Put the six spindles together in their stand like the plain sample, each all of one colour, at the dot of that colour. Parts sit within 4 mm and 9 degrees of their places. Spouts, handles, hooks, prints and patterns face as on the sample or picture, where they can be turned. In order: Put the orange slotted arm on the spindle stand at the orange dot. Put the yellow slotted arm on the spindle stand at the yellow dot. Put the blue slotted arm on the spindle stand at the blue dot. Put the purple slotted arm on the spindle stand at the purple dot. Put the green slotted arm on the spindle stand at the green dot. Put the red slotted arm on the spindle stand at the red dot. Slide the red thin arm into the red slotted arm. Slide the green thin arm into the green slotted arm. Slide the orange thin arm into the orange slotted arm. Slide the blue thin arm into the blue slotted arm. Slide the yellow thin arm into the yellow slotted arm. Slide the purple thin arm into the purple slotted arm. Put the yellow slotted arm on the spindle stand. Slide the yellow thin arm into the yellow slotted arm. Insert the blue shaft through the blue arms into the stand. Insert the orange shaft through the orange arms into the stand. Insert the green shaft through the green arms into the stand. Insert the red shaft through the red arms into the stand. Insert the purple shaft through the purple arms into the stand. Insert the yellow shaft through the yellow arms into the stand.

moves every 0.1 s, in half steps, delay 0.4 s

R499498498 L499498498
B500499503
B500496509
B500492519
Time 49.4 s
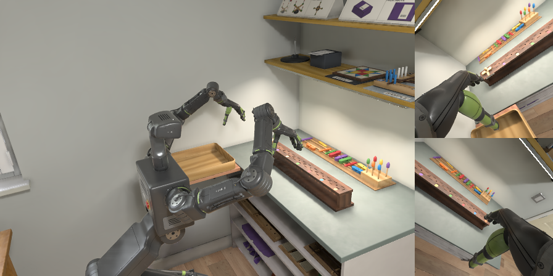C523 R566667591500600499592501538096t515488623i521606624m504606625r487607622l472604602e526657519 L520671702500600500408500461096t515512623i521394624m504394625r487393622l472396602e439667712

B501488529
B501484538
B502481545
B502478553
B502475559
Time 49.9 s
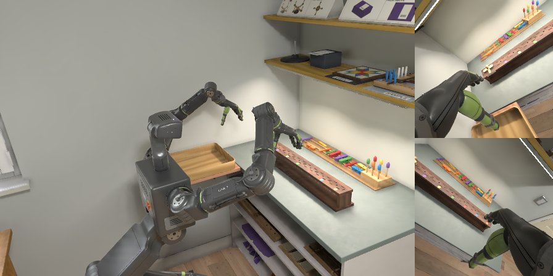C523 R566666595500600499591501542096t515488623i521606624m504606625r487607622l472604602e529657520 L516671704500600500409500458096t515512623i521394624m504394625r487393622l472396602e436667711

B502473565
B503470571
B504469574
B504468578
B504467580
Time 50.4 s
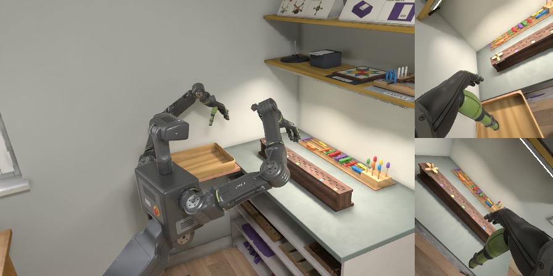C523 R568666612500600499581501559096t515488623i521606624m504606625r487607622l472604602e544657530 L497671709500600500419500441096t515512623i521394624m504394625r487393622l472396602e418667701

B504467578
B503468578
B503469577
B503469574
B503471569
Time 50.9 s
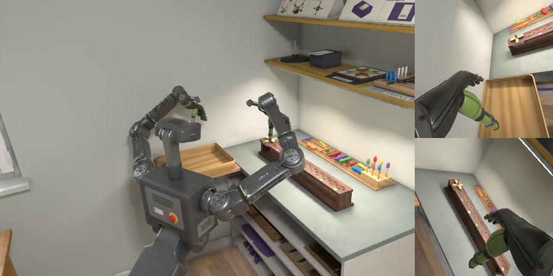C523 R564667637500600499560501580096t515488623i521606624m504606625r487607622l472604602e565657552 L468671709500600500440500420096t515512623i521394624m504394625r487393622l472396602e395667678

B503473564
B503475559
B502478552
B501482544
B501486536
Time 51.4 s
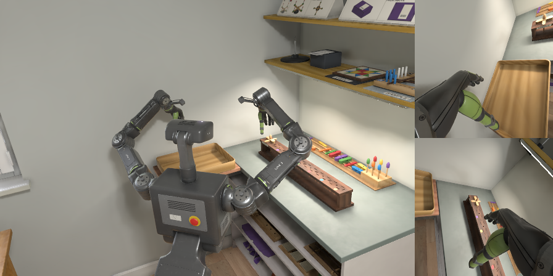C523 R554667658500600499535501594096t515488623i521606624m504606625r487607622l472604602e579657577 L441671701500600500465500406096t515512623i521394624m504394625r487393622l472396602e379667651

B501489527
B500493518
B500496508
hold
hold
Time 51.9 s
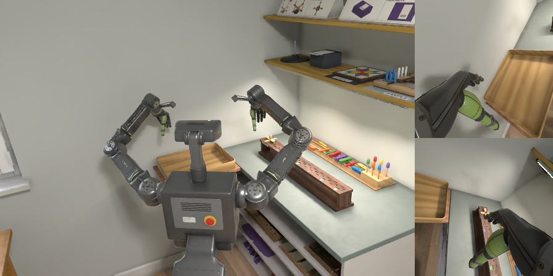C523 R544667670501600499518501598096t515488623i521606624m504606625r487607622l472604602e583657596 L426671692500600500482500402096t515512623i521394624m504394625r487393622l472396602e374667630

hold
hold
hold
R500496497 L500496497
R500486497e500488500 L500486497e500488500
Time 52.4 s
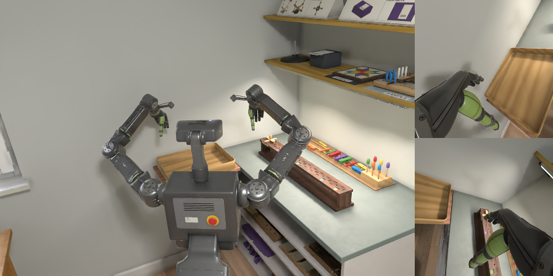C523 R543667672501600499516501599096t515488623i521606624m504606625r487607622l472604602e584657600 L425671691500600500484500401096t515512623i521394624m504394625r487393622l472396602e373667627

R500472497e500474500 L500470497e500472500
R500458497e498462501 L500456497e501462502
R500448497e496456501 L500448497e504456502
R500450497e496456501 L502450499e504456502
R500458497e498460501 L500458497e501460502
R502460499e501462502 L500460497e500462500
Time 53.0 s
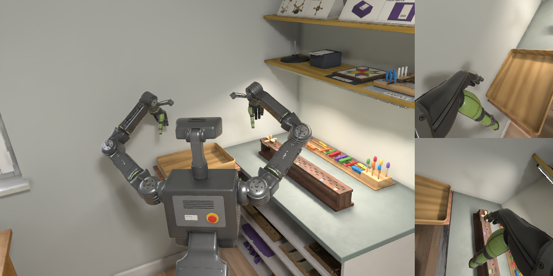C523 R543662671501600499516501599096t515488623i521606624m504606625r487607622l472604602e584654600 L424667691500600500484500401096t515512623i521394624m504394625r487393622l472396602e373664627

R502458499e500460500 L500458497e500460500
R500458497e500460500 L500458497e500460500
R500464497e503464500 L500462497e498462501
R500476497e506470501 L500474497e494470499
hold
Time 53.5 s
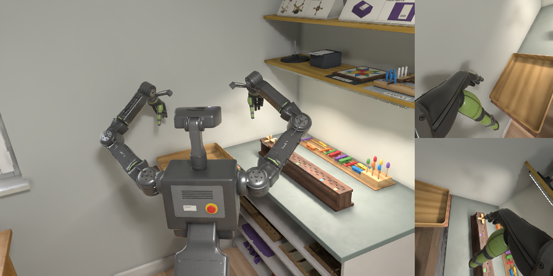C523 R543650672501600499516501599096t515488623i521606624m504606625r487607622l472604602e583642600 L425654691500600500484500401096t515512623i521394624m504394625r487393622l472396602e374652627

R500498497
hold
hold
hold
hold
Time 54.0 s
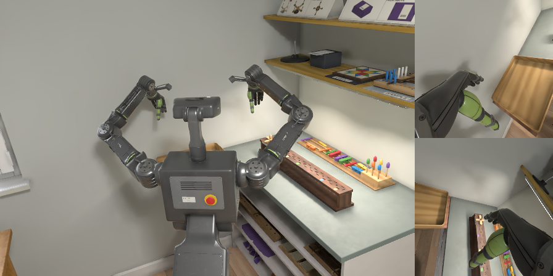C523 R543644672501600499516501599096t515488623i521606624m504606625r487607622l472604602e584634600 L425648691500600500484500401096t515512623i521394624m504394625r487393622l472396602e373643627

R496492498503498500500
R488484496504494499500
R478474493509490499500
R467464491514486500500e493500507
R458454488517482500500e491502511
R449444482522478500500e488498511
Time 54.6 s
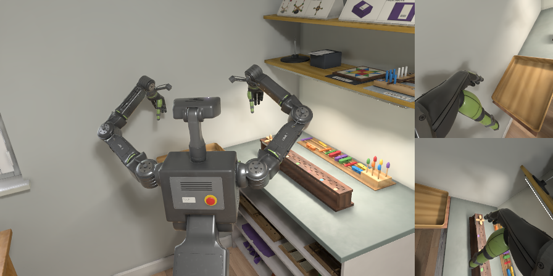C523 R543643672500600500516500599096t515488623i521606624m504606625r487607622l472604602e584634599 L425648691500600500484500401096t515512623i521394624m504394625r487393622l472396602e373644627

R441432475527474501500e487496509
R434420465532470500500e485496510
R433412457537468501500e484494511
R432406448540466501500e485496513
R433398435544466503500e481496515
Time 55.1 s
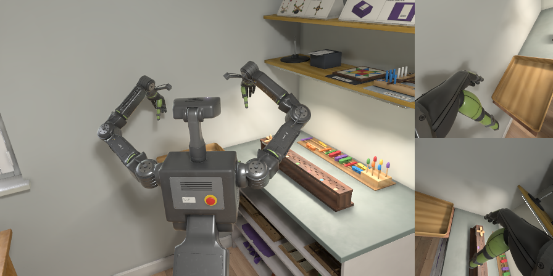C523 R533633670500599514501486599096t515488623i521606624m504606625r487607622l472604602e582633601 L425648691500600500484500401096t515512623i521394624m504394625r487393622l472396602e373644627

R439396423545466505500e480496514
R447394410549464507500e480498514
R459392397552466508500e480498514
R471392386554468511500e479498515
R486396375555468513500e479498515
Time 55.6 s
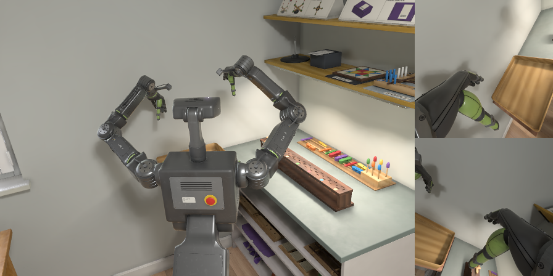C523 R513607659490588547472452583096t515488623i521606624m504606625r487607622l472604602e577631604 L425648691500600500484500401096t515512623i521394624m504394625r487393622l472396602e373644627

R504404370557470516500e480500517
R522412370555474520500e480502517
R537424372554476521500e479502515
R550434370553478524500e478502513
R559448371550480523500e478500513
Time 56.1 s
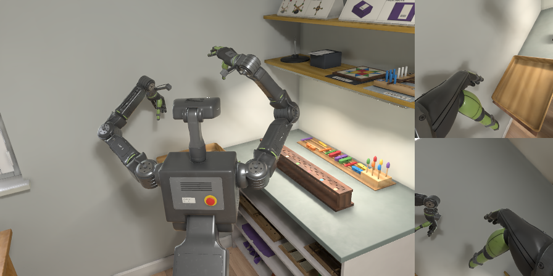C523 R502577631464553576458418537096t515488623i521606624m504606625r487607622l472604602e571630608 L424648691500600500484500401096t515512623i521394624m504394625r487393622l472396602e373644627

R563462370548480523500e476496512
R564476372545478522500e475492510
R561490377541478520500e474490508
R556502385537478518500e473488504
R550512397535480515500e475488503
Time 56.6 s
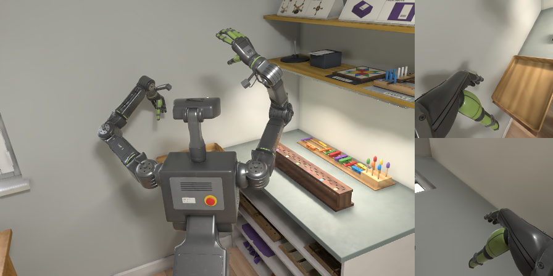C523 R511555595440501580474405482096t515488623i521606624m504606625r487607622l472604602e566630612 L424648691500600500484500401096t515512623i521394624m504394625r487393622l472396602e373644627

R544518406532480512500e477486502
R538522418527482508500e477484499
R532522434522486507500e482486498
R526518450516488506500e486490498
R519514465512492504500e488494501
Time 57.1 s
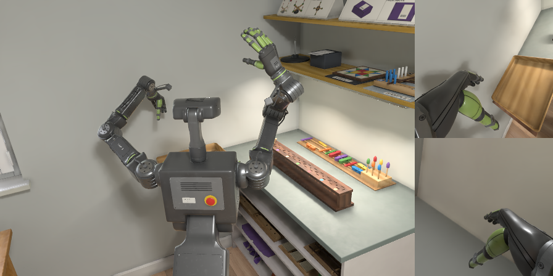C523 R527552563430461560498417444096t515488623i521606624m504606625r487607622l472604602e559627613 L425648691500600500484500401096t515512623i521394624m504394625r487393622l472396602e373644627

R511508478508494501500e493496500
R505502489e496498501
R502500496
hold
hold
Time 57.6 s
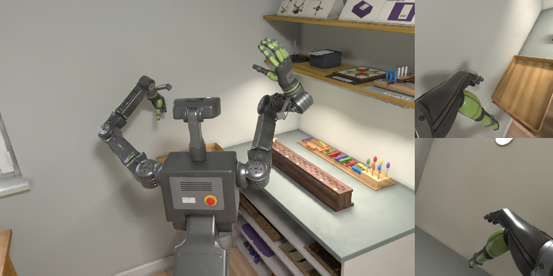C523 R535557546426447541511430430096t515488623i521606624m504606625r487607622l472604602e554624613 L425648691500600500484500401096t515512623i521394624m504394625r487393622l472396602e373644627

hold
hold
R501498494
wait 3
R504500495501500502500
R505500489504498502500
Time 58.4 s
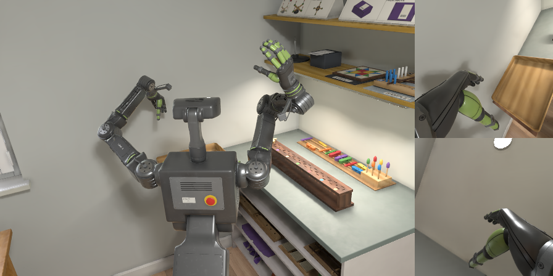C523 R536557545426446539512431429096t515488623i521606624m504606625r487607622l472604602e554623613 L425648691500600500484500401096t515512623i521394624m504394625r487393622l472396602e373644627

R511500480504494502500e506500498
R515502470507488503500e515504497
R523504457511484505500e519506496
R528508446516480506500e523506494
R533512435518476505500e527506493
R539518426521472505500e530508491
R545526417525468504500e534510489
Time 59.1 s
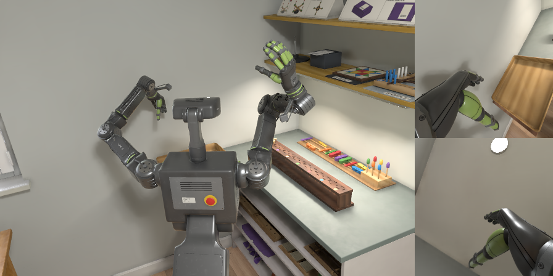C523 R538557541425444534517433427096t515488623i521606624m504606625r487607622l472604602e556624612 L424648691500600500484500401096t515512623i521394624m504394625r487393622l472396602e373644627

R549536410527466501500e538512488
R555548403530464498500e540512484
R557560399535462495500e540514484
R555572398539460493500e543516482
R557586399541460489500e544518479
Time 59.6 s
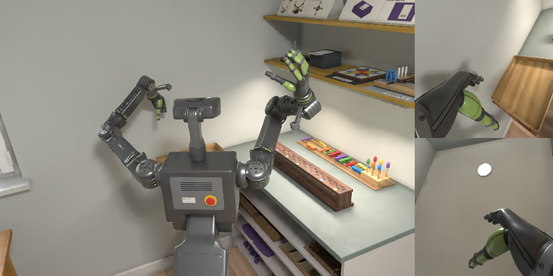C523 R547561522423437505538448423096t515488623i521606624m504606625r487607622l472604602e564626610 L425648691500600500484500401096t515512623i521394624m504394625r487393622l472396602e373644627

R559600403545462484500e544520476
R557608411547464480500e544520472
R556618417550464477500e543520470
R553626426552468473500e543520467
R548630440554472469500e542522466
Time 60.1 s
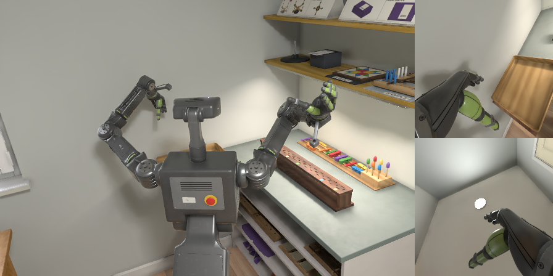C523 R562580493426448457562470428096t515488623i521606624m504606625r487607622l472604602e576630604 L425648691500600500484500401096t515512623i521394624m504394625r487393622l472396602e373644627

R547630452555474467500e539522465
R546628465554480465500e537522462
R543624477554484465500e534522462
R538618488554486465500e531522461
R534608496552490466500e529518461
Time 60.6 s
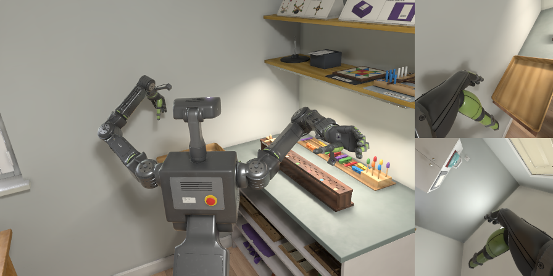C523 R578615470438494422578484439096t515488623i521606624m504606625r487607622l472604602e589636595 L425648691500600500484500401096t515512623i521394624m504394625r487393622l472396602e373644627

R531596505550494467500e527520462
R528584512547496470500e524520464
R526574516543496470500e520520466
R521562517539498473500e519516467
R515552519536500478500e515514470
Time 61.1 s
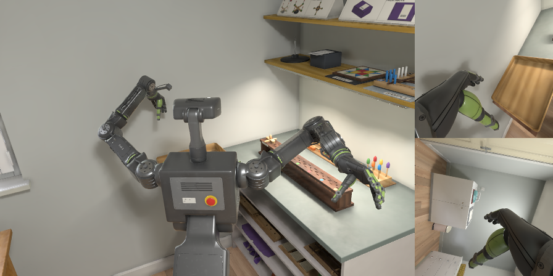C523 R590651465457551426581486443096t515488623i521606624m504606625r487607622l472604602e598643585 L425648691500600500484500401096t515512623i521394624m504394625r487393622l472396602e373644627

R514544520532500480500e513514474
R513534518527502483500e510512479
R509524513522502487500e508508480
R505516511518500490500e507508485
R503510508511500495500e504506492
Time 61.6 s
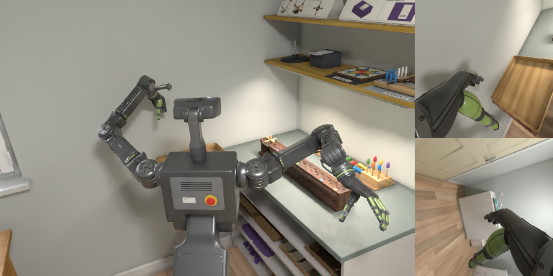C523 R598672470477585452579487440096t515488623i521606624m504606625r487607622l472604602e604648576 L425648691500600500484500401096t515512623i521394624m504394625r487393622l472396602e373644627

R501504504505500497500e502502496
R500500503
hold
hold
hold
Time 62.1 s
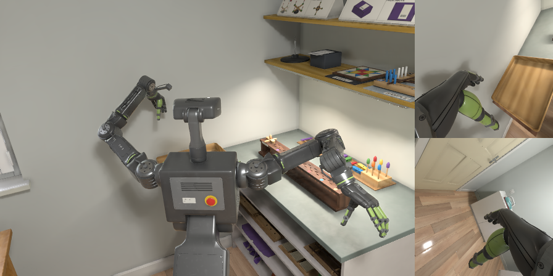C523 R601679474487594469577490437096t515488623i521606624m504606625r487607622l472604602e606650571 L425648690500600500484500401096t515512623i521394624m504394625r487393622l472396602e373644627

hold
hold
R498498501
R497498502
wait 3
Rm500498500
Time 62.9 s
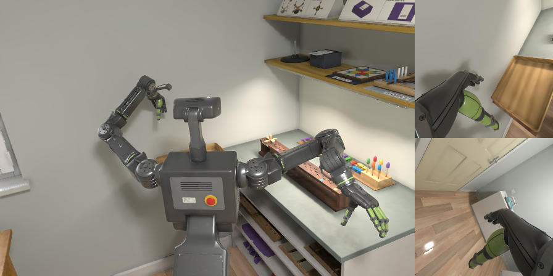C523 R601679475488595470577490437096t515488623i521606624m504606625r487607622l472604602e606650571 L425648691500600500484500401096t515512623i521394624m504394625r487393622l472396602e373644627

Ri498500500m500481499r500489501l500498501
Ri496500500m500456485r500458494l502476507
Ri495500500m502444462r502436467l506446496
Ri496500500m502457456r503447447l507438468
Rm502480467r502475452l504460454
Rl502486464
Rm500498493
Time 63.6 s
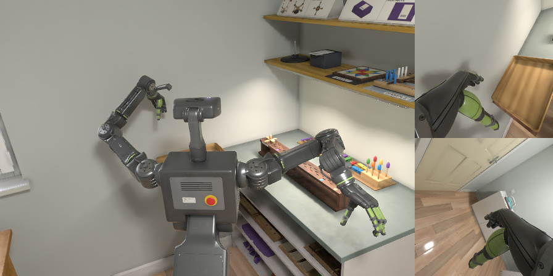C523 R601679475488595470577490437087t515488623i518605624m504575619r487580621l473591608e606650572 L425648691500600500484500401096t515512623i521394624m504394625r487393622l472396602e373644627

Rm500500495r500500498l501500497
Rr500500499l501500498 B501500503
Rl501500498 B502498510
B504496520
Rl500500498 B507495531
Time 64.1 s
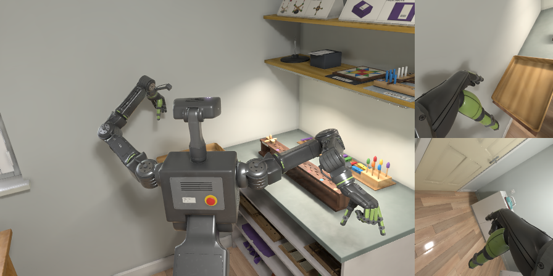C523 R601679475488595470577490437071t515488623i515605624m506543577r490540567l478538564e606650572 L425648691500600500484500401096t515512623i521394624m504394625r487393622l472396602e373644627

R501498502 B510493541
B512491549
Rl500501499 B513490556
B514490564
B516489569
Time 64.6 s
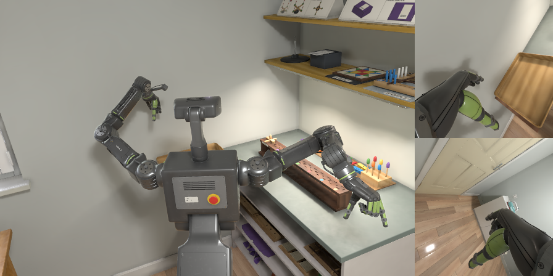C523 R608679486490595469581490443072t515488623i515605624m506544574r490540566l479538561e606650581 L417648688500600500492500400096t515512623i521394624m504394625r487393622l472396602e371644622

B517488574
L497500502 B518488577
B519487578
B518487577
B518487578
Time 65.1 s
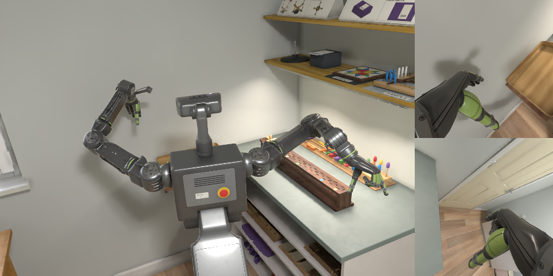C523 R626679526497595468593490464072t515488623i515605624m506544574r490540566l478539560e602650616 L393648678500600500515500401096t515512623i521394624m504394625r487393622l472396602e364644604

B517488575
B517489570
B516490566
B514490560
B512491552
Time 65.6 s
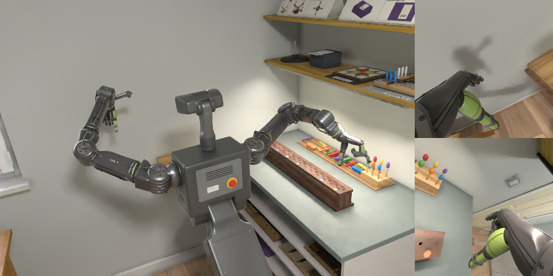C523 R635679582507595468599490493072t515488623i515605624m506544574r490540566l478539560e585650660 L367648658500600500544500410096t515512623i521394624m504394625r487393622l472396602e361644578

R500498497501500502500 B510492545
B508494536
B505496525
B503498515
hold
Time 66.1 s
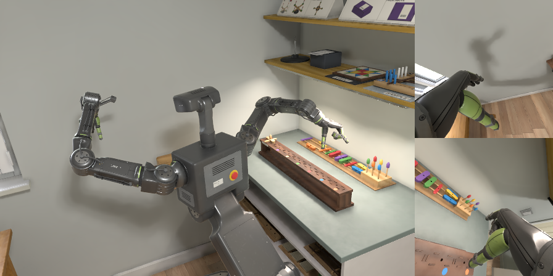C523 R630679626514595471598490516072t515488623i515605624m506544574r490540566l478539560e562650691 L351648637500600500563500423096t515512623i521394624m504394625r487393622l472396602e364644557

hold
hold
hold
hold
R498484501t500506502i500488502
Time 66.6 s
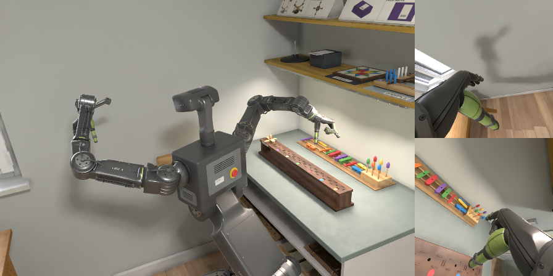C523 R626679637516595472597491522072t515488623i515605624m506544574r490540566l478539560e553650700 L348648630500600500569500427096t515512623i521394624m504394625r487393622l472396602e367644550

R500472503t500512501i500483501
R501480526i500485501
R506494554t500511500i500489500
R508508575502498499500t500510500i500487500
R507522583503498500500t500513500i500488500
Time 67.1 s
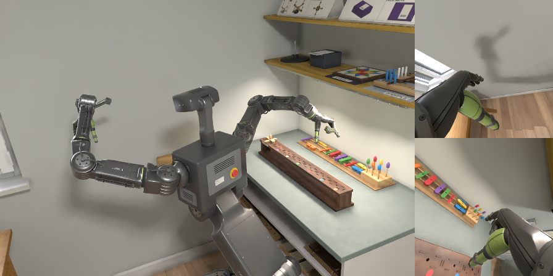C523 R626677637516595472597491522066t515490624i515599625m506544574r490540566l478539560e553650700 L348648630500600500568500427096t515512623i521394624m504394625r487393622l472396602e367644550

R506530586503498500500t500512500i500489500
R509534586503498500500t500511500i500493500
R510538584504498499500t500510500
R510540584504498499500t500509500i500495500
R510542584503498500500t500501500
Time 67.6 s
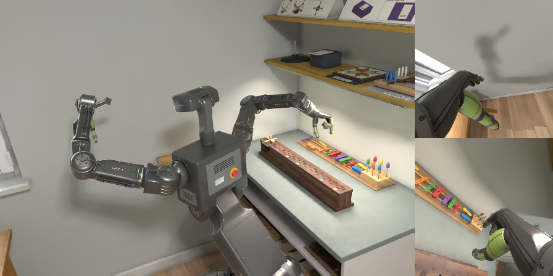C523 R628679655515595473597491523036t515509625i515577625m506544574r490540566l478539560e543651703 L348648630500600500568500427096t515512623i521394624m504394625r487393622l472396602e367644550

R508544582503496500500t501511498i501484497m500500498r500500498l501500498
R507544580t500503499i500496499m500500501r500500499l501500500
R508544582504498499500t501514497i501488497m500500499r500500498l500500498
R508546582504498499500t499499501i499507502m500500501r500500501l500500501
R509546579503498500500
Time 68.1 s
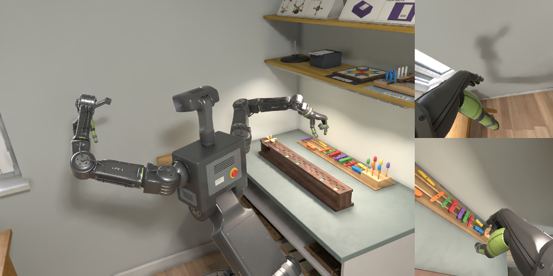C523 R631691678516596476596491525021t515520625i516570626m506543574r490540566l478539560e533655707 L348648630500600500568500427096t515512623i521394624m504394625r487393622l472396602e367644550

R508546578503498500500m500500501
R508548578504498499500
R508550578504498499500t500499500
R508550575503498500500t500499500
R506552571503496500500
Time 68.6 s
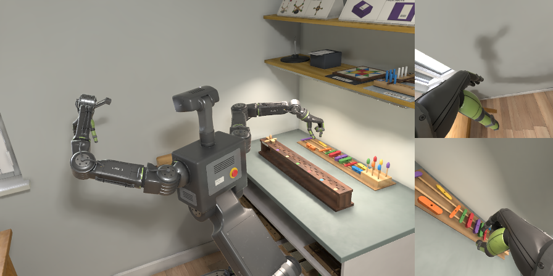C523 R634704701516596478596490526014t515526624i515567626m506543574r490540566l479539560e529662708 L348648630500600500568500427096t515512623i521394624m504394625r487393622l472396602e367644550

R506554569504496499500
R507550559
R504546548503500500500
R505536531
R501526516
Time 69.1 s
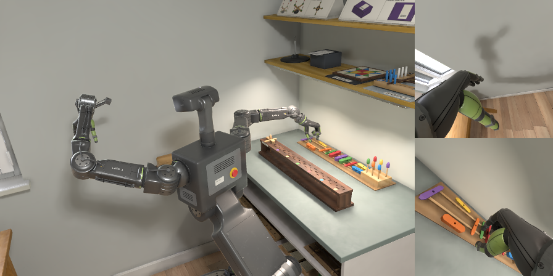C523 R637719723516597481595490528016t515525624i515568626m506543574r490540566l479539560e532671708 L348648630500600500568500427096t515512623i521394624m504394625r487393622l472396602e367644550

R501510504
R500500500
hold
hold
hold
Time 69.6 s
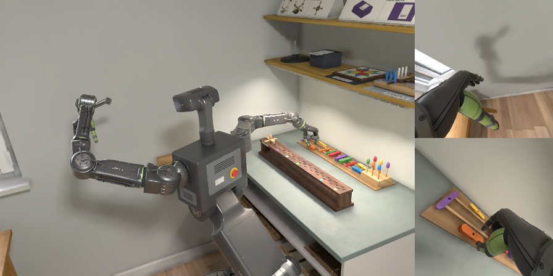C523 R638730733516597482595489529016t515525624i515568626m506543574r490540566l479539560e537679707 L348648630500600500568500427096t515512623i521394624m504394625r487393622l472396602e367644550

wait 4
R499496496
hold
hold
hold
R501508494502498499500
R501518494
R501520494500498500500e504502499
R500516497e504498499
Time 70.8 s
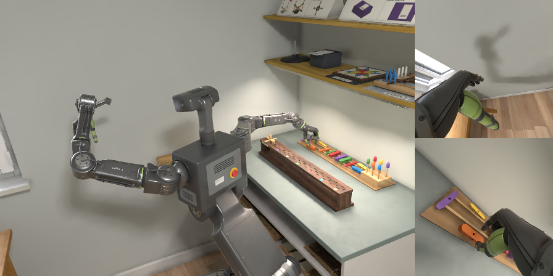C523 R638730733516597482595489529016t515525624i515568626m506543574r490540566l479539560e537679707 L348648630500600500568500427096t515512623i521394624m504394625r487393622l472396602e367644550

R500508497
hold
Rt500506500i500494500
hold
Ri500493500
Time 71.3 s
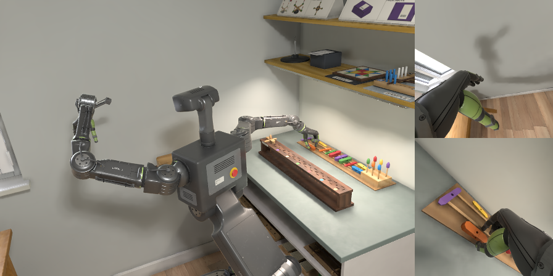C523 R639734732517597483595489530016t515525624i515568626m506543574r490540566l479539560e537679706 L348648630500600500568500427096t515512623i521394624m504394625r487393622l472396602e367643550

Rt500505500i501491499
Rt500504500i501490499
Rt500502500i501490499
Rt500505498i501491497r500500499l500500499
Rt501510496i502486495m500500497r500500497l500500497
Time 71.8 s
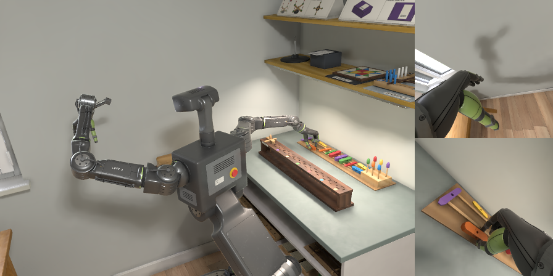C523 R639734733518597483595488530010t515530624i515566627m506543574r490540566l479539560e537680706 L348648630500600500568500427096t515512623i521394624m504394625r487393622l472396602e367643550

Rt502516495i503483494l501500497
Rm500500497r500500497
Rm500500497r500500497l501501497
Rt502514496m500500497
Rm500500497r500500497
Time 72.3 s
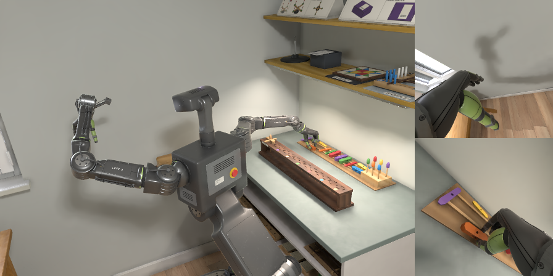C523 R639734732517597483595488530007t515531624i515562626m506543574r490540565l478539559e537680706 L348648630500600500568500427096t515512623i521394624m504394625r487393622l472396602e367643550

Rm500500497r500501497l500500498
hold
R499498498m500500497r500501497l500501498
R498484497
R498468490m500500497r500501498l500501498
R498458462t501510497i502489496m500500497
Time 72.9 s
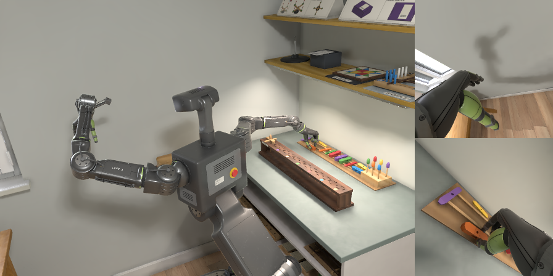C523 R639734732517597483595489530006t515531624i515562626m506544568r490540559l479540554e537680706 L348648630500600500568500427096t515512623i521394624m504394625r487393622l472396602e367643550

R495454430502500499500t501506499i501492498m500501498r500501499l500501499
R494456407t501507498m500501500
R491464396500500497500r500501501l501500501
R493470393m500500502
R492472391499500498500t500509498
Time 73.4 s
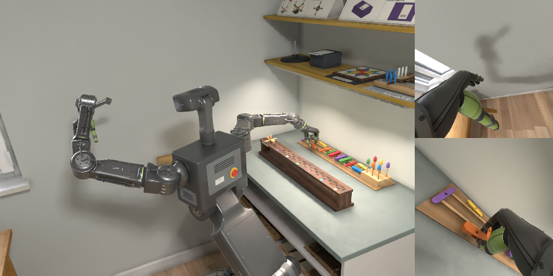C523 R638728727517597483595489530007t515531624i516561626m506544564r490542557l478541551e536676707 L348648630500600500568500427096t515512623i521394624m504394625r487393622l472396602e367643550

R493474388499502498500t500508498
R492476391500500497500
R492478391500500497500
R492478391
R491480389
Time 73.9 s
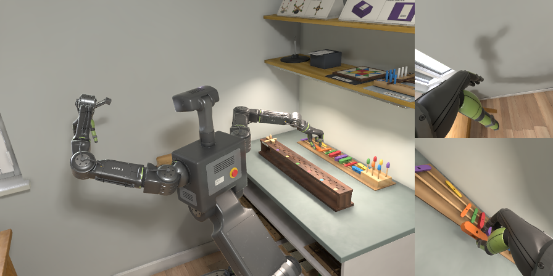C523 R635719699519597484595487529008t516531624i515562626m506545565r490543558l479541552e531666708 L348648630500600500568500427096t515512623i521394624m504394625r487393622l472396602e367643550

R492482391500500497500
R493482388
R492482391
R492484391500502500500
R491486389500502497500
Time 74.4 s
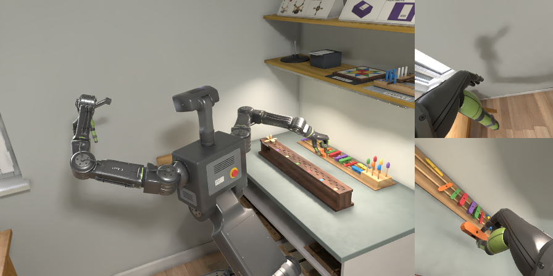C523 R633714669521597484594484529008t515531624i515562626m506545565r490543558l479541552e537666707 L348648630500600500568500427096t515512623i521394624m504394625r487393622l472396602e367643550

R489488390
R491486389502500499500
R491488389
R491492389500502497500
R489494390
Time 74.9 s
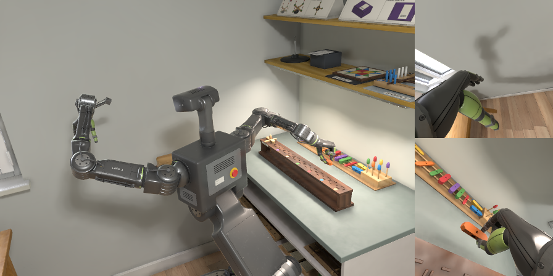C523 R630710639523596485594482528008t515531624i515562626m506545565r490543558l479541552e557667701 L348648630500600500568500427096t515512623i521394624m504394625r487393622l472396602e367643550

R489494390500500497500
R491500399
R491506414
R494512439t501510498i502490497m500500499
R496514466t500507498i501492497
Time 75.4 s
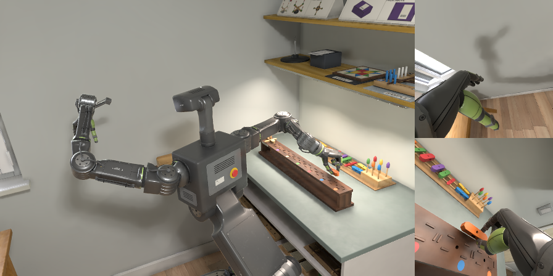C523 R628708609525596485594480528008t515531624i515562626m506545565r490543558l479541552e582669681 L348648630500600500568500427096t515512623i521394624m504394625r487393622l472396602e367643550

R495510486
Rt501508498i501492498m500500501
R498498501i501493498
hold
hold
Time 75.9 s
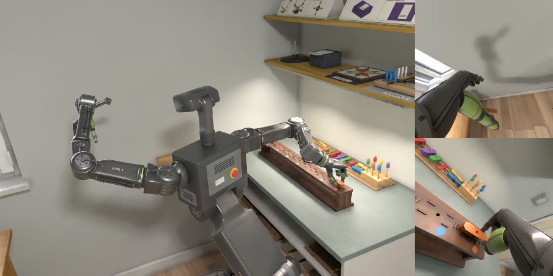C523 R627710591525596485594480528008t515530624i516562626m506545564r490543558l479541552e595671662 L348648629500600500568500427096t515512623i521394624m504394625r487393622l472396602e367643550

hold
hold
hold
hold
R498498504
R496498505
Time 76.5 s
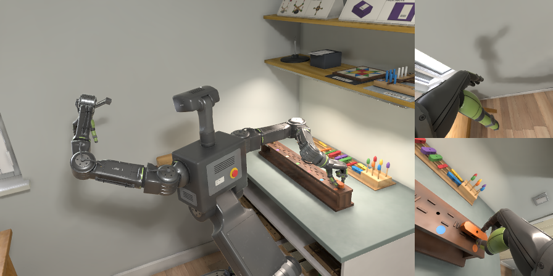C523 R626711591525596485594480528008t516531624i515562626m506544565r490543558l479541552e595671661 L348648630500600500568500427096t515512623i521394624m504394625r487393622l472396602e367643550

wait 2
R498498501
hold
R500498503501498502500
R500498503501496504500
R500500503
R498502501
R496502501
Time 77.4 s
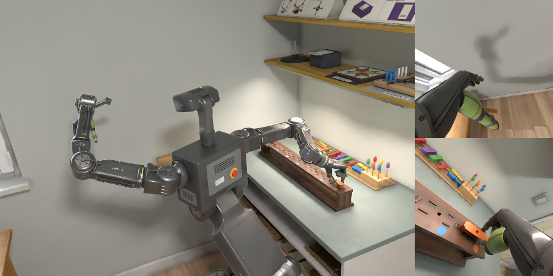C523 R626711592525596485594480528008t516531624i515562626m506544565r490543558l479541552e595671662 L348648630500600500568500427096t515512623i521394624m504394625r487393622l472396602e367643550

R493500497498500501500
R495498496498500504500
R498498494497500507500
R502500496496500512500
R504500499495500513500
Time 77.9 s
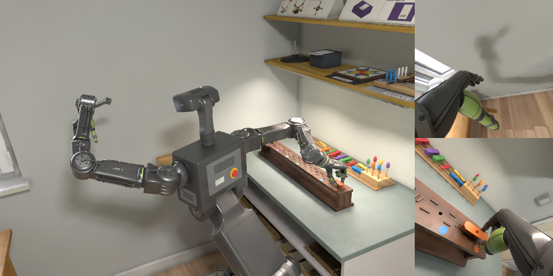C523 R626711592523596486594481529008t516531624i515562626m506544565r490543558l479541552e595671661 L348648630500600500568500427096t515512623i521394624m504394625r487393622l472396602e367643550

R502500503494500509500
R500502507498500504500
R497502509
R497500509
R498498504
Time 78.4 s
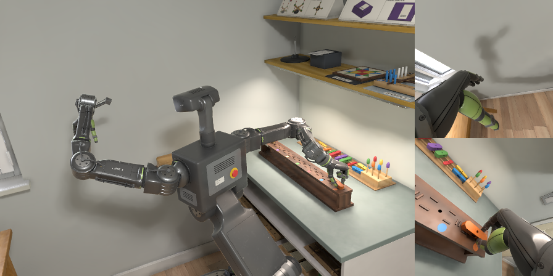C523 R626712591515597483595490530007t516531624i515562626m506545565r490543558l479541552e595671661 L348648630500600500568500427096t515512623i521394624m504394625r487393622l472396602e367643550

R498498501t501509498i502490498
R499498498t500507498i501492498
hold
hold
R498498501
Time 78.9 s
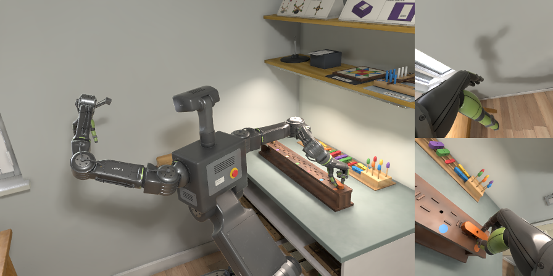C523 R626712592513597482595492530007t515531624i515562626m506545565r490543558l479541552e594671663 L348648630500600500568500427096t515512623i521394624m504394625r487393622l472396602e367643550

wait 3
Rt501505499i501496499
Rt500501500i500499500
Rt500498500i500502500
Rt500496500i499504500
Rt500494500i500507500m500500502r500499502l500499501
Ri500505499m500498504r500498503l500498503
Rt500498500m500500503r500499503l501498503
Ri500500499m500500502l500499505
R498490501t500505499i500496499m500500505r500499505l500500505
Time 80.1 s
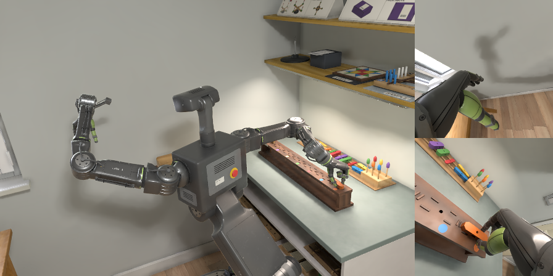C523 R626712592513598482595492530011t515529624i515564626m506545565r490543558l479541552e594671662 L348648630500600500568500427096t515512623i521394624m504394625r487393622l472396602e367643550

R498476501t501509499i501491499m500500503r500499503l500500502
R507462510497500500500t500502500i500501500m500500505r500499504l500500502
R525452532496500501500t500504499i500498499m500500501r500500501l501500500
R542452553493502500500t499496501i499503501m500500502r500500502l500500501
R557458568488502501500
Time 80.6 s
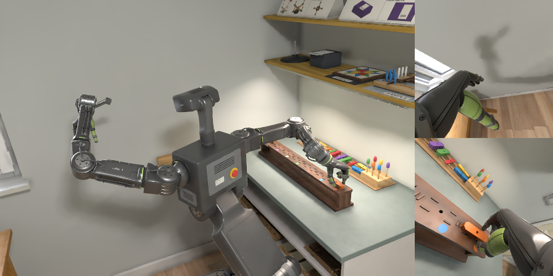C523 R626712592513598482595492530016t515525624i515568625m507544570r490541562l479539557e594670662 L348648630500600500568500427096t515512623i521394624m504394625r487393622l472396602e367643550

R564468577487502502500
R568474580486502500500t500499500
R568482580486502500500
R568488580487502502500
R568492580488500501500
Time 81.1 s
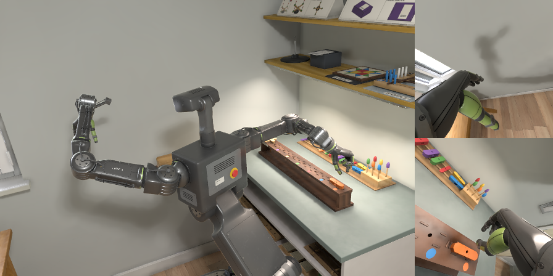C523 R635701602513597477595495530012t515528624i515566625m507543574r490540566l479539559e589668672 L348648630500600500568500427096t515512623i521394624m504394625r487393622l472396602e367643550

R568498580487500499500
R567508582486502500500
R566516581486502500500
R565524579487502499500
R563536573488502501500
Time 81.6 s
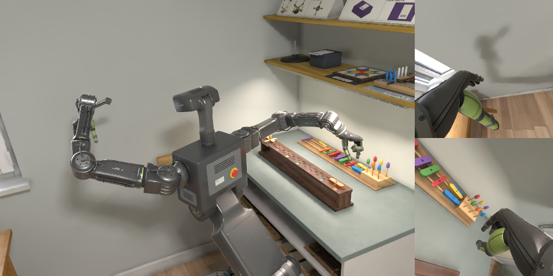C523 R655697623510593465596500528013t515527624i515567626m507543574r490540566l478539559e580668684 L348648630500600500568500427096t515512623i521394624m504394625r487393622l472396602e367643550

R559550566487502502500
R550564558487500502500
R536574545490500500500
R525576532492502499500
R513566518493500500500
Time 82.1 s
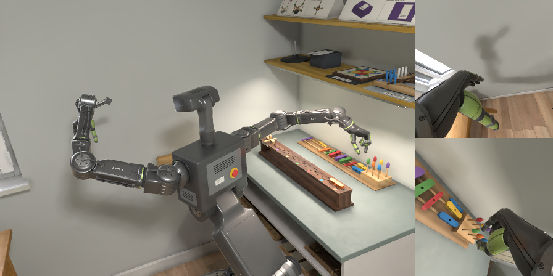C523 R674703644508588453596506526013t515527624i515567626m507543574r490540566l478539559e579668685 L348648630500600500568500427096t515512623i521394624m504394625r487393622l472396602e367643550

R506548508
R501530502499500498500
hold
hold
hold
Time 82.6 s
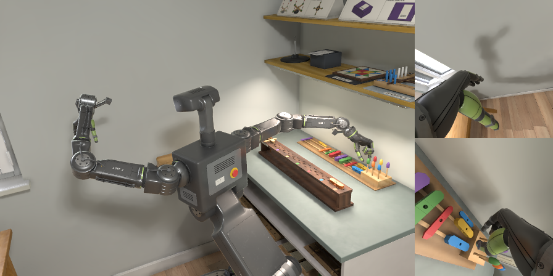C523 R684722655506582444597510524013t515527624i515567626m507543574r490540566l478539559e584670679 L348648630500600500568500427096t515512623i521394624m504394625r487393622l472396602e367644550

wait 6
R496496498
hold
hold
R496510498
R496520498
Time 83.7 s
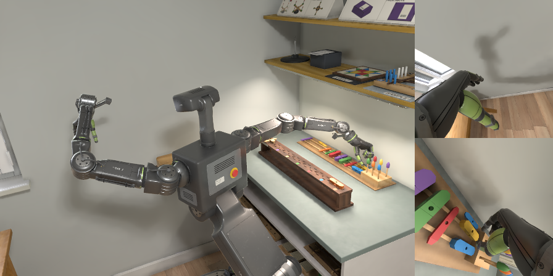C523 R684726655506582443597510524013t515527624i515567626m507543574r490540566l478539559e584671679 L348648630500600500568500427096t515512623i521394624m504394625r487393622l472396602e367644550

R498524497
R499520498
R498512501501498502500
hold
R497496500500500500500
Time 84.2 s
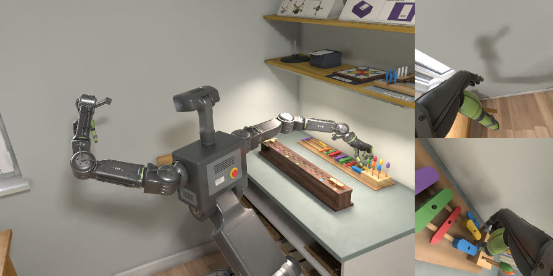C523 R684729655506582443597510524013t515527624i515567626m507543574r490540566l478539559e584671679 L348648630500600500568500427096t515512623i521394624m504394625r487393622l472396602e367644550

Rt500505500i500495500
hold
Rt500505500i500494500
Rt500501500i500498500
Rt501506498i501493498m500500499r500500499l501500499
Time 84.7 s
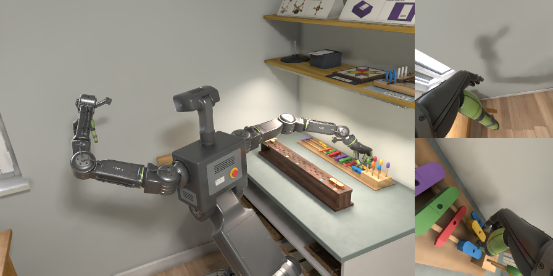C523 R684732655506582443596510525013t515527624i515567626m507543574r490540566l478539559e585671678 L348648630500600500568500427096t515512623i521394624m504394625r487393622l472396602e367644550

Rt501512497i502488496m500500497r500500497l501500497
Rt502515495i503485495
Ri502487495m500500497r500500497
Rt501515495i502486495m500500497r500500497l500500498
Rm500500497l500500498
Rm500500497r500500497l500501498
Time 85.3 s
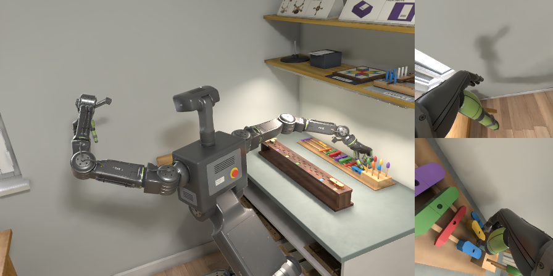C523 R684732655506582443596510525007t515531624i515562626m507544573r490540565l479539558e585671678 L348648630500600500568500427096t515512623i521394624m504394625r487393622l472396602e367644550

Rm500500497r500500497l501501498
hold
R497494500t502515496m500500497r499501497l500501498
R497482500
R493468500m500500497l500500498
R470458506m500501498r500501499l500501498
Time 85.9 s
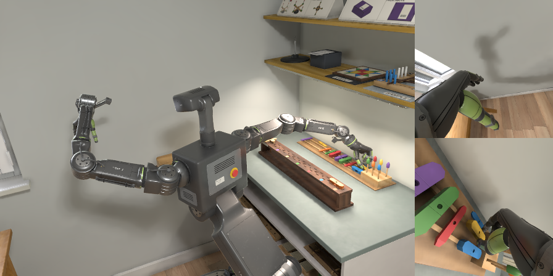C523 R684732655506582443596510525006t515531624i515562625m507544568r491540560l479540554e585671678 L348648630500600500568500427096t515512623i521394624m504394625r487393622l472396602e367644550

R446452513500498497500
R424452521
R411456523500496497500r500502499
R404464523500496497500e413486563
R402468524499496498500
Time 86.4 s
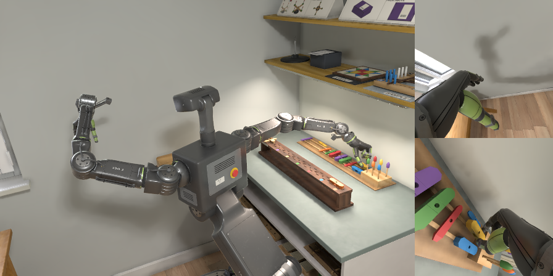C523 R682727655506582443596510525007t515531624i515562625m507544564r490541557l479541551e582670681 L348648630500600500568500427096t515512623i521394624m504394625r487393622l472396602e367644550

R404472523499496498500
R402474524502496499500
R402474524
R402476524500498500500
R402480524499496498500
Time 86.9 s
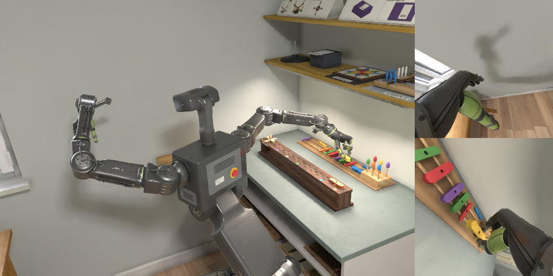C523 R658716662511582444596506529007t515531624i515562625m507545563r490543556l478542550e559665700 L348648630500600500568500427096t515512623i521394624m504394625r487393622l472396602e367643550

R402482524500496497500
R401484525502496499500
R401486525502496499500
R402488524
R404492523499498498500
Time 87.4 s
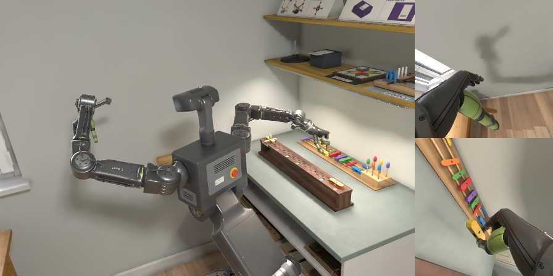C523 R632710669516582446594504533007t515531624i515562625m507545563r490543556l478542550e531661708 L348648630500600500568500427096t515512623i521394624m504394625r487393622l472396602e367643550

R413500522500496497500e399510471
R425508518
R450514513
R475518506
R491512501
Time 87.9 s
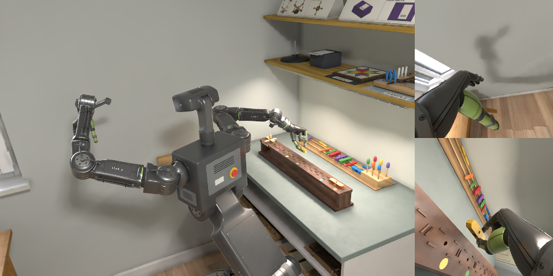C523 R605707677520583447593500536007t515531624i515562625m507545563r490543556l478542550e500662705 L348648630500600500568500427096t515512623i521394624m504394625r487393622l472396602e367643550

hold
hold
hold
hold
hold
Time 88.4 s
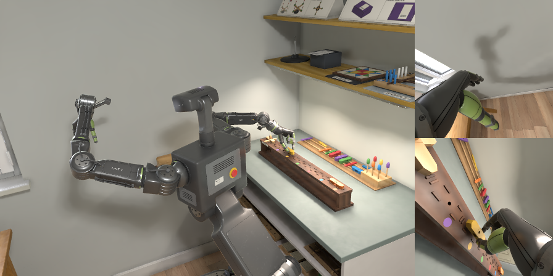C523 R592710680521583448593499537007t515531624i515562625m507545563r490543556l478542550e486666700 L347648630500600500568500427096t515512623i521394624m504394625r487393622l472396602e367643550

hold
R504500499
hold
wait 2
R502502499500500503500
R502506499501500504500
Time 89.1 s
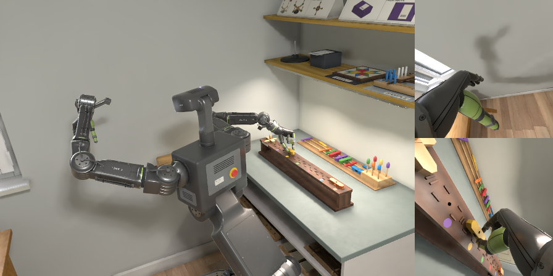C523 R593710680521583448593500537007t515531624i515562625m507545563r490543556l478542550e486666700 L347648630500600500568500427096t515512623i521394624m504394625r487393622l472396602e367643550

R502506499
R502506499501500502500
R498504497
R495500493
R497500492498500504500
R503502493496500508500
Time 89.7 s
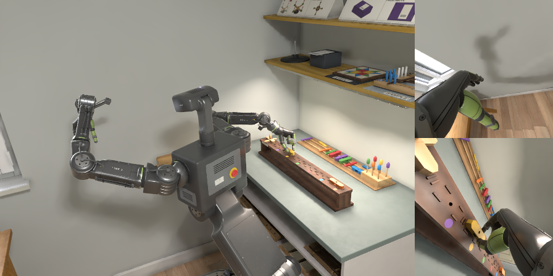C523 R593711680519583448593502537007t515531624i515562625m507545563r490543556l478542550e488665701 L347648630500600500568500427096t515512623i521394624m504394625r487393622l472396602e367643550

R508502494496500512500
R508504494496500515500
R506506498495500511500
R504506502
R502506506t500516495i502488497
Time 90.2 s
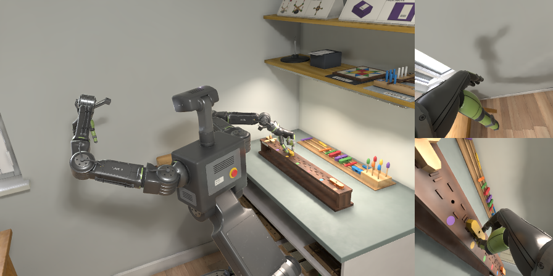C523 R592712679517583447593505537007t516531624i515562625m507545563r490543556l478542550e488664701 L347648630500600500568500427096t515512623i521394624m504394625r487393622l472396602e367643550

R500506507
R501506504
R503506500
R503506498
hold
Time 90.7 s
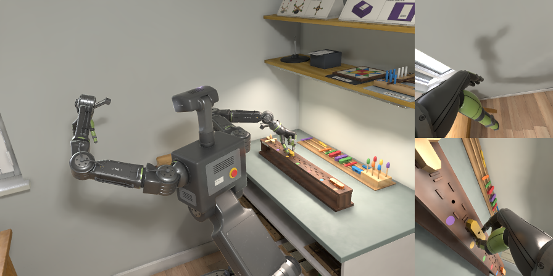C523 R593712680511583445592512537007t516530625i516561625m507545563r490543556l478542550e492663702 L347648630500600500568500427096t515512623i521394624m504394625r487393622l472396602e367643550

hold
Rt500517494
hold
hold
hold
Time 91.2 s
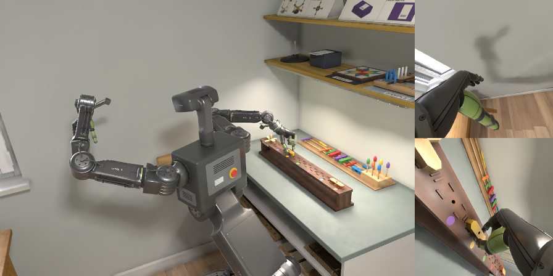C523 R593712680512583445592512537007t515530625i515561625m507545563r490543556l478542550e492663702 L347648630500600500568500427096t515512623i521394624m504394625r487393622l472396602e367644550

R502500499
R503492500500500503500
R504490502497500507500
R505490504497500509500
hold
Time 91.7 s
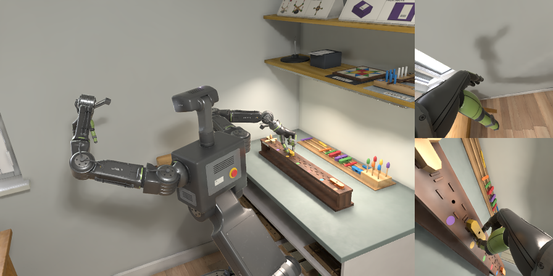C523 R593712680512583445592512537007t515531624i515561625m507545563r490543556l478542550e492663702 L347648630500600500568500427096t515512623i521394624m504394625r487393622l472396602e367643550

Rt502515496i502486495
hold
hold
R502498499
hold
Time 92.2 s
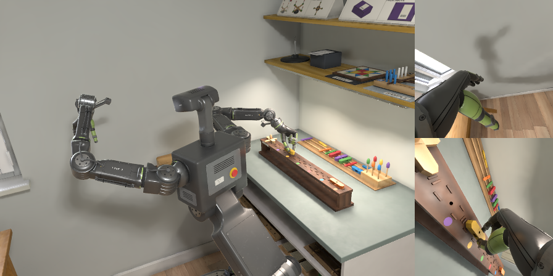C523 R593711681507582444591517537007t514532624i516562626m507545563r490543556l478542550e495661703 L348648630500600500568500427096t515512623i521394624m504394625r487393622l472396602e367643550

hold
hold
R498498497504500492500
R495500496507502483500
R495500496510502479500
R498502497509502481500
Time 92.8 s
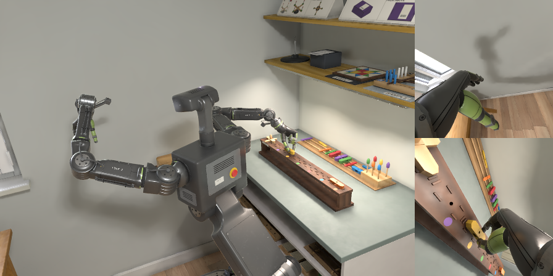C523 R593710681508582444591517537007t514532624i515562626m507545563r490543556l478542550e494661703 L347648630500600500568500427096t515512623i521394624m504394625r487393622l472396602e367643550

R499504496505502489500
R500504497
R498502497
R497500495
R498500494498500504500
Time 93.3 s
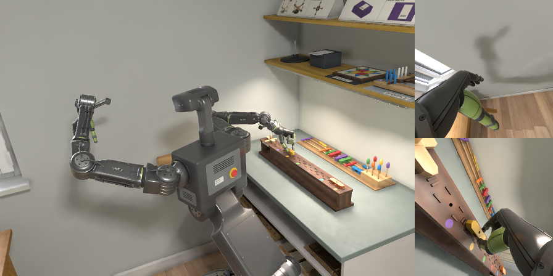C523 R593711681519584449593501536007t514532624i515562626m507545563r490543556l478542550e488665701 L347648630500600500568500427096t515512623i521394624m504394625r487393622l472396602e367643550

R503502493499500508500t503515495
R507502495496500512500
R508502497493500515500
R504502499495500511500
R502502503
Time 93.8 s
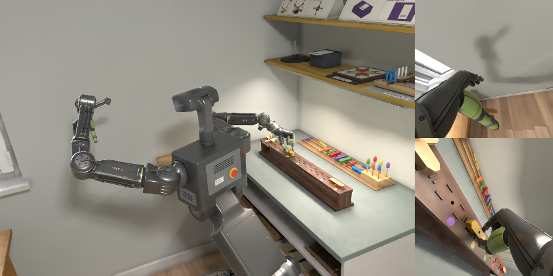C523 R592712680518584448593502536006t514532624i515562626m507545563r490543556l478542550e487666700 L347648630500600500568500427096t515512623i521394624m504394625r487393622l472396602e367643550

R501502504
R499502506
R501500502
R503500498
hold
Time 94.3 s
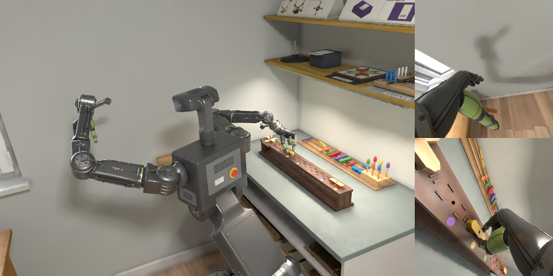C523 R593713680511583446593511536007t515532624i515562625m507545563r490543556l478542550e492663702 L348648630500600500568500427096t515512623i521394624m504394625r487393622l472396602e367643550

hold
R500500497
hold
hold
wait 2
Rt501507498i501493498
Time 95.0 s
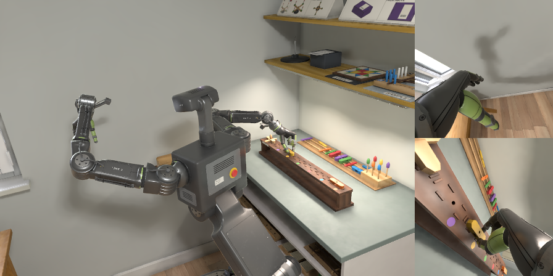C523 R593713680511583446593511536007t515532624i515562625m507545563r490543556l478542550e492664702 L347648630500600500568500427096t515512623i521394624m504394625r487393622l472396602e367643550

Rt500499500i500499500
Rt500498500i500502500
Rt500496500i500504500
Rt500496500i500505500
hold
Rm500499504r500499502l500499501
Rm500500506r500498506l501498505
R502490499t501498500i500501500m499500506r500499505l500498504
R503474498m499501504r500499503l500498506
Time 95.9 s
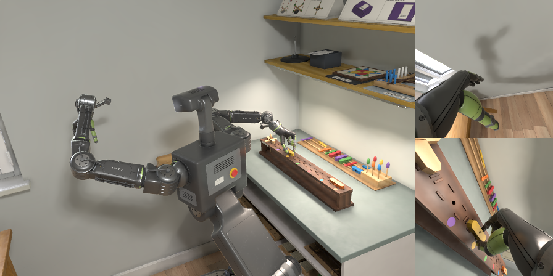C523 R593713680511583446593511536014t514527624i515567626m507545563r490543556l478542550e492664702 L347648630500600500568500427096t515512623i521394624m504394625r487393622l472396602e367643550

R519466492502500499500r500498504l500499504
R548468481504500499500m500500502l501499504e554462514
R577478471504500499500m500500502e583456520
R594492464504500499500m500500502r500500502
R600502462506500498500m500500502l500500501
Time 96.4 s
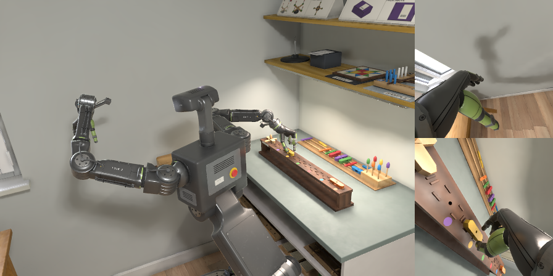C523 R593709680511583446593511536017t515525624i515569626m506545570r490541561l478539556e492663702 L347648630500600500568500427096t515512623i521394624m504394625r487393622l472396602e367643550

R600508462508500497500r500501501
R600512462508500497500m500500502r500501501
R597514461508500497500
R597516461508500497500m500499501
R599520463508500497500m500499501
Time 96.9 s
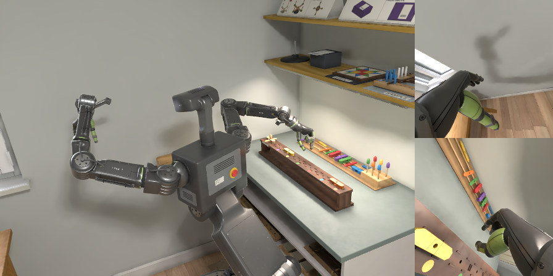C523 R616707672511586450593509536017t515525624i515570626m506544572r490539565l479539559e515653707 L348648630500600500568500427096t515512623i521394624m504394625r487393622l472396602e367644550

R597522464508500497500
R595524465508500497500
R594526464508500497500
R592530465509500499500
R586532469509500499500
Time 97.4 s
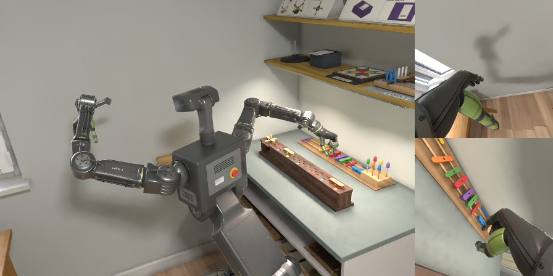C523 R643712661512589455593505536017t515525624i515570626m506543574r490540566l479539560e546654703 L348648630500600500568500427096t515512623i521394624m504394625r487393622l472396602e367644550

R578536472508500497500
R558534479
R534528489503500498500
R513516498
R503504500
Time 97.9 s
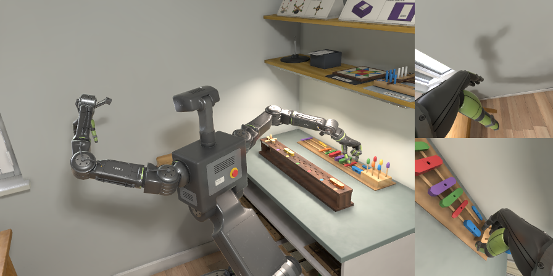C523 R669721652513591461593502536017t515525624i515570626m506543574r490540566l479539560e571663691 L348648630500600500568500427096t515512623i521394624m504394625r487393622l472396602e367644550

R498498501500500497500
hold
hold
hold
hold
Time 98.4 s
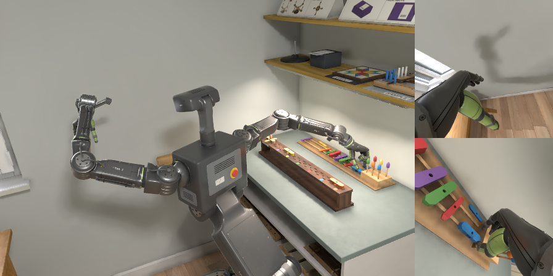C523 R676727649513592463593501536017t515525624i515570626m506543574r490540566l479539560e579668684 L348648630500600500568500427096t515512623i521394624m504394625r487393622l472396602e367644550

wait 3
R496496501
hold
R496496501
hold
hold
R497508500
R497520500
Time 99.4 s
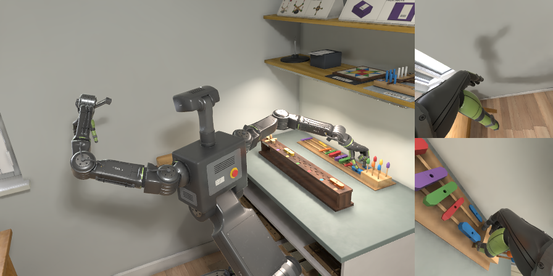C523 R675727650514592463593500536017t515525624i515570626m506543574r490540566l479539560e579667685 L348648630500600500568500427096t515512623i521394624m504394625r487393622l472396602e367644550

R497524500
R497520500
R499510498
hold
hold
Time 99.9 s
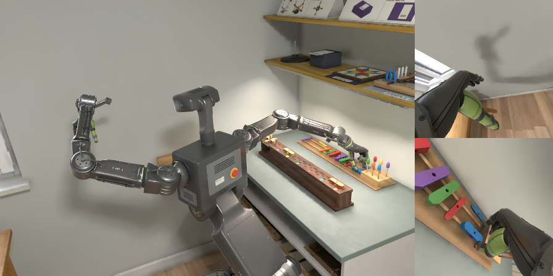C523 R675729650514592463593500536017t515525624i515570626m506543574r490540566l479539560e579668684 L348648630500600500568500427096t515512623i521394624m504394625r487393622l472396602e367644550

Rt500504500i500494499
hold
Rt500504500i500494500
Rt500504500i500496500
Ri500496500
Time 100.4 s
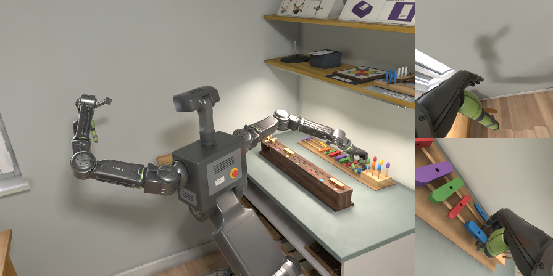C523 R675732650514592463593500536017t515525624i515569626m506543574r490540566l479539560e580668684 L348648630500600500568500427096t515512623i521394624m504394625r487393622l472396602e367644550

Rt500504500i501495500
Rt500503499i501495499
Rt501509498i502490497m500500497r500500497l500501498
Rt501513496i502486495l501500497
Rt501514496m500500497
R497498500t501516495i501487495m500500497r500500497l501501497
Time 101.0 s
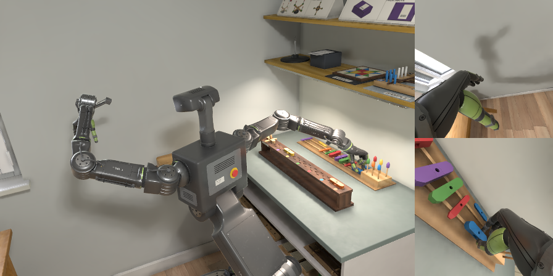C523 R675732650514592463593500536008t515530624i515563626m506543574r490540566l479539560e580668684 L348648630500600500568500427096t515512623i521394624m504394625r487393622l472396602e367644550

Rm500500497l501500497
Rm500500497r499500497
Rt501514496i502486496m500500497r499500497l500500498
hold
R498494501t502514496m500500497r500501497l500501498
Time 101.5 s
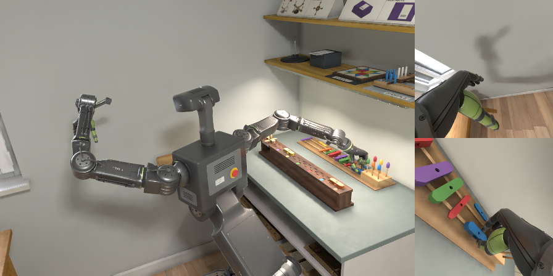C523 R675732650514592463593500536007t515530624i516561625m506543571r491540563l479539557e580668684 L348648630500600500568500427096t515512623i521394624m504394625r487393622l472396602e367644550

R497480500
R497462500m500500497l500501498
R496438498
R491418494500500497500m500501498r500501499l500501499
R480404489
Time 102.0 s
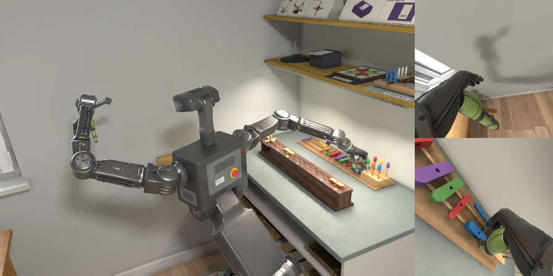C523 R675732650514592463593500536007t515531624i515561626m506544567r490540559l479540553e580668684 L348648630500600500568500427096t515512623i521394624m504394625r487393622l472396602e367644550

R470398482500500497500
R457404474502500496500r499502499
R442414465
R429434457502500499500
R418452450500500497500
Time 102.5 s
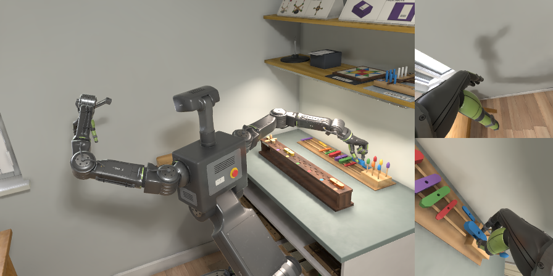C523 R673714649515592463593499536007t515531624i515561626m507545563r490541557l478541551e577666687 L348648630500600500568500427096t515512623i521394624m504394625r487393622l472396602e367644550

R411474443500500497500
R407492440502500499500
R407508440502500499500
R408520442500500497500
R409534444500500497500
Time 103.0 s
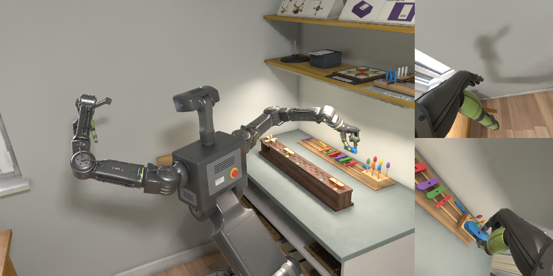C523 R657694639519592465593494536007t515531624i515561626m507545563r490543556l478541551e571663692 L348648630500600500568500427096t515512623i521394624m504394625r487393622l472396602e367644550

R415542447502500499500
R428548453502500499500
R441550461
R460544474
R479534488
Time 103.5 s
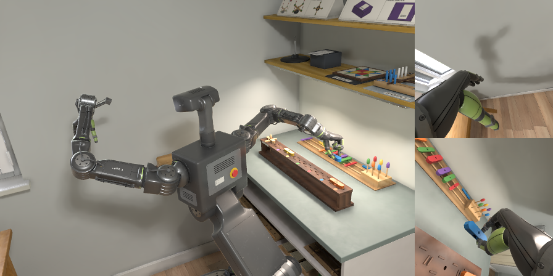C523 R632697624523591466593490536007t515531624i515561626m507545563r490543556l478541551e567662694 L348648630500600500568500427096t515512623i521394624m504394625r487393622l472396602e367643550

R492518496
hold
hold
hold
hold
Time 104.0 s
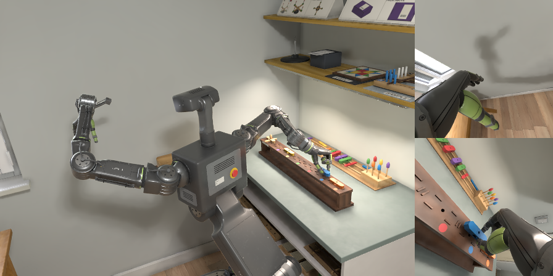C523 R618709615524591467593489536007t515531624i515561626m507545563r490543556l478541551e571663691 L348648630500600500568500427096t515512623i521394624m504394625r487393622l472396602e367643550

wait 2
R497498500502500499500
hold
R499500498502500496500
R500504500504498495500
R498506501504498495500
R497504500
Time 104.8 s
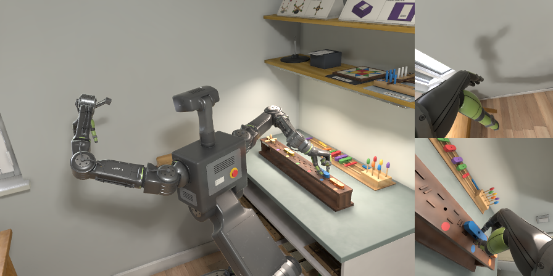C523 R618710615523591467593489536007t515531624i515561626m507545563r490543556l478541551e572663691 L348648630500600500568500427096t515512623i521394624m504394625r487393622l472396602e367644550

R495502496500500500500
R494500495
R495500493498500504500
R501500494497500507500
R505500497496500512500
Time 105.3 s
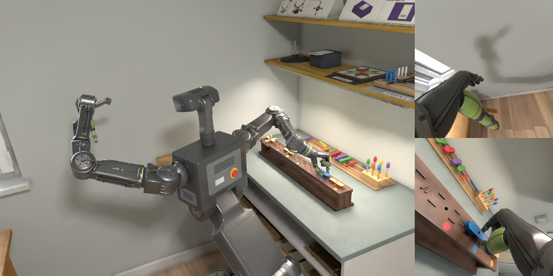C523 R618711615527591469592485537007t515531624i515561626m507545563r490543556l478541551e573664690 L348648630500600500568500427096t515512623i521394624m504394625r487393622l472396602e367644550

R506502498494500516500
R503502500
R499502506
R497502507
R497500507
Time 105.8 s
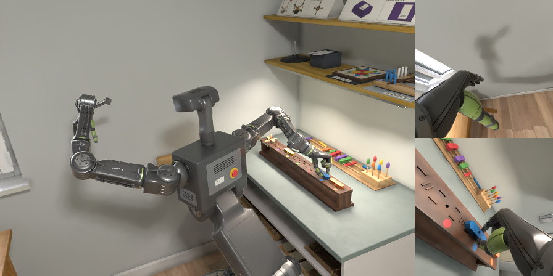C523 R618712614520592467593493537007t516531624i515561626m507545563r490543556l478541551e574664689 L348648630500600500568500427096t515512623i521394624m504394625r487393622l472396602e367644550

R500500503
R500500500
hold
hold
hold
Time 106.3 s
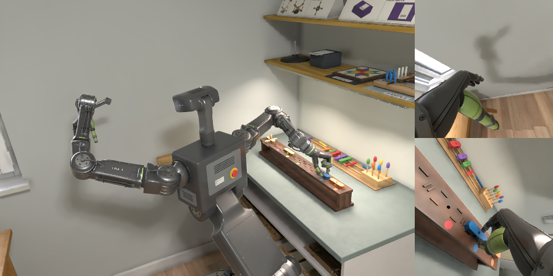C523 R618713615518592466593496537007t515531624i515561626m507545563r490543556l478541551e572663691 L348648630500600500568500427096t515512623i521394624m504394625r487393622l472396602e367644550

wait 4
Rt501507498i501492498
Rt499500500i500499500
Rt500498500i500502500
Rt500496500i500504500
Rt501495500i500507499m500500502r500499502l500499502
Rt501495500m500499505r501497503l501497503
Rt500498500i499503500m500499504r500499505l500498505
Rm500499507r500499503l500499503
R499490498t500489500i500511500m500500506r500500502l500500502
R499478498t500477500i500523500r500501504l501500502
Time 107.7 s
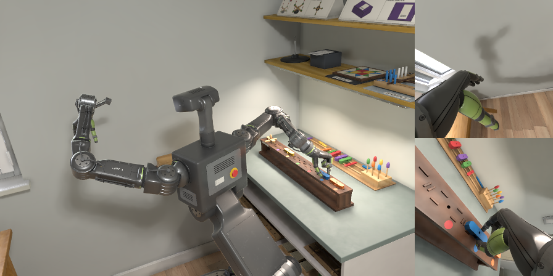C523 R618713615517592466593496537015t515526624i515567625m507545564r490542557l478541552e572664691 L348648630500600500568500427096t515512623i521394624m504394625r487393622l472396602e367644550

R507472510t500469500i500530499r500501504
R518472526497500500500m500500502
R528478544494500499500i501511499r500500502l500500502
R537484557493500497500r500499501
R543492565492500499500l500500502
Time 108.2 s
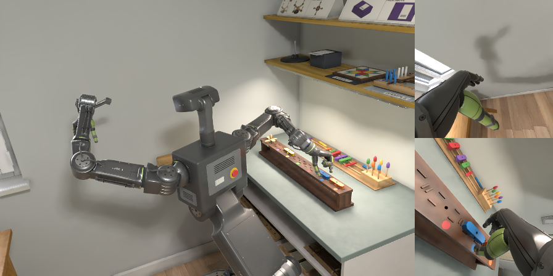C523 R618710615518592466593496537039t515510625i515584626m507544573r490541562l478539557e572664690 L348648630500600500568500427096t515512623i521394624m504394625r487393622l472396602e367643550

R548500569492502499500r500499501
R549504571492502496500
R549508571492500496500
R549510571491500497500
R549512571491502497500
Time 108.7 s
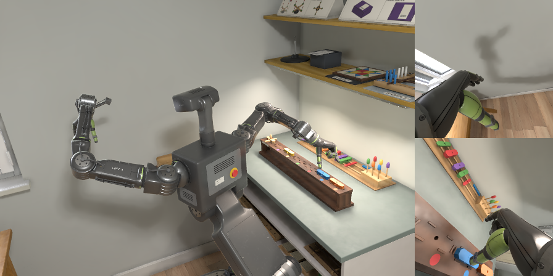C523 R628706629518590461593497537065t515492624i515601625m507544574r490541565l478539559e561660698 L348648630500600500568500427096t515512623i521394624m504394625r487393622l472396602e367643550

R548514569491502497500
R548516569491500497500e494494502
R548518569492500496500
R547520567492500496500
R547522567492500496500
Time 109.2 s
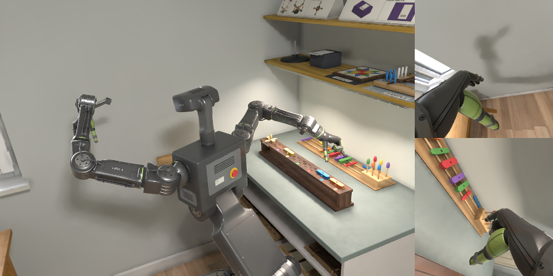C523 R642709648519586453594498535065t515492624i515601625m507544574r490541566l478539560e551658702 L348648630500600500568500427096t515512623i521394624m504394625r487393622l472396602e367644550

R547524567492502496500
R545526564492502499500
R541528559492500499500
R538530554493500497500
R532530546496502498500
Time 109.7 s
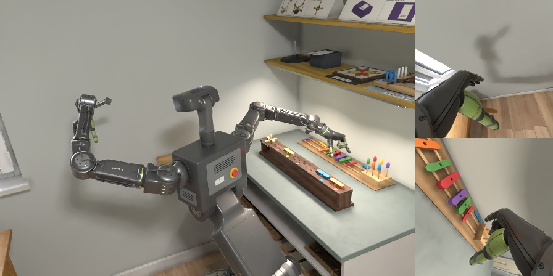C523 R656715667522581445594499535065t515492624i515601625m507544574r490541566l478539560e552660702 L348648630500600500568500427096t515512623i521394624m504394625r487393622l472396602e367643550

R523526533498502497500
R514524520499500498500
R507516510
hold
hold
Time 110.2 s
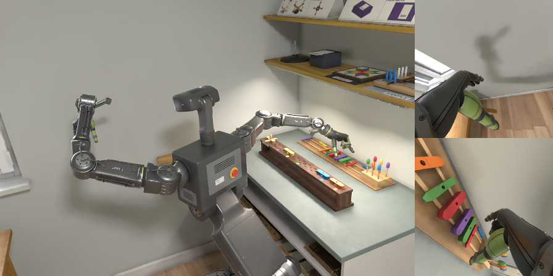C523 R667724681522576439594500534065t515492624i515601625m507544574r490541566l478539560e559671699 L348648630500600500568500427096t515512623i521394624m504394625r487393622l472396602e367643550

hold
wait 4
R499510498
R499524498
R499526498
R499522498
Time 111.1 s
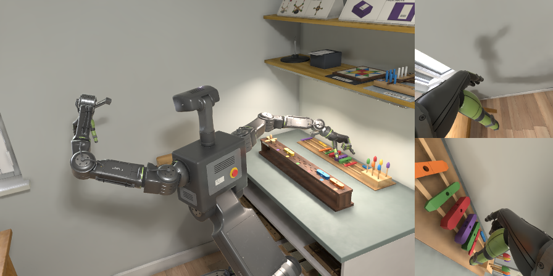C523 R669727683522576439594500534065t515492624i515601625m507544574r490541566l478539560e562674698 L348648630500600500568500427096t515512623i521394624m504394625r487393622l472396602e367643550

R499510498
R497502500
R497498500
Rt500506500i499493500
hold
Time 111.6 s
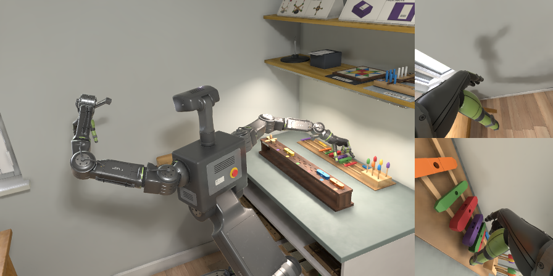C523 R669732683522576439594500534065t515492624i515601625m507544574r490541566l478539560e563676697 L348648630500600500568500427096t515512623i521394624m504394625r487393622l472396602e367643550

Ri500494500
Rt500504500i500495500
Rt500505500i500494500
Rt500506500i500494500
Rt500505501i500496501
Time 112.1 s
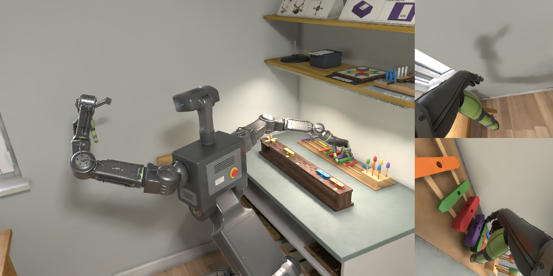C523 R669733683522576439594500534056t515498624i515594625m507544574r490541566l478539560e563677697 L348648630500600500568500427096t515512623i521394624m504394625r487393622l472396602e367643550

Rt500509501i501492501m500500497r500500498l501500498
Rt500513501i501487501r500500497
Rm500500497l501501497
Rm500500497r500500497l501500497
Rm500500497r500500497
R499496496m500500497l500500498
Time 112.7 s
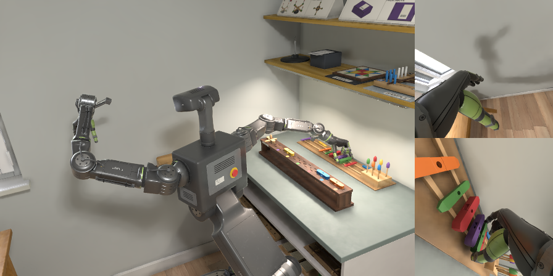C523 R669733683522576439594500534053t515500624i515592625m507544574r490541566l479539559e563677697 L348648630500600500568500427096t515512623i521394624m504394625r487393622l472396602e367643550

R503496491m500500497r500500497l500500498
R505496487
R502498486m500500497r500501497l500501498
R502498489t500506501i500494501m500500499r500500499l500500499
Rt501500500i500499500m500500501r500500501l500500501
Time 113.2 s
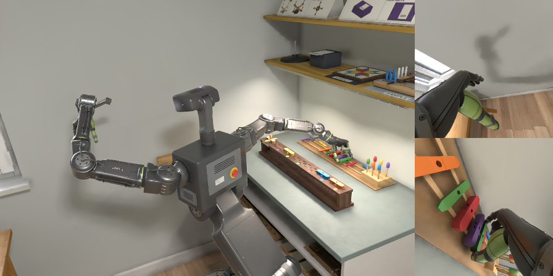C523 R669733683522576439594500534052t515500624i515591625m507544568r490540561l479539555e563677697 L348648630500600500568500427096t515512623i521394624m504394625r487393622l472396602e367643550

R499498498t500498500i500502500m500500502
Rt500496500i500504500
Rt499492499i500507500m500500502r500500502l500500502
Rt500493500i500508500m500500504r500500503l500500503
Rt500496500m500500505r500500504l500500504
Rm500500505l501499502
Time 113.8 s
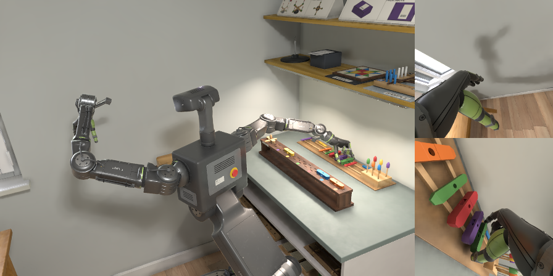C523 R670733681522576439594500534055t515498624i515593625m507544567r490540560l479539554e564676696 L348648630500600500568500427096t515512623i521394624m504394625r487393622l472396602e367643550

Rr500500502l500500502
Rr500500502
Rl500500501
hold
hold
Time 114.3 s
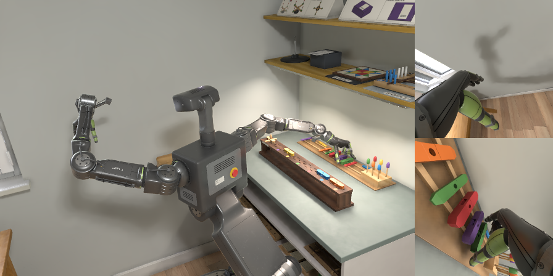C523 R670733681522576439594500534065t515491624i515600626m507543574r490540564l479539558e564676696 L348648630500600500568500427096t515512623i521394624m504394625r487393622l472396602e367643550

R499492498
R498486497
R498480497
R499476498t500506500i500496500
R500470500t500512500i500490500
R497466500500496500500t500512500
R497472502504484502500t500511500
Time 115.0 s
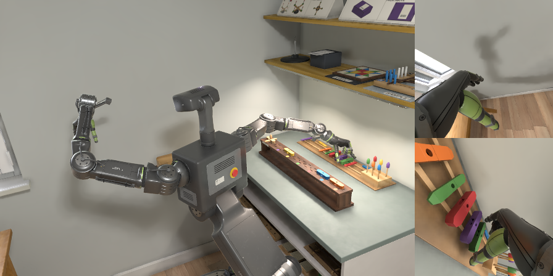C523 R670731680522576439594500534065t515492624i515600626m507544574r490540566l478539559e563676697 L348648630500600500568500427096t515512623i521394624m504394625r487393622l472396602e367643550

R495480503507470503500t500512500i500494499
R496486501507466503500t500512500i500490500
R497488500504466502500t500511500i500489500e510444490
R497492502502464503500t500509500i500489500
R496494505505464504500t500509500i500488500
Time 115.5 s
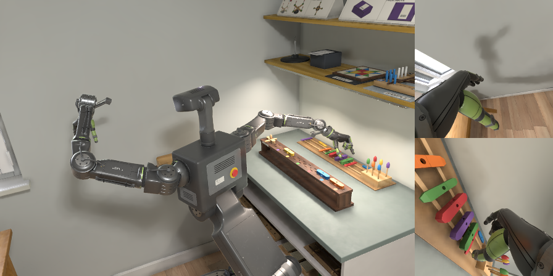C523 R670725681527578443591500542046t515506625i515590626m507544574r490540566l478539559e562671698 L348648630500600500568500427096t515512623i521394624m504394625r487393622l472396602e367643550

R497492507505464504500t500499500i500497500
R497494507503464505500t501505499i501492499m500500498r500500499l500500499
R499496508503464505500t500499500i500498500m499500500r499500500l501500500
R499496508505464504500t500505499i500493499
R497496507503464505500t500502500i499500500r500500501l500500501
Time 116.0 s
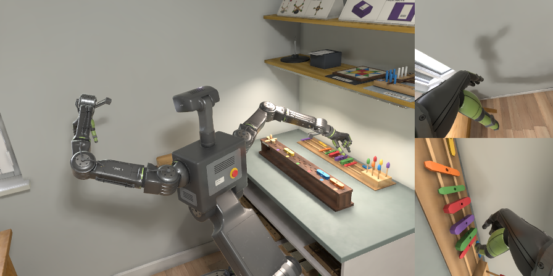C523 R669723683540581458572500569022t515521625i515573626m507544574r490540566l478539559e563659696 L348648630500600500568500427096t515512623i521394624m504394625r487393622l472396602e367644550

R496496505503464505500t500504499i500496499
R497498507505466507500t500501500i500501500m500500501
R497500507503466508500t500502500i500497500m501500500
R499500506502464506500t501506499i501493499m500500497r500500497l501501498
R500500507502466506500t501508499i501491498m500500497
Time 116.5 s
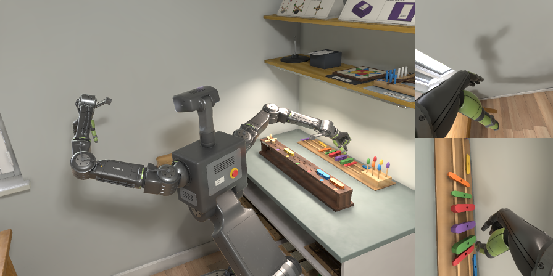C523 R669723686548584476544501590017t515524624i515568625m506543574r490540566l479539559e568661694 L348648630500600500568500427096t515512623i521394624m504394625r487393622l472396602e367644550

R500502507500466507500t500498500i500503500m500500501r500500501l501500500
R499502506500466507500t499495501i499507501r500500502
R498502504500464507500
R499504506500464507500l500500501
R499506506500466507500
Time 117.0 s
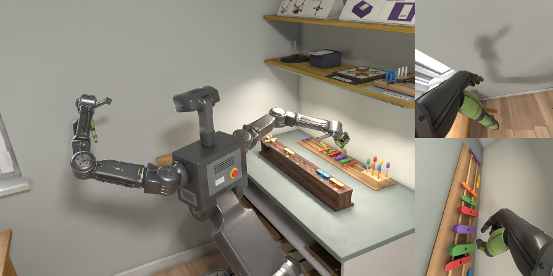C523 R669723689547588493513501599007t516530623i516561624m506543571r490540564l479540558e576665688 L348648630500600500568500427096t515512623i521394624m504394625r487393622l472396602e367644550

R498506504501468504500
R498506501501472504500
R498508501501478504500
R498504501500488503500
R497498500500496500500
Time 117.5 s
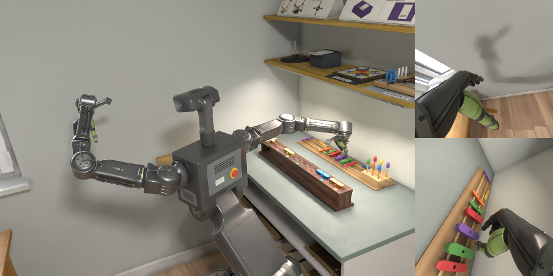C523 R669725692541591508479501598017t515524624i515569625m506543574r490540566l479539560e585671677 L348648630500600500568500427096t515512623i521394624m504394625r487393622l472396602e367644550

hold
hold
R498498501
hold
hold
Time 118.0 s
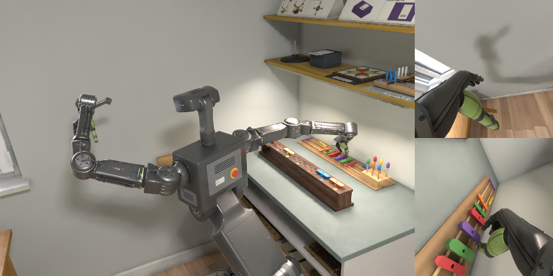C523 R669727692537592513466501594017t515524624i515569625m506543574r490540566l479539560e590674670 L348648630500600500568500427096t515512623i521394624m504394625r487393622l472396602e367644550

hold
R497508500
R497520500
R497522500
R497520500
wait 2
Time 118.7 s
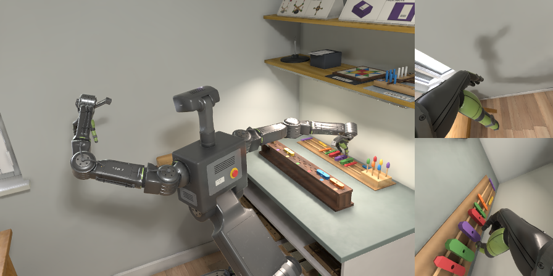C523 R669728692537592513466500594017t515524624i515569625m506543574r490540566l479539560e590675669 L348648630500600500568500427096t515512623i521394624m504394625r487393622l472396602e367644550

hold
R498498501t500505500i500496500
hold
Rt500505500i500496500
Rt500504500i500496500
Rt500504500i500496500
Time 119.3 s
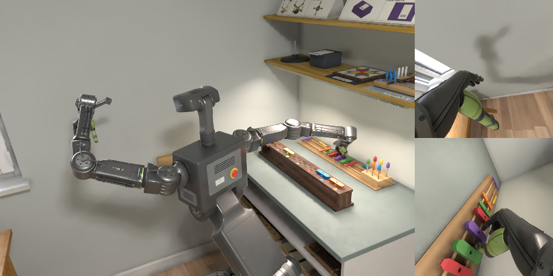C523 R669733692537592513466501594017t515524624i515569625m506543574r490540566l479539560e591676669 L348648630500600500568500427096t515512623i521394624m504394625r487393622l472396602e367644550

Ri500496500
Rt500502499i500497499
Rt501507498i501492498m500500498r500500498l500500498
Rt501512496i502488496m500500497r500500497l500500497
Rt501514496i502487496m500500497l501500497
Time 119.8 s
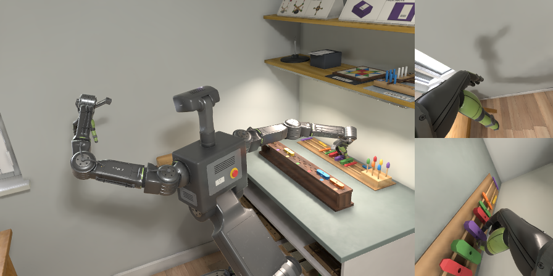C523 R669733692537592513466501594008t515530624i515564626m506543574r490540566l479539560e591676669 L348648630500600500568500427096t515512623i521394624m504394625r487393622l472396602e367644550

Rt501514496i502487496m500500497r500500497l501500497
Rm500500497r500500497
Rm500500497l500500498
Rm500500497r500500497l500500498
hold
Rm500500497r500500497l500501498
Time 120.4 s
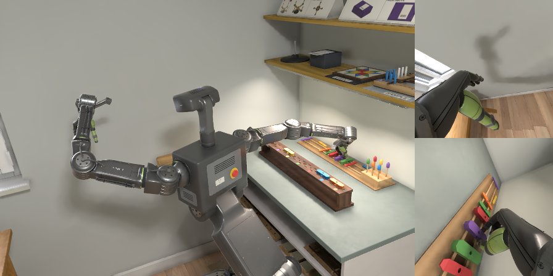C523 R669733692537592513466501594006t515531624i515562625m507543571r490540563l479539557e591676669 L348648630500600500568500427096t515512623i521394624m504394625r487393622l472396602e367644550

hold
R497488500m500500497r499501498l500501498
R497474500
R487462502500506500500
R466456504500516500500m500501498r500501499l500501499
R449456507500524500500
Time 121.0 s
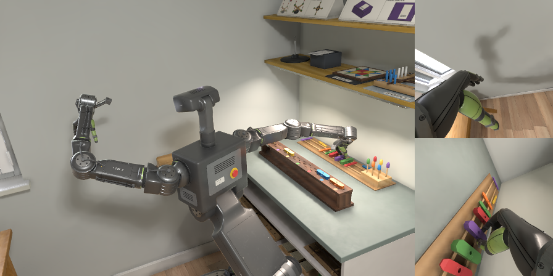C523 R669733692537592513466500594006t515531624i515562625m507544565r491540558l479540553e591676669 L348648630500600500568500427096t515512623i521394624m504394625r487393622l472396602e367644550

R438462509501530502500
R436468510503534500500r500502499
R438474509503536500500
R437476507501536502500
R437476507501534502500
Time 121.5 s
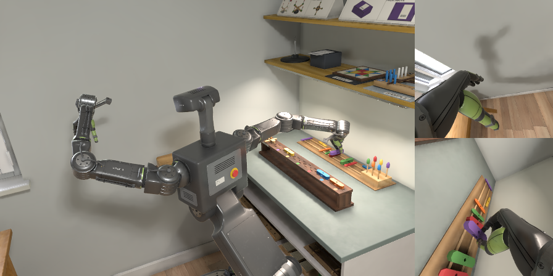C523 R662723693539592509479500598007t515532624i515562625m507545563r490541556l478541551e583670681 L348648630500600500568500427096t515512623i521394624m504394625r487393622l472396602e367644550

R437476507500534500500
R437480507502536499500
R437482507503534500500
R437482507503534500500
R437482507502534499500e407472516
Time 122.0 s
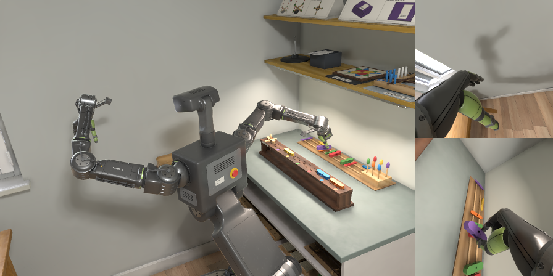C523 R644716695540592498512497599007t515532624i515562625m507545562r490543556l478541551e561658697 L348648630500600500568500427096t515512623i521394624m504394625r487393622l472396602e367644550

R437482507502534499500
R436482506502536499500
R437484507502534499500
R437486507502534499500
R437488507503536500500
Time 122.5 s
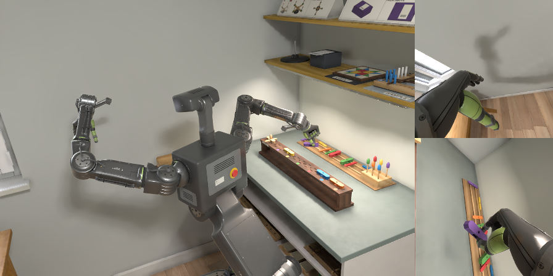C523 R627712697538591487544494589007t515532624i515562625m507545562r490543556l478541551e536650705 L348648630500600500568500427096t515512623i521394624m504394625r487393622l472396602e367644550

R437490507501536502500
R437490507500534500500
R440492505502532499500e438448460
R446492506502530499500e452454463
R451494507502528499500e442508480
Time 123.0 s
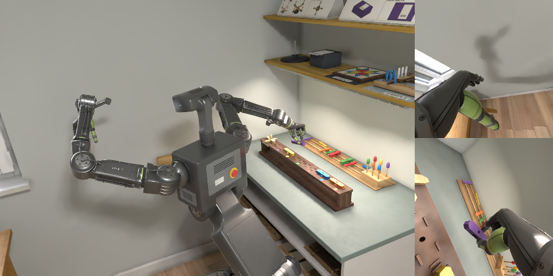C523 R609709699533592477572491569007t515532624i515562625m507545562r490543556l478541551e510645704 L348648630500600500568500427096t515512623i521394624m504394625r487393622l472396602e367644550

R450500508502528499500
R445508505500528497500
R455514502499522498500
R471520501500512500500
R491512497
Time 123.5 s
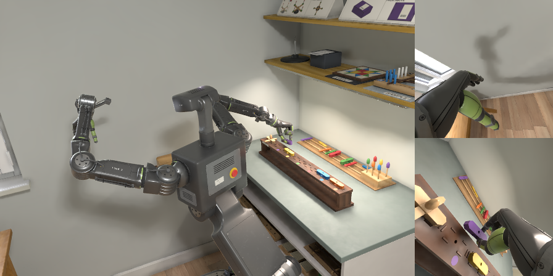C523 R593707701527591470588489546007t515532624i515562625m507545562r490543556l478541551e492637695 L348648630500600500568500427096t515512623i521394624m504394625r487393622l472396602e367643550

R500504497
R502500499
hold
hold
hold
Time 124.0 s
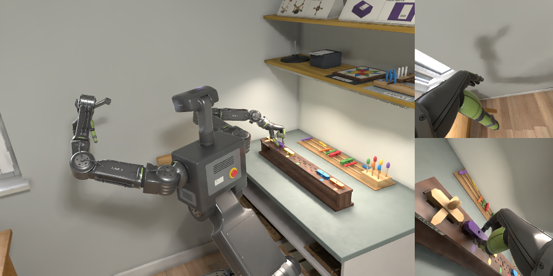C523 R584710702525591467593488535007t515532624i515562625m507545562r490543556l478541551e478656694 L347648630500600500568500427096t515512623i521394624m504394625r487393622l472396602e367644550

hold
hold
hold
R503498498
R505500497
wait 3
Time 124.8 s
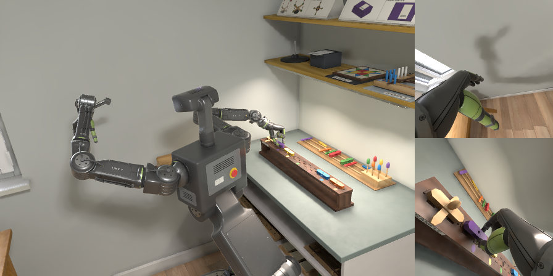C523 R584711702524591467593488535007t515532624i515562625m507545562r490543556l478541551e478656694 L347648630500600500568500427096t515512623i521394624m504394625r487393622l472396602e367644550

R502502499502502499500
R502506496
R500506497
R500506497
R498504497
R497500495
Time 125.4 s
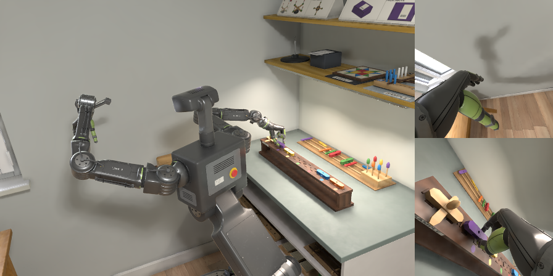C523 R585711702524591467593487534007t515532624i515562625m507545562r490543556l478541551e478656694 L347648630500600500568500427096t515512623i521394624m504394625r487393622l472396602e367644550

R500500493501500504500
R504500492499500508500
R505500494496500512500
R508502497493500515500
R507504500
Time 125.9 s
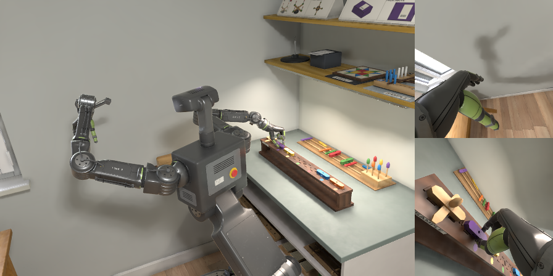C523 R584713701525591467593487534007t515532624i515562625m507545562r490543556l478541551e478657694 L347648630500600500568500427096t515512623i521394624m504394625r487393622l472396602e367644550

R502504503
R499502506
R499502506
R501502502
R502502499501500502500
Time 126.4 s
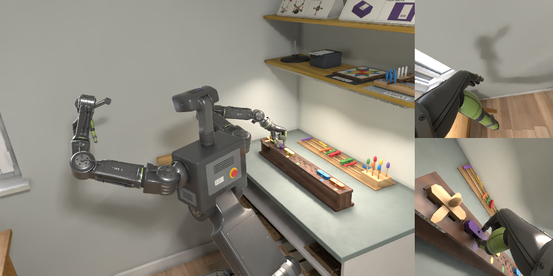C523 R585713701516592464594497534007t515532624i515562625m507545562r490543556l478541551e482653696 L348648630500600500568500427096t515512623i521394624m504394625r487393622l472396602e367644550

R503502498
Re503492500
hold
hold
hold
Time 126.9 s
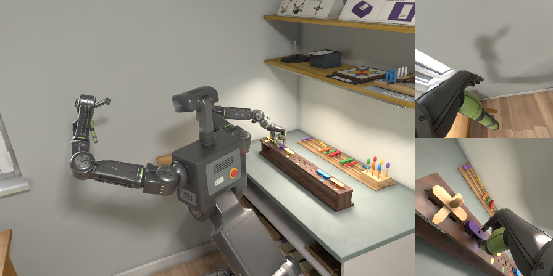C523 R585713701516592464594497534007t514532624i515562625m507545562r490543556l478541551e482653696 L347648630500600500568500427096t515512623i521394624m504394625r487393622l472396602e367644550

hold
hold
R502500499
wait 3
R502498499
Rt503513496
hold
hold
R502500499t501509497i501490497
Rt500503499i500497499
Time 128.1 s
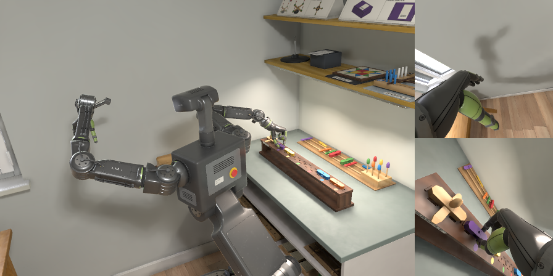C523 R585713701515592464594497534007t515532624i515562625m507545562r490543556l478541551e483652696 L347648630500600500568500427096t515512623i521394624m504394625r487393622l472396602e367643550

R502502499t500499500i500501500
Rt500497500i500504500
Rt500496500i500504500
hold
Ri500502500m500499503r500498502l500499501
Rt500498500m500499506r500499504l500499503
R500494497t500498500i500502500r500497505l501497504
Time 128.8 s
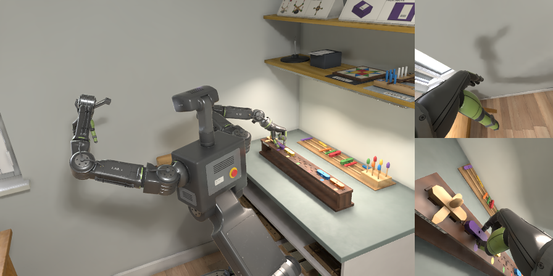C523 R585714701515592464594497534010t515529624i515565625m507545562r490543556l478541551e483652696 L347648630500600500568500427096t515512623i521394624m504394625r487393622l472396602e367643550

R500482497m500500506r500499506l501499505
R506470498500498500500m500500502
R530466494498488501500m499500502r500500504l500500503
R554472487497480500500m499500502
R566484483496472501500r500500502l500500502e582402499
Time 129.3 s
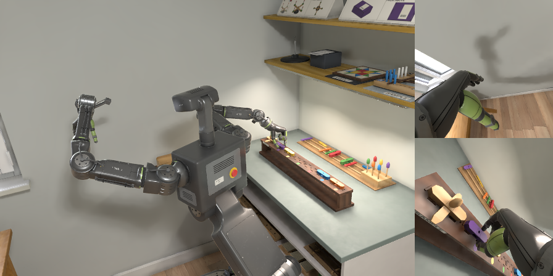C523 R585713701515592464594497534015t515526624i515568625m507543568r490541560l478539554e483652696 L347648630500600500568500427096t515512623i521394624m504394625r487393622l472396602e367643550

R567492485496466501500m500500502r500500502e603382484
R560498485497468500500m500500502e607394472
R552504483494472499500m500500502e585440482
R553506482494470499500m500500502e563494507
R560504485493466497500e553530527
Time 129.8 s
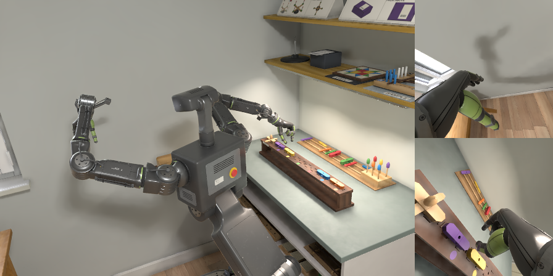C523 R596707699521591465587499550016t515525624i515569625m506543571r490540565l478539559e494637696 L347648630500600500568500427096t515512623i521394624m504394625r487393622l472396602e367643550

R564504487495464496500
R566506486495464496500
R566508483495464496500
R565508481496464498500
R565510481496464498500
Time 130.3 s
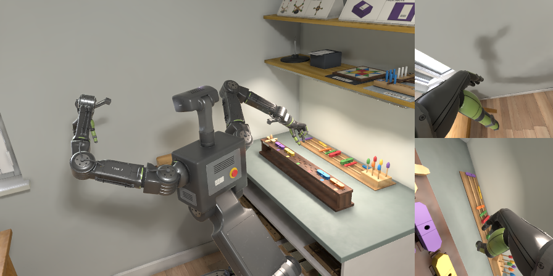C523 R612708695531590468568503573016t515525624i515569625m506543574r490540566l478539559e517626695 L347648630500600500568500427096t515512623i521394624m504394625r487393622l472396602e367644550

R565512481496464498500
R564512480497464495500e586526486
R562514481497464495500
R563514483497464495500
R562514481497466495500
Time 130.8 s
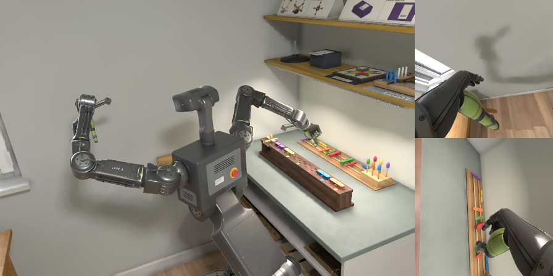C523 R631711691542588477540505591016t515525624i515569625m506543574r490540566l478539559e537636700 L348648630500600500568500427096t515512623i521394624m504394625r487393622l472396602e367643550

R562516481498466497500
R562518481499464496500
R562518481498464494500
R561520482498466494500
R561524482498468494500
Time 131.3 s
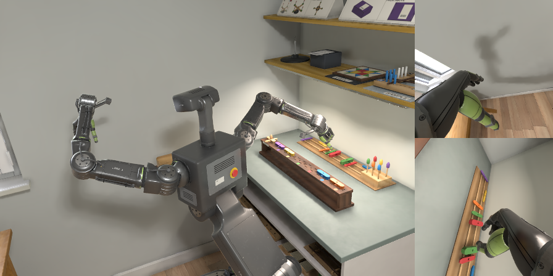C523 R649715687551585489507508599016t515525624i515569625m506543574r490540566l478539559e560646695 L348648630500600500568500427096t515512623i521394624m504394625r487393622l472396602e367644550

R558528482498470494500
R546530485499476496500
R528528491500486497500
R512518496502494499500
R503506500
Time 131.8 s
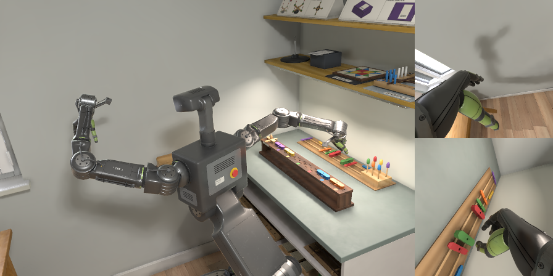C523 R667722682555583505475511596016t515525624i515569625m506543574r490540566l478539559e580665684 L348648630500600500568500427096t515512623i521394624m504394625r487393622l472396602e367644550

R498498501
hold
hold
hold
hold
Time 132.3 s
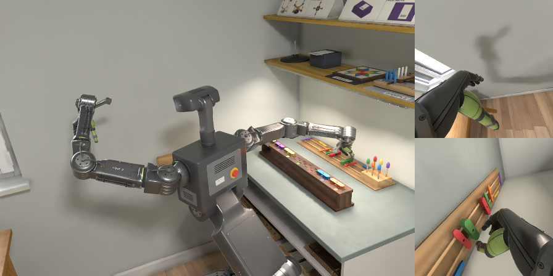C523 R673727681555583510466511593016t515525624i515569625m506543574r490540566l478539559e588676674 L348648630500600500568500427096t515512623i521394624m504394625r487393622l472396602e367644550

hold
R496496501
R496494501
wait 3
R497508500
R496520501
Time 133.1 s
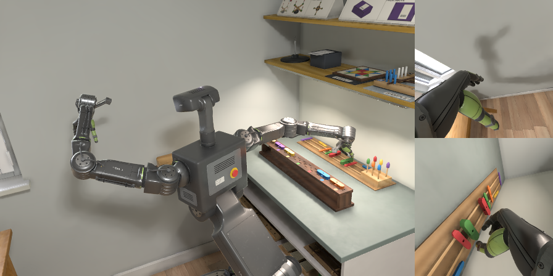C523 R673727681555583510466511593016t515525624i515569625m506543574r490540566l478539559e587675674 L348648630500600500568500427096t515512623i521394624m504394625r487393622l472396602e367644550

R496522501502500499500
R497520500
R499510498
hold
hold
Rt501503501i500495500
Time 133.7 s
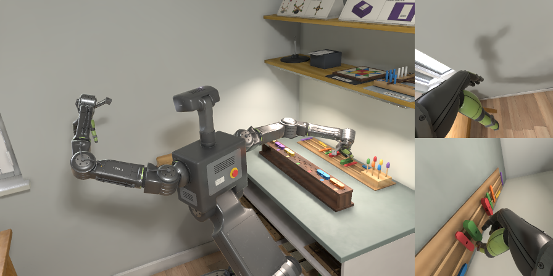C523 R673731681556582510466511593016t515525624i515569625m506543574r490540566l478539559e587676674 L348648630500600500568500427096t515512623i521394624m504394625r487393622l472396602e367644550

hold
Rt501504500
Rt500505500i500495500
Rt500505500i500495500
Ri500495500
Rt500503499i500496499
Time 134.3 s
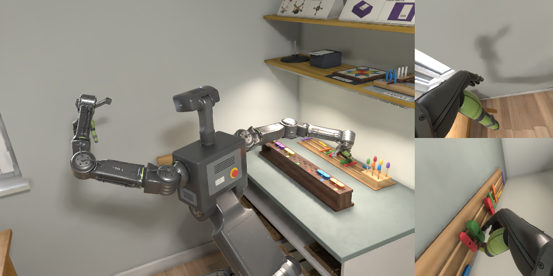C523 R673732681556582510466511594013t515527625i515566625m506543574r490540566l478539559e587676674 L348648630500600500568500427096t515512623i521394624m504394625r487393622l472396602e367644550

Rt500508497i501492497m500501498r500500498l501500499
Rt501513495i502487495m500500497r500500497l501500497
Rt501514495i502487495m500500497
R497498500t501515496i502487496m500500497r500500497
Rm500500497r500500497l500500498
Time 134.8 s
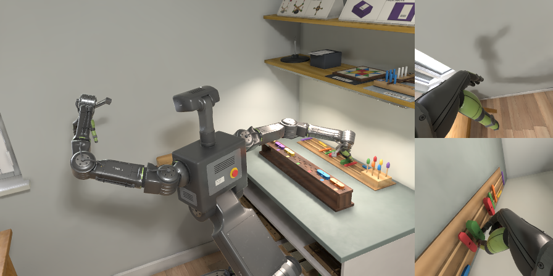C523 R673732681556582510466511593008t515530625i515563626m506543574r490540566l478539559e587676674 L348648630500600500568500427096t515512623i521394624m504394625r487393622l472396602e367644550

Rm500500497l500500498
Ri502486496m500500497r500500497l500501498
hold
Rm500500497r500500497l500501498
hold
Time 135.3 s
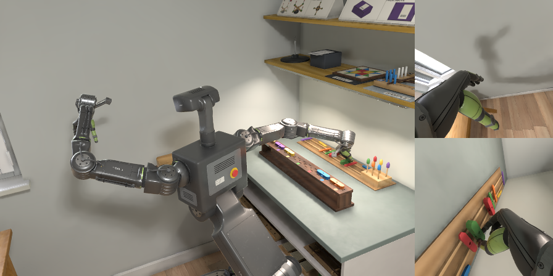C523 R673732681556582510466511594006t515531624i515562625m506544569r490540562l479539555e587676674 L348648630500600500568500427096t515512623i521394624m504394625r487393622l472396602e367644550

R498490501m500500497r500501498l500501498
R497476500
R488462496499506498500
R473454492500516500500m500501498r499501499l500501499
R459454490503526500500
R452462487503532500500
R449470487501534502500t502514496r500501499e453424540
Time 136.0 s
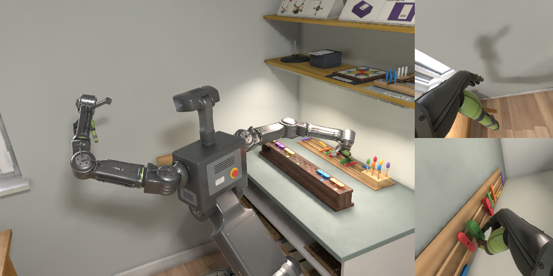C523 R673730681556582511466511594006t515531624i515562626m506544564r491541558l478541552e587676674 L348648630500600500568500427096t515512623i521394624m504394625r487393622l472396602e367644550

R449474487501534502500
R449476487502534499500
R446476486502534499500
R446478486501534502500
R448480485501534502500
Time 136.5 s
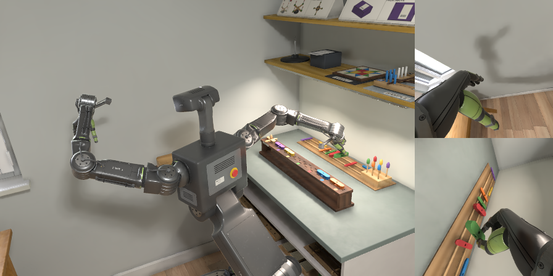C523 R662720678557582498490509599007t515531624i515562626m506545562r490542557l478542551e576659686 L348648630500600500568500427096t515512623i521394624m504394625r487393622l472396602e367643550

R448480485503534500500
R448480485502534499500
R447480483502536499500
R447482483503534500500
R448484485503534500500
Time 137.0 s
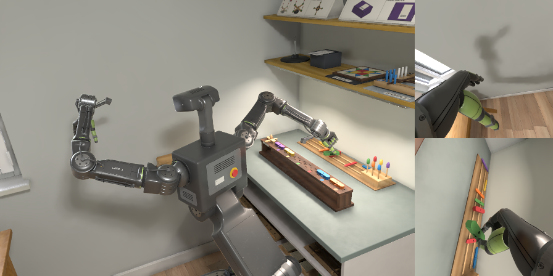C523 R647715673554582482523507597007t515531624i515562626m507545562r490542556l478542551e561643693 L348648630500600500568500427096t515512623i521394624m504394625r487393622l472396602e367643550

R448486485502536499500e436468503
R447486483502534499500e435472501
R447486483502534499500e437476500
R449488482500534500500e439478496
R450490484502534499500e441476492
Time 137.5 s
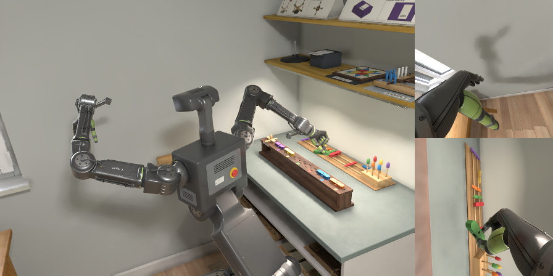C523 R633710669546583467553504585007t515531624i515562626m507545562r490542556l478542551e544635697 L348648630500600500568500427096t515512623i521394624m504394625r487393622l472396602e367643550

R450492484502534499500e445474487
R447494483502536499500e449470482
R449500482502534499500
R447504481500532500500
R455510485500526500500
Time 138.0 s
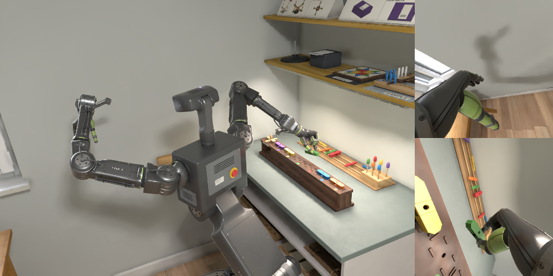C523 R618708664534583455578502563007t515531624i515562625m506545562r490542556l478542551e527628697 L348648630500600500568500427096t515512623i521394624m504394625r487393622l472396602e367643550

R472516491500514500500
R485516493
hold
hold
hold
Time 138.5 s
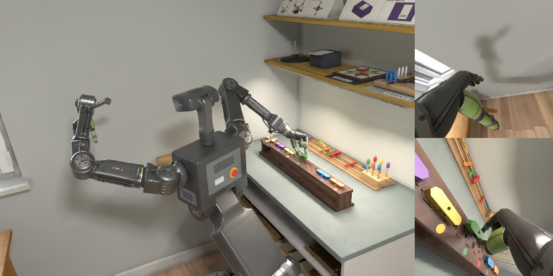C523 R603708659521583448593500536007t515531624i515562626m507545562r490542556l478542551e515622693 L347648630500600500568500427096t515512623i521394624m504394625r487393622l472396602e367643550

hold
hold
hold
hold
R502500499
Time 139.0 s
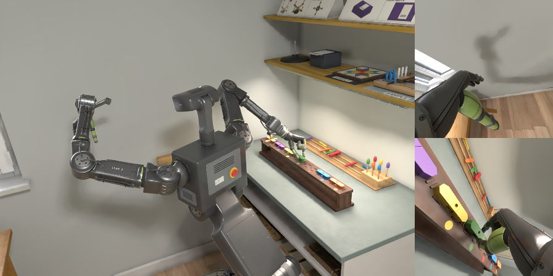C523 R601710659520583447594500535007t515531624i515562625m506545562r490542556l478542551e513624694 L348648630500600500568500427096t515512623i521394624m504394625r487393622l472396602e367643550

hold
R502500499
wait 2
R500502497501500502500
R501504494501498502500
R501504494
R499504496
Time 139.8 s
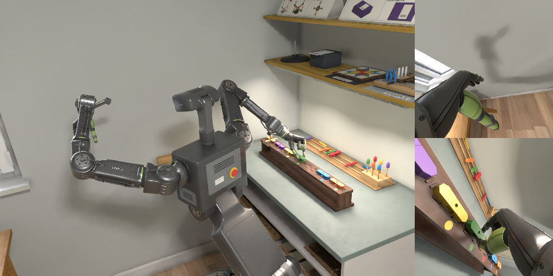C523 R601711659520583447594500535007t515531624i515562625m507545562r490542556l478542551e514625695 L348648630500600500568500427096t515512623i521394624m504394625r487393622l472396602e367643550

R497502495
R495500493501500502500
R497502492501500504500
R503502493497500507500
R505502494494500512500
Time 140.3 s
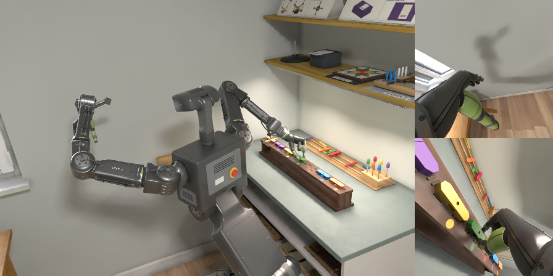C523 R601712658520583448594500535007t516531624i515562626m507545562r490542556l478542551e514626696 L348648630500600500568500427096t515512623i521394624m504394625r487393622l472396602e367643550

R507502495493500515500
R504502499497500509500
R502504503
R499502506
R499502508
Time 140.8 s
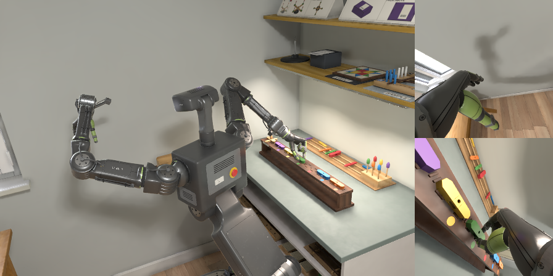C523 R601713657514583446593508536007t516532624i515562626m506545562r490542556l478542551e518622693 L347648630500600500568500427096t515512623i521394624m504394625r487393622l472396602e367643550

R501502504
R502502499
hold
R502502499
hold
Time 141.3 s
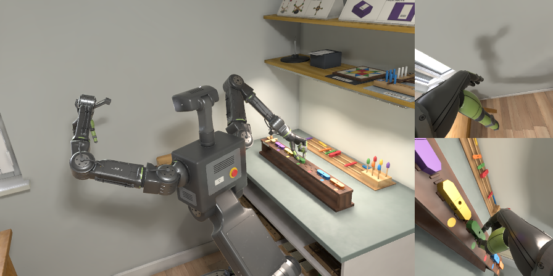C523 R601713658511583445593511535007t515531624i515562626m507545562r490542556l478542551e522617689 L347648630500600500568500427096t515512623i521394624m504394625r487393622l472396602e367643550

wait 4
R502500499
hold
hold
R500500500
R502498499
hold
hold
R500500500
Rt501510497i502490497r500501500
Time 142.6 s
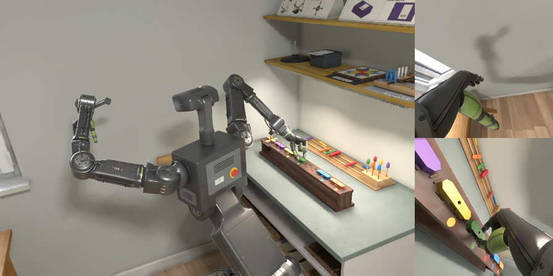C523 R601713657511583445593511535007t515531624i515562626m507545562r490542556l478542551e522617689 L347648630500600500568500427096t515512623i521394624m504394625r487393622l472396602e367643550

R500502500t500503499i500497499r500501500
Rt500499500i500501500r500499500
Rt500497500i499503500r500499500
Rt501495500i500506500m500500501
Rt501494500i500506500m500500502r500499502l500500503
Rt500497500i500504500m500499507r500499506l501498505
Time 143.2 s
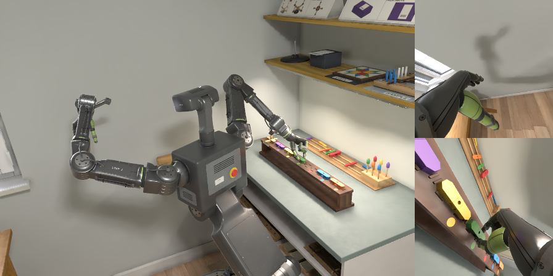C523 R601713657512583445593511535008t515531624i515562626m507545562r490543556l478542551e522617690 L348648630500600500568500427096t515512623i521394624m504394625r487393622l472396602e367643550

Ri500501500r500499505l501497506
R500496497t500494500i500505500m500500506l500498503
R500482497m500500502r500500502l500500502
R506468501500498500500t500495500m500500502r500500502l500500502
R526468506500486500500m500500502
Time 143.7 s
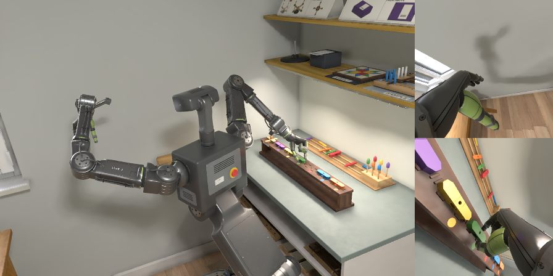C523 R601713658511583445593511535017t515525624i515569626m507544565r490541558l478542553e522618690 L348648630500600500568500427096t515512623i521394624m504394625r487393622l472396602e367643550

R546474507500474500500m500500504r500500502
R556488510500468497500r500500502l500500501
R557500512500464497500r500500502
R555504513500464497500e538548537
R554506511503464498500
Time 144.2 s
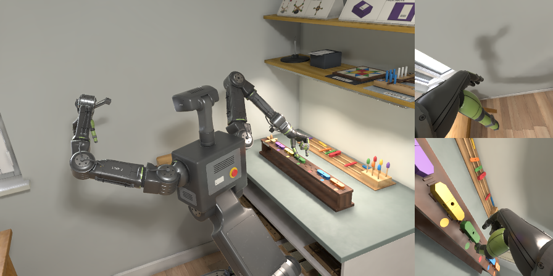C523 R604708658514583446591511540024t515519624i515574626m507544571r490540563l478540558e523612685 L347648630500600500568500427096t515512623i521394624m504394625r487393622l472396602e367643550

R555508508503462498500
R553510507503462498500
R552512508503464498500
R553514509503464498500
R553516509503464498500e571526487
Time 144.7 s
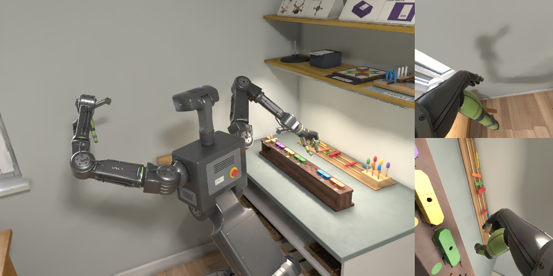C523 R620708662532583454574509567025t515519624i515574626m507544574r490540565l478540559e533622692 L348648630500600500568500427096t515512623i521394624m504394625r487393622l472396602e367643550

R553516507503462498500e573532483
R553516507504462499500
R552516508503464500500
R552518508502464499500e562568491
R552518508503464498500e561580489
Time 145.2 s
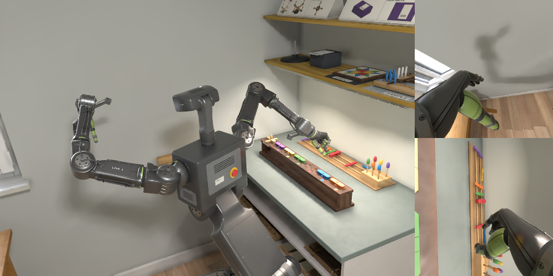C523 R635712665547583470546507589025t515519624i515574626m507544574r490540566l478540559e552631692 L348648630500600500568500427096t515512623i521394624m504394625r487393622l472396602e367643550

R553520507504464499500
R552522508504462499500
R551522506503462498500
R549524507503464498500
R547528508503464500500
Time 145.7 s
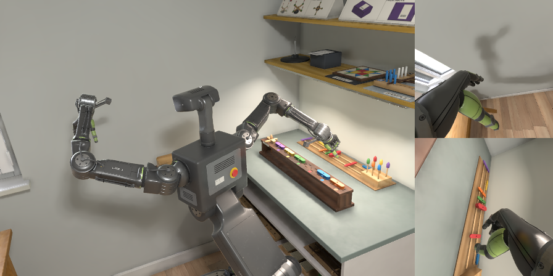C523 R651717668554584490512504599025t515519624i515574626m507544574r490540566l478540559e570647689 L348648630500600500568500427096t515512623i521394624m504394625r487393622l472396602e367643550

R543532506503468500500
R529532504504478499500
R517526503503490498500
R507510503
hold
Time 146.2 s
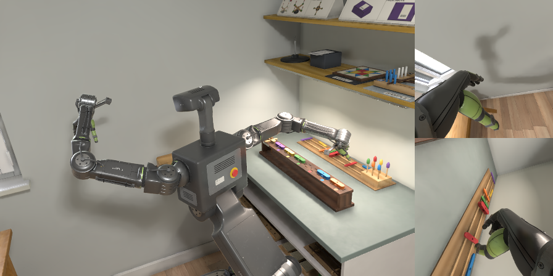C523 R665724671553584511476502597025t515519624i515574626m507544574r490540566l478540559e585673677 L348648630500600500568500427096t515512623i521394624m504394625r487393622l472396602e367643550

hold
R498496501500500500500
hold
R499498498
hold
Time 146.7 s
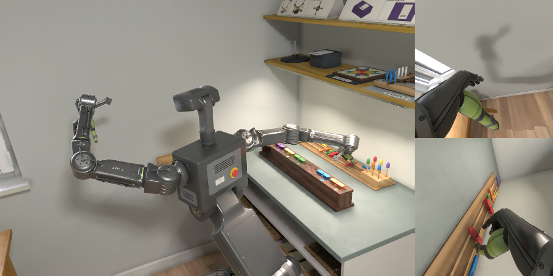C523 R670730672552584518466501594025t515519624i515574626m507544574r490540566l478540559e589682669 L348648630500600500568500427096t515512623i521394624m504394625r487393622l472396602e367643550

hold
hold
hold
R497494502
hold
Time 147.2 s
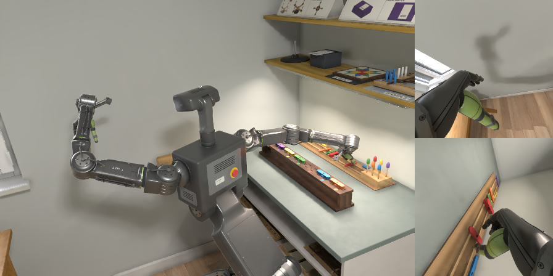C523 R670730672552584518466501594025t515519624i515574626m507544574r490540566l478540559e590682669 L348648630500600500568500427096t515512623i521394624m504394625r487393622l472396602e367643550

R496496501
hold
hold
hold
R497508500
R497518500
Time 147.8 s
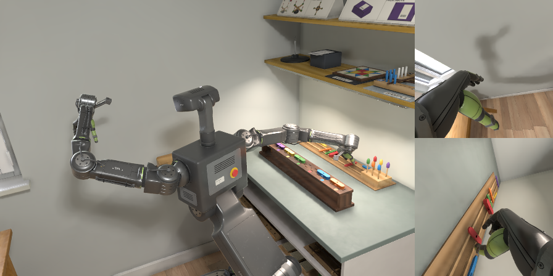C523 R670730672552584518466501594025t515519624i515574626m507544574r490540566l478540559e589682670 L348648630500600500568500427096t515512623i521394624m504394625r487393622l472396602e367643550

R497524500
R497520500499498498500
R494510499
R491502497500500500500
R491498497
R491496497
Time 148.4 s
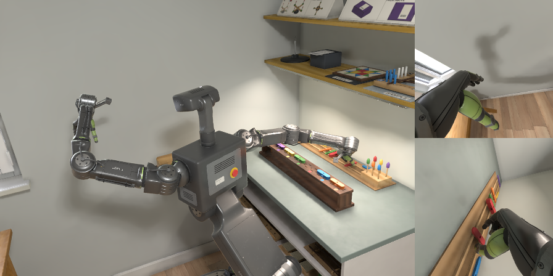C523 R670734672552584518466501594025t515519624i515574626m507544574r490540566l478540559e589683669 L348648630500600500568500427096t515512623i521394624m504394625r487393622l472396602e367643550

R488496496
R484496494
R481496494
R478496493i500500499
R478496493
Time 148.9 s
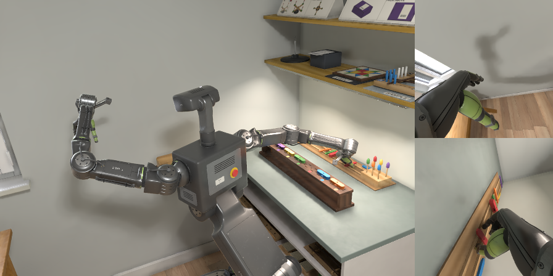C523 R669736672552584518466501594025t514519624i515574626m507544574r490540566l478540559e589683670 L348648630500600500568500427096t515512623i521394624m504394625r487393622l472396602e367643550

R477498492t502500500
R477498492
R478498493
R481496494
R485496496
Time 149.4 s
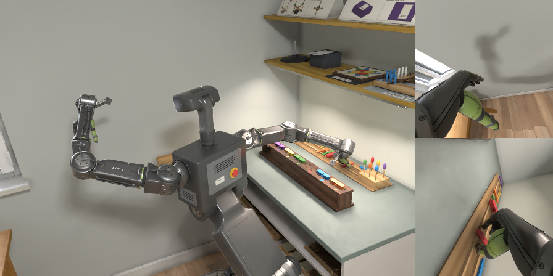C523 R664736670552584518466501594025t514519624i515574625m507544574r490540566l478540559e587680673 L348648630500600500568500427096t515512623i521394624m504394625r487393622l472396602e367643550

Ri500501501
Rt502501500
R497498500
hold
hold
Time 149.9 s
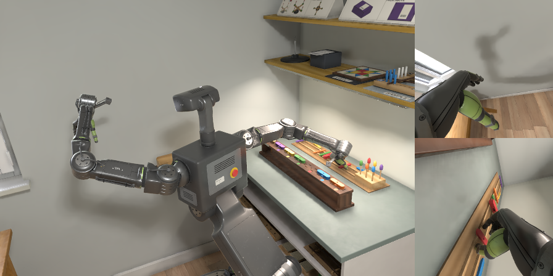C523 R659736668552584518466501594025t514519624i515574625m507544574r490540566l478540559e586677676 L348648630500600500568500427096t515512623i521394624m504394625r487393622l472396602e367643550

Rt503501500i501500500
hold
Ri501499500
Ri500499500
hold
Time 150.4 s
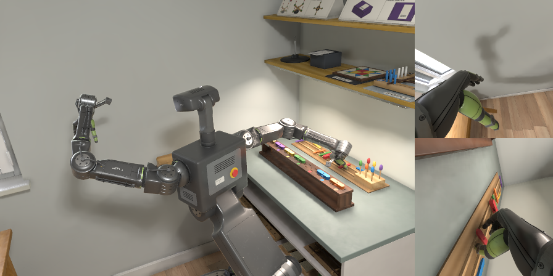C523 R659736668552584518466501594025t515519624i515575626m507544574r490540566l478540559e586677676 L348648630500600500568500427096t515512623i521394624m504394625r487393622l472396602e367643550

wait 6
Ri500500499
hold
hold
hold
Rt502502500i500501500
R497496500t501506499i500496500m500500499
R500492500t501509499i501493500m500500497r500500497l501500497
R503484500t501511498i501490499
R501472502t501511498i501490498m500500497
R498464504500508500500t501510498i501490498m500500497r500500497l500500498
R497466507498522504500t499495502i499504502m500500503r500500502l500500502
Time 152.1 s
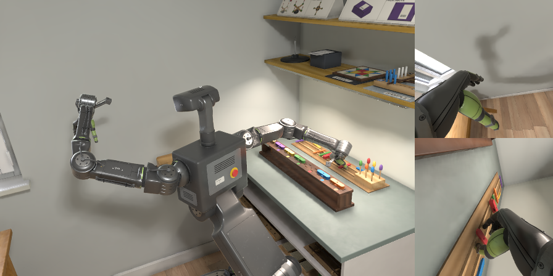C523 R659736668551584518466501594023t515521624i515574625m507544574r490540566l478540559e586677676 L348648630500600500568500427096t515512623i521394624m504394625r487393622l472396602e367643550

R496480505499520506500m500499504l500499503
R497492502t499491502i499507502l500499503
R499498498500502500500m499500502r500500502l500500502
hold
hold
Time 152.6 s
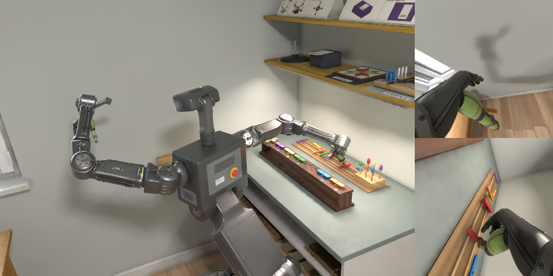C523 R660729669551585512475501597008t516531623i516565625m507544571r490540563l479540557e584672678 L348648630500600500568500427096t515512623i521394624m504394625r487393622l472396602e367643550

hold
R497482500
R497466500500504500500
R498464504500516503500
R497472509499530506500
R494480512500536507500
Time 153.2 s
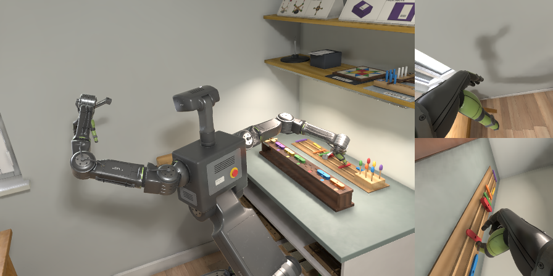C523 R660729669551585511477501597017t515525624i515569626m506543574r490540566l479539560e584671679 L348648630500600500568500427096t515512623i521394624m504394625r487393622l472396602e367643550

R494484512499536506500
R495486511499534506500
R494486512500534507500
R495488513500536507500
R495488513502536506500
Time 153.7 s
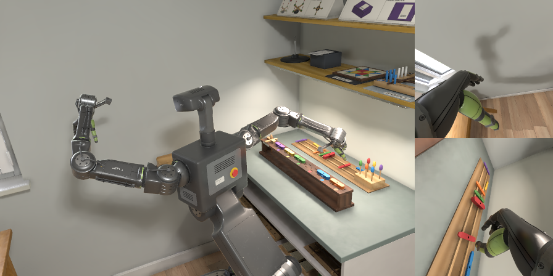C523 R659722670549587502496500600017t515525624i515569626m506543574r490540566l479539560e580661683 L348648630500600500568500427096t515512623i521394624m504394625r487393622l472396602e367643550

R495488513502536506500
R495490513502536506500
R496492515503534505500
R495492513503534505500e479472505
R495492513503536505500
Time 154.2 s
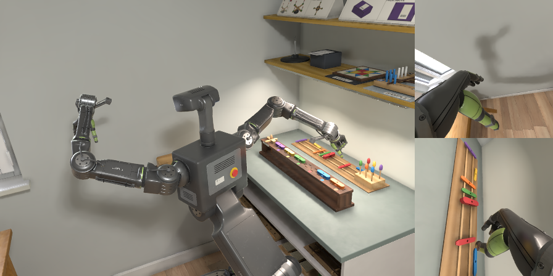C523 R658720673542590487530500596017t515525624i515569626m506543574r490540566l479539560e572649687 L348648630500600500568500427096t515512623i521394624m504394625r487393622l472396602e367643550

R495492513503536505500
R496494515503536505500
R495496513503534505500
R495496513505534504500
R495494513507536503500
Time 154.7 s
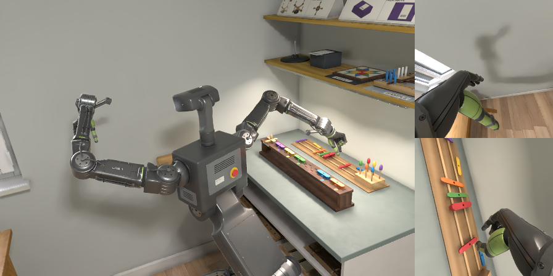C523 R656719677530593477560500580017t515525624i515569626m506543574r490540566l479539560e566642689 L348648630500600500568500427096t515512623i521394624m504394625r487393622l472396602e367643550

R495494513507536503500
R495496513505536504500
R495498513507536503500
R495498513507536503500
R495498513507536503500
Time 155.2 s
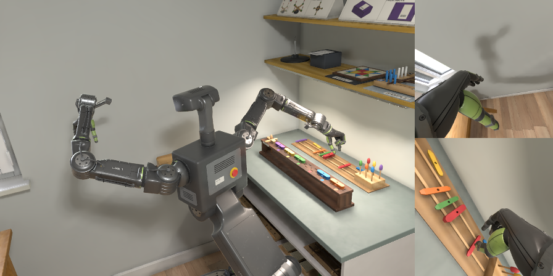C523 R655718681518595473583500555017t515525624i515569626m506543574r490540566l479539560e562639691 L348648630500600500568500427096t515512623i521394624m504394625r487393622l472396602e367643550

R494500512508536501500
R495500511508536501500
R495500511508536501500
R494500512508538501500
R494500512507536500500
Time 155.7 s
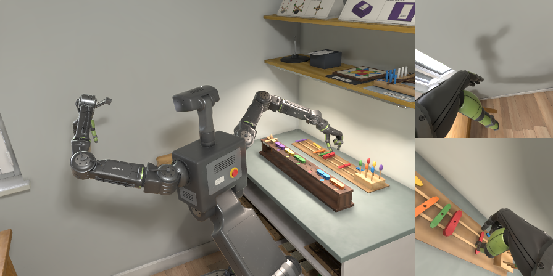C523 R654718685507596474597500525017t515525624i515569626m506543574r490540566l479539560e557645696 L348648630500600500568500427096t515512623i521394624m504394625r487393622l472396602e367643550

R495500511507536500500
R495500511507536500500
R495502511506536498500
R495502511506536498500e504518499
R494502509508536497500
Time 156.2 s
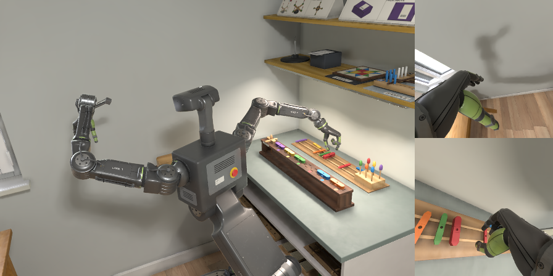C523 R652718688499598480600499491017t515525624i515569626m506543574r490540566l479539560e554655700 L348648630500600500568500427096t515512623i521394624m504394625r487393622l472396602e367643550

R494502509508536497500
R495504511505536497500
R495506511505534497500
R494506509507534495500
R494506509507536495500
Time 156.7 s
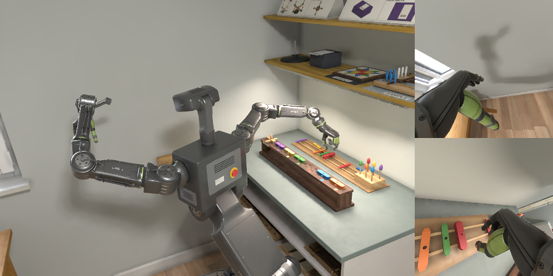C523 R651720692495599487590499457017t515525624i515569626m506543574r490540566l479539560e555661701 L348648630500600500568500427096t515512623i521394624m504394625r487393622l472396602e367643550

R493506507505536497500
R495508506505536497500
R496508508504534495500
R496510505504534495500
R496514505504528495500
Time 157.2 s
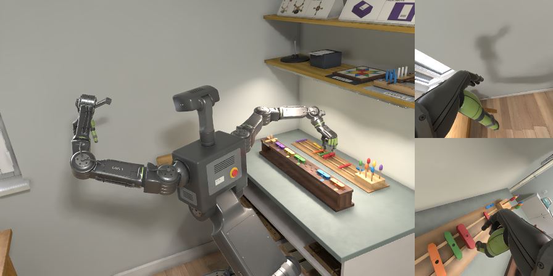C523 R650722695496600494571499430017t515525624i515569626m506543574r490540566l479539560e558667700 L348648630500600500568500427096t515512623i521394624m504394625r487393622l472396602e367643550

R497516502503522498500
R497510500502512499500
hold
hold
hold
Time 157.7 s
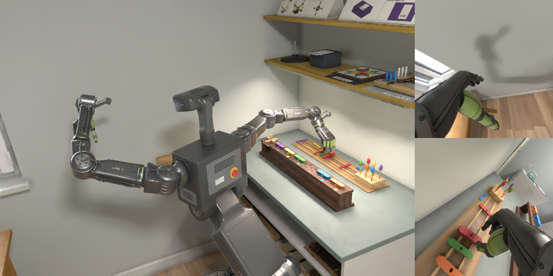C523 R649725698500600499545499411017t515525624i515569626m506543574r490540566l479539560e564670696 L348648630500600500568500427096t515512623i521394624m504394625r487393622l472396602e367643550

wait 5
R499498498
hold
R499498496
hold
R499498498
R498500501
R500508500
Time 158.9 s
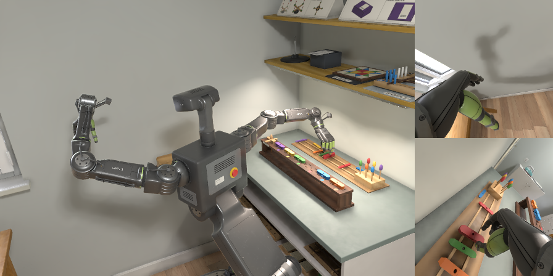C523 R649727698500600499541499409017t515525624i515569626m506543574r490540566l479539560e566671696 L348648630500600500568500427096t515512623i521394624m504394625r487393622l472396602e367643550

R500516497
R500520497
R499520498e508498497
R499512498
hold
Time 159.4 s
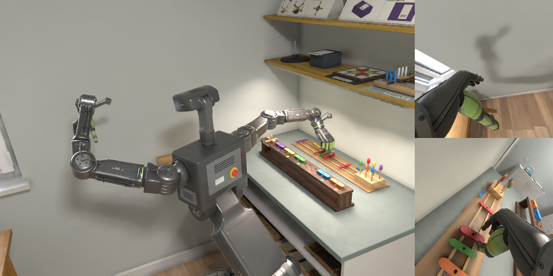C523 R649728698500600499541499409017t515525624i515569626m506543574r490540566l479539560e566671695 L348648630500600500568500427096t515512623i521394624m504394625r487393622l472396602e367643550

hold
Rt500505500i500494500
hold
Rt500505500i500494500
Rt500504500i500494500
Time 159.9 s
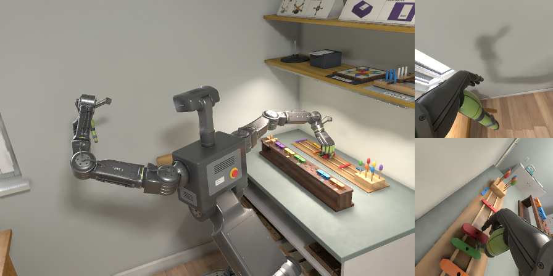C523 R649733698500600499541499409017t515525624i515569626m506543574r490540566l479539560e567671695 L348648630500600500568500427096t515512623i521394624m504394625r487393622l472396602e367644550

Rt500504500i500494500
Rt500502500i500496499
Rt500507498i501492497m500500498r500500499l500500499
Rt501513496i502487495m501500497r500500497l500500497
Rt501515495i502487495l501500497
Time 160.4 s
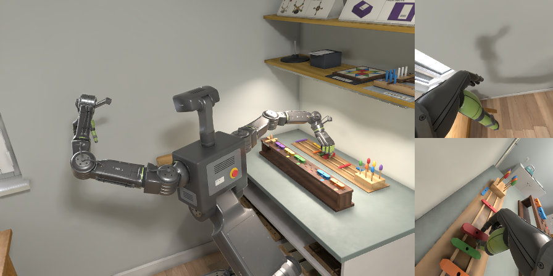C523 R649733698500600499541499409009t515529625i515563626m506543574r490540566l479539560e567671695 L348648630500600500568500427096t515512623i521394624m504394625r487393622l472396602e367644550

Rt501516495i502486495m500500497r500500497
Rm500500497r500500497l501501498
Rm500500497l500500498
Rt501514496m500500497r500500497l500500498
Rm500500497r499500497l500500498
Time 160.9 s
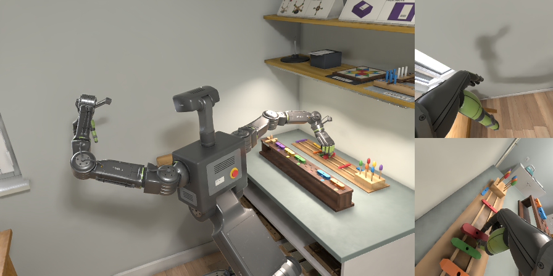C523 R649733698500600499541499409007t515530624i515561625m507544572r491540563l479539557e567671695 L348648630500600500568500427096t515512623i521394624m504394625r487393622l472396602e367644550

hold
R499494498t502515496m500500497r500501498l500501498
R499482498500502500500
R497468495500504500500
R487460485500512500500m500501498r499501499l500501498
R478456472500524500500
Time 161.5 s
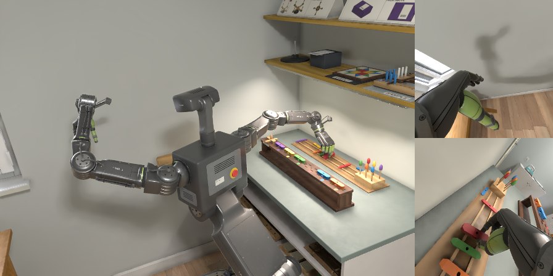C523 R649733698500600499541499409007t515530624i515561625m507544567r490540559l479540554e567671695 L348648630500600500568500427096t515512623i521394624m504394625r487393622l472396602e367644550

R472460463499532498500
R470466460497536500500m500500499r500501499
R470472460497536500500
R471476459497536500500
R470478460498536501500
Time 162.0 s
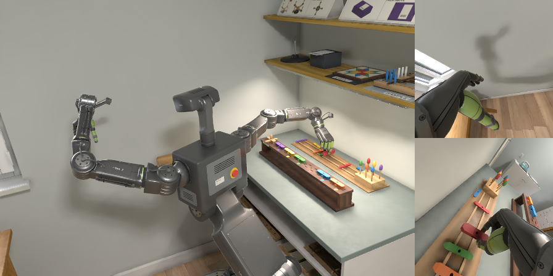C523 R647725695501600499531499405007t515531624i515561625m507545564r490541557l478541551e565669696 L348648630500600500568500427096t515512623i521394624m504394625r487393622l472396602e367644550

R469478459497536502500
R469478459496536501500
R470480457497536500500
R470482457498536501500
R470482457498536501500
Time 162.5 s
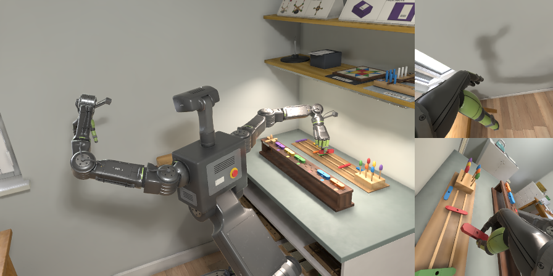C523 R639717684501600497497497400007t515531624i515561625m507545563r490542556l478541551e563668697 L348648630500600500568500427096t515512623i521394624m504394625r487393622l472396602e367644550

R469482459497536502500
R467484457497536502500
R469486456498536501500e507492495
R469486456498536501500
R469486459497536502500
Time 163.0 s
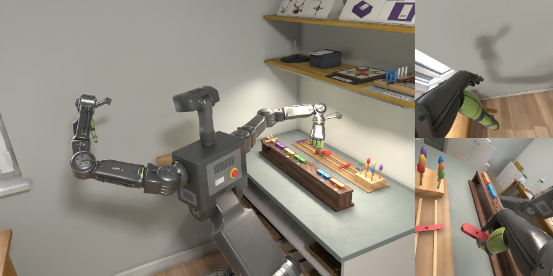C523 R630713673499600495463495407007t515531624i515561625m507545563r490542556l478541551e563668697 L348648630500600500568500427096t515512623i521394624m504394625r487393622l472396602e367644550

R467488457497536502500
R469488456500536503500
R469490456500536503500e510490490
R468492454498536501500e510478490
R467494457500534503500e512474489
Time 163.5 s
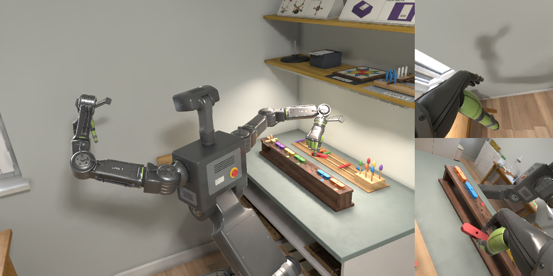C523 R621709662496600494434493425007t515531624i515561625m507545563r490542556l478541551e565667696 L348648630500600500568500427096t515512623i521394624m504394625r487393622l472396602e367643550

R466498455498534504500e514482488
R467504457498532504500e518494487
R474514467498524501500e513500491
R485516479500512500500e507500495
R490512490500504500500e503502498
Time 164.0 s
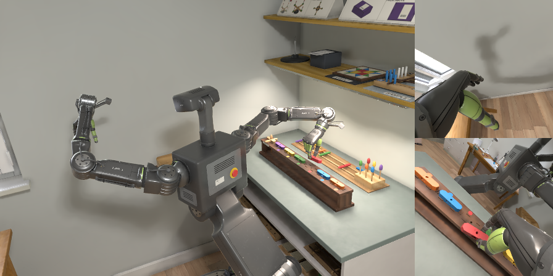C523 R612707650493600495413491452007t515531624i515561625m507545563r490542556l478541551e568663694 L348648630500600500568500427096t515512623i521394624m504394625r487393622l472396602e367644550

Re502500499
hold
hold
hold
hold
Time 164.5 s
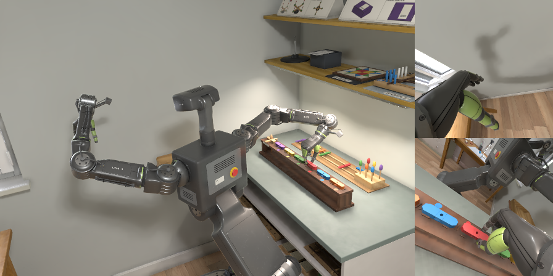C523 R607711642490599496406490469007t515531624i515561625m507545563r490542556l478541551e571663692 L348648630500600500568500427096t515512623i521394624m504394625r487393622l472396602e367643550

hold
R499498498500500497500
R499500496504498495500
R499502496
R499504498
R501504502
R505500504499500498500
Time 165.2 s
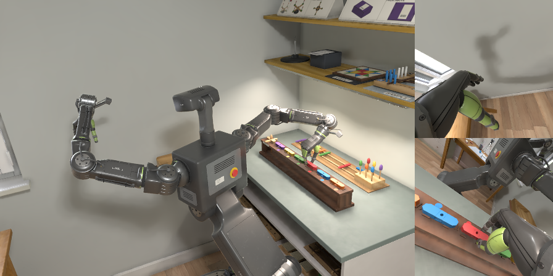C523 R607711642492600496405491469007t515531624i515561625m507545563r490542556l478541551e570663692 L348648630500600500568500427096t515512623i521394624m504394625r487393622l472396602e367643550

R502498506501500494500
R496500505504500492500
R492500503505500489500
R493500500505500487500
R496502498505500489500
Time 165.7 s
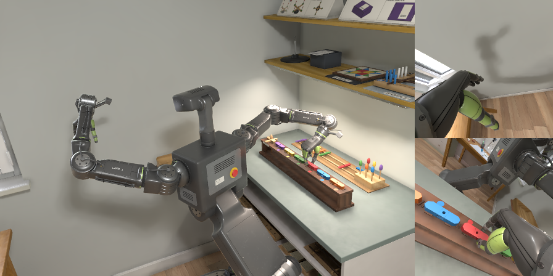C523 R608712643493600497406493468007t515531624i515561625m507545563r490542556l478541551e570663692 L348648630500600500568500427096t515512623i521394624m504394625r487393622l472396602e367643550

R497502495t500515495r500501499
R499502491
hold
hold
R497498500
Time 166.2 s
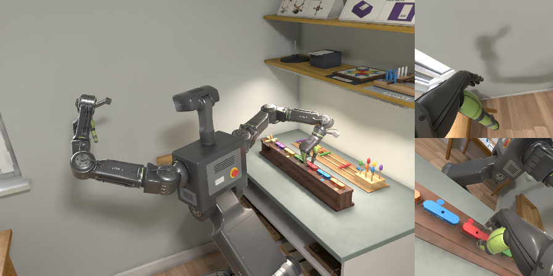C523 R607713643503600501405503468007t516531624i515561625m507545563r490542556l478541551e567661694 L348648630500600500568500427096t515512623i521394624m504394625r487393622l472396602e367643550

hold
hold
hold
hold
hold
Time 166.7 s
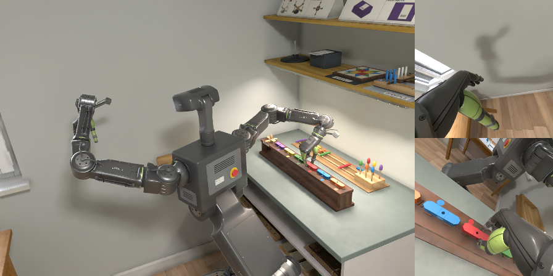C523 R607713643503600501405503468007t515531624i515561625m507545563r490543556l478541551e568661694 L348648630500600500568500427096t515512623i521394624m504394625r487393622l472396602e367643550

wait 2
Rt501508498i501493498
Rt500501500i500499500
Rt500498500i500502500
Rt500496500i500504500
Rt500496500i500505500
hold
Rt500499500m500500502r500499502l500499501
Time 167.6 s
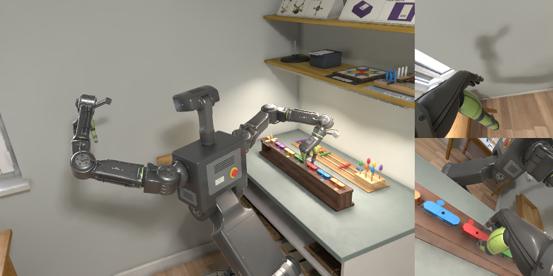C523 R607713642503600501405503468009t515529624i515562626m507545563r490543556l478541551e567661694 L348648630500600500568500427096t515512623i521394624m504394625r487393622l472396602e367643550

Ri500502500m500500506r500498506l501498505
Rm500500507r500499505l500499504
Rm500499504r500499503l501499506
R500492500m500500502r500498504
R500484500t501500500m499500502l501499504
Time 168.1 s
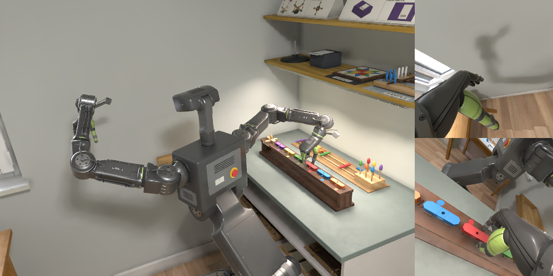C523 R607713642503600501405503468015t514526624i515567626m507545564r490542557l478541551e567661694 L348648630500600500568500427096t515512623i521394624m504394625r487393622l472396602e367643550

R499478498l500500502
R497476500m500500502r500500502l500500502
R497480500m500500502l500500501
Rm500500502
Rm500500502r500501501
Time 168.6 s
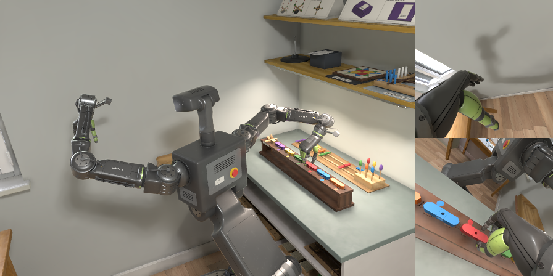C523 R607711643503600501405503468016t515526624i515569626m506544570r490539564l479539558e568661694 L348648630500600500568500427096t515512623i521394624m504394625r487393622l472396602e367643550

Rm500500502
hold
Rt500499500i500501500
Rt500491502i499511502
Rt499478502i499522501
Rt500471500i500532498
Rt500471497
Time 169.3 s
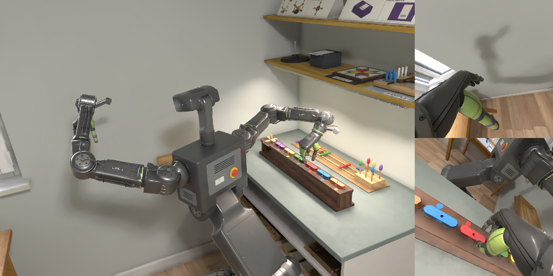C523 R607708643503600501405503468016t515526624i515569626m506544574r490540566l479539560e567662694 L348648630500600500568500427096t515512623i521394624m504394625r487393622l472396602e367643550

Ri501516497
hold
hold
hold
R499482498t500514501i499489502
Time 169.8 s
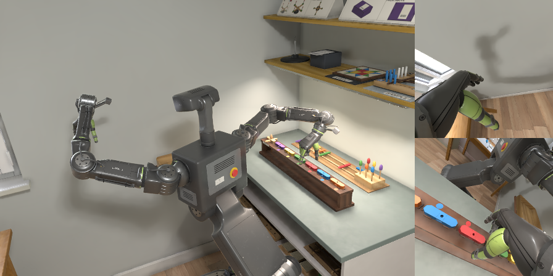C523 R607708643503600501405503468059t515498625i515599625m506544574r490540566l479539560e567662694 L348648630500600500568500427096t515512623i521394624m504394625r487393622l472396602e367643550

R503468500500498500500t500511501
R516470509500488500500t500513500i500488501e505494497
R530478515500478500500t500508495i500490493e502484496
R540492519501470502500t500511489i500490491
R540504519502468503500t501512483i501488482
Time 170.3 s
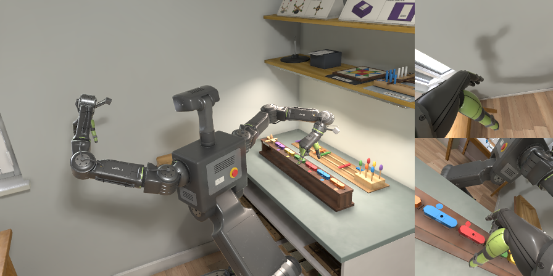C523 R607707643503600501405503468068t515491624i515603625m506544574r490540566l479539560e568662694 L348648630500600500568500427096t515512623i521394624m504394625r487393622l472396602e367643550

R540510519503466500500t501510486i501489487
R538514520503466500500t501512492i501490492
R535514519501466502500t501511497i502490498
R537516518501466502500t501510499i501495500
R537516518503466500500i501495500
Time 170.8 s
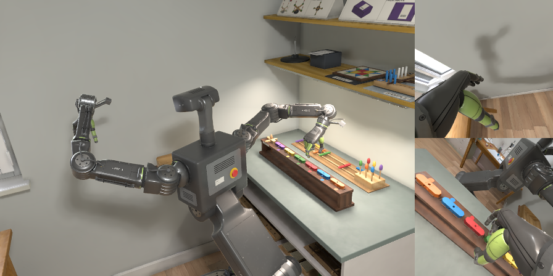C523 R615703647501600502414502449037t516511615i515582616m506544574r490540566l479539560e569660693 L348648630500600500568500427096t515512623i521394624m504394625r487393622l472396602e367643550

R536518516503466500500t500497500i500499500
R536518516501466502500t499496500i500496499m500500499r500500499l500500499
R537518518501464502500t500499500i500498500m500499500r499500500l501500500
R534518518501466502500t500503500i500498500
R534520518500466500500t501504500m500500501r500500501
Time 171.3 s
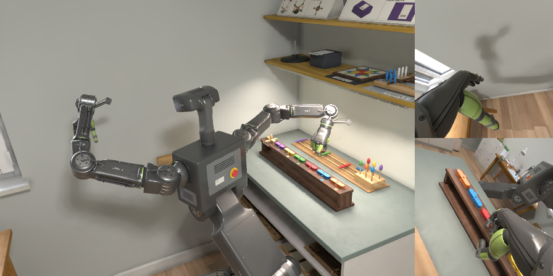C523 R626708652498600504436501424016t517526606i517570608m506544574r490540566l479539560e570661692 L348648630500600500568500427096t515512623i521394624m504394625r487393622l472396602e367643550

R534522518500466500500t500502499i500497499m500501500r501500500
R533522516501466502500t500502500i500499500
R533522516500466503500t500502499i500497499m500500499r500500499l500500499
R534522518500466503500t500501500i500501500m500500501r499500500l499500500
R534524518501466502500
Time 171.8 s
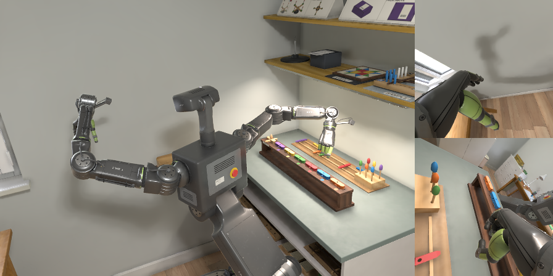C523 R637714657494600503464500407014t517526607i517567608m506543574r490540566l479539560e572662690 L348648630500600500568500427096t515512623i521394624m504394625r487393622l472396602e367644550

R533526516500464500500m500500501r500500501
R530526515500464500500l501500500
R528528515500466503500l501500500
R528530515500468503500
R526532513500468500500
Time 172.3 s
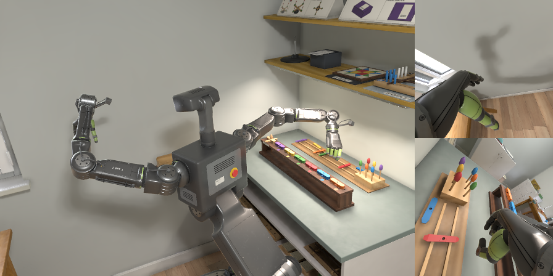C523 R646721662490600500496500400011t517528606i518566607m506544574r490540566l478539559e575664688 L348648630500600500568500427096t515512623i521394624m504394625r487393622l472396602e367644550

R519530509500478500500
R511526505500488500500
R504514502
hold
hold
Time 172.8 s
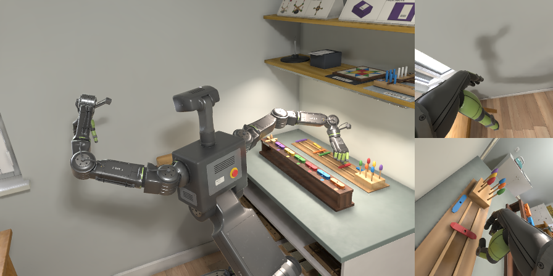C523 R655730665489599496529499404012t517528606i518566607m506544575r490540566l479539560e577666686 L348648630500600500568500427096t515512623i521394624m504394625r487393622l472396602e367644550

hold
hold
hold
hold
R497506500
R497516500
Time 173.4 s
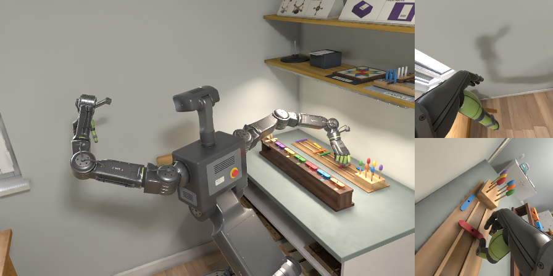C523 R656734666489599495534499406012t517528606i518566607m506544575r490540566l479539560e578667685 L348648630500600500568500427096t515512623i521394624m504394625r487393622l472396602e367644550

R500520500
R500518500
R497510500
hold
hold
hold
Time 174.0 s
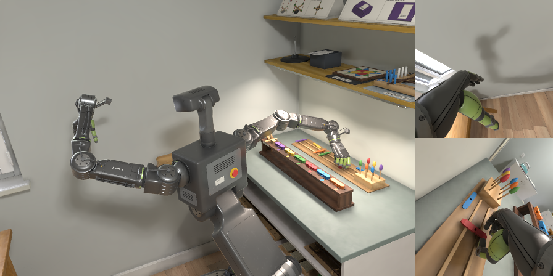C523 R657738666489599495534499406012t517528606i518566607m506544575r490540566l479539560e579668684 L348648630500600500568500427096t515512623i521394624m504394625r487393622l472396602e367644550

Ri499500501
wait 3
Rt500505501i500495501
hold
Ri501495500
Ri501495500
Ri501495500
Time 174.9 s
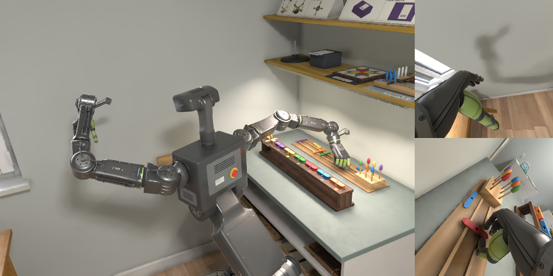C523 R656739666489599495534499406012t517528606i517566608m506544574r490540566l479539560e579668684 L348648630500600500568500427096t515512623i521394624m504394625r487393622l472396602e367644550

Rt501498499i500499500
Rt501501497i500498498m500500498r500500498l500500499
Rt501505496i501495497m500500497r500500497l500500497
Rt501507497i501494497l501500497
Ri501493498m500500497r500500497
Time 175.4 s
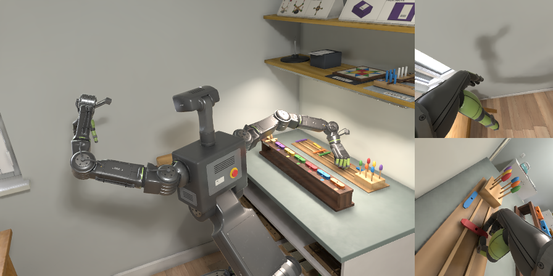C523 R656738666489599495534499406004t517532607i519559608m506544574r490540566l479539560e579668684 L348648630500600500568500427096t515512623i521394624m504394625r487393622l472396602e367643550

Rt500507497i501492497m500500497r500500497l501501497
Rt500507497m500500497
Rm500500497r500500497
Rm500500497r500500497l500500498
hold
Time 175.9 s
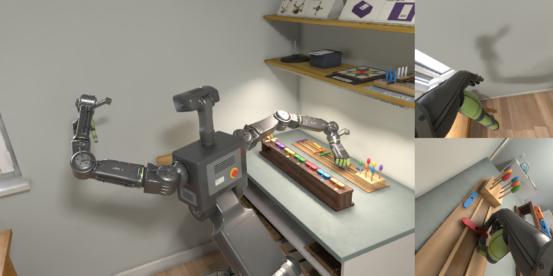C523 R656739666489599495534499406004t518533606i518559607m506544571r490540563l479539557e579668684 L348648630500600500568500427096t515512623i521394624m504394625r487393622l472396602e367643550

R499496498m500500497r500501497l500500498
R499484498
R495468496
R481448491m500501498r499501499l500501499
R464434484
R446434472499498498500
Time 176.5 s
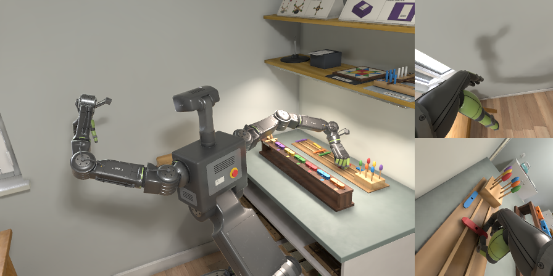C523 R656739666489599495534499406003t518533606i518559608m507544566r491540558l479540553e579668684 L348648630500600500568500427096t515512623i521394624m504394625r487393622l472396602e367644550

R429438462r500502499l500501499
R421446457e433452537
R417452455
R414460453500500503500
R412466451
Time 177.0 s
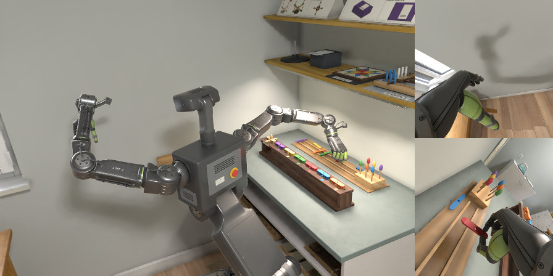C523 R649725663489599495534499406004t518533606i518559608m507545563r490541557l478541551e570662692 L348648630500600500568500427096t515512623i521394624m504394625r487393622l472396602e367644550

R415470452
R412474451500498500500e439464511
R410480451e443464506
R408486449e443466503
R411496450e450472501
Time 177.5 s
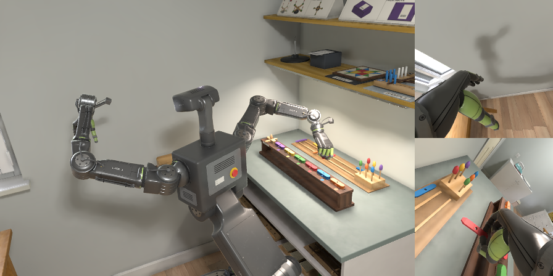C523 R626713651489599495535500406004t518533606i518559608m507545563r490543556l478542551e551650701 L348648630500600500568500427096t515512623i521394624m504394625r487393622l472396602e367643550

R412506451e456478499
R424520458e467482498
R440532466e483486497
R463534479
R484528491t499507497i502491495
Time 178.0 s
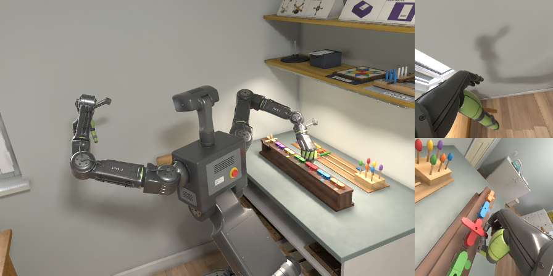C523 R602709638489599496536500407004t518533606i518559608m507545563r490543556l478542551e535641702 L348648630500600500568500427096t515512623i521394624m504394625r487393622l472396602e367643550

R496516498
R502504499
hold
hold
hold
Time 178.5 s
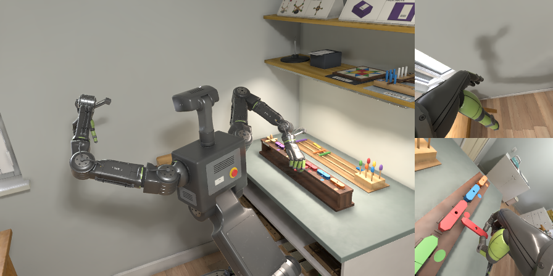C523 R588717631489599496536500407004t518533606i518559608m507545563r490543556l478542551e531638702 L348648630500600500568500427096t515512623i521394624m504394625r487393622l472396602e367643550

hold
hold
hold
R502500499
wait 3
R503498500500504497500
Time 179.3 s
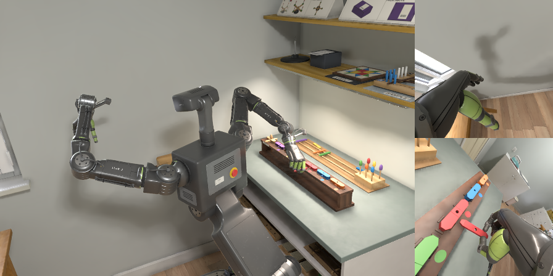C523 R588717631489599495536500407004t517533607i519559608m507545563r490543556l478542551e532638702 L348648630500600500568500427096t515512623i521394624m504394625r487393622l472396602e367643550

R507498500501510494500
R510498500503512493500
R511498502502508496500
R511498505502504499500
R509498503
hold
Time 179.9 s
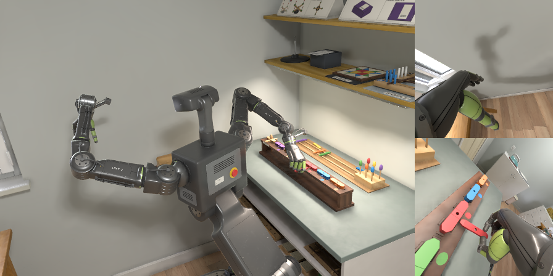C523 R589717631491599496533499405004t517533607i519559608m507545563r490543556l478542551e532639702 L348648630500600500568500427096t515512623i521394624m504394625r487393622l472396602e367643550

R504498499
hold
hold
Rt502507497
hold
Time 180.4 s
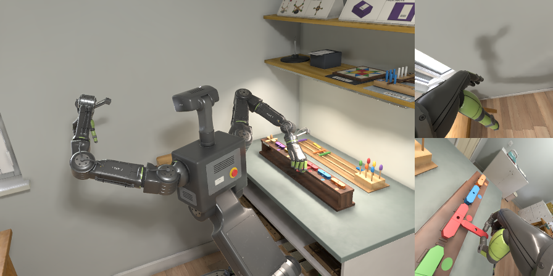C523 R591717632493600497529500404004t516533607i519559608m507545563r490543556l478542551e534641702 L348648630500600500568500427096t515512623i521394624m504394625r487393622l472396602e367643550

hold
hold
R496498498499500498500
R492498496500500497500
R489498495500500497500
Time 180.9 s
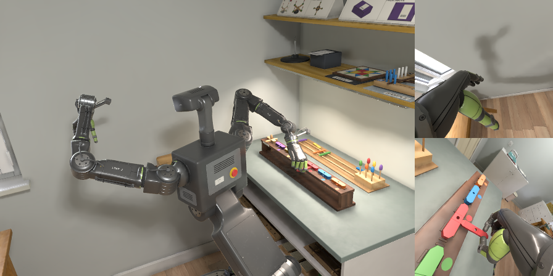C523 R591717632493600498529500404004t517533607i519559608m507545563r490543556l478542551e534641702 L348648630500600500568500427096t515512623i521394624m504394625r487393622l472396602e367643550

R489496495500498497500
hold
R498498497
hold
hold
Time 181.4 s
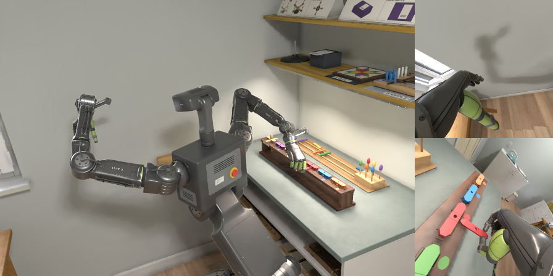C523 R590717631495600497529499404004t518533607i519558608m507545563r490543556l478542551e533640702 L348648630500600500568500427096t515512623i521394624m504394625r487393622l472396602e367643550

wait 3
R506500501502496499500
R508500501505490497500
R508498501505490497500
R510498500503494498500
R511498502
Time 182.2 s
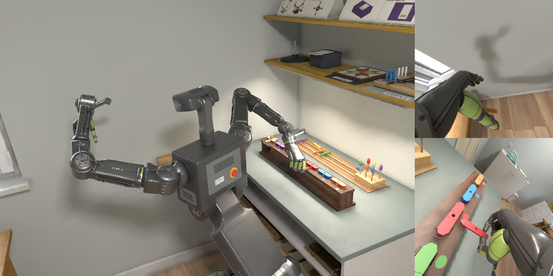C523 R589717631495600498530499405004t518533607i519558608m507545563r490543556l478542551e532639702 L348648630500600500568500427096t515512623i521394624m504394625r487393622l472396602e367643550

R511498505
hold
hold
hold
hold
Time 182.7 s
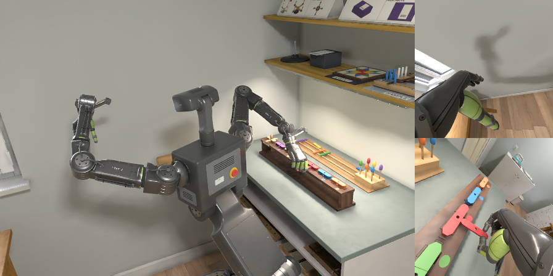C523 R592717631497600500536501407004t518533607i519558608m507545563r490543556l478542551e533636700 L348648630500600500568500427096t515512623i521394624m504394625r487393622l472396602e367643550

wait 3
R509500503e507494495
R519500506502498499500e512498496
R523502508e513502498
R526502509503500500500e514506502
R526500509e516510501
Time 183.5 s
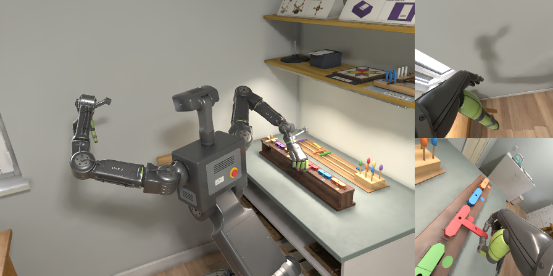C523 R593717632497600500535501407004t518533607i519558608m507545563r490543556l478542551e534636701 L348648630500600500568500427096t515512623i521394624m504394625r487393622l472396602e367643550

R525498507e513508501
R523498508
R520498508
hold
R503500500
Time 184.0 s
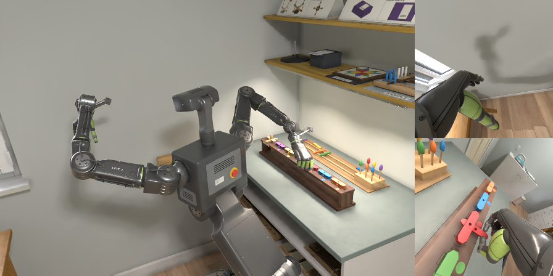C523 R600718635497600502536503407004t517533607i519558608m507545563r490543556l478542551e537637700 L348648630500600500568500427096t515512623i521394624m504394625r487393622l472396602e367643550

hold
hold
hold
hold
hold
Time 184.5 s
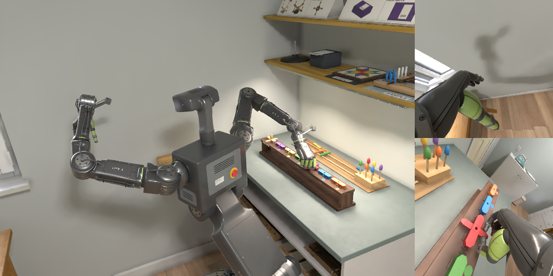C523 R603718636497600502536503407004t518533607i519558608m507545563r490543556l478542551e539639700 L348648630500600500568500427096t515512623i521394624m504394625r487393622l472396602e367643550

R500498500
R502498499t501505497i501494496
Rt500502499i500498499
Rt500499500i500501500
Rt500496501i500503500
Rt500494501i500505500
Rt500494500i499507500m500499505r500498504l500498504
Rt500498499i499505500m500498507r500499503l500499503
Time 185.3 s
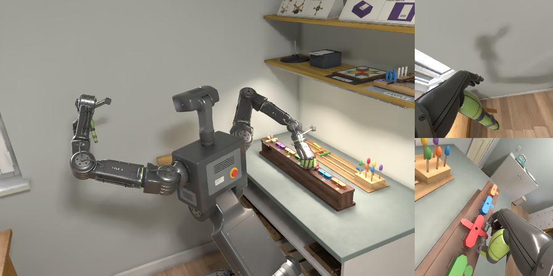C523 R603717636497600502536503407004t518533607i519558608m507545563r490543556l478542551e540639700 L348648630500600500568500427096t515512623i521394624m504394625r487393622l472396602e367643550

Rt500501499i499502500m500498508r500498507l501498506
R500496500t500501499m500500506r500500504l500500504
R500484500m500501504r500500504
R502472503r500500502l500500502
R513468525i500501500r500500502
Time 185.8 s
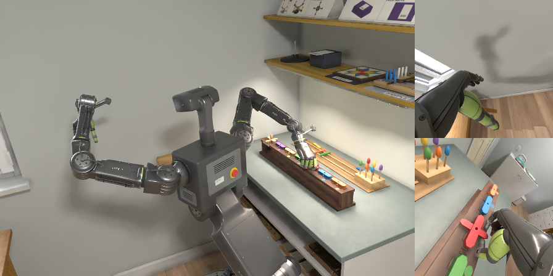C523 R603717636497600502536503407013t518526607i518566608m507544567r490542559l478540553e540639700 L348648630500600500568500427096t515512623i521394624m504394625r487393622l472396602e367643550

R527472549m500500501
R538486569502500499500r500500502l501500501e491516509
R544500581r500499501e500518507
R548508586503500500500r500499501e507524507
R548512586l500499501e516526506
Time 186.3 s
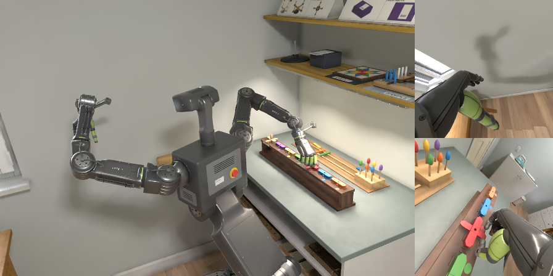C523 R605713638497600502536503407012t518527606i518566608m507544573r490541564l478540558e537639701 L348648630500600500568500427096t515512623i521394624m504394625r487393622l472396602e367643550

R547516584503500500500e522526504
R547520584504498499500e526526502
R546522583e530524498
R546524583503500500500
R546526580504500499500
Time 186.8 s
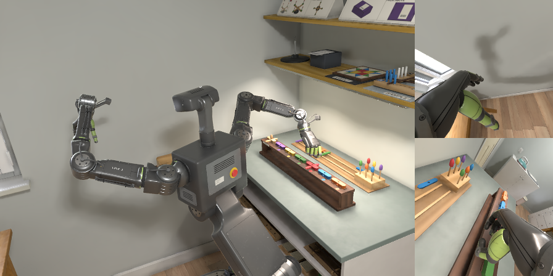C523 R617713660497600503536504407013t518527606i518567608m507544574r490540566l479539559e537646704 L348648630500600500568500427096t515512623i521394624m504394625r487393622l472396602e367643550

R546528580
R544532581
R542534578503500500500e563534478
R538538569e563530471
R530538557504498499500e558540474
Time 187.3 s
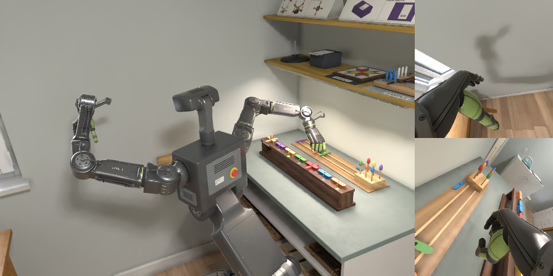C523 R630720684497600505536505407013t518527606i518567608m507544574r490540566l478539560e547654703 L348648630500600500568500427096t515512623i521394624m504394625r487393622l472396602e367643550

R519530538e538538481
R510522518e524528488
R503512508
hold
hold
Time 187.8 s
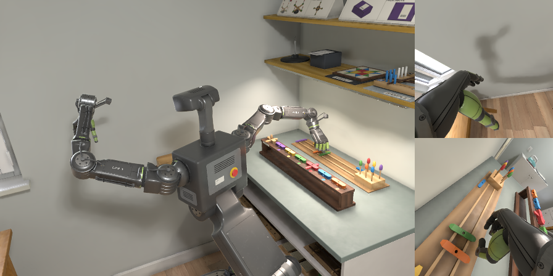C523 R642730704497600506536506407013t518527606i518567608m507544574r490540566l478539560e563665697 L348648630500600500568500427096t515512623i521394624m504394625r487393622l472396602e367643550

hold
hold
hold
hold
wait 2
R498496497
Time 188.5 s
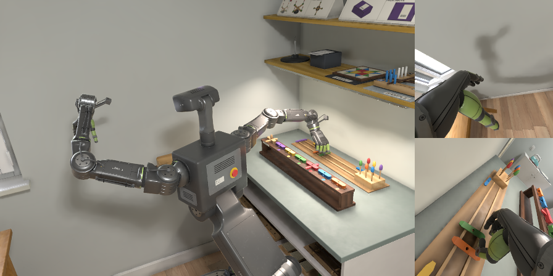C523 R643734706497600507537507407013t518527606i518567608m507544574r490540566l478539560e566669695 L348648630500600500568500427096t515512623i521394624m504394625r487393622l472396602e367644550

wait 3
R496506498
R496516498
R499518498
R500516497
R499510498
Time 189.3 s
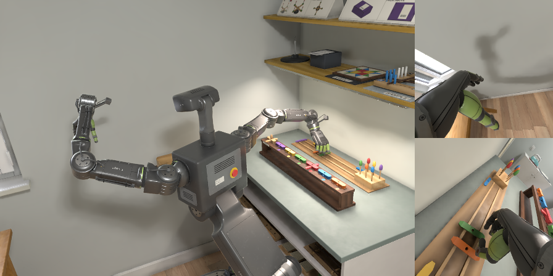C523 R643734706497600507537507407013t518527606i518567608m507544574r490540566l478539560e566668696 L348648630500600500568500427096t515512623i521394624m504394625r487393622l472396602e367644550

hold
hold
R499498498t500505500i500495500
hold
hold
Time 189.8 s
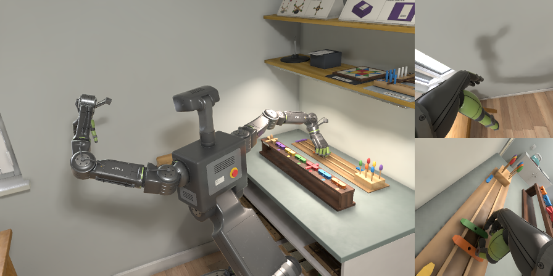C523 R643739706497600507537507407013t518527606i518566608m507544574r490540566l478539560e566670695 L348648630500600500568500427096t515512623i521394624m504394625r487393622l472396602e367644550

Ri501495500
Rt500501500i501495500
Rt500501500i501495500
Rt500499500i500499500
Rt500502498i500497498m500500499r500500499l500501499
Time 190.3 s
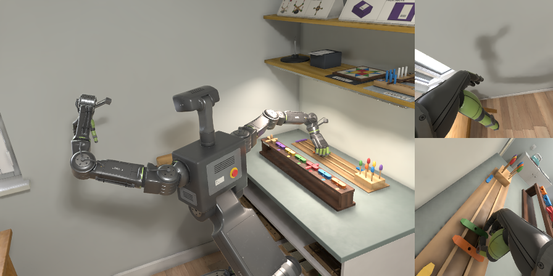C523 R643739706497600507537507407006t518532606i518562608m507544574r490540566l478539560e566670695 L348648630500600500568500427096t515512623i521394624m504394625r487393622l472396602e367644550

Rt501506497i501495496m500500497r500500497l501500497
Rt501507496i501494496l501501497
Rt500507497i501492496m500500497r500500497
Rt500507497m500500497r500500497l501501497
Rm500500497
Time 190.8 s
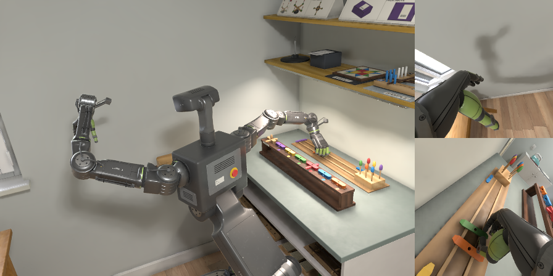C523 R643739706497600507537507407004t518532606i518559608m507544574r490540565l478539559e566670695 L348648630500600500568500427096t515512623i521394624m504394625r487393622l472396602e367644550

Rm500500497r500500497
Rm500500497r500500497l500500498
hold
Rm500500497r500501497l500500498
R499496498
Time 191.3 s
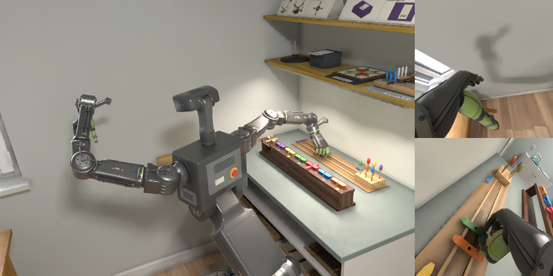C523 R643738706497600507537507407003t518533606i518559608m507544569r490540561l479540555e566670695 L348648630500600500568500427096t515512623i521394624m504394625r487393622l472396602e367644550

R499482498
R495466493m500501498r499501499l500501499
R481450484
R465436471500498500500
R450432457r500502499l500501499
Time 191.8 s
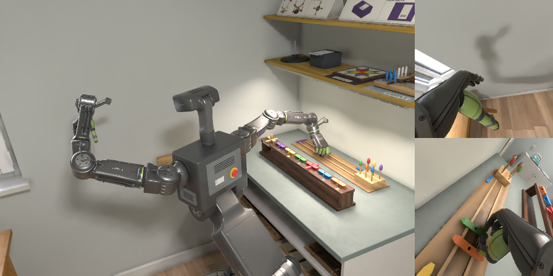C523 R643738706497600507537507407003t518533606i518559608m507544565r491541557l479540552e566670695 L348648630500600500568500427096t515512623i521394624m504394625r487393622l472396602e367644550

R438436443
R431446436500498500500
R427456434
R426462432e420468512
R424466429498500501500e426466505
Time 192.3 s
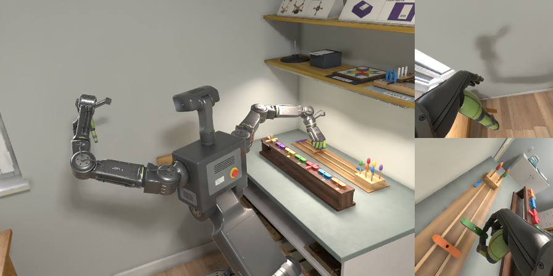C523 R634723699497600507538508408004t518533606i518559608m507545563r490543556l478542551e553663702 L348648630500600500568500427096t515512623i521394624m504394625r487393622l472396602e367644550

R422472427498498501500e428470502
R422476427e433476498
R424482429e438478495
R421488428498498501500e440480491
R421496428e439482489
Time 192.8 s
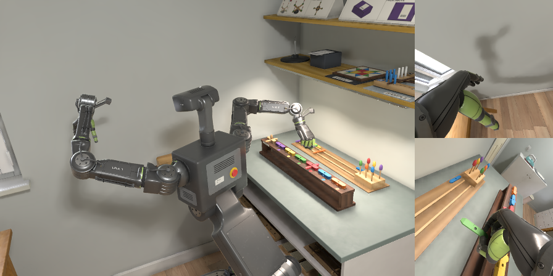C523 R613712681497600508539509409004t518533606i518559608m507545563r490543556l478542551e530653706 L348648630500600500568500427096t515512623i521394624m504394625r487393622l472396602e367643550

R422504430e445484487
R432518438498500501500e456490489
R445532448e473496492
R468534469e489500498
R488530486
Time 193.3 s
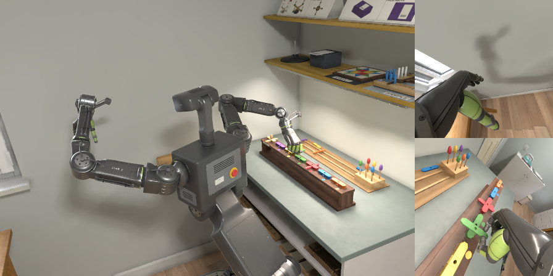C523 R591709662497600508541509409004t518533606i518559608m507545563r490543556l478542551e512647705 L348648630500600500568500427096t515512623i521394624m504394625r487393622l472396602e367643550

R497518495
hold
hold
hold
hold
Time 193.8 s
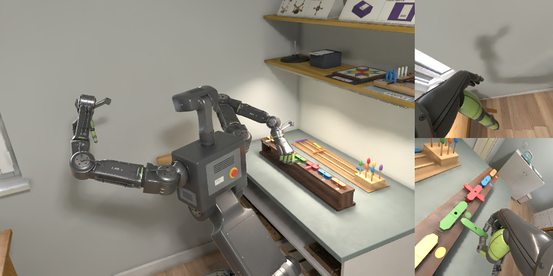C523 R581717653497600508541508409004t518533606i518559608m507545563r490543556l478542551e506645703 L347648630500600500568500427096t515512623i521394624m504394625r487393622l472396602e367643550

hold
R502500499
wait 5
R504500499
hold
hold
hold
R504498499503500498500
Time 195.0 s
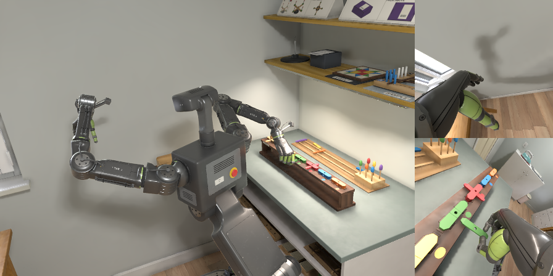C523 R581717653497600507541508409004t518533606i518559608m507545563r490543556l478542551e506645703 L347648630500600500568500427096t515512623i521394624m504394625r487393622l472396602e367643550

R508496501506500498500
R511496502
R511498502503500500500
R512498504
R509498503502500499500t499507496i502491495
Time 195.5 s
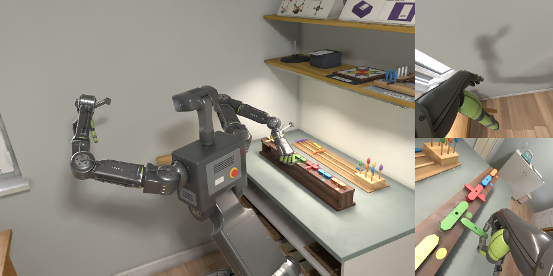C523 R582717653497600508541509409004t518533606i518559608m507545563r490543556l478542551e507645703 L347648630500600500568500427096t515512623i521394624m504394625r487393622l472396602e367643550

R506498501
hold
hold
hold
hold
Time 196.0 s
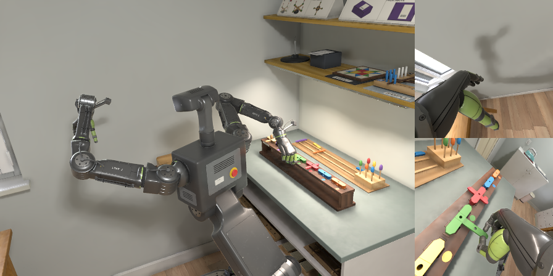C523 R584717654498599511541511410004t518533606i518559608m507545563r490543556l478542551e509644703 L348648630500600500568500427096t515512623i521394624m504394625r487393622l472396602e367643550

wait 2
R509500503500502500500
R519502506502502499500
R523502508503502498500
R525502507
R526500509500502497500
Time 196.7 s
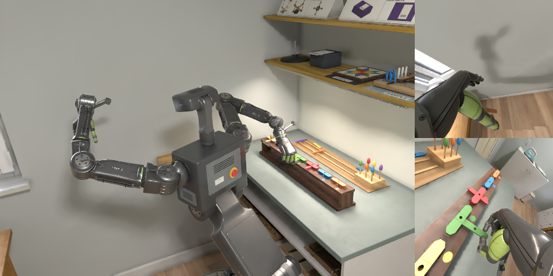C523 R585717654498599511541511409004t518533606i519559608m507545563r490543556l478542551e509644703 L347648630500600500568500427096t515512623i521394624m504394625r487393622l472396602e367643550

R526498509
R523498508
R519500506
R512500504
hold
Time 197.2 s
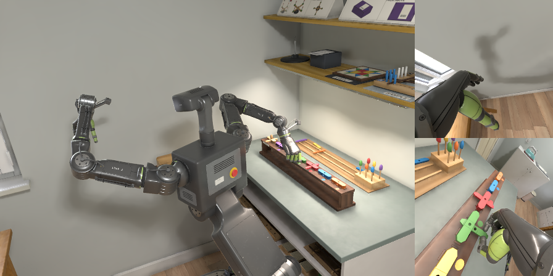C523 R591717657500599512539511409004t517533606i519559608m507545563r490543556l478542551e514646705 L348648630500600500568500427096t515512623i521394624m504394625r487393622l472396602e367643550

hold
hold
hold
hold
hold
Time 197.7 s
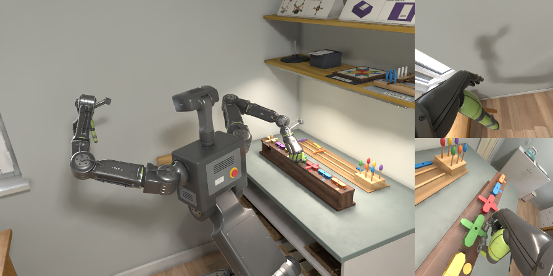C523 R595718658501599512539511409004t517533606i519559608m507545563r490543556l478542551e517647705 L348648630500600500568500427096t515512623i521394624m504394625r487393622l472396602e367643550

Rt500503499i500495498
Rt499500500i500499500
Rt500498501i500502500
Rt500495500i500505500
Rt500494500i499507500m500499503r500499502l500499501
Ri499505500m500500506r500496504l501497503
Rt500499500m500500506r500499505l500499504
Rm500500506r500499503l500499503
R500490497m500499505r500501505l500500506
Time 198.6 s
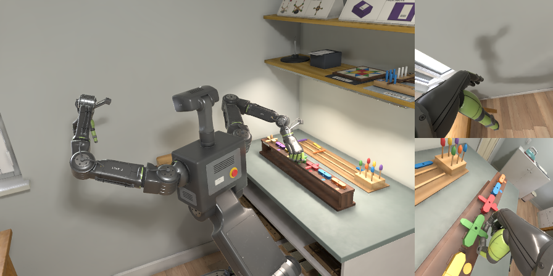C523 R595718658500599512539511409008t517530607i518562608m507545563r490543556l478542551e517647705 L348648630500600500568500427096t515512623i521394624m504394625r487393622l472396602e367643550

R500476497m500499504e495488496
R511468512500502500500
R528468537m499500502r500500502
R543480558499504498500
R554498574497506495500r500499501
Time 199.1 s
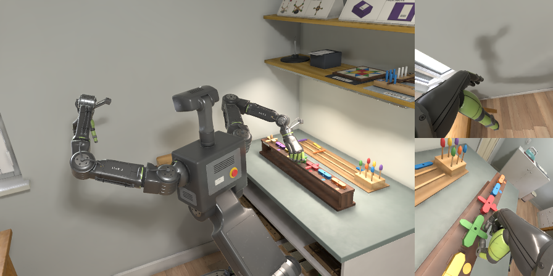C523 R595716658501599512539511409012t517528607i517566608m507544572r490541562l478539557e517647705 L348648630500600500568500427096t515512623i521394624m504394625r487393622l472396602e367643550

R559510581497506495500r500499501e533532509
R560516582498506497500e539530507
R559520578498506497500e545534505
R559524578498506494500e548536503
R558528579498506494500e553536499
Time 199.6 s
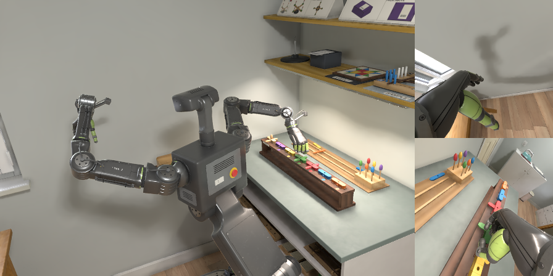C523 R605712672503599510536508407012t517528607i517566608m506543574r490541565l478540559e519651706 L348648630500600500568500427096t515512623i521394624m504394625r487393622l472396602e367643550

R555530579498506497500e563538495
R557534578498506497500e572534488
R555538576499504496500
R551540569499504496500
R544540560499504496500
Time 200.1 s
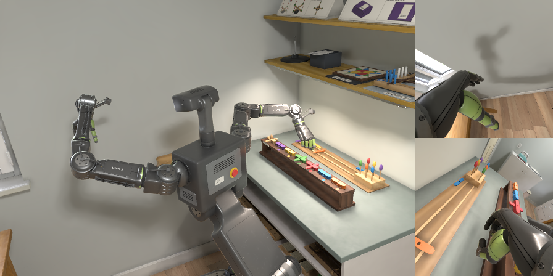C523 R622719695508600506530503405012t517528607i517566608m506543574r490540566l478540559e532661707 L348648630500600500568500427096t515512623i521394624m504394625r487393622l472396602e367643550

R531538544500502497500
R518530526
R508520511502500499500
hold
hold
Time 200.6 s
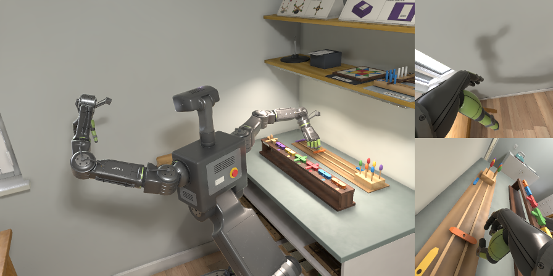C523 R636730713512599502525499403012t517528607i517566608m506543574r490540566l478540559e555672702 L348648630500600500568500427096t515512623i521394624m504394625r487393622l472396602e367643550

R500496500
R500498500
hold
hold
hold
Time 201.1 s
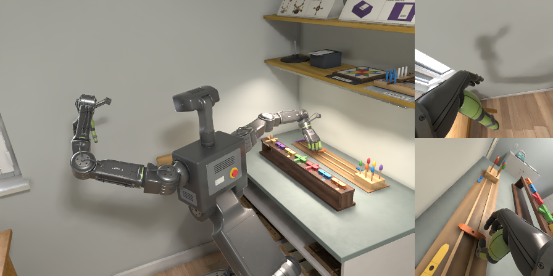C523 R638734716512599502525499403012t517528607i517566608m506543574r490540566l478540559e562675697 L348648630500600500568500427096t515512623i521394624m504394625r487393622l472396602e367644550

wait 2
R498496497
hold
R496496498
hold
R499496498
R500498497
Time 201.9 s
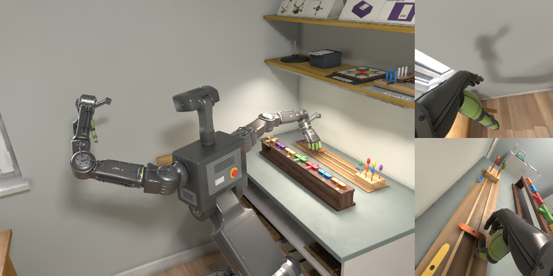C523 R638734716512599502525499403012t517528607i517566608m506543574r490540566l478540559e562675697 L348648630500600500568500427096t515512623i521394624m504394625r487393622l472396602e367644550

R499506498
R499514498
R499518498
R499518498
R499510498
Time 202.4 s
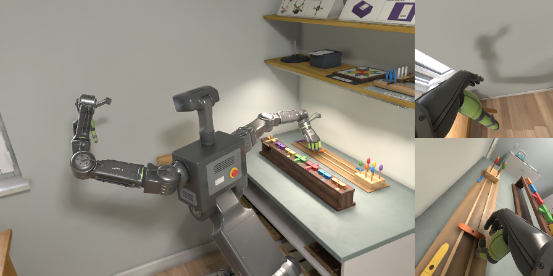C523 R638734716512599503525499403012t517528607i517566608m506543574r490540566l478540559e562675698 L348648630500600500568500427096t515512623i521394624m504394625r487393622l472396602e367644550

hold
hold
Rt501505500i501495500
hold
Ri500494500
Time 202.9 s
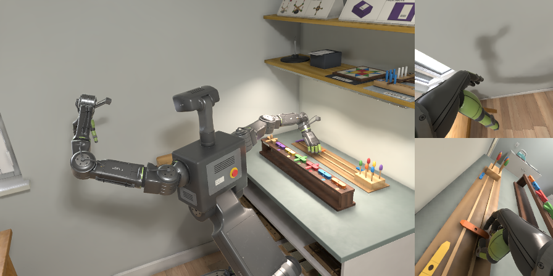C523 R638739716512599502525499403012t517528607i517566608m506543574r490540566l478540559e563678697 L348648630500600500568500427096t515512623i521394624m504394625r487393622l472396602e367644550

Ri500494500
Rt500501500i501494500
Rt500498499i501498499
Rt500502498i501497497m500500498r500500499l501500499
Rt501506496i501495495m501500497r500500497l501500497
Rt501507496
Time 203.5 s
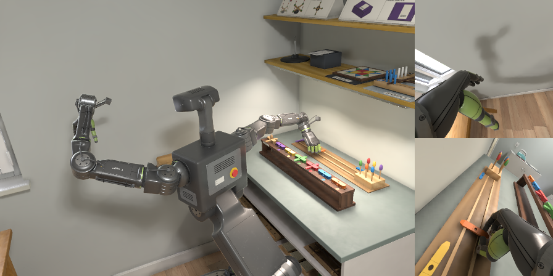C523 R638739716512599502525499403004t518532607i518560609m506543574r490540566l478540559e563678697 L348648630500600500568500427096t515512623i521394624m504394625r487393622l472396602e367644550

Rt500507497i501492497m500500497r500500497
Rm500500497r500500497l500500498
Rm500500497l500500498
Ri501491496m500500497r500500497l500501498
hold
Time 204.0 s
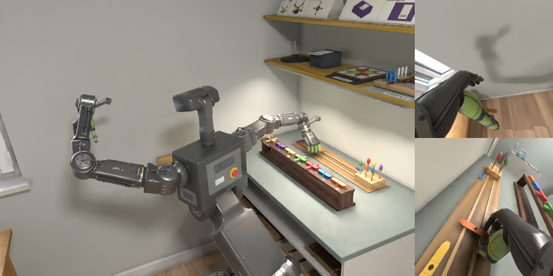C523 R638739716512599503525499403003t519533606i519559607m507543572r490540563l479540557e563678697 L348648630500600500568500427096t515512623i521394624m504394625r487393622l472396602e367644550

Rm500500497r500501497l500501498
R499496498
R498484497m500500497r500501498l500501498
R498468494
R494456475m500501498r499501498l500501498
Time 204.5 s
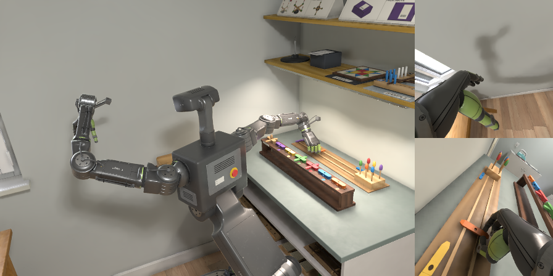C523 R638739716512599502525499403003t518533606i518559609m506543567r490540559l479541554e563678697 L348648630500600500568500427096t515512623i521394624m504394625r487393622l472396602e367644550

R487446450500498500500
R482444429
R480448412499498498500e437466525 Le500498500
R478456403
R478462398498498501500
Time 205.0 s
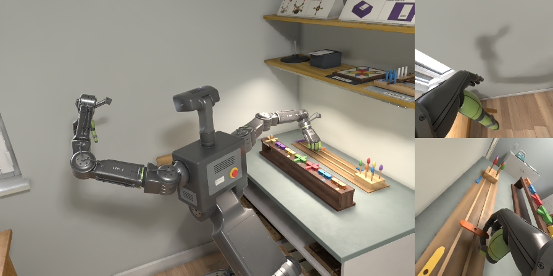C523 R637732713512599503525500403003t518533606i518559609m506544564r490542557l478542551e559675699 L348648630500600500568500427096t515512623i521394624m504394625r487393622l472396602e367644550

R478468396498498501500
R478472396500498500500
R477474394500498500500e484472501
R476474395
R477478397498498501500
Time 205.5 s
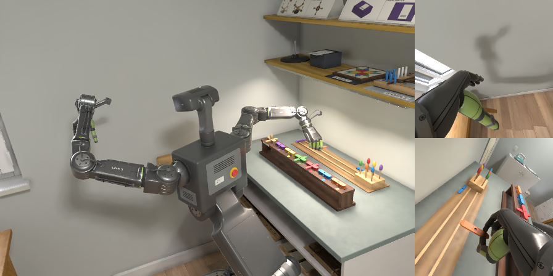C523 R631719688512599504528500404004t518533606i518559609m506544563r490542556l478542551e542666706 L348648630500600500568500427096t515512623i521394624m504394625r487393622l472396602e367643550

R476480395
R476482395499498498500
R477484397499498498500
R477486397500498500500e532474487
R478488396498498501500e542472483
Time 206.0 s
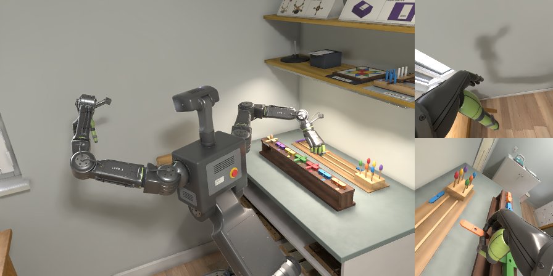C523 R624713660511599504530501405004t518533606i518559609m506544563r490542556l478542551e538660706 L348648630500600500568500427096t515512623i521394624m504394625r487393622l472396602e367643550

R477490394498498501500e550478480
R476492395500498500500e559492476
R476494395500496500500
R477498397
R477504397498498501500
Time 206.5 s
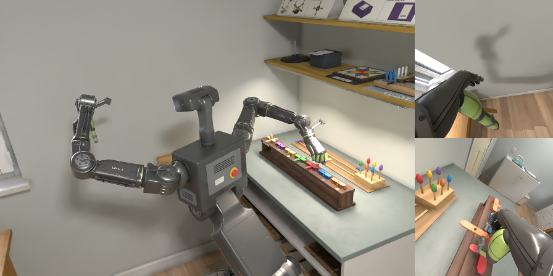C523 R618710632511599504532500405004t518533606i518559609m506544563r490542556l478542551e545653703 L348648630500600500568500427096t515512623i521394624m504394625r487393622l472396602e367643550

R477510397498498501500
R479518407500496500500
R481526421
R487528446
R492528471
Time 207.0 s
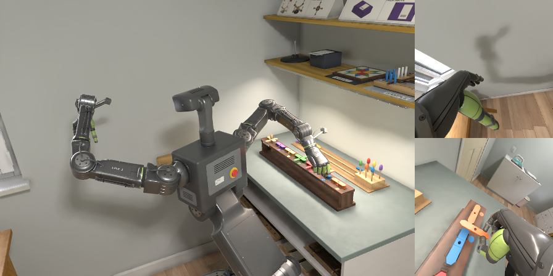C523 R611710603511599505534501406004t518533606i518559609m506544563r490542556l478542551e565655694 L348648630500600500568500427096t515512623i521394624m504394625r487393622l472396602e367643550

R496518491
R497506500i502491494m500501499r500501500
hold
hold
hold
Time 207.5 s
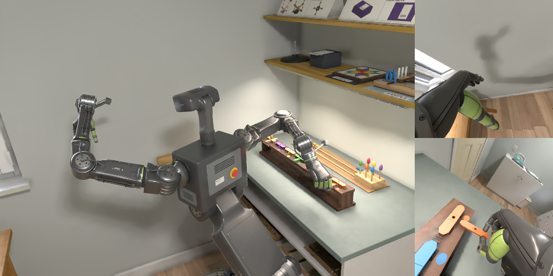C523 R608717587511599505536501407004t518533606i518559609m506544563r490542556l478542551e582667681 L348648630500600500568500427096t515512623i521394624m504394625r487393622l472396602e367643550

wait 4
R500498503
hold
hold
hold
R504498502500498500500
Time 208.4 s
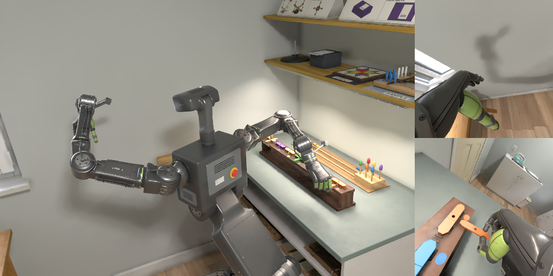C523 R607717587511599505536501407004t518533607i518559608m506545562r490542556l478542551e582667681 L348648630500600500568500427096t515512623i521394624m504394625r487393622l472396602e367643550

R507496503502498499500
R508496504502498499500
R508496504
R509498506
R508498504502500499500
R504498502
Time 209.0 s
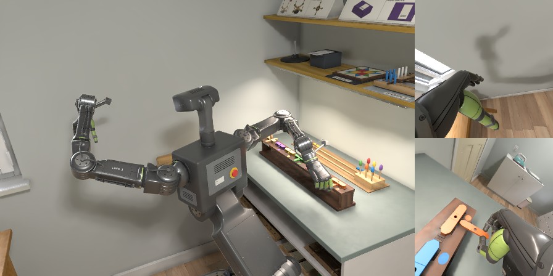C523 R609717588511599505536501407004t518533607i518559608m506545562r490542556l478542551e582667681 L348648630500600500568500427096t515512623i521394624m504394625r487393622l472396602e367643550

hold
hold
hold
hold
hold
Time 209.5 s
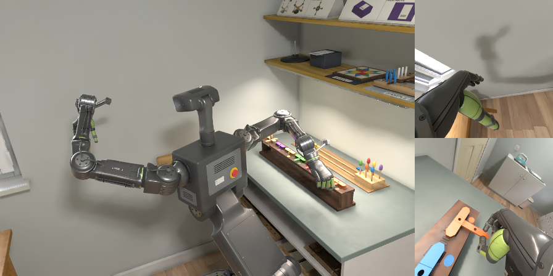C523 R611717589512599506537502407004t518533607i518559608m506545562r490542556l478542551e582667682 L348648630500600500568500427096t515512623i521394624m504394625r487393622l472396602e367643550

hold
R508498504
R517500507
R521500510
R524500510
R522500511
R522500511
R521498510
R519498509
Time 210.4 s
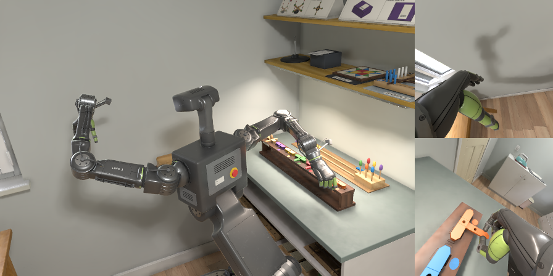C523 R614717590512599506537502407004t518533607i518559608m506545562r490542556l478542551e581667682 L348648630500600500568500427096t515512623i521394624m504394625r487393622l472396602e367643550

R511498505
hold
hold
hold
hold
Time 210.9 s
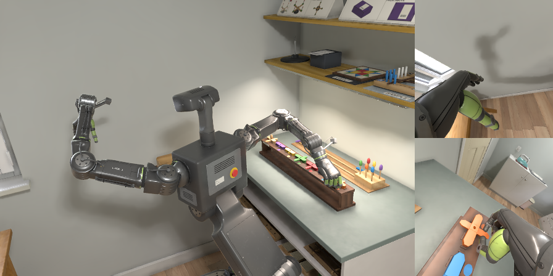C523 R620717593512599506537502407004t518533607i518559608m506545562r490542556l478542551e580666683 L348648630500600500568500427096t515512623i521394624m504394625r487393622l472396602e367643550

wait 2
Rt500503499i501495498
Rt499500500i500499500
Rt500498501i500502500
Rt500495500i499505499
Rt500494500i499508499m500499503r500499502l500499501
Rt500495499i499506499m500499506r500497503l501497503
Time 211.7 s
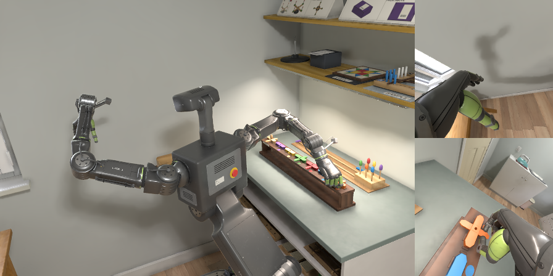C523 R621717593512599506537502407004t518533607i518559609m506545562r490542556l478542551e580666683 L348648630500600500568500427096t515512623i521394624m504394625r487393622l472396602e367643550

Rt500499500i500503500r500498506l500499504
Rt500501500m500500506r500499504l500499503
R498490501t498491501i498512500m500500506r500500503l501499506
R498476501t497485509i497521513r500501504
R505458507500494503500t498481516i498519517m500499503r500500504
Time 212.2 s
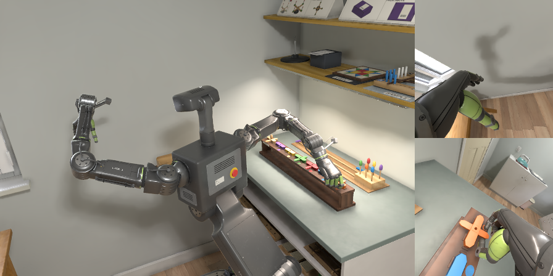C523 R621717593512599506537502407014t518526607i517566608m506544566r490540558l478540553e581666683 L348648630500600500568500427096t515512623i521394624m504394625r487393622l472396602e367643550

R514442520499486506500t500485515
R526440533499480506500t502491508r500500502
R536448548497472507500t500495503i500502502m500500501
R543458558497468509500t499498501
R545466561495466511500
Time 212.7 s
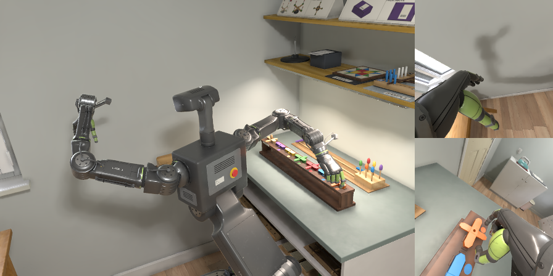C523 R622711594510599507540502408040t516511619i515587622m506544573r490540565l479539559e580666683 L348648630500600500568500427096t515512623i521394624m504394625r487393622l472396602e367643550

R548474562494466509500
R547482564494466509500
R549486566494466509500
R550490568496466508500
R550496568495468506500
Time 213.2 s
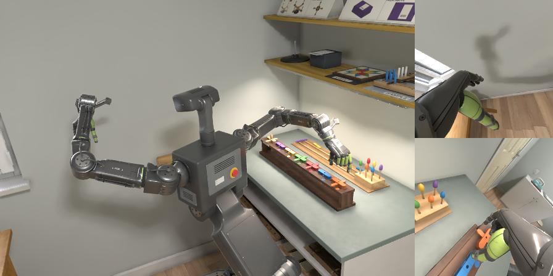C523 R633699608500600504564503423048t515504624i515590626m506543574r490540566l479539559e577663686 L348648630500600500568500427096t515512623i521394624m504394625r487393622l472396602e367643550

R549502566492468506500
R549508566492466506500
R547514564492466506500
R547520564492466506500
R544526562493468505500
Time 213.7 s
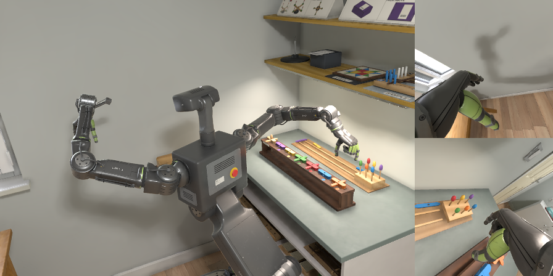C523 R647697626491600497584506446048t515503624i515590626m506543575r490540566l479539559e575662688 L348648630500600500568500427096t515512623i521394624m504394625r487393622l472396602e367643550

R541534559492468503500
R538542554490466502500
R533552548490466502500
R526560540491468501500
R520566532491468501500
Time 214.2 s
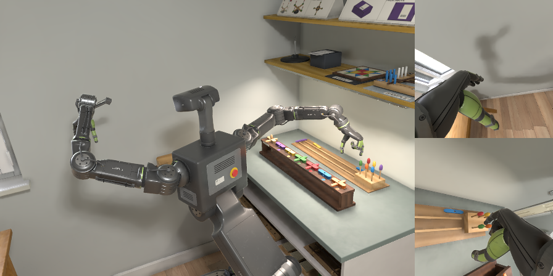C523 R660703644488598485596508475048t515503624i515590626m506543575r490540566l479539559e575662688 L348648630500600500568500427096t515512623i521394624m504394625r487393622l472396602e367643550

R513568522492472499500
R506560513494480499500
R502544506497490500500
R498526501
hold
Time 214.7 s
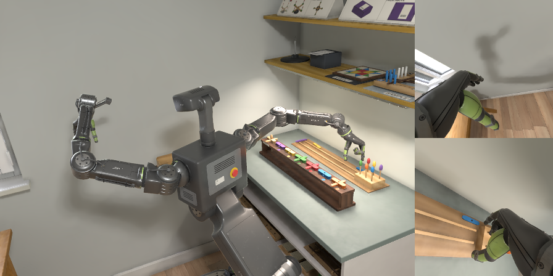C523 R669720654492595471599510505048t515503624i515590626m506543575r490540566l479539559e577664686 L348648630500600500568500427096t515512623i521394624m504394625r487393622l472396602e367643550

hold
R499496498
hold
hold
hold
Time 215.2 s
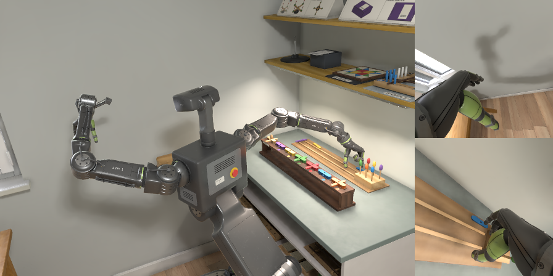C523 R670729656494595469599510512048t515503624i515590626m506543575r490540566l479539559e578665685 L348648630500600500568500427096t515512623i521394624m504394625r487393622l472396602e367643550

hold
hold
hold
R497496500500498500500
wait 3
R498508497
R498518497
R498520497
R497514500
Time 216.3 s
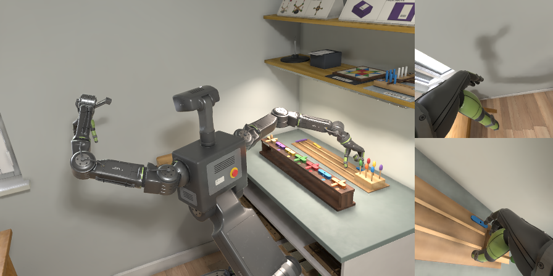C523 R670729655494595469599510512048t515503624i515590626m506543575r490540566l479539559e578665685 L348648630500600500568500427096t515512623i521394624m504394625r487393622l472396602e367643550

R500508503
R501500509
R504498512
R504496517
R504498517500502500500
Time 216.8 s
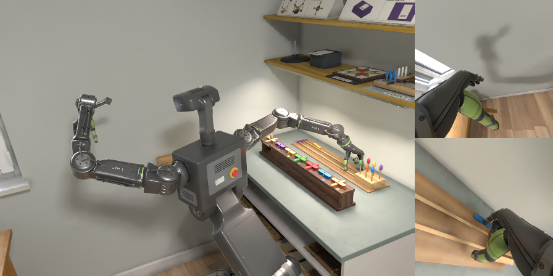C523 R670733655494595469599511512048t515503624i515590626m506543575r490540566l479539559e579666685 L348648630500600500568500427096t515512623i521394624m504394625r487393622l472396602e367643550

R503498515
R501496509
R500496503
hold
hold
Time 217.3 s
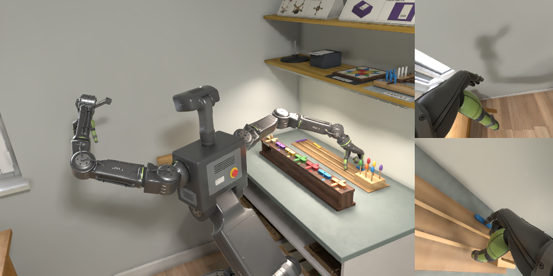C523 R671733659494595469599511512048t515503624i515590626m506543575r490540566l479539559e579666684 L348648630500600500568500427096t515512623i521394624m504394625r487393622l472396602e367643550

R499492498
R499486498t500501499i500498497
R499482498t501508493i500490484
R497482500t501512484i501489482
R497484500t500510484i501491486
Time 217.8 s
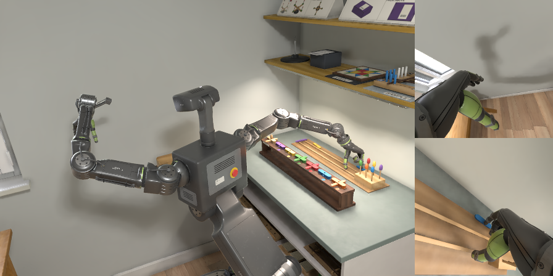C523 R671733660493595469599511512048t515503624i515590626m506543575r490540566l479539559e579666684 L348648630500600500568500427096t515512623i521394624m504394625r487393622l472396602e367643550

R499484498t500508488i502491495
R507486495502498499500t501510495i502490499
R514490492504494499500t501509498i501495499
R519494489508494501500i501495500
R522496487510494500500t500498500i500499500
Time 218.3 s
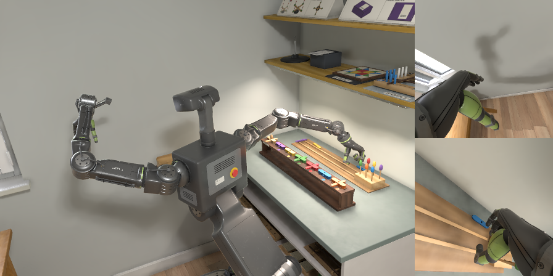C523 R671730660494595469599510512029t516516609i516577608m506543575r490540566l479539559e579666685 L348648630500600500568500427096t515512623i521394624m504394625r487393622l472396602e367643550

R524500486509494499500t499498500i500496499m500500498r500500498l500501499
R522504487507492500500t500501500i500498500m499500500r500499500l500500501
R521510488508492501500m499500500r500500501
R521512488510492500500t501504500m500500501r500500501l500500501
R519514489510494500500t500502499i500497499l500500499
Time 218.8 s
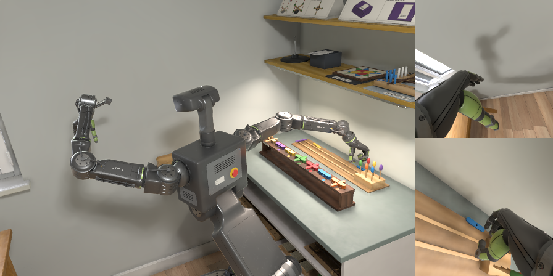C523 R677728657495597474598510517017t517524606i518568608m506543575r490540566l479539559e583669681 L348648630500600500568500427096t515512623i521394624m504394625r487393622l472396602e367643550

R516514491508494501500t501502500i499500500l500500499
R511510495t500502499i500497499m500500499r500500499
R505508497504498499500t500501500i500501500m500501500r499500500
R502508499504498499500i500501500m500500501r500500501
R500508497m500500501r500500501
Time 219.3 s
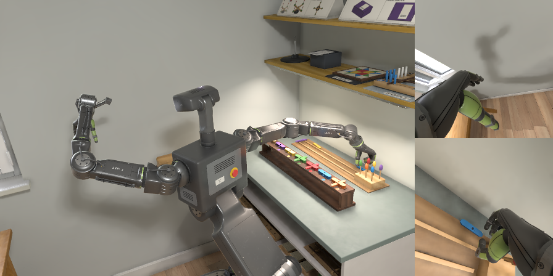C523 R683732655495598482597509524013t517527606i518565607m506543574r490540566l479539559e589675672 L348648630500600500568500427096t515512623i521394624m504394625r487393622l472396602e367643550

R500504497502498499500
hold
hold
hold
hold
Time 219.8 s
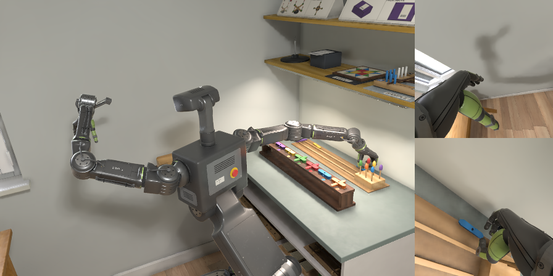C523 R685735654495599485596509527012t517528606i518566607m506543575r490540567l479539559e591677667 L348648630500600500568500427096t515512623i521394624m504394625r487393622l472396602e367643550

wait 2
R498506501
R497514502
R497518502
R498516501
R497508500
hold
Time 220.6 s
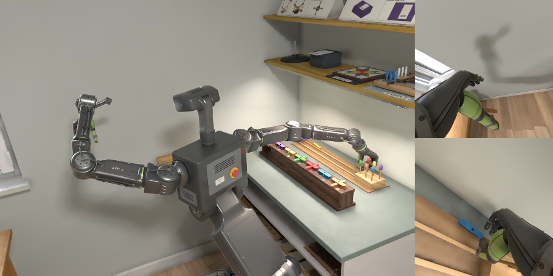C523 R685736654496599485596508528012t517528606i517566607m506543575r490540567l479539559e592677666 L348648630500600500568500427096t515512623i521394624m504394625r487393622l472396602e367643550

R497498500
Rt500504500i500495500
hold
hold
Rt500502500i500495500
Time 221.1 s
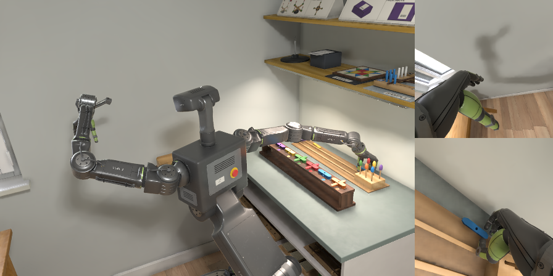C523 R685740654496599485596508528012t517528606i517566607m506543575r490540567l479539559e592679666 L348648630500600500568500427096t515512623i521394624m504394625r487393622l472396602e367643550

Rt500502500i500495500
hold
Rt500499500i500499499r500500499
Rt501502499i501497498m500500498r500500498l500500499
Rt501505497i501494496m500500497r500500497l501500497
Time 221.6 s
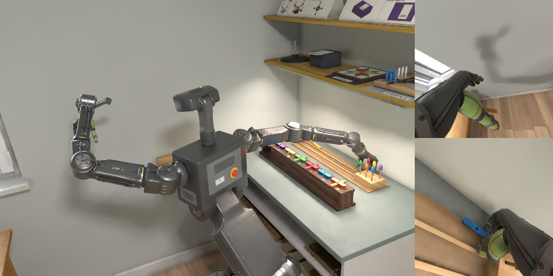C523 R685740654496599485596508528005t517532606i518560608m506543575r490540567l479539559e592679666 L348648630500600500568500427096t515512623i521394624m504394625r487393622l472396602e367643550

Rt501507497m500500497r500500497
Rt500507497i501492497m500500497r500500497l501501497
Rt500507497m500500497r500500497l501501497
Rm500500497r500500497
Ri502491496m500500497r500500497l500500498
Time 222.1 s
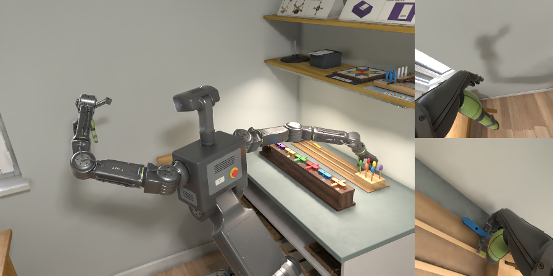C523 R685740654496599485596508528004t518533606i518559608m506543572r490540564l479539557e592679666 L348648630500600500568500427096t515512623i521394624m504394625r487393622l472396602e367643550

hold
Ri502492495m500500497r500501497l500500498
hold
R498494501m500500497l500501498
R497482500
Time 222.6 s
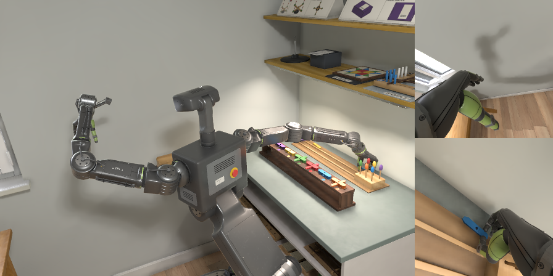C523 R685740654496599485596508528003t518533606i518559609m506544568r490540560l479540554e592679666 L348648630500600500568500427096t515512623i521394624m504394625r487393622l472396602e367643550

R497464500500502500500m500501498r500501499
R494440499500506500500
R489422495500512500500
R480410489500522500500m500501499r499501499l500501500
R471400486500528500500
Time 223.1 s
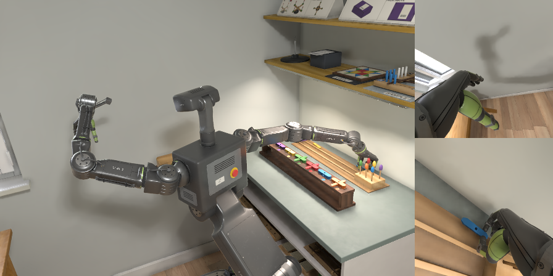C523 R685738654495599485596508527003t518533606i519559608m506544564r490541557l478541551e592678666 L348648630500600500568500427096t515512623i521394624m504394625r487393622l472396602e367643550

R463402482498530501500
R455408478498530501500
R446414472500530500500
R438420467500530500500
R432428465498530501500
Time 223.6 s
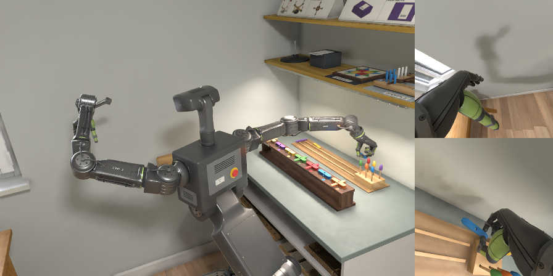C523 R680715651493599487599508509004t518533606i519559608m506545563r490542556l478542551e588672673 L348648630500600500568500427096t515512623i521394624m504394625r487393622l472396602e367643550

R425434462498532501500
R423442459500532500500
R417448455501530502500
R414458453500530503500
R412468451498530501500
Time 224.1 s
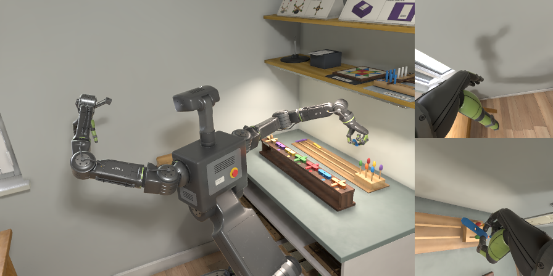C523 R664693644490599489598507480004t518533606i519559608m506545563r490542556l478542551e581667682 L348648630500600500568500427096t515512623i521394624m504394625r487393622l472396602e367643550

R411476453498530501500
R407484450500530503500
R407496448500530503500
R408508449498530501500e475490517
R412522451498530501500
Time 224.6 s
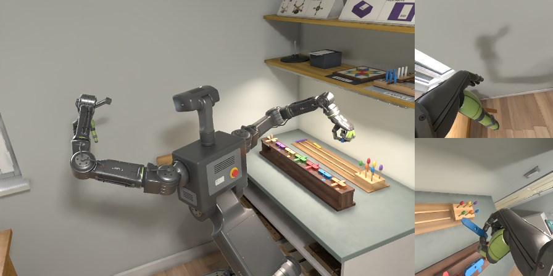C523 R641682632489599493588507453004t518533606i519559608m506545563r490542556l478542551e574664689 L348648630500600500568500427096t515512623i521394624m504394625r487393622l472396602e367643550

R415536452500530503500
R423550456498530504500
R429564462498532501500
R444578468498530501500
R456588475498530501500
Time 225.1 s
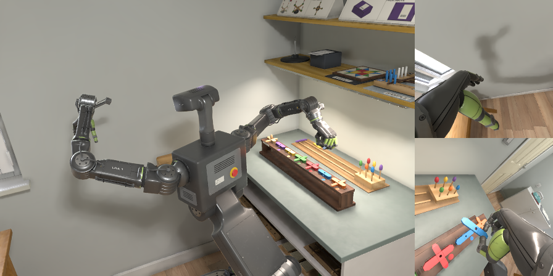C523 R616685619487599498570507429004t518533606i519559608m506545563r490542556l478542551e567662694 L348648630500600500568500427096t515512623i521394624m504394625r487393622l472396602e367643550

R471584483498524501500
R484576491498516501500
R492558496500508500500
R496536498500504500500
R499518498
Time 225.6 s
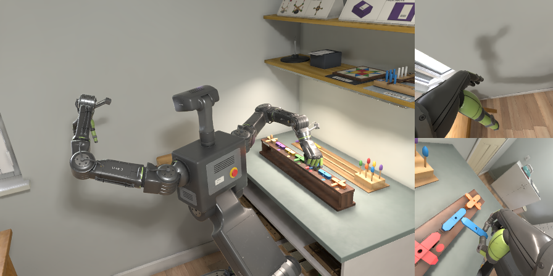C523 R600705611486599501547508412004t518533606i519559608m506545563r490542556l478542551e562662698 L348648630500600500568500427096t515512623i521394624m504394625r487393622l472396602e367643550

hold
hold
hold
hold
hold
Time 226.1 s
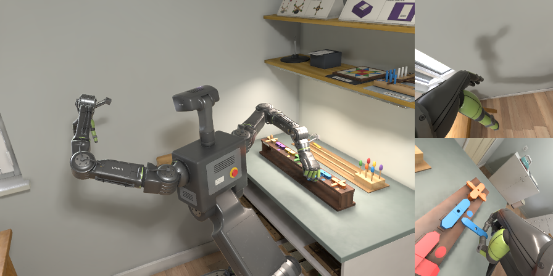C523 R598717610486599502542508409004t518533606i519559608m506545563r490542556l478542551e561661698 L348648630500600500568500427096t515512623i521394624m504394625r487393622l472396602e367643550

hold
hold
hold
R500500500
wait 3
R503498500504502499500
R508496501506506498500
R509496503503506498500
R508498501503504498500
R507498503
R507498503
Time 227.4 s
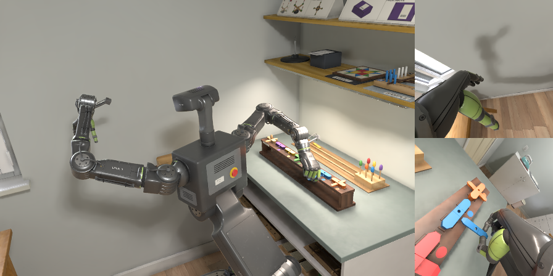C523 R599717610486599503541508409004t518533606i519559608m506545563r490542556l478542551e562661697 L348648630500600500568500427096t515512623i521394624m504394625r487393622l472396602e367643550

R504498502
hold
R500498500
hold
hold
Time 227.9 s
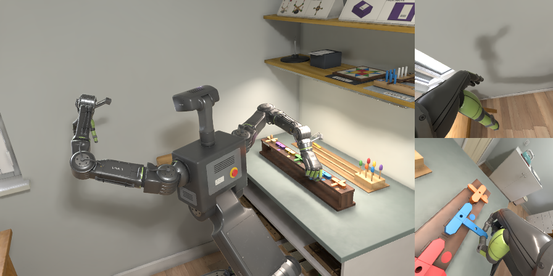C523 R601717611488599506539510408004t518533606i519559608m506545563r490542556l478542551e563661697 L348648630500600500568500427096t515512623i521394624m504394625r487393622l472396602e367643550

R509498503500502500500
R517500507
R521500510500502500500
R524500510
R524500510500502500500
R524500510
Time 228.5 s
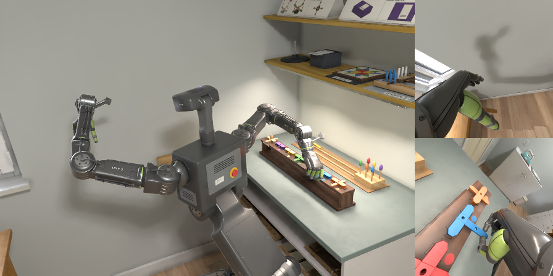C523 R603717611488599506538510408004t518533606i519559608m506545563r490542556l478542551e563661697 L348648630500600500568500427096t515512623i521394624m504394625r487393622l472396602e367643550

R523498508
R519498506
R511498505
hold
hold
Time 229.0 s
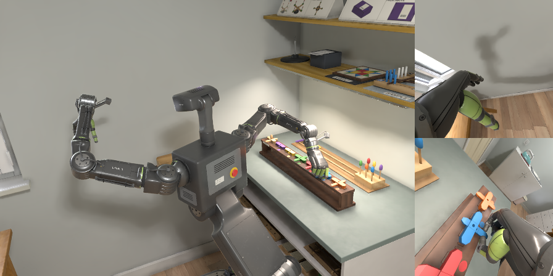C523 R610717614488599506537510408004t518533606i519559608m506545563r490542556l478542551e564662696 L348648630500600500568500427096t515512623i521394624m504394625r487393622l472396602e367643550

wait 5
R496498498t500505497i500494496
Rt500502499i500498499
Rt500499500i500501500
Rt500496500i500503500
Rt500494501i500505500
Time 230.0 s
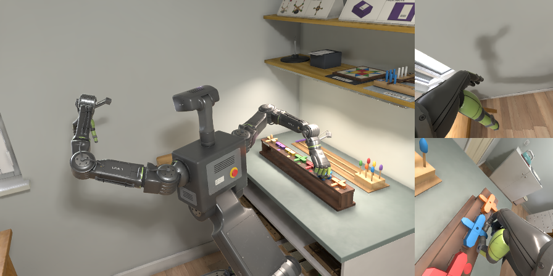C523 R612717615488599506537510408004t518533606i519559608m506545563r490542556l478542551e565662696 L348648630500600500568500427096t515512623i521394624m504394625r487393622l472396602e367643550

Rt500494501i500506500m500499505r500499502l501498502
Rt499498500i499504500m500498507r500498506l501497503
Rm500499508r500500505l500499504
R500496500t499496499i499506499m500500506r500499503l500499503
R500484500t498487504i497517505m500500505r500500502l500500502
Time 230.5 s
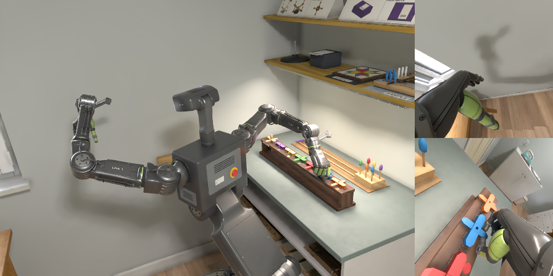C523 R612717615488599506537510408009t518530607i518561608m506545563r490542556l478542551e564662696 L348648630500600500568500427096t515512623i521394624m504394625r487393622l472396602e367643550

R500468503t499483513i498523517r500500502l501500502
R503454525500496497500t498481517i498516516r500500502l501500502
R508450550500490497500t501488512r500500502
R511460575502482496500t501493506i500502503r500500502l500500502
R515472595504474492500t500498502i500502501r500500502
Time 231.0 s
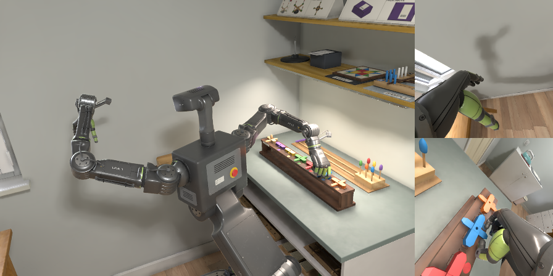C523 R612716615488599506537510408020t517523607i517571609m506544572r490541562l478539556e564662696 L348648630500600500568500427096t515512623i521394624m504394625r487393622l472396602e367643550

R517482601504472492500t500499501l500500502
R517490601505472494500
R518496599507472493500t499499500
R518500599507472493500
R518502599507472493500
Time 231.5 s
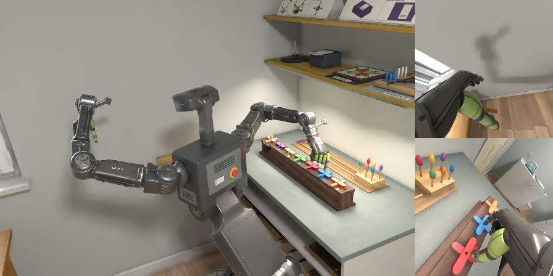C523 R615705631491599506549510413048t516504624i515590626m506543574r490541565l478539558e553660702 L348648630500600500568500427096t515512623i521394624m504394625r487393622l472396602e367643550

R519504601507472493500
R518506599508474494500
R518508599508472494500
R517510598508472494500
R517512598509472496500
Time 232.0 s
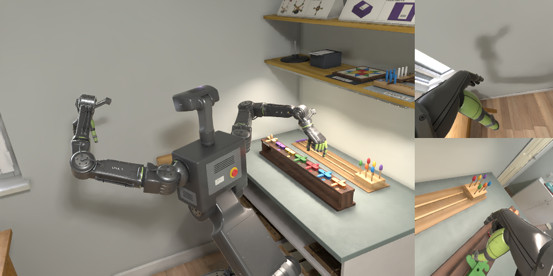C523 R620705659495599509571510430049t515503625i515590626m506543574r490541566l478539560e538658706 L348648630500600500568500427096t515512623i521394624m504394625r487393622l472396602e367643550

R519514597509472496500
R519516597509472496500
R518516595509474496500
R519520594509474496500
R520524596510472498500
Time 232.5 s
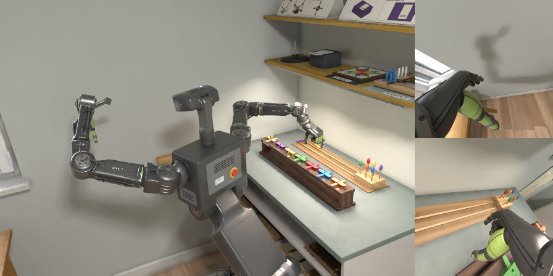C523 R626708687497599515587510452049t515503625i515590626m506543574r490541566l478539560e532658707 L348648630500600500568500427096t515512623i521394624m504394625r487393622l472396602e367643550

R519526594510472498500
R518530592510474498500e533502494
R519536589510474498500
R517540576509478499500
R512542560506484498500
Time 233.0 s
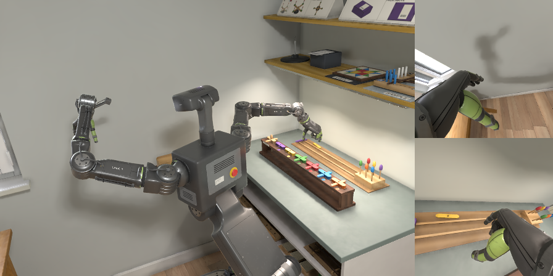C523 R631714715495597522597510478049t515503625i515590626m506543574r490541566l478539560e535659707 L348648630500600500568500427096t515512623i521394624m504394625r487393622l472396602e367643550

R508538536504490499500
R503528515
R501514504
hold
hold
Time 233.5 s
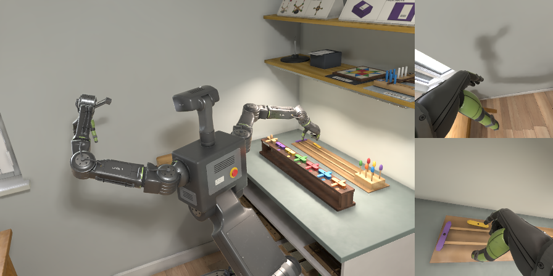C523 R636725738490596527599510501049t515503625i515590626m506543574r490541566l478539560e544663705 L348648630500600500568500427096t515512623i521394624m504394625r487393622l472396602e367643550

hold
R500498497
hold
hold
hold
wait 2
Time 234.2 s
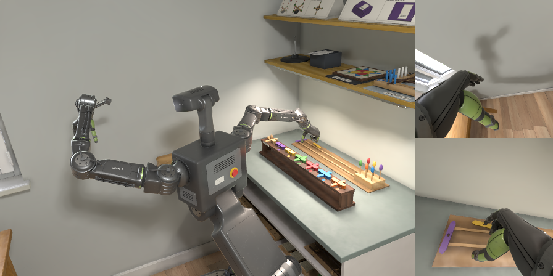C523 R637730741490596528599510502049t515503625i515590626m506543574r490541566l478539560e546665705 L348648630500600500568500427096t515512623i521394624m504394625r487393622l472396602e367643550

R500496497
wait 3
R499508498
R497516500502500499500
R499518498
R499514498
R503506493
R506500491
R510498486
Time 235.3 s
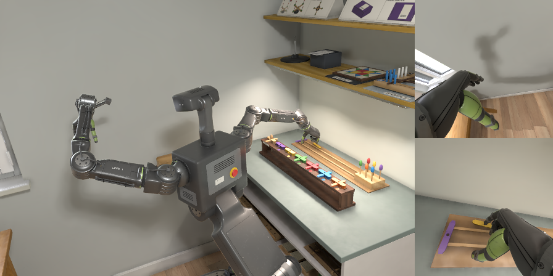C523 R637732741490595528600510502049t515503625i515590626m506543574r490541566l478539560e546666705 L348648630500600500568500427096t515512623i521394624m504394625r487393622l472396602e367643550

R511498485
R513498484i500501500
R513498484
R513498484
R513498484
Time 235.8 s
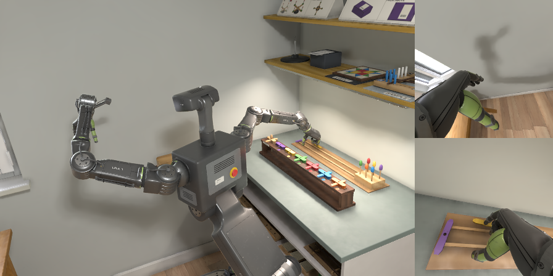C523 R638734739490595528600509502049t515503625i515590626m506543574r490541566l478539560e548667704 L348648630500600500568500427096t515512623i521394624m504394625r487393622l472396602e367643550

R513498484
R513498484
R514498485
R512498486
R506498491
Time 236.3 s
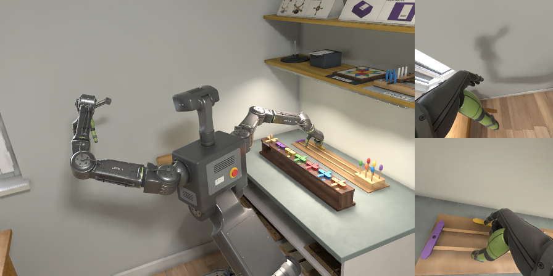C523 R642734735490595528600509502049t515503625i515590626m506543574r490541566l478539560e551666703 L348648630500600500568500427096t515512623i521394624m504394625r487393622l472396602e367643550

Ri499501499
R499498498
hold
hold
R499492498
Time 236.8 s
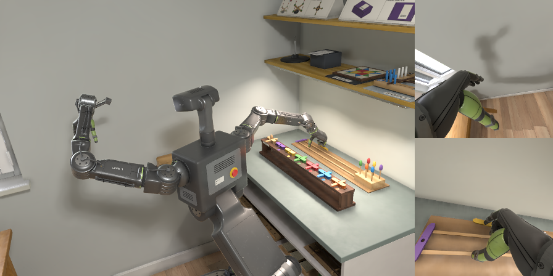C523 R645734732490595528600509502049t515503625i515590626m506543574r490541566l478539560e553667702 L348648630500600500568500427096t515512623i521394624m504394625r487393622l472396602e367643550

R497486500t500501499i500496496
R497482500t501506494i502487483
R497482500t501510486
R499484498t501511483i502490487
R500484497t500509487i501491497
R505486497498498501500t501511493i501489499
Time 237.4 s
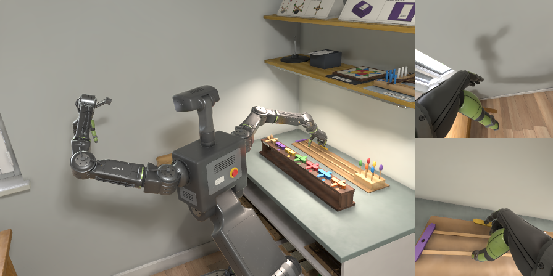C523 R645733732490595528600510502048t515503625i514590624m506543574r490541566l478539560e553666702 L348648630500600500568500427096t515512623i521394624m504394625r487393622l472396602e367643550

R508488494497494500500t501510498i501490500
R516490491494492499500t501511499i500495500
R518492490493492497500t500499500i500499500
R520492491493490497500t499499499i500497499m500500498r500500499l501500499
R520492491494490499500t500499500i500499500m500500501r500499500l501500500
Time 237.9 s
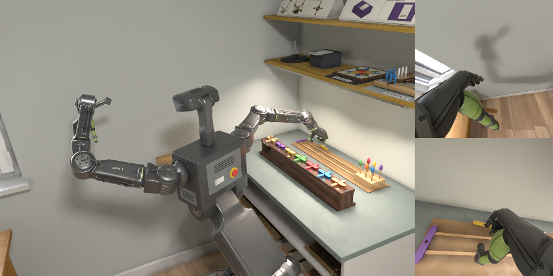C523 R645729732490596528599510503024t516518607i517571608m506543574r490541566l478539560e553665702 L348648630500600500568500427096t515512623i521394624m504394625r487393622l472396602e367643550

R520500491494490499500t500502500m500500501
R520508491492490499500t501504500
R520510491492490499500t500501500i500499500
R519508492493490497500t501503499i501496499m500500498r500501499l500500499
R516508491495490496500t500501500i500499500m500500499r500501500l499500500
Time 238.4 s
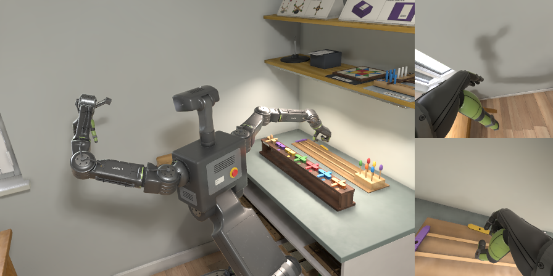C523 R650728730489597521599509511015t516524606i518564607m506543573r490541565l479539559e558666700 L348648630500600500568500427096t515512623i521394624m504394625r487393622l472396602e367643550

R513508494496492498500t500504499i500497499m500500498r500500499l500500499
R509508496496494498500t500501501i499502501m500500501r500500501l500500501
R507508495496496498500
R503508498497496500500
R503506498i500501500
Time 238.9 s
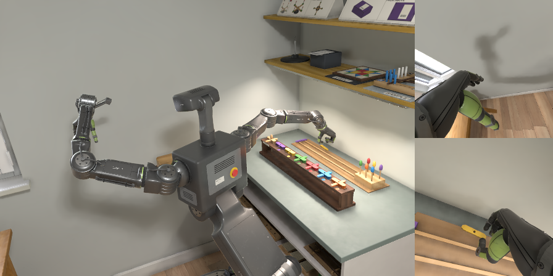C523 R655731728489599513598509520010t517528606i518562607m506543573r490540565l479539559e565668696 L348648630500600500568500427096t515512623i521394624m504394625r487393622l472396602e367643550

R500502497499498498500
hold
hold
hold
hold
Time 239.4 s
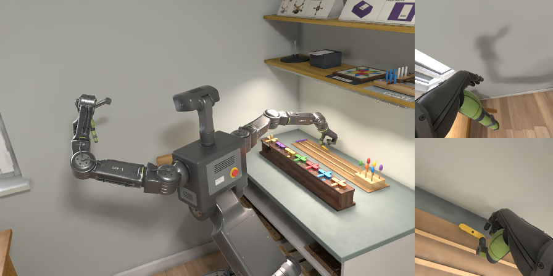C523 R658734727489599509597509524009t517529607i517564608m506543574r490540566l478539560e569670694 L348648630500600500568500427096t515512623i521394624m504394625r487393622l472396602e367643550

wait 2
R499510498
R500524497
R500528497
R499524498
R499512498
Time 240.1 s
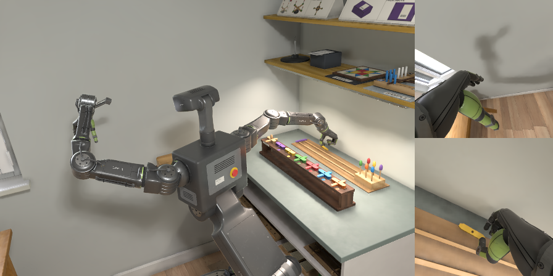C523 R658734727490599509597508524010t517529607i518564608m506543574r490540566l478539560e568670694 L348648630500600500568500427096t515512623i521394624m504394625r487393622l472396602e367643550

R499502498
hold
Rt500505500i500495500
hold
Ri501495500
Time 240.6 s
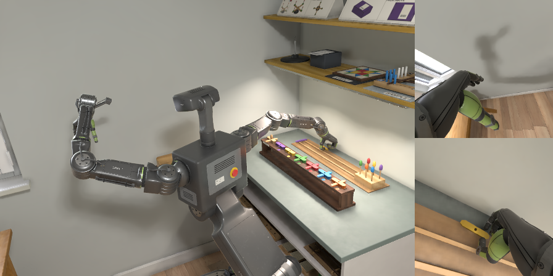C523 R658741727489599508597508524010t517529607i518565608m506543574r490540566l478539560e570671692 L348648630500600500568500427096t515512623i521394624m504394625r487393622l472396602e367643550

Ri501495500
Rt500499499i500498499
R499496498501500502500t501502497i501496497m500500498r500500498l501500498
Rt501506496i501494496m500500497r500500497
Rm500500497l501500497
Rt500507497i501492496m500500497r500500497l501500497
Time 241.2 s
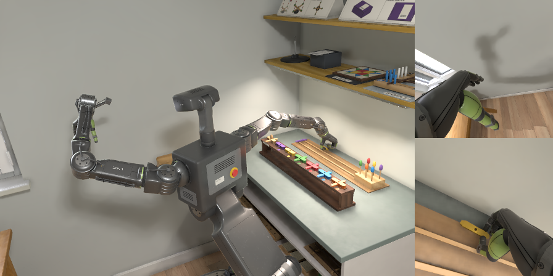C523 R658741727489599508597508524003t517533607i518560609m506543574r490540566l478539560e570671692 L348648630500600500568500427096t515512623i521394624m504394625r487393622l472396602e367643550

Rt500507497m500500497r500500497
Rm500500497l501500498
Rm500500497r500500497l500500498
hold
Rm500500497r500501497l500500498
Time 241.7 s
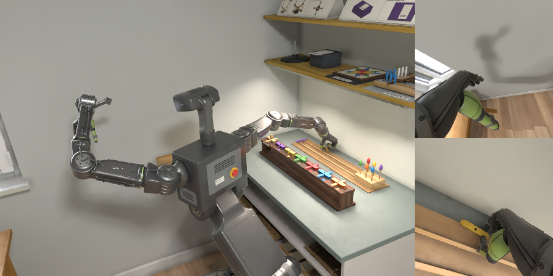C523 R658741726489599509597509524003t518533606i518559608m507543571r490540563l479539557e571671692 L348648630500600500568500427096t515512623i521394624m504394625r487393622l472396602e367643550

hold
R499496498m500500497r500501498l500501498
R498482497
R494468495500504500500
R478454486500512500500m500501499r499501499l500501499e462480526 Le500500500
R462442478500520500500
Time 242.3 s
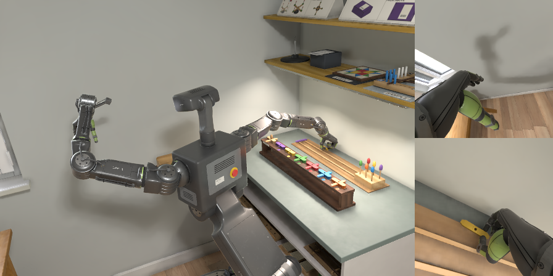C523 R658741727489599509597509524003t518533606i518559608m507543565r490541558l479539553e571671692 L348648630500600500568500427096t515512623i521394624m504394625r487393622l472396602e367643550

R448438468500528500500
R438446460500532500500m500501499r500501499l500501499
R433456459500534500500
R430462456498536501500
R429468454498536501500
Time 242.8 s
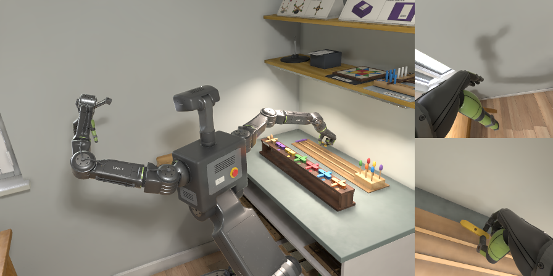C523 R654731724490599510598509516004t518533606i518559608m507544563r490542557l478541551e562667698 L348648630500600500568500427096t515512623i521394624m504394625r487393622l472396602e367643550

R428470453498536501500
R428472453498536501500
R428476453500536503500e431498506
R427478451500536503500e433500503
R427480451497536502500e434506500
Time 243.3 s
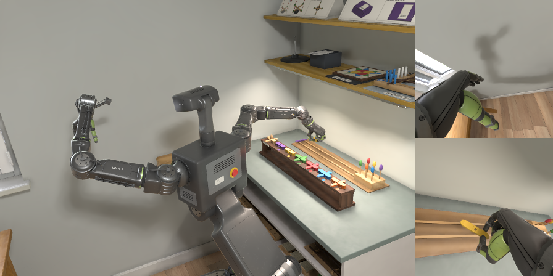C523 R636719713495599514598508483004t518533606i518559608m507545562r490543556l478542551e538664707 L348648630500600500568500427096t515512623i521394624m504394625r487393622l472396602e367643550

R426484449497536502500
R426486449498536501500
R424488451498536501500
R427490451498536501500
R427494451498536501500
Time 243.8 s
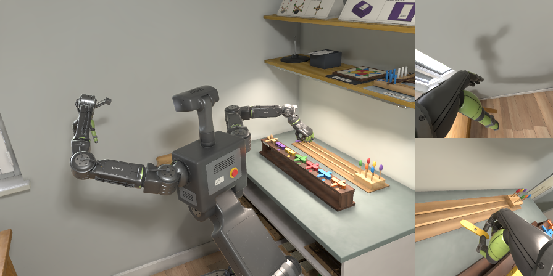C523 R615712701499599516587508452004t518533606i518559608m507545562r490543556l478542551e518664708 L348648630500600500568500427096t515512623i521394624m504394625r487393622l472396602e367643550

R427498451500536503500
R426502449498536504500
R427508451497534502500
R432520455498532501500e447520476
R444530461498526501500
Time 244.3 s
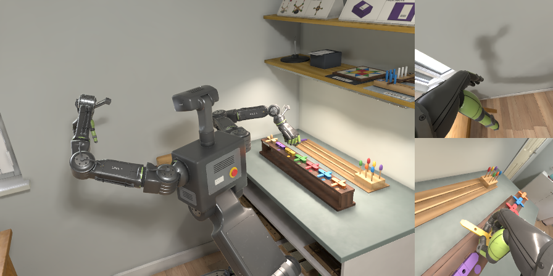C523 R595709689505599516566509425004t518533606i518559608m507545562r490543556l478542551e500668705 L347648630500600500568500427096t515512623i521394624m504394625r487393622l472396602e367643550

R464532474498516501500
R484530487500508503500
R497518495
R502506496498500501500
hold
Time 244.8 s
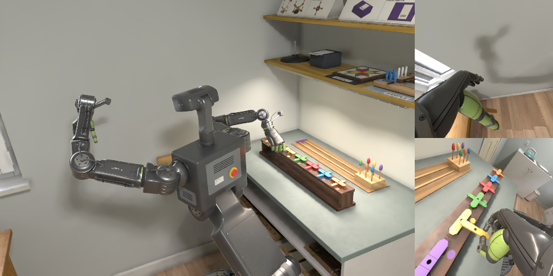C523 R576713677509599515541510409004t518533606i518559608m507545562r490543556l478542551e485674699 L347648630500600500568500427096t515512623i521394624m504394625r487393622l472396602e367643550

R502498499
hold
hold
hold
hold
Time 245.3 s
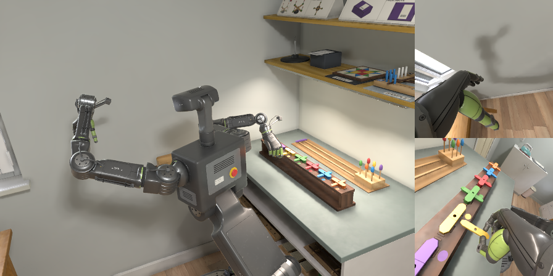C523 R573717675509599513538509408004t518533606i518559608m507545562r490543556l478542551e484677698 L347648630500600500568500427096t515512623i521394624m504394625r487393622l472396602e367643550

hold
R503500500t499507497i502491495
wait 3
R508496501502500499500
R514496502
R515496504503502500500
R513498505
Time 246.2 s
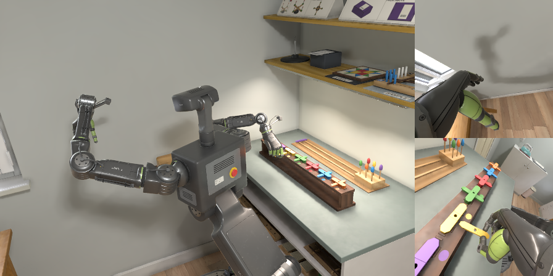C523 R574718676509599513538509408004t517533606i519559608m507545562r490543556l478542551e484677698 L347648630500600500568500427096t515512623i521394624m504394625r487393622l472396602e367643550

R509498503
hold
hold
hold
R502500499
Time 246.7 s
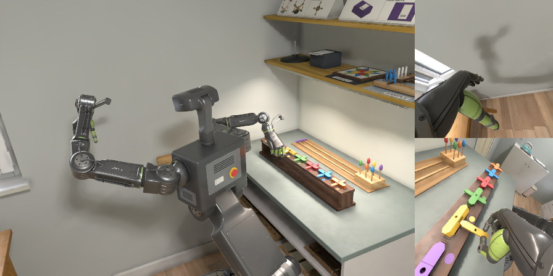C523 R577717677509598515537511408004t517533606i519559608m507545562r490543556l478542551e487676700 L347648630500600500568500427096t515512623i521394624m504394625r487393622l472396602e367643550

hold
hold
hold
hold
R498498497
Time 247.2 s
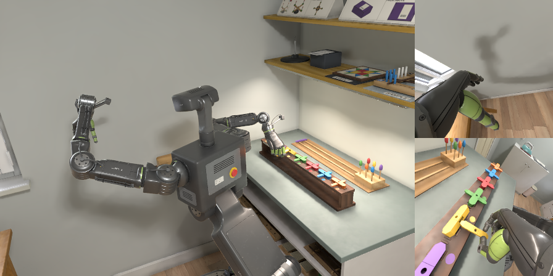C523 R577717677509598515537511408004t517533607i519559608m507545562r490543556l478542551e487676700 L347648630500600500568500427096t515512623i521394624m504394625r487393622l472396602e367643550

R495498496
R495498496
R494498495
R494500495
R495500496
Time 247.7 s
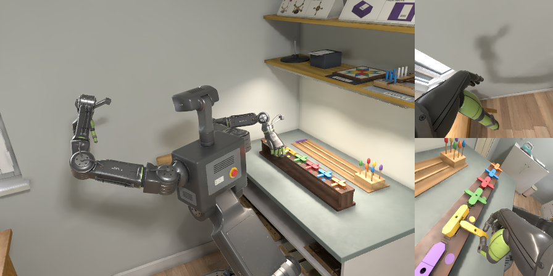C523 R576717677509598515537511408004t517533607i519559608m507545562r490543556l478542551e487676700 L347648630500600500568500427096t515512623i521394624m504394625r487393622l472396602e367643550

R495498496t502507496i501492496
R495498496
hold
R499500498
hold
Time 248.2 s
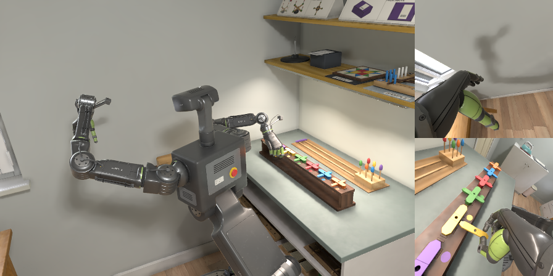C523 R574717676509598515537511408004t517533607i519559608m507545562r490543556l478542551e485676699 L347648630500600500568500427096t515512623i521394624m504394625r487393622l472396602e367643550

hold
R502498499
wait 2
R502498496499496506500
R504498495498492514500
R504498495497490517500
R502500496497492517500
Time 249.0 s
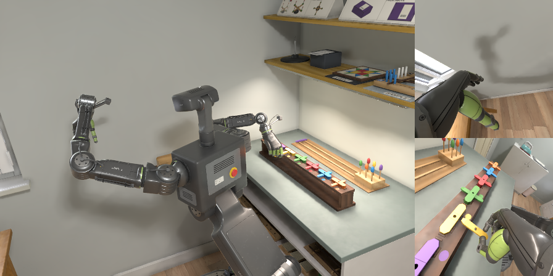C523 R573717676509598515537511408004t518533607i518558608m507545562r490543556l478542551e484676698 L347648630500600500568500427096t515512623i521394624m504394625r487393622l472396602e367643550

R502500499500496510500
hold
hold
hold
hold
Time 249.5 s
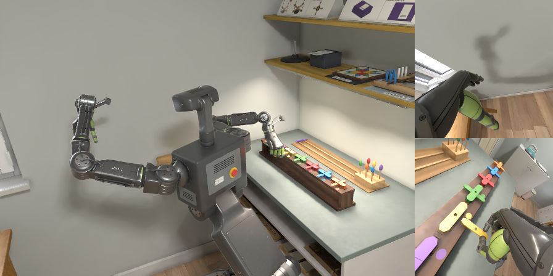C523 R573717675497599513541513410004t518533607i518558608m507545562r490543556l478542551e489672701 L348648630500600500568500427096t515512623i521394624m504394625r487393622l472396602e367643550

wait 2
R508498501501500502500
R514500502
R517500503
R515500504
hold
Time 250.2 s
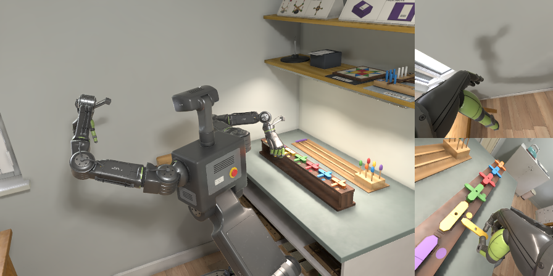C523 R573717675496599513541514410004t518533607i518558608m507545562r490543556l478542551e489671701 L347648630500600500568500427096t515512623i521394624m504394625r487393622l472396602e367643550

hold
hold
hold
R502498499
hold
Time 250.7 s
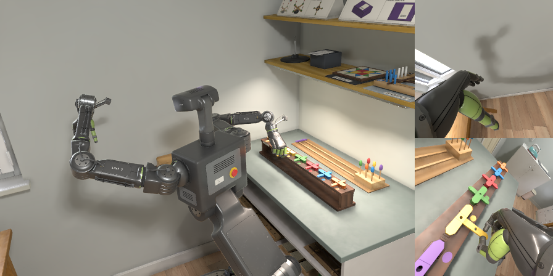C523 R576717676495599514541515410004t518533607i518558608m507545562r490543556l478542551e493671703 L348648630500600500568500427096t515512623i521394624m504394625r487393622l472396602e367643550

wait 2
R511498502501500502500
R521498505500500503500
R526500509500500503500
R526500509500500503500
R526500509t500508496
R526500509
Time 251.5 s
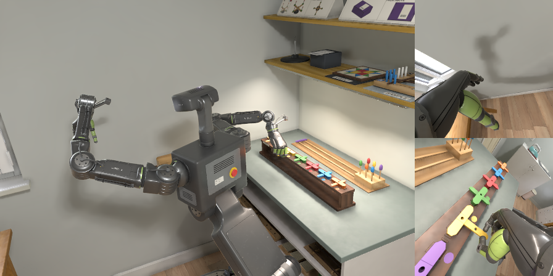C523 R578717677494599514541515410004t518533607i518558608m507545562r490543556l478542551e494671703 L347648630500600500568500427096t515512623i521394624m504394625r487393622l472396602e367643550

R525498507
R522498507
R514500502
R504500499
hold
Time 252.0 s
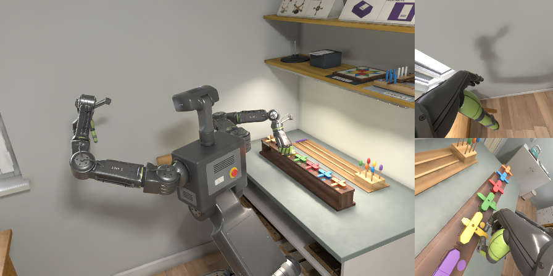C523 R585717679493599513541515410004t518533607i518558608m507545562r490543556l478542551e501670706 L347648630500600500568500427096t515512623i521394624m504394625r487393622l472396602e367643550

hold
hold
hold
hold
Rt500504498i501496499
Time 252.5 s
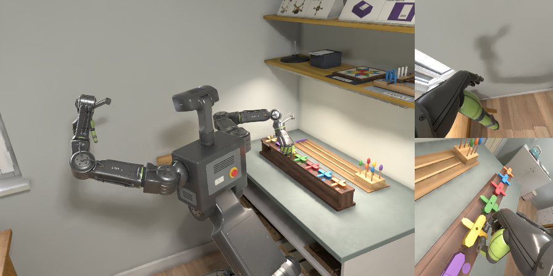C523 R587717680493599513541515410004t518533607i518558608m507545562r490543556l478542551e504670706 L347648630500600500568500427096t515512623i521394624m504394625r487393622l472396602e367643550

Rt501500500i500499500
Rt500498500i500502500
Rt500495501i499505499
Rt499494501i499508500m500499503r500499502l500499501
R502498499t499497499i499506500m500499506r500497503l501498505
Rr500498506l500499504
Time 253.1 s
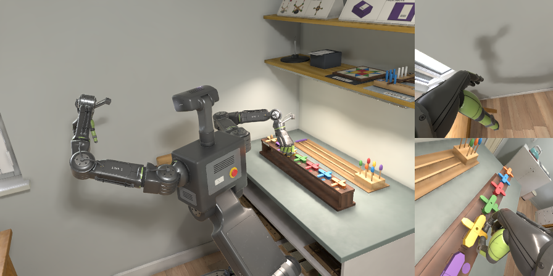C523 R587717680493599513541515410004t518532607i518558608m507545562r490543556l478542551e504670706 L347648630500600500568500427096t515512623i521394624m504394625r487393622l472396602e367643550

Rt500501499m500500506r500499504l501498504
R500490497t499491500i499511500m500500506l501499504
R500476497t498485509i498521513r500500502l501499504
R504460509502498499500t498481516i498523518m500500504r500500502e502478499
R512448531502496496500t501484516r500500502e500476500
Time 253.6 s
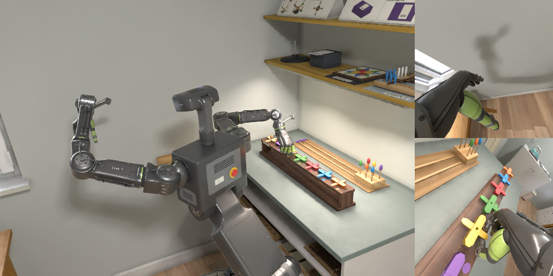C523 R587717680493599513541515410012t517527607i517566607m507544568r490540560l478540555e504670706 L348648630500600500568500427096t515512623i521394624m504394625r487393622l472396602e367643550

R522448556501492492500t500490509r500500502l500500501
R529462580505490489500r500500502
R534480594508488487500i501498500r500500502
R536490597508486487500t499499500i500499500
R535498595508486487500
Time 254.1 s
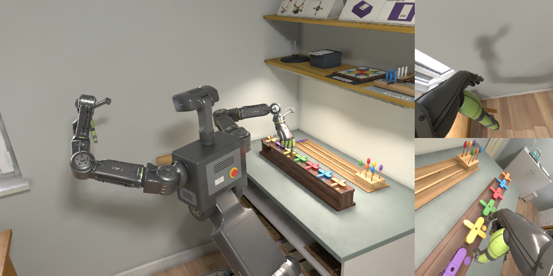C523 R589708685495599514543515411046t516506623i515592625m507544574r490540564l479539559e504667706 L347648630500600500568500427096t515512623i521394624m504394625r487393622l472396602e367643550

R535502595508486487500e517506503
R536508594508488487500e525508504
R536512594510488486500e529512504
R535516595510486486500
R534518594511486488500
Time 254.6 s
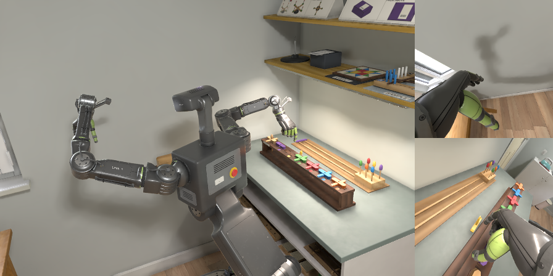C523 R598704711505598519555513418048t515504624i515590625m507544574r490540566l478539559e507668707 L348648630500600500568500427096t515512623i521394624m504394625r487393622l472396602e367643550

R534522591509486489500
R534526591511486488500
R533532589511488488500
R533540586512488489500e558516496
R531546576512488489500
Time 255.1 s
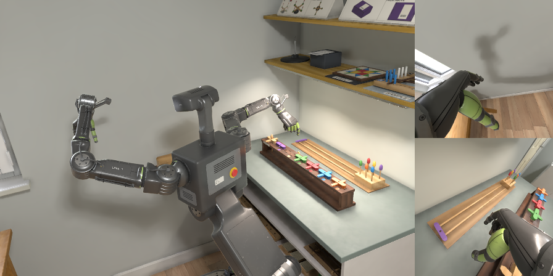C523 R608709738514595527567512426048t515504624i515590625m507544574r490540566l478539559e516672708 L348648630500600500568500427096t515512623i521394624m504394625r487393622l472396602e367643550

R525550563510488490500
R516546545508492494500
R510538522505496497500
R505524507
R500508500
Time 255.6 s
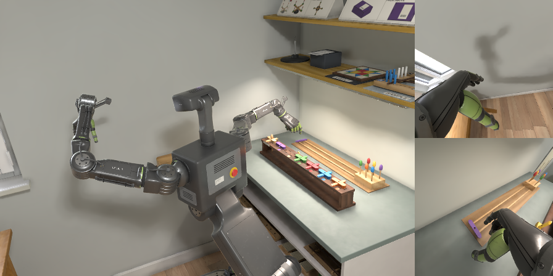C523 R618720762520591537576509436048t515504624i515590625m507544574r490540566l478539559e532677708 L348648630500600500568500427096t515512623i521394624m504394625r487393622l472396602e367643550

hold
hold
hold
hold
hold
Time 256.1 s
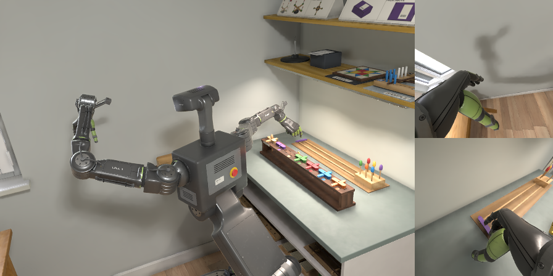C523 R620727768521589540578509438048t515504624i515590625m507544574r490540566l478539559e539682706 L348648630500600500568500427096t515512623i521394624m504394625r487393622l472396602e367643550

hold
hold
hold
R499494496
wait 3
R499508498
R499518498
R500518497
R499514496
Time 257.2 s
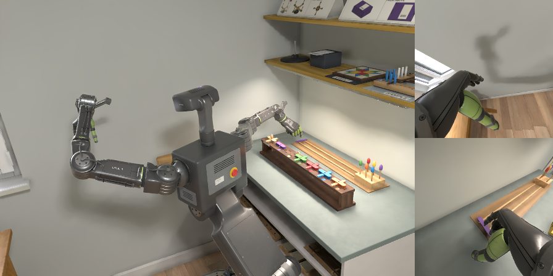C523 R620727767521589540578509438048t515504624i515590625m507544574r490540566l478539559e539682706 L348648630500600500568500427096t515512623i521394624m504394625r487393622l472396602e367643550

R501508492
R502500486
R507496475
R510496466
R515498458e473502504
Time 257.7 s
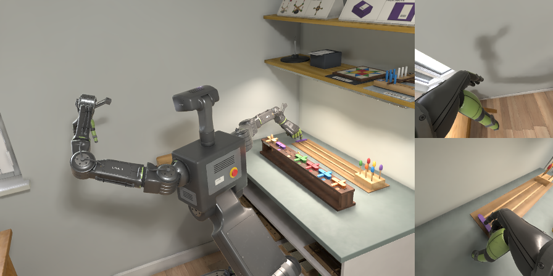C523 R620731767521589540578509438048t515504624i515590625m507544574r490540566l478539559e539684705 L348648630500600500568500427096t515512623i521394624m504394625r487393622l472396602e367643550

R518498453e476498504
R519496450
R518496449
R517498451
R517498451
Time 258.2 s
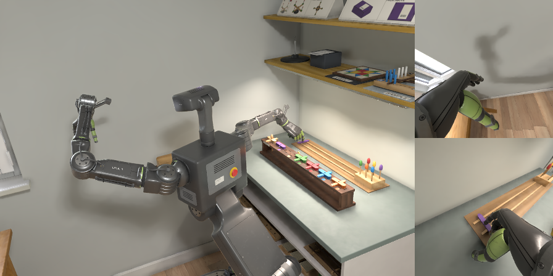C523 R622732760521589540578509438048t515504624i515590625m507544574r490540566l478539559e534685706 L348648630500600500568500427096t515512623i521394624m504394625r487393622l472396602e367643550

R517498451
R517496451
R517496451i500501500
R517498451e500488503
R517498451
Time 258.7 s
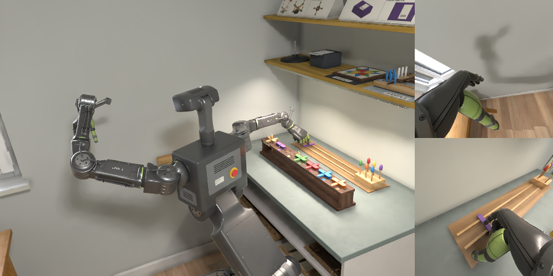C523 R627732747521589540578509438048t515504624i515590625m507544574r490540566l478539559e529685707 L348648630500600500568500427096t515512623i521394624m504394625r487393622l472396602e367643550

R519496450
R519498450
R519498450
R517496451
R519498450
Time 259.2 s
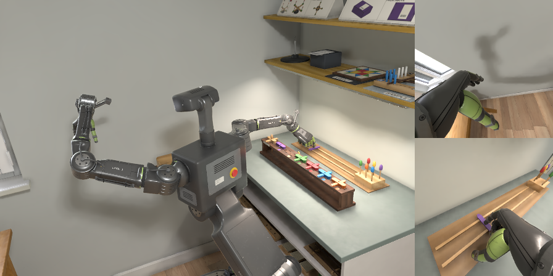C523 R631732734521589540578509438048t515504624i515590626m507544574r490540566l478539559e528683707 L348648630500600500568500427096t515512623i521394624m504394625r487393622l472396602e367643550

R519498450
R517496451
R517498451
R517498451
R513498459
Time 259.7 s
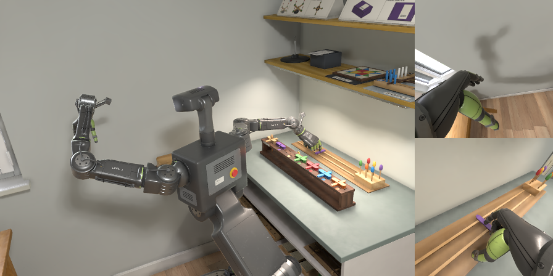C523 R636732721521590539578509438049t515504624i515590626m507544574r490540566l478539559e531682707 L348648630500600500568500427096t515512623i521394624m504394625r487393622l472396602e367643550

R512498468
R506498481
hold
hold
Ri500500499
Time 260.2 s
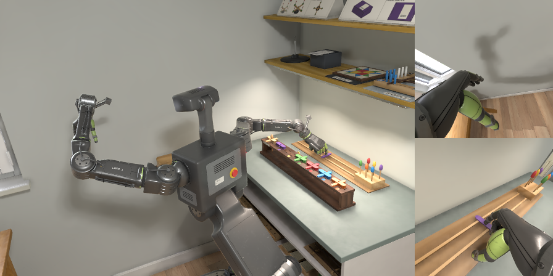C523 R641732708521590539578509438049t515504624i515590626m507544574r490540566l478539559e535680707 L348648630500600500568500427096t515512623i521394624m504394625r487393622l472396602e367643550

hold
Ri500499500
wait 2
R500498500
hold
R499498498
Ri500501500
R499494498
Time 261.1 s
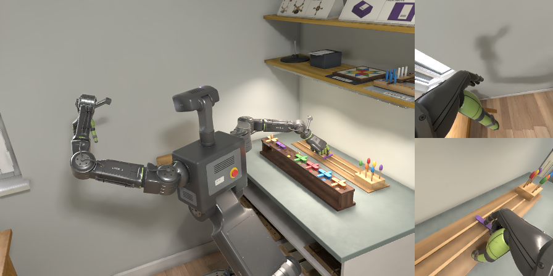C523 R642732706521590539578509438048t515504624i515590625m507544574r490540566l478539559e536680707 L348648630500600500568500427096t515512623i521394624m504394625r487393622l472396602e367643550

R500490500
R500484500t501504496i500492490
R499480498t501510489i501488482
R499480498t500511483i501489483
R500480497498500501500t500509486i501491491
R501484492495504503500t500509492i501490498
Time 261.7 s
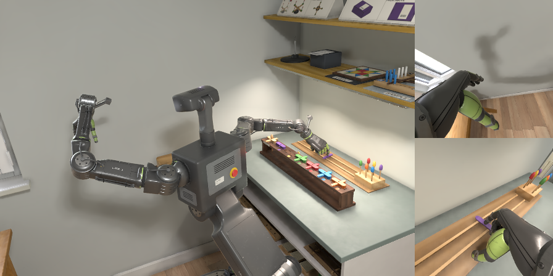C523 R642730707521590539578509438048t515504624i515590625m507544574r490540566l478539559e536680707 L348648630500600500568500427096t515512623i521394624m504394625r487393622l472396602e367643550

R505488487491510504500t501509497i501489500
R507492485489512505500i501495500
R509496484489512505500t500502500
R507502483487512506500t499500499i500498499m500500499r500500499l501500499
R506506484487512506500t500499500i500498500m500499500r500500501l501500500
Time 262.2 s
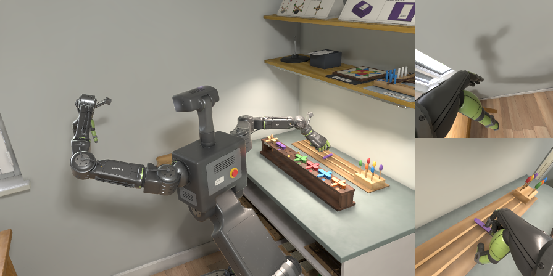C523 R642726706520591536576509436023t516519607i517571608m507544574r490540566l478539559e536679707 L348648630500600500568500427096t515512623i521394624m504394625r487393622l472396602e367643550

R507508485487512506500t501503500
R505510487487512506500t501504500r500500501l500500501
R505512487489514508500t500501500i500499500
R505512487489514508500t500503499i501496499m500500498r500500498l500500499
R505512489489512508500t500500499i500499500m500501500r500500499l500501500
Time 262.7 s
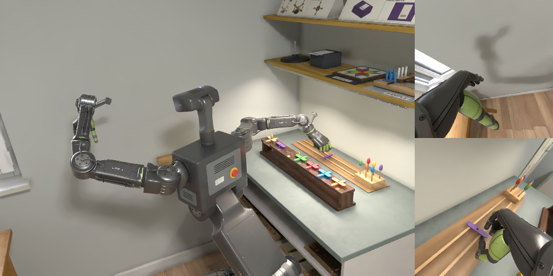C523 R644727702518596523568505427016t517523606i517566608m507544574r490540566l479539559e541681705 L348648630500600500568500427096t515512623i521394624m504394625r487393622l472396602e367643550

R504512492492508506500t500502500i500501500l501500500
R503512493493506505500r500500501l500500501
R501512494493506505500
R500508497495506503500
R500502497
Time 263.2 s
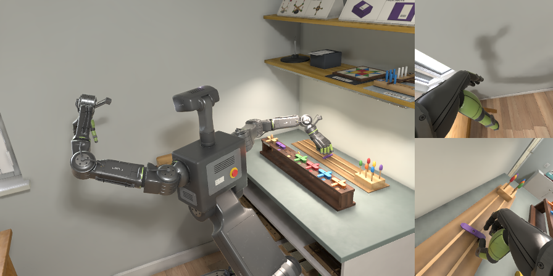C523 R646731698513599510558501419012t517527606i518564607m507543574r490540565l479539559e547684703 L348648630500600500568500427096t515512623i521394624m504394625r487393622l472396602e367643550

hold
hold
hold
hold
hold
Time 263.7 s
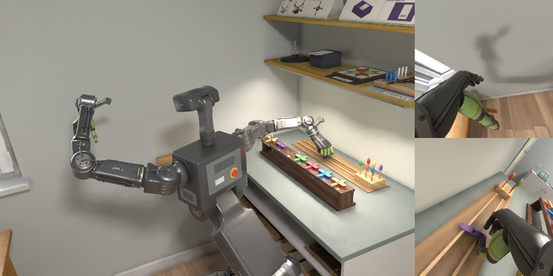C523 R646734697511599506554499416012t517528606i518566608m507544574r490540566l478539560e551685702 L348648630500600500568500427096t515512623i521394624m504394625r487393622l472396602e367643550

hold
R499506498
R499514498
R499518498e500496500
R499516498e500496500
R499508498e502504499
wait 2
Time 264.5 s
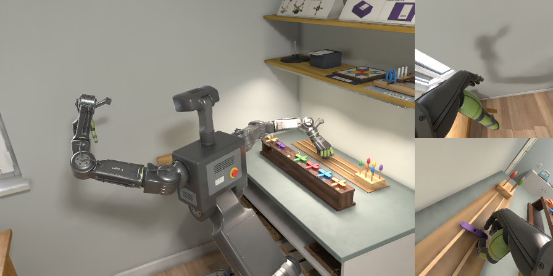C523 R646736697511599506555499416012t517528606i518566608m507544574r490540566l478539560e551685701 L348648630500600500568500427096t515512623i521394624m504394625r487393622l472396602e367643550

Rt500505500i500495500
hold
hold
Ri500495500
Ri500495500
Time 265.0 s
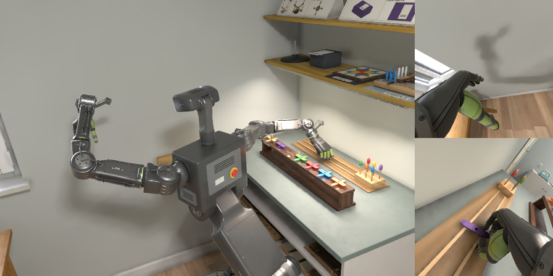C523 R646738697511599506555499416012t517528606i518566608m507544574r490540566l478539560e551685701 L348648630500600500568500427096t515512623i521394624m504394625r487393622l472396602e367643550

Rt500497500i500499500
Rt501501498i501498498m500499499r500500499l500500499
R499500498t501505497i501496497m500500497r500500497l501500497
Rt501507497i501495497
Rm500500497r500500497
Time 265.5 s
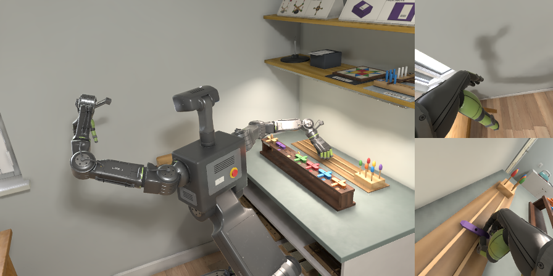C523 R646738697511599506554499416004t517532607i518559608m507544574r490540566l478539560e551685701 L348648630500600500568500427096t515512623i521394624m504394625r487393622l472396602e367643550

Rt500507497i501493497m500500497r500500497l501500497
Rm500500497
Ri501492497m500500497r500500497
Rm500500497r500500497l500500498
hold
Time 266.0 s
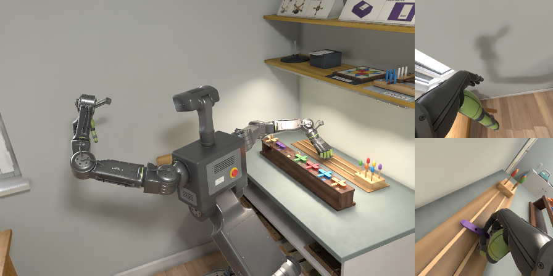C523 R646739697511599506555499416004t518533606i518559607m507544571r490540563l479539557e551685701 L348648630500600500568500427096t515512623i521394624m504394625r487393622l472396602e367643550

Rm500500497r500501497l500500498
hold
Rm500500497l500501498
hold
R499498498m500501498r499501499
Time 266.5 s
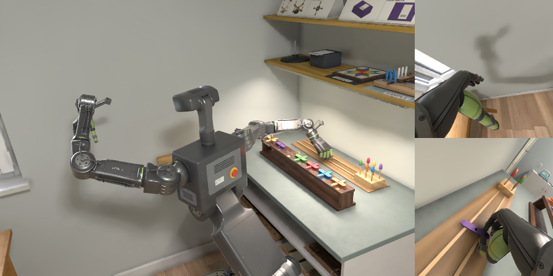C523 R646738697511599506555499416003t518533606i518559608m507544566r490540559l479539553e551685701 L348648630500600500568500427096t515512623i521394624m504394625r487393622l472396602e367643550

R499488498
R499472498r499502499l500501500
R483452497
R463436496500502500500
R440432498500506500500
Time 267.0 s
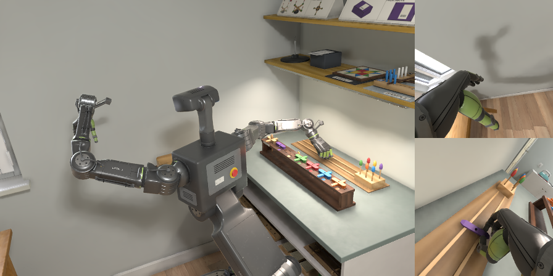C523 R646738697511599506555499416004t518533606i518559608m507544563r490541557l479540551e551685701 L348648630500600500568500427096t515512623i521394624m504394625r487393622l472396602e367643550

R423438498501508502500
R411446499501506502500
R407454499500506500500
R401458498498508501500e411492509
R400464497498508501500
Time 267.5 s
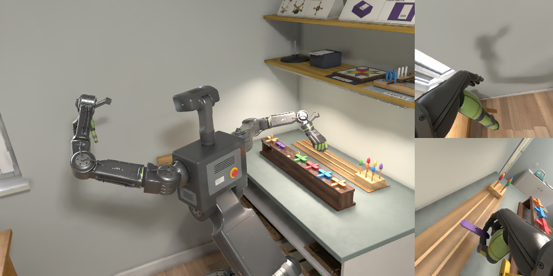C523 R636724697511599506552499415004t518533606i518559608m507545563r490542556l478541551e543682705 L348648630500600500568500427096t515512623i521394624m504394625r487393622l472396602e367643550

R400470497498508501500
R400474497500508500500
R397480496500508500500
R396486497498506501500
R397492496498506501500e415506472
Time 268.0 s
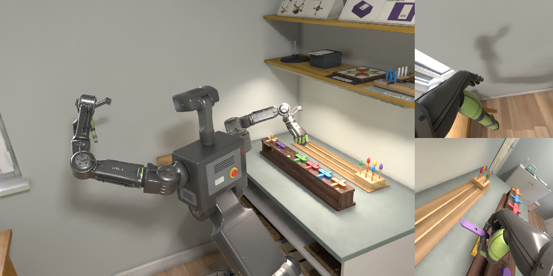C523 R609713698512599506546500411004t518533606i518559608m507545563r490542556l478541551e519681708 L348648630500600500568500427096t515512623i521394624m504394625r487393622l472396602e367643550

R397500496498508501500e413504466
R407516496498508501500
R420530497500506503500
R447534498
R477532499498502501500
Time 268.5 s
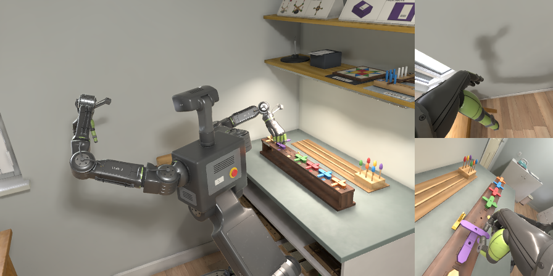C523 R580709697512599506541501409004t518533606i518559608m507545563r490542556l478541551e495682702 L347648630500600500568500427096t515512623i521394624m504394625r487393622l472396602e367643550

R494522499
R500510500
hold
Rt500506497i502492495l500501499
hold
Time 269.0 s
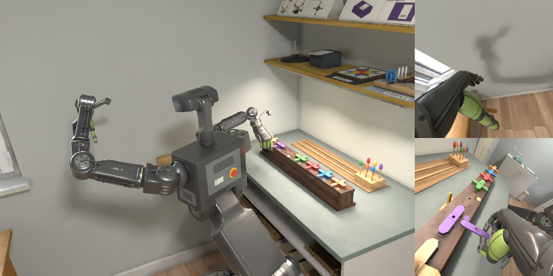C523 R565717697512599505537500407004t518533606i518559608m507545563r490542556l478541551e480687694 L347648630500600500568500427096t515512623i521394624m504394625r487393622l472396602e367643550

hold
hold
hold
hold
R504498499
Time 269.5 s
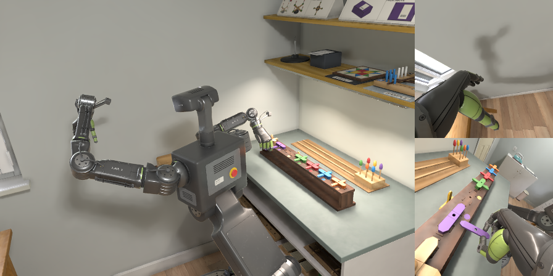C523 R565718697511599505537500407004t518533606i519559608m507545563r490543556l478542551e480688694 L347648630500600500568500427096t515512623i521394624m504394625r487393622l472396602e367643550

hold
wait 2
R506500501502504499500
R511500502502508499500
R514498502502508499500
R512498504502506499500
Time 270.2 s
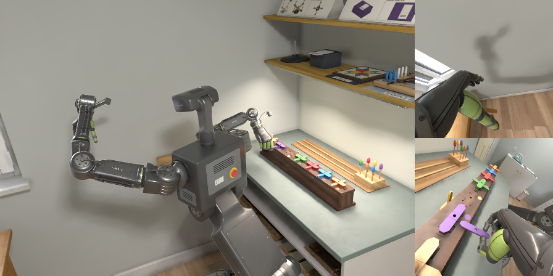C523 R565718697511599505537500407004t518533606i519559608m507545563r490543556l478542551e480688694 L347648630500600500568500427096t515512623i521394624m504394625r487393622l472396602e367643550

R512498504
R511498502
hold
hold
R502498499
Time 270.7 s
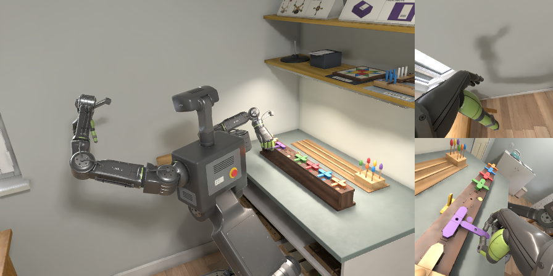C523 R568718698513599505532501405004t518533606i519559608m507545563r490543556l478542551e483688696 L347648630500600500568500427096t515512623i521394624m504394625r487393622l472396602e367643550

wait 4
R511500502
R519500506
R525500507501502502500
R526500509
R526500509500500503500
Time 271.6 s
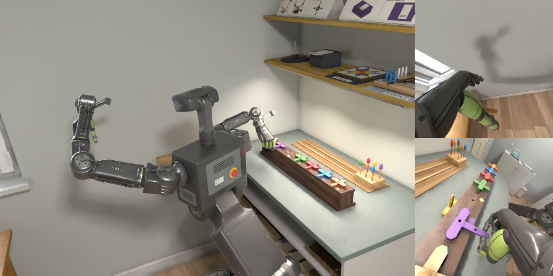C523 R569717699513599505532501405004t518533606i519559608m507545563r490543556l478542551e484688696 L347648630500600500568500427096t515512623i521394624m504394625r487393622l472396602e367643550

R526500509
R525498507
R521498505502500499500
R512498504
hold
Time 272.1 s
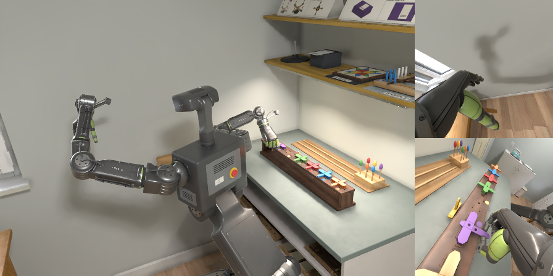C523 R575718701512599505531501405004t518533606i519559608m507545563r490543556l478542551e490687700 L348648630500600500568500427096t515512623i521394624m504394625r487393622l472396602e367643550

hold
hold
hold
hold
hold
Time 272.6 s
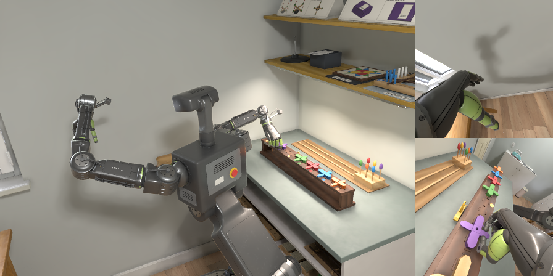C523 R579718703512599505531502405004t518533606i519559608m507545563r490543556l478542551e494687702 L348648630500600500568500427096t515512623i521394624m504394625r487393622l472396602e367643550

hold
R498498497t501505498i501494496
Rt500502500i500498499
Rt500499500i500501500
Rt500496500i500503500
Rt500495500i500505500
Rt500493500i499508500m500499505r500500503l501498503
Rt500496500i499506500m500499506r500499504l500499503
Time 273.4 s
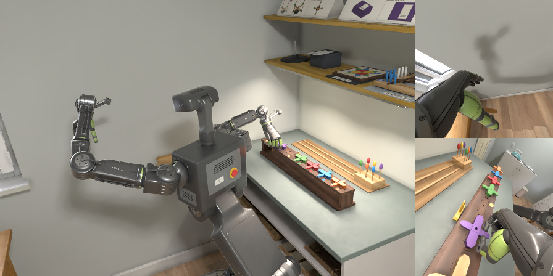C523 R579718703512599506531502405004t518533606i519559608m507545563r490543556l478542551e494687701 L347648630500600500568500427096t515512623i521394624m504394625r487393622l472396602e367643550

Ri499503500m500500506r500498507l501498506
Rm499500506r500499504l500499503
Ri499500500m499500505r500501504l501498504
R502498499m500499505r500500502l501499503
R502492499r500500502
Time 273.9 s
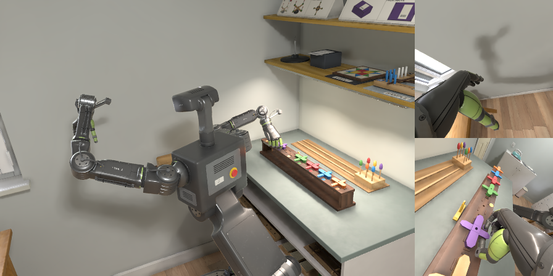C523 R579718703512599506531502405015t518526606i518567608m507544567r490542559l478541553e494687701 L348648630500600500568500427096t515512623i521394624m504394625r487393622l472396602e367643550

R502486499t499500500
R500476497r500500501l500500501
R503466498500500503500r500499501e505476507
R517458493495498513500e533458519
R535460488491498526500r500499501e560450526
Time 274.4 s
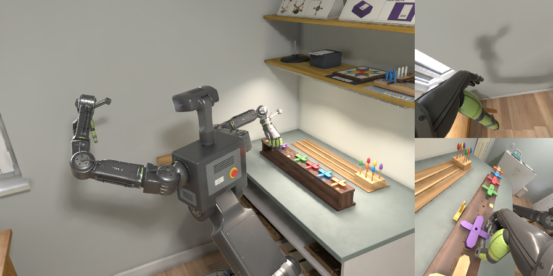C523 R579717703512599505531502405014t518526606i517568608m506543574r490541564l479539559e494687701 L348648630500600500568500427096t515512623i521394624m504394625r487393622l472396602e367643550

R550474480488498532500e583450528
R557490477487496534500
R560502478487496534500
R558508479487496534500
R556516478487496534500
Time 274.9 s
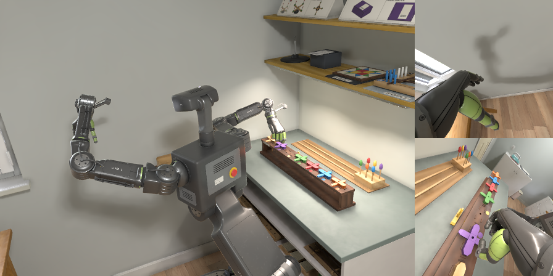C523 R583708701499600501532501405014t517526606i517568608m507543574r490540566l478539559e501678705 L347648630500600500568500427096t515512623i521394624m504394625r487393622l472396602e367643550

R551524479488496532500
R547532480488496532500
R542536483487496531500
R528536488489496522500
R514530492495498513500e538506488
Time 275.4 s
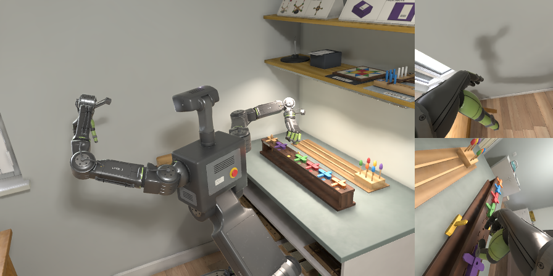C523 R598710695466593487535500406014t517526606i517568608m507543574r490540566l479539559e528671708 L348648630500600500568500427096t515512623i521394624m504394625r487393622l472396602e367643550

R505516497e518500495
Re504496499
hold
R499496498500500500500
hold
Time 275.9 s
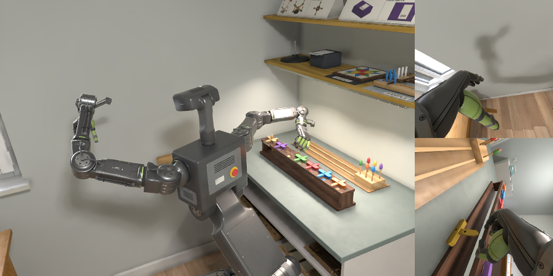C523 R606719691447582478537499407014t517526606i517568608m507543574r490540566l479539559e547673704 L348648630500600500568500427096t515512623i521394624m504394625r487393622l472396602e367643550

hold
hold
hold
hold
hold
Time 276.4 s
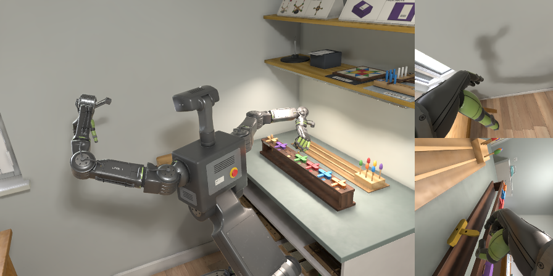C523 R606719692447582478537499407014t517526606i517568608m507543574r490540566l479539559e548672704 L348648630500600500568500427096t515512623i521394624m504394625r487393622l472396602e367643550

R498498497
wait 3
R499506498
R499514498
R499520498
R499520498500498500500
R499518498
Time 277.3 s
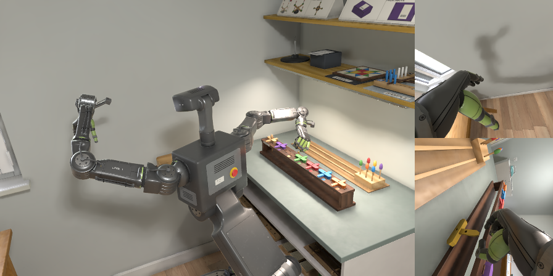C523 R605719691447582478537499407014t517526606i517568608m507543574r490540566l479539559e548672704 L348648630500600500568500427096t515512623i521394624m504394625r487393622l472396602e367643550

R497516500
hold
R499500498
Rt501505500i501495500
hold
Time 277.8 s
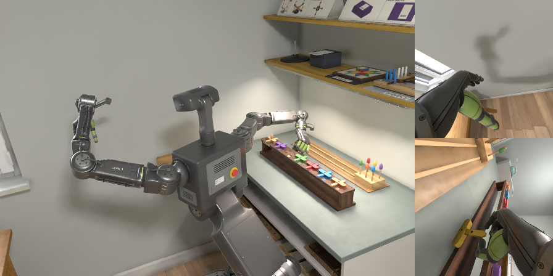C523 R605725691447582477538499408014t517526606i517568608m507543574r490540566l479539559e548674704 L348648630500600500568500427096t515512623i521394624m504394625r487393622l472396602e367643550

Ri501495500
Ri500495500
Rt500501500i500495500
Rt500502500i501495500
Rt500503500i501495500
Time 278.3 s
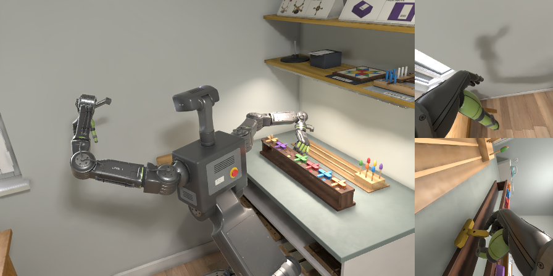C523 R605726691447582477538499408010t517529606i518564608m507543574r490540566l479539559e548675704 L348648630500600500568500427096t515512623i521394624m504394625r487393622l472396602e367643550

Rt500500499i500499499
Rt500503498i500497497m500500498r500501498l500501498
Rt501504497i501496496m500500497r500500497l501500497
Ri501496498m500500497l501501497
Rt500504498i501494498m500500497r500500497l501501497
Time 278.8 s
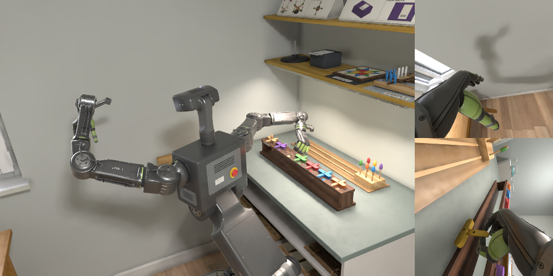C523 R605726691447582477538499408004t518532607i519559609m507543574r490540566l479539559e548675704 L348648630500600500568500427096t515512623i521394624m504394625r487393622l472396602e367643550

Rm500500497r500500497
Rm500500497l500500498
Rm500500497r500500497l500500498
hold
Rm500500497r500501497l500501498
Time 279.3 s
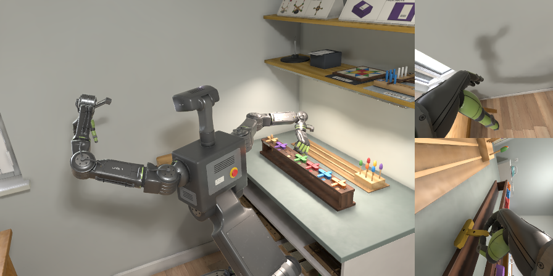C523 R605726691447582477538499408003t518533605i519559608m507543571r490540563l479540556e548675704 L348648630500600500568500427096t515512623i521394624m504394625r487393622l472396602e367643550

hold
Rm500500497r500501498l500501498
hold
R500490497
R500482497t500503499m500501499r500501499l500501499
R499478498
R499480498
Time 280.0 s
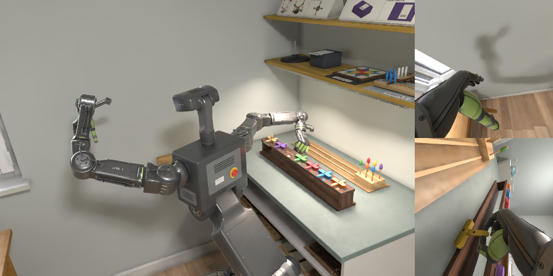C523 R605726691447582477538499408003t518533606i518559608m507543565r490541557l478541552e548675704 L348648630500600500568500427096t515512623i521394624m504394625r487393622l472396602e367643550

R499480498
R500480497
R502472499502500499500
R507466500502500496500
R529464504507500485500
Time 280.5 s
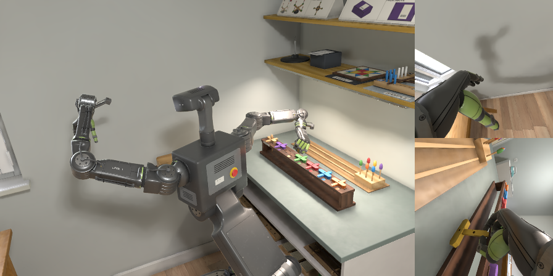C523 R605722691448582478538499408003t518533606i518559608m507544563r490542556l478542551e547674704 L348648630500600500568500427096t515512623i521394624m504394625r487393622l472396602e367643550

R553466509510502476500e521480492
R568478514513502469500
R574490515513502466500
R575498513513502466500
R574506515516502467500
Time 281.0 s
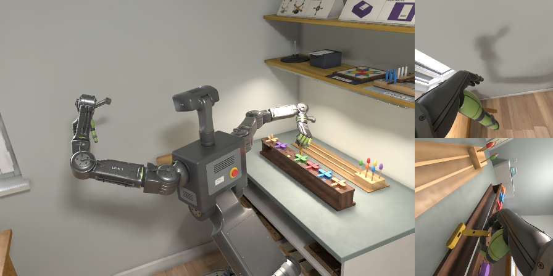C523 R610714693454587481538499408003t518533606i518559608m507544563r490542556l478542551e548672704 L348648630500600500568500427096t515512623i521394624m504394625r487393622l472396602e367643550

R571514514516502467500
R568520514513504466500
R565528513513502466500
R557534512513502469500
R535534508508502480500
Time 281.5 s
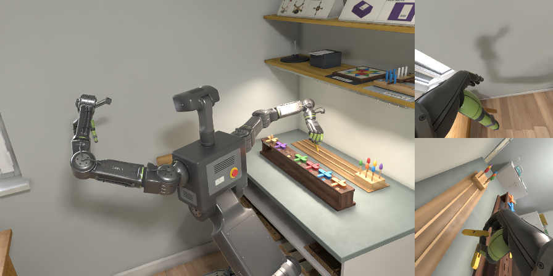C523 R631714698483598493536500407003t518533606i518559608m507544563r490542556l478542551e557670701 L348648630500600500568500427096t515512623i521394624m504394625r487393622l472396602e367643550

R517528503504500488500
R504514499
hold
hold
hold
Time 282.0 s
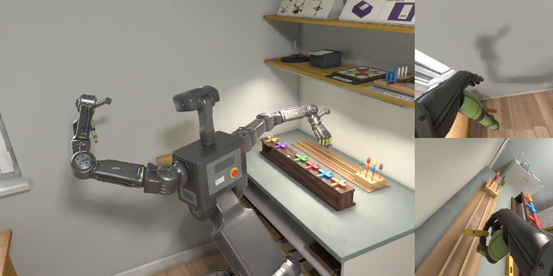C523 R647723701507600502534499406003t518533606i518559608m507544563r490542556l478542551e562674698 L348648630500600500568500427096t515512623i521394624m504394625r487393622l472396602e367643550

R499498498
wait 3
R499506498
R499516498
R496520498
R491518494e489498505
R485518493e487500509
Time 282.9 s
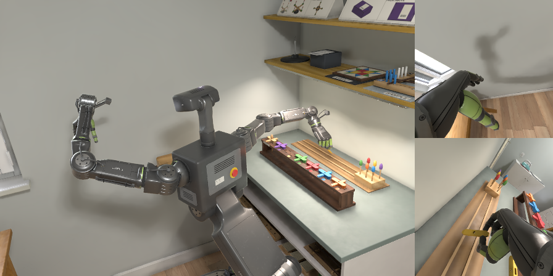C523 R647724701509600502535499406003t518533606i518559608m507544563r490542556l478542551e561675698 L348648630500600500568500427096t515512623i521394624m504394625r487393622l472396602e367643550

R484518494
R487518495
R489518495
R492520496
R492522496
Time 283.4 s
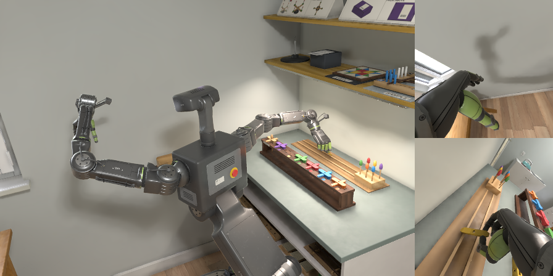C523 R646730700509600502535499406003t518533606i518558608m507544563r490542556l478542551e559676699 L348648630500600500568500427096t515512623i521394624m504394625r487393622l472396602e367643550

R495520496
R498518497
R499510498
hold
hold
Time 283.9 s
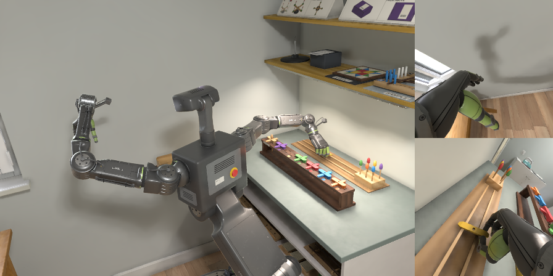C523 R643736699509600502535499406003t518533606i518558608m507544563r490542556l478542551e556679700 L348648630500600500568500427096t515512623i521394624m504394625r487393622l472396602e367643550

hold
hold
hold
hold
R499498498
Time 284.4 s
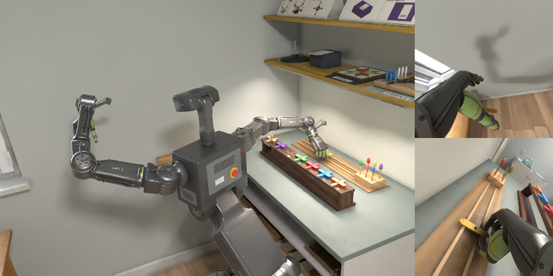C523 R643739699509600502535499406003t518533606i518558608m507544563r490542556l478542551e556680700 L348648630500600500568500427096t515512623i521394624m504394625r487393622l472396602e367643550

Rt500503498i501495497r500501500
Rt500501499i500498499
R499498498t500499500i500501500r500499500
Rt500496500i500503500r500499500
Rt500494501i500505500
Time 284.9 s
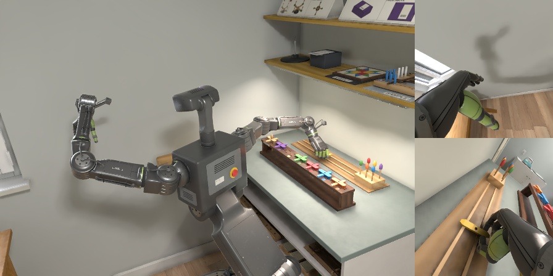C523 R643739699509600502535499406003t518533606i518558608m507544563r490542556l478542551e556680700 L348648630500600500568500427096t515512623i521394624m504394625r487393622l472396602e367643550

Rt499492500i499509499m500499505r500499504l500498504
Rt499496500i499506500m500499507l500499503
Rt499499500m500499507r500499508l501498506
Rt500502500m500500506l501499502
Rl501498504
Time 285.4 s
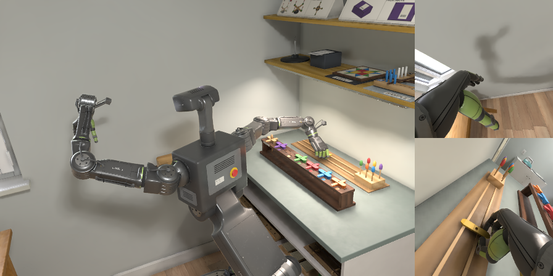C523 R643739699509600502535499406008t518530607i518561608m507544563r490542556l478542551e556680700 L348648630500600500568500427096t515512623i521394624m504394625r487393622l472396602e367643550

Rm499501503r500500502
R499492498
R499484498r500500501l500500502
R499474498
R499466498
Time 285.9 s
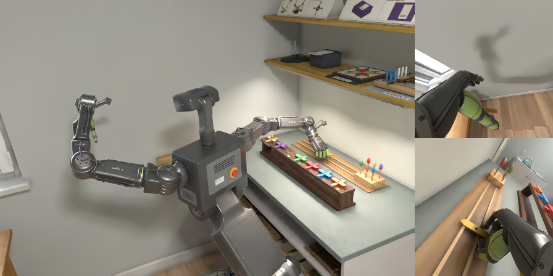C523 R643739699509600502535499406014t517527607i517567608m507543573r490540564l479539556e556680700 L348648630500600500568500427096t515512623i521394624m504394625r487393622l472396602e367643550

R499464498
R499468498
R500480497
R499492498
hold
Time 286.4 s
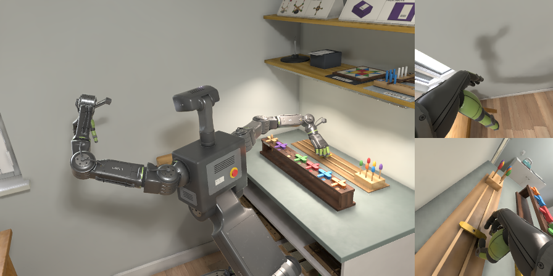C523 R643734699509600502535499406014t517527607i517567608m506544574r490540566l479539559e556678700 L348648630500600500568500427096t515512623i521394624m504394625r487393622l472396602e367643550

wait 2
Rt500497504i499503506
Rt501487513i498515514
Rt500474517i497529516
Rt499467513i499533509
Rt500474505
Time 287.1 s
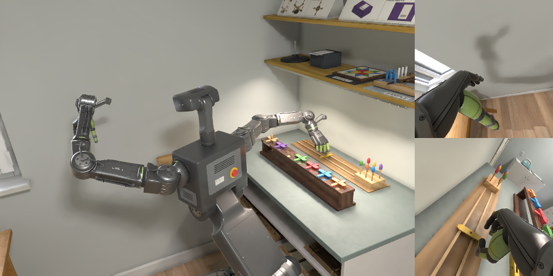C523 R643730699509600502535499406014t517527607i517568608m506544574r490540566l479539559e555677701 L348648630500600500568500427096t515512623i521394624m504394625r487393622l472396602e367643550

Rt498486499
Rt498494498
hold
R499496498t499502500
R488492496501500504500t499503501i500497501
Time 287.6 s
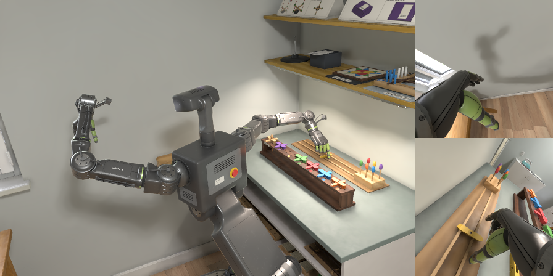C523 R643730700509600502535499406068t517492624i515605624m506544574r490540566l479539559e555677701 L348648630500600500568500427096t515512623i521394624m504394625r487393622l472396602e367643550

R474488494498500511500
R462484490492498520500
R454482490488498528500e500484500
R449484489487498531500e501482502
R449486489487498531500e501486502
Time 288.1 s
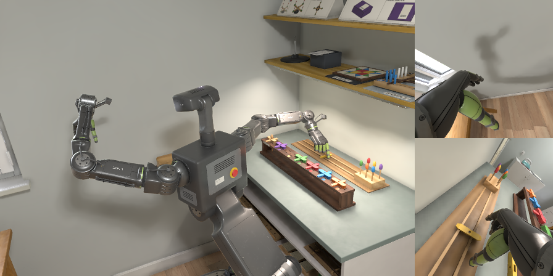C523 R641729699506600502535500406068t515491624i515604624m506544574r490540566l479539559e555677701 L348648630500600500568500427096t515512623i521394624m504394625r487393622l472396602e367643550

R449490489488498532500
R450492488488498532500
R448496488486498532500
R446498489486496532500
R449506489487498531500
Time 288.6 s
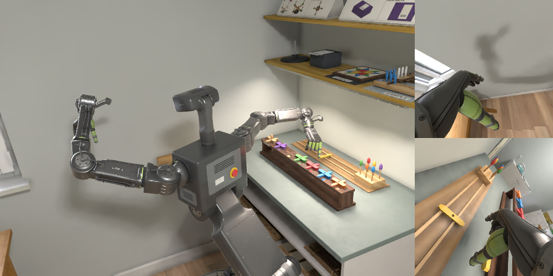C523 R627726697480598491536499407067t515491624i515602625m506544574r490540566l479539559e553673702 L348648630500600500568500427096t515512623i521394624m504394625r487393622l472396602e367644550

R454516490489498530500
R468522493490498521500
R482522495495500513500
R493514497
hold
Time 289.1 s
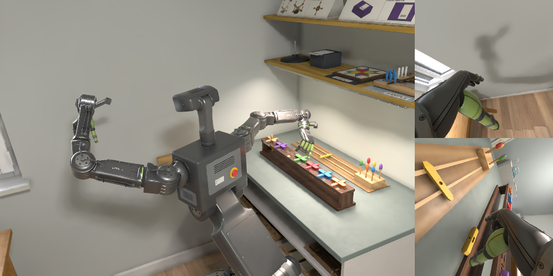C523 R611726694452585480538499408067t515491624i515602625m506544574r490540566l479539559e553673702 L348648630500600500568500427096t515512623i521394624m504394625r487393622l472396602e367643550

hold
hold
hold
hold
hold
R499506498
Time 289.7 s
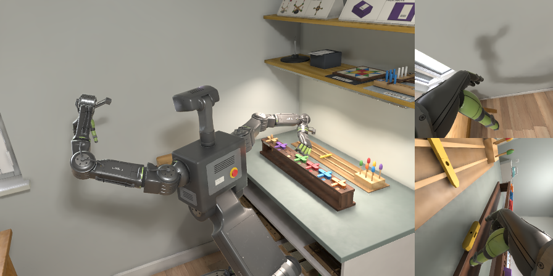C523 R608730693445580477539500408067t515491624i515602625m506544574r490540566l479539559e554675702 L348648630500600500568500427096t515512623i521394624m504394625r487393622l472396602e367643550

R499516498e506502498
R500520497e508504497
R499520498498498501500e507504495
R499518498e507504495
R500516497e505510497
R500508497e503506498
R499500498
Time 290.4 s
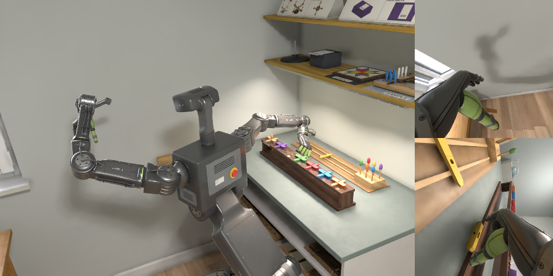C523 R608734693445580477539500408067t515491624i515602625m506544574r490540566l479539559e555676701 L348648630500600500568500427096t515512623i521394624m504394625r487393622l472396602e367644550

hold
Rt500506500i500494500
hold
Ri500494500
Rt500505500i500494500
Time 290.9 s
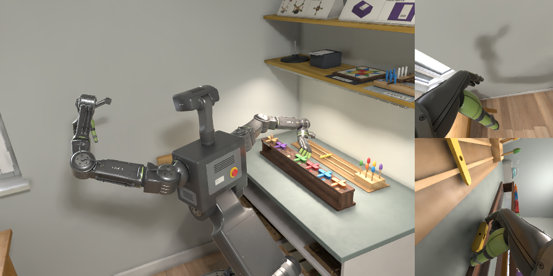C523 R608737693445580475540499408067t515491624i515602625m506544574r490540566l479539559e556677701 L348648630500600500568500427096t515512623i521394624m504394625r487393622l472396602e367643550

Rt500506500i500493500
Rt500506500i500494500
Rt500503501i500497501
Rt500508501i500492501m500500499r500500499l500501499
Rt501513501i501487501m501500497r500500497l501500497
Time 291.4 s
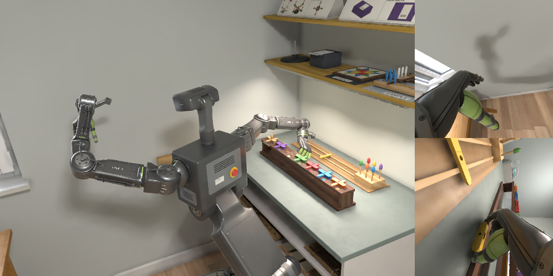C523 R608737693445580475540499408056t515498624i515595625m506544574r490540566l479539559e556677701 L348648630500600500568500427096t515512623i521394624m504394625r487393622l472396602e367643550

Rt501515501i501485501
Rm500500497r500500497l501501497
Rm500500497r500500497l501501497
Rm500500497
Rt500514500m500500497r500500497l500500498
hold
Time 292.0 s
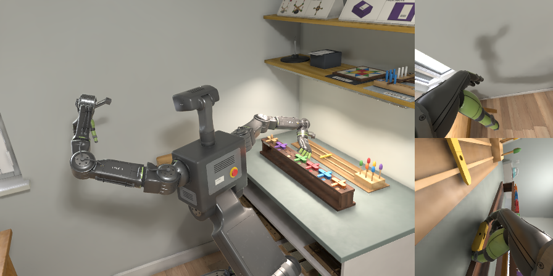C523 R608737693445580475540499408052t515501625i515592626m507544571r491540563l479539556e556677701 L348648630500600500568500427096t515512623i521394624m504394625r487393622l472396602e367643550

Rm500500497r499500497l500500498
hold
R499496498
R502484499502500496500m500500497r500501498l500501499
R503472500504502492500
R507472503507502483500
R511478505511500473500
R515482507513500469500m500501500r500502499l500501499
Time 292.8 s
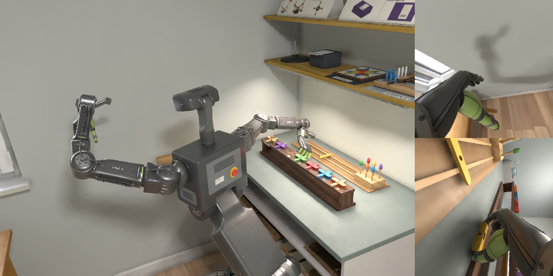C523 R608737693445580475539499408052t515501624i515592626m506544565r490540558l479540552e556677701 L348648630500600500568500427096t515512623i521394624m504394625r487393622l472396602e367643550

R516486509514500468500
R516490509515502465500
R517492510515502465500
R519494509513500466500e462502509
R517496507513500466500
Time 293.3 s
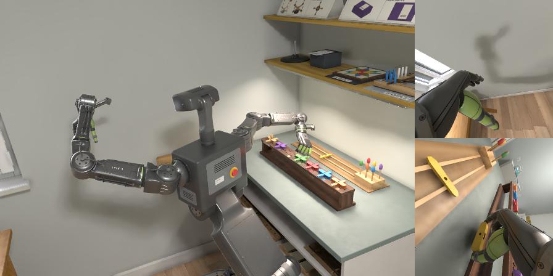C523 R612732695464592484539499408052t515501624i515592626m506545563r490542556l478541551e547675704 L348648630500600500568500427096t515512623i521394624m504394625r487393622l472396602e367643550

R516498509514502468500
R517498507514502468500
R517500507513502466500
R516504509513502466500
R515508507513500466500
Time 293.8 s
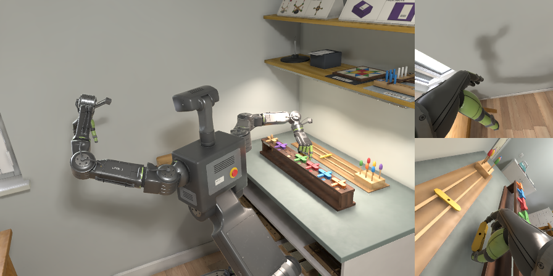C523 R618731699495600497538499407053t515501624i515592626m506545563r490543556l478542550e536675707 L348648630500600500568500427096t515512623i521394624m504394625r487393622l472396602e367643550

R513512505513500469500
R511520505510500479500e481522497
R506524501505500489500
R499518498
R495510496
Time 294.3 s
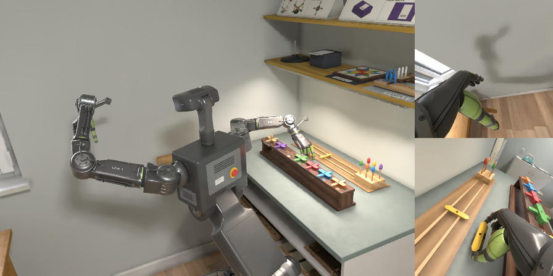C523 R624732702527596510537499407053t515501624i515592626m506545563r490543556l478542550e526682707 L348648630500600500568500427096t515512623i521394624m504394625r487393622l472396602e367643550

R495504496500502500500
hold
hold
hold
hold
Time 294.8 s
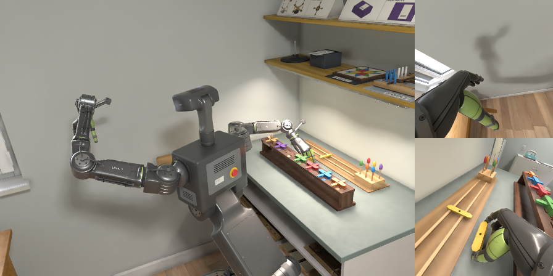C523 R625737702534593512536499407053t515501624i516592626m506545563r490543556l478542550e523686707 L348648630500600500568500427096t515512623i521394624m504394625r487393622l472396602e367643550

hold
Rt501514501i499486500
hold
hold
Rt500507501i500493501
Rt499500500i501500500
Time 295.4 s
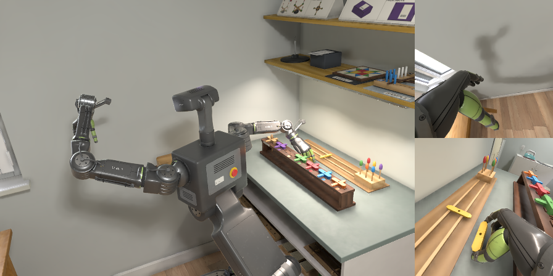C523 R624737702535593512536499407053t515501624i516592626m506545563r490543556l478542550e523687707 L348648630500600500568500427096t515512623i521394624m504394625r487393622l472396602e367643550

Rt500498500i501503500
Rt500496500i501504500
R502498499t500492499i500507500m500499503r500499502l500499501
Rt500492499i500508499m500499507r500498506l501498505
Rt500495499m500498508r500498506l500499504
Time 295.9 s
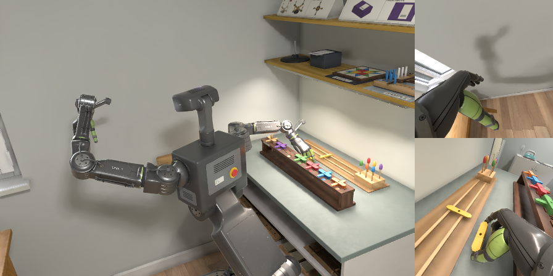C523 R624737702535593512536499407054t515500624i515592626m506545563r490543556l478542550e523687707 L348648630500600500568500427096t515512623i521394624m504394625r487393622l472396602e367643550

Rt500498500m500499507r500497504l501498504
Rm500500505r500500504l500499504
Rl500499504
Ri499500500r500501504l500500504
hold
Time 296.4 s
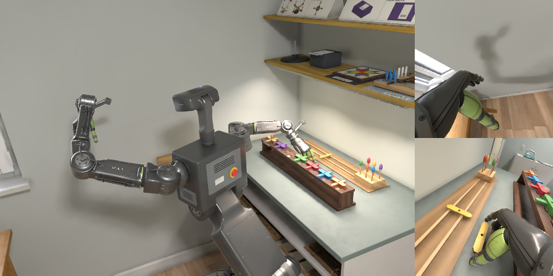C523 R625737702534593512536499407067t515491624i516601625m506544569r490541560l479540554e523687707 L348648630500600500568500427096t515512623i521394624m504394625r487393622l472396602e367643550

hold
hold
hold
hold
hold
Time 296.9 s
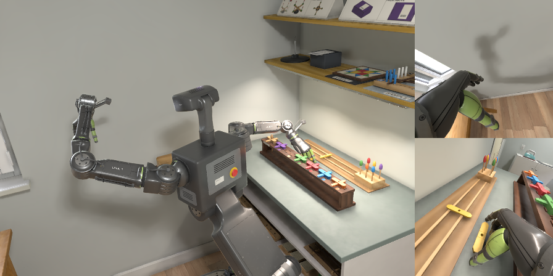C523 R625737702534593512536499407067t515491624i515602624m506544574r490540566l478539560e523687707 L348648630500600500568500427096t515512623i521394624m504394625r487393622l472396602e367643550

hold
R500496497
R500490497
R499484498
R499478498
R500472497500498500500t500514501i500485501
R500468497
R500472497498492504500t500512500i500487500
R502484496497478509500t500508500i500489500
R504494495495470513500t499510500i500488500e503470505
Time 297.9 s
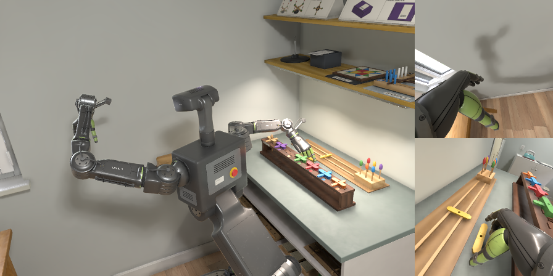C523 R624734702534593512536499407067t515491624i515602624m506544574r490540566l478539560e523685707 L348648630500600500568500427096t515512623i521394624m504394625r487393622l472396602e367643550

R504496495492468513500t500512500i500488500
R505496497491466511500i500488500
R505496497491466511500t500509500i500495500
R502496496489468512500t500509500i500495500
R502496496488468511500t500501499i500496499l500500499
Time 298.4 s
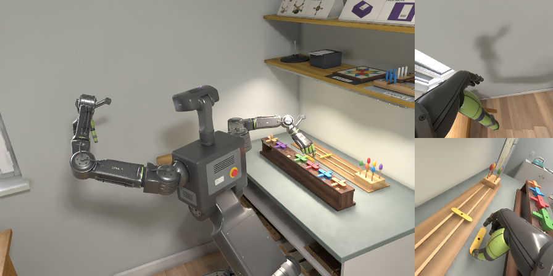C523 R625729702526596514549499413039t515508625i515581626m506544574r490540566l478539560e523680708 L348648630500600500568500427096t515512623i521394624m504394625r487393622l472396602e367643550

R503498498490468510500t501505498i501490498m500500498r500500498l500500498e508472501
R503498498490468510500t500502500i500498500m500500501r499500500l501500500
R503498498487468509500t501508499i501496499m500500499r500500499l501500499
R503496498486468508500t500501501i500504501m500500502r500500501l500500501
R502498499487468506500m500500501
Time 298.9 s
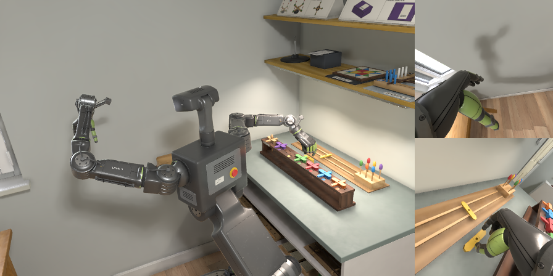C523 R625729701511599509574499432020t515522625i515570625m506544574r490540566l478539560e525674708 L348648630500600500568500427096t515512623i521394624m504394625r487393622l472396602e367643550

R500498497486468505500l500500501
R500498497486468505500
R502498499486468505500
R502498499485468503500
R500500497484468501500
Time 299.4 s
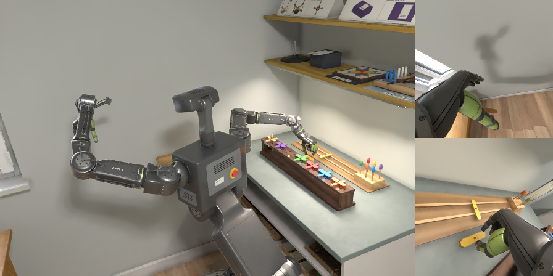C523 R625729701500600499591499458016t516525624i516568625m506543574r490540566l479539559e527668708 L348648630500600500568500427096t515512623i521394624m504394625r487393622l472396602e367644550

R500500497484468501500e502480499
R499500498484468501500
R499500498484468499500
R499500498484468499500
R499498498486468498500
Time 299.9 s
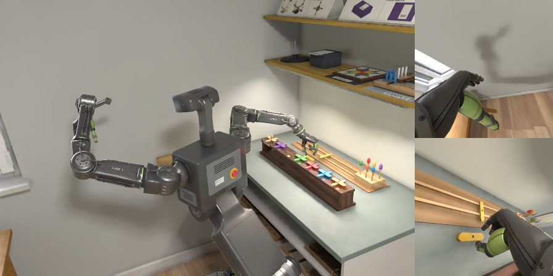C523 R626730700499599484599499488017t515524625i516569625m506543574r490540566l479539560e528665708 L348648630500600500568500427096t515512623i521394624m504394625r487393622l472396602e367644550

R499498498485468496500
R499500498487470495500
R499502498488474496500e505468494
R498500497492484499500
hold
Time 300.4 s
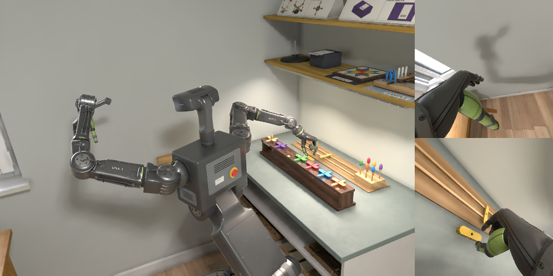C523 R626730700506595469598499519017t515524625i516569625m506543574r490540566l479539560e528659708 L348648630500600500568500427096t515512623i521394624m504394625r487393622l472396602e367643550

hold
hold
hold
hold
hold
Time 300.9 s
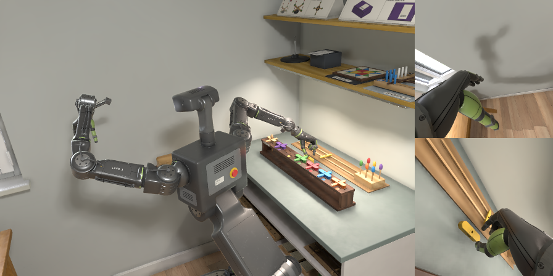C523 R626731699515591463593500537017t515524625i516569625m506543574r490540566l479539560e529653707 L348648630500600500568500427096t515512623i521394624m504394625r487393622l472396602e367643550

hold
R502510499
R502522499502502499500
R502526499
R502522499500502500500
R500512497
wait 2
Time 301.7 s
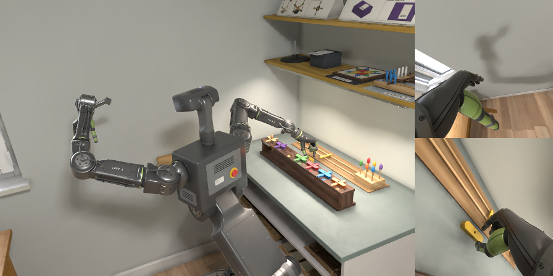C523 R626734699515592463593499536017t515524625i516569625m506543574r490540566l479539560e530655707 L348648630500600500568500427096t515512623i521394624m504394625r487393622l472396602e367643550

Rt500506500i500496500
hold
Rt500506500i500495500
Rt500505500i500495500
Rt500505500i500495500
Rt500501499i500499499
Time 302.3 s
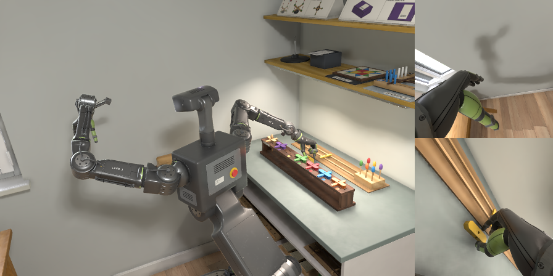C523 R626736699515592462594500535014t515526625i516567625m506543574r490540566l479539560e531657707 L348648630500600500568500427096t515512623i521394624m504394625r487393622l472396602e367643550

R499498498t500506498i500494498m500500499r500500499l500500499
Rt501512496i502489496m500500497r500500497l500500497
Rt501515496i502486496l501500497
Rt501514496m500500497r500500497
Rm500500497r500500497l501501497
Rm500500497
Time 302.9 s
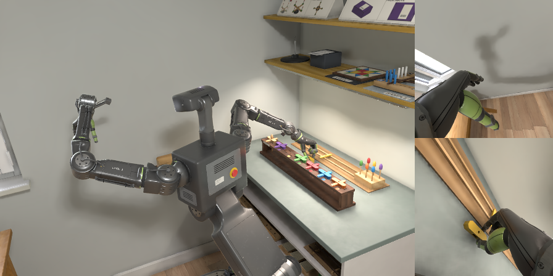C523 R626737699515592463593500535008t515531624i515563625m506543574r490540566l479539560e531657707 L348648630500600500568500427096t515512623i521394624m504394625r487393622l472396602e367643550

Rm500500497r500500497
Rm500500497r500500497l500500498
hold
R500496497m500500497r500501497l500500498
R500484497
R498468497m500500497l500501499
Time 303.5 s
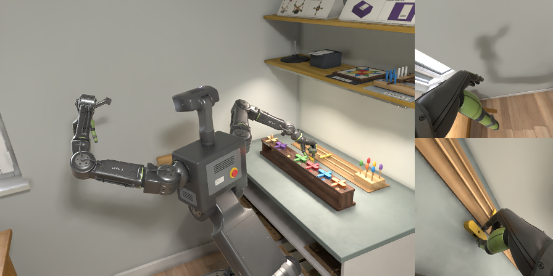C523 R626737699515592462593500535006t515532624i516563625m507544569r490540561l479540554e530657707 L348648630500600500568500427096t515512623i521394624m504394625r487393622l472396602e367643550

R491448494502500499500
R484434487502500496500m500501498r499501499l500501499
R468424478502500496500
R451424468504500495500e443442484
R440432459503500493500e434438478
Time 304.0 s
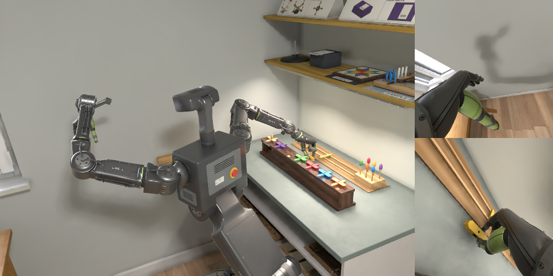C523 R626733699515592463593500535006t515532624i515563625m507544565r491541557l479540552e529656707 L348648630500600500568500427096t515512623i521394624m504394625r487393622l472396602e367643550

R434442454503502493500e428446474
R427452451503502493500e424454468
R425466452501500494500
R431484453500500497500
R443500460500502497500
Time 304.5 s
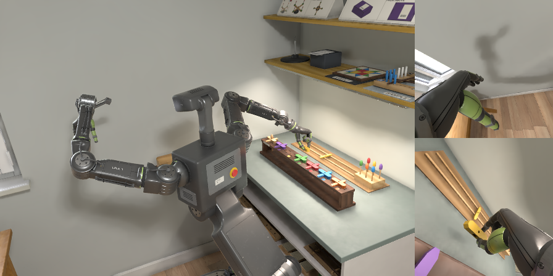C523 R616715693519592465593494536007t515532624i515563625m507545563r490542556l478541551e516642703 L348648630500600500568500427096t515512623i521394624m504394625r487393622l472396602e367643550

R464516474500502497500
R484524487
R497516495
hold
hold
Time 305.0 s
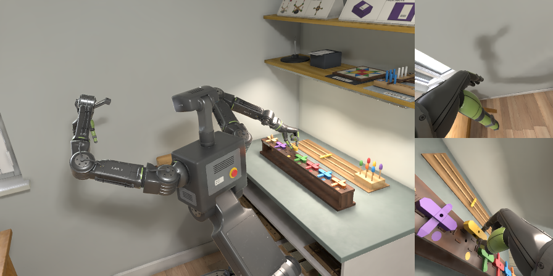C523 R596708681523591467593488534007t515532624i515563625m507545563r490542556l478541551e496634696 L347648630500600500568500427096t515512623i521394624m504394625r487393622l472396602e367643550

hold
hold
hold
hold
hold
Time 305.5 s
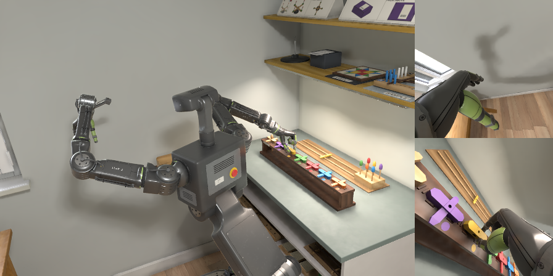C523 R594711680524591467593488534007t515532624i515563625m507545563r490542556l478541551e493639697 L348648630500600500568500427096t515512623i521394624m504394625r487393622l472396602e367643550

hold
R503500498
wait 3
R500502497
R502504496503500500500
R503504498
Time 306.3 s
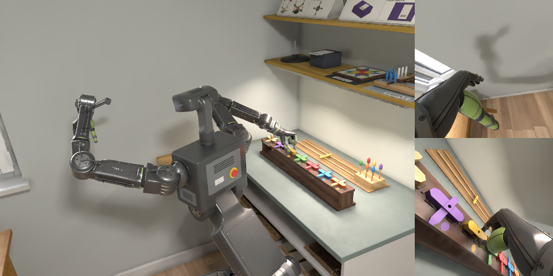C523 R594711680524591467593488534007t515532624i515563625m507545563r490542556l478541551e494639697 L347648630500600500568500427096t515512623i521394624m504394625r487393622l472396602e367643550

R502504499
R498504497
R494502492
R499500491498500504500
R504500492497500509500
R508500494496500512500e535454495
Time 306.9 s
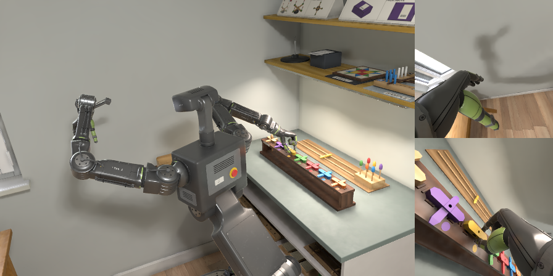C523 R595712680524592468593488534007t515532624i515563625m507545563r490542556l478541551e494642698 L347648630500600500568500427096t515512623i521394624m504394625r487393622l472396602e367643550

R508502497495500513500
R504502499
R502502503498500504500
R499502506
R497502507
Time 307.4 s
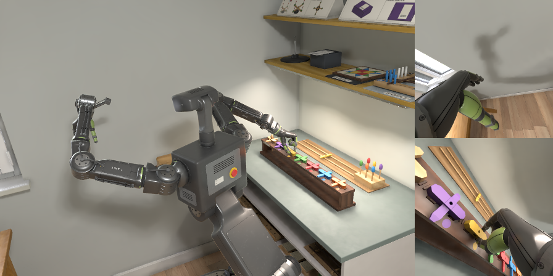C523 R594713679519592466594494534007t516532624i515563625m507545563r490542556l478541551e497637697 L347648630500600500568500427096t515512623i521394624m504394625r487393622l472396602e367643550

R500502503
R502500499
hold
hold
hold
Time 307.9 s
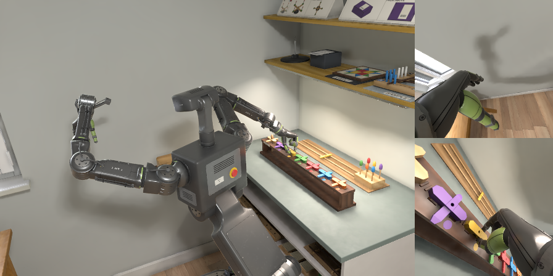C523 R594714679514592464594499534006t515532624i515563625m507545563r490542556l478541551e501632696 L347648630500600500568500427096t515512623i521394624m504394625r487393622l472396602e367643550

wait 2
Rt501506498i501493498
Rt501500500i500499500
Rt500498500i500502500
Rt500496500i500504500
Rt500496500i500504500
hold
Rt500497500m500499505r500499504l500500503
Rm500498507l500499503
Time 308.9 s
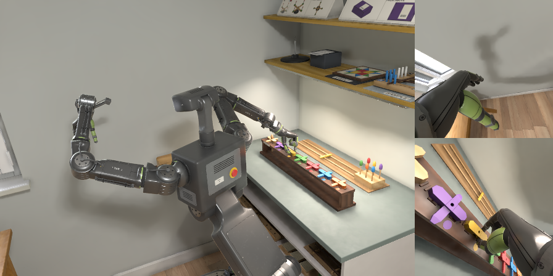C523 R594714679514592464594499534009t515530624i515564625m507545563r490542556l478541551e501632696 L347648630500600500568500427096t515512623i521394624m504394625r487393622l472396602e367643550

Rm500498508r500499507l500499505
Rm499500505l501498504
R502496499m499501504r500500504l500500503
R502490499m500500502l500500502
R502484499m500500502r500500502l500500502
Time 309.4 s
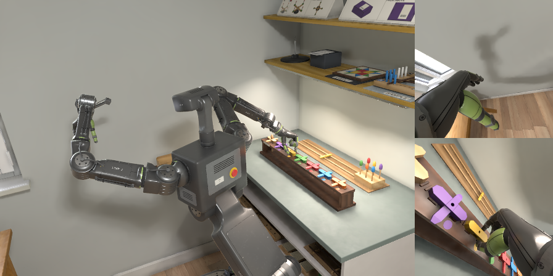C523 R594714679514592464594499534015t515526624i515568625m507543568r490541560l478541554e501632696 L347648630500600500568500427096t515512623i521394624m504394625r487393622l472396602e367643550

R500482497l501499502
R500482497m500501501l501500501
R502482499l501500501e495490493
R502486499e498492494
hold
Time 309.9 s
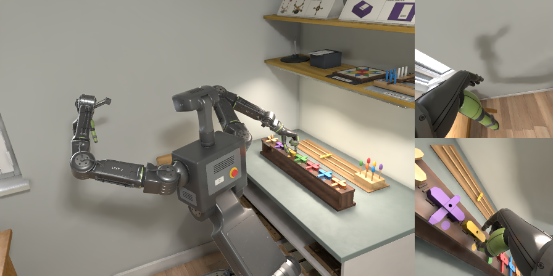C523 R595712679514592464594499534015t515526624i515568625m506543573r490541565l478540558e501631696 L347648630500600500568500427096t515512623i521394624m504394625r487393622l472396602e367643550

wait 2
Rt500499500i499502500
Rt500491502i499511502
Rt500478502i499522501
Rt501470500i500532498
Rt501471497i501524497
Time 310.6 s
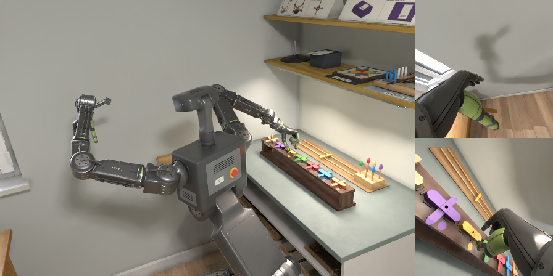C523 R595709679514592464594499534015t515526624i515568625m506544574r490541566l479539560e500629694 L347648630500600500568500427096t515512623i521394624m504394625r487393622l472396602e367643550

Ri501517497
hold
hold
hold
hold
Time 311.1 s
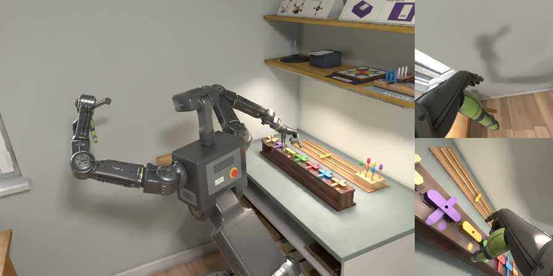C523 R595709679514592464594499534063t515494624i515601625m506544574r490541566l479539560e500629694 L347648630500600500568500427096t515512623i521394624m504394625r487393622l472396602e367643550

R502484499t500515501i500488502
R504470499502502499500t500517499
R519470506503512500500t500515497i500486501
R536478514507522503500t500511491i500488492
R543492516507530503500t500511484i500489488
R543506516507534503500t500510486i501489483
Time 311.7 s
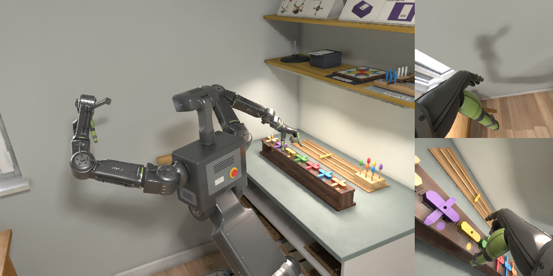C523 R595707679514592464594499534061t516495624i515599625m506544574r490541566l479539560e499630694 L348648630500600500568500427096t515512623i521394624m504394625r487393622l472396602e367643550

R544512513508534501500t500511490i501491488
R541512513510534500500t501511497i501490494
R541514513510534500500t501511499i501490498
R539516514509534499500t501500500i500499500
R538518512509534499500t500500499i500498499m500500499r500500499l500500499
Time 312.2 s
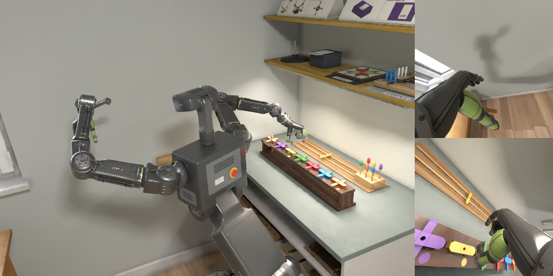C523 R604704684505594467599499510031t516516608i516579611m506544574r490541566l479539560e503642701 L348648630500600500568500427096t515512623i521394624m504394625r487393622l472396602e367643550

R538518512509534499500t500498500i500496500m500500501r500500501l500499500
R537518511509534499500t500502500i501495500e551528506
R537520511510534498500t500504500m500500501r500500501
R537520511509534496500t500502500l500501500
R535520512508534497500t500504499i500496499m500500498r500500498l500501498
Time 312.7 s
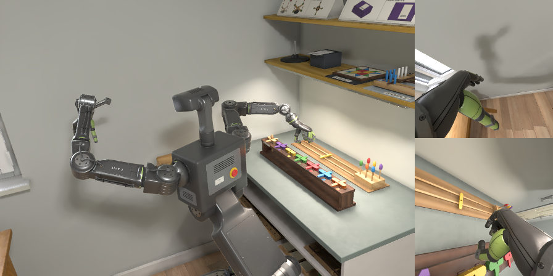C523 R615709688496597475597498477019t517523606i517571607m506544574r490541565l479539559e516656707 L348648630500600500568500427096t515512623i521394624m504394625r487393622l472396602e367643550

R532520512508534497500t500499500i500499500m500500499r500500499l500501500
R534522510508534494500t500502499i500496499m500500498r500500498l501500499
R534524510508534494500t501500501i500501501m500500501r500500501l501500501
R532522512508534494500
R531522510507534495500t500500501
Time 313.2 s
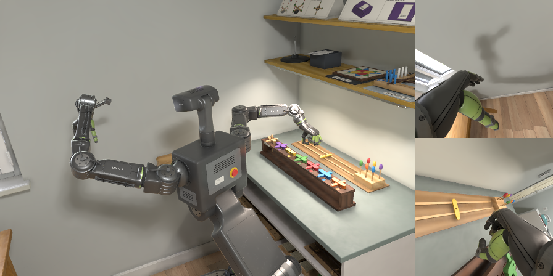C523 R625715692492599485585499447012t517527606i518565607m506544574r490540566l478539559e530665708 L348648630500600500568500427096t515512623i521394624m504394625r487393622l472396602e367643550

R531524510505534494500
R528526509507534493500
R527528511507534493500
R526530509504534492500
R525532507504532492500
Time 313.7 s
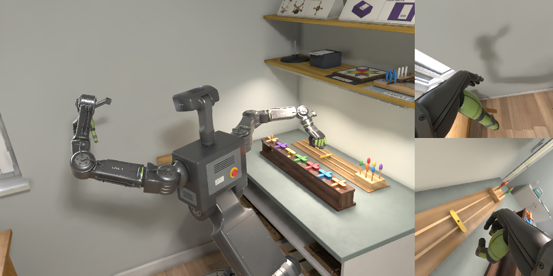C523 R634722696494600493563499422012t517528607i518566608m506544574r490540566l479539559e544671706 L348648630500600500568500427096t515512623i521394624m504394625r487393622l472396602e367643550

R519530506504522495500
R511524505503512498500
R504514502
hold
hold
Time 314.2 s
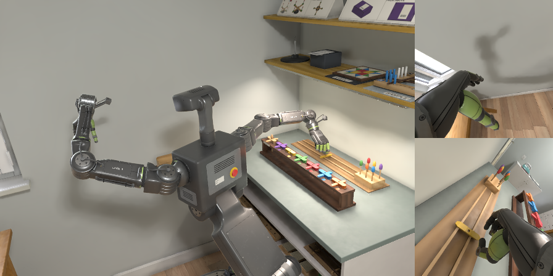C523 R642731699500600499536499407012t517528607i518566608m506544574r490540566l479539560e558676699 L348648630500600500568500427096t515512623i521394624m504394625r487393622l472396602e367643550

R499496498500500500500
hold
hold
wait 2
R498498497
R496498498
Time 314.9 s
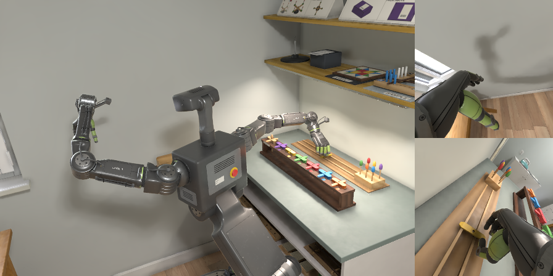C523 R643734700501600499533499406012t517528607i518566608m506544574r490540566l479539560e562677697 L348648630500600500568500427096t515512623i521394624m504394625r487393622l472396602e367643550

hold
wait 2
R498506497e503496500
R496514498
R497518500
R499516498499498498500
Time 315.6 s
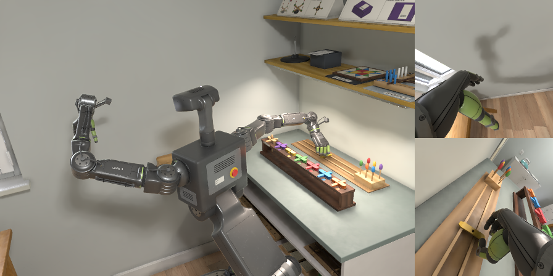C523 R643734700501600499533499406012t517528607i518566608m506544574r490540566l479539560e562677697 L348648630500600500568500427096t515512623i521394624m504394625r487393622l472396602e367643550

R500508497
R499502498500500500500
hold
Rt500505500i500495500
hold
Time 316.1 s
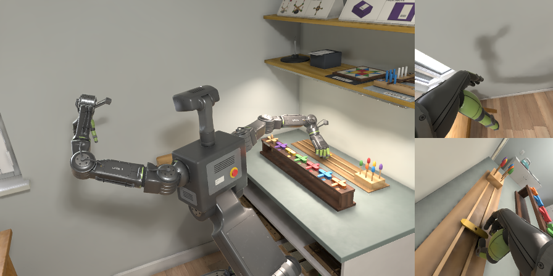C523 R642738700501600499534499406012t517528607i518566608m506544574r490540566l479539560e562677697 L348648630500600500568500427096t515512623i521394624m504394625r487393622l472396602e367643550

Ri500495500
Ri501495500
Ri501495500
Rt500498499i500499499
Rt501502497i501497497m500500498r500500498l500500499
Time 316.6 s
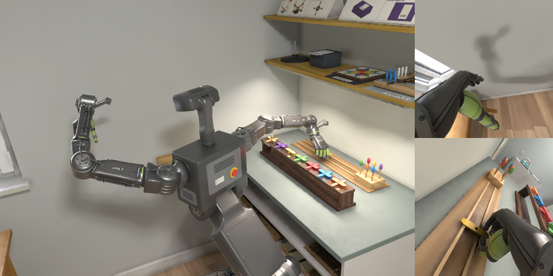C523 R642738700501600499533499406006t517532607i518562608m507544574r490540566l479539560e562678697 L348648630500600500568500427096t515512623i521394624m504394625r487393622l472396602e367643550

Rt501505496i501495496m500500497r500500497l500500497
Rt501507497i501494497
Ri501492497m500500497r500500497
Rt500507498m500500497r500500497l501501498
Rt500507497m500500497l501501498
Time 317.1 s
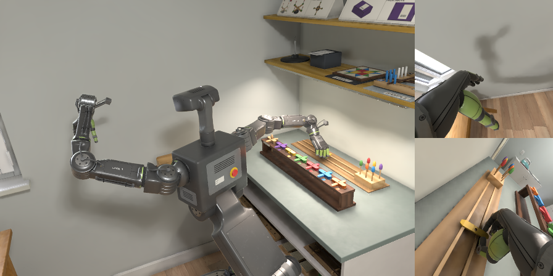C523 R643738700501600499533499406004t517532606i519559607m507544573r490540565l479539559e562678697 L348648630500600500568500427096t515512623i521394624m504394625r487393622l472396602e367643550

Rm500500497r500500497l501501498
Rm500500497l500500498
Rm500500497r500501497l500500498
R499494498
R499480498m500500497r500501498l500501498
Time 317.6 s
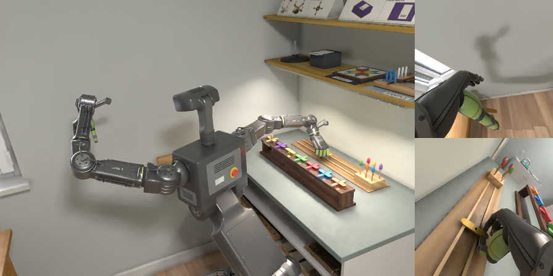C523 R643738700501600499533499406003t518533606i518559608m507544569r490540561l479540555e562678697 L348648630500600500568500427096t515512623i521394624m504394625r487393622l472396602e367643550

R493464497
R476446490m500501498r500501498
R456432482500498500500
R434430475e416476537
R419434471500498500500
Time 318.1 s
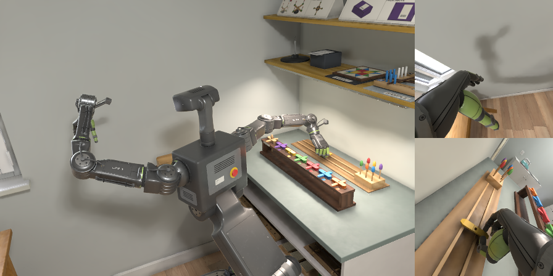C523 R642736699501600499533499406003t518533606i518559608m507544564r490541558l479541552e562677697 L348648630500600500568500427096t515512623i521394624m504394625r487393622l472396602e367643550

R410444465
R406454463500498500500
R404462464e402484513
R400468462
R401474459498498501500
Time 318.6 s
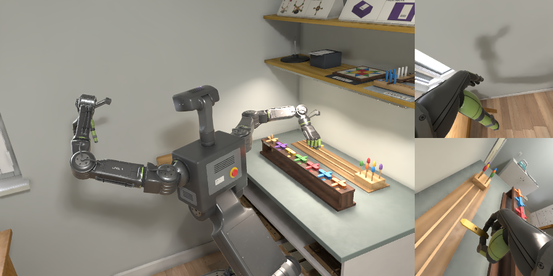C523 R626719694501600500535500406004t518533606i518559608m507545563r490542556l478541552e543672706 L348648630500600500568500427096t515512623i521394624m504394625r487393622l472396602e367643550

R401480459
R398490459
R399502461500498503500e402502475
R412518464e412506471
R428532470e429518472
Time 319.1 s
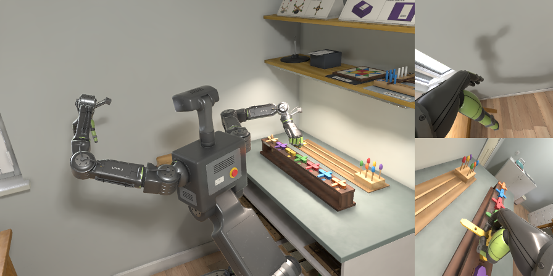C523 R599710685502600501537501407004t518533606i518559608m507545563r490542556l478541552e515669708 L348648630500600500568500427096t515512623i521394624m504394625r487393622l472396602e367643550

R456536479e452522480
R481532491e483518490
R496518498e498510497
R502506499e497500500
hold
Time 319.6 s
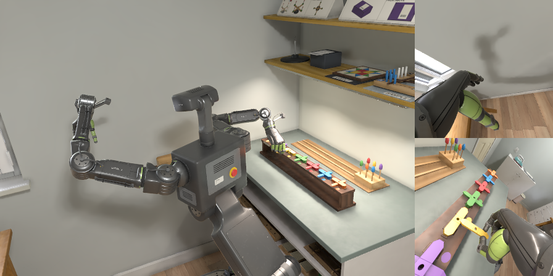C523 R575714676501600502538501407004t518533606i518559608m507545563r490542556l478541552e490671702 L347648630500600500568500427096t515512623i521394624m504394625r487393622l472396602e367643550

hold
hold
hold
hold
hold
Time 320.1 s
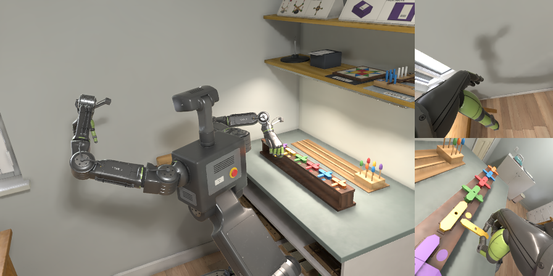C523 R573718675501600501538501407004t518533606i518559608m507545563r490542556l478541552e487673700 L347648630500600500568500427096t515512623i521394624m504394625r487393622l472396602e367643550

hold
R504498499
hold
hold
R502500499
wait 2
R507498500504500499500
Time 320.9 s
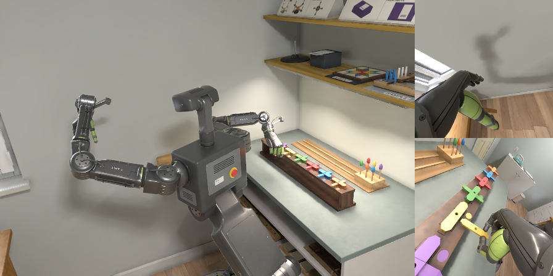C523 R574718675500600501538501407004t518533606i518559608m507545563r490542556l478541552e487673700 L347648630500600500568500427096t515512623i521394624m504394625r487393622l472396602e367643550

R513498501508502497500
R514498502
R514498502i502491495r499501499l500501499
R508498501501500502500
hold
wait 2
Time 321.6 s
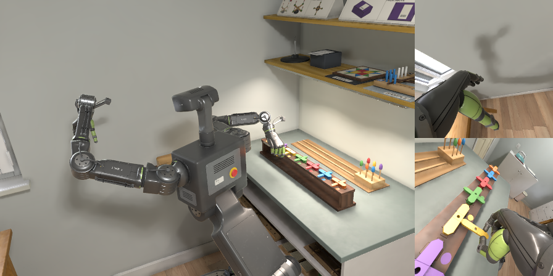C523 R576718676502600504537503407004t518533606i518559608m507545563r490542556l478541552e489673701 L347648630500600500568500427096t515512623i521394624m504394625r487393622l472396602e367643550

hold
R502500499
hold
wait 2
R511498502
R519498506500502500500
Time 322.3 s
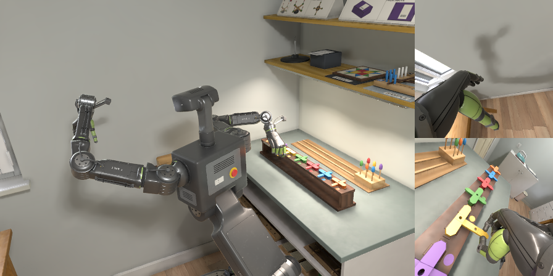C523 R577718676501600505537504407004t518533606i519559608m507545563r490543556l478542551e490672702 L347648630500600500568500427096t515512623i521394624m504394625r487393622l472396602e367643550

R526500509499504498500
R526500509
R526500509500502500500
R526498509
R525498507
R521498505
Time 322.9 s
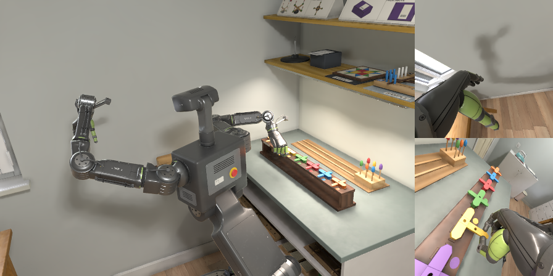C523 R580718678502600504535503407004t518533606i519559608m507545563r490543556l478542551e494673703 L347648630500600500568500427096t515512623i521394624m504394625r487393622l472396602e367643550

R511500502
hold
R502498499
hold
hold
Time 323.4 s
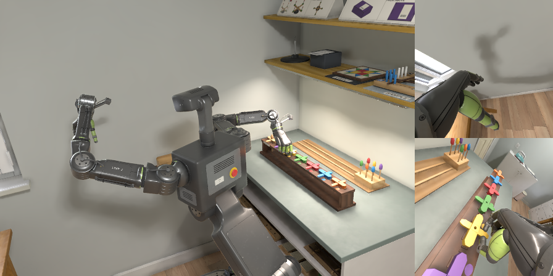C523 R587718680502600504534503406004t518533606i519559608m507545563r490543556l478542551e500673705 L348648630500600500568500427096t515512623i521394624m504394625r487393622l472396602e367643550

hold
hold
Rt500503499i500495498
Rt501500500i500499500
Rt500498501i500502500
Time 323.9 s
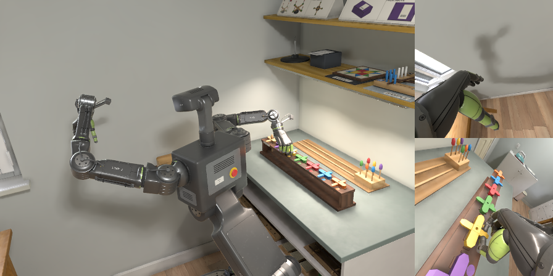C523 R587718680502600504535503406004t518533606i519559608m507545563r490543556l478542551e501673706 L347648630500600500568500427096t515512623i521394624m504394625r487393622l472396602e367643550

Rt500495501i500505500
Rt499492501i499510499m500499503r500499502l500499501
Rt499493500i499508499m500500506r500498506l501497503
Rt499498499i499504500m500500506r500499504l501498506
Rm500500506r500497504l500499504
Rm500499505r500499505l500500502
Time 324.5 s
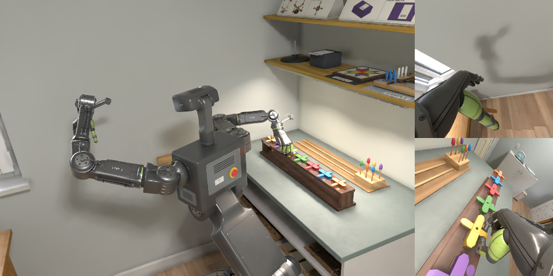C523 R587718680502600504535503406007t518531607i519561608m507545563r490543556l478542551e501673706 L347648630500600500568500427096t515512623i521394624m504394625r487393622l472396602e367643550

Rm500499504l500500502
R502496499m500500503
R500490497r500500502
R500480497t500501499i500498499r500500501l501499502
R500472497t500501500i500499500r500500501l500500502
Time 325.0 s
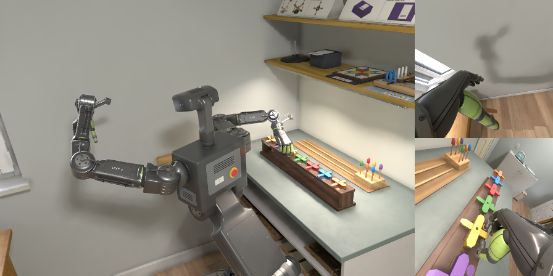C523 R587718680502600504535503406015t517526607i517568608m507544571r490539562l478540556e501673706 L347648630500600500568500427096t515512623i521394624m504394625r487393622l472396602e367643550

R515466490500498500500
R538460474500494500500l500500501e536472509 Le500500500
R558464457500488503500e560466512
R574472446498484504500e574468512
R584480442498480501500
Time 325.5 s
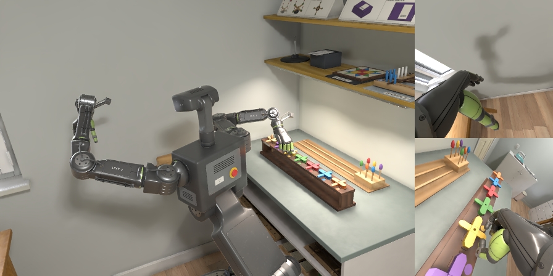C523 R587714680502600504535503406013t517527606i517566608m507544574r490540566l478539559e501672706 L347648630500600500568500427096t515512623i521394624m504394625r487393622l472396602e367643550

R584484439498478501500
R582488440497478500500
R582490440497480500500
R582492440497480500500
R584494439497478500500
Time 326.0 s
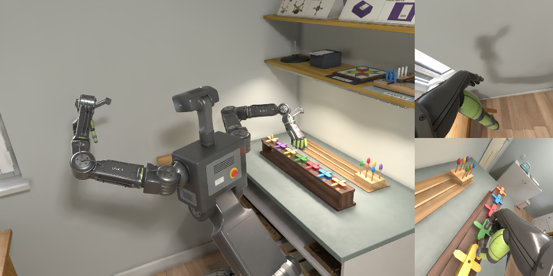C523 R603706669499600503546503411013t517527607i517567608m507544574r490540566l478539560e518664708 L348648630500600500568500427096t515512623i521394624m504394625r487393622l472396602e367644550

R584496439497478500500
R584496442497480500500
R584498442497480500500
R581500441497478500500
R582500440497478500500
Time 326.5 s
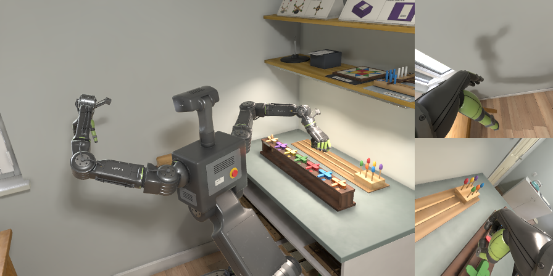C523 R626704652497600500563502422013t517527607i517567608m507544574r490540566l478539560e544659705 L348648630500600500568500427096t515512623i521394624m504394625r487393622l472396602e367644550

R582502440497478500500
R582506443497480500500
R582508443497480500500
R575512447499480498500
R566516451499484498500
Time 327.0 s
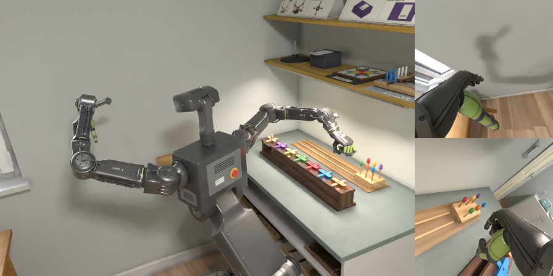C523 R649704635496600496577501436013t517527607i517567608m507544574r490540566l478539560e569662693 L348648630500600500568500427096t515512623i521394624m504394625r487393622l472396602e367644550

R551518465499490498500
R531518481500494497500
R514514492
hold
hold
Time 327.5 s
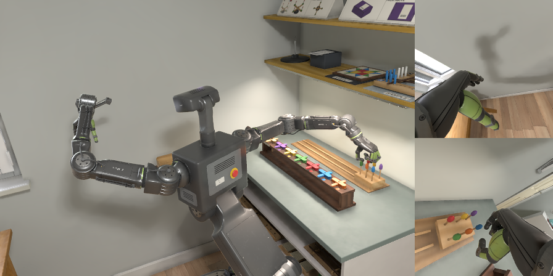C523 R671708619495600492587500451013t517527607i517567608m507544574r490540566l478539560e588671673 L348648630500600500568500427096t515512623i521394624m504394625r487393622l472396602e367644550

hold
hold
hold
hold
hold
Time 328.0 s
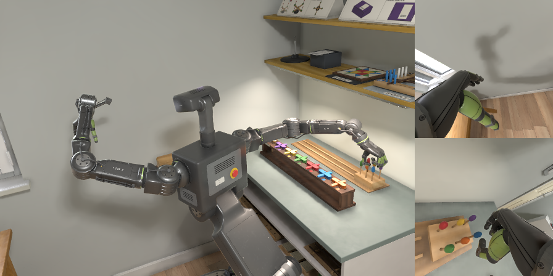C523 R676711617496600492589499454013t517527607i517567608m507544574r490540566l478539560e591673669 L348648630500600500568500427096t515512623i521394624m504394625r487393622l472396602e367644550

hold
hold
R494494502
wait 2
R497498500
R498508501
R501518502
R501520502
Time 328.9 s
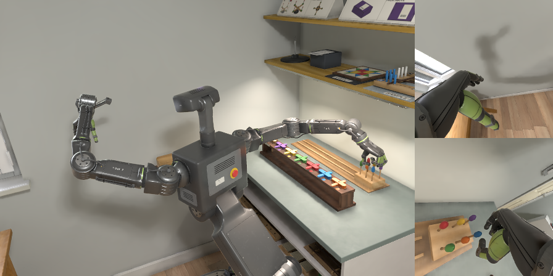C523 R675711617496600492589499454013t517527607i517567608m507544574r490540566l478539560e591673669 L348648630500600500568500427096t515512623i521394624m504394625r487393622l472396602e367644550

R499518498
R497510500
hold
hold
Rt501505500i501494500
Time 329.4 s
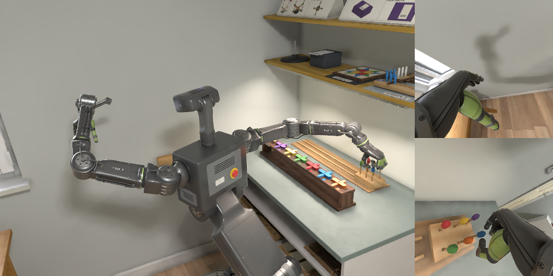C523 R676715617496600492589499454013t517527607i517567608m507544574r490540566l478539560e591674669 L348648630500600500568500427096t515512623i521394624m504394625r487393622l472396602e367644550

hold
hold
Ri500494500
Rt500501500i500494500
Ri500497500
Rt500500498i501499498m500500499
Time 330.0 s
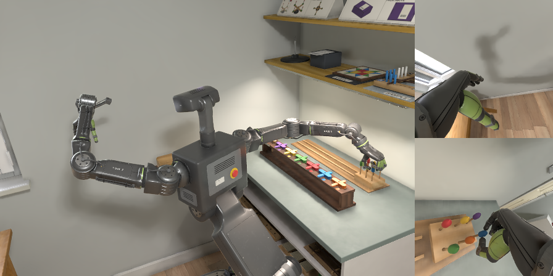C523 R676716617496600492589499454008t517531607i518563608m507544574r490540566l478539560e591674669 L348648630500600500568500427096t515512623i521394624m504394625r487393622l472396602e367644550

Rt500503497i500498497m500500497r500500497l501500497
hold
Rt500504499i500495499m500500497r500500497
Ri501495499m500500497r500500497l501501498
Rm500500497r500500497l501501498
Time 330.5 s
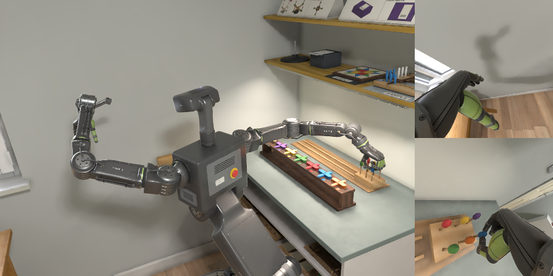C523 R676716617496600492589499454005t518531607i518558609m507544574r490540566l478539560e591674669 L348648630500600500568500427096t515512623i521394624m504394625r487393622l472396602e367644550

Rm500500497l500500498
Rm500500497r500501497l500500498
hold
Rt501504498i501494497m500501498l500501498
R497496500t501510495i502488493m500500499r500502499l500501499
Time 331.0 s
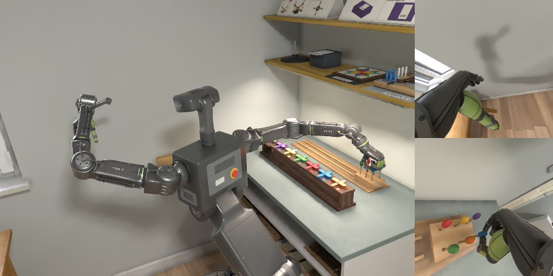C523 R676716617496600492589499454003t518533606i518558608m507544569r490540562l479540556e591674669 L348648630500600500568500427096t515512623i521394624m504394625r487393622l472396602e367644550

R499494498t502516491i504483489m500500499
Rt502517490i504482488m500500498r500501499l500501499
R497494500t502518490i504481488r500501498
R496482501m500501498l500501498
R496466501
R496448501i504481487
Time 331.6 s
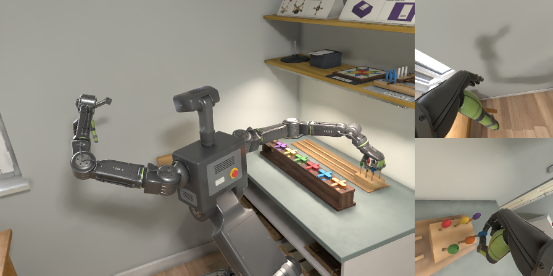C523 R676716617496600492589499454003t518533606i518558608m507544566r490542558l478541553e591674669 L348648630500600500568500427096t515512623i521394624m504394625r487393622l472396602e367644550

R494438499
R483432500500502500500
R466432500500508500500
R440436501503514500500
R420442500503520500500
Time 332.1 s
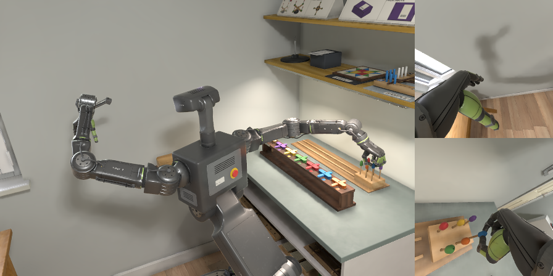C523 R676709617497600491589499454003t518533606i519558609m507545563r490543556l478542551e591673669 L348648630500600500568500427096t515512623i521394624m504394625r487393622l472396602e367644550

R406448502503522500500
R402456500501522502500
R400460499501522502500
R400464499501522502500
R397470499501522502500
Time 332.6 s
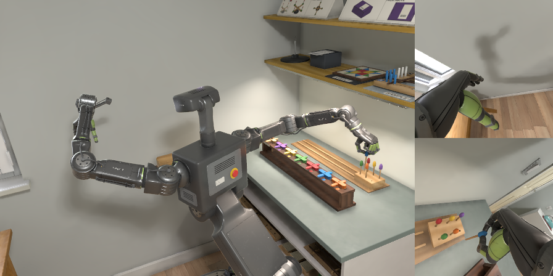C523 R664692617496600493583499445003t518533606i518558609m507545563r490543556l478542551e587669674 L348648630500600500568500427096t515512623i521394624m504394625r487393622l472396602e367644550

R398478498500520500500
R404488499503518500500
R417500500501516502500
R444512497500512503500
R470518499
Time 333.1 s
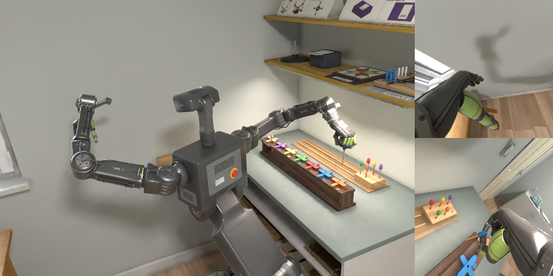C523 R637683617496600496570500429003t518533606i518558609m507545563r490543556l478542551e576666687 L348648630500600500568500427096t515512623i521394624m504394625r487393622l472396602e367644550

R487512499
R496504498500500500500
hold
hold
hold
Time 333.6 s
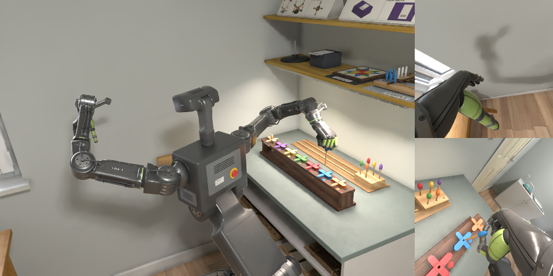C523 R618684618496600498561501421003t518533606i518558609m507545563r490543556l478542551e567664694 L348648630500600500568500427096t515512623i521394624m504394625r487393622l472396602e367644550

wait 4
R500500500
hold
hold
hold
R499510498494500499500
R499522498492500499500
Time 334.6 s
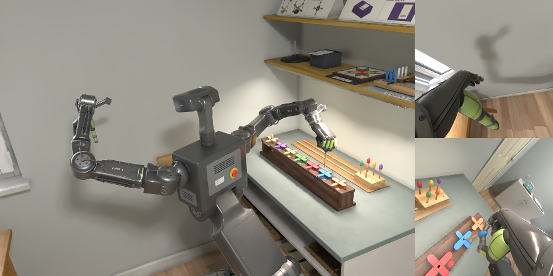C523 R618685617495600498561501421003t518533606i518558609m507545563r490543556l478542551e567664695 L348648630500600500568500427096t515512623i521394624m504394625r487393622l472396602e367644550

R500524500494500499500
R500518500497500500500
R499516498
R497512500
R497506500
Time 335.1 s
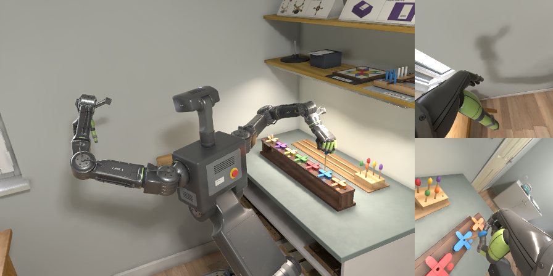C523 R618688617496600494561498421003t518533606i518558609m507545563r490543556l478542551e564664696 L348648630500600500568500427096t515512623i521394624m504394625r487393622l472396602e367644550

hold
hold
hold
hold
hold
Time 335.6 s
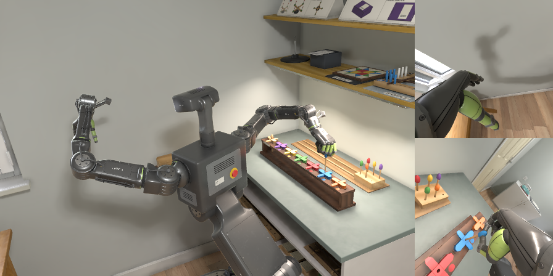C523 R618691617496600493561497421003t518533606i518558609m507545563r490543556l478542551e562664697 L348648630500600500568500427096t515512623i521394624m504394625r487393622l472396602e367644550

hold
R500504500
R500508500
hold
hold
Rt502518491i505481486
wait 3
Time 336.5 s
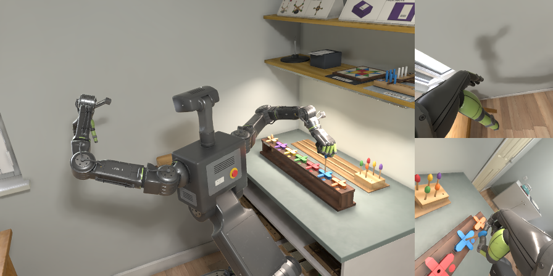C523 R618692617496600493561497421003t518533606i518558609m507545563r490543556l478542551e562664698 L348648630500600500568500427096t515512623i521394624m504394625r487393622l472396602e367644550

hold
R499510498
R497520500
R497526500500502500500
R497528500
R500534500
R500540500
R498546501
R498546501
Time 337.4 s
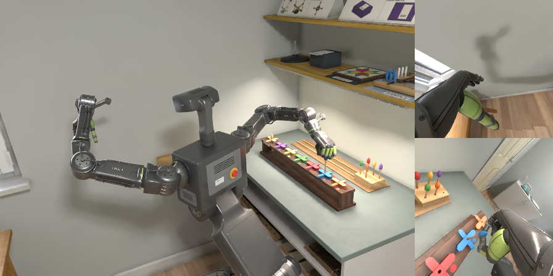C523 R618696617496600493561497421003t518533606i518558609m507545563r490543556l478542551e561663698 L348648630500600500568500427096t515512623i521394624m504394625r487393622l472396602e367644550

R498542501
R500536500
R500530500
R498524501
R498514501
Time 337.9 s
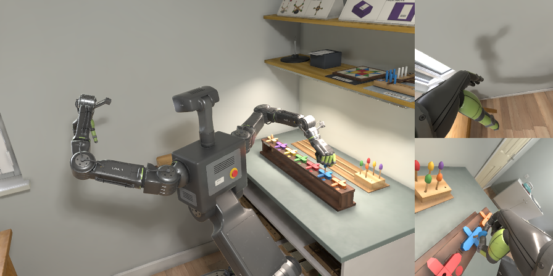C523 R618706617496600493561497420003t518533607i518558608m507545563r490543556l478542551e559663699 L348648630500600500568500427096t515512623i521394624m504394625r487393622l472396602e367644550

hold
hold
hold
hold
hold
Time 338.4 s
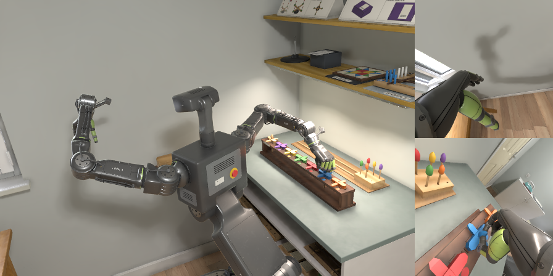C523 R618712617496600493560497420003t518533607i518558608m507545563r490543556l478542551e559663699 L348648630500600500568500427096t515512623i521394624m504394625r487393622l472396602e367644550

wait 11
Rt501514494i503485490
Rt500505498i501494497
Rt500499500i500501500
Rt500496501i499503500
Rt500494502i499505500
Rt500493500i499508499m500499505r500499502l500498503
Rt500498499i499506499m500500506r500498506l500499503
Rt500501499i500503500m500500506r500499505l501498506
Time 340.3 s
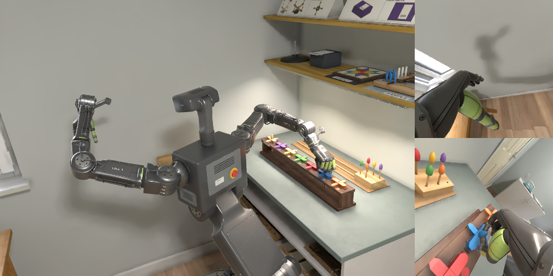C523 R618712617496600493561497420004t517533606i518559609m507545563r490543556l478542551e559663699 L348648630500600500568500427096t515512623i521394624m504394625r487393622l472396602e367644550

Rm499500506r500499503l501499503
Ri500499500r500500502l501498503
R499494498m500499504r500500502l501499503
R499480498r500500502
R504466499500498500500r500500502l500500502
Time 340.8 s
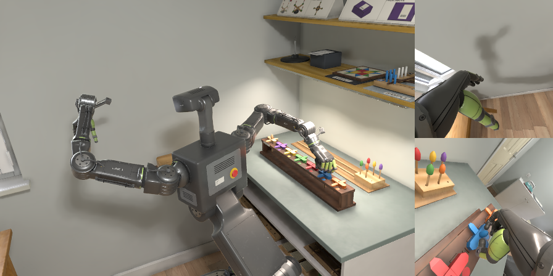C523 R618713617496600493561497420013t517528607i517566608m507545569r490541561l478540555e559662699 L348648630500600500568500427096t515512623i521394624m504394625r487393622l472396602e367644550

R531458505500492500500r500500502
R561456511501486502500l500500501
R585466514501480502500r500500502
R599480516501476502500
R605492517500476500500
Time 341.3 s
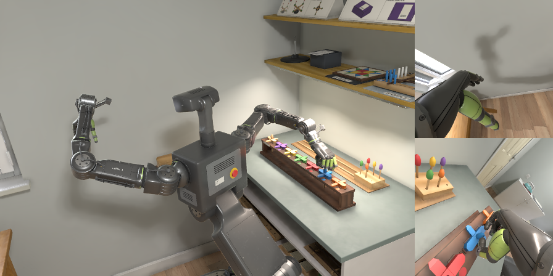C523 R619708617496600493562497421011t517529607i517566608m507544574r490541564l479539559e560663699 L348648630500600500568500427096t515512623i521394624m504394625r487393622l472396602e367644550

R607498518500476500500
R606506519502474499500
R602514517502476499500
R594524515502478499500
R578530514502480499500
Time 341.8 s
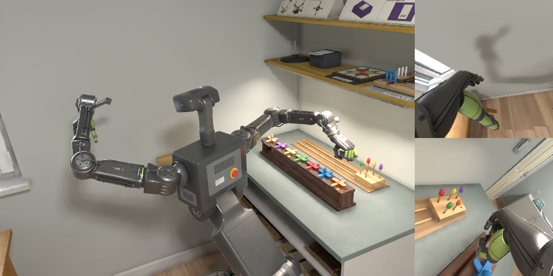C523 R645702621495600492576498435011t517529607i517565608m507544574r490541566l479539560e572665691 L348648630500600500568500427096t515512623i521394624m504394625r487393622l472396602e367644550

R551532511502486499500
R526528506
R508514501500498497500
hold
hold
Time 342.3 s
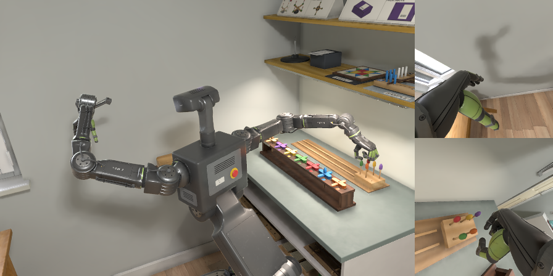C523 R670708625496600491588500452011t517529607i517566608m507544574r490541566l479539560e585669678 L348648630500600500568500427096t515512623i521394624m504394625r487393622l472396602e367644550

hold
R498498501
hold
hold
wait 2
R496496501
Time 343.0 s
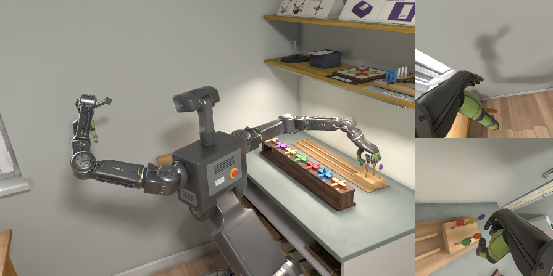C523 R673711625497600491589499454011t517529607i517565608m507544574r490541566l479539560e587670676 L348648630500600500568500427096t515512623i521394624m504394625r487393622l472396602e367644550

hold
R496496501
hold
R497496500
hold
R497498500
R497508500
R497518500
R497520500
R497520500
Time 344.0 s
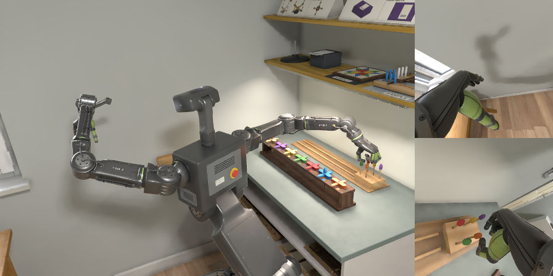C523 R673711626497600491589499454011t517529607i517565608m507544574r490541566l479539560e586670676 L348648630500600500568500427096t515512623i521394624m504394625r487393622l472396602e367644550

R497510500
hold
hold
Rt500505500i501495500
hold
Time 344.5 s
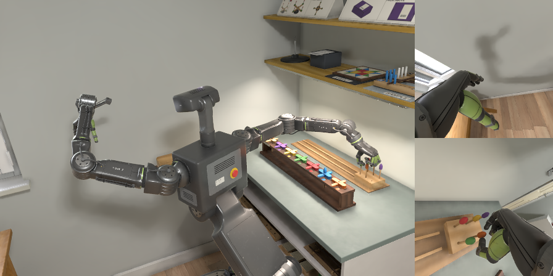C523 R673716625496600491589499454011t517529607i517565608m507544574r490541566l479539560e586671676 L348648630500600500568500427096t515512623i521394624m504394625r487393622l472396602e367644550

Ri500495500
Ri500495500
Rt500499500i500499500
Rt500499498i500498498m500500499r500500499l500500499
Rt501501498i501497498m500500497r500500497l500500497
Rl501500497
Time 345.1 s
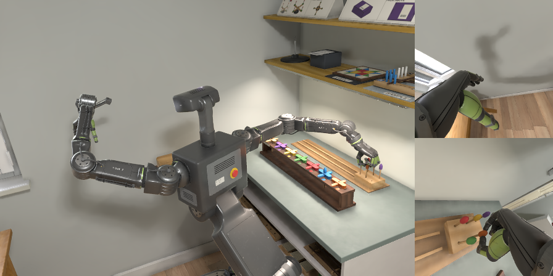C523 R673716625496600491589499454004t517533607i518561608m507544574r490541566l479539560e586671676 L348648630500600500568500427096t515512623i521394624m504394625r487393622l472396602e367644550

Rt501504499i501496499m500500497r500500497
Rt500503499m500500497r500500497l501501497
Rm500500497
Rm500500497r499500497
Rt500503499m500500497r499500497l500500498
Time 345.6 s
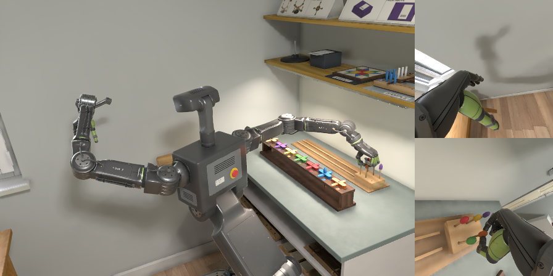C523 R673716625497600491589499454004t518533606i519559607m507544572r490541564l479539557e586671676 L348648630500600500568500427096t515512623i521394624m504394625r487393622l472396602e367644550

Rt500505498i501494498m500500497l500501498
R496496498t501511495i502489495r500501498
R496494498t502517491i503484490m500501499l500501499
Rt502518490i503483489m500501499r500501499
R496494501t502519489i503482488m500501498r500501498l500501499
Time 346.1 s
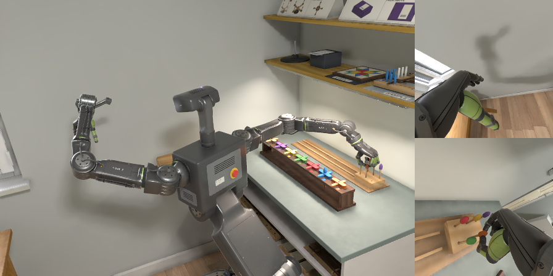C523 R673716625497600491589499454003t518533606i519559608m507544567r490541560l479540554e586671676 L348648630500600500568500427096t515512623i521394624m504394625r487393622l472396602e367644550

R496482501
R497466500r500501498l500501499
R497450500m500500499
R496440498
R488434494
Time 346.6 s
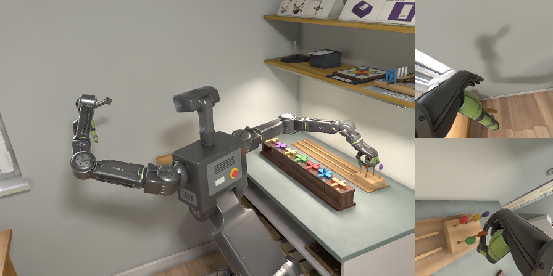C523 R672716625497600491589499454003t518534606i518558608m507545564r490542558l479541552e586670676 L348648630500600500568500427096t515512623i521394624m504394625r487393622l472396602e367644550

R475432486
R455436470
R436440457503500500500
R427448451
R423454449502500499500
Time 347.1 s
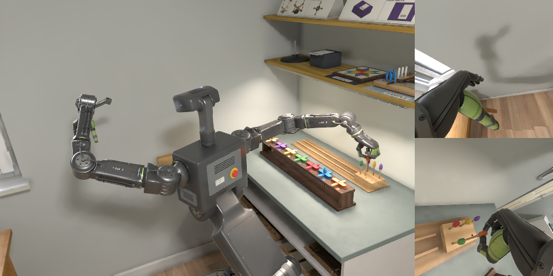C523 R671703625497600491589499454003t518534606i518558608m507545563r490543556l478542551e587669675 L348648630500600500568500427096t515512623i521394624m504394625r487393622l472396602e367644550

R422460447
R418464445503500500500
R418470442
R418476442
R426488449
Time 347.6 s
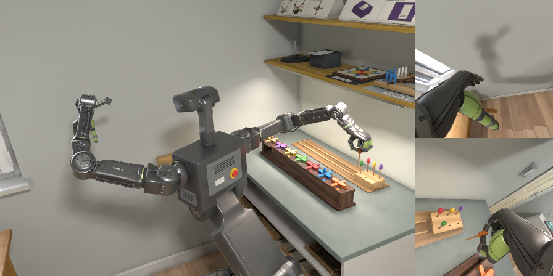C523 R655688614498600493589499454003t518534606i518558608m507545563r490543556l478542551e586668676 L348648630500600500568500427096t515512623i521394624m504394625r487393622l472396602e367644550

R437500459503500500500
R455510470
R477516484
R489512495t502518490
R496504501
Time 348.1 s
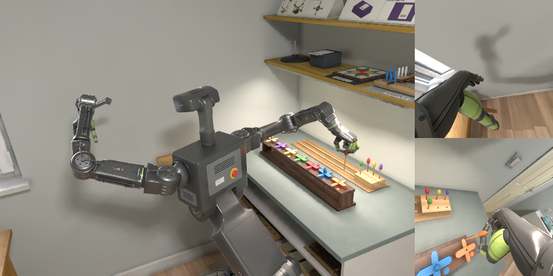C523 R633681599498600494589499454003t518534606i518558608m507545563r490543556l478542551e589667672 L348648630500600500568500427096t515512623i521394624m504394625r487393622l472396602e367644550

hold
hold
hold
hold
hold
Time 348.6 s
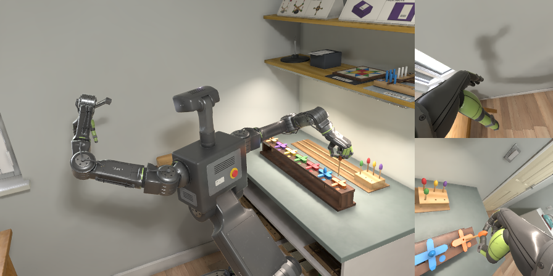C523 R627684595498600496589500454003t517534606i518558608m507545563r490543556l478542551e590668671 L348648630500600500568500427096t515512623i521394624m504394625r487393622l472396602e367644550

R500498500
hold
R498500501
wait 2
R498506501496500498500
R498516501495500496500
R497518502495500496500
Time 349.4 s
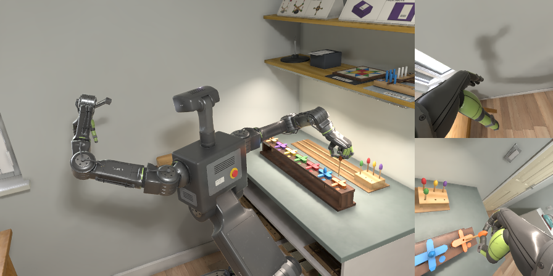C523 R627685595498600496589500454003t517534606i518558608m507545563r490543556l478542551e590668671 L348648630500600500568500427096t515512623i521394624m504394625r487393622l472396602e367644550

R497516502495500496500
R498514501
R498510501
R497508500
R498508501
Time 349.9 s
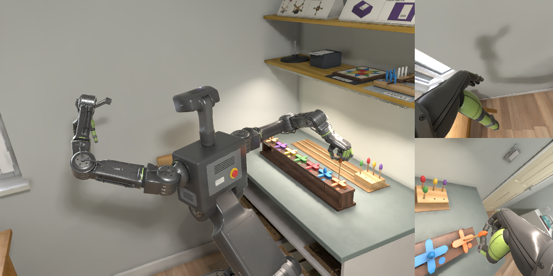C523 R627688595500600493589497454003t517534606i518558608m507545563r490543556l478542551e588668673 L348648630500600500568500427096t515512623i521394624m504394625r487393622l472396602e367644550

R498506501
hold
hold
hold
hold
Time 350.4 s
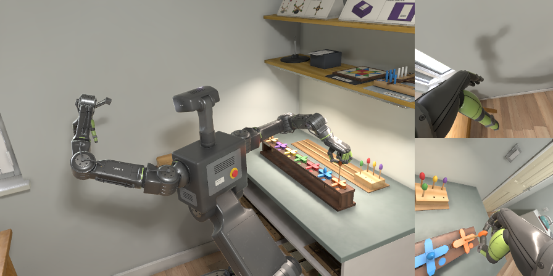C523 R627691595501600491589495454003t517534606i518558608m507545563r490543556l478542551e587668675 L348648630500600500568500427096t515512623i521394624m504394625r487393622l472396602e367644550

R498504501
R498508501
hold
hold
hold
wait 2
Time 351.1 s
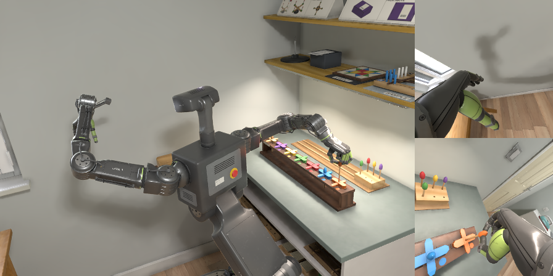C523 R627692595501600491589495454003t517534606i518558608m507545563r490543556l478542551e587668676 L348648630500600500568500427096t515512623i521394624m504394625r487393622l472396602e367644550

Rt502517491i504481487
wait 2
R498510501
R498520501
R498526501
R498528501
R498536501
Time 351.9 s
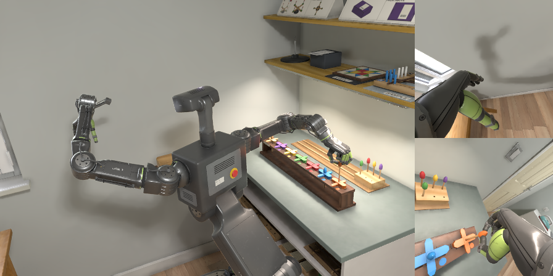C523 R627692595501600491589495454003t517534606i519558608m507545563r490543556l478542551e587668676 L348648630500600500568500427096t515512623i521394624m504394625r487393622l472396602e367644550

R498542501
R498546501
R498548501
R498544501
R498538501
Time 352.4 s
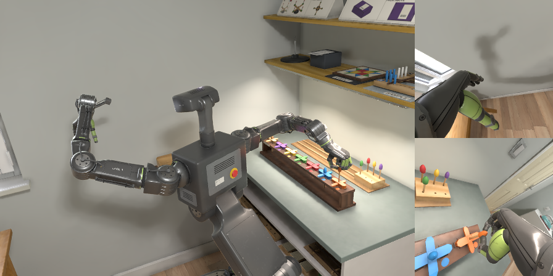C523 R627700595501600491589495454003t517534606i519558608m507545563r490543556l478542551e585669677 L348648630500600500568500427096t515512623i521394624m504394625r487393622l472396602e367644550

R498532501
R498524501
R497514502
hold
R498504501
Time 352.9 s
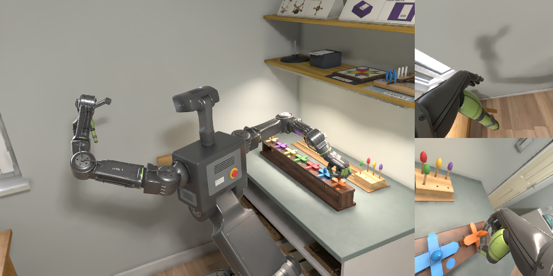C523 R627710595501600491589495454003t517534606i519558608m507545563r490543556l478542551e584669679 L348648630500600500568500427096t515512623i521394624m504394625r487393622l472396602e367644550

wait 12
Rt504518491
R498502501
Rt503514494i503485491
Rt501505498i501494497
Rt500499500i500501500
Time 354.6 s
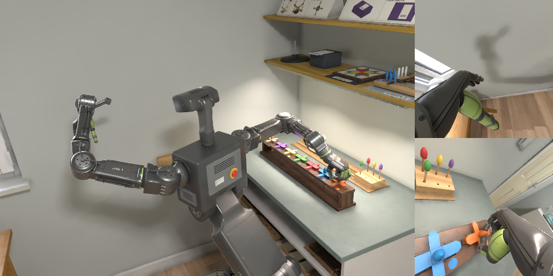C523 R627712595501600491589495454003t517534606i519558608m507545563r490543556l478542551e584669679 L348648630500600500568500427096t515512623i521394624m504394625r487393622l472396602e367644550

R498500501t500496501i500503500
Rt500494501i500505500
R500500500t500494500i500507500m500499505r500500503l501498502
Rt500498500i499505500m500499506r500499504l500499502
Ri499502500m500500507r500498507l501498506
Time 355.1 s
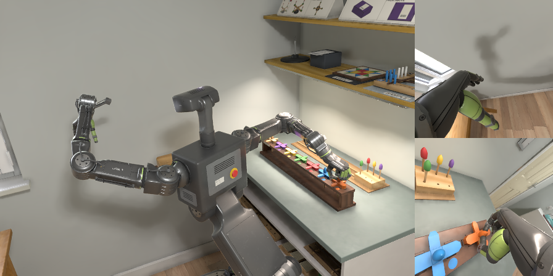C523 R627712595501600491589495454003t517533606i519558608m507545563r490543556l478542551e584669679 L348648630500600500568500427096t515512623i521394624m504394625r487393622l472396602e367644550

Rt500502500m499500506r500499504l500499503
Rm499500505r500500504l501498503
R498494501t500499500i500501500r500500502l500499503
R498482501t500499500m500500502r500500502
R502466506500504500500r500500502
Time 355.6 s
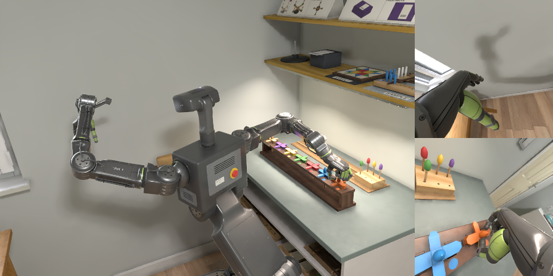C523 R627712595500600491589496454012t517528607i518566608m507544568r490541560l478540554e584669679 L348648630500600500568500427096t515512623i521394624m504394625r487393622l472396602e367644550

R519456521500514500500r500500502l500500501
R539456539498524501500r500499501
R554466553500532503500
R558480559501536502500
R562488561500536500500
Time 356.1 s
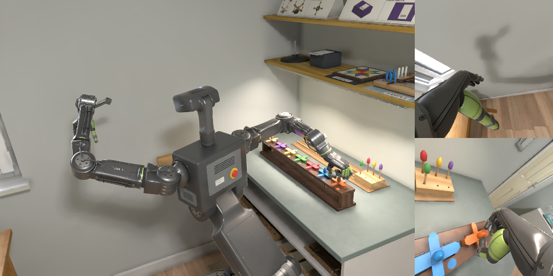C523 R628709595500600491588496453012t517528607i518566608m506544574r490541565l479539559e584669679 L348648630500600500568500427096t515512623i521394624m504394625r487393622l472396602e367644550

R562494561500536500500
R562500561500538500500
R561504560503538500500
R560508558503538500500
R562512557502538499500
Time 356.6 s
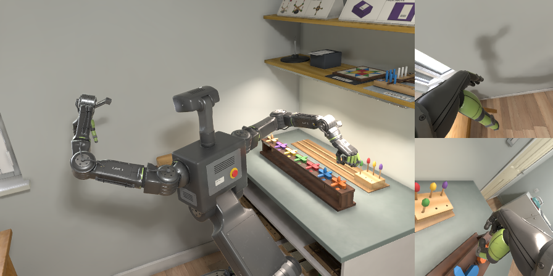C523 R642702609496600492571497430012t517528607i518566608m506544574r490540566l478539559e578667685 L348648630500600500568500427096t515512623i521394624m504394625r487393622l472396602e367644550

R560520558502536499500
R553526551502532499500
R534528535502522499500
R515526519502512499500
R506514508
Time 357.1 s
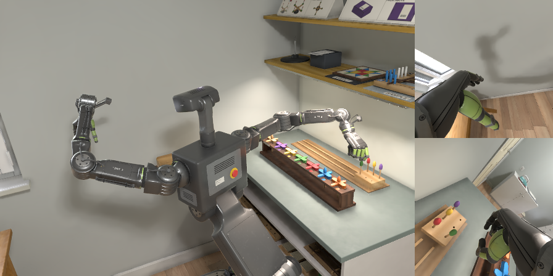C523 R660704626493600495542498409012t517528607i518566608m506544574r490540566l478539559e583668680 L348648630500600500568500427096t515512623i521394624m504394625r487393622l472396602e367644550

R500502503
hold
hold
hold
hold
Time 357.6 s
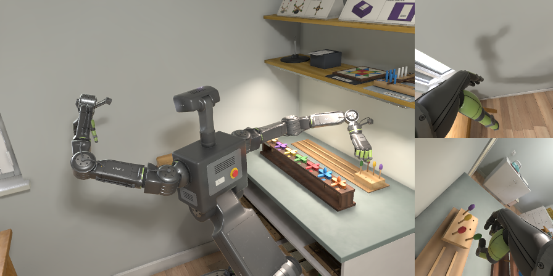C523 R669711634492600496525498403012t517528607i518566608m506544574r490540566l478539559e590671670 L348648630500600500568500427096t515512623i521394624m504394625r487393622l472396602e367644550

hold
R497508502
R497518502
R498522501
R498520501
hold
R497500500
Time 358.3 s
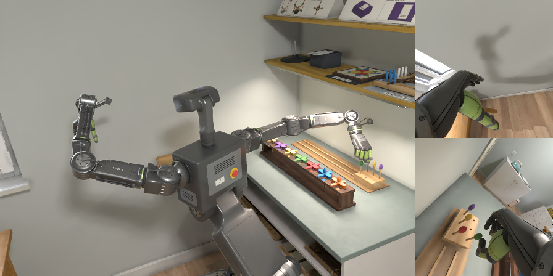C523 R669712634492600497525499403012t517528607i518566608m506544574r490540566l478539559e590671671 L348648630500600500568500427096t515512623i521394624m504394625r487393622l472396602e367644550

hold
Rt500505500i500495500
hold
Ri500495500
Ri501494500
Rt500497499i501494499
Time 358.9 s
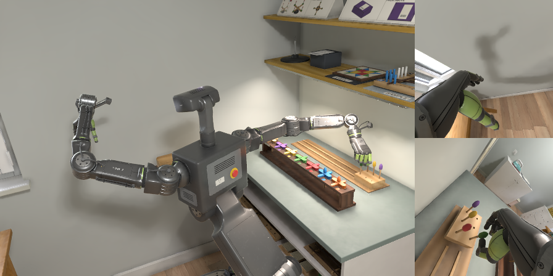C523 R669716634492600497525499403012t517528607i518566608m506544574r490540566l478539559e590672671 L348648630500600500568500427096t515512623i521394624m504394625r487393622l472396602e367644550

Ri501494499
Rt500500499i500499499
Rt501505498i500499498m500500498r500501498l501501499
Rm500500497r500500497l501501497
Rt501505499i501497499
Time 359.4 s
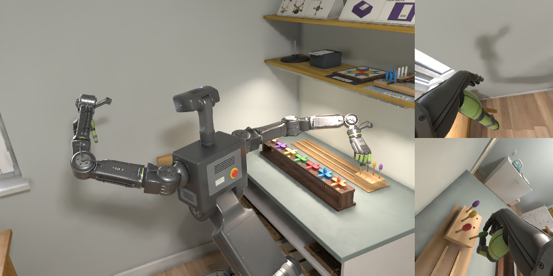C523 R669716634492600497525499403005t517531607i518559609m506544574r490540566l478539559e590672671 L348648630500600500568500427096t515512623i521394624m504394625r487393622l472396602e367644550

Rt500503499m500500497r500500497
Rm500500497r500500497l500500498
Ri500496498m500500497l500500498
Rm500500497r500500497l500500498
hold
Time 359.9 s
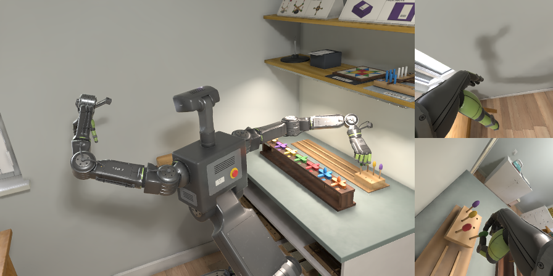C523 R669716634492600497525499403003t518533606i518559607m506544571r490540563l479540557e590672671 L348648630500600500568500427096t515512623i521394624m504394625r487393622l472396602e367644550

R497496502t501506497i502492496m500500498r500501498l500501499
R498496504t501512493i503486492l500501499
R498496504t502516491i504483489m500501498l500501499
R497496502t502517490m500501498r499501498l500501498
R496488501t502516491i504483490m500501498
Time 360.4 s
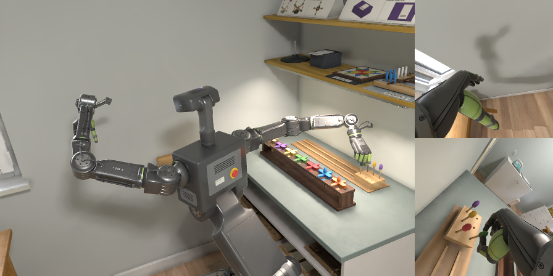C523 R669716634492600497525499403003t518533606i518559608m506544567r490540559l479540554e590672671 L348648630500600500568500427096t515512623i521394624m504394625r487393622l472396602e367644550

R497474500t501512494i503487493m500501498l500501498
R498458501t501508496i502491495m500500498r500501498
R498446501i502491495
R485442503t500508496r500501499
R464452511503504500500
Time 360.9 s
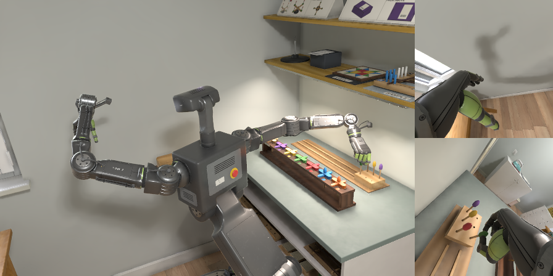C523 R669715634492600497525499403003t518533606i518558608m506545564r490542557l478541552e589671671 L348648630500600500568500427096t515512623i521394624m504394625r487393622l472396602e367644550

R441462524500508500500
R421466531497514500500
R409468534497518500500t501509496i502490495
R405470535500520500500t501511494i502488493
R405472535498520501500t502513493i502486492
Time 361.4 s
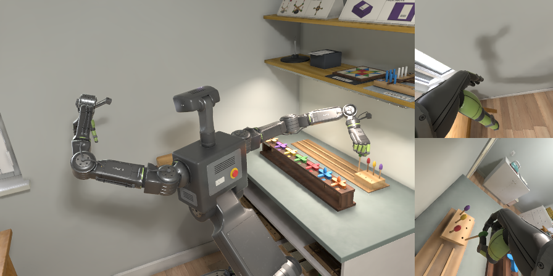C523 R665703636492600498524499403003t517533606i519558608m506545562r490543556l478542551e588669674 L348648630500600500568500427096t515512623i521394624m504394625r487393622l472396602e367644550

R406472534498518501500t502514492i502485491
R406472536498518501500t502516491i503483489
R408472535498520501500t502518490i503482488
R405472535497520502500i504482488
R405472535496520501500
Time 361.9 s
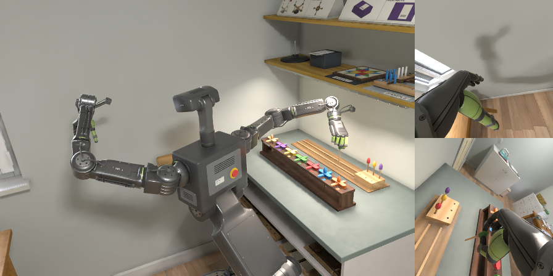C523 R642695645493600498508498400003t517533606i519558608m506545562r490543556l478542551e571666692 L348648630500600500568500427096t515512623i521394624m504394625r487393622l472396602e367644550

R412474532497518500500
R420478529498516501500
R436484523500512503500
R457490515
R476494507t502516491i503483489r500501500
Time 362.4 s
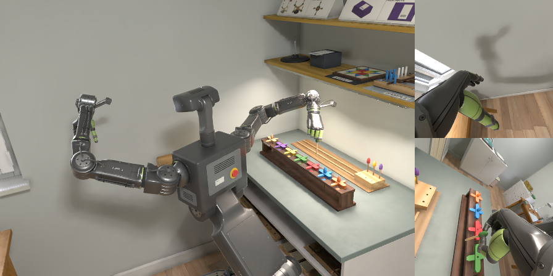C523 R616688656493600498491497400003t517533607i519558608m506545562r490543556l478542551e552665703 L348648630500600500568500427096t515512623i521394624m504394625r487393622l472396602e367644550

Rt501512494i502487493r500501499
Rt501508496i501491495
hold
R499498498i496491494
Ri501490494
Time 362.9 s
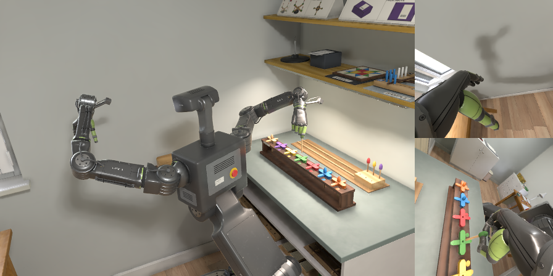C523 R601685662493600498482496402003t517533607i519558608m506545562r490543556l478542551e541667706 L348648630500600500568500427096t515512623i521394624m504394625r487393622l472396602e367644550

hold
hold
hold
hold
R501500494
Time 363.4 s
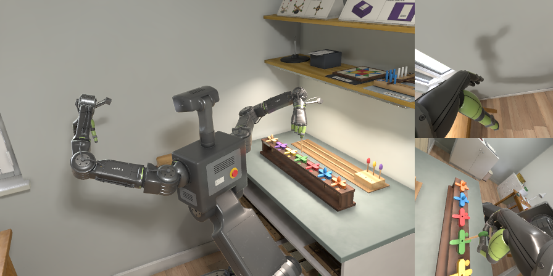C523 R601685662492600498482496402003t517533607i518558608m506545562r490543555l478542551e541667706 L348648630500600500568500427096t515512623i521394624m504394625r487393622l472396602e367644550

hold
R500498497
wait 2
R499510498500502503500
R500522497500502507500
R500522497
R499518498500500503500
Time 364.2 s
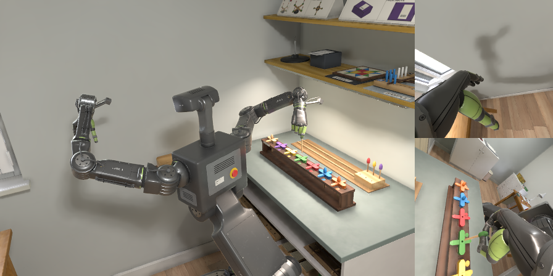C523 R601685661492600498482496402003t518533607i518558608m506545562r490543555l478542551e541667706 L348648630500600500568500427096t515512623i521394624m504394625r487393622l472396602e367644550

R499514498
R499512498
R499506498
hold
Rt501510495i502488493r500500501
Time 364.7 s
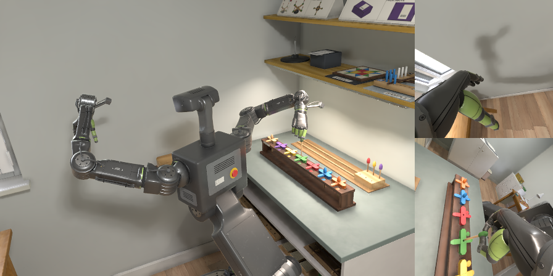C523 R601690661488599498482495402003t518533607i518558608m506545562r490543555l478542551e541667706 L348648630500600500568500427096t515512623i521394624m504394625r487393622l472396602e367644550

Rt502512494i503487492
Rt502514493i503485491
Rt502516491i504484489
Rt502518490i504482488
hold
hold
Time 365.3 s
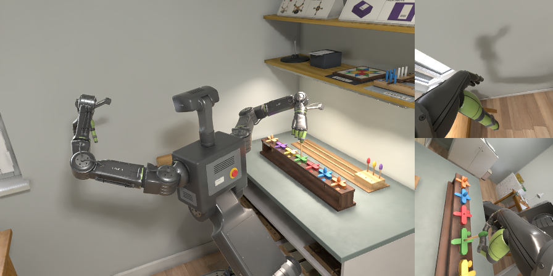C523 R601691661488599497481495402003t518533607i518558608m506545562r490543556l478542551e541668706 L348648630500600500568500427096t515512623i521394624m504394625r487393622l472396602e367644550

R502504499
R502508499
hold
R499502498
hold
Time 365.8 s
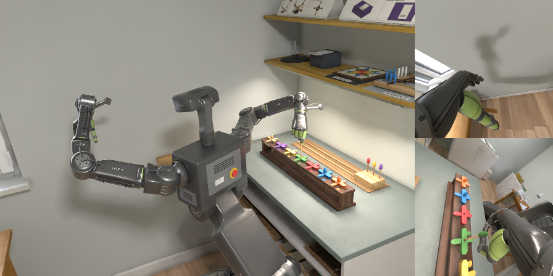C523 R601691661488599497481495402003t518533606i518558608m506545562r490543556l478542551e541668706 L348648630500600500568500427096t515512623i521394624m504394625r487393622l472396602e367644550

hold
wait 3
R499510498
R500520500e494498502
R500526500
R500528500
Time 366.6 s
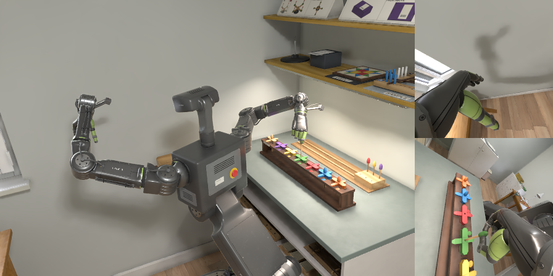C523 R601692661488599497482495402003t518533606i518558608m506545562r490543556l478542551e541668706 L348648630500600500568500427096t515512623i521394624m504394625r487393622l472396602e367644550

R500534500
R500542500
R500546500
R502544499
R502542499
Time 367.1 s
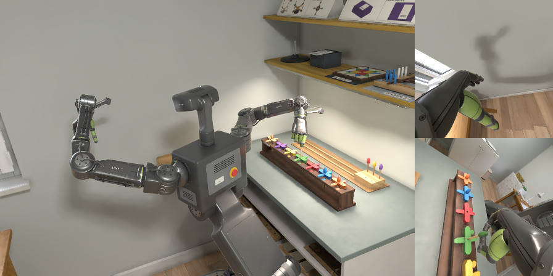C523 R601698661488599497481495402003t518533606i518558608m506545562r490543556l478542551e539668707 L348648630500600500568500427096t515512623i521394624m504394625r487393622l472396602e367643550

R500536500
R500530500
R500524500
R500514500
hold
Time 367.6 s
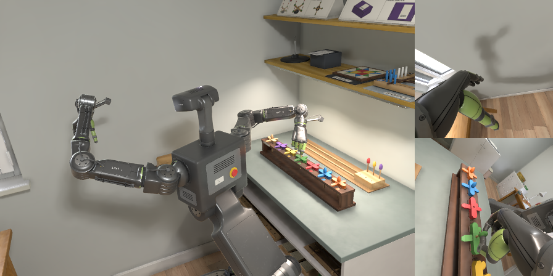C523 R601709661488599497481495402003t518533606i518558608m506545562r490543556l478542551e538671707 L348648630500600500568500427096t515512623i521394624m504394625r487393622l472396602e367643550

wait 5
R502502499
R502500499t502514493i503486491
Rt501505498i501495497
Rt500499500i500501500
Rt500496500i500503500
Rt500494501i500505500
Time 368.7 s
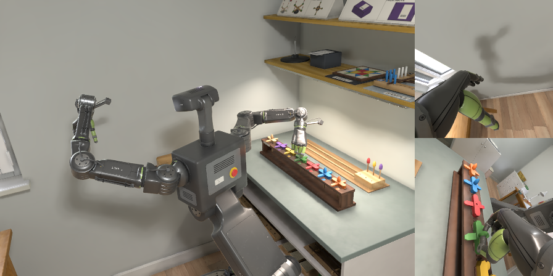C523 R601712661488599497481495402003t517533606i518558608m506545562r490543556l478542551e537672707 L347648630500600500568500427096t515512623i521394624m504394625r487393622l472396602e367643550

Rt500493501i499507499m500499505r500498503l500498504
Rt500498500m500498507r500499503l500499503
Rt500501499i499502500m500498508r500498506l501498506
Rm500500506r500499503
Rm500501505l500500503
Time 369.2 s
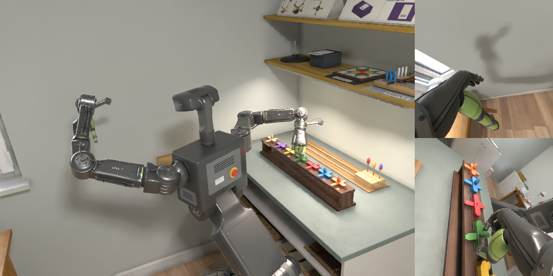C523 R601713661488599497481495402010t517529607i518562608m506545562r490543556l478542551e537672707 L348648630500600500568500427096t515512623i521394624m504394625r487393622l472396602e367643550

R499496498t500499500i500501500r500500502l500500502
R499484498t500499500m500500502r500500503l500500502
R503470498501498502500m500500501r500500502l501499502
R525462490501490502500r500500502
R547460484501482502500r500500502
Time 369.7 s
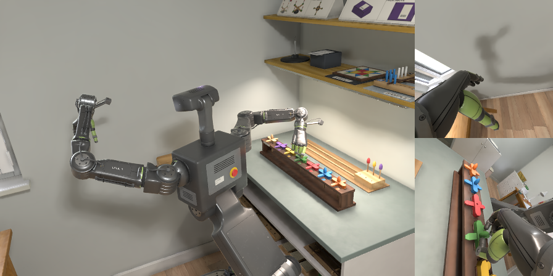C523 R601713661488599497481495402011t517528606i517565608m506543573r490541562l478540557e537672707 L348648630500600500568500427096t515512623i521394624m504394625r487393622l472396602e367643550

R562468481502474503500
R570480478502468503500r500499501e545484488
R572488477501466504500e543484485
R570490478500466503500
R571492480501464502500
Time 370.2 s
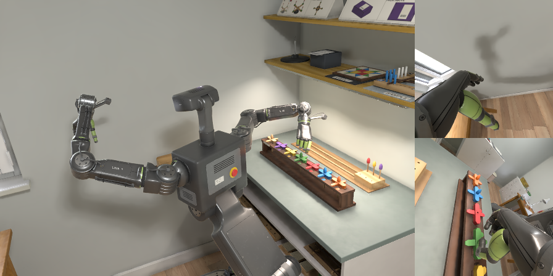C523 R608704659487599497491495400012t517528606i517566608m506544574r490541565l479539559e542670706 L348648630500600500568500427096t515512623i521394624m504394625r487393622l472396602e367643550

R571494480501464502500
R570496478500466503500
R572496477501466504500
R570498478501466504500
R570500478500466503500
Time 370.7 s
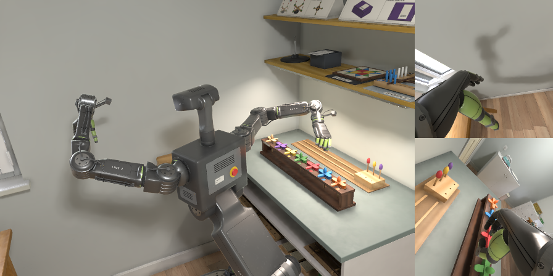C523 R628702654484598492524496403012t517528606i517566608m506544574r490540566l479539559e555667702 L348648630500600500568500427096t515512623i521394624m504394625r487393622l472396602e366643550

R571502480498466501500
R570502478500466503500
R568504479500466503500
R568506479498464501500
R568510482498464501500
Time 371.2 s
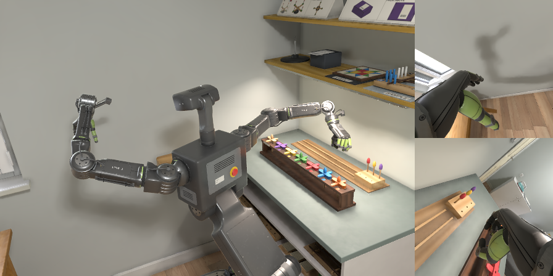C523 R648701647483598486554497416013t517528606i517566608m506544574r490540566l479539559e568666694 L348648630500600500568500427096t515512623i521394624m504394625r487393622l472396602e366643550

R569512481498466501500
R565518481498468501500
R558522482498472501500e537514452
R540524487500482500500
R521520495500492500500
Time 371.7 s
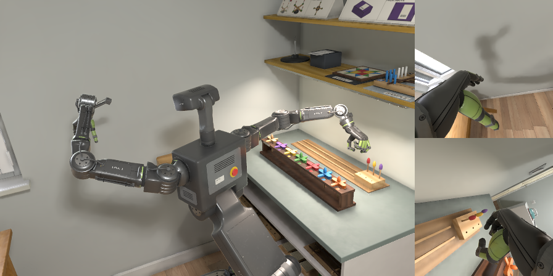C523 R668704641485597479579499439013t517528606i517566608m506544574r490540566l479539559e580667683 L348648630500600500568500427096t515512623i521394624m504394625r487393622l472396602e366643550

R507510500
hold
hold
hold
hold
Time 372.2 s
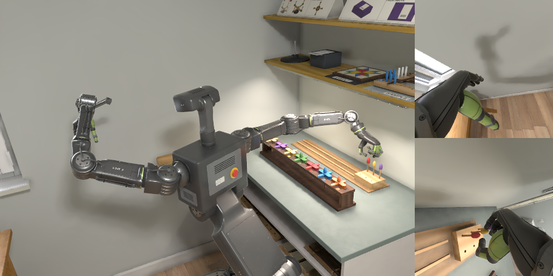C523 R680710638487596475589500454013t517528606i517566608m506544574r490540566l479539559e589669672 L348648630500600500568500427096t515512623i521394624m504394625r487393622l472396602e367643550

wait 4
R494496502
hold
hold
R497496500
hold
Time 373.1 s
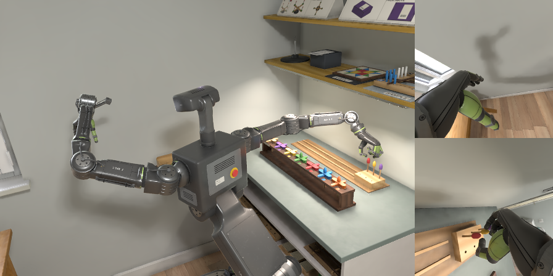C523 R680710637488596475588499453013t517528606i517566608m506544574r490540566l479539559e589670672 L348648630500600500568500427096t515512623i521394624m504394625r487393622l472396602e367643550

R497498500
R497508500
R496518501
R496522501
R497518500
R497510500
hold
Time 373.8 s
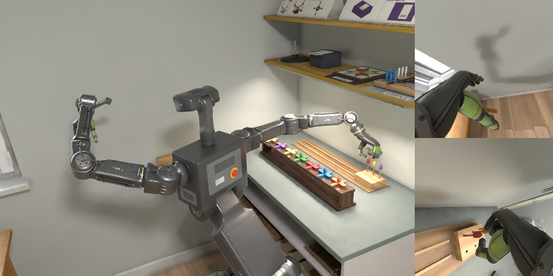C523 R680712638488596475588499453013t517528606i517566608m506544574r490540566l479539559e589670672 L348648630500600500568500427096t515512623i521394624m504394625r487393622l472396602e367643550

hold
Rt500505500i500495500
hold
Ri501495500
Ri501495500
Rt500501500i501495500
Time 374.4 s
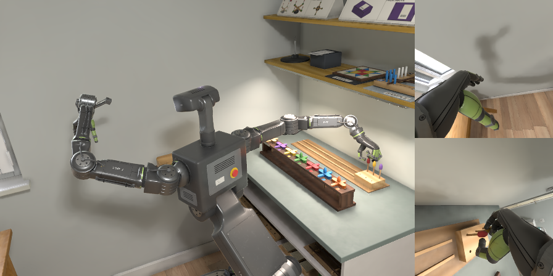C523 R680716638488596475588499453013t517528606i517566608m506544574r490540566l479539559e588670673 L348648630500600500568500427096t515512623i521394624m504394625r487393622l472396602e367643550

Rt500501500i500495500
Rt500499499i500499499
Rt500502498i500497497m500500498r500501498l500501498
Rm500500497r500500497l501500497
Rt501504499i501496499m500500497
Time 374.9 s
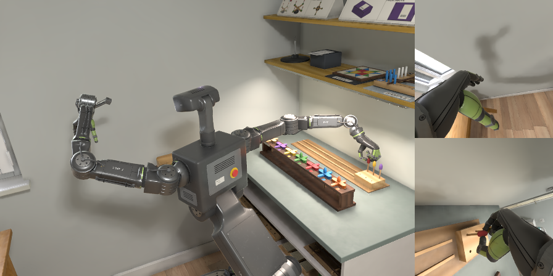C523 R680716638488596475589499453004t517532606i518560608m506544574r490540566l479539559e588670673 L348648630500600500568500427096t515512623i521394624m504394625r487393622l472396602e367643550

Rm500500497r500500497l501500498
Rm500500497r500500497l500500498
Rm500500497l500500498
Ri500496498m500500497r500500497l500500498
hold
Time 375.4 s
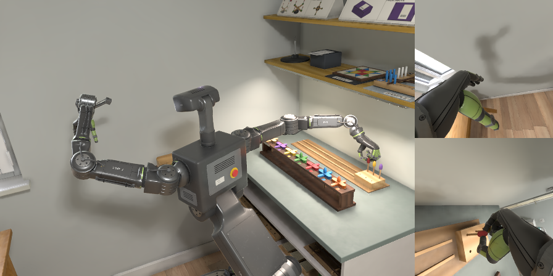C523 R680716638488596475589499453003t517533606i518558607m506544571r490540563l479539557e588670673 L348648630500600500568500427096t515512623i521394624m504394625r487393622l472396602e367643550

Rt500505498i501494497m500500497r499501498l500501499
R497496500t500510495i502489494m500501499
R499494498t502516491i504484490m500501499r499501499l500501499
Rt502517490i504483489m500501498r500501499l500501499
R499494498t502518490i504482489r500501498l500501498
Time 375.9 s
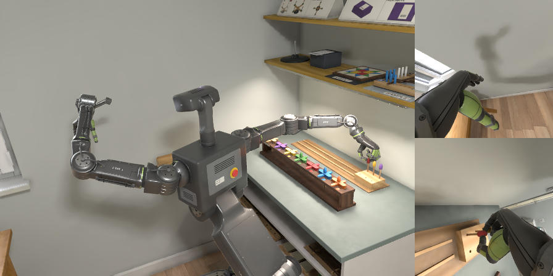C523 R680716638488596475589499453003t518533606i518558608m506544567r491540559l479539554e588670673 L348648630500600500568500427096t515512623i521394624m504394625r487393622l472396602e367643550

R497482500i504482488
R497466500m500500499r500501498
R497448500l500501499
R492438499
R470446499500506500500
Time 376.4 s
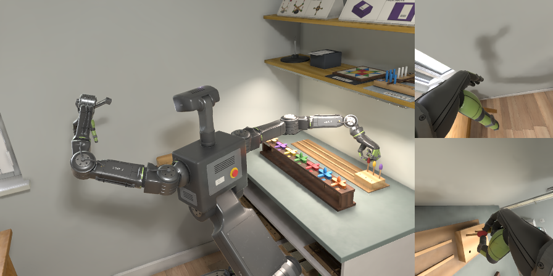C523 R680715638488596475589499453003t518534606i518558608m506545564r490541558l478541552e589670673 L348648630500600500568500427096t515512623i521394624m504394625r487393622l472396602e367643550

R444458500502514499500
R423466502503524500500
R411468501501532502500
R407468499501536502500
R407470499501536502500
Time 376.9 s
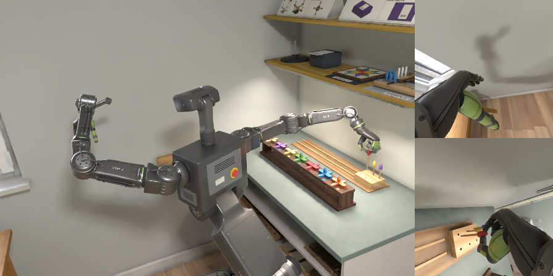C523 R677703637487596475588499452003t517534606i518558608m506545563r490542556l478542551e588668674 L348648630500600500568500427096t515512623i521394624m504394625r487393622l472396602e367643550

R407472499501538502500
R407474499501538502500
R407474499501536502500
R406472498501536502500
R406472498501536502500e461496525
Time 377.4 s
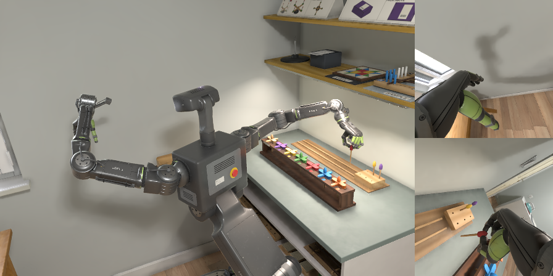C523 R654695638482597482571500429003t517534606i518558608m506545563r490542556l478542551e576668688 L348648630500600500568500427096t515512623i521394624m504394625r487393622l472396602e367643550

R406474498501536502500
R410478497501534502500
R420480497501530502500
R440486498500520503500
R460492499
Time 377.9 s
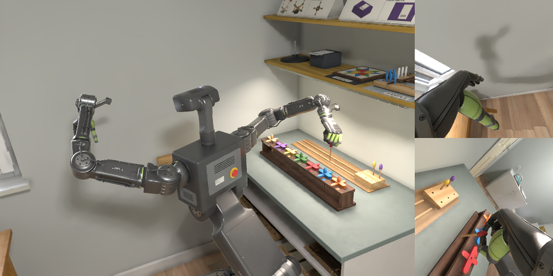C523 R628688639477597491543502410002t517534606i518558608m506545563r490542556l478542551e564668696 L348648630500600500568500427096t515512623i521394624m504394625r487393622l472396602e367643550

R480496499498502501500
R493496497500502500500
hold
hold
hold
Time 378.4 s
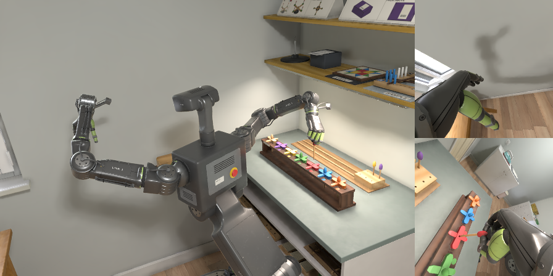C523 R609685639476597498522503403002t517534606i518558608m506545563r490542556l478542551e557669701 L348648630500600500568500427096t515512623i521394624m504394625r487393622l472396602e367643550

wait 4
R500500497
hold
hold
hold
R500510497494500502500
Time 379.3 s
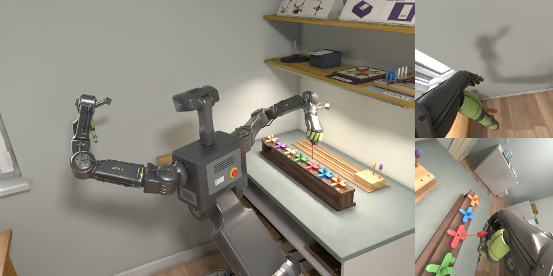C523 R609684639476597498521503402002t517534606i518558608m506545563r490542556l478542551e557669701 L348648630500600500568500427096t515512623i521394624m504394625r487393622l472396602e367643550

R502522499491498504500
R500524500
R499518498497500502500
R499514498
R499512498
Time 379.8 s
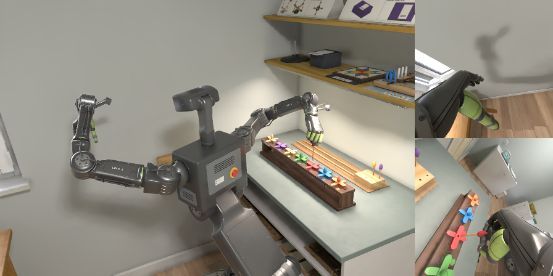C523 R609686639475597495521501402002t517534606i518558608m506545563r490542556l478542551e556669701 L348648630500600500568500427096t515512623i521394624m504394625r487393622l472396602e367643550

R499506498
hold
hold
hold
hold
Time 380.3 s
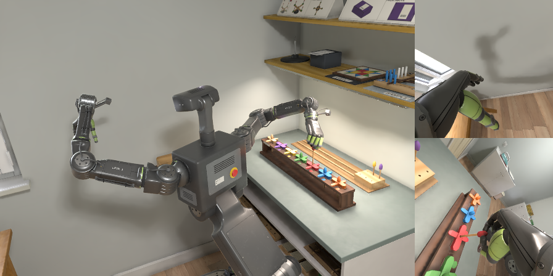C523 R609691639473596493522499402002t517534606i518558608m506545563r490542556l478542551e554670702 L348648630500600500568500427096t515512623i521394624m504394625r487393622l472396602e367643550

hold
hold
R499504498
R499508498
hold
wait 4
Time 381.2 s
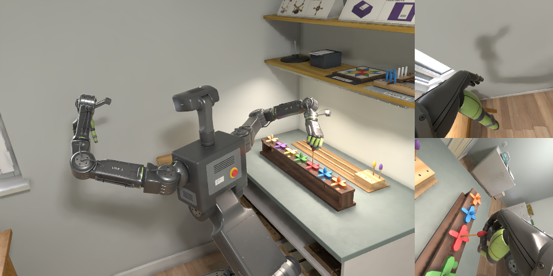C523 R609692638473596493522499402002t517534606i518558608m506545563r490542556l478542551e554670702 L348648630500600500568500427096t515512623i521394624m504394625r487393622l472396602e367643550

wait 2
R500510500
R498520501
R498526501
R498528501
R500534500
R500540500
R498544501
R498546501
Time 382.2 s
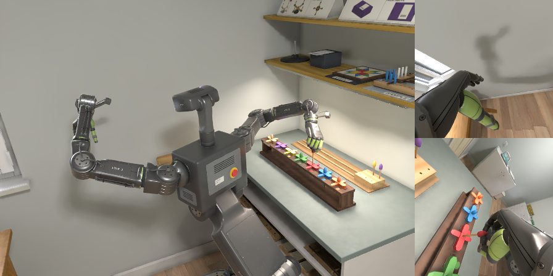C523 R609695639473596492522498402002t517534606i518558608m506545563r490542556l478542551e553670702 L348648630500600500568500427096t515512623i521394624m504394625r487393622l472396602e367643550

R500542500
R500536500
R500530500
R500524500
R498514501
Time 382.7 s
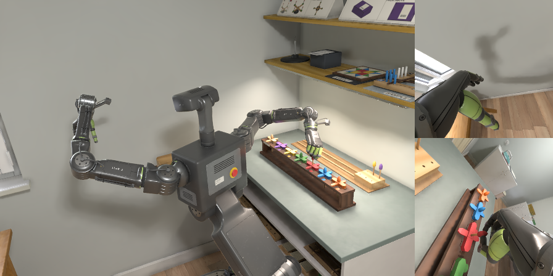C523 R609705639473596492522498402002t517534606i518558608m506545563r490542556l478542551e550671703 L348648630500600500568500427096t515512623i521394624m504394625r487393622l472396602e367643550

hold
R500504500
hold
hold
Rt504518491r500501500
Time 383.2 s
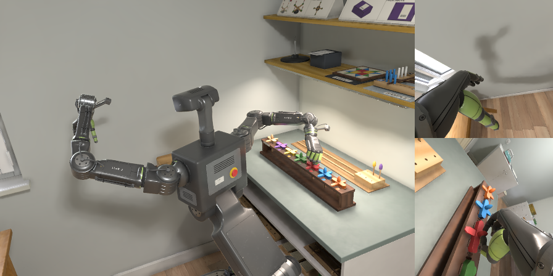C523 R609712639473596492522498402002t517534606i518558608m506545563r490542556l478542551e550672704 L348648630500600500568500427096t515512623i521394624m504394625r487393622l472396602e367643550

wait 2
R500502500
Rt503514493i503485491
Rt501505498i501495497
Rt500499500i500501500
Rt500496500i499503500
R500500500t500494501i499505500
Rt500493502i499507500m500499505r500498503l501498502
Rt500497500i499505499m500498507r500498506l500499503
Rt501501499m500498508r500499504l500499504
Rm500500506r500499503l500499503
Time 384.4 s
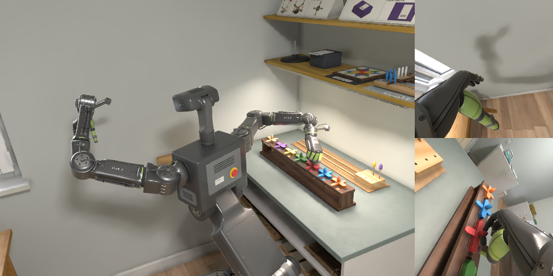C523 R609712639473596492522498402005t517533606i518559608m506545563r490543556l478542551e550672704 L348648630500600500568500427096t515512623i521394624m504394625r487393622l472396602e367643550

Ri500499500m500501504r500500502l501497504
R499496498t500499500i500501500l501498503
R500482500r500500502l501499503
R506466498502498499500m500500501r500500502
R532460490500490497500r500500502
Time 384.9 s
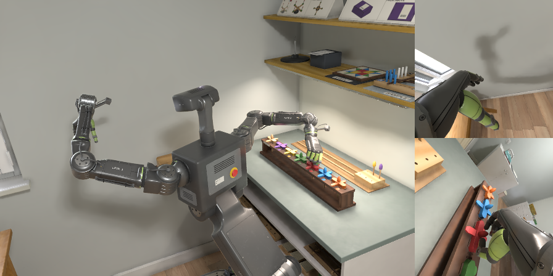C523 R609712639473596492522498402011t517528606i517566608m506543571r490541561l478541555e550672704 L348648630500600500568500427096t515512623i521394624m504394625r487393622l472396602e367643550

R562460484502482496500r500500502l500500501
R587468481503474493500
R599480477503468493500l500501501
R602488475504464492500r500500501
R603492477504464492500
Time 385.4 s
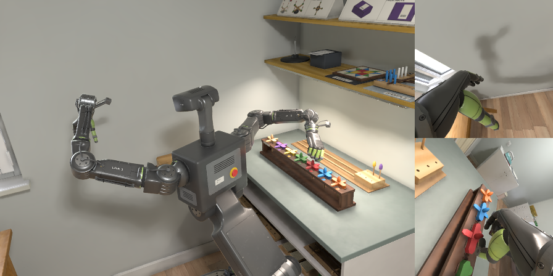C523 R612706638474596492525499403013t517528606i517567608m506544574r490541564l479538558e552671703 L348648630500600500568500427096t515512623i521394624m504394625r487393622l472396602e367643550

R603496477504464492500
R602500475506464491500
R605504476506464491500
R603506477507466493500
R603510477507464493500
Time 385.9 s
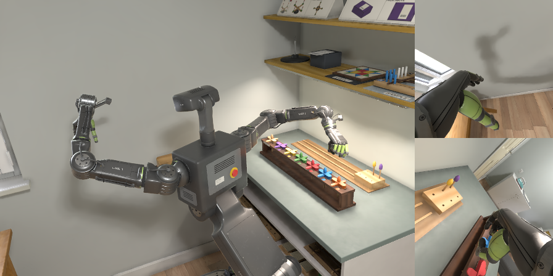C523 R639701632482598488552499415013t517528606i517567608m506544574r490541566l479539560e569669694 L348648630500600500568500427096t515512623i521394624m504394625r487393622l472396602e367643550

R600516476507464493500
R591522480508468494500
R578526482507474495500
R552526488504484495500
R527524496504492495500
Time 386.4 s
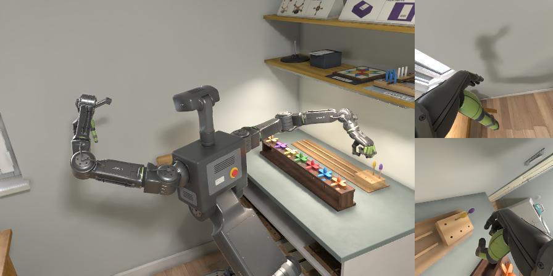C523 R669703625491599488578499437013t517528606i517567608m506544574r490541566l479539560e586668677 L348648630500600500568500427096t515512623i521394624m504394625r487393622l472396602e367643550

R508512501
R501502502
hold
R497498500500500500500
hold
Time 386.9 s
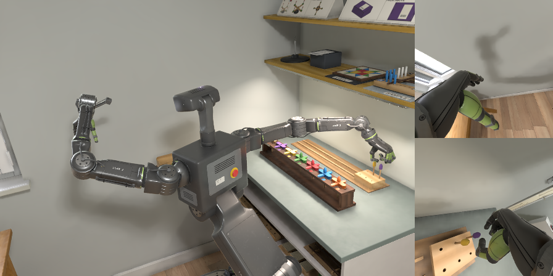C523 R687710621496600491589500454013t517528606i517567608m506544574r490541566l479539560e595669660 L348648630500600500568500427096t515512623i521394624m504394625r487393622l472396602e367643550

hold
hold
hold
hold
hold
R496494501
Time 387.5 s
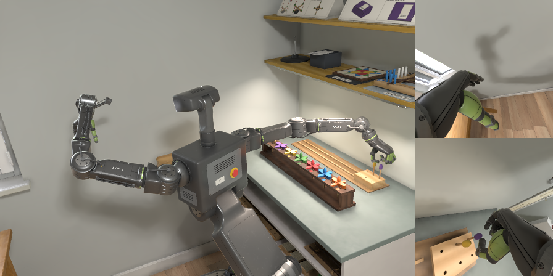C523 R688711621496600492589499454013t517528606i517567608m506544574r490541566l479539560e596669659 L348648630500600500568500427096t515512623i521394624m504394625r487393622l472396602e367643550

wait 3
R497508500
R494518499
R494522499
R497520500
R498512501
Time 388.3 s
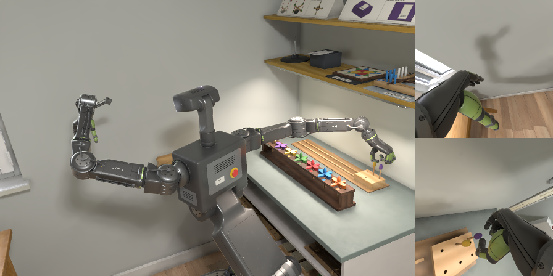C523 R687711621497600491589499454013t517528606i517567608m506544574r490541566l479539560e595669660 L348648630500600500568500427096t515512623i521394624m504394625r487393622l472396602e367643550

hold
R497496500
Rt500505500i500495500
hold
hold
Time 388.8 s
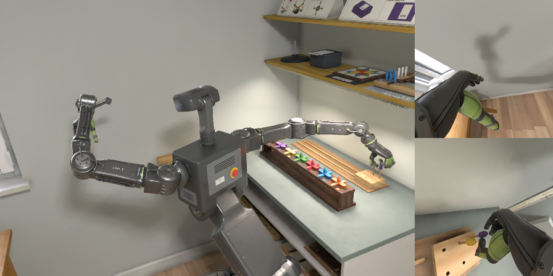C523 R687716621496600492589499454013t517528606i517567608m506544574r490541566l479539560e595671660 L348648630500600500568500427096t515512623i521394624m504394625r487393622l472396602e367643550

Ri501495500
Rt500501500i501495500
Rt500501500i501495500
Rt500499499i500499499
Rt500502498i500498498m500500498r500500498l500500498
Rm500500497r500500497
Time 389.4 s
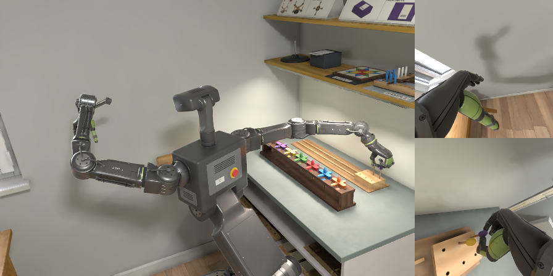C523 R687716621496600491589499454005t517532606i518561608m507544574r490541566l479539560e595671660 L348648630500600500568500427096t515512623i521394624m504394625r487393622l472396602e367643550

Rt501504499i501497499l501500497
Rm500500497r500500497
Ri501496499m500500497r500500497l501501498
Rt500503499m500500497l500500498
Rm500500497r500500497l500500498
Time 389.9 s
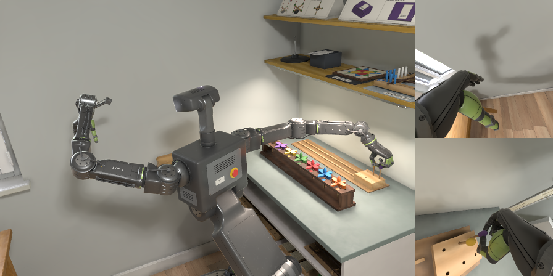C523 R687716621496600491589499454003t517533605i518559607m507544572r490541564l479539558e595671660 L348648630500600500568500427096t515512623i521394624m504394625r487393622l472396602e367643550

hold
Rt500505498i500494497m500500497r499501498l500501498
R494496499t501511495i501489494
R493494497t502517491i503484490m500501498
Rt503518490i504483489m500501498r500501498l500501498
R496492498
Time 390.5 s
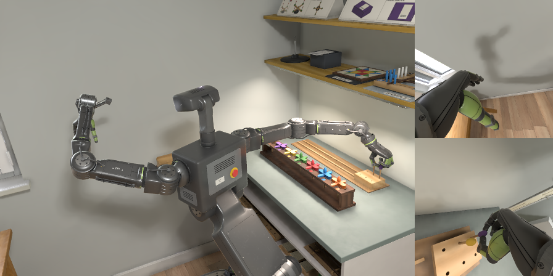C523 R687716621496600491589499454003t518533606i519559608m507544567r491540560l479540554e595671660 L348648630500600500568500427096t515512623i521394624m504394625r487393622l472396602e367643550

R496480498i504482489r500501498
R497466500t502518490m500500499r500501499
R496450501r500501499
R494438502
R480438514500498500500
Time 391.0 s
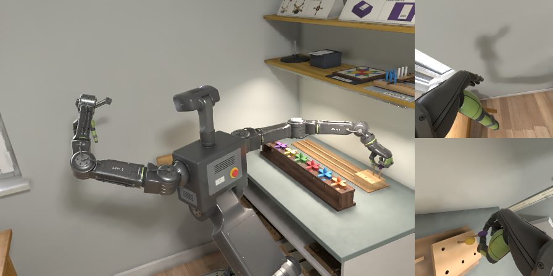C523 R687716621496600491589499454003t518534606i518558608m507545564r490542557l478541552e595671661 L348648630500600500568500427096t515512623i521394624m504394625r487393622l472396602e367643550

R463442528500494500500
R444452546500488500500
R428460558500484500500
R420468563501480502500
R418470564503478500500
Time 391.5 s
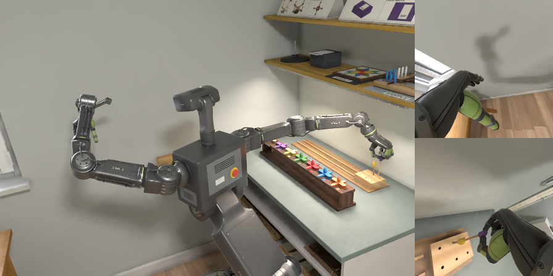C523 R685703622497600491589499454003t517534606i518558608m507545563r490543556l478542551e594668662 L348648630500600500568500427096t515512623i521394624m504394625r487393622l472396602e367643550

R419474562503480500500
R417476563501480502500
R420478563501478502500
R418478564501478502500
R418480564501480502500e437518542
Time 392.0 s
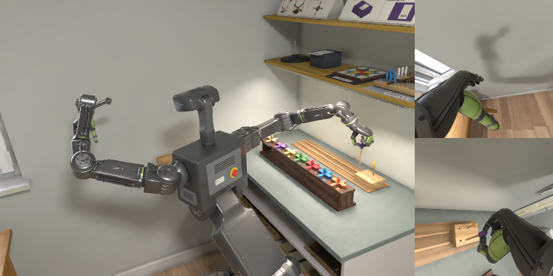C523 R667693638499600492595499469003t517534606i518558608m507545563r490543556l478542551e582668682 L348648630500600500568500427096t515512623i521394624m504394625r487393622l472396602e367643550

R418482564501480502500
R420484563501478502500
R420484563501478502500
R420484563501480502500
R418484564501480502500
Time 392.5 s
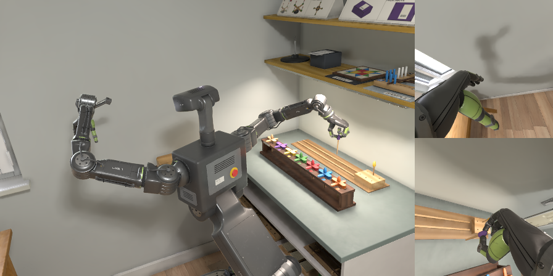C523 R644687656501600493599499489003t517534606i518558608m507545563r490543556l478542551e564671697 L348648630500600500568500427096t515512623i521394624m504394625r487393622l472396602e367643550

R418486564501480502500
R420488563502480503500
R420490563502478503500
R419492562501478502500
R420494563501480502500e407498506
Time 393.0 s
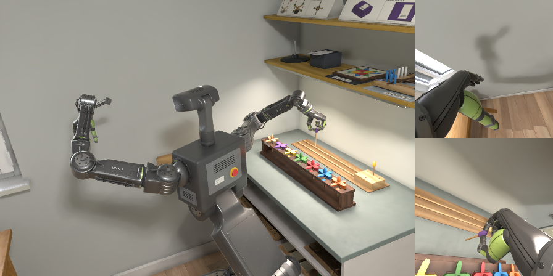C523 R622683674502600494600499509003t517534606i518558608m507545563r490543556l478542551e545675705 L348648630500600500568500427096t515512623i521394624m504394625r487393622l472396602e367643550

R421496562501480502500e408494501
R427500556501484502500
R438508548501488502500
R458514534501492502500
R478516518
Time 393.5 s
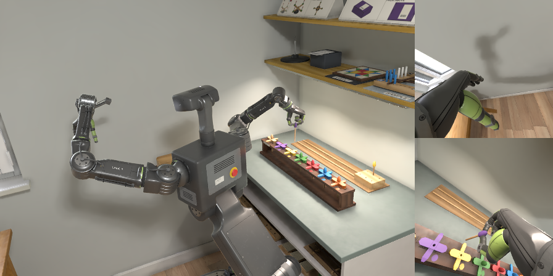C523 R600682692502600496596499529003t517534606i518558608m507545563r490543556l478542551e522677708 L348648630500600500568500427096t515512623i521394624m504394625r487393622l472396602e367643550

R492510506
hold
hold
hold
R502498499
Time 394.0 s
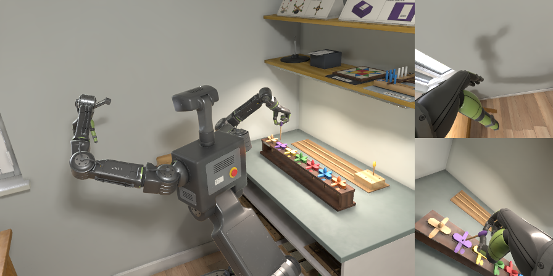C523 R585685704502600496592500538003t517534606i518558608m507545563r490543556l478542551e507681706 L347648630500600500568500427096t515512623i521394624m504394625r487393622l472396602e367643550

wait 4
R502498496
R505500494
hold
hold
hold
R500510497498500494500
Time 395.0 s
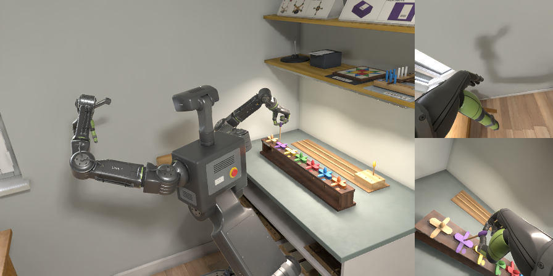C523 R585685705501600496592500538003t517534606i518558608m507545563r490543556l478542551e506682706 L347648630500600500568500427096t515512623i521394624m504394625r487393622l472396602e367643550

R500522497498500490500
R500522497500500493500
R500518497500500497500
R503514498
R502512499
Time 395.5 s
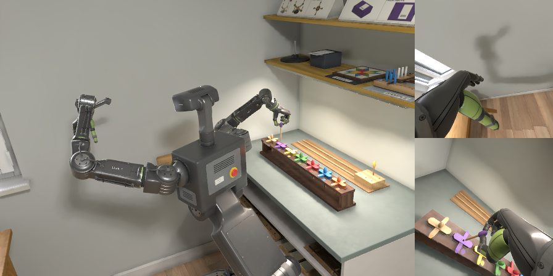C523 R586686704503600496592499538003t517534606i518558608m507545563r490543556l478542551e506683706 L348648630500600500568500427096t515512623i521394624m504394625r487393622l472396602e367643550

R502506499
R500502497
hold
hold
hold
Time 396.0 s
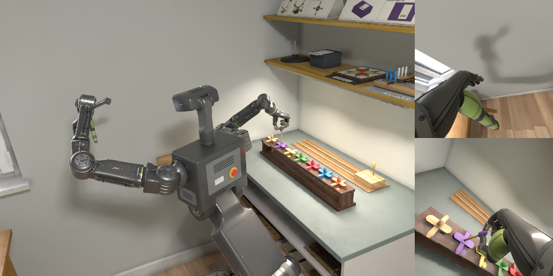C523 R586691704507600496592495538002t517534606i518558608m507545563r490543556l478542551e503688704 L348648630500600500568500427096t515512623i521394624m504394625r487393622l472396602e367643550

hold
hold
R502504499
R502506499
R502506499
Ri504482487
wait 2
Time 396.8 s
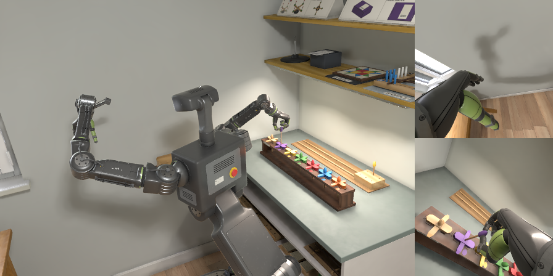C523 R586692704507600496592495538003t517534606i518558608m507545563r490543556l478542551e503689704 L347648630500600500568500427096t515512623i521394624m504394625r487393622l472396602e367643550

hold
R500510497
R500518497
R500524500
R500528500
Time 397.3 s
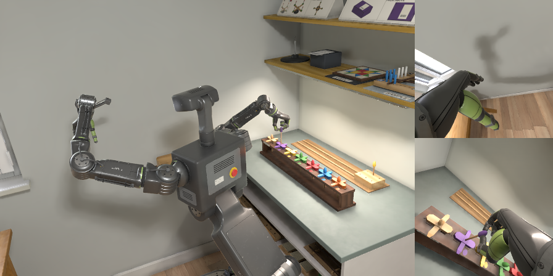C523 R586693704507600496592495538003t517534606i519558608m507545563r490543556l478542551e503689703 L347648630500600500568500427096t515512623i521394624m504394625r487393622l472396602e367643550

R500534500
R502540499
R500544497
R500546497t503517491
R502542499e491532484
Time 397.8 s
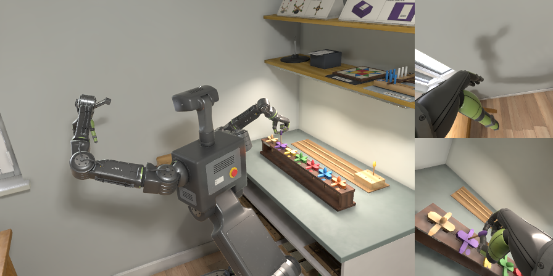C523 R586698704507600496592495538003t517534606i519558608m507545563r490543556l478542551e501692702 L347648630500600500568500427096t515512623i521394624m504394625r487393622l472396602e367643550

R502536499
R502530499
R502524499
hold
hold
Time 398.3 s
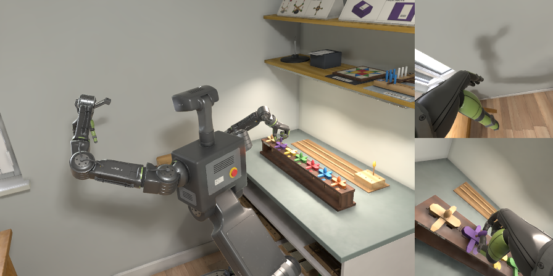C523 R586709704507600496592495538003t518534606i519558608m507545563r490543556l478542551e498699699 L347648630500600500568500427096t515512623i521394624m504394625r487393622l472396602e367643550

R502504499
hold
hold
hold
hold
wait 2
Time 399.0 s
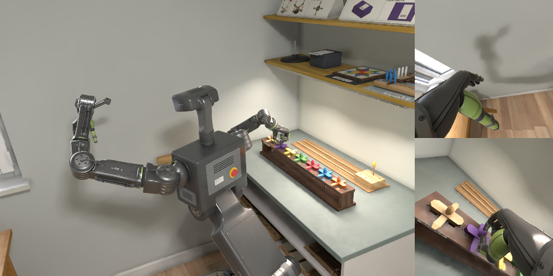C523 R586712704507600496592495538003t518534606i519558608m507545563r490543556l478542551e497702697 L347648630500600500568500427096t515512623i521394624m504394625r487393622l472396602e367643550

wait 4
R502502499
R502500499t502514493i503486491
Rt501505498i501495497
Rt500499500i500501500
Rt500496500i500503500
Rt500494501i500505500
Rt499494502i499507500m500499505r500499502l500499501
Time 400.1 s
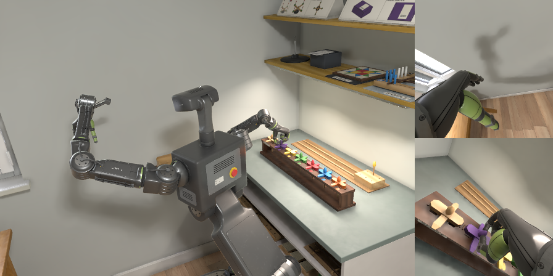C523 R586712704507600496592495538003t518534606i518558608m507545563r490543556l478542551e497702697 L347648630500600500568500427096t515512623i521394624m504394625r487393622l472396602e367643550

Rt499498500i499505500m500498507r500498506l501498505
Rm500499509r500499504
Rt500502499i500499500r500499503l500499503
Ri500499500m500501504r500500502l500500502
R502496499t500499500i500501500
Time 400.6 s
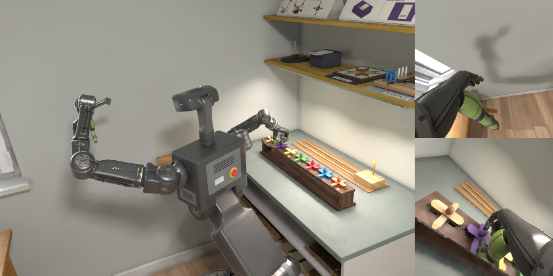C523 R586713704507600495592495538012t518527607i518565608m507544565r490542557l478541552e497702697 L347648630500600500568500427096t515512623i521394624m504394625r487393622l472396602e367643550

R502484499r500500502
R505470494r500500502l500500502
R527462479r500500502
R550464460500502500500r500500502
R570472446500504500500l501500501
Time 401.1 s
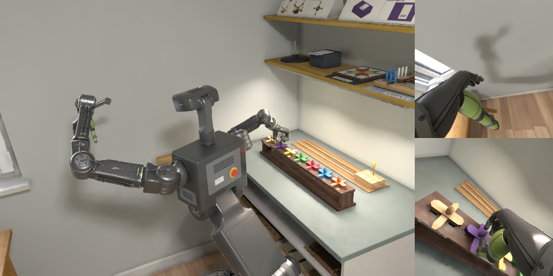C523 R586712704507600495592495538011t517528606i517566608m507544573r490541562l478539557e497702697 L347648630500600500568500427096t515512623i521394624m504394625r487393622l472396602e367643550

R581480441498506501500r500499501
R584486439498506501500r500499501
R583490437500506500500
R582492436500506500500
R583494434500508500500
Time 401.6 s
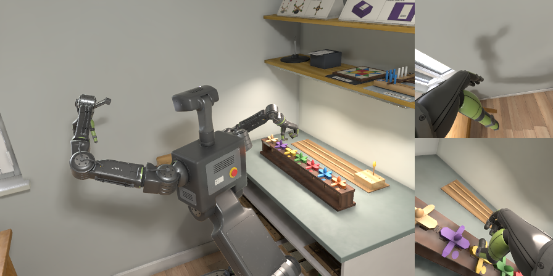C523 R598704695507600495593496536013t517527607i517567608m507544574r490541565l479539559e509695703 L347648630500600500568500427096t515512623i521394624m504394625r487393622l472396602e367643550

R583496434500508500500
R585496436500506500500
R583496437499506498500
R583498437499506498500
R581500438500506500500
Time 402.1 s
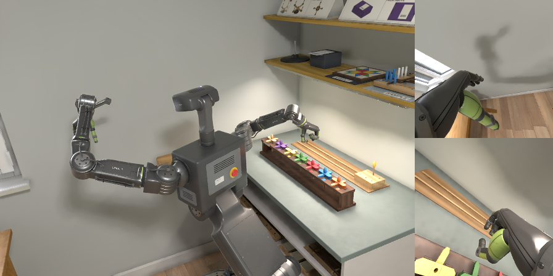C523 R621702678505600494595497530013t517527607i517567608m507544574r490540566l479539559e536686705 L348648630500600500568500427096t515512623i521394624m504394625r487393622l472396602e367643550

R582502436500508500500
R582502436499508498500
R581502438499506498500
R581506438499506498500
R581508438499506498500
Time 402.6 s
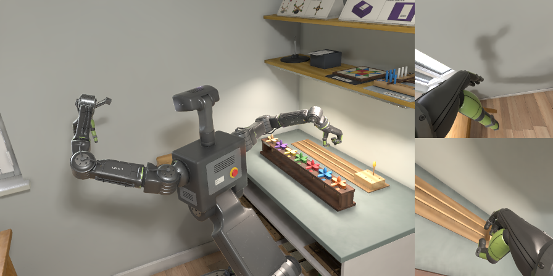C523 R644702660504600493597498525013t517527607i517567608m507544574r490540566l479539559e561678698 L348648630500600500568500427096t515512623i521394624m504394625r487393622l472396602e367643550

R581510438500506500500
R578512441500506500500
R571516445499506498500
R560518453499504498500
R540520470499502498500
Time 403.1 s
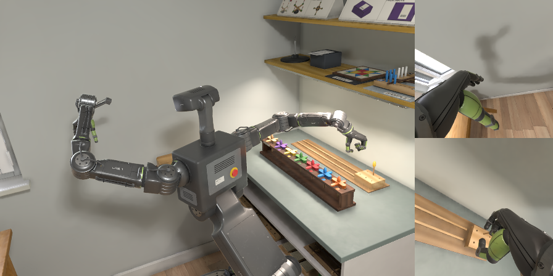C523 R667704643502600492598499519013t517527607i517567608m507544574r490540566l479539559e581669683 L348648630500600500568500427096t515512623i521394624m504394625r487393622l472396602e367643550

R520518486499502498500
R508508497
R500500500
hold
hold
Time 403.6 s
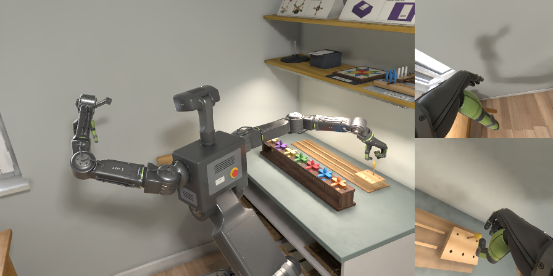C523 R684710630501600491599500515013t517527607i517567608m507544574r490540566l479539559e594665664 L348648630500600500568500427096t515512623i521394624m504394625r487393622l472396602e367643550

hold
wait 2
R495496503
R493494505
hold
R497496500
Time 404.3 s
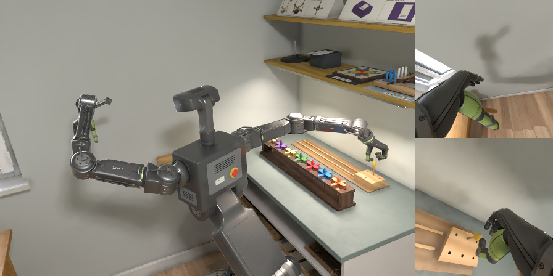C523 R684711629502600491599500515013t517527607i517567608m507544574r490540566l479539559e594665663 L348648630500600500568500427096t515512623i521394624m504394625r487393622l472396602e367643550

hold
hold
R497504500
R496516498
R496522498
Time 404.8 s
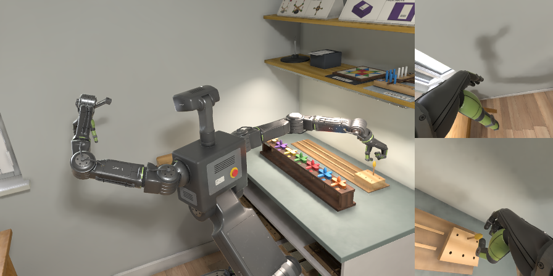C523 R684711630502600491599500515013t517527607i517567608m507544574r490540566l479539559e594665663 L348648630500600500568500427096t515512623i521394624m504394625r487393622l472396602e367643550

R499522498
R497512500
R497502500
hold
Rt500502500i500497500
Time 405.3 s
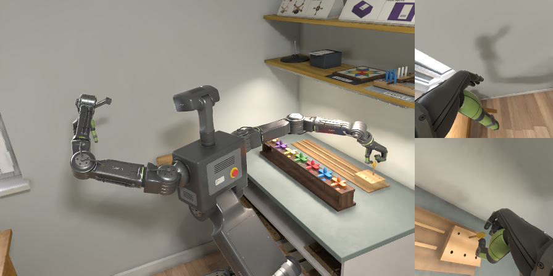C523 R684715629502600491599500515013t517527607i517567608m507544574r490540566l479539559e594666663 L348648630500600500568500427096t515512623i521394624m504394625r487393622l472396602e367643550

Rt500505500i500495500
Ri500495500
Ri501495500
Ri501494500
Rt500501500
Rt500498499i500499499
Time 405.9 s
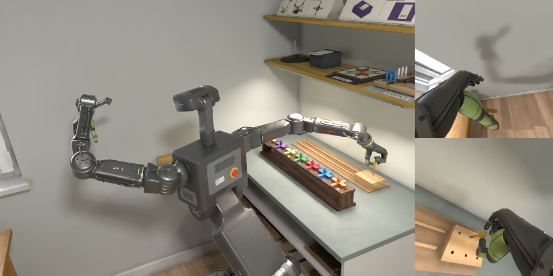C523 R684716629502600491599500515010t517529607i517564608m507544574r490540566l479539559e594667663 L348648630500600500568500427096t515512623i521394624m504394625r487393622l472396602e367643550

Rt501501498i500498498r500500499
Rt501503498i500497498m500500497r500500497l500500497
hold
Rt500503499i501496499m500500497r500500497
Rt500503499m500500497r500500497l501500498
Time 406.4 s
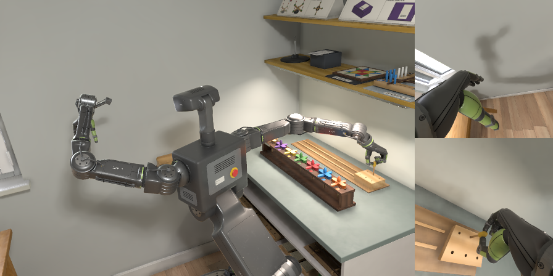C523 R684716629502600491599500515005t517531607i518559609m507544574r490540566l479539559e594667663 L348648630500600500568500427096t515512623i521394624m504394625r487393622l472396602e367643550

Rm500500497r500500497l501501498
Rm500500497r500500497l501501498
Rm500500497l500500498
Ri501495497m500500497r500501498l500500498
Rt500508496i501490494l500501499
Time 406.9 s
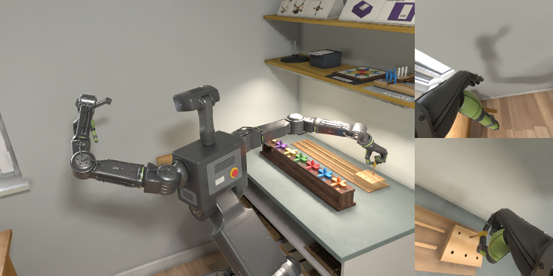C523 R684716629502600491599500515003t518533606i519559608m507544570r490540562l479539556e594667663 L348648630500600500568500427096t515512623i521394624m504394625r487393622l472396602e367643550

R498496501t501514492i503485490l500501499
R498494501t502517491i504482489m500501499r499501499l500501499
Rt502517490m500501498
R497484500i504481488r499501498l500501499
R496468501
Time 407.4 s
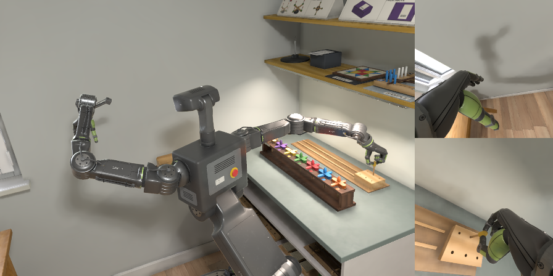C523 R684716629502600491599500515003t518534606i518558608m507544565r491541559l479541553e594667663 L348648630500600500568500427096t515512623i521394624m504394625r487393622l472396602e367643550

R496450501r500501499l500500499
R496438501
R481434508500504500500
R462438519500512500500
R441448534500522500500
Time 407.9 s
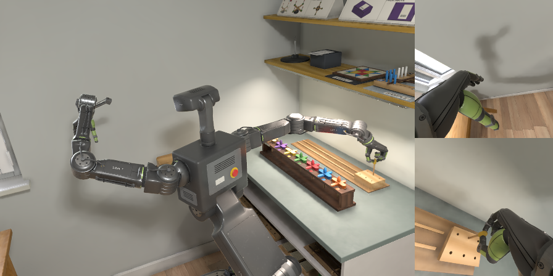C523 R684712630502600491599500515003t518534606i518558608m507545563r490542557l478542552e594666663 L348648630500600500568500427096t515512623i521394624m504394625r487393622l472396602e367643550

R425456543501530502500
R416462547501536502500
R414468548500538503500
R414472548500538503500e441538558
R414474548501538502500e444546549
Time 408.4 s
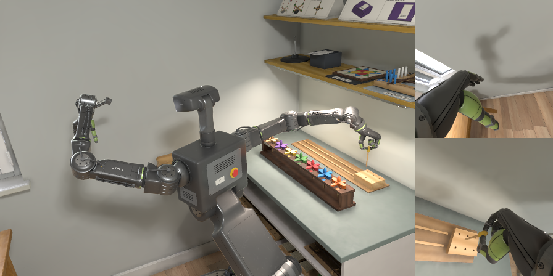C523 R675696635501600491600499503003t518534606i519558609m507545563r490542557l478542551e589665672 L348648630500600500568500427096t515512623i521394624m504394625r487393622l472396602e367643550

R411476547501538502500e445542543
R411478547500538503500e445540536
R412480549500538503500
R416480547500538503500
R411484547502538503500
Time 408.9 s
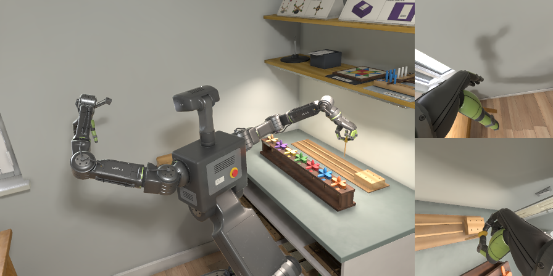C523 R651688649499600492595499468003t518534606i519558609m507545563r490542557l478542551e573674690 L348648630500600500568500427096t515512623i521394624m504394625r487393622l472396602e367643550

R411482547501538502500
R414484548501536502500e442510526
R412486549501538502500e428488533
R412488549502538503500e422478532
R412492549500536503500e417472528
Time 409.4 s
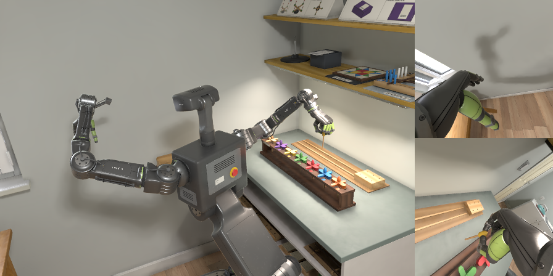C523 R627684663496600495578500437003t518534606i519558609m507545563r490542557l478542551e559685698 L348648630500600500568500427096t515512623i521394624m504394625r487393622l472396602e367643550

R417496546500534503500e408466525
R422502542501530502500e411460519
R441510531501520502500e422470511
R464516518e445478505
R484512509501504502500e470486502
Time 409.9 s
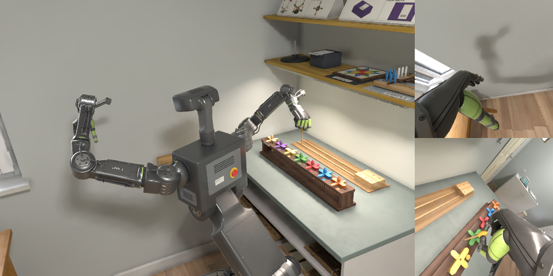C523 R603682677494600498552501414003t518534606i519558609m507545563r490542557l478542551e539683705 L348648630500600500568500427096t515512623i521394624m504394625r487393622l472396602e367643550

Re488494501
hold
Rt501517491i504481486m500500499r500501499
R500498497
hold
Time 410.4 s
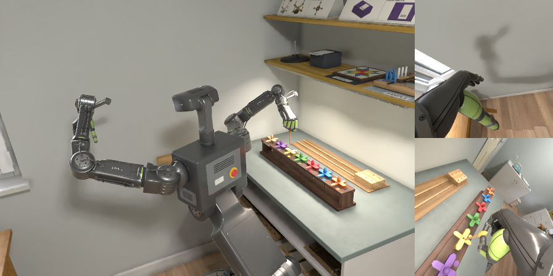C523 R592685684493600500540503408003t518534606i519558609m507545563r490542557l478542551e521676708 L347648630500600500568500427096t515512623i521394624m504394625r487393622l472396602e367643550

hold
hold
hold
R502498496
R504500495
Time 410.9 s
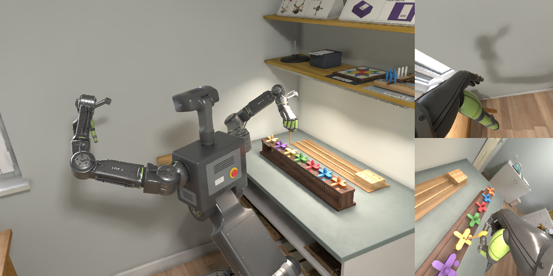C523 R592685684493600500540503408003t517534606i518558609m507545562r490543556l478541551e521676708 L348648630500600500568500427096t515512623i521394624m504394625r487393622l472396602e367643550

hold
hold
hold
R502510496494500499500e483498500
R502522496489500498500e473498499
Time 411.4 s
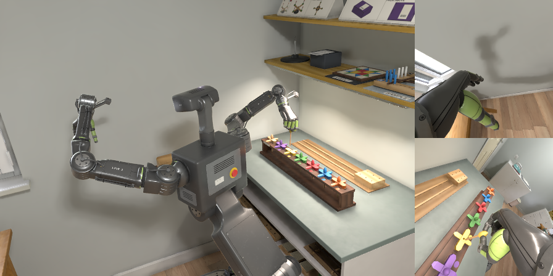C523 R593685683493600500540503408003t517534606i518558609m507545562r490543556l478541551e521676708 L348648630500600500568500427096t515512623i521394624m504394625r487393622l472396602e367643550

R500522497489500498500e484504499
R500518497
R500514497
R500512497
R500506497
hold
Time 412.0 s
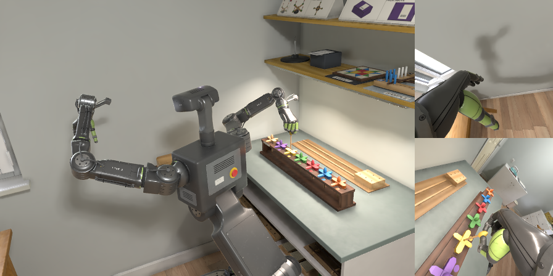C523 R593689683494600494540497408003t517534606i518558609m507545562r490543556l478541551e518676708 L348648630500600500568500427096t515512623i521394624m504394625r487393622l472396602e367643550

hold
hold
hold
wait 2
R500506497
R502508499
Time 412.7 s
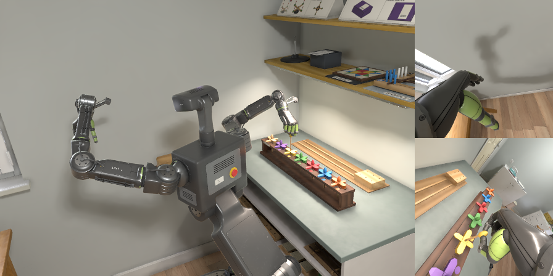C523 R593692682494600493540496408003t517534606i518558609m507545562r490543556l478541551e517678708 L347648630500600500568500427096t515512623i521394624m504394625r487393622l472396602e367643550

hold
hold
R500502497
hold
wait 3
R500510500
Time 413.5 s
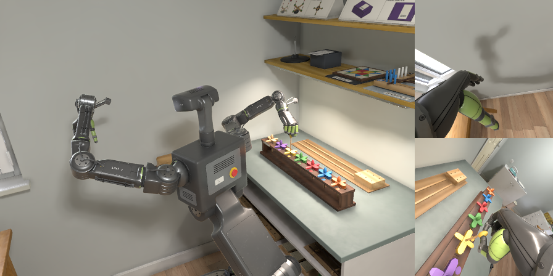C523 R593693682494600493540496408003t516534606i518558609m507545562r490543556l478541551e517678708 L347648630500600500568500427096t515512623i521394624m504394625r487393622l472396602e367643550

R500518500t503516492
R500524500
R500528500
R500534500
R502540499
R500544497
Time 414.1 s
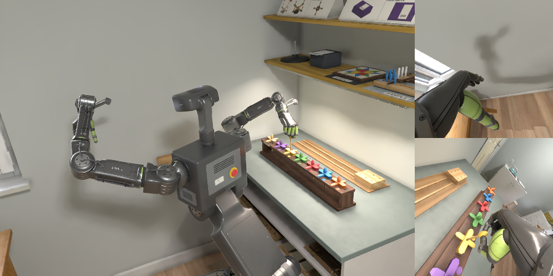C523 R593695683494600493540496408003t517534606i518558609m507545562r490543556l478541551e516679708 L347648630500600500568500427096t515512623i521394624m504394625r487393622l472396602e367643550

R500546497
R502542499
R500536500
R500528500
R502522499
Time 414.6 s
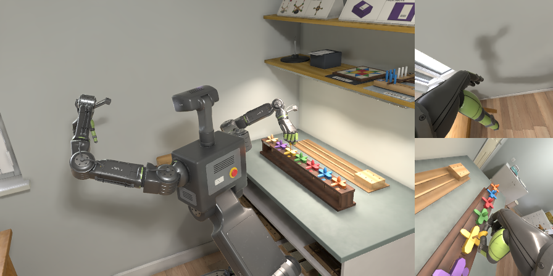C523 R593705682494600493540496408003t517534606i518558609m507545562r490543556l478541551e514684707 L347648630500600500568500427096t515512623i521394624m504394625r487393622l472396602e367643550

R502514499
hold
hold
hold
hold
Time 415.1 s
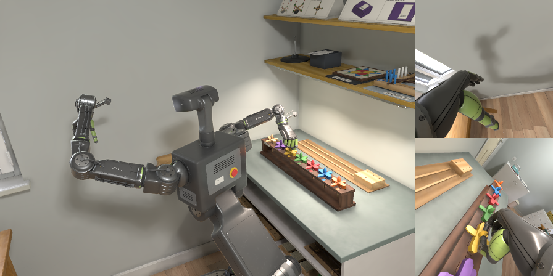C523 R593712682494600493540496408003t517534606i518558608m507545562r490543556l478541551e513688706 L347648630500600500568500427096t515512623i521394624m504394625r487393622l472396602e367643550

hold
hold
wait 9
R502500499t503513494i503485490
Rt501504498i501494497
Rt500499500i500501500
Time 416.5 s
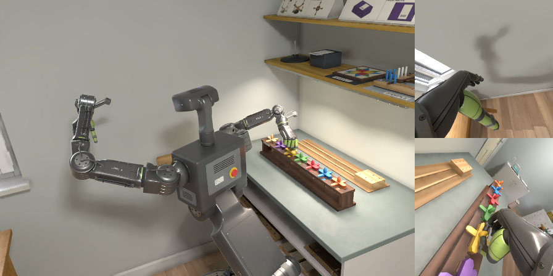C523 R593712682494600493540496408003t517534606i519558608m507545562r490543556l478541551e512688706 L347648630500600500568500427096t515512623i521394624m504394625r487393622l472396602e367643550

Rt500496500i500503500
Rt500494501i500505500
Rt500493501i499507499m500499505r500498504l500499501
Rt500498500m500499506r500499504l501498505
Ri499502500m499501507r500498507l500499504
Rt501502499m499500506l500499503
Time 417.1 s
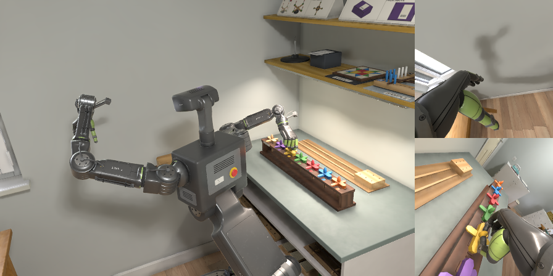C523 R593712683494600493540496408005t517532606i518559608m507545562r490543556l478541551e512688706 L347648630500600500568500427096t515512623i521394624m504394625r487393622l472396602e367643550

Ri500499500m500500505r500500503l500500502
Rt500494500i499506500m500499504r500500502
R500490500t498485505i498517506m500500502r500500502l501500502
R500482500t497486508i498518509m500500502r500500502
R500474497t497488507r500500502l500500502
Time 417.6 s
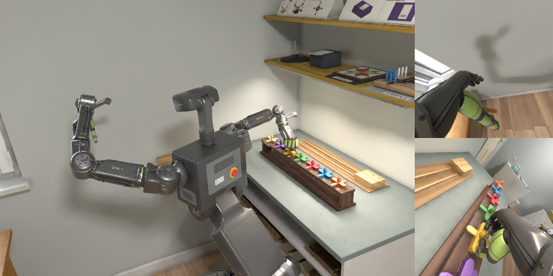C523 R593713683494600493540496408012t517528606i517565608m506545570r490541562l478540555e513688706 L348648630500600500568500427096t515512623i521394624m504394625r487393622l472396602e367643550

R500468497l500500502
R499456496t499496502i500501500
R497444495
R486436488t501499501
R475434478e491468504
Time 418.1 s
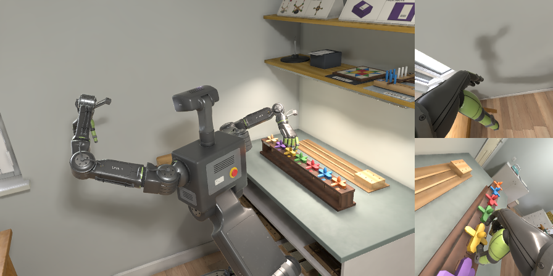C523 R593709683494600493540496408035t515514613i515583616m506544574r490541565l479540558e513687706 L348648630500600500568500427096t515512623i521394624m504394625r487393622l472396602e367643550

R465428471
R459424465
R460430467
R465440471
R475456478
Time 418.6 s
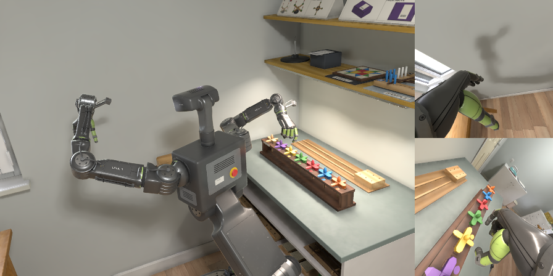C523 R590694681494600493540496408039t515510615i515584616m506544575r490541566l478540559e513680707 L348648630500600500568500427096t515512623i521394624m504394625r487393622l472396602e367643550

R485472486
R494486492
hold
R502498499
hold
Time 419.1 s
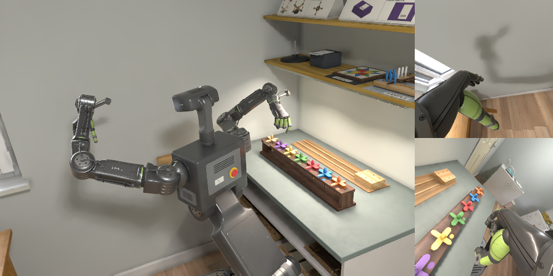C523 R579678673494600494540497408039t515510615i515584616m506544575r490541566l478540559e510673708 L347648630500600500568500427096t515512623i521394624m504394625r487393622l472396602e367643550

hold
hold
hold
hold
hold
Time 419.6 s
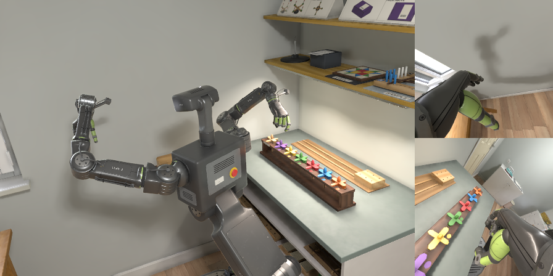C523 R579676672494600493540496408039t515510615i515584616m506544575r490541566l478540559e510672708 L348648630500600500568500427096t515512623i521394624m504394625r487393622l472396602e367643550

hold
hold
hold
hold
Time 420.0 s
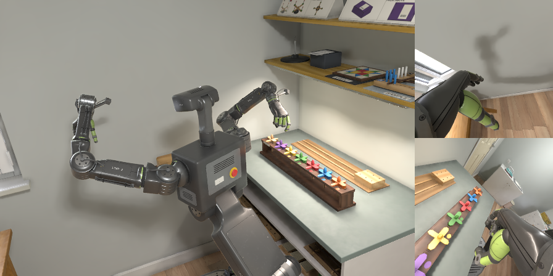C523 R579676672494600493540496408039t515510615i515584616m506544575r490541566l478540559e510672708 L347648630500600500568500427096t515512623i521394624m504394625r487393622l472396602e367643550

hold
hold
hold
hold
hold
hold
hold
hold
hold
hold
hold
R500498497
done
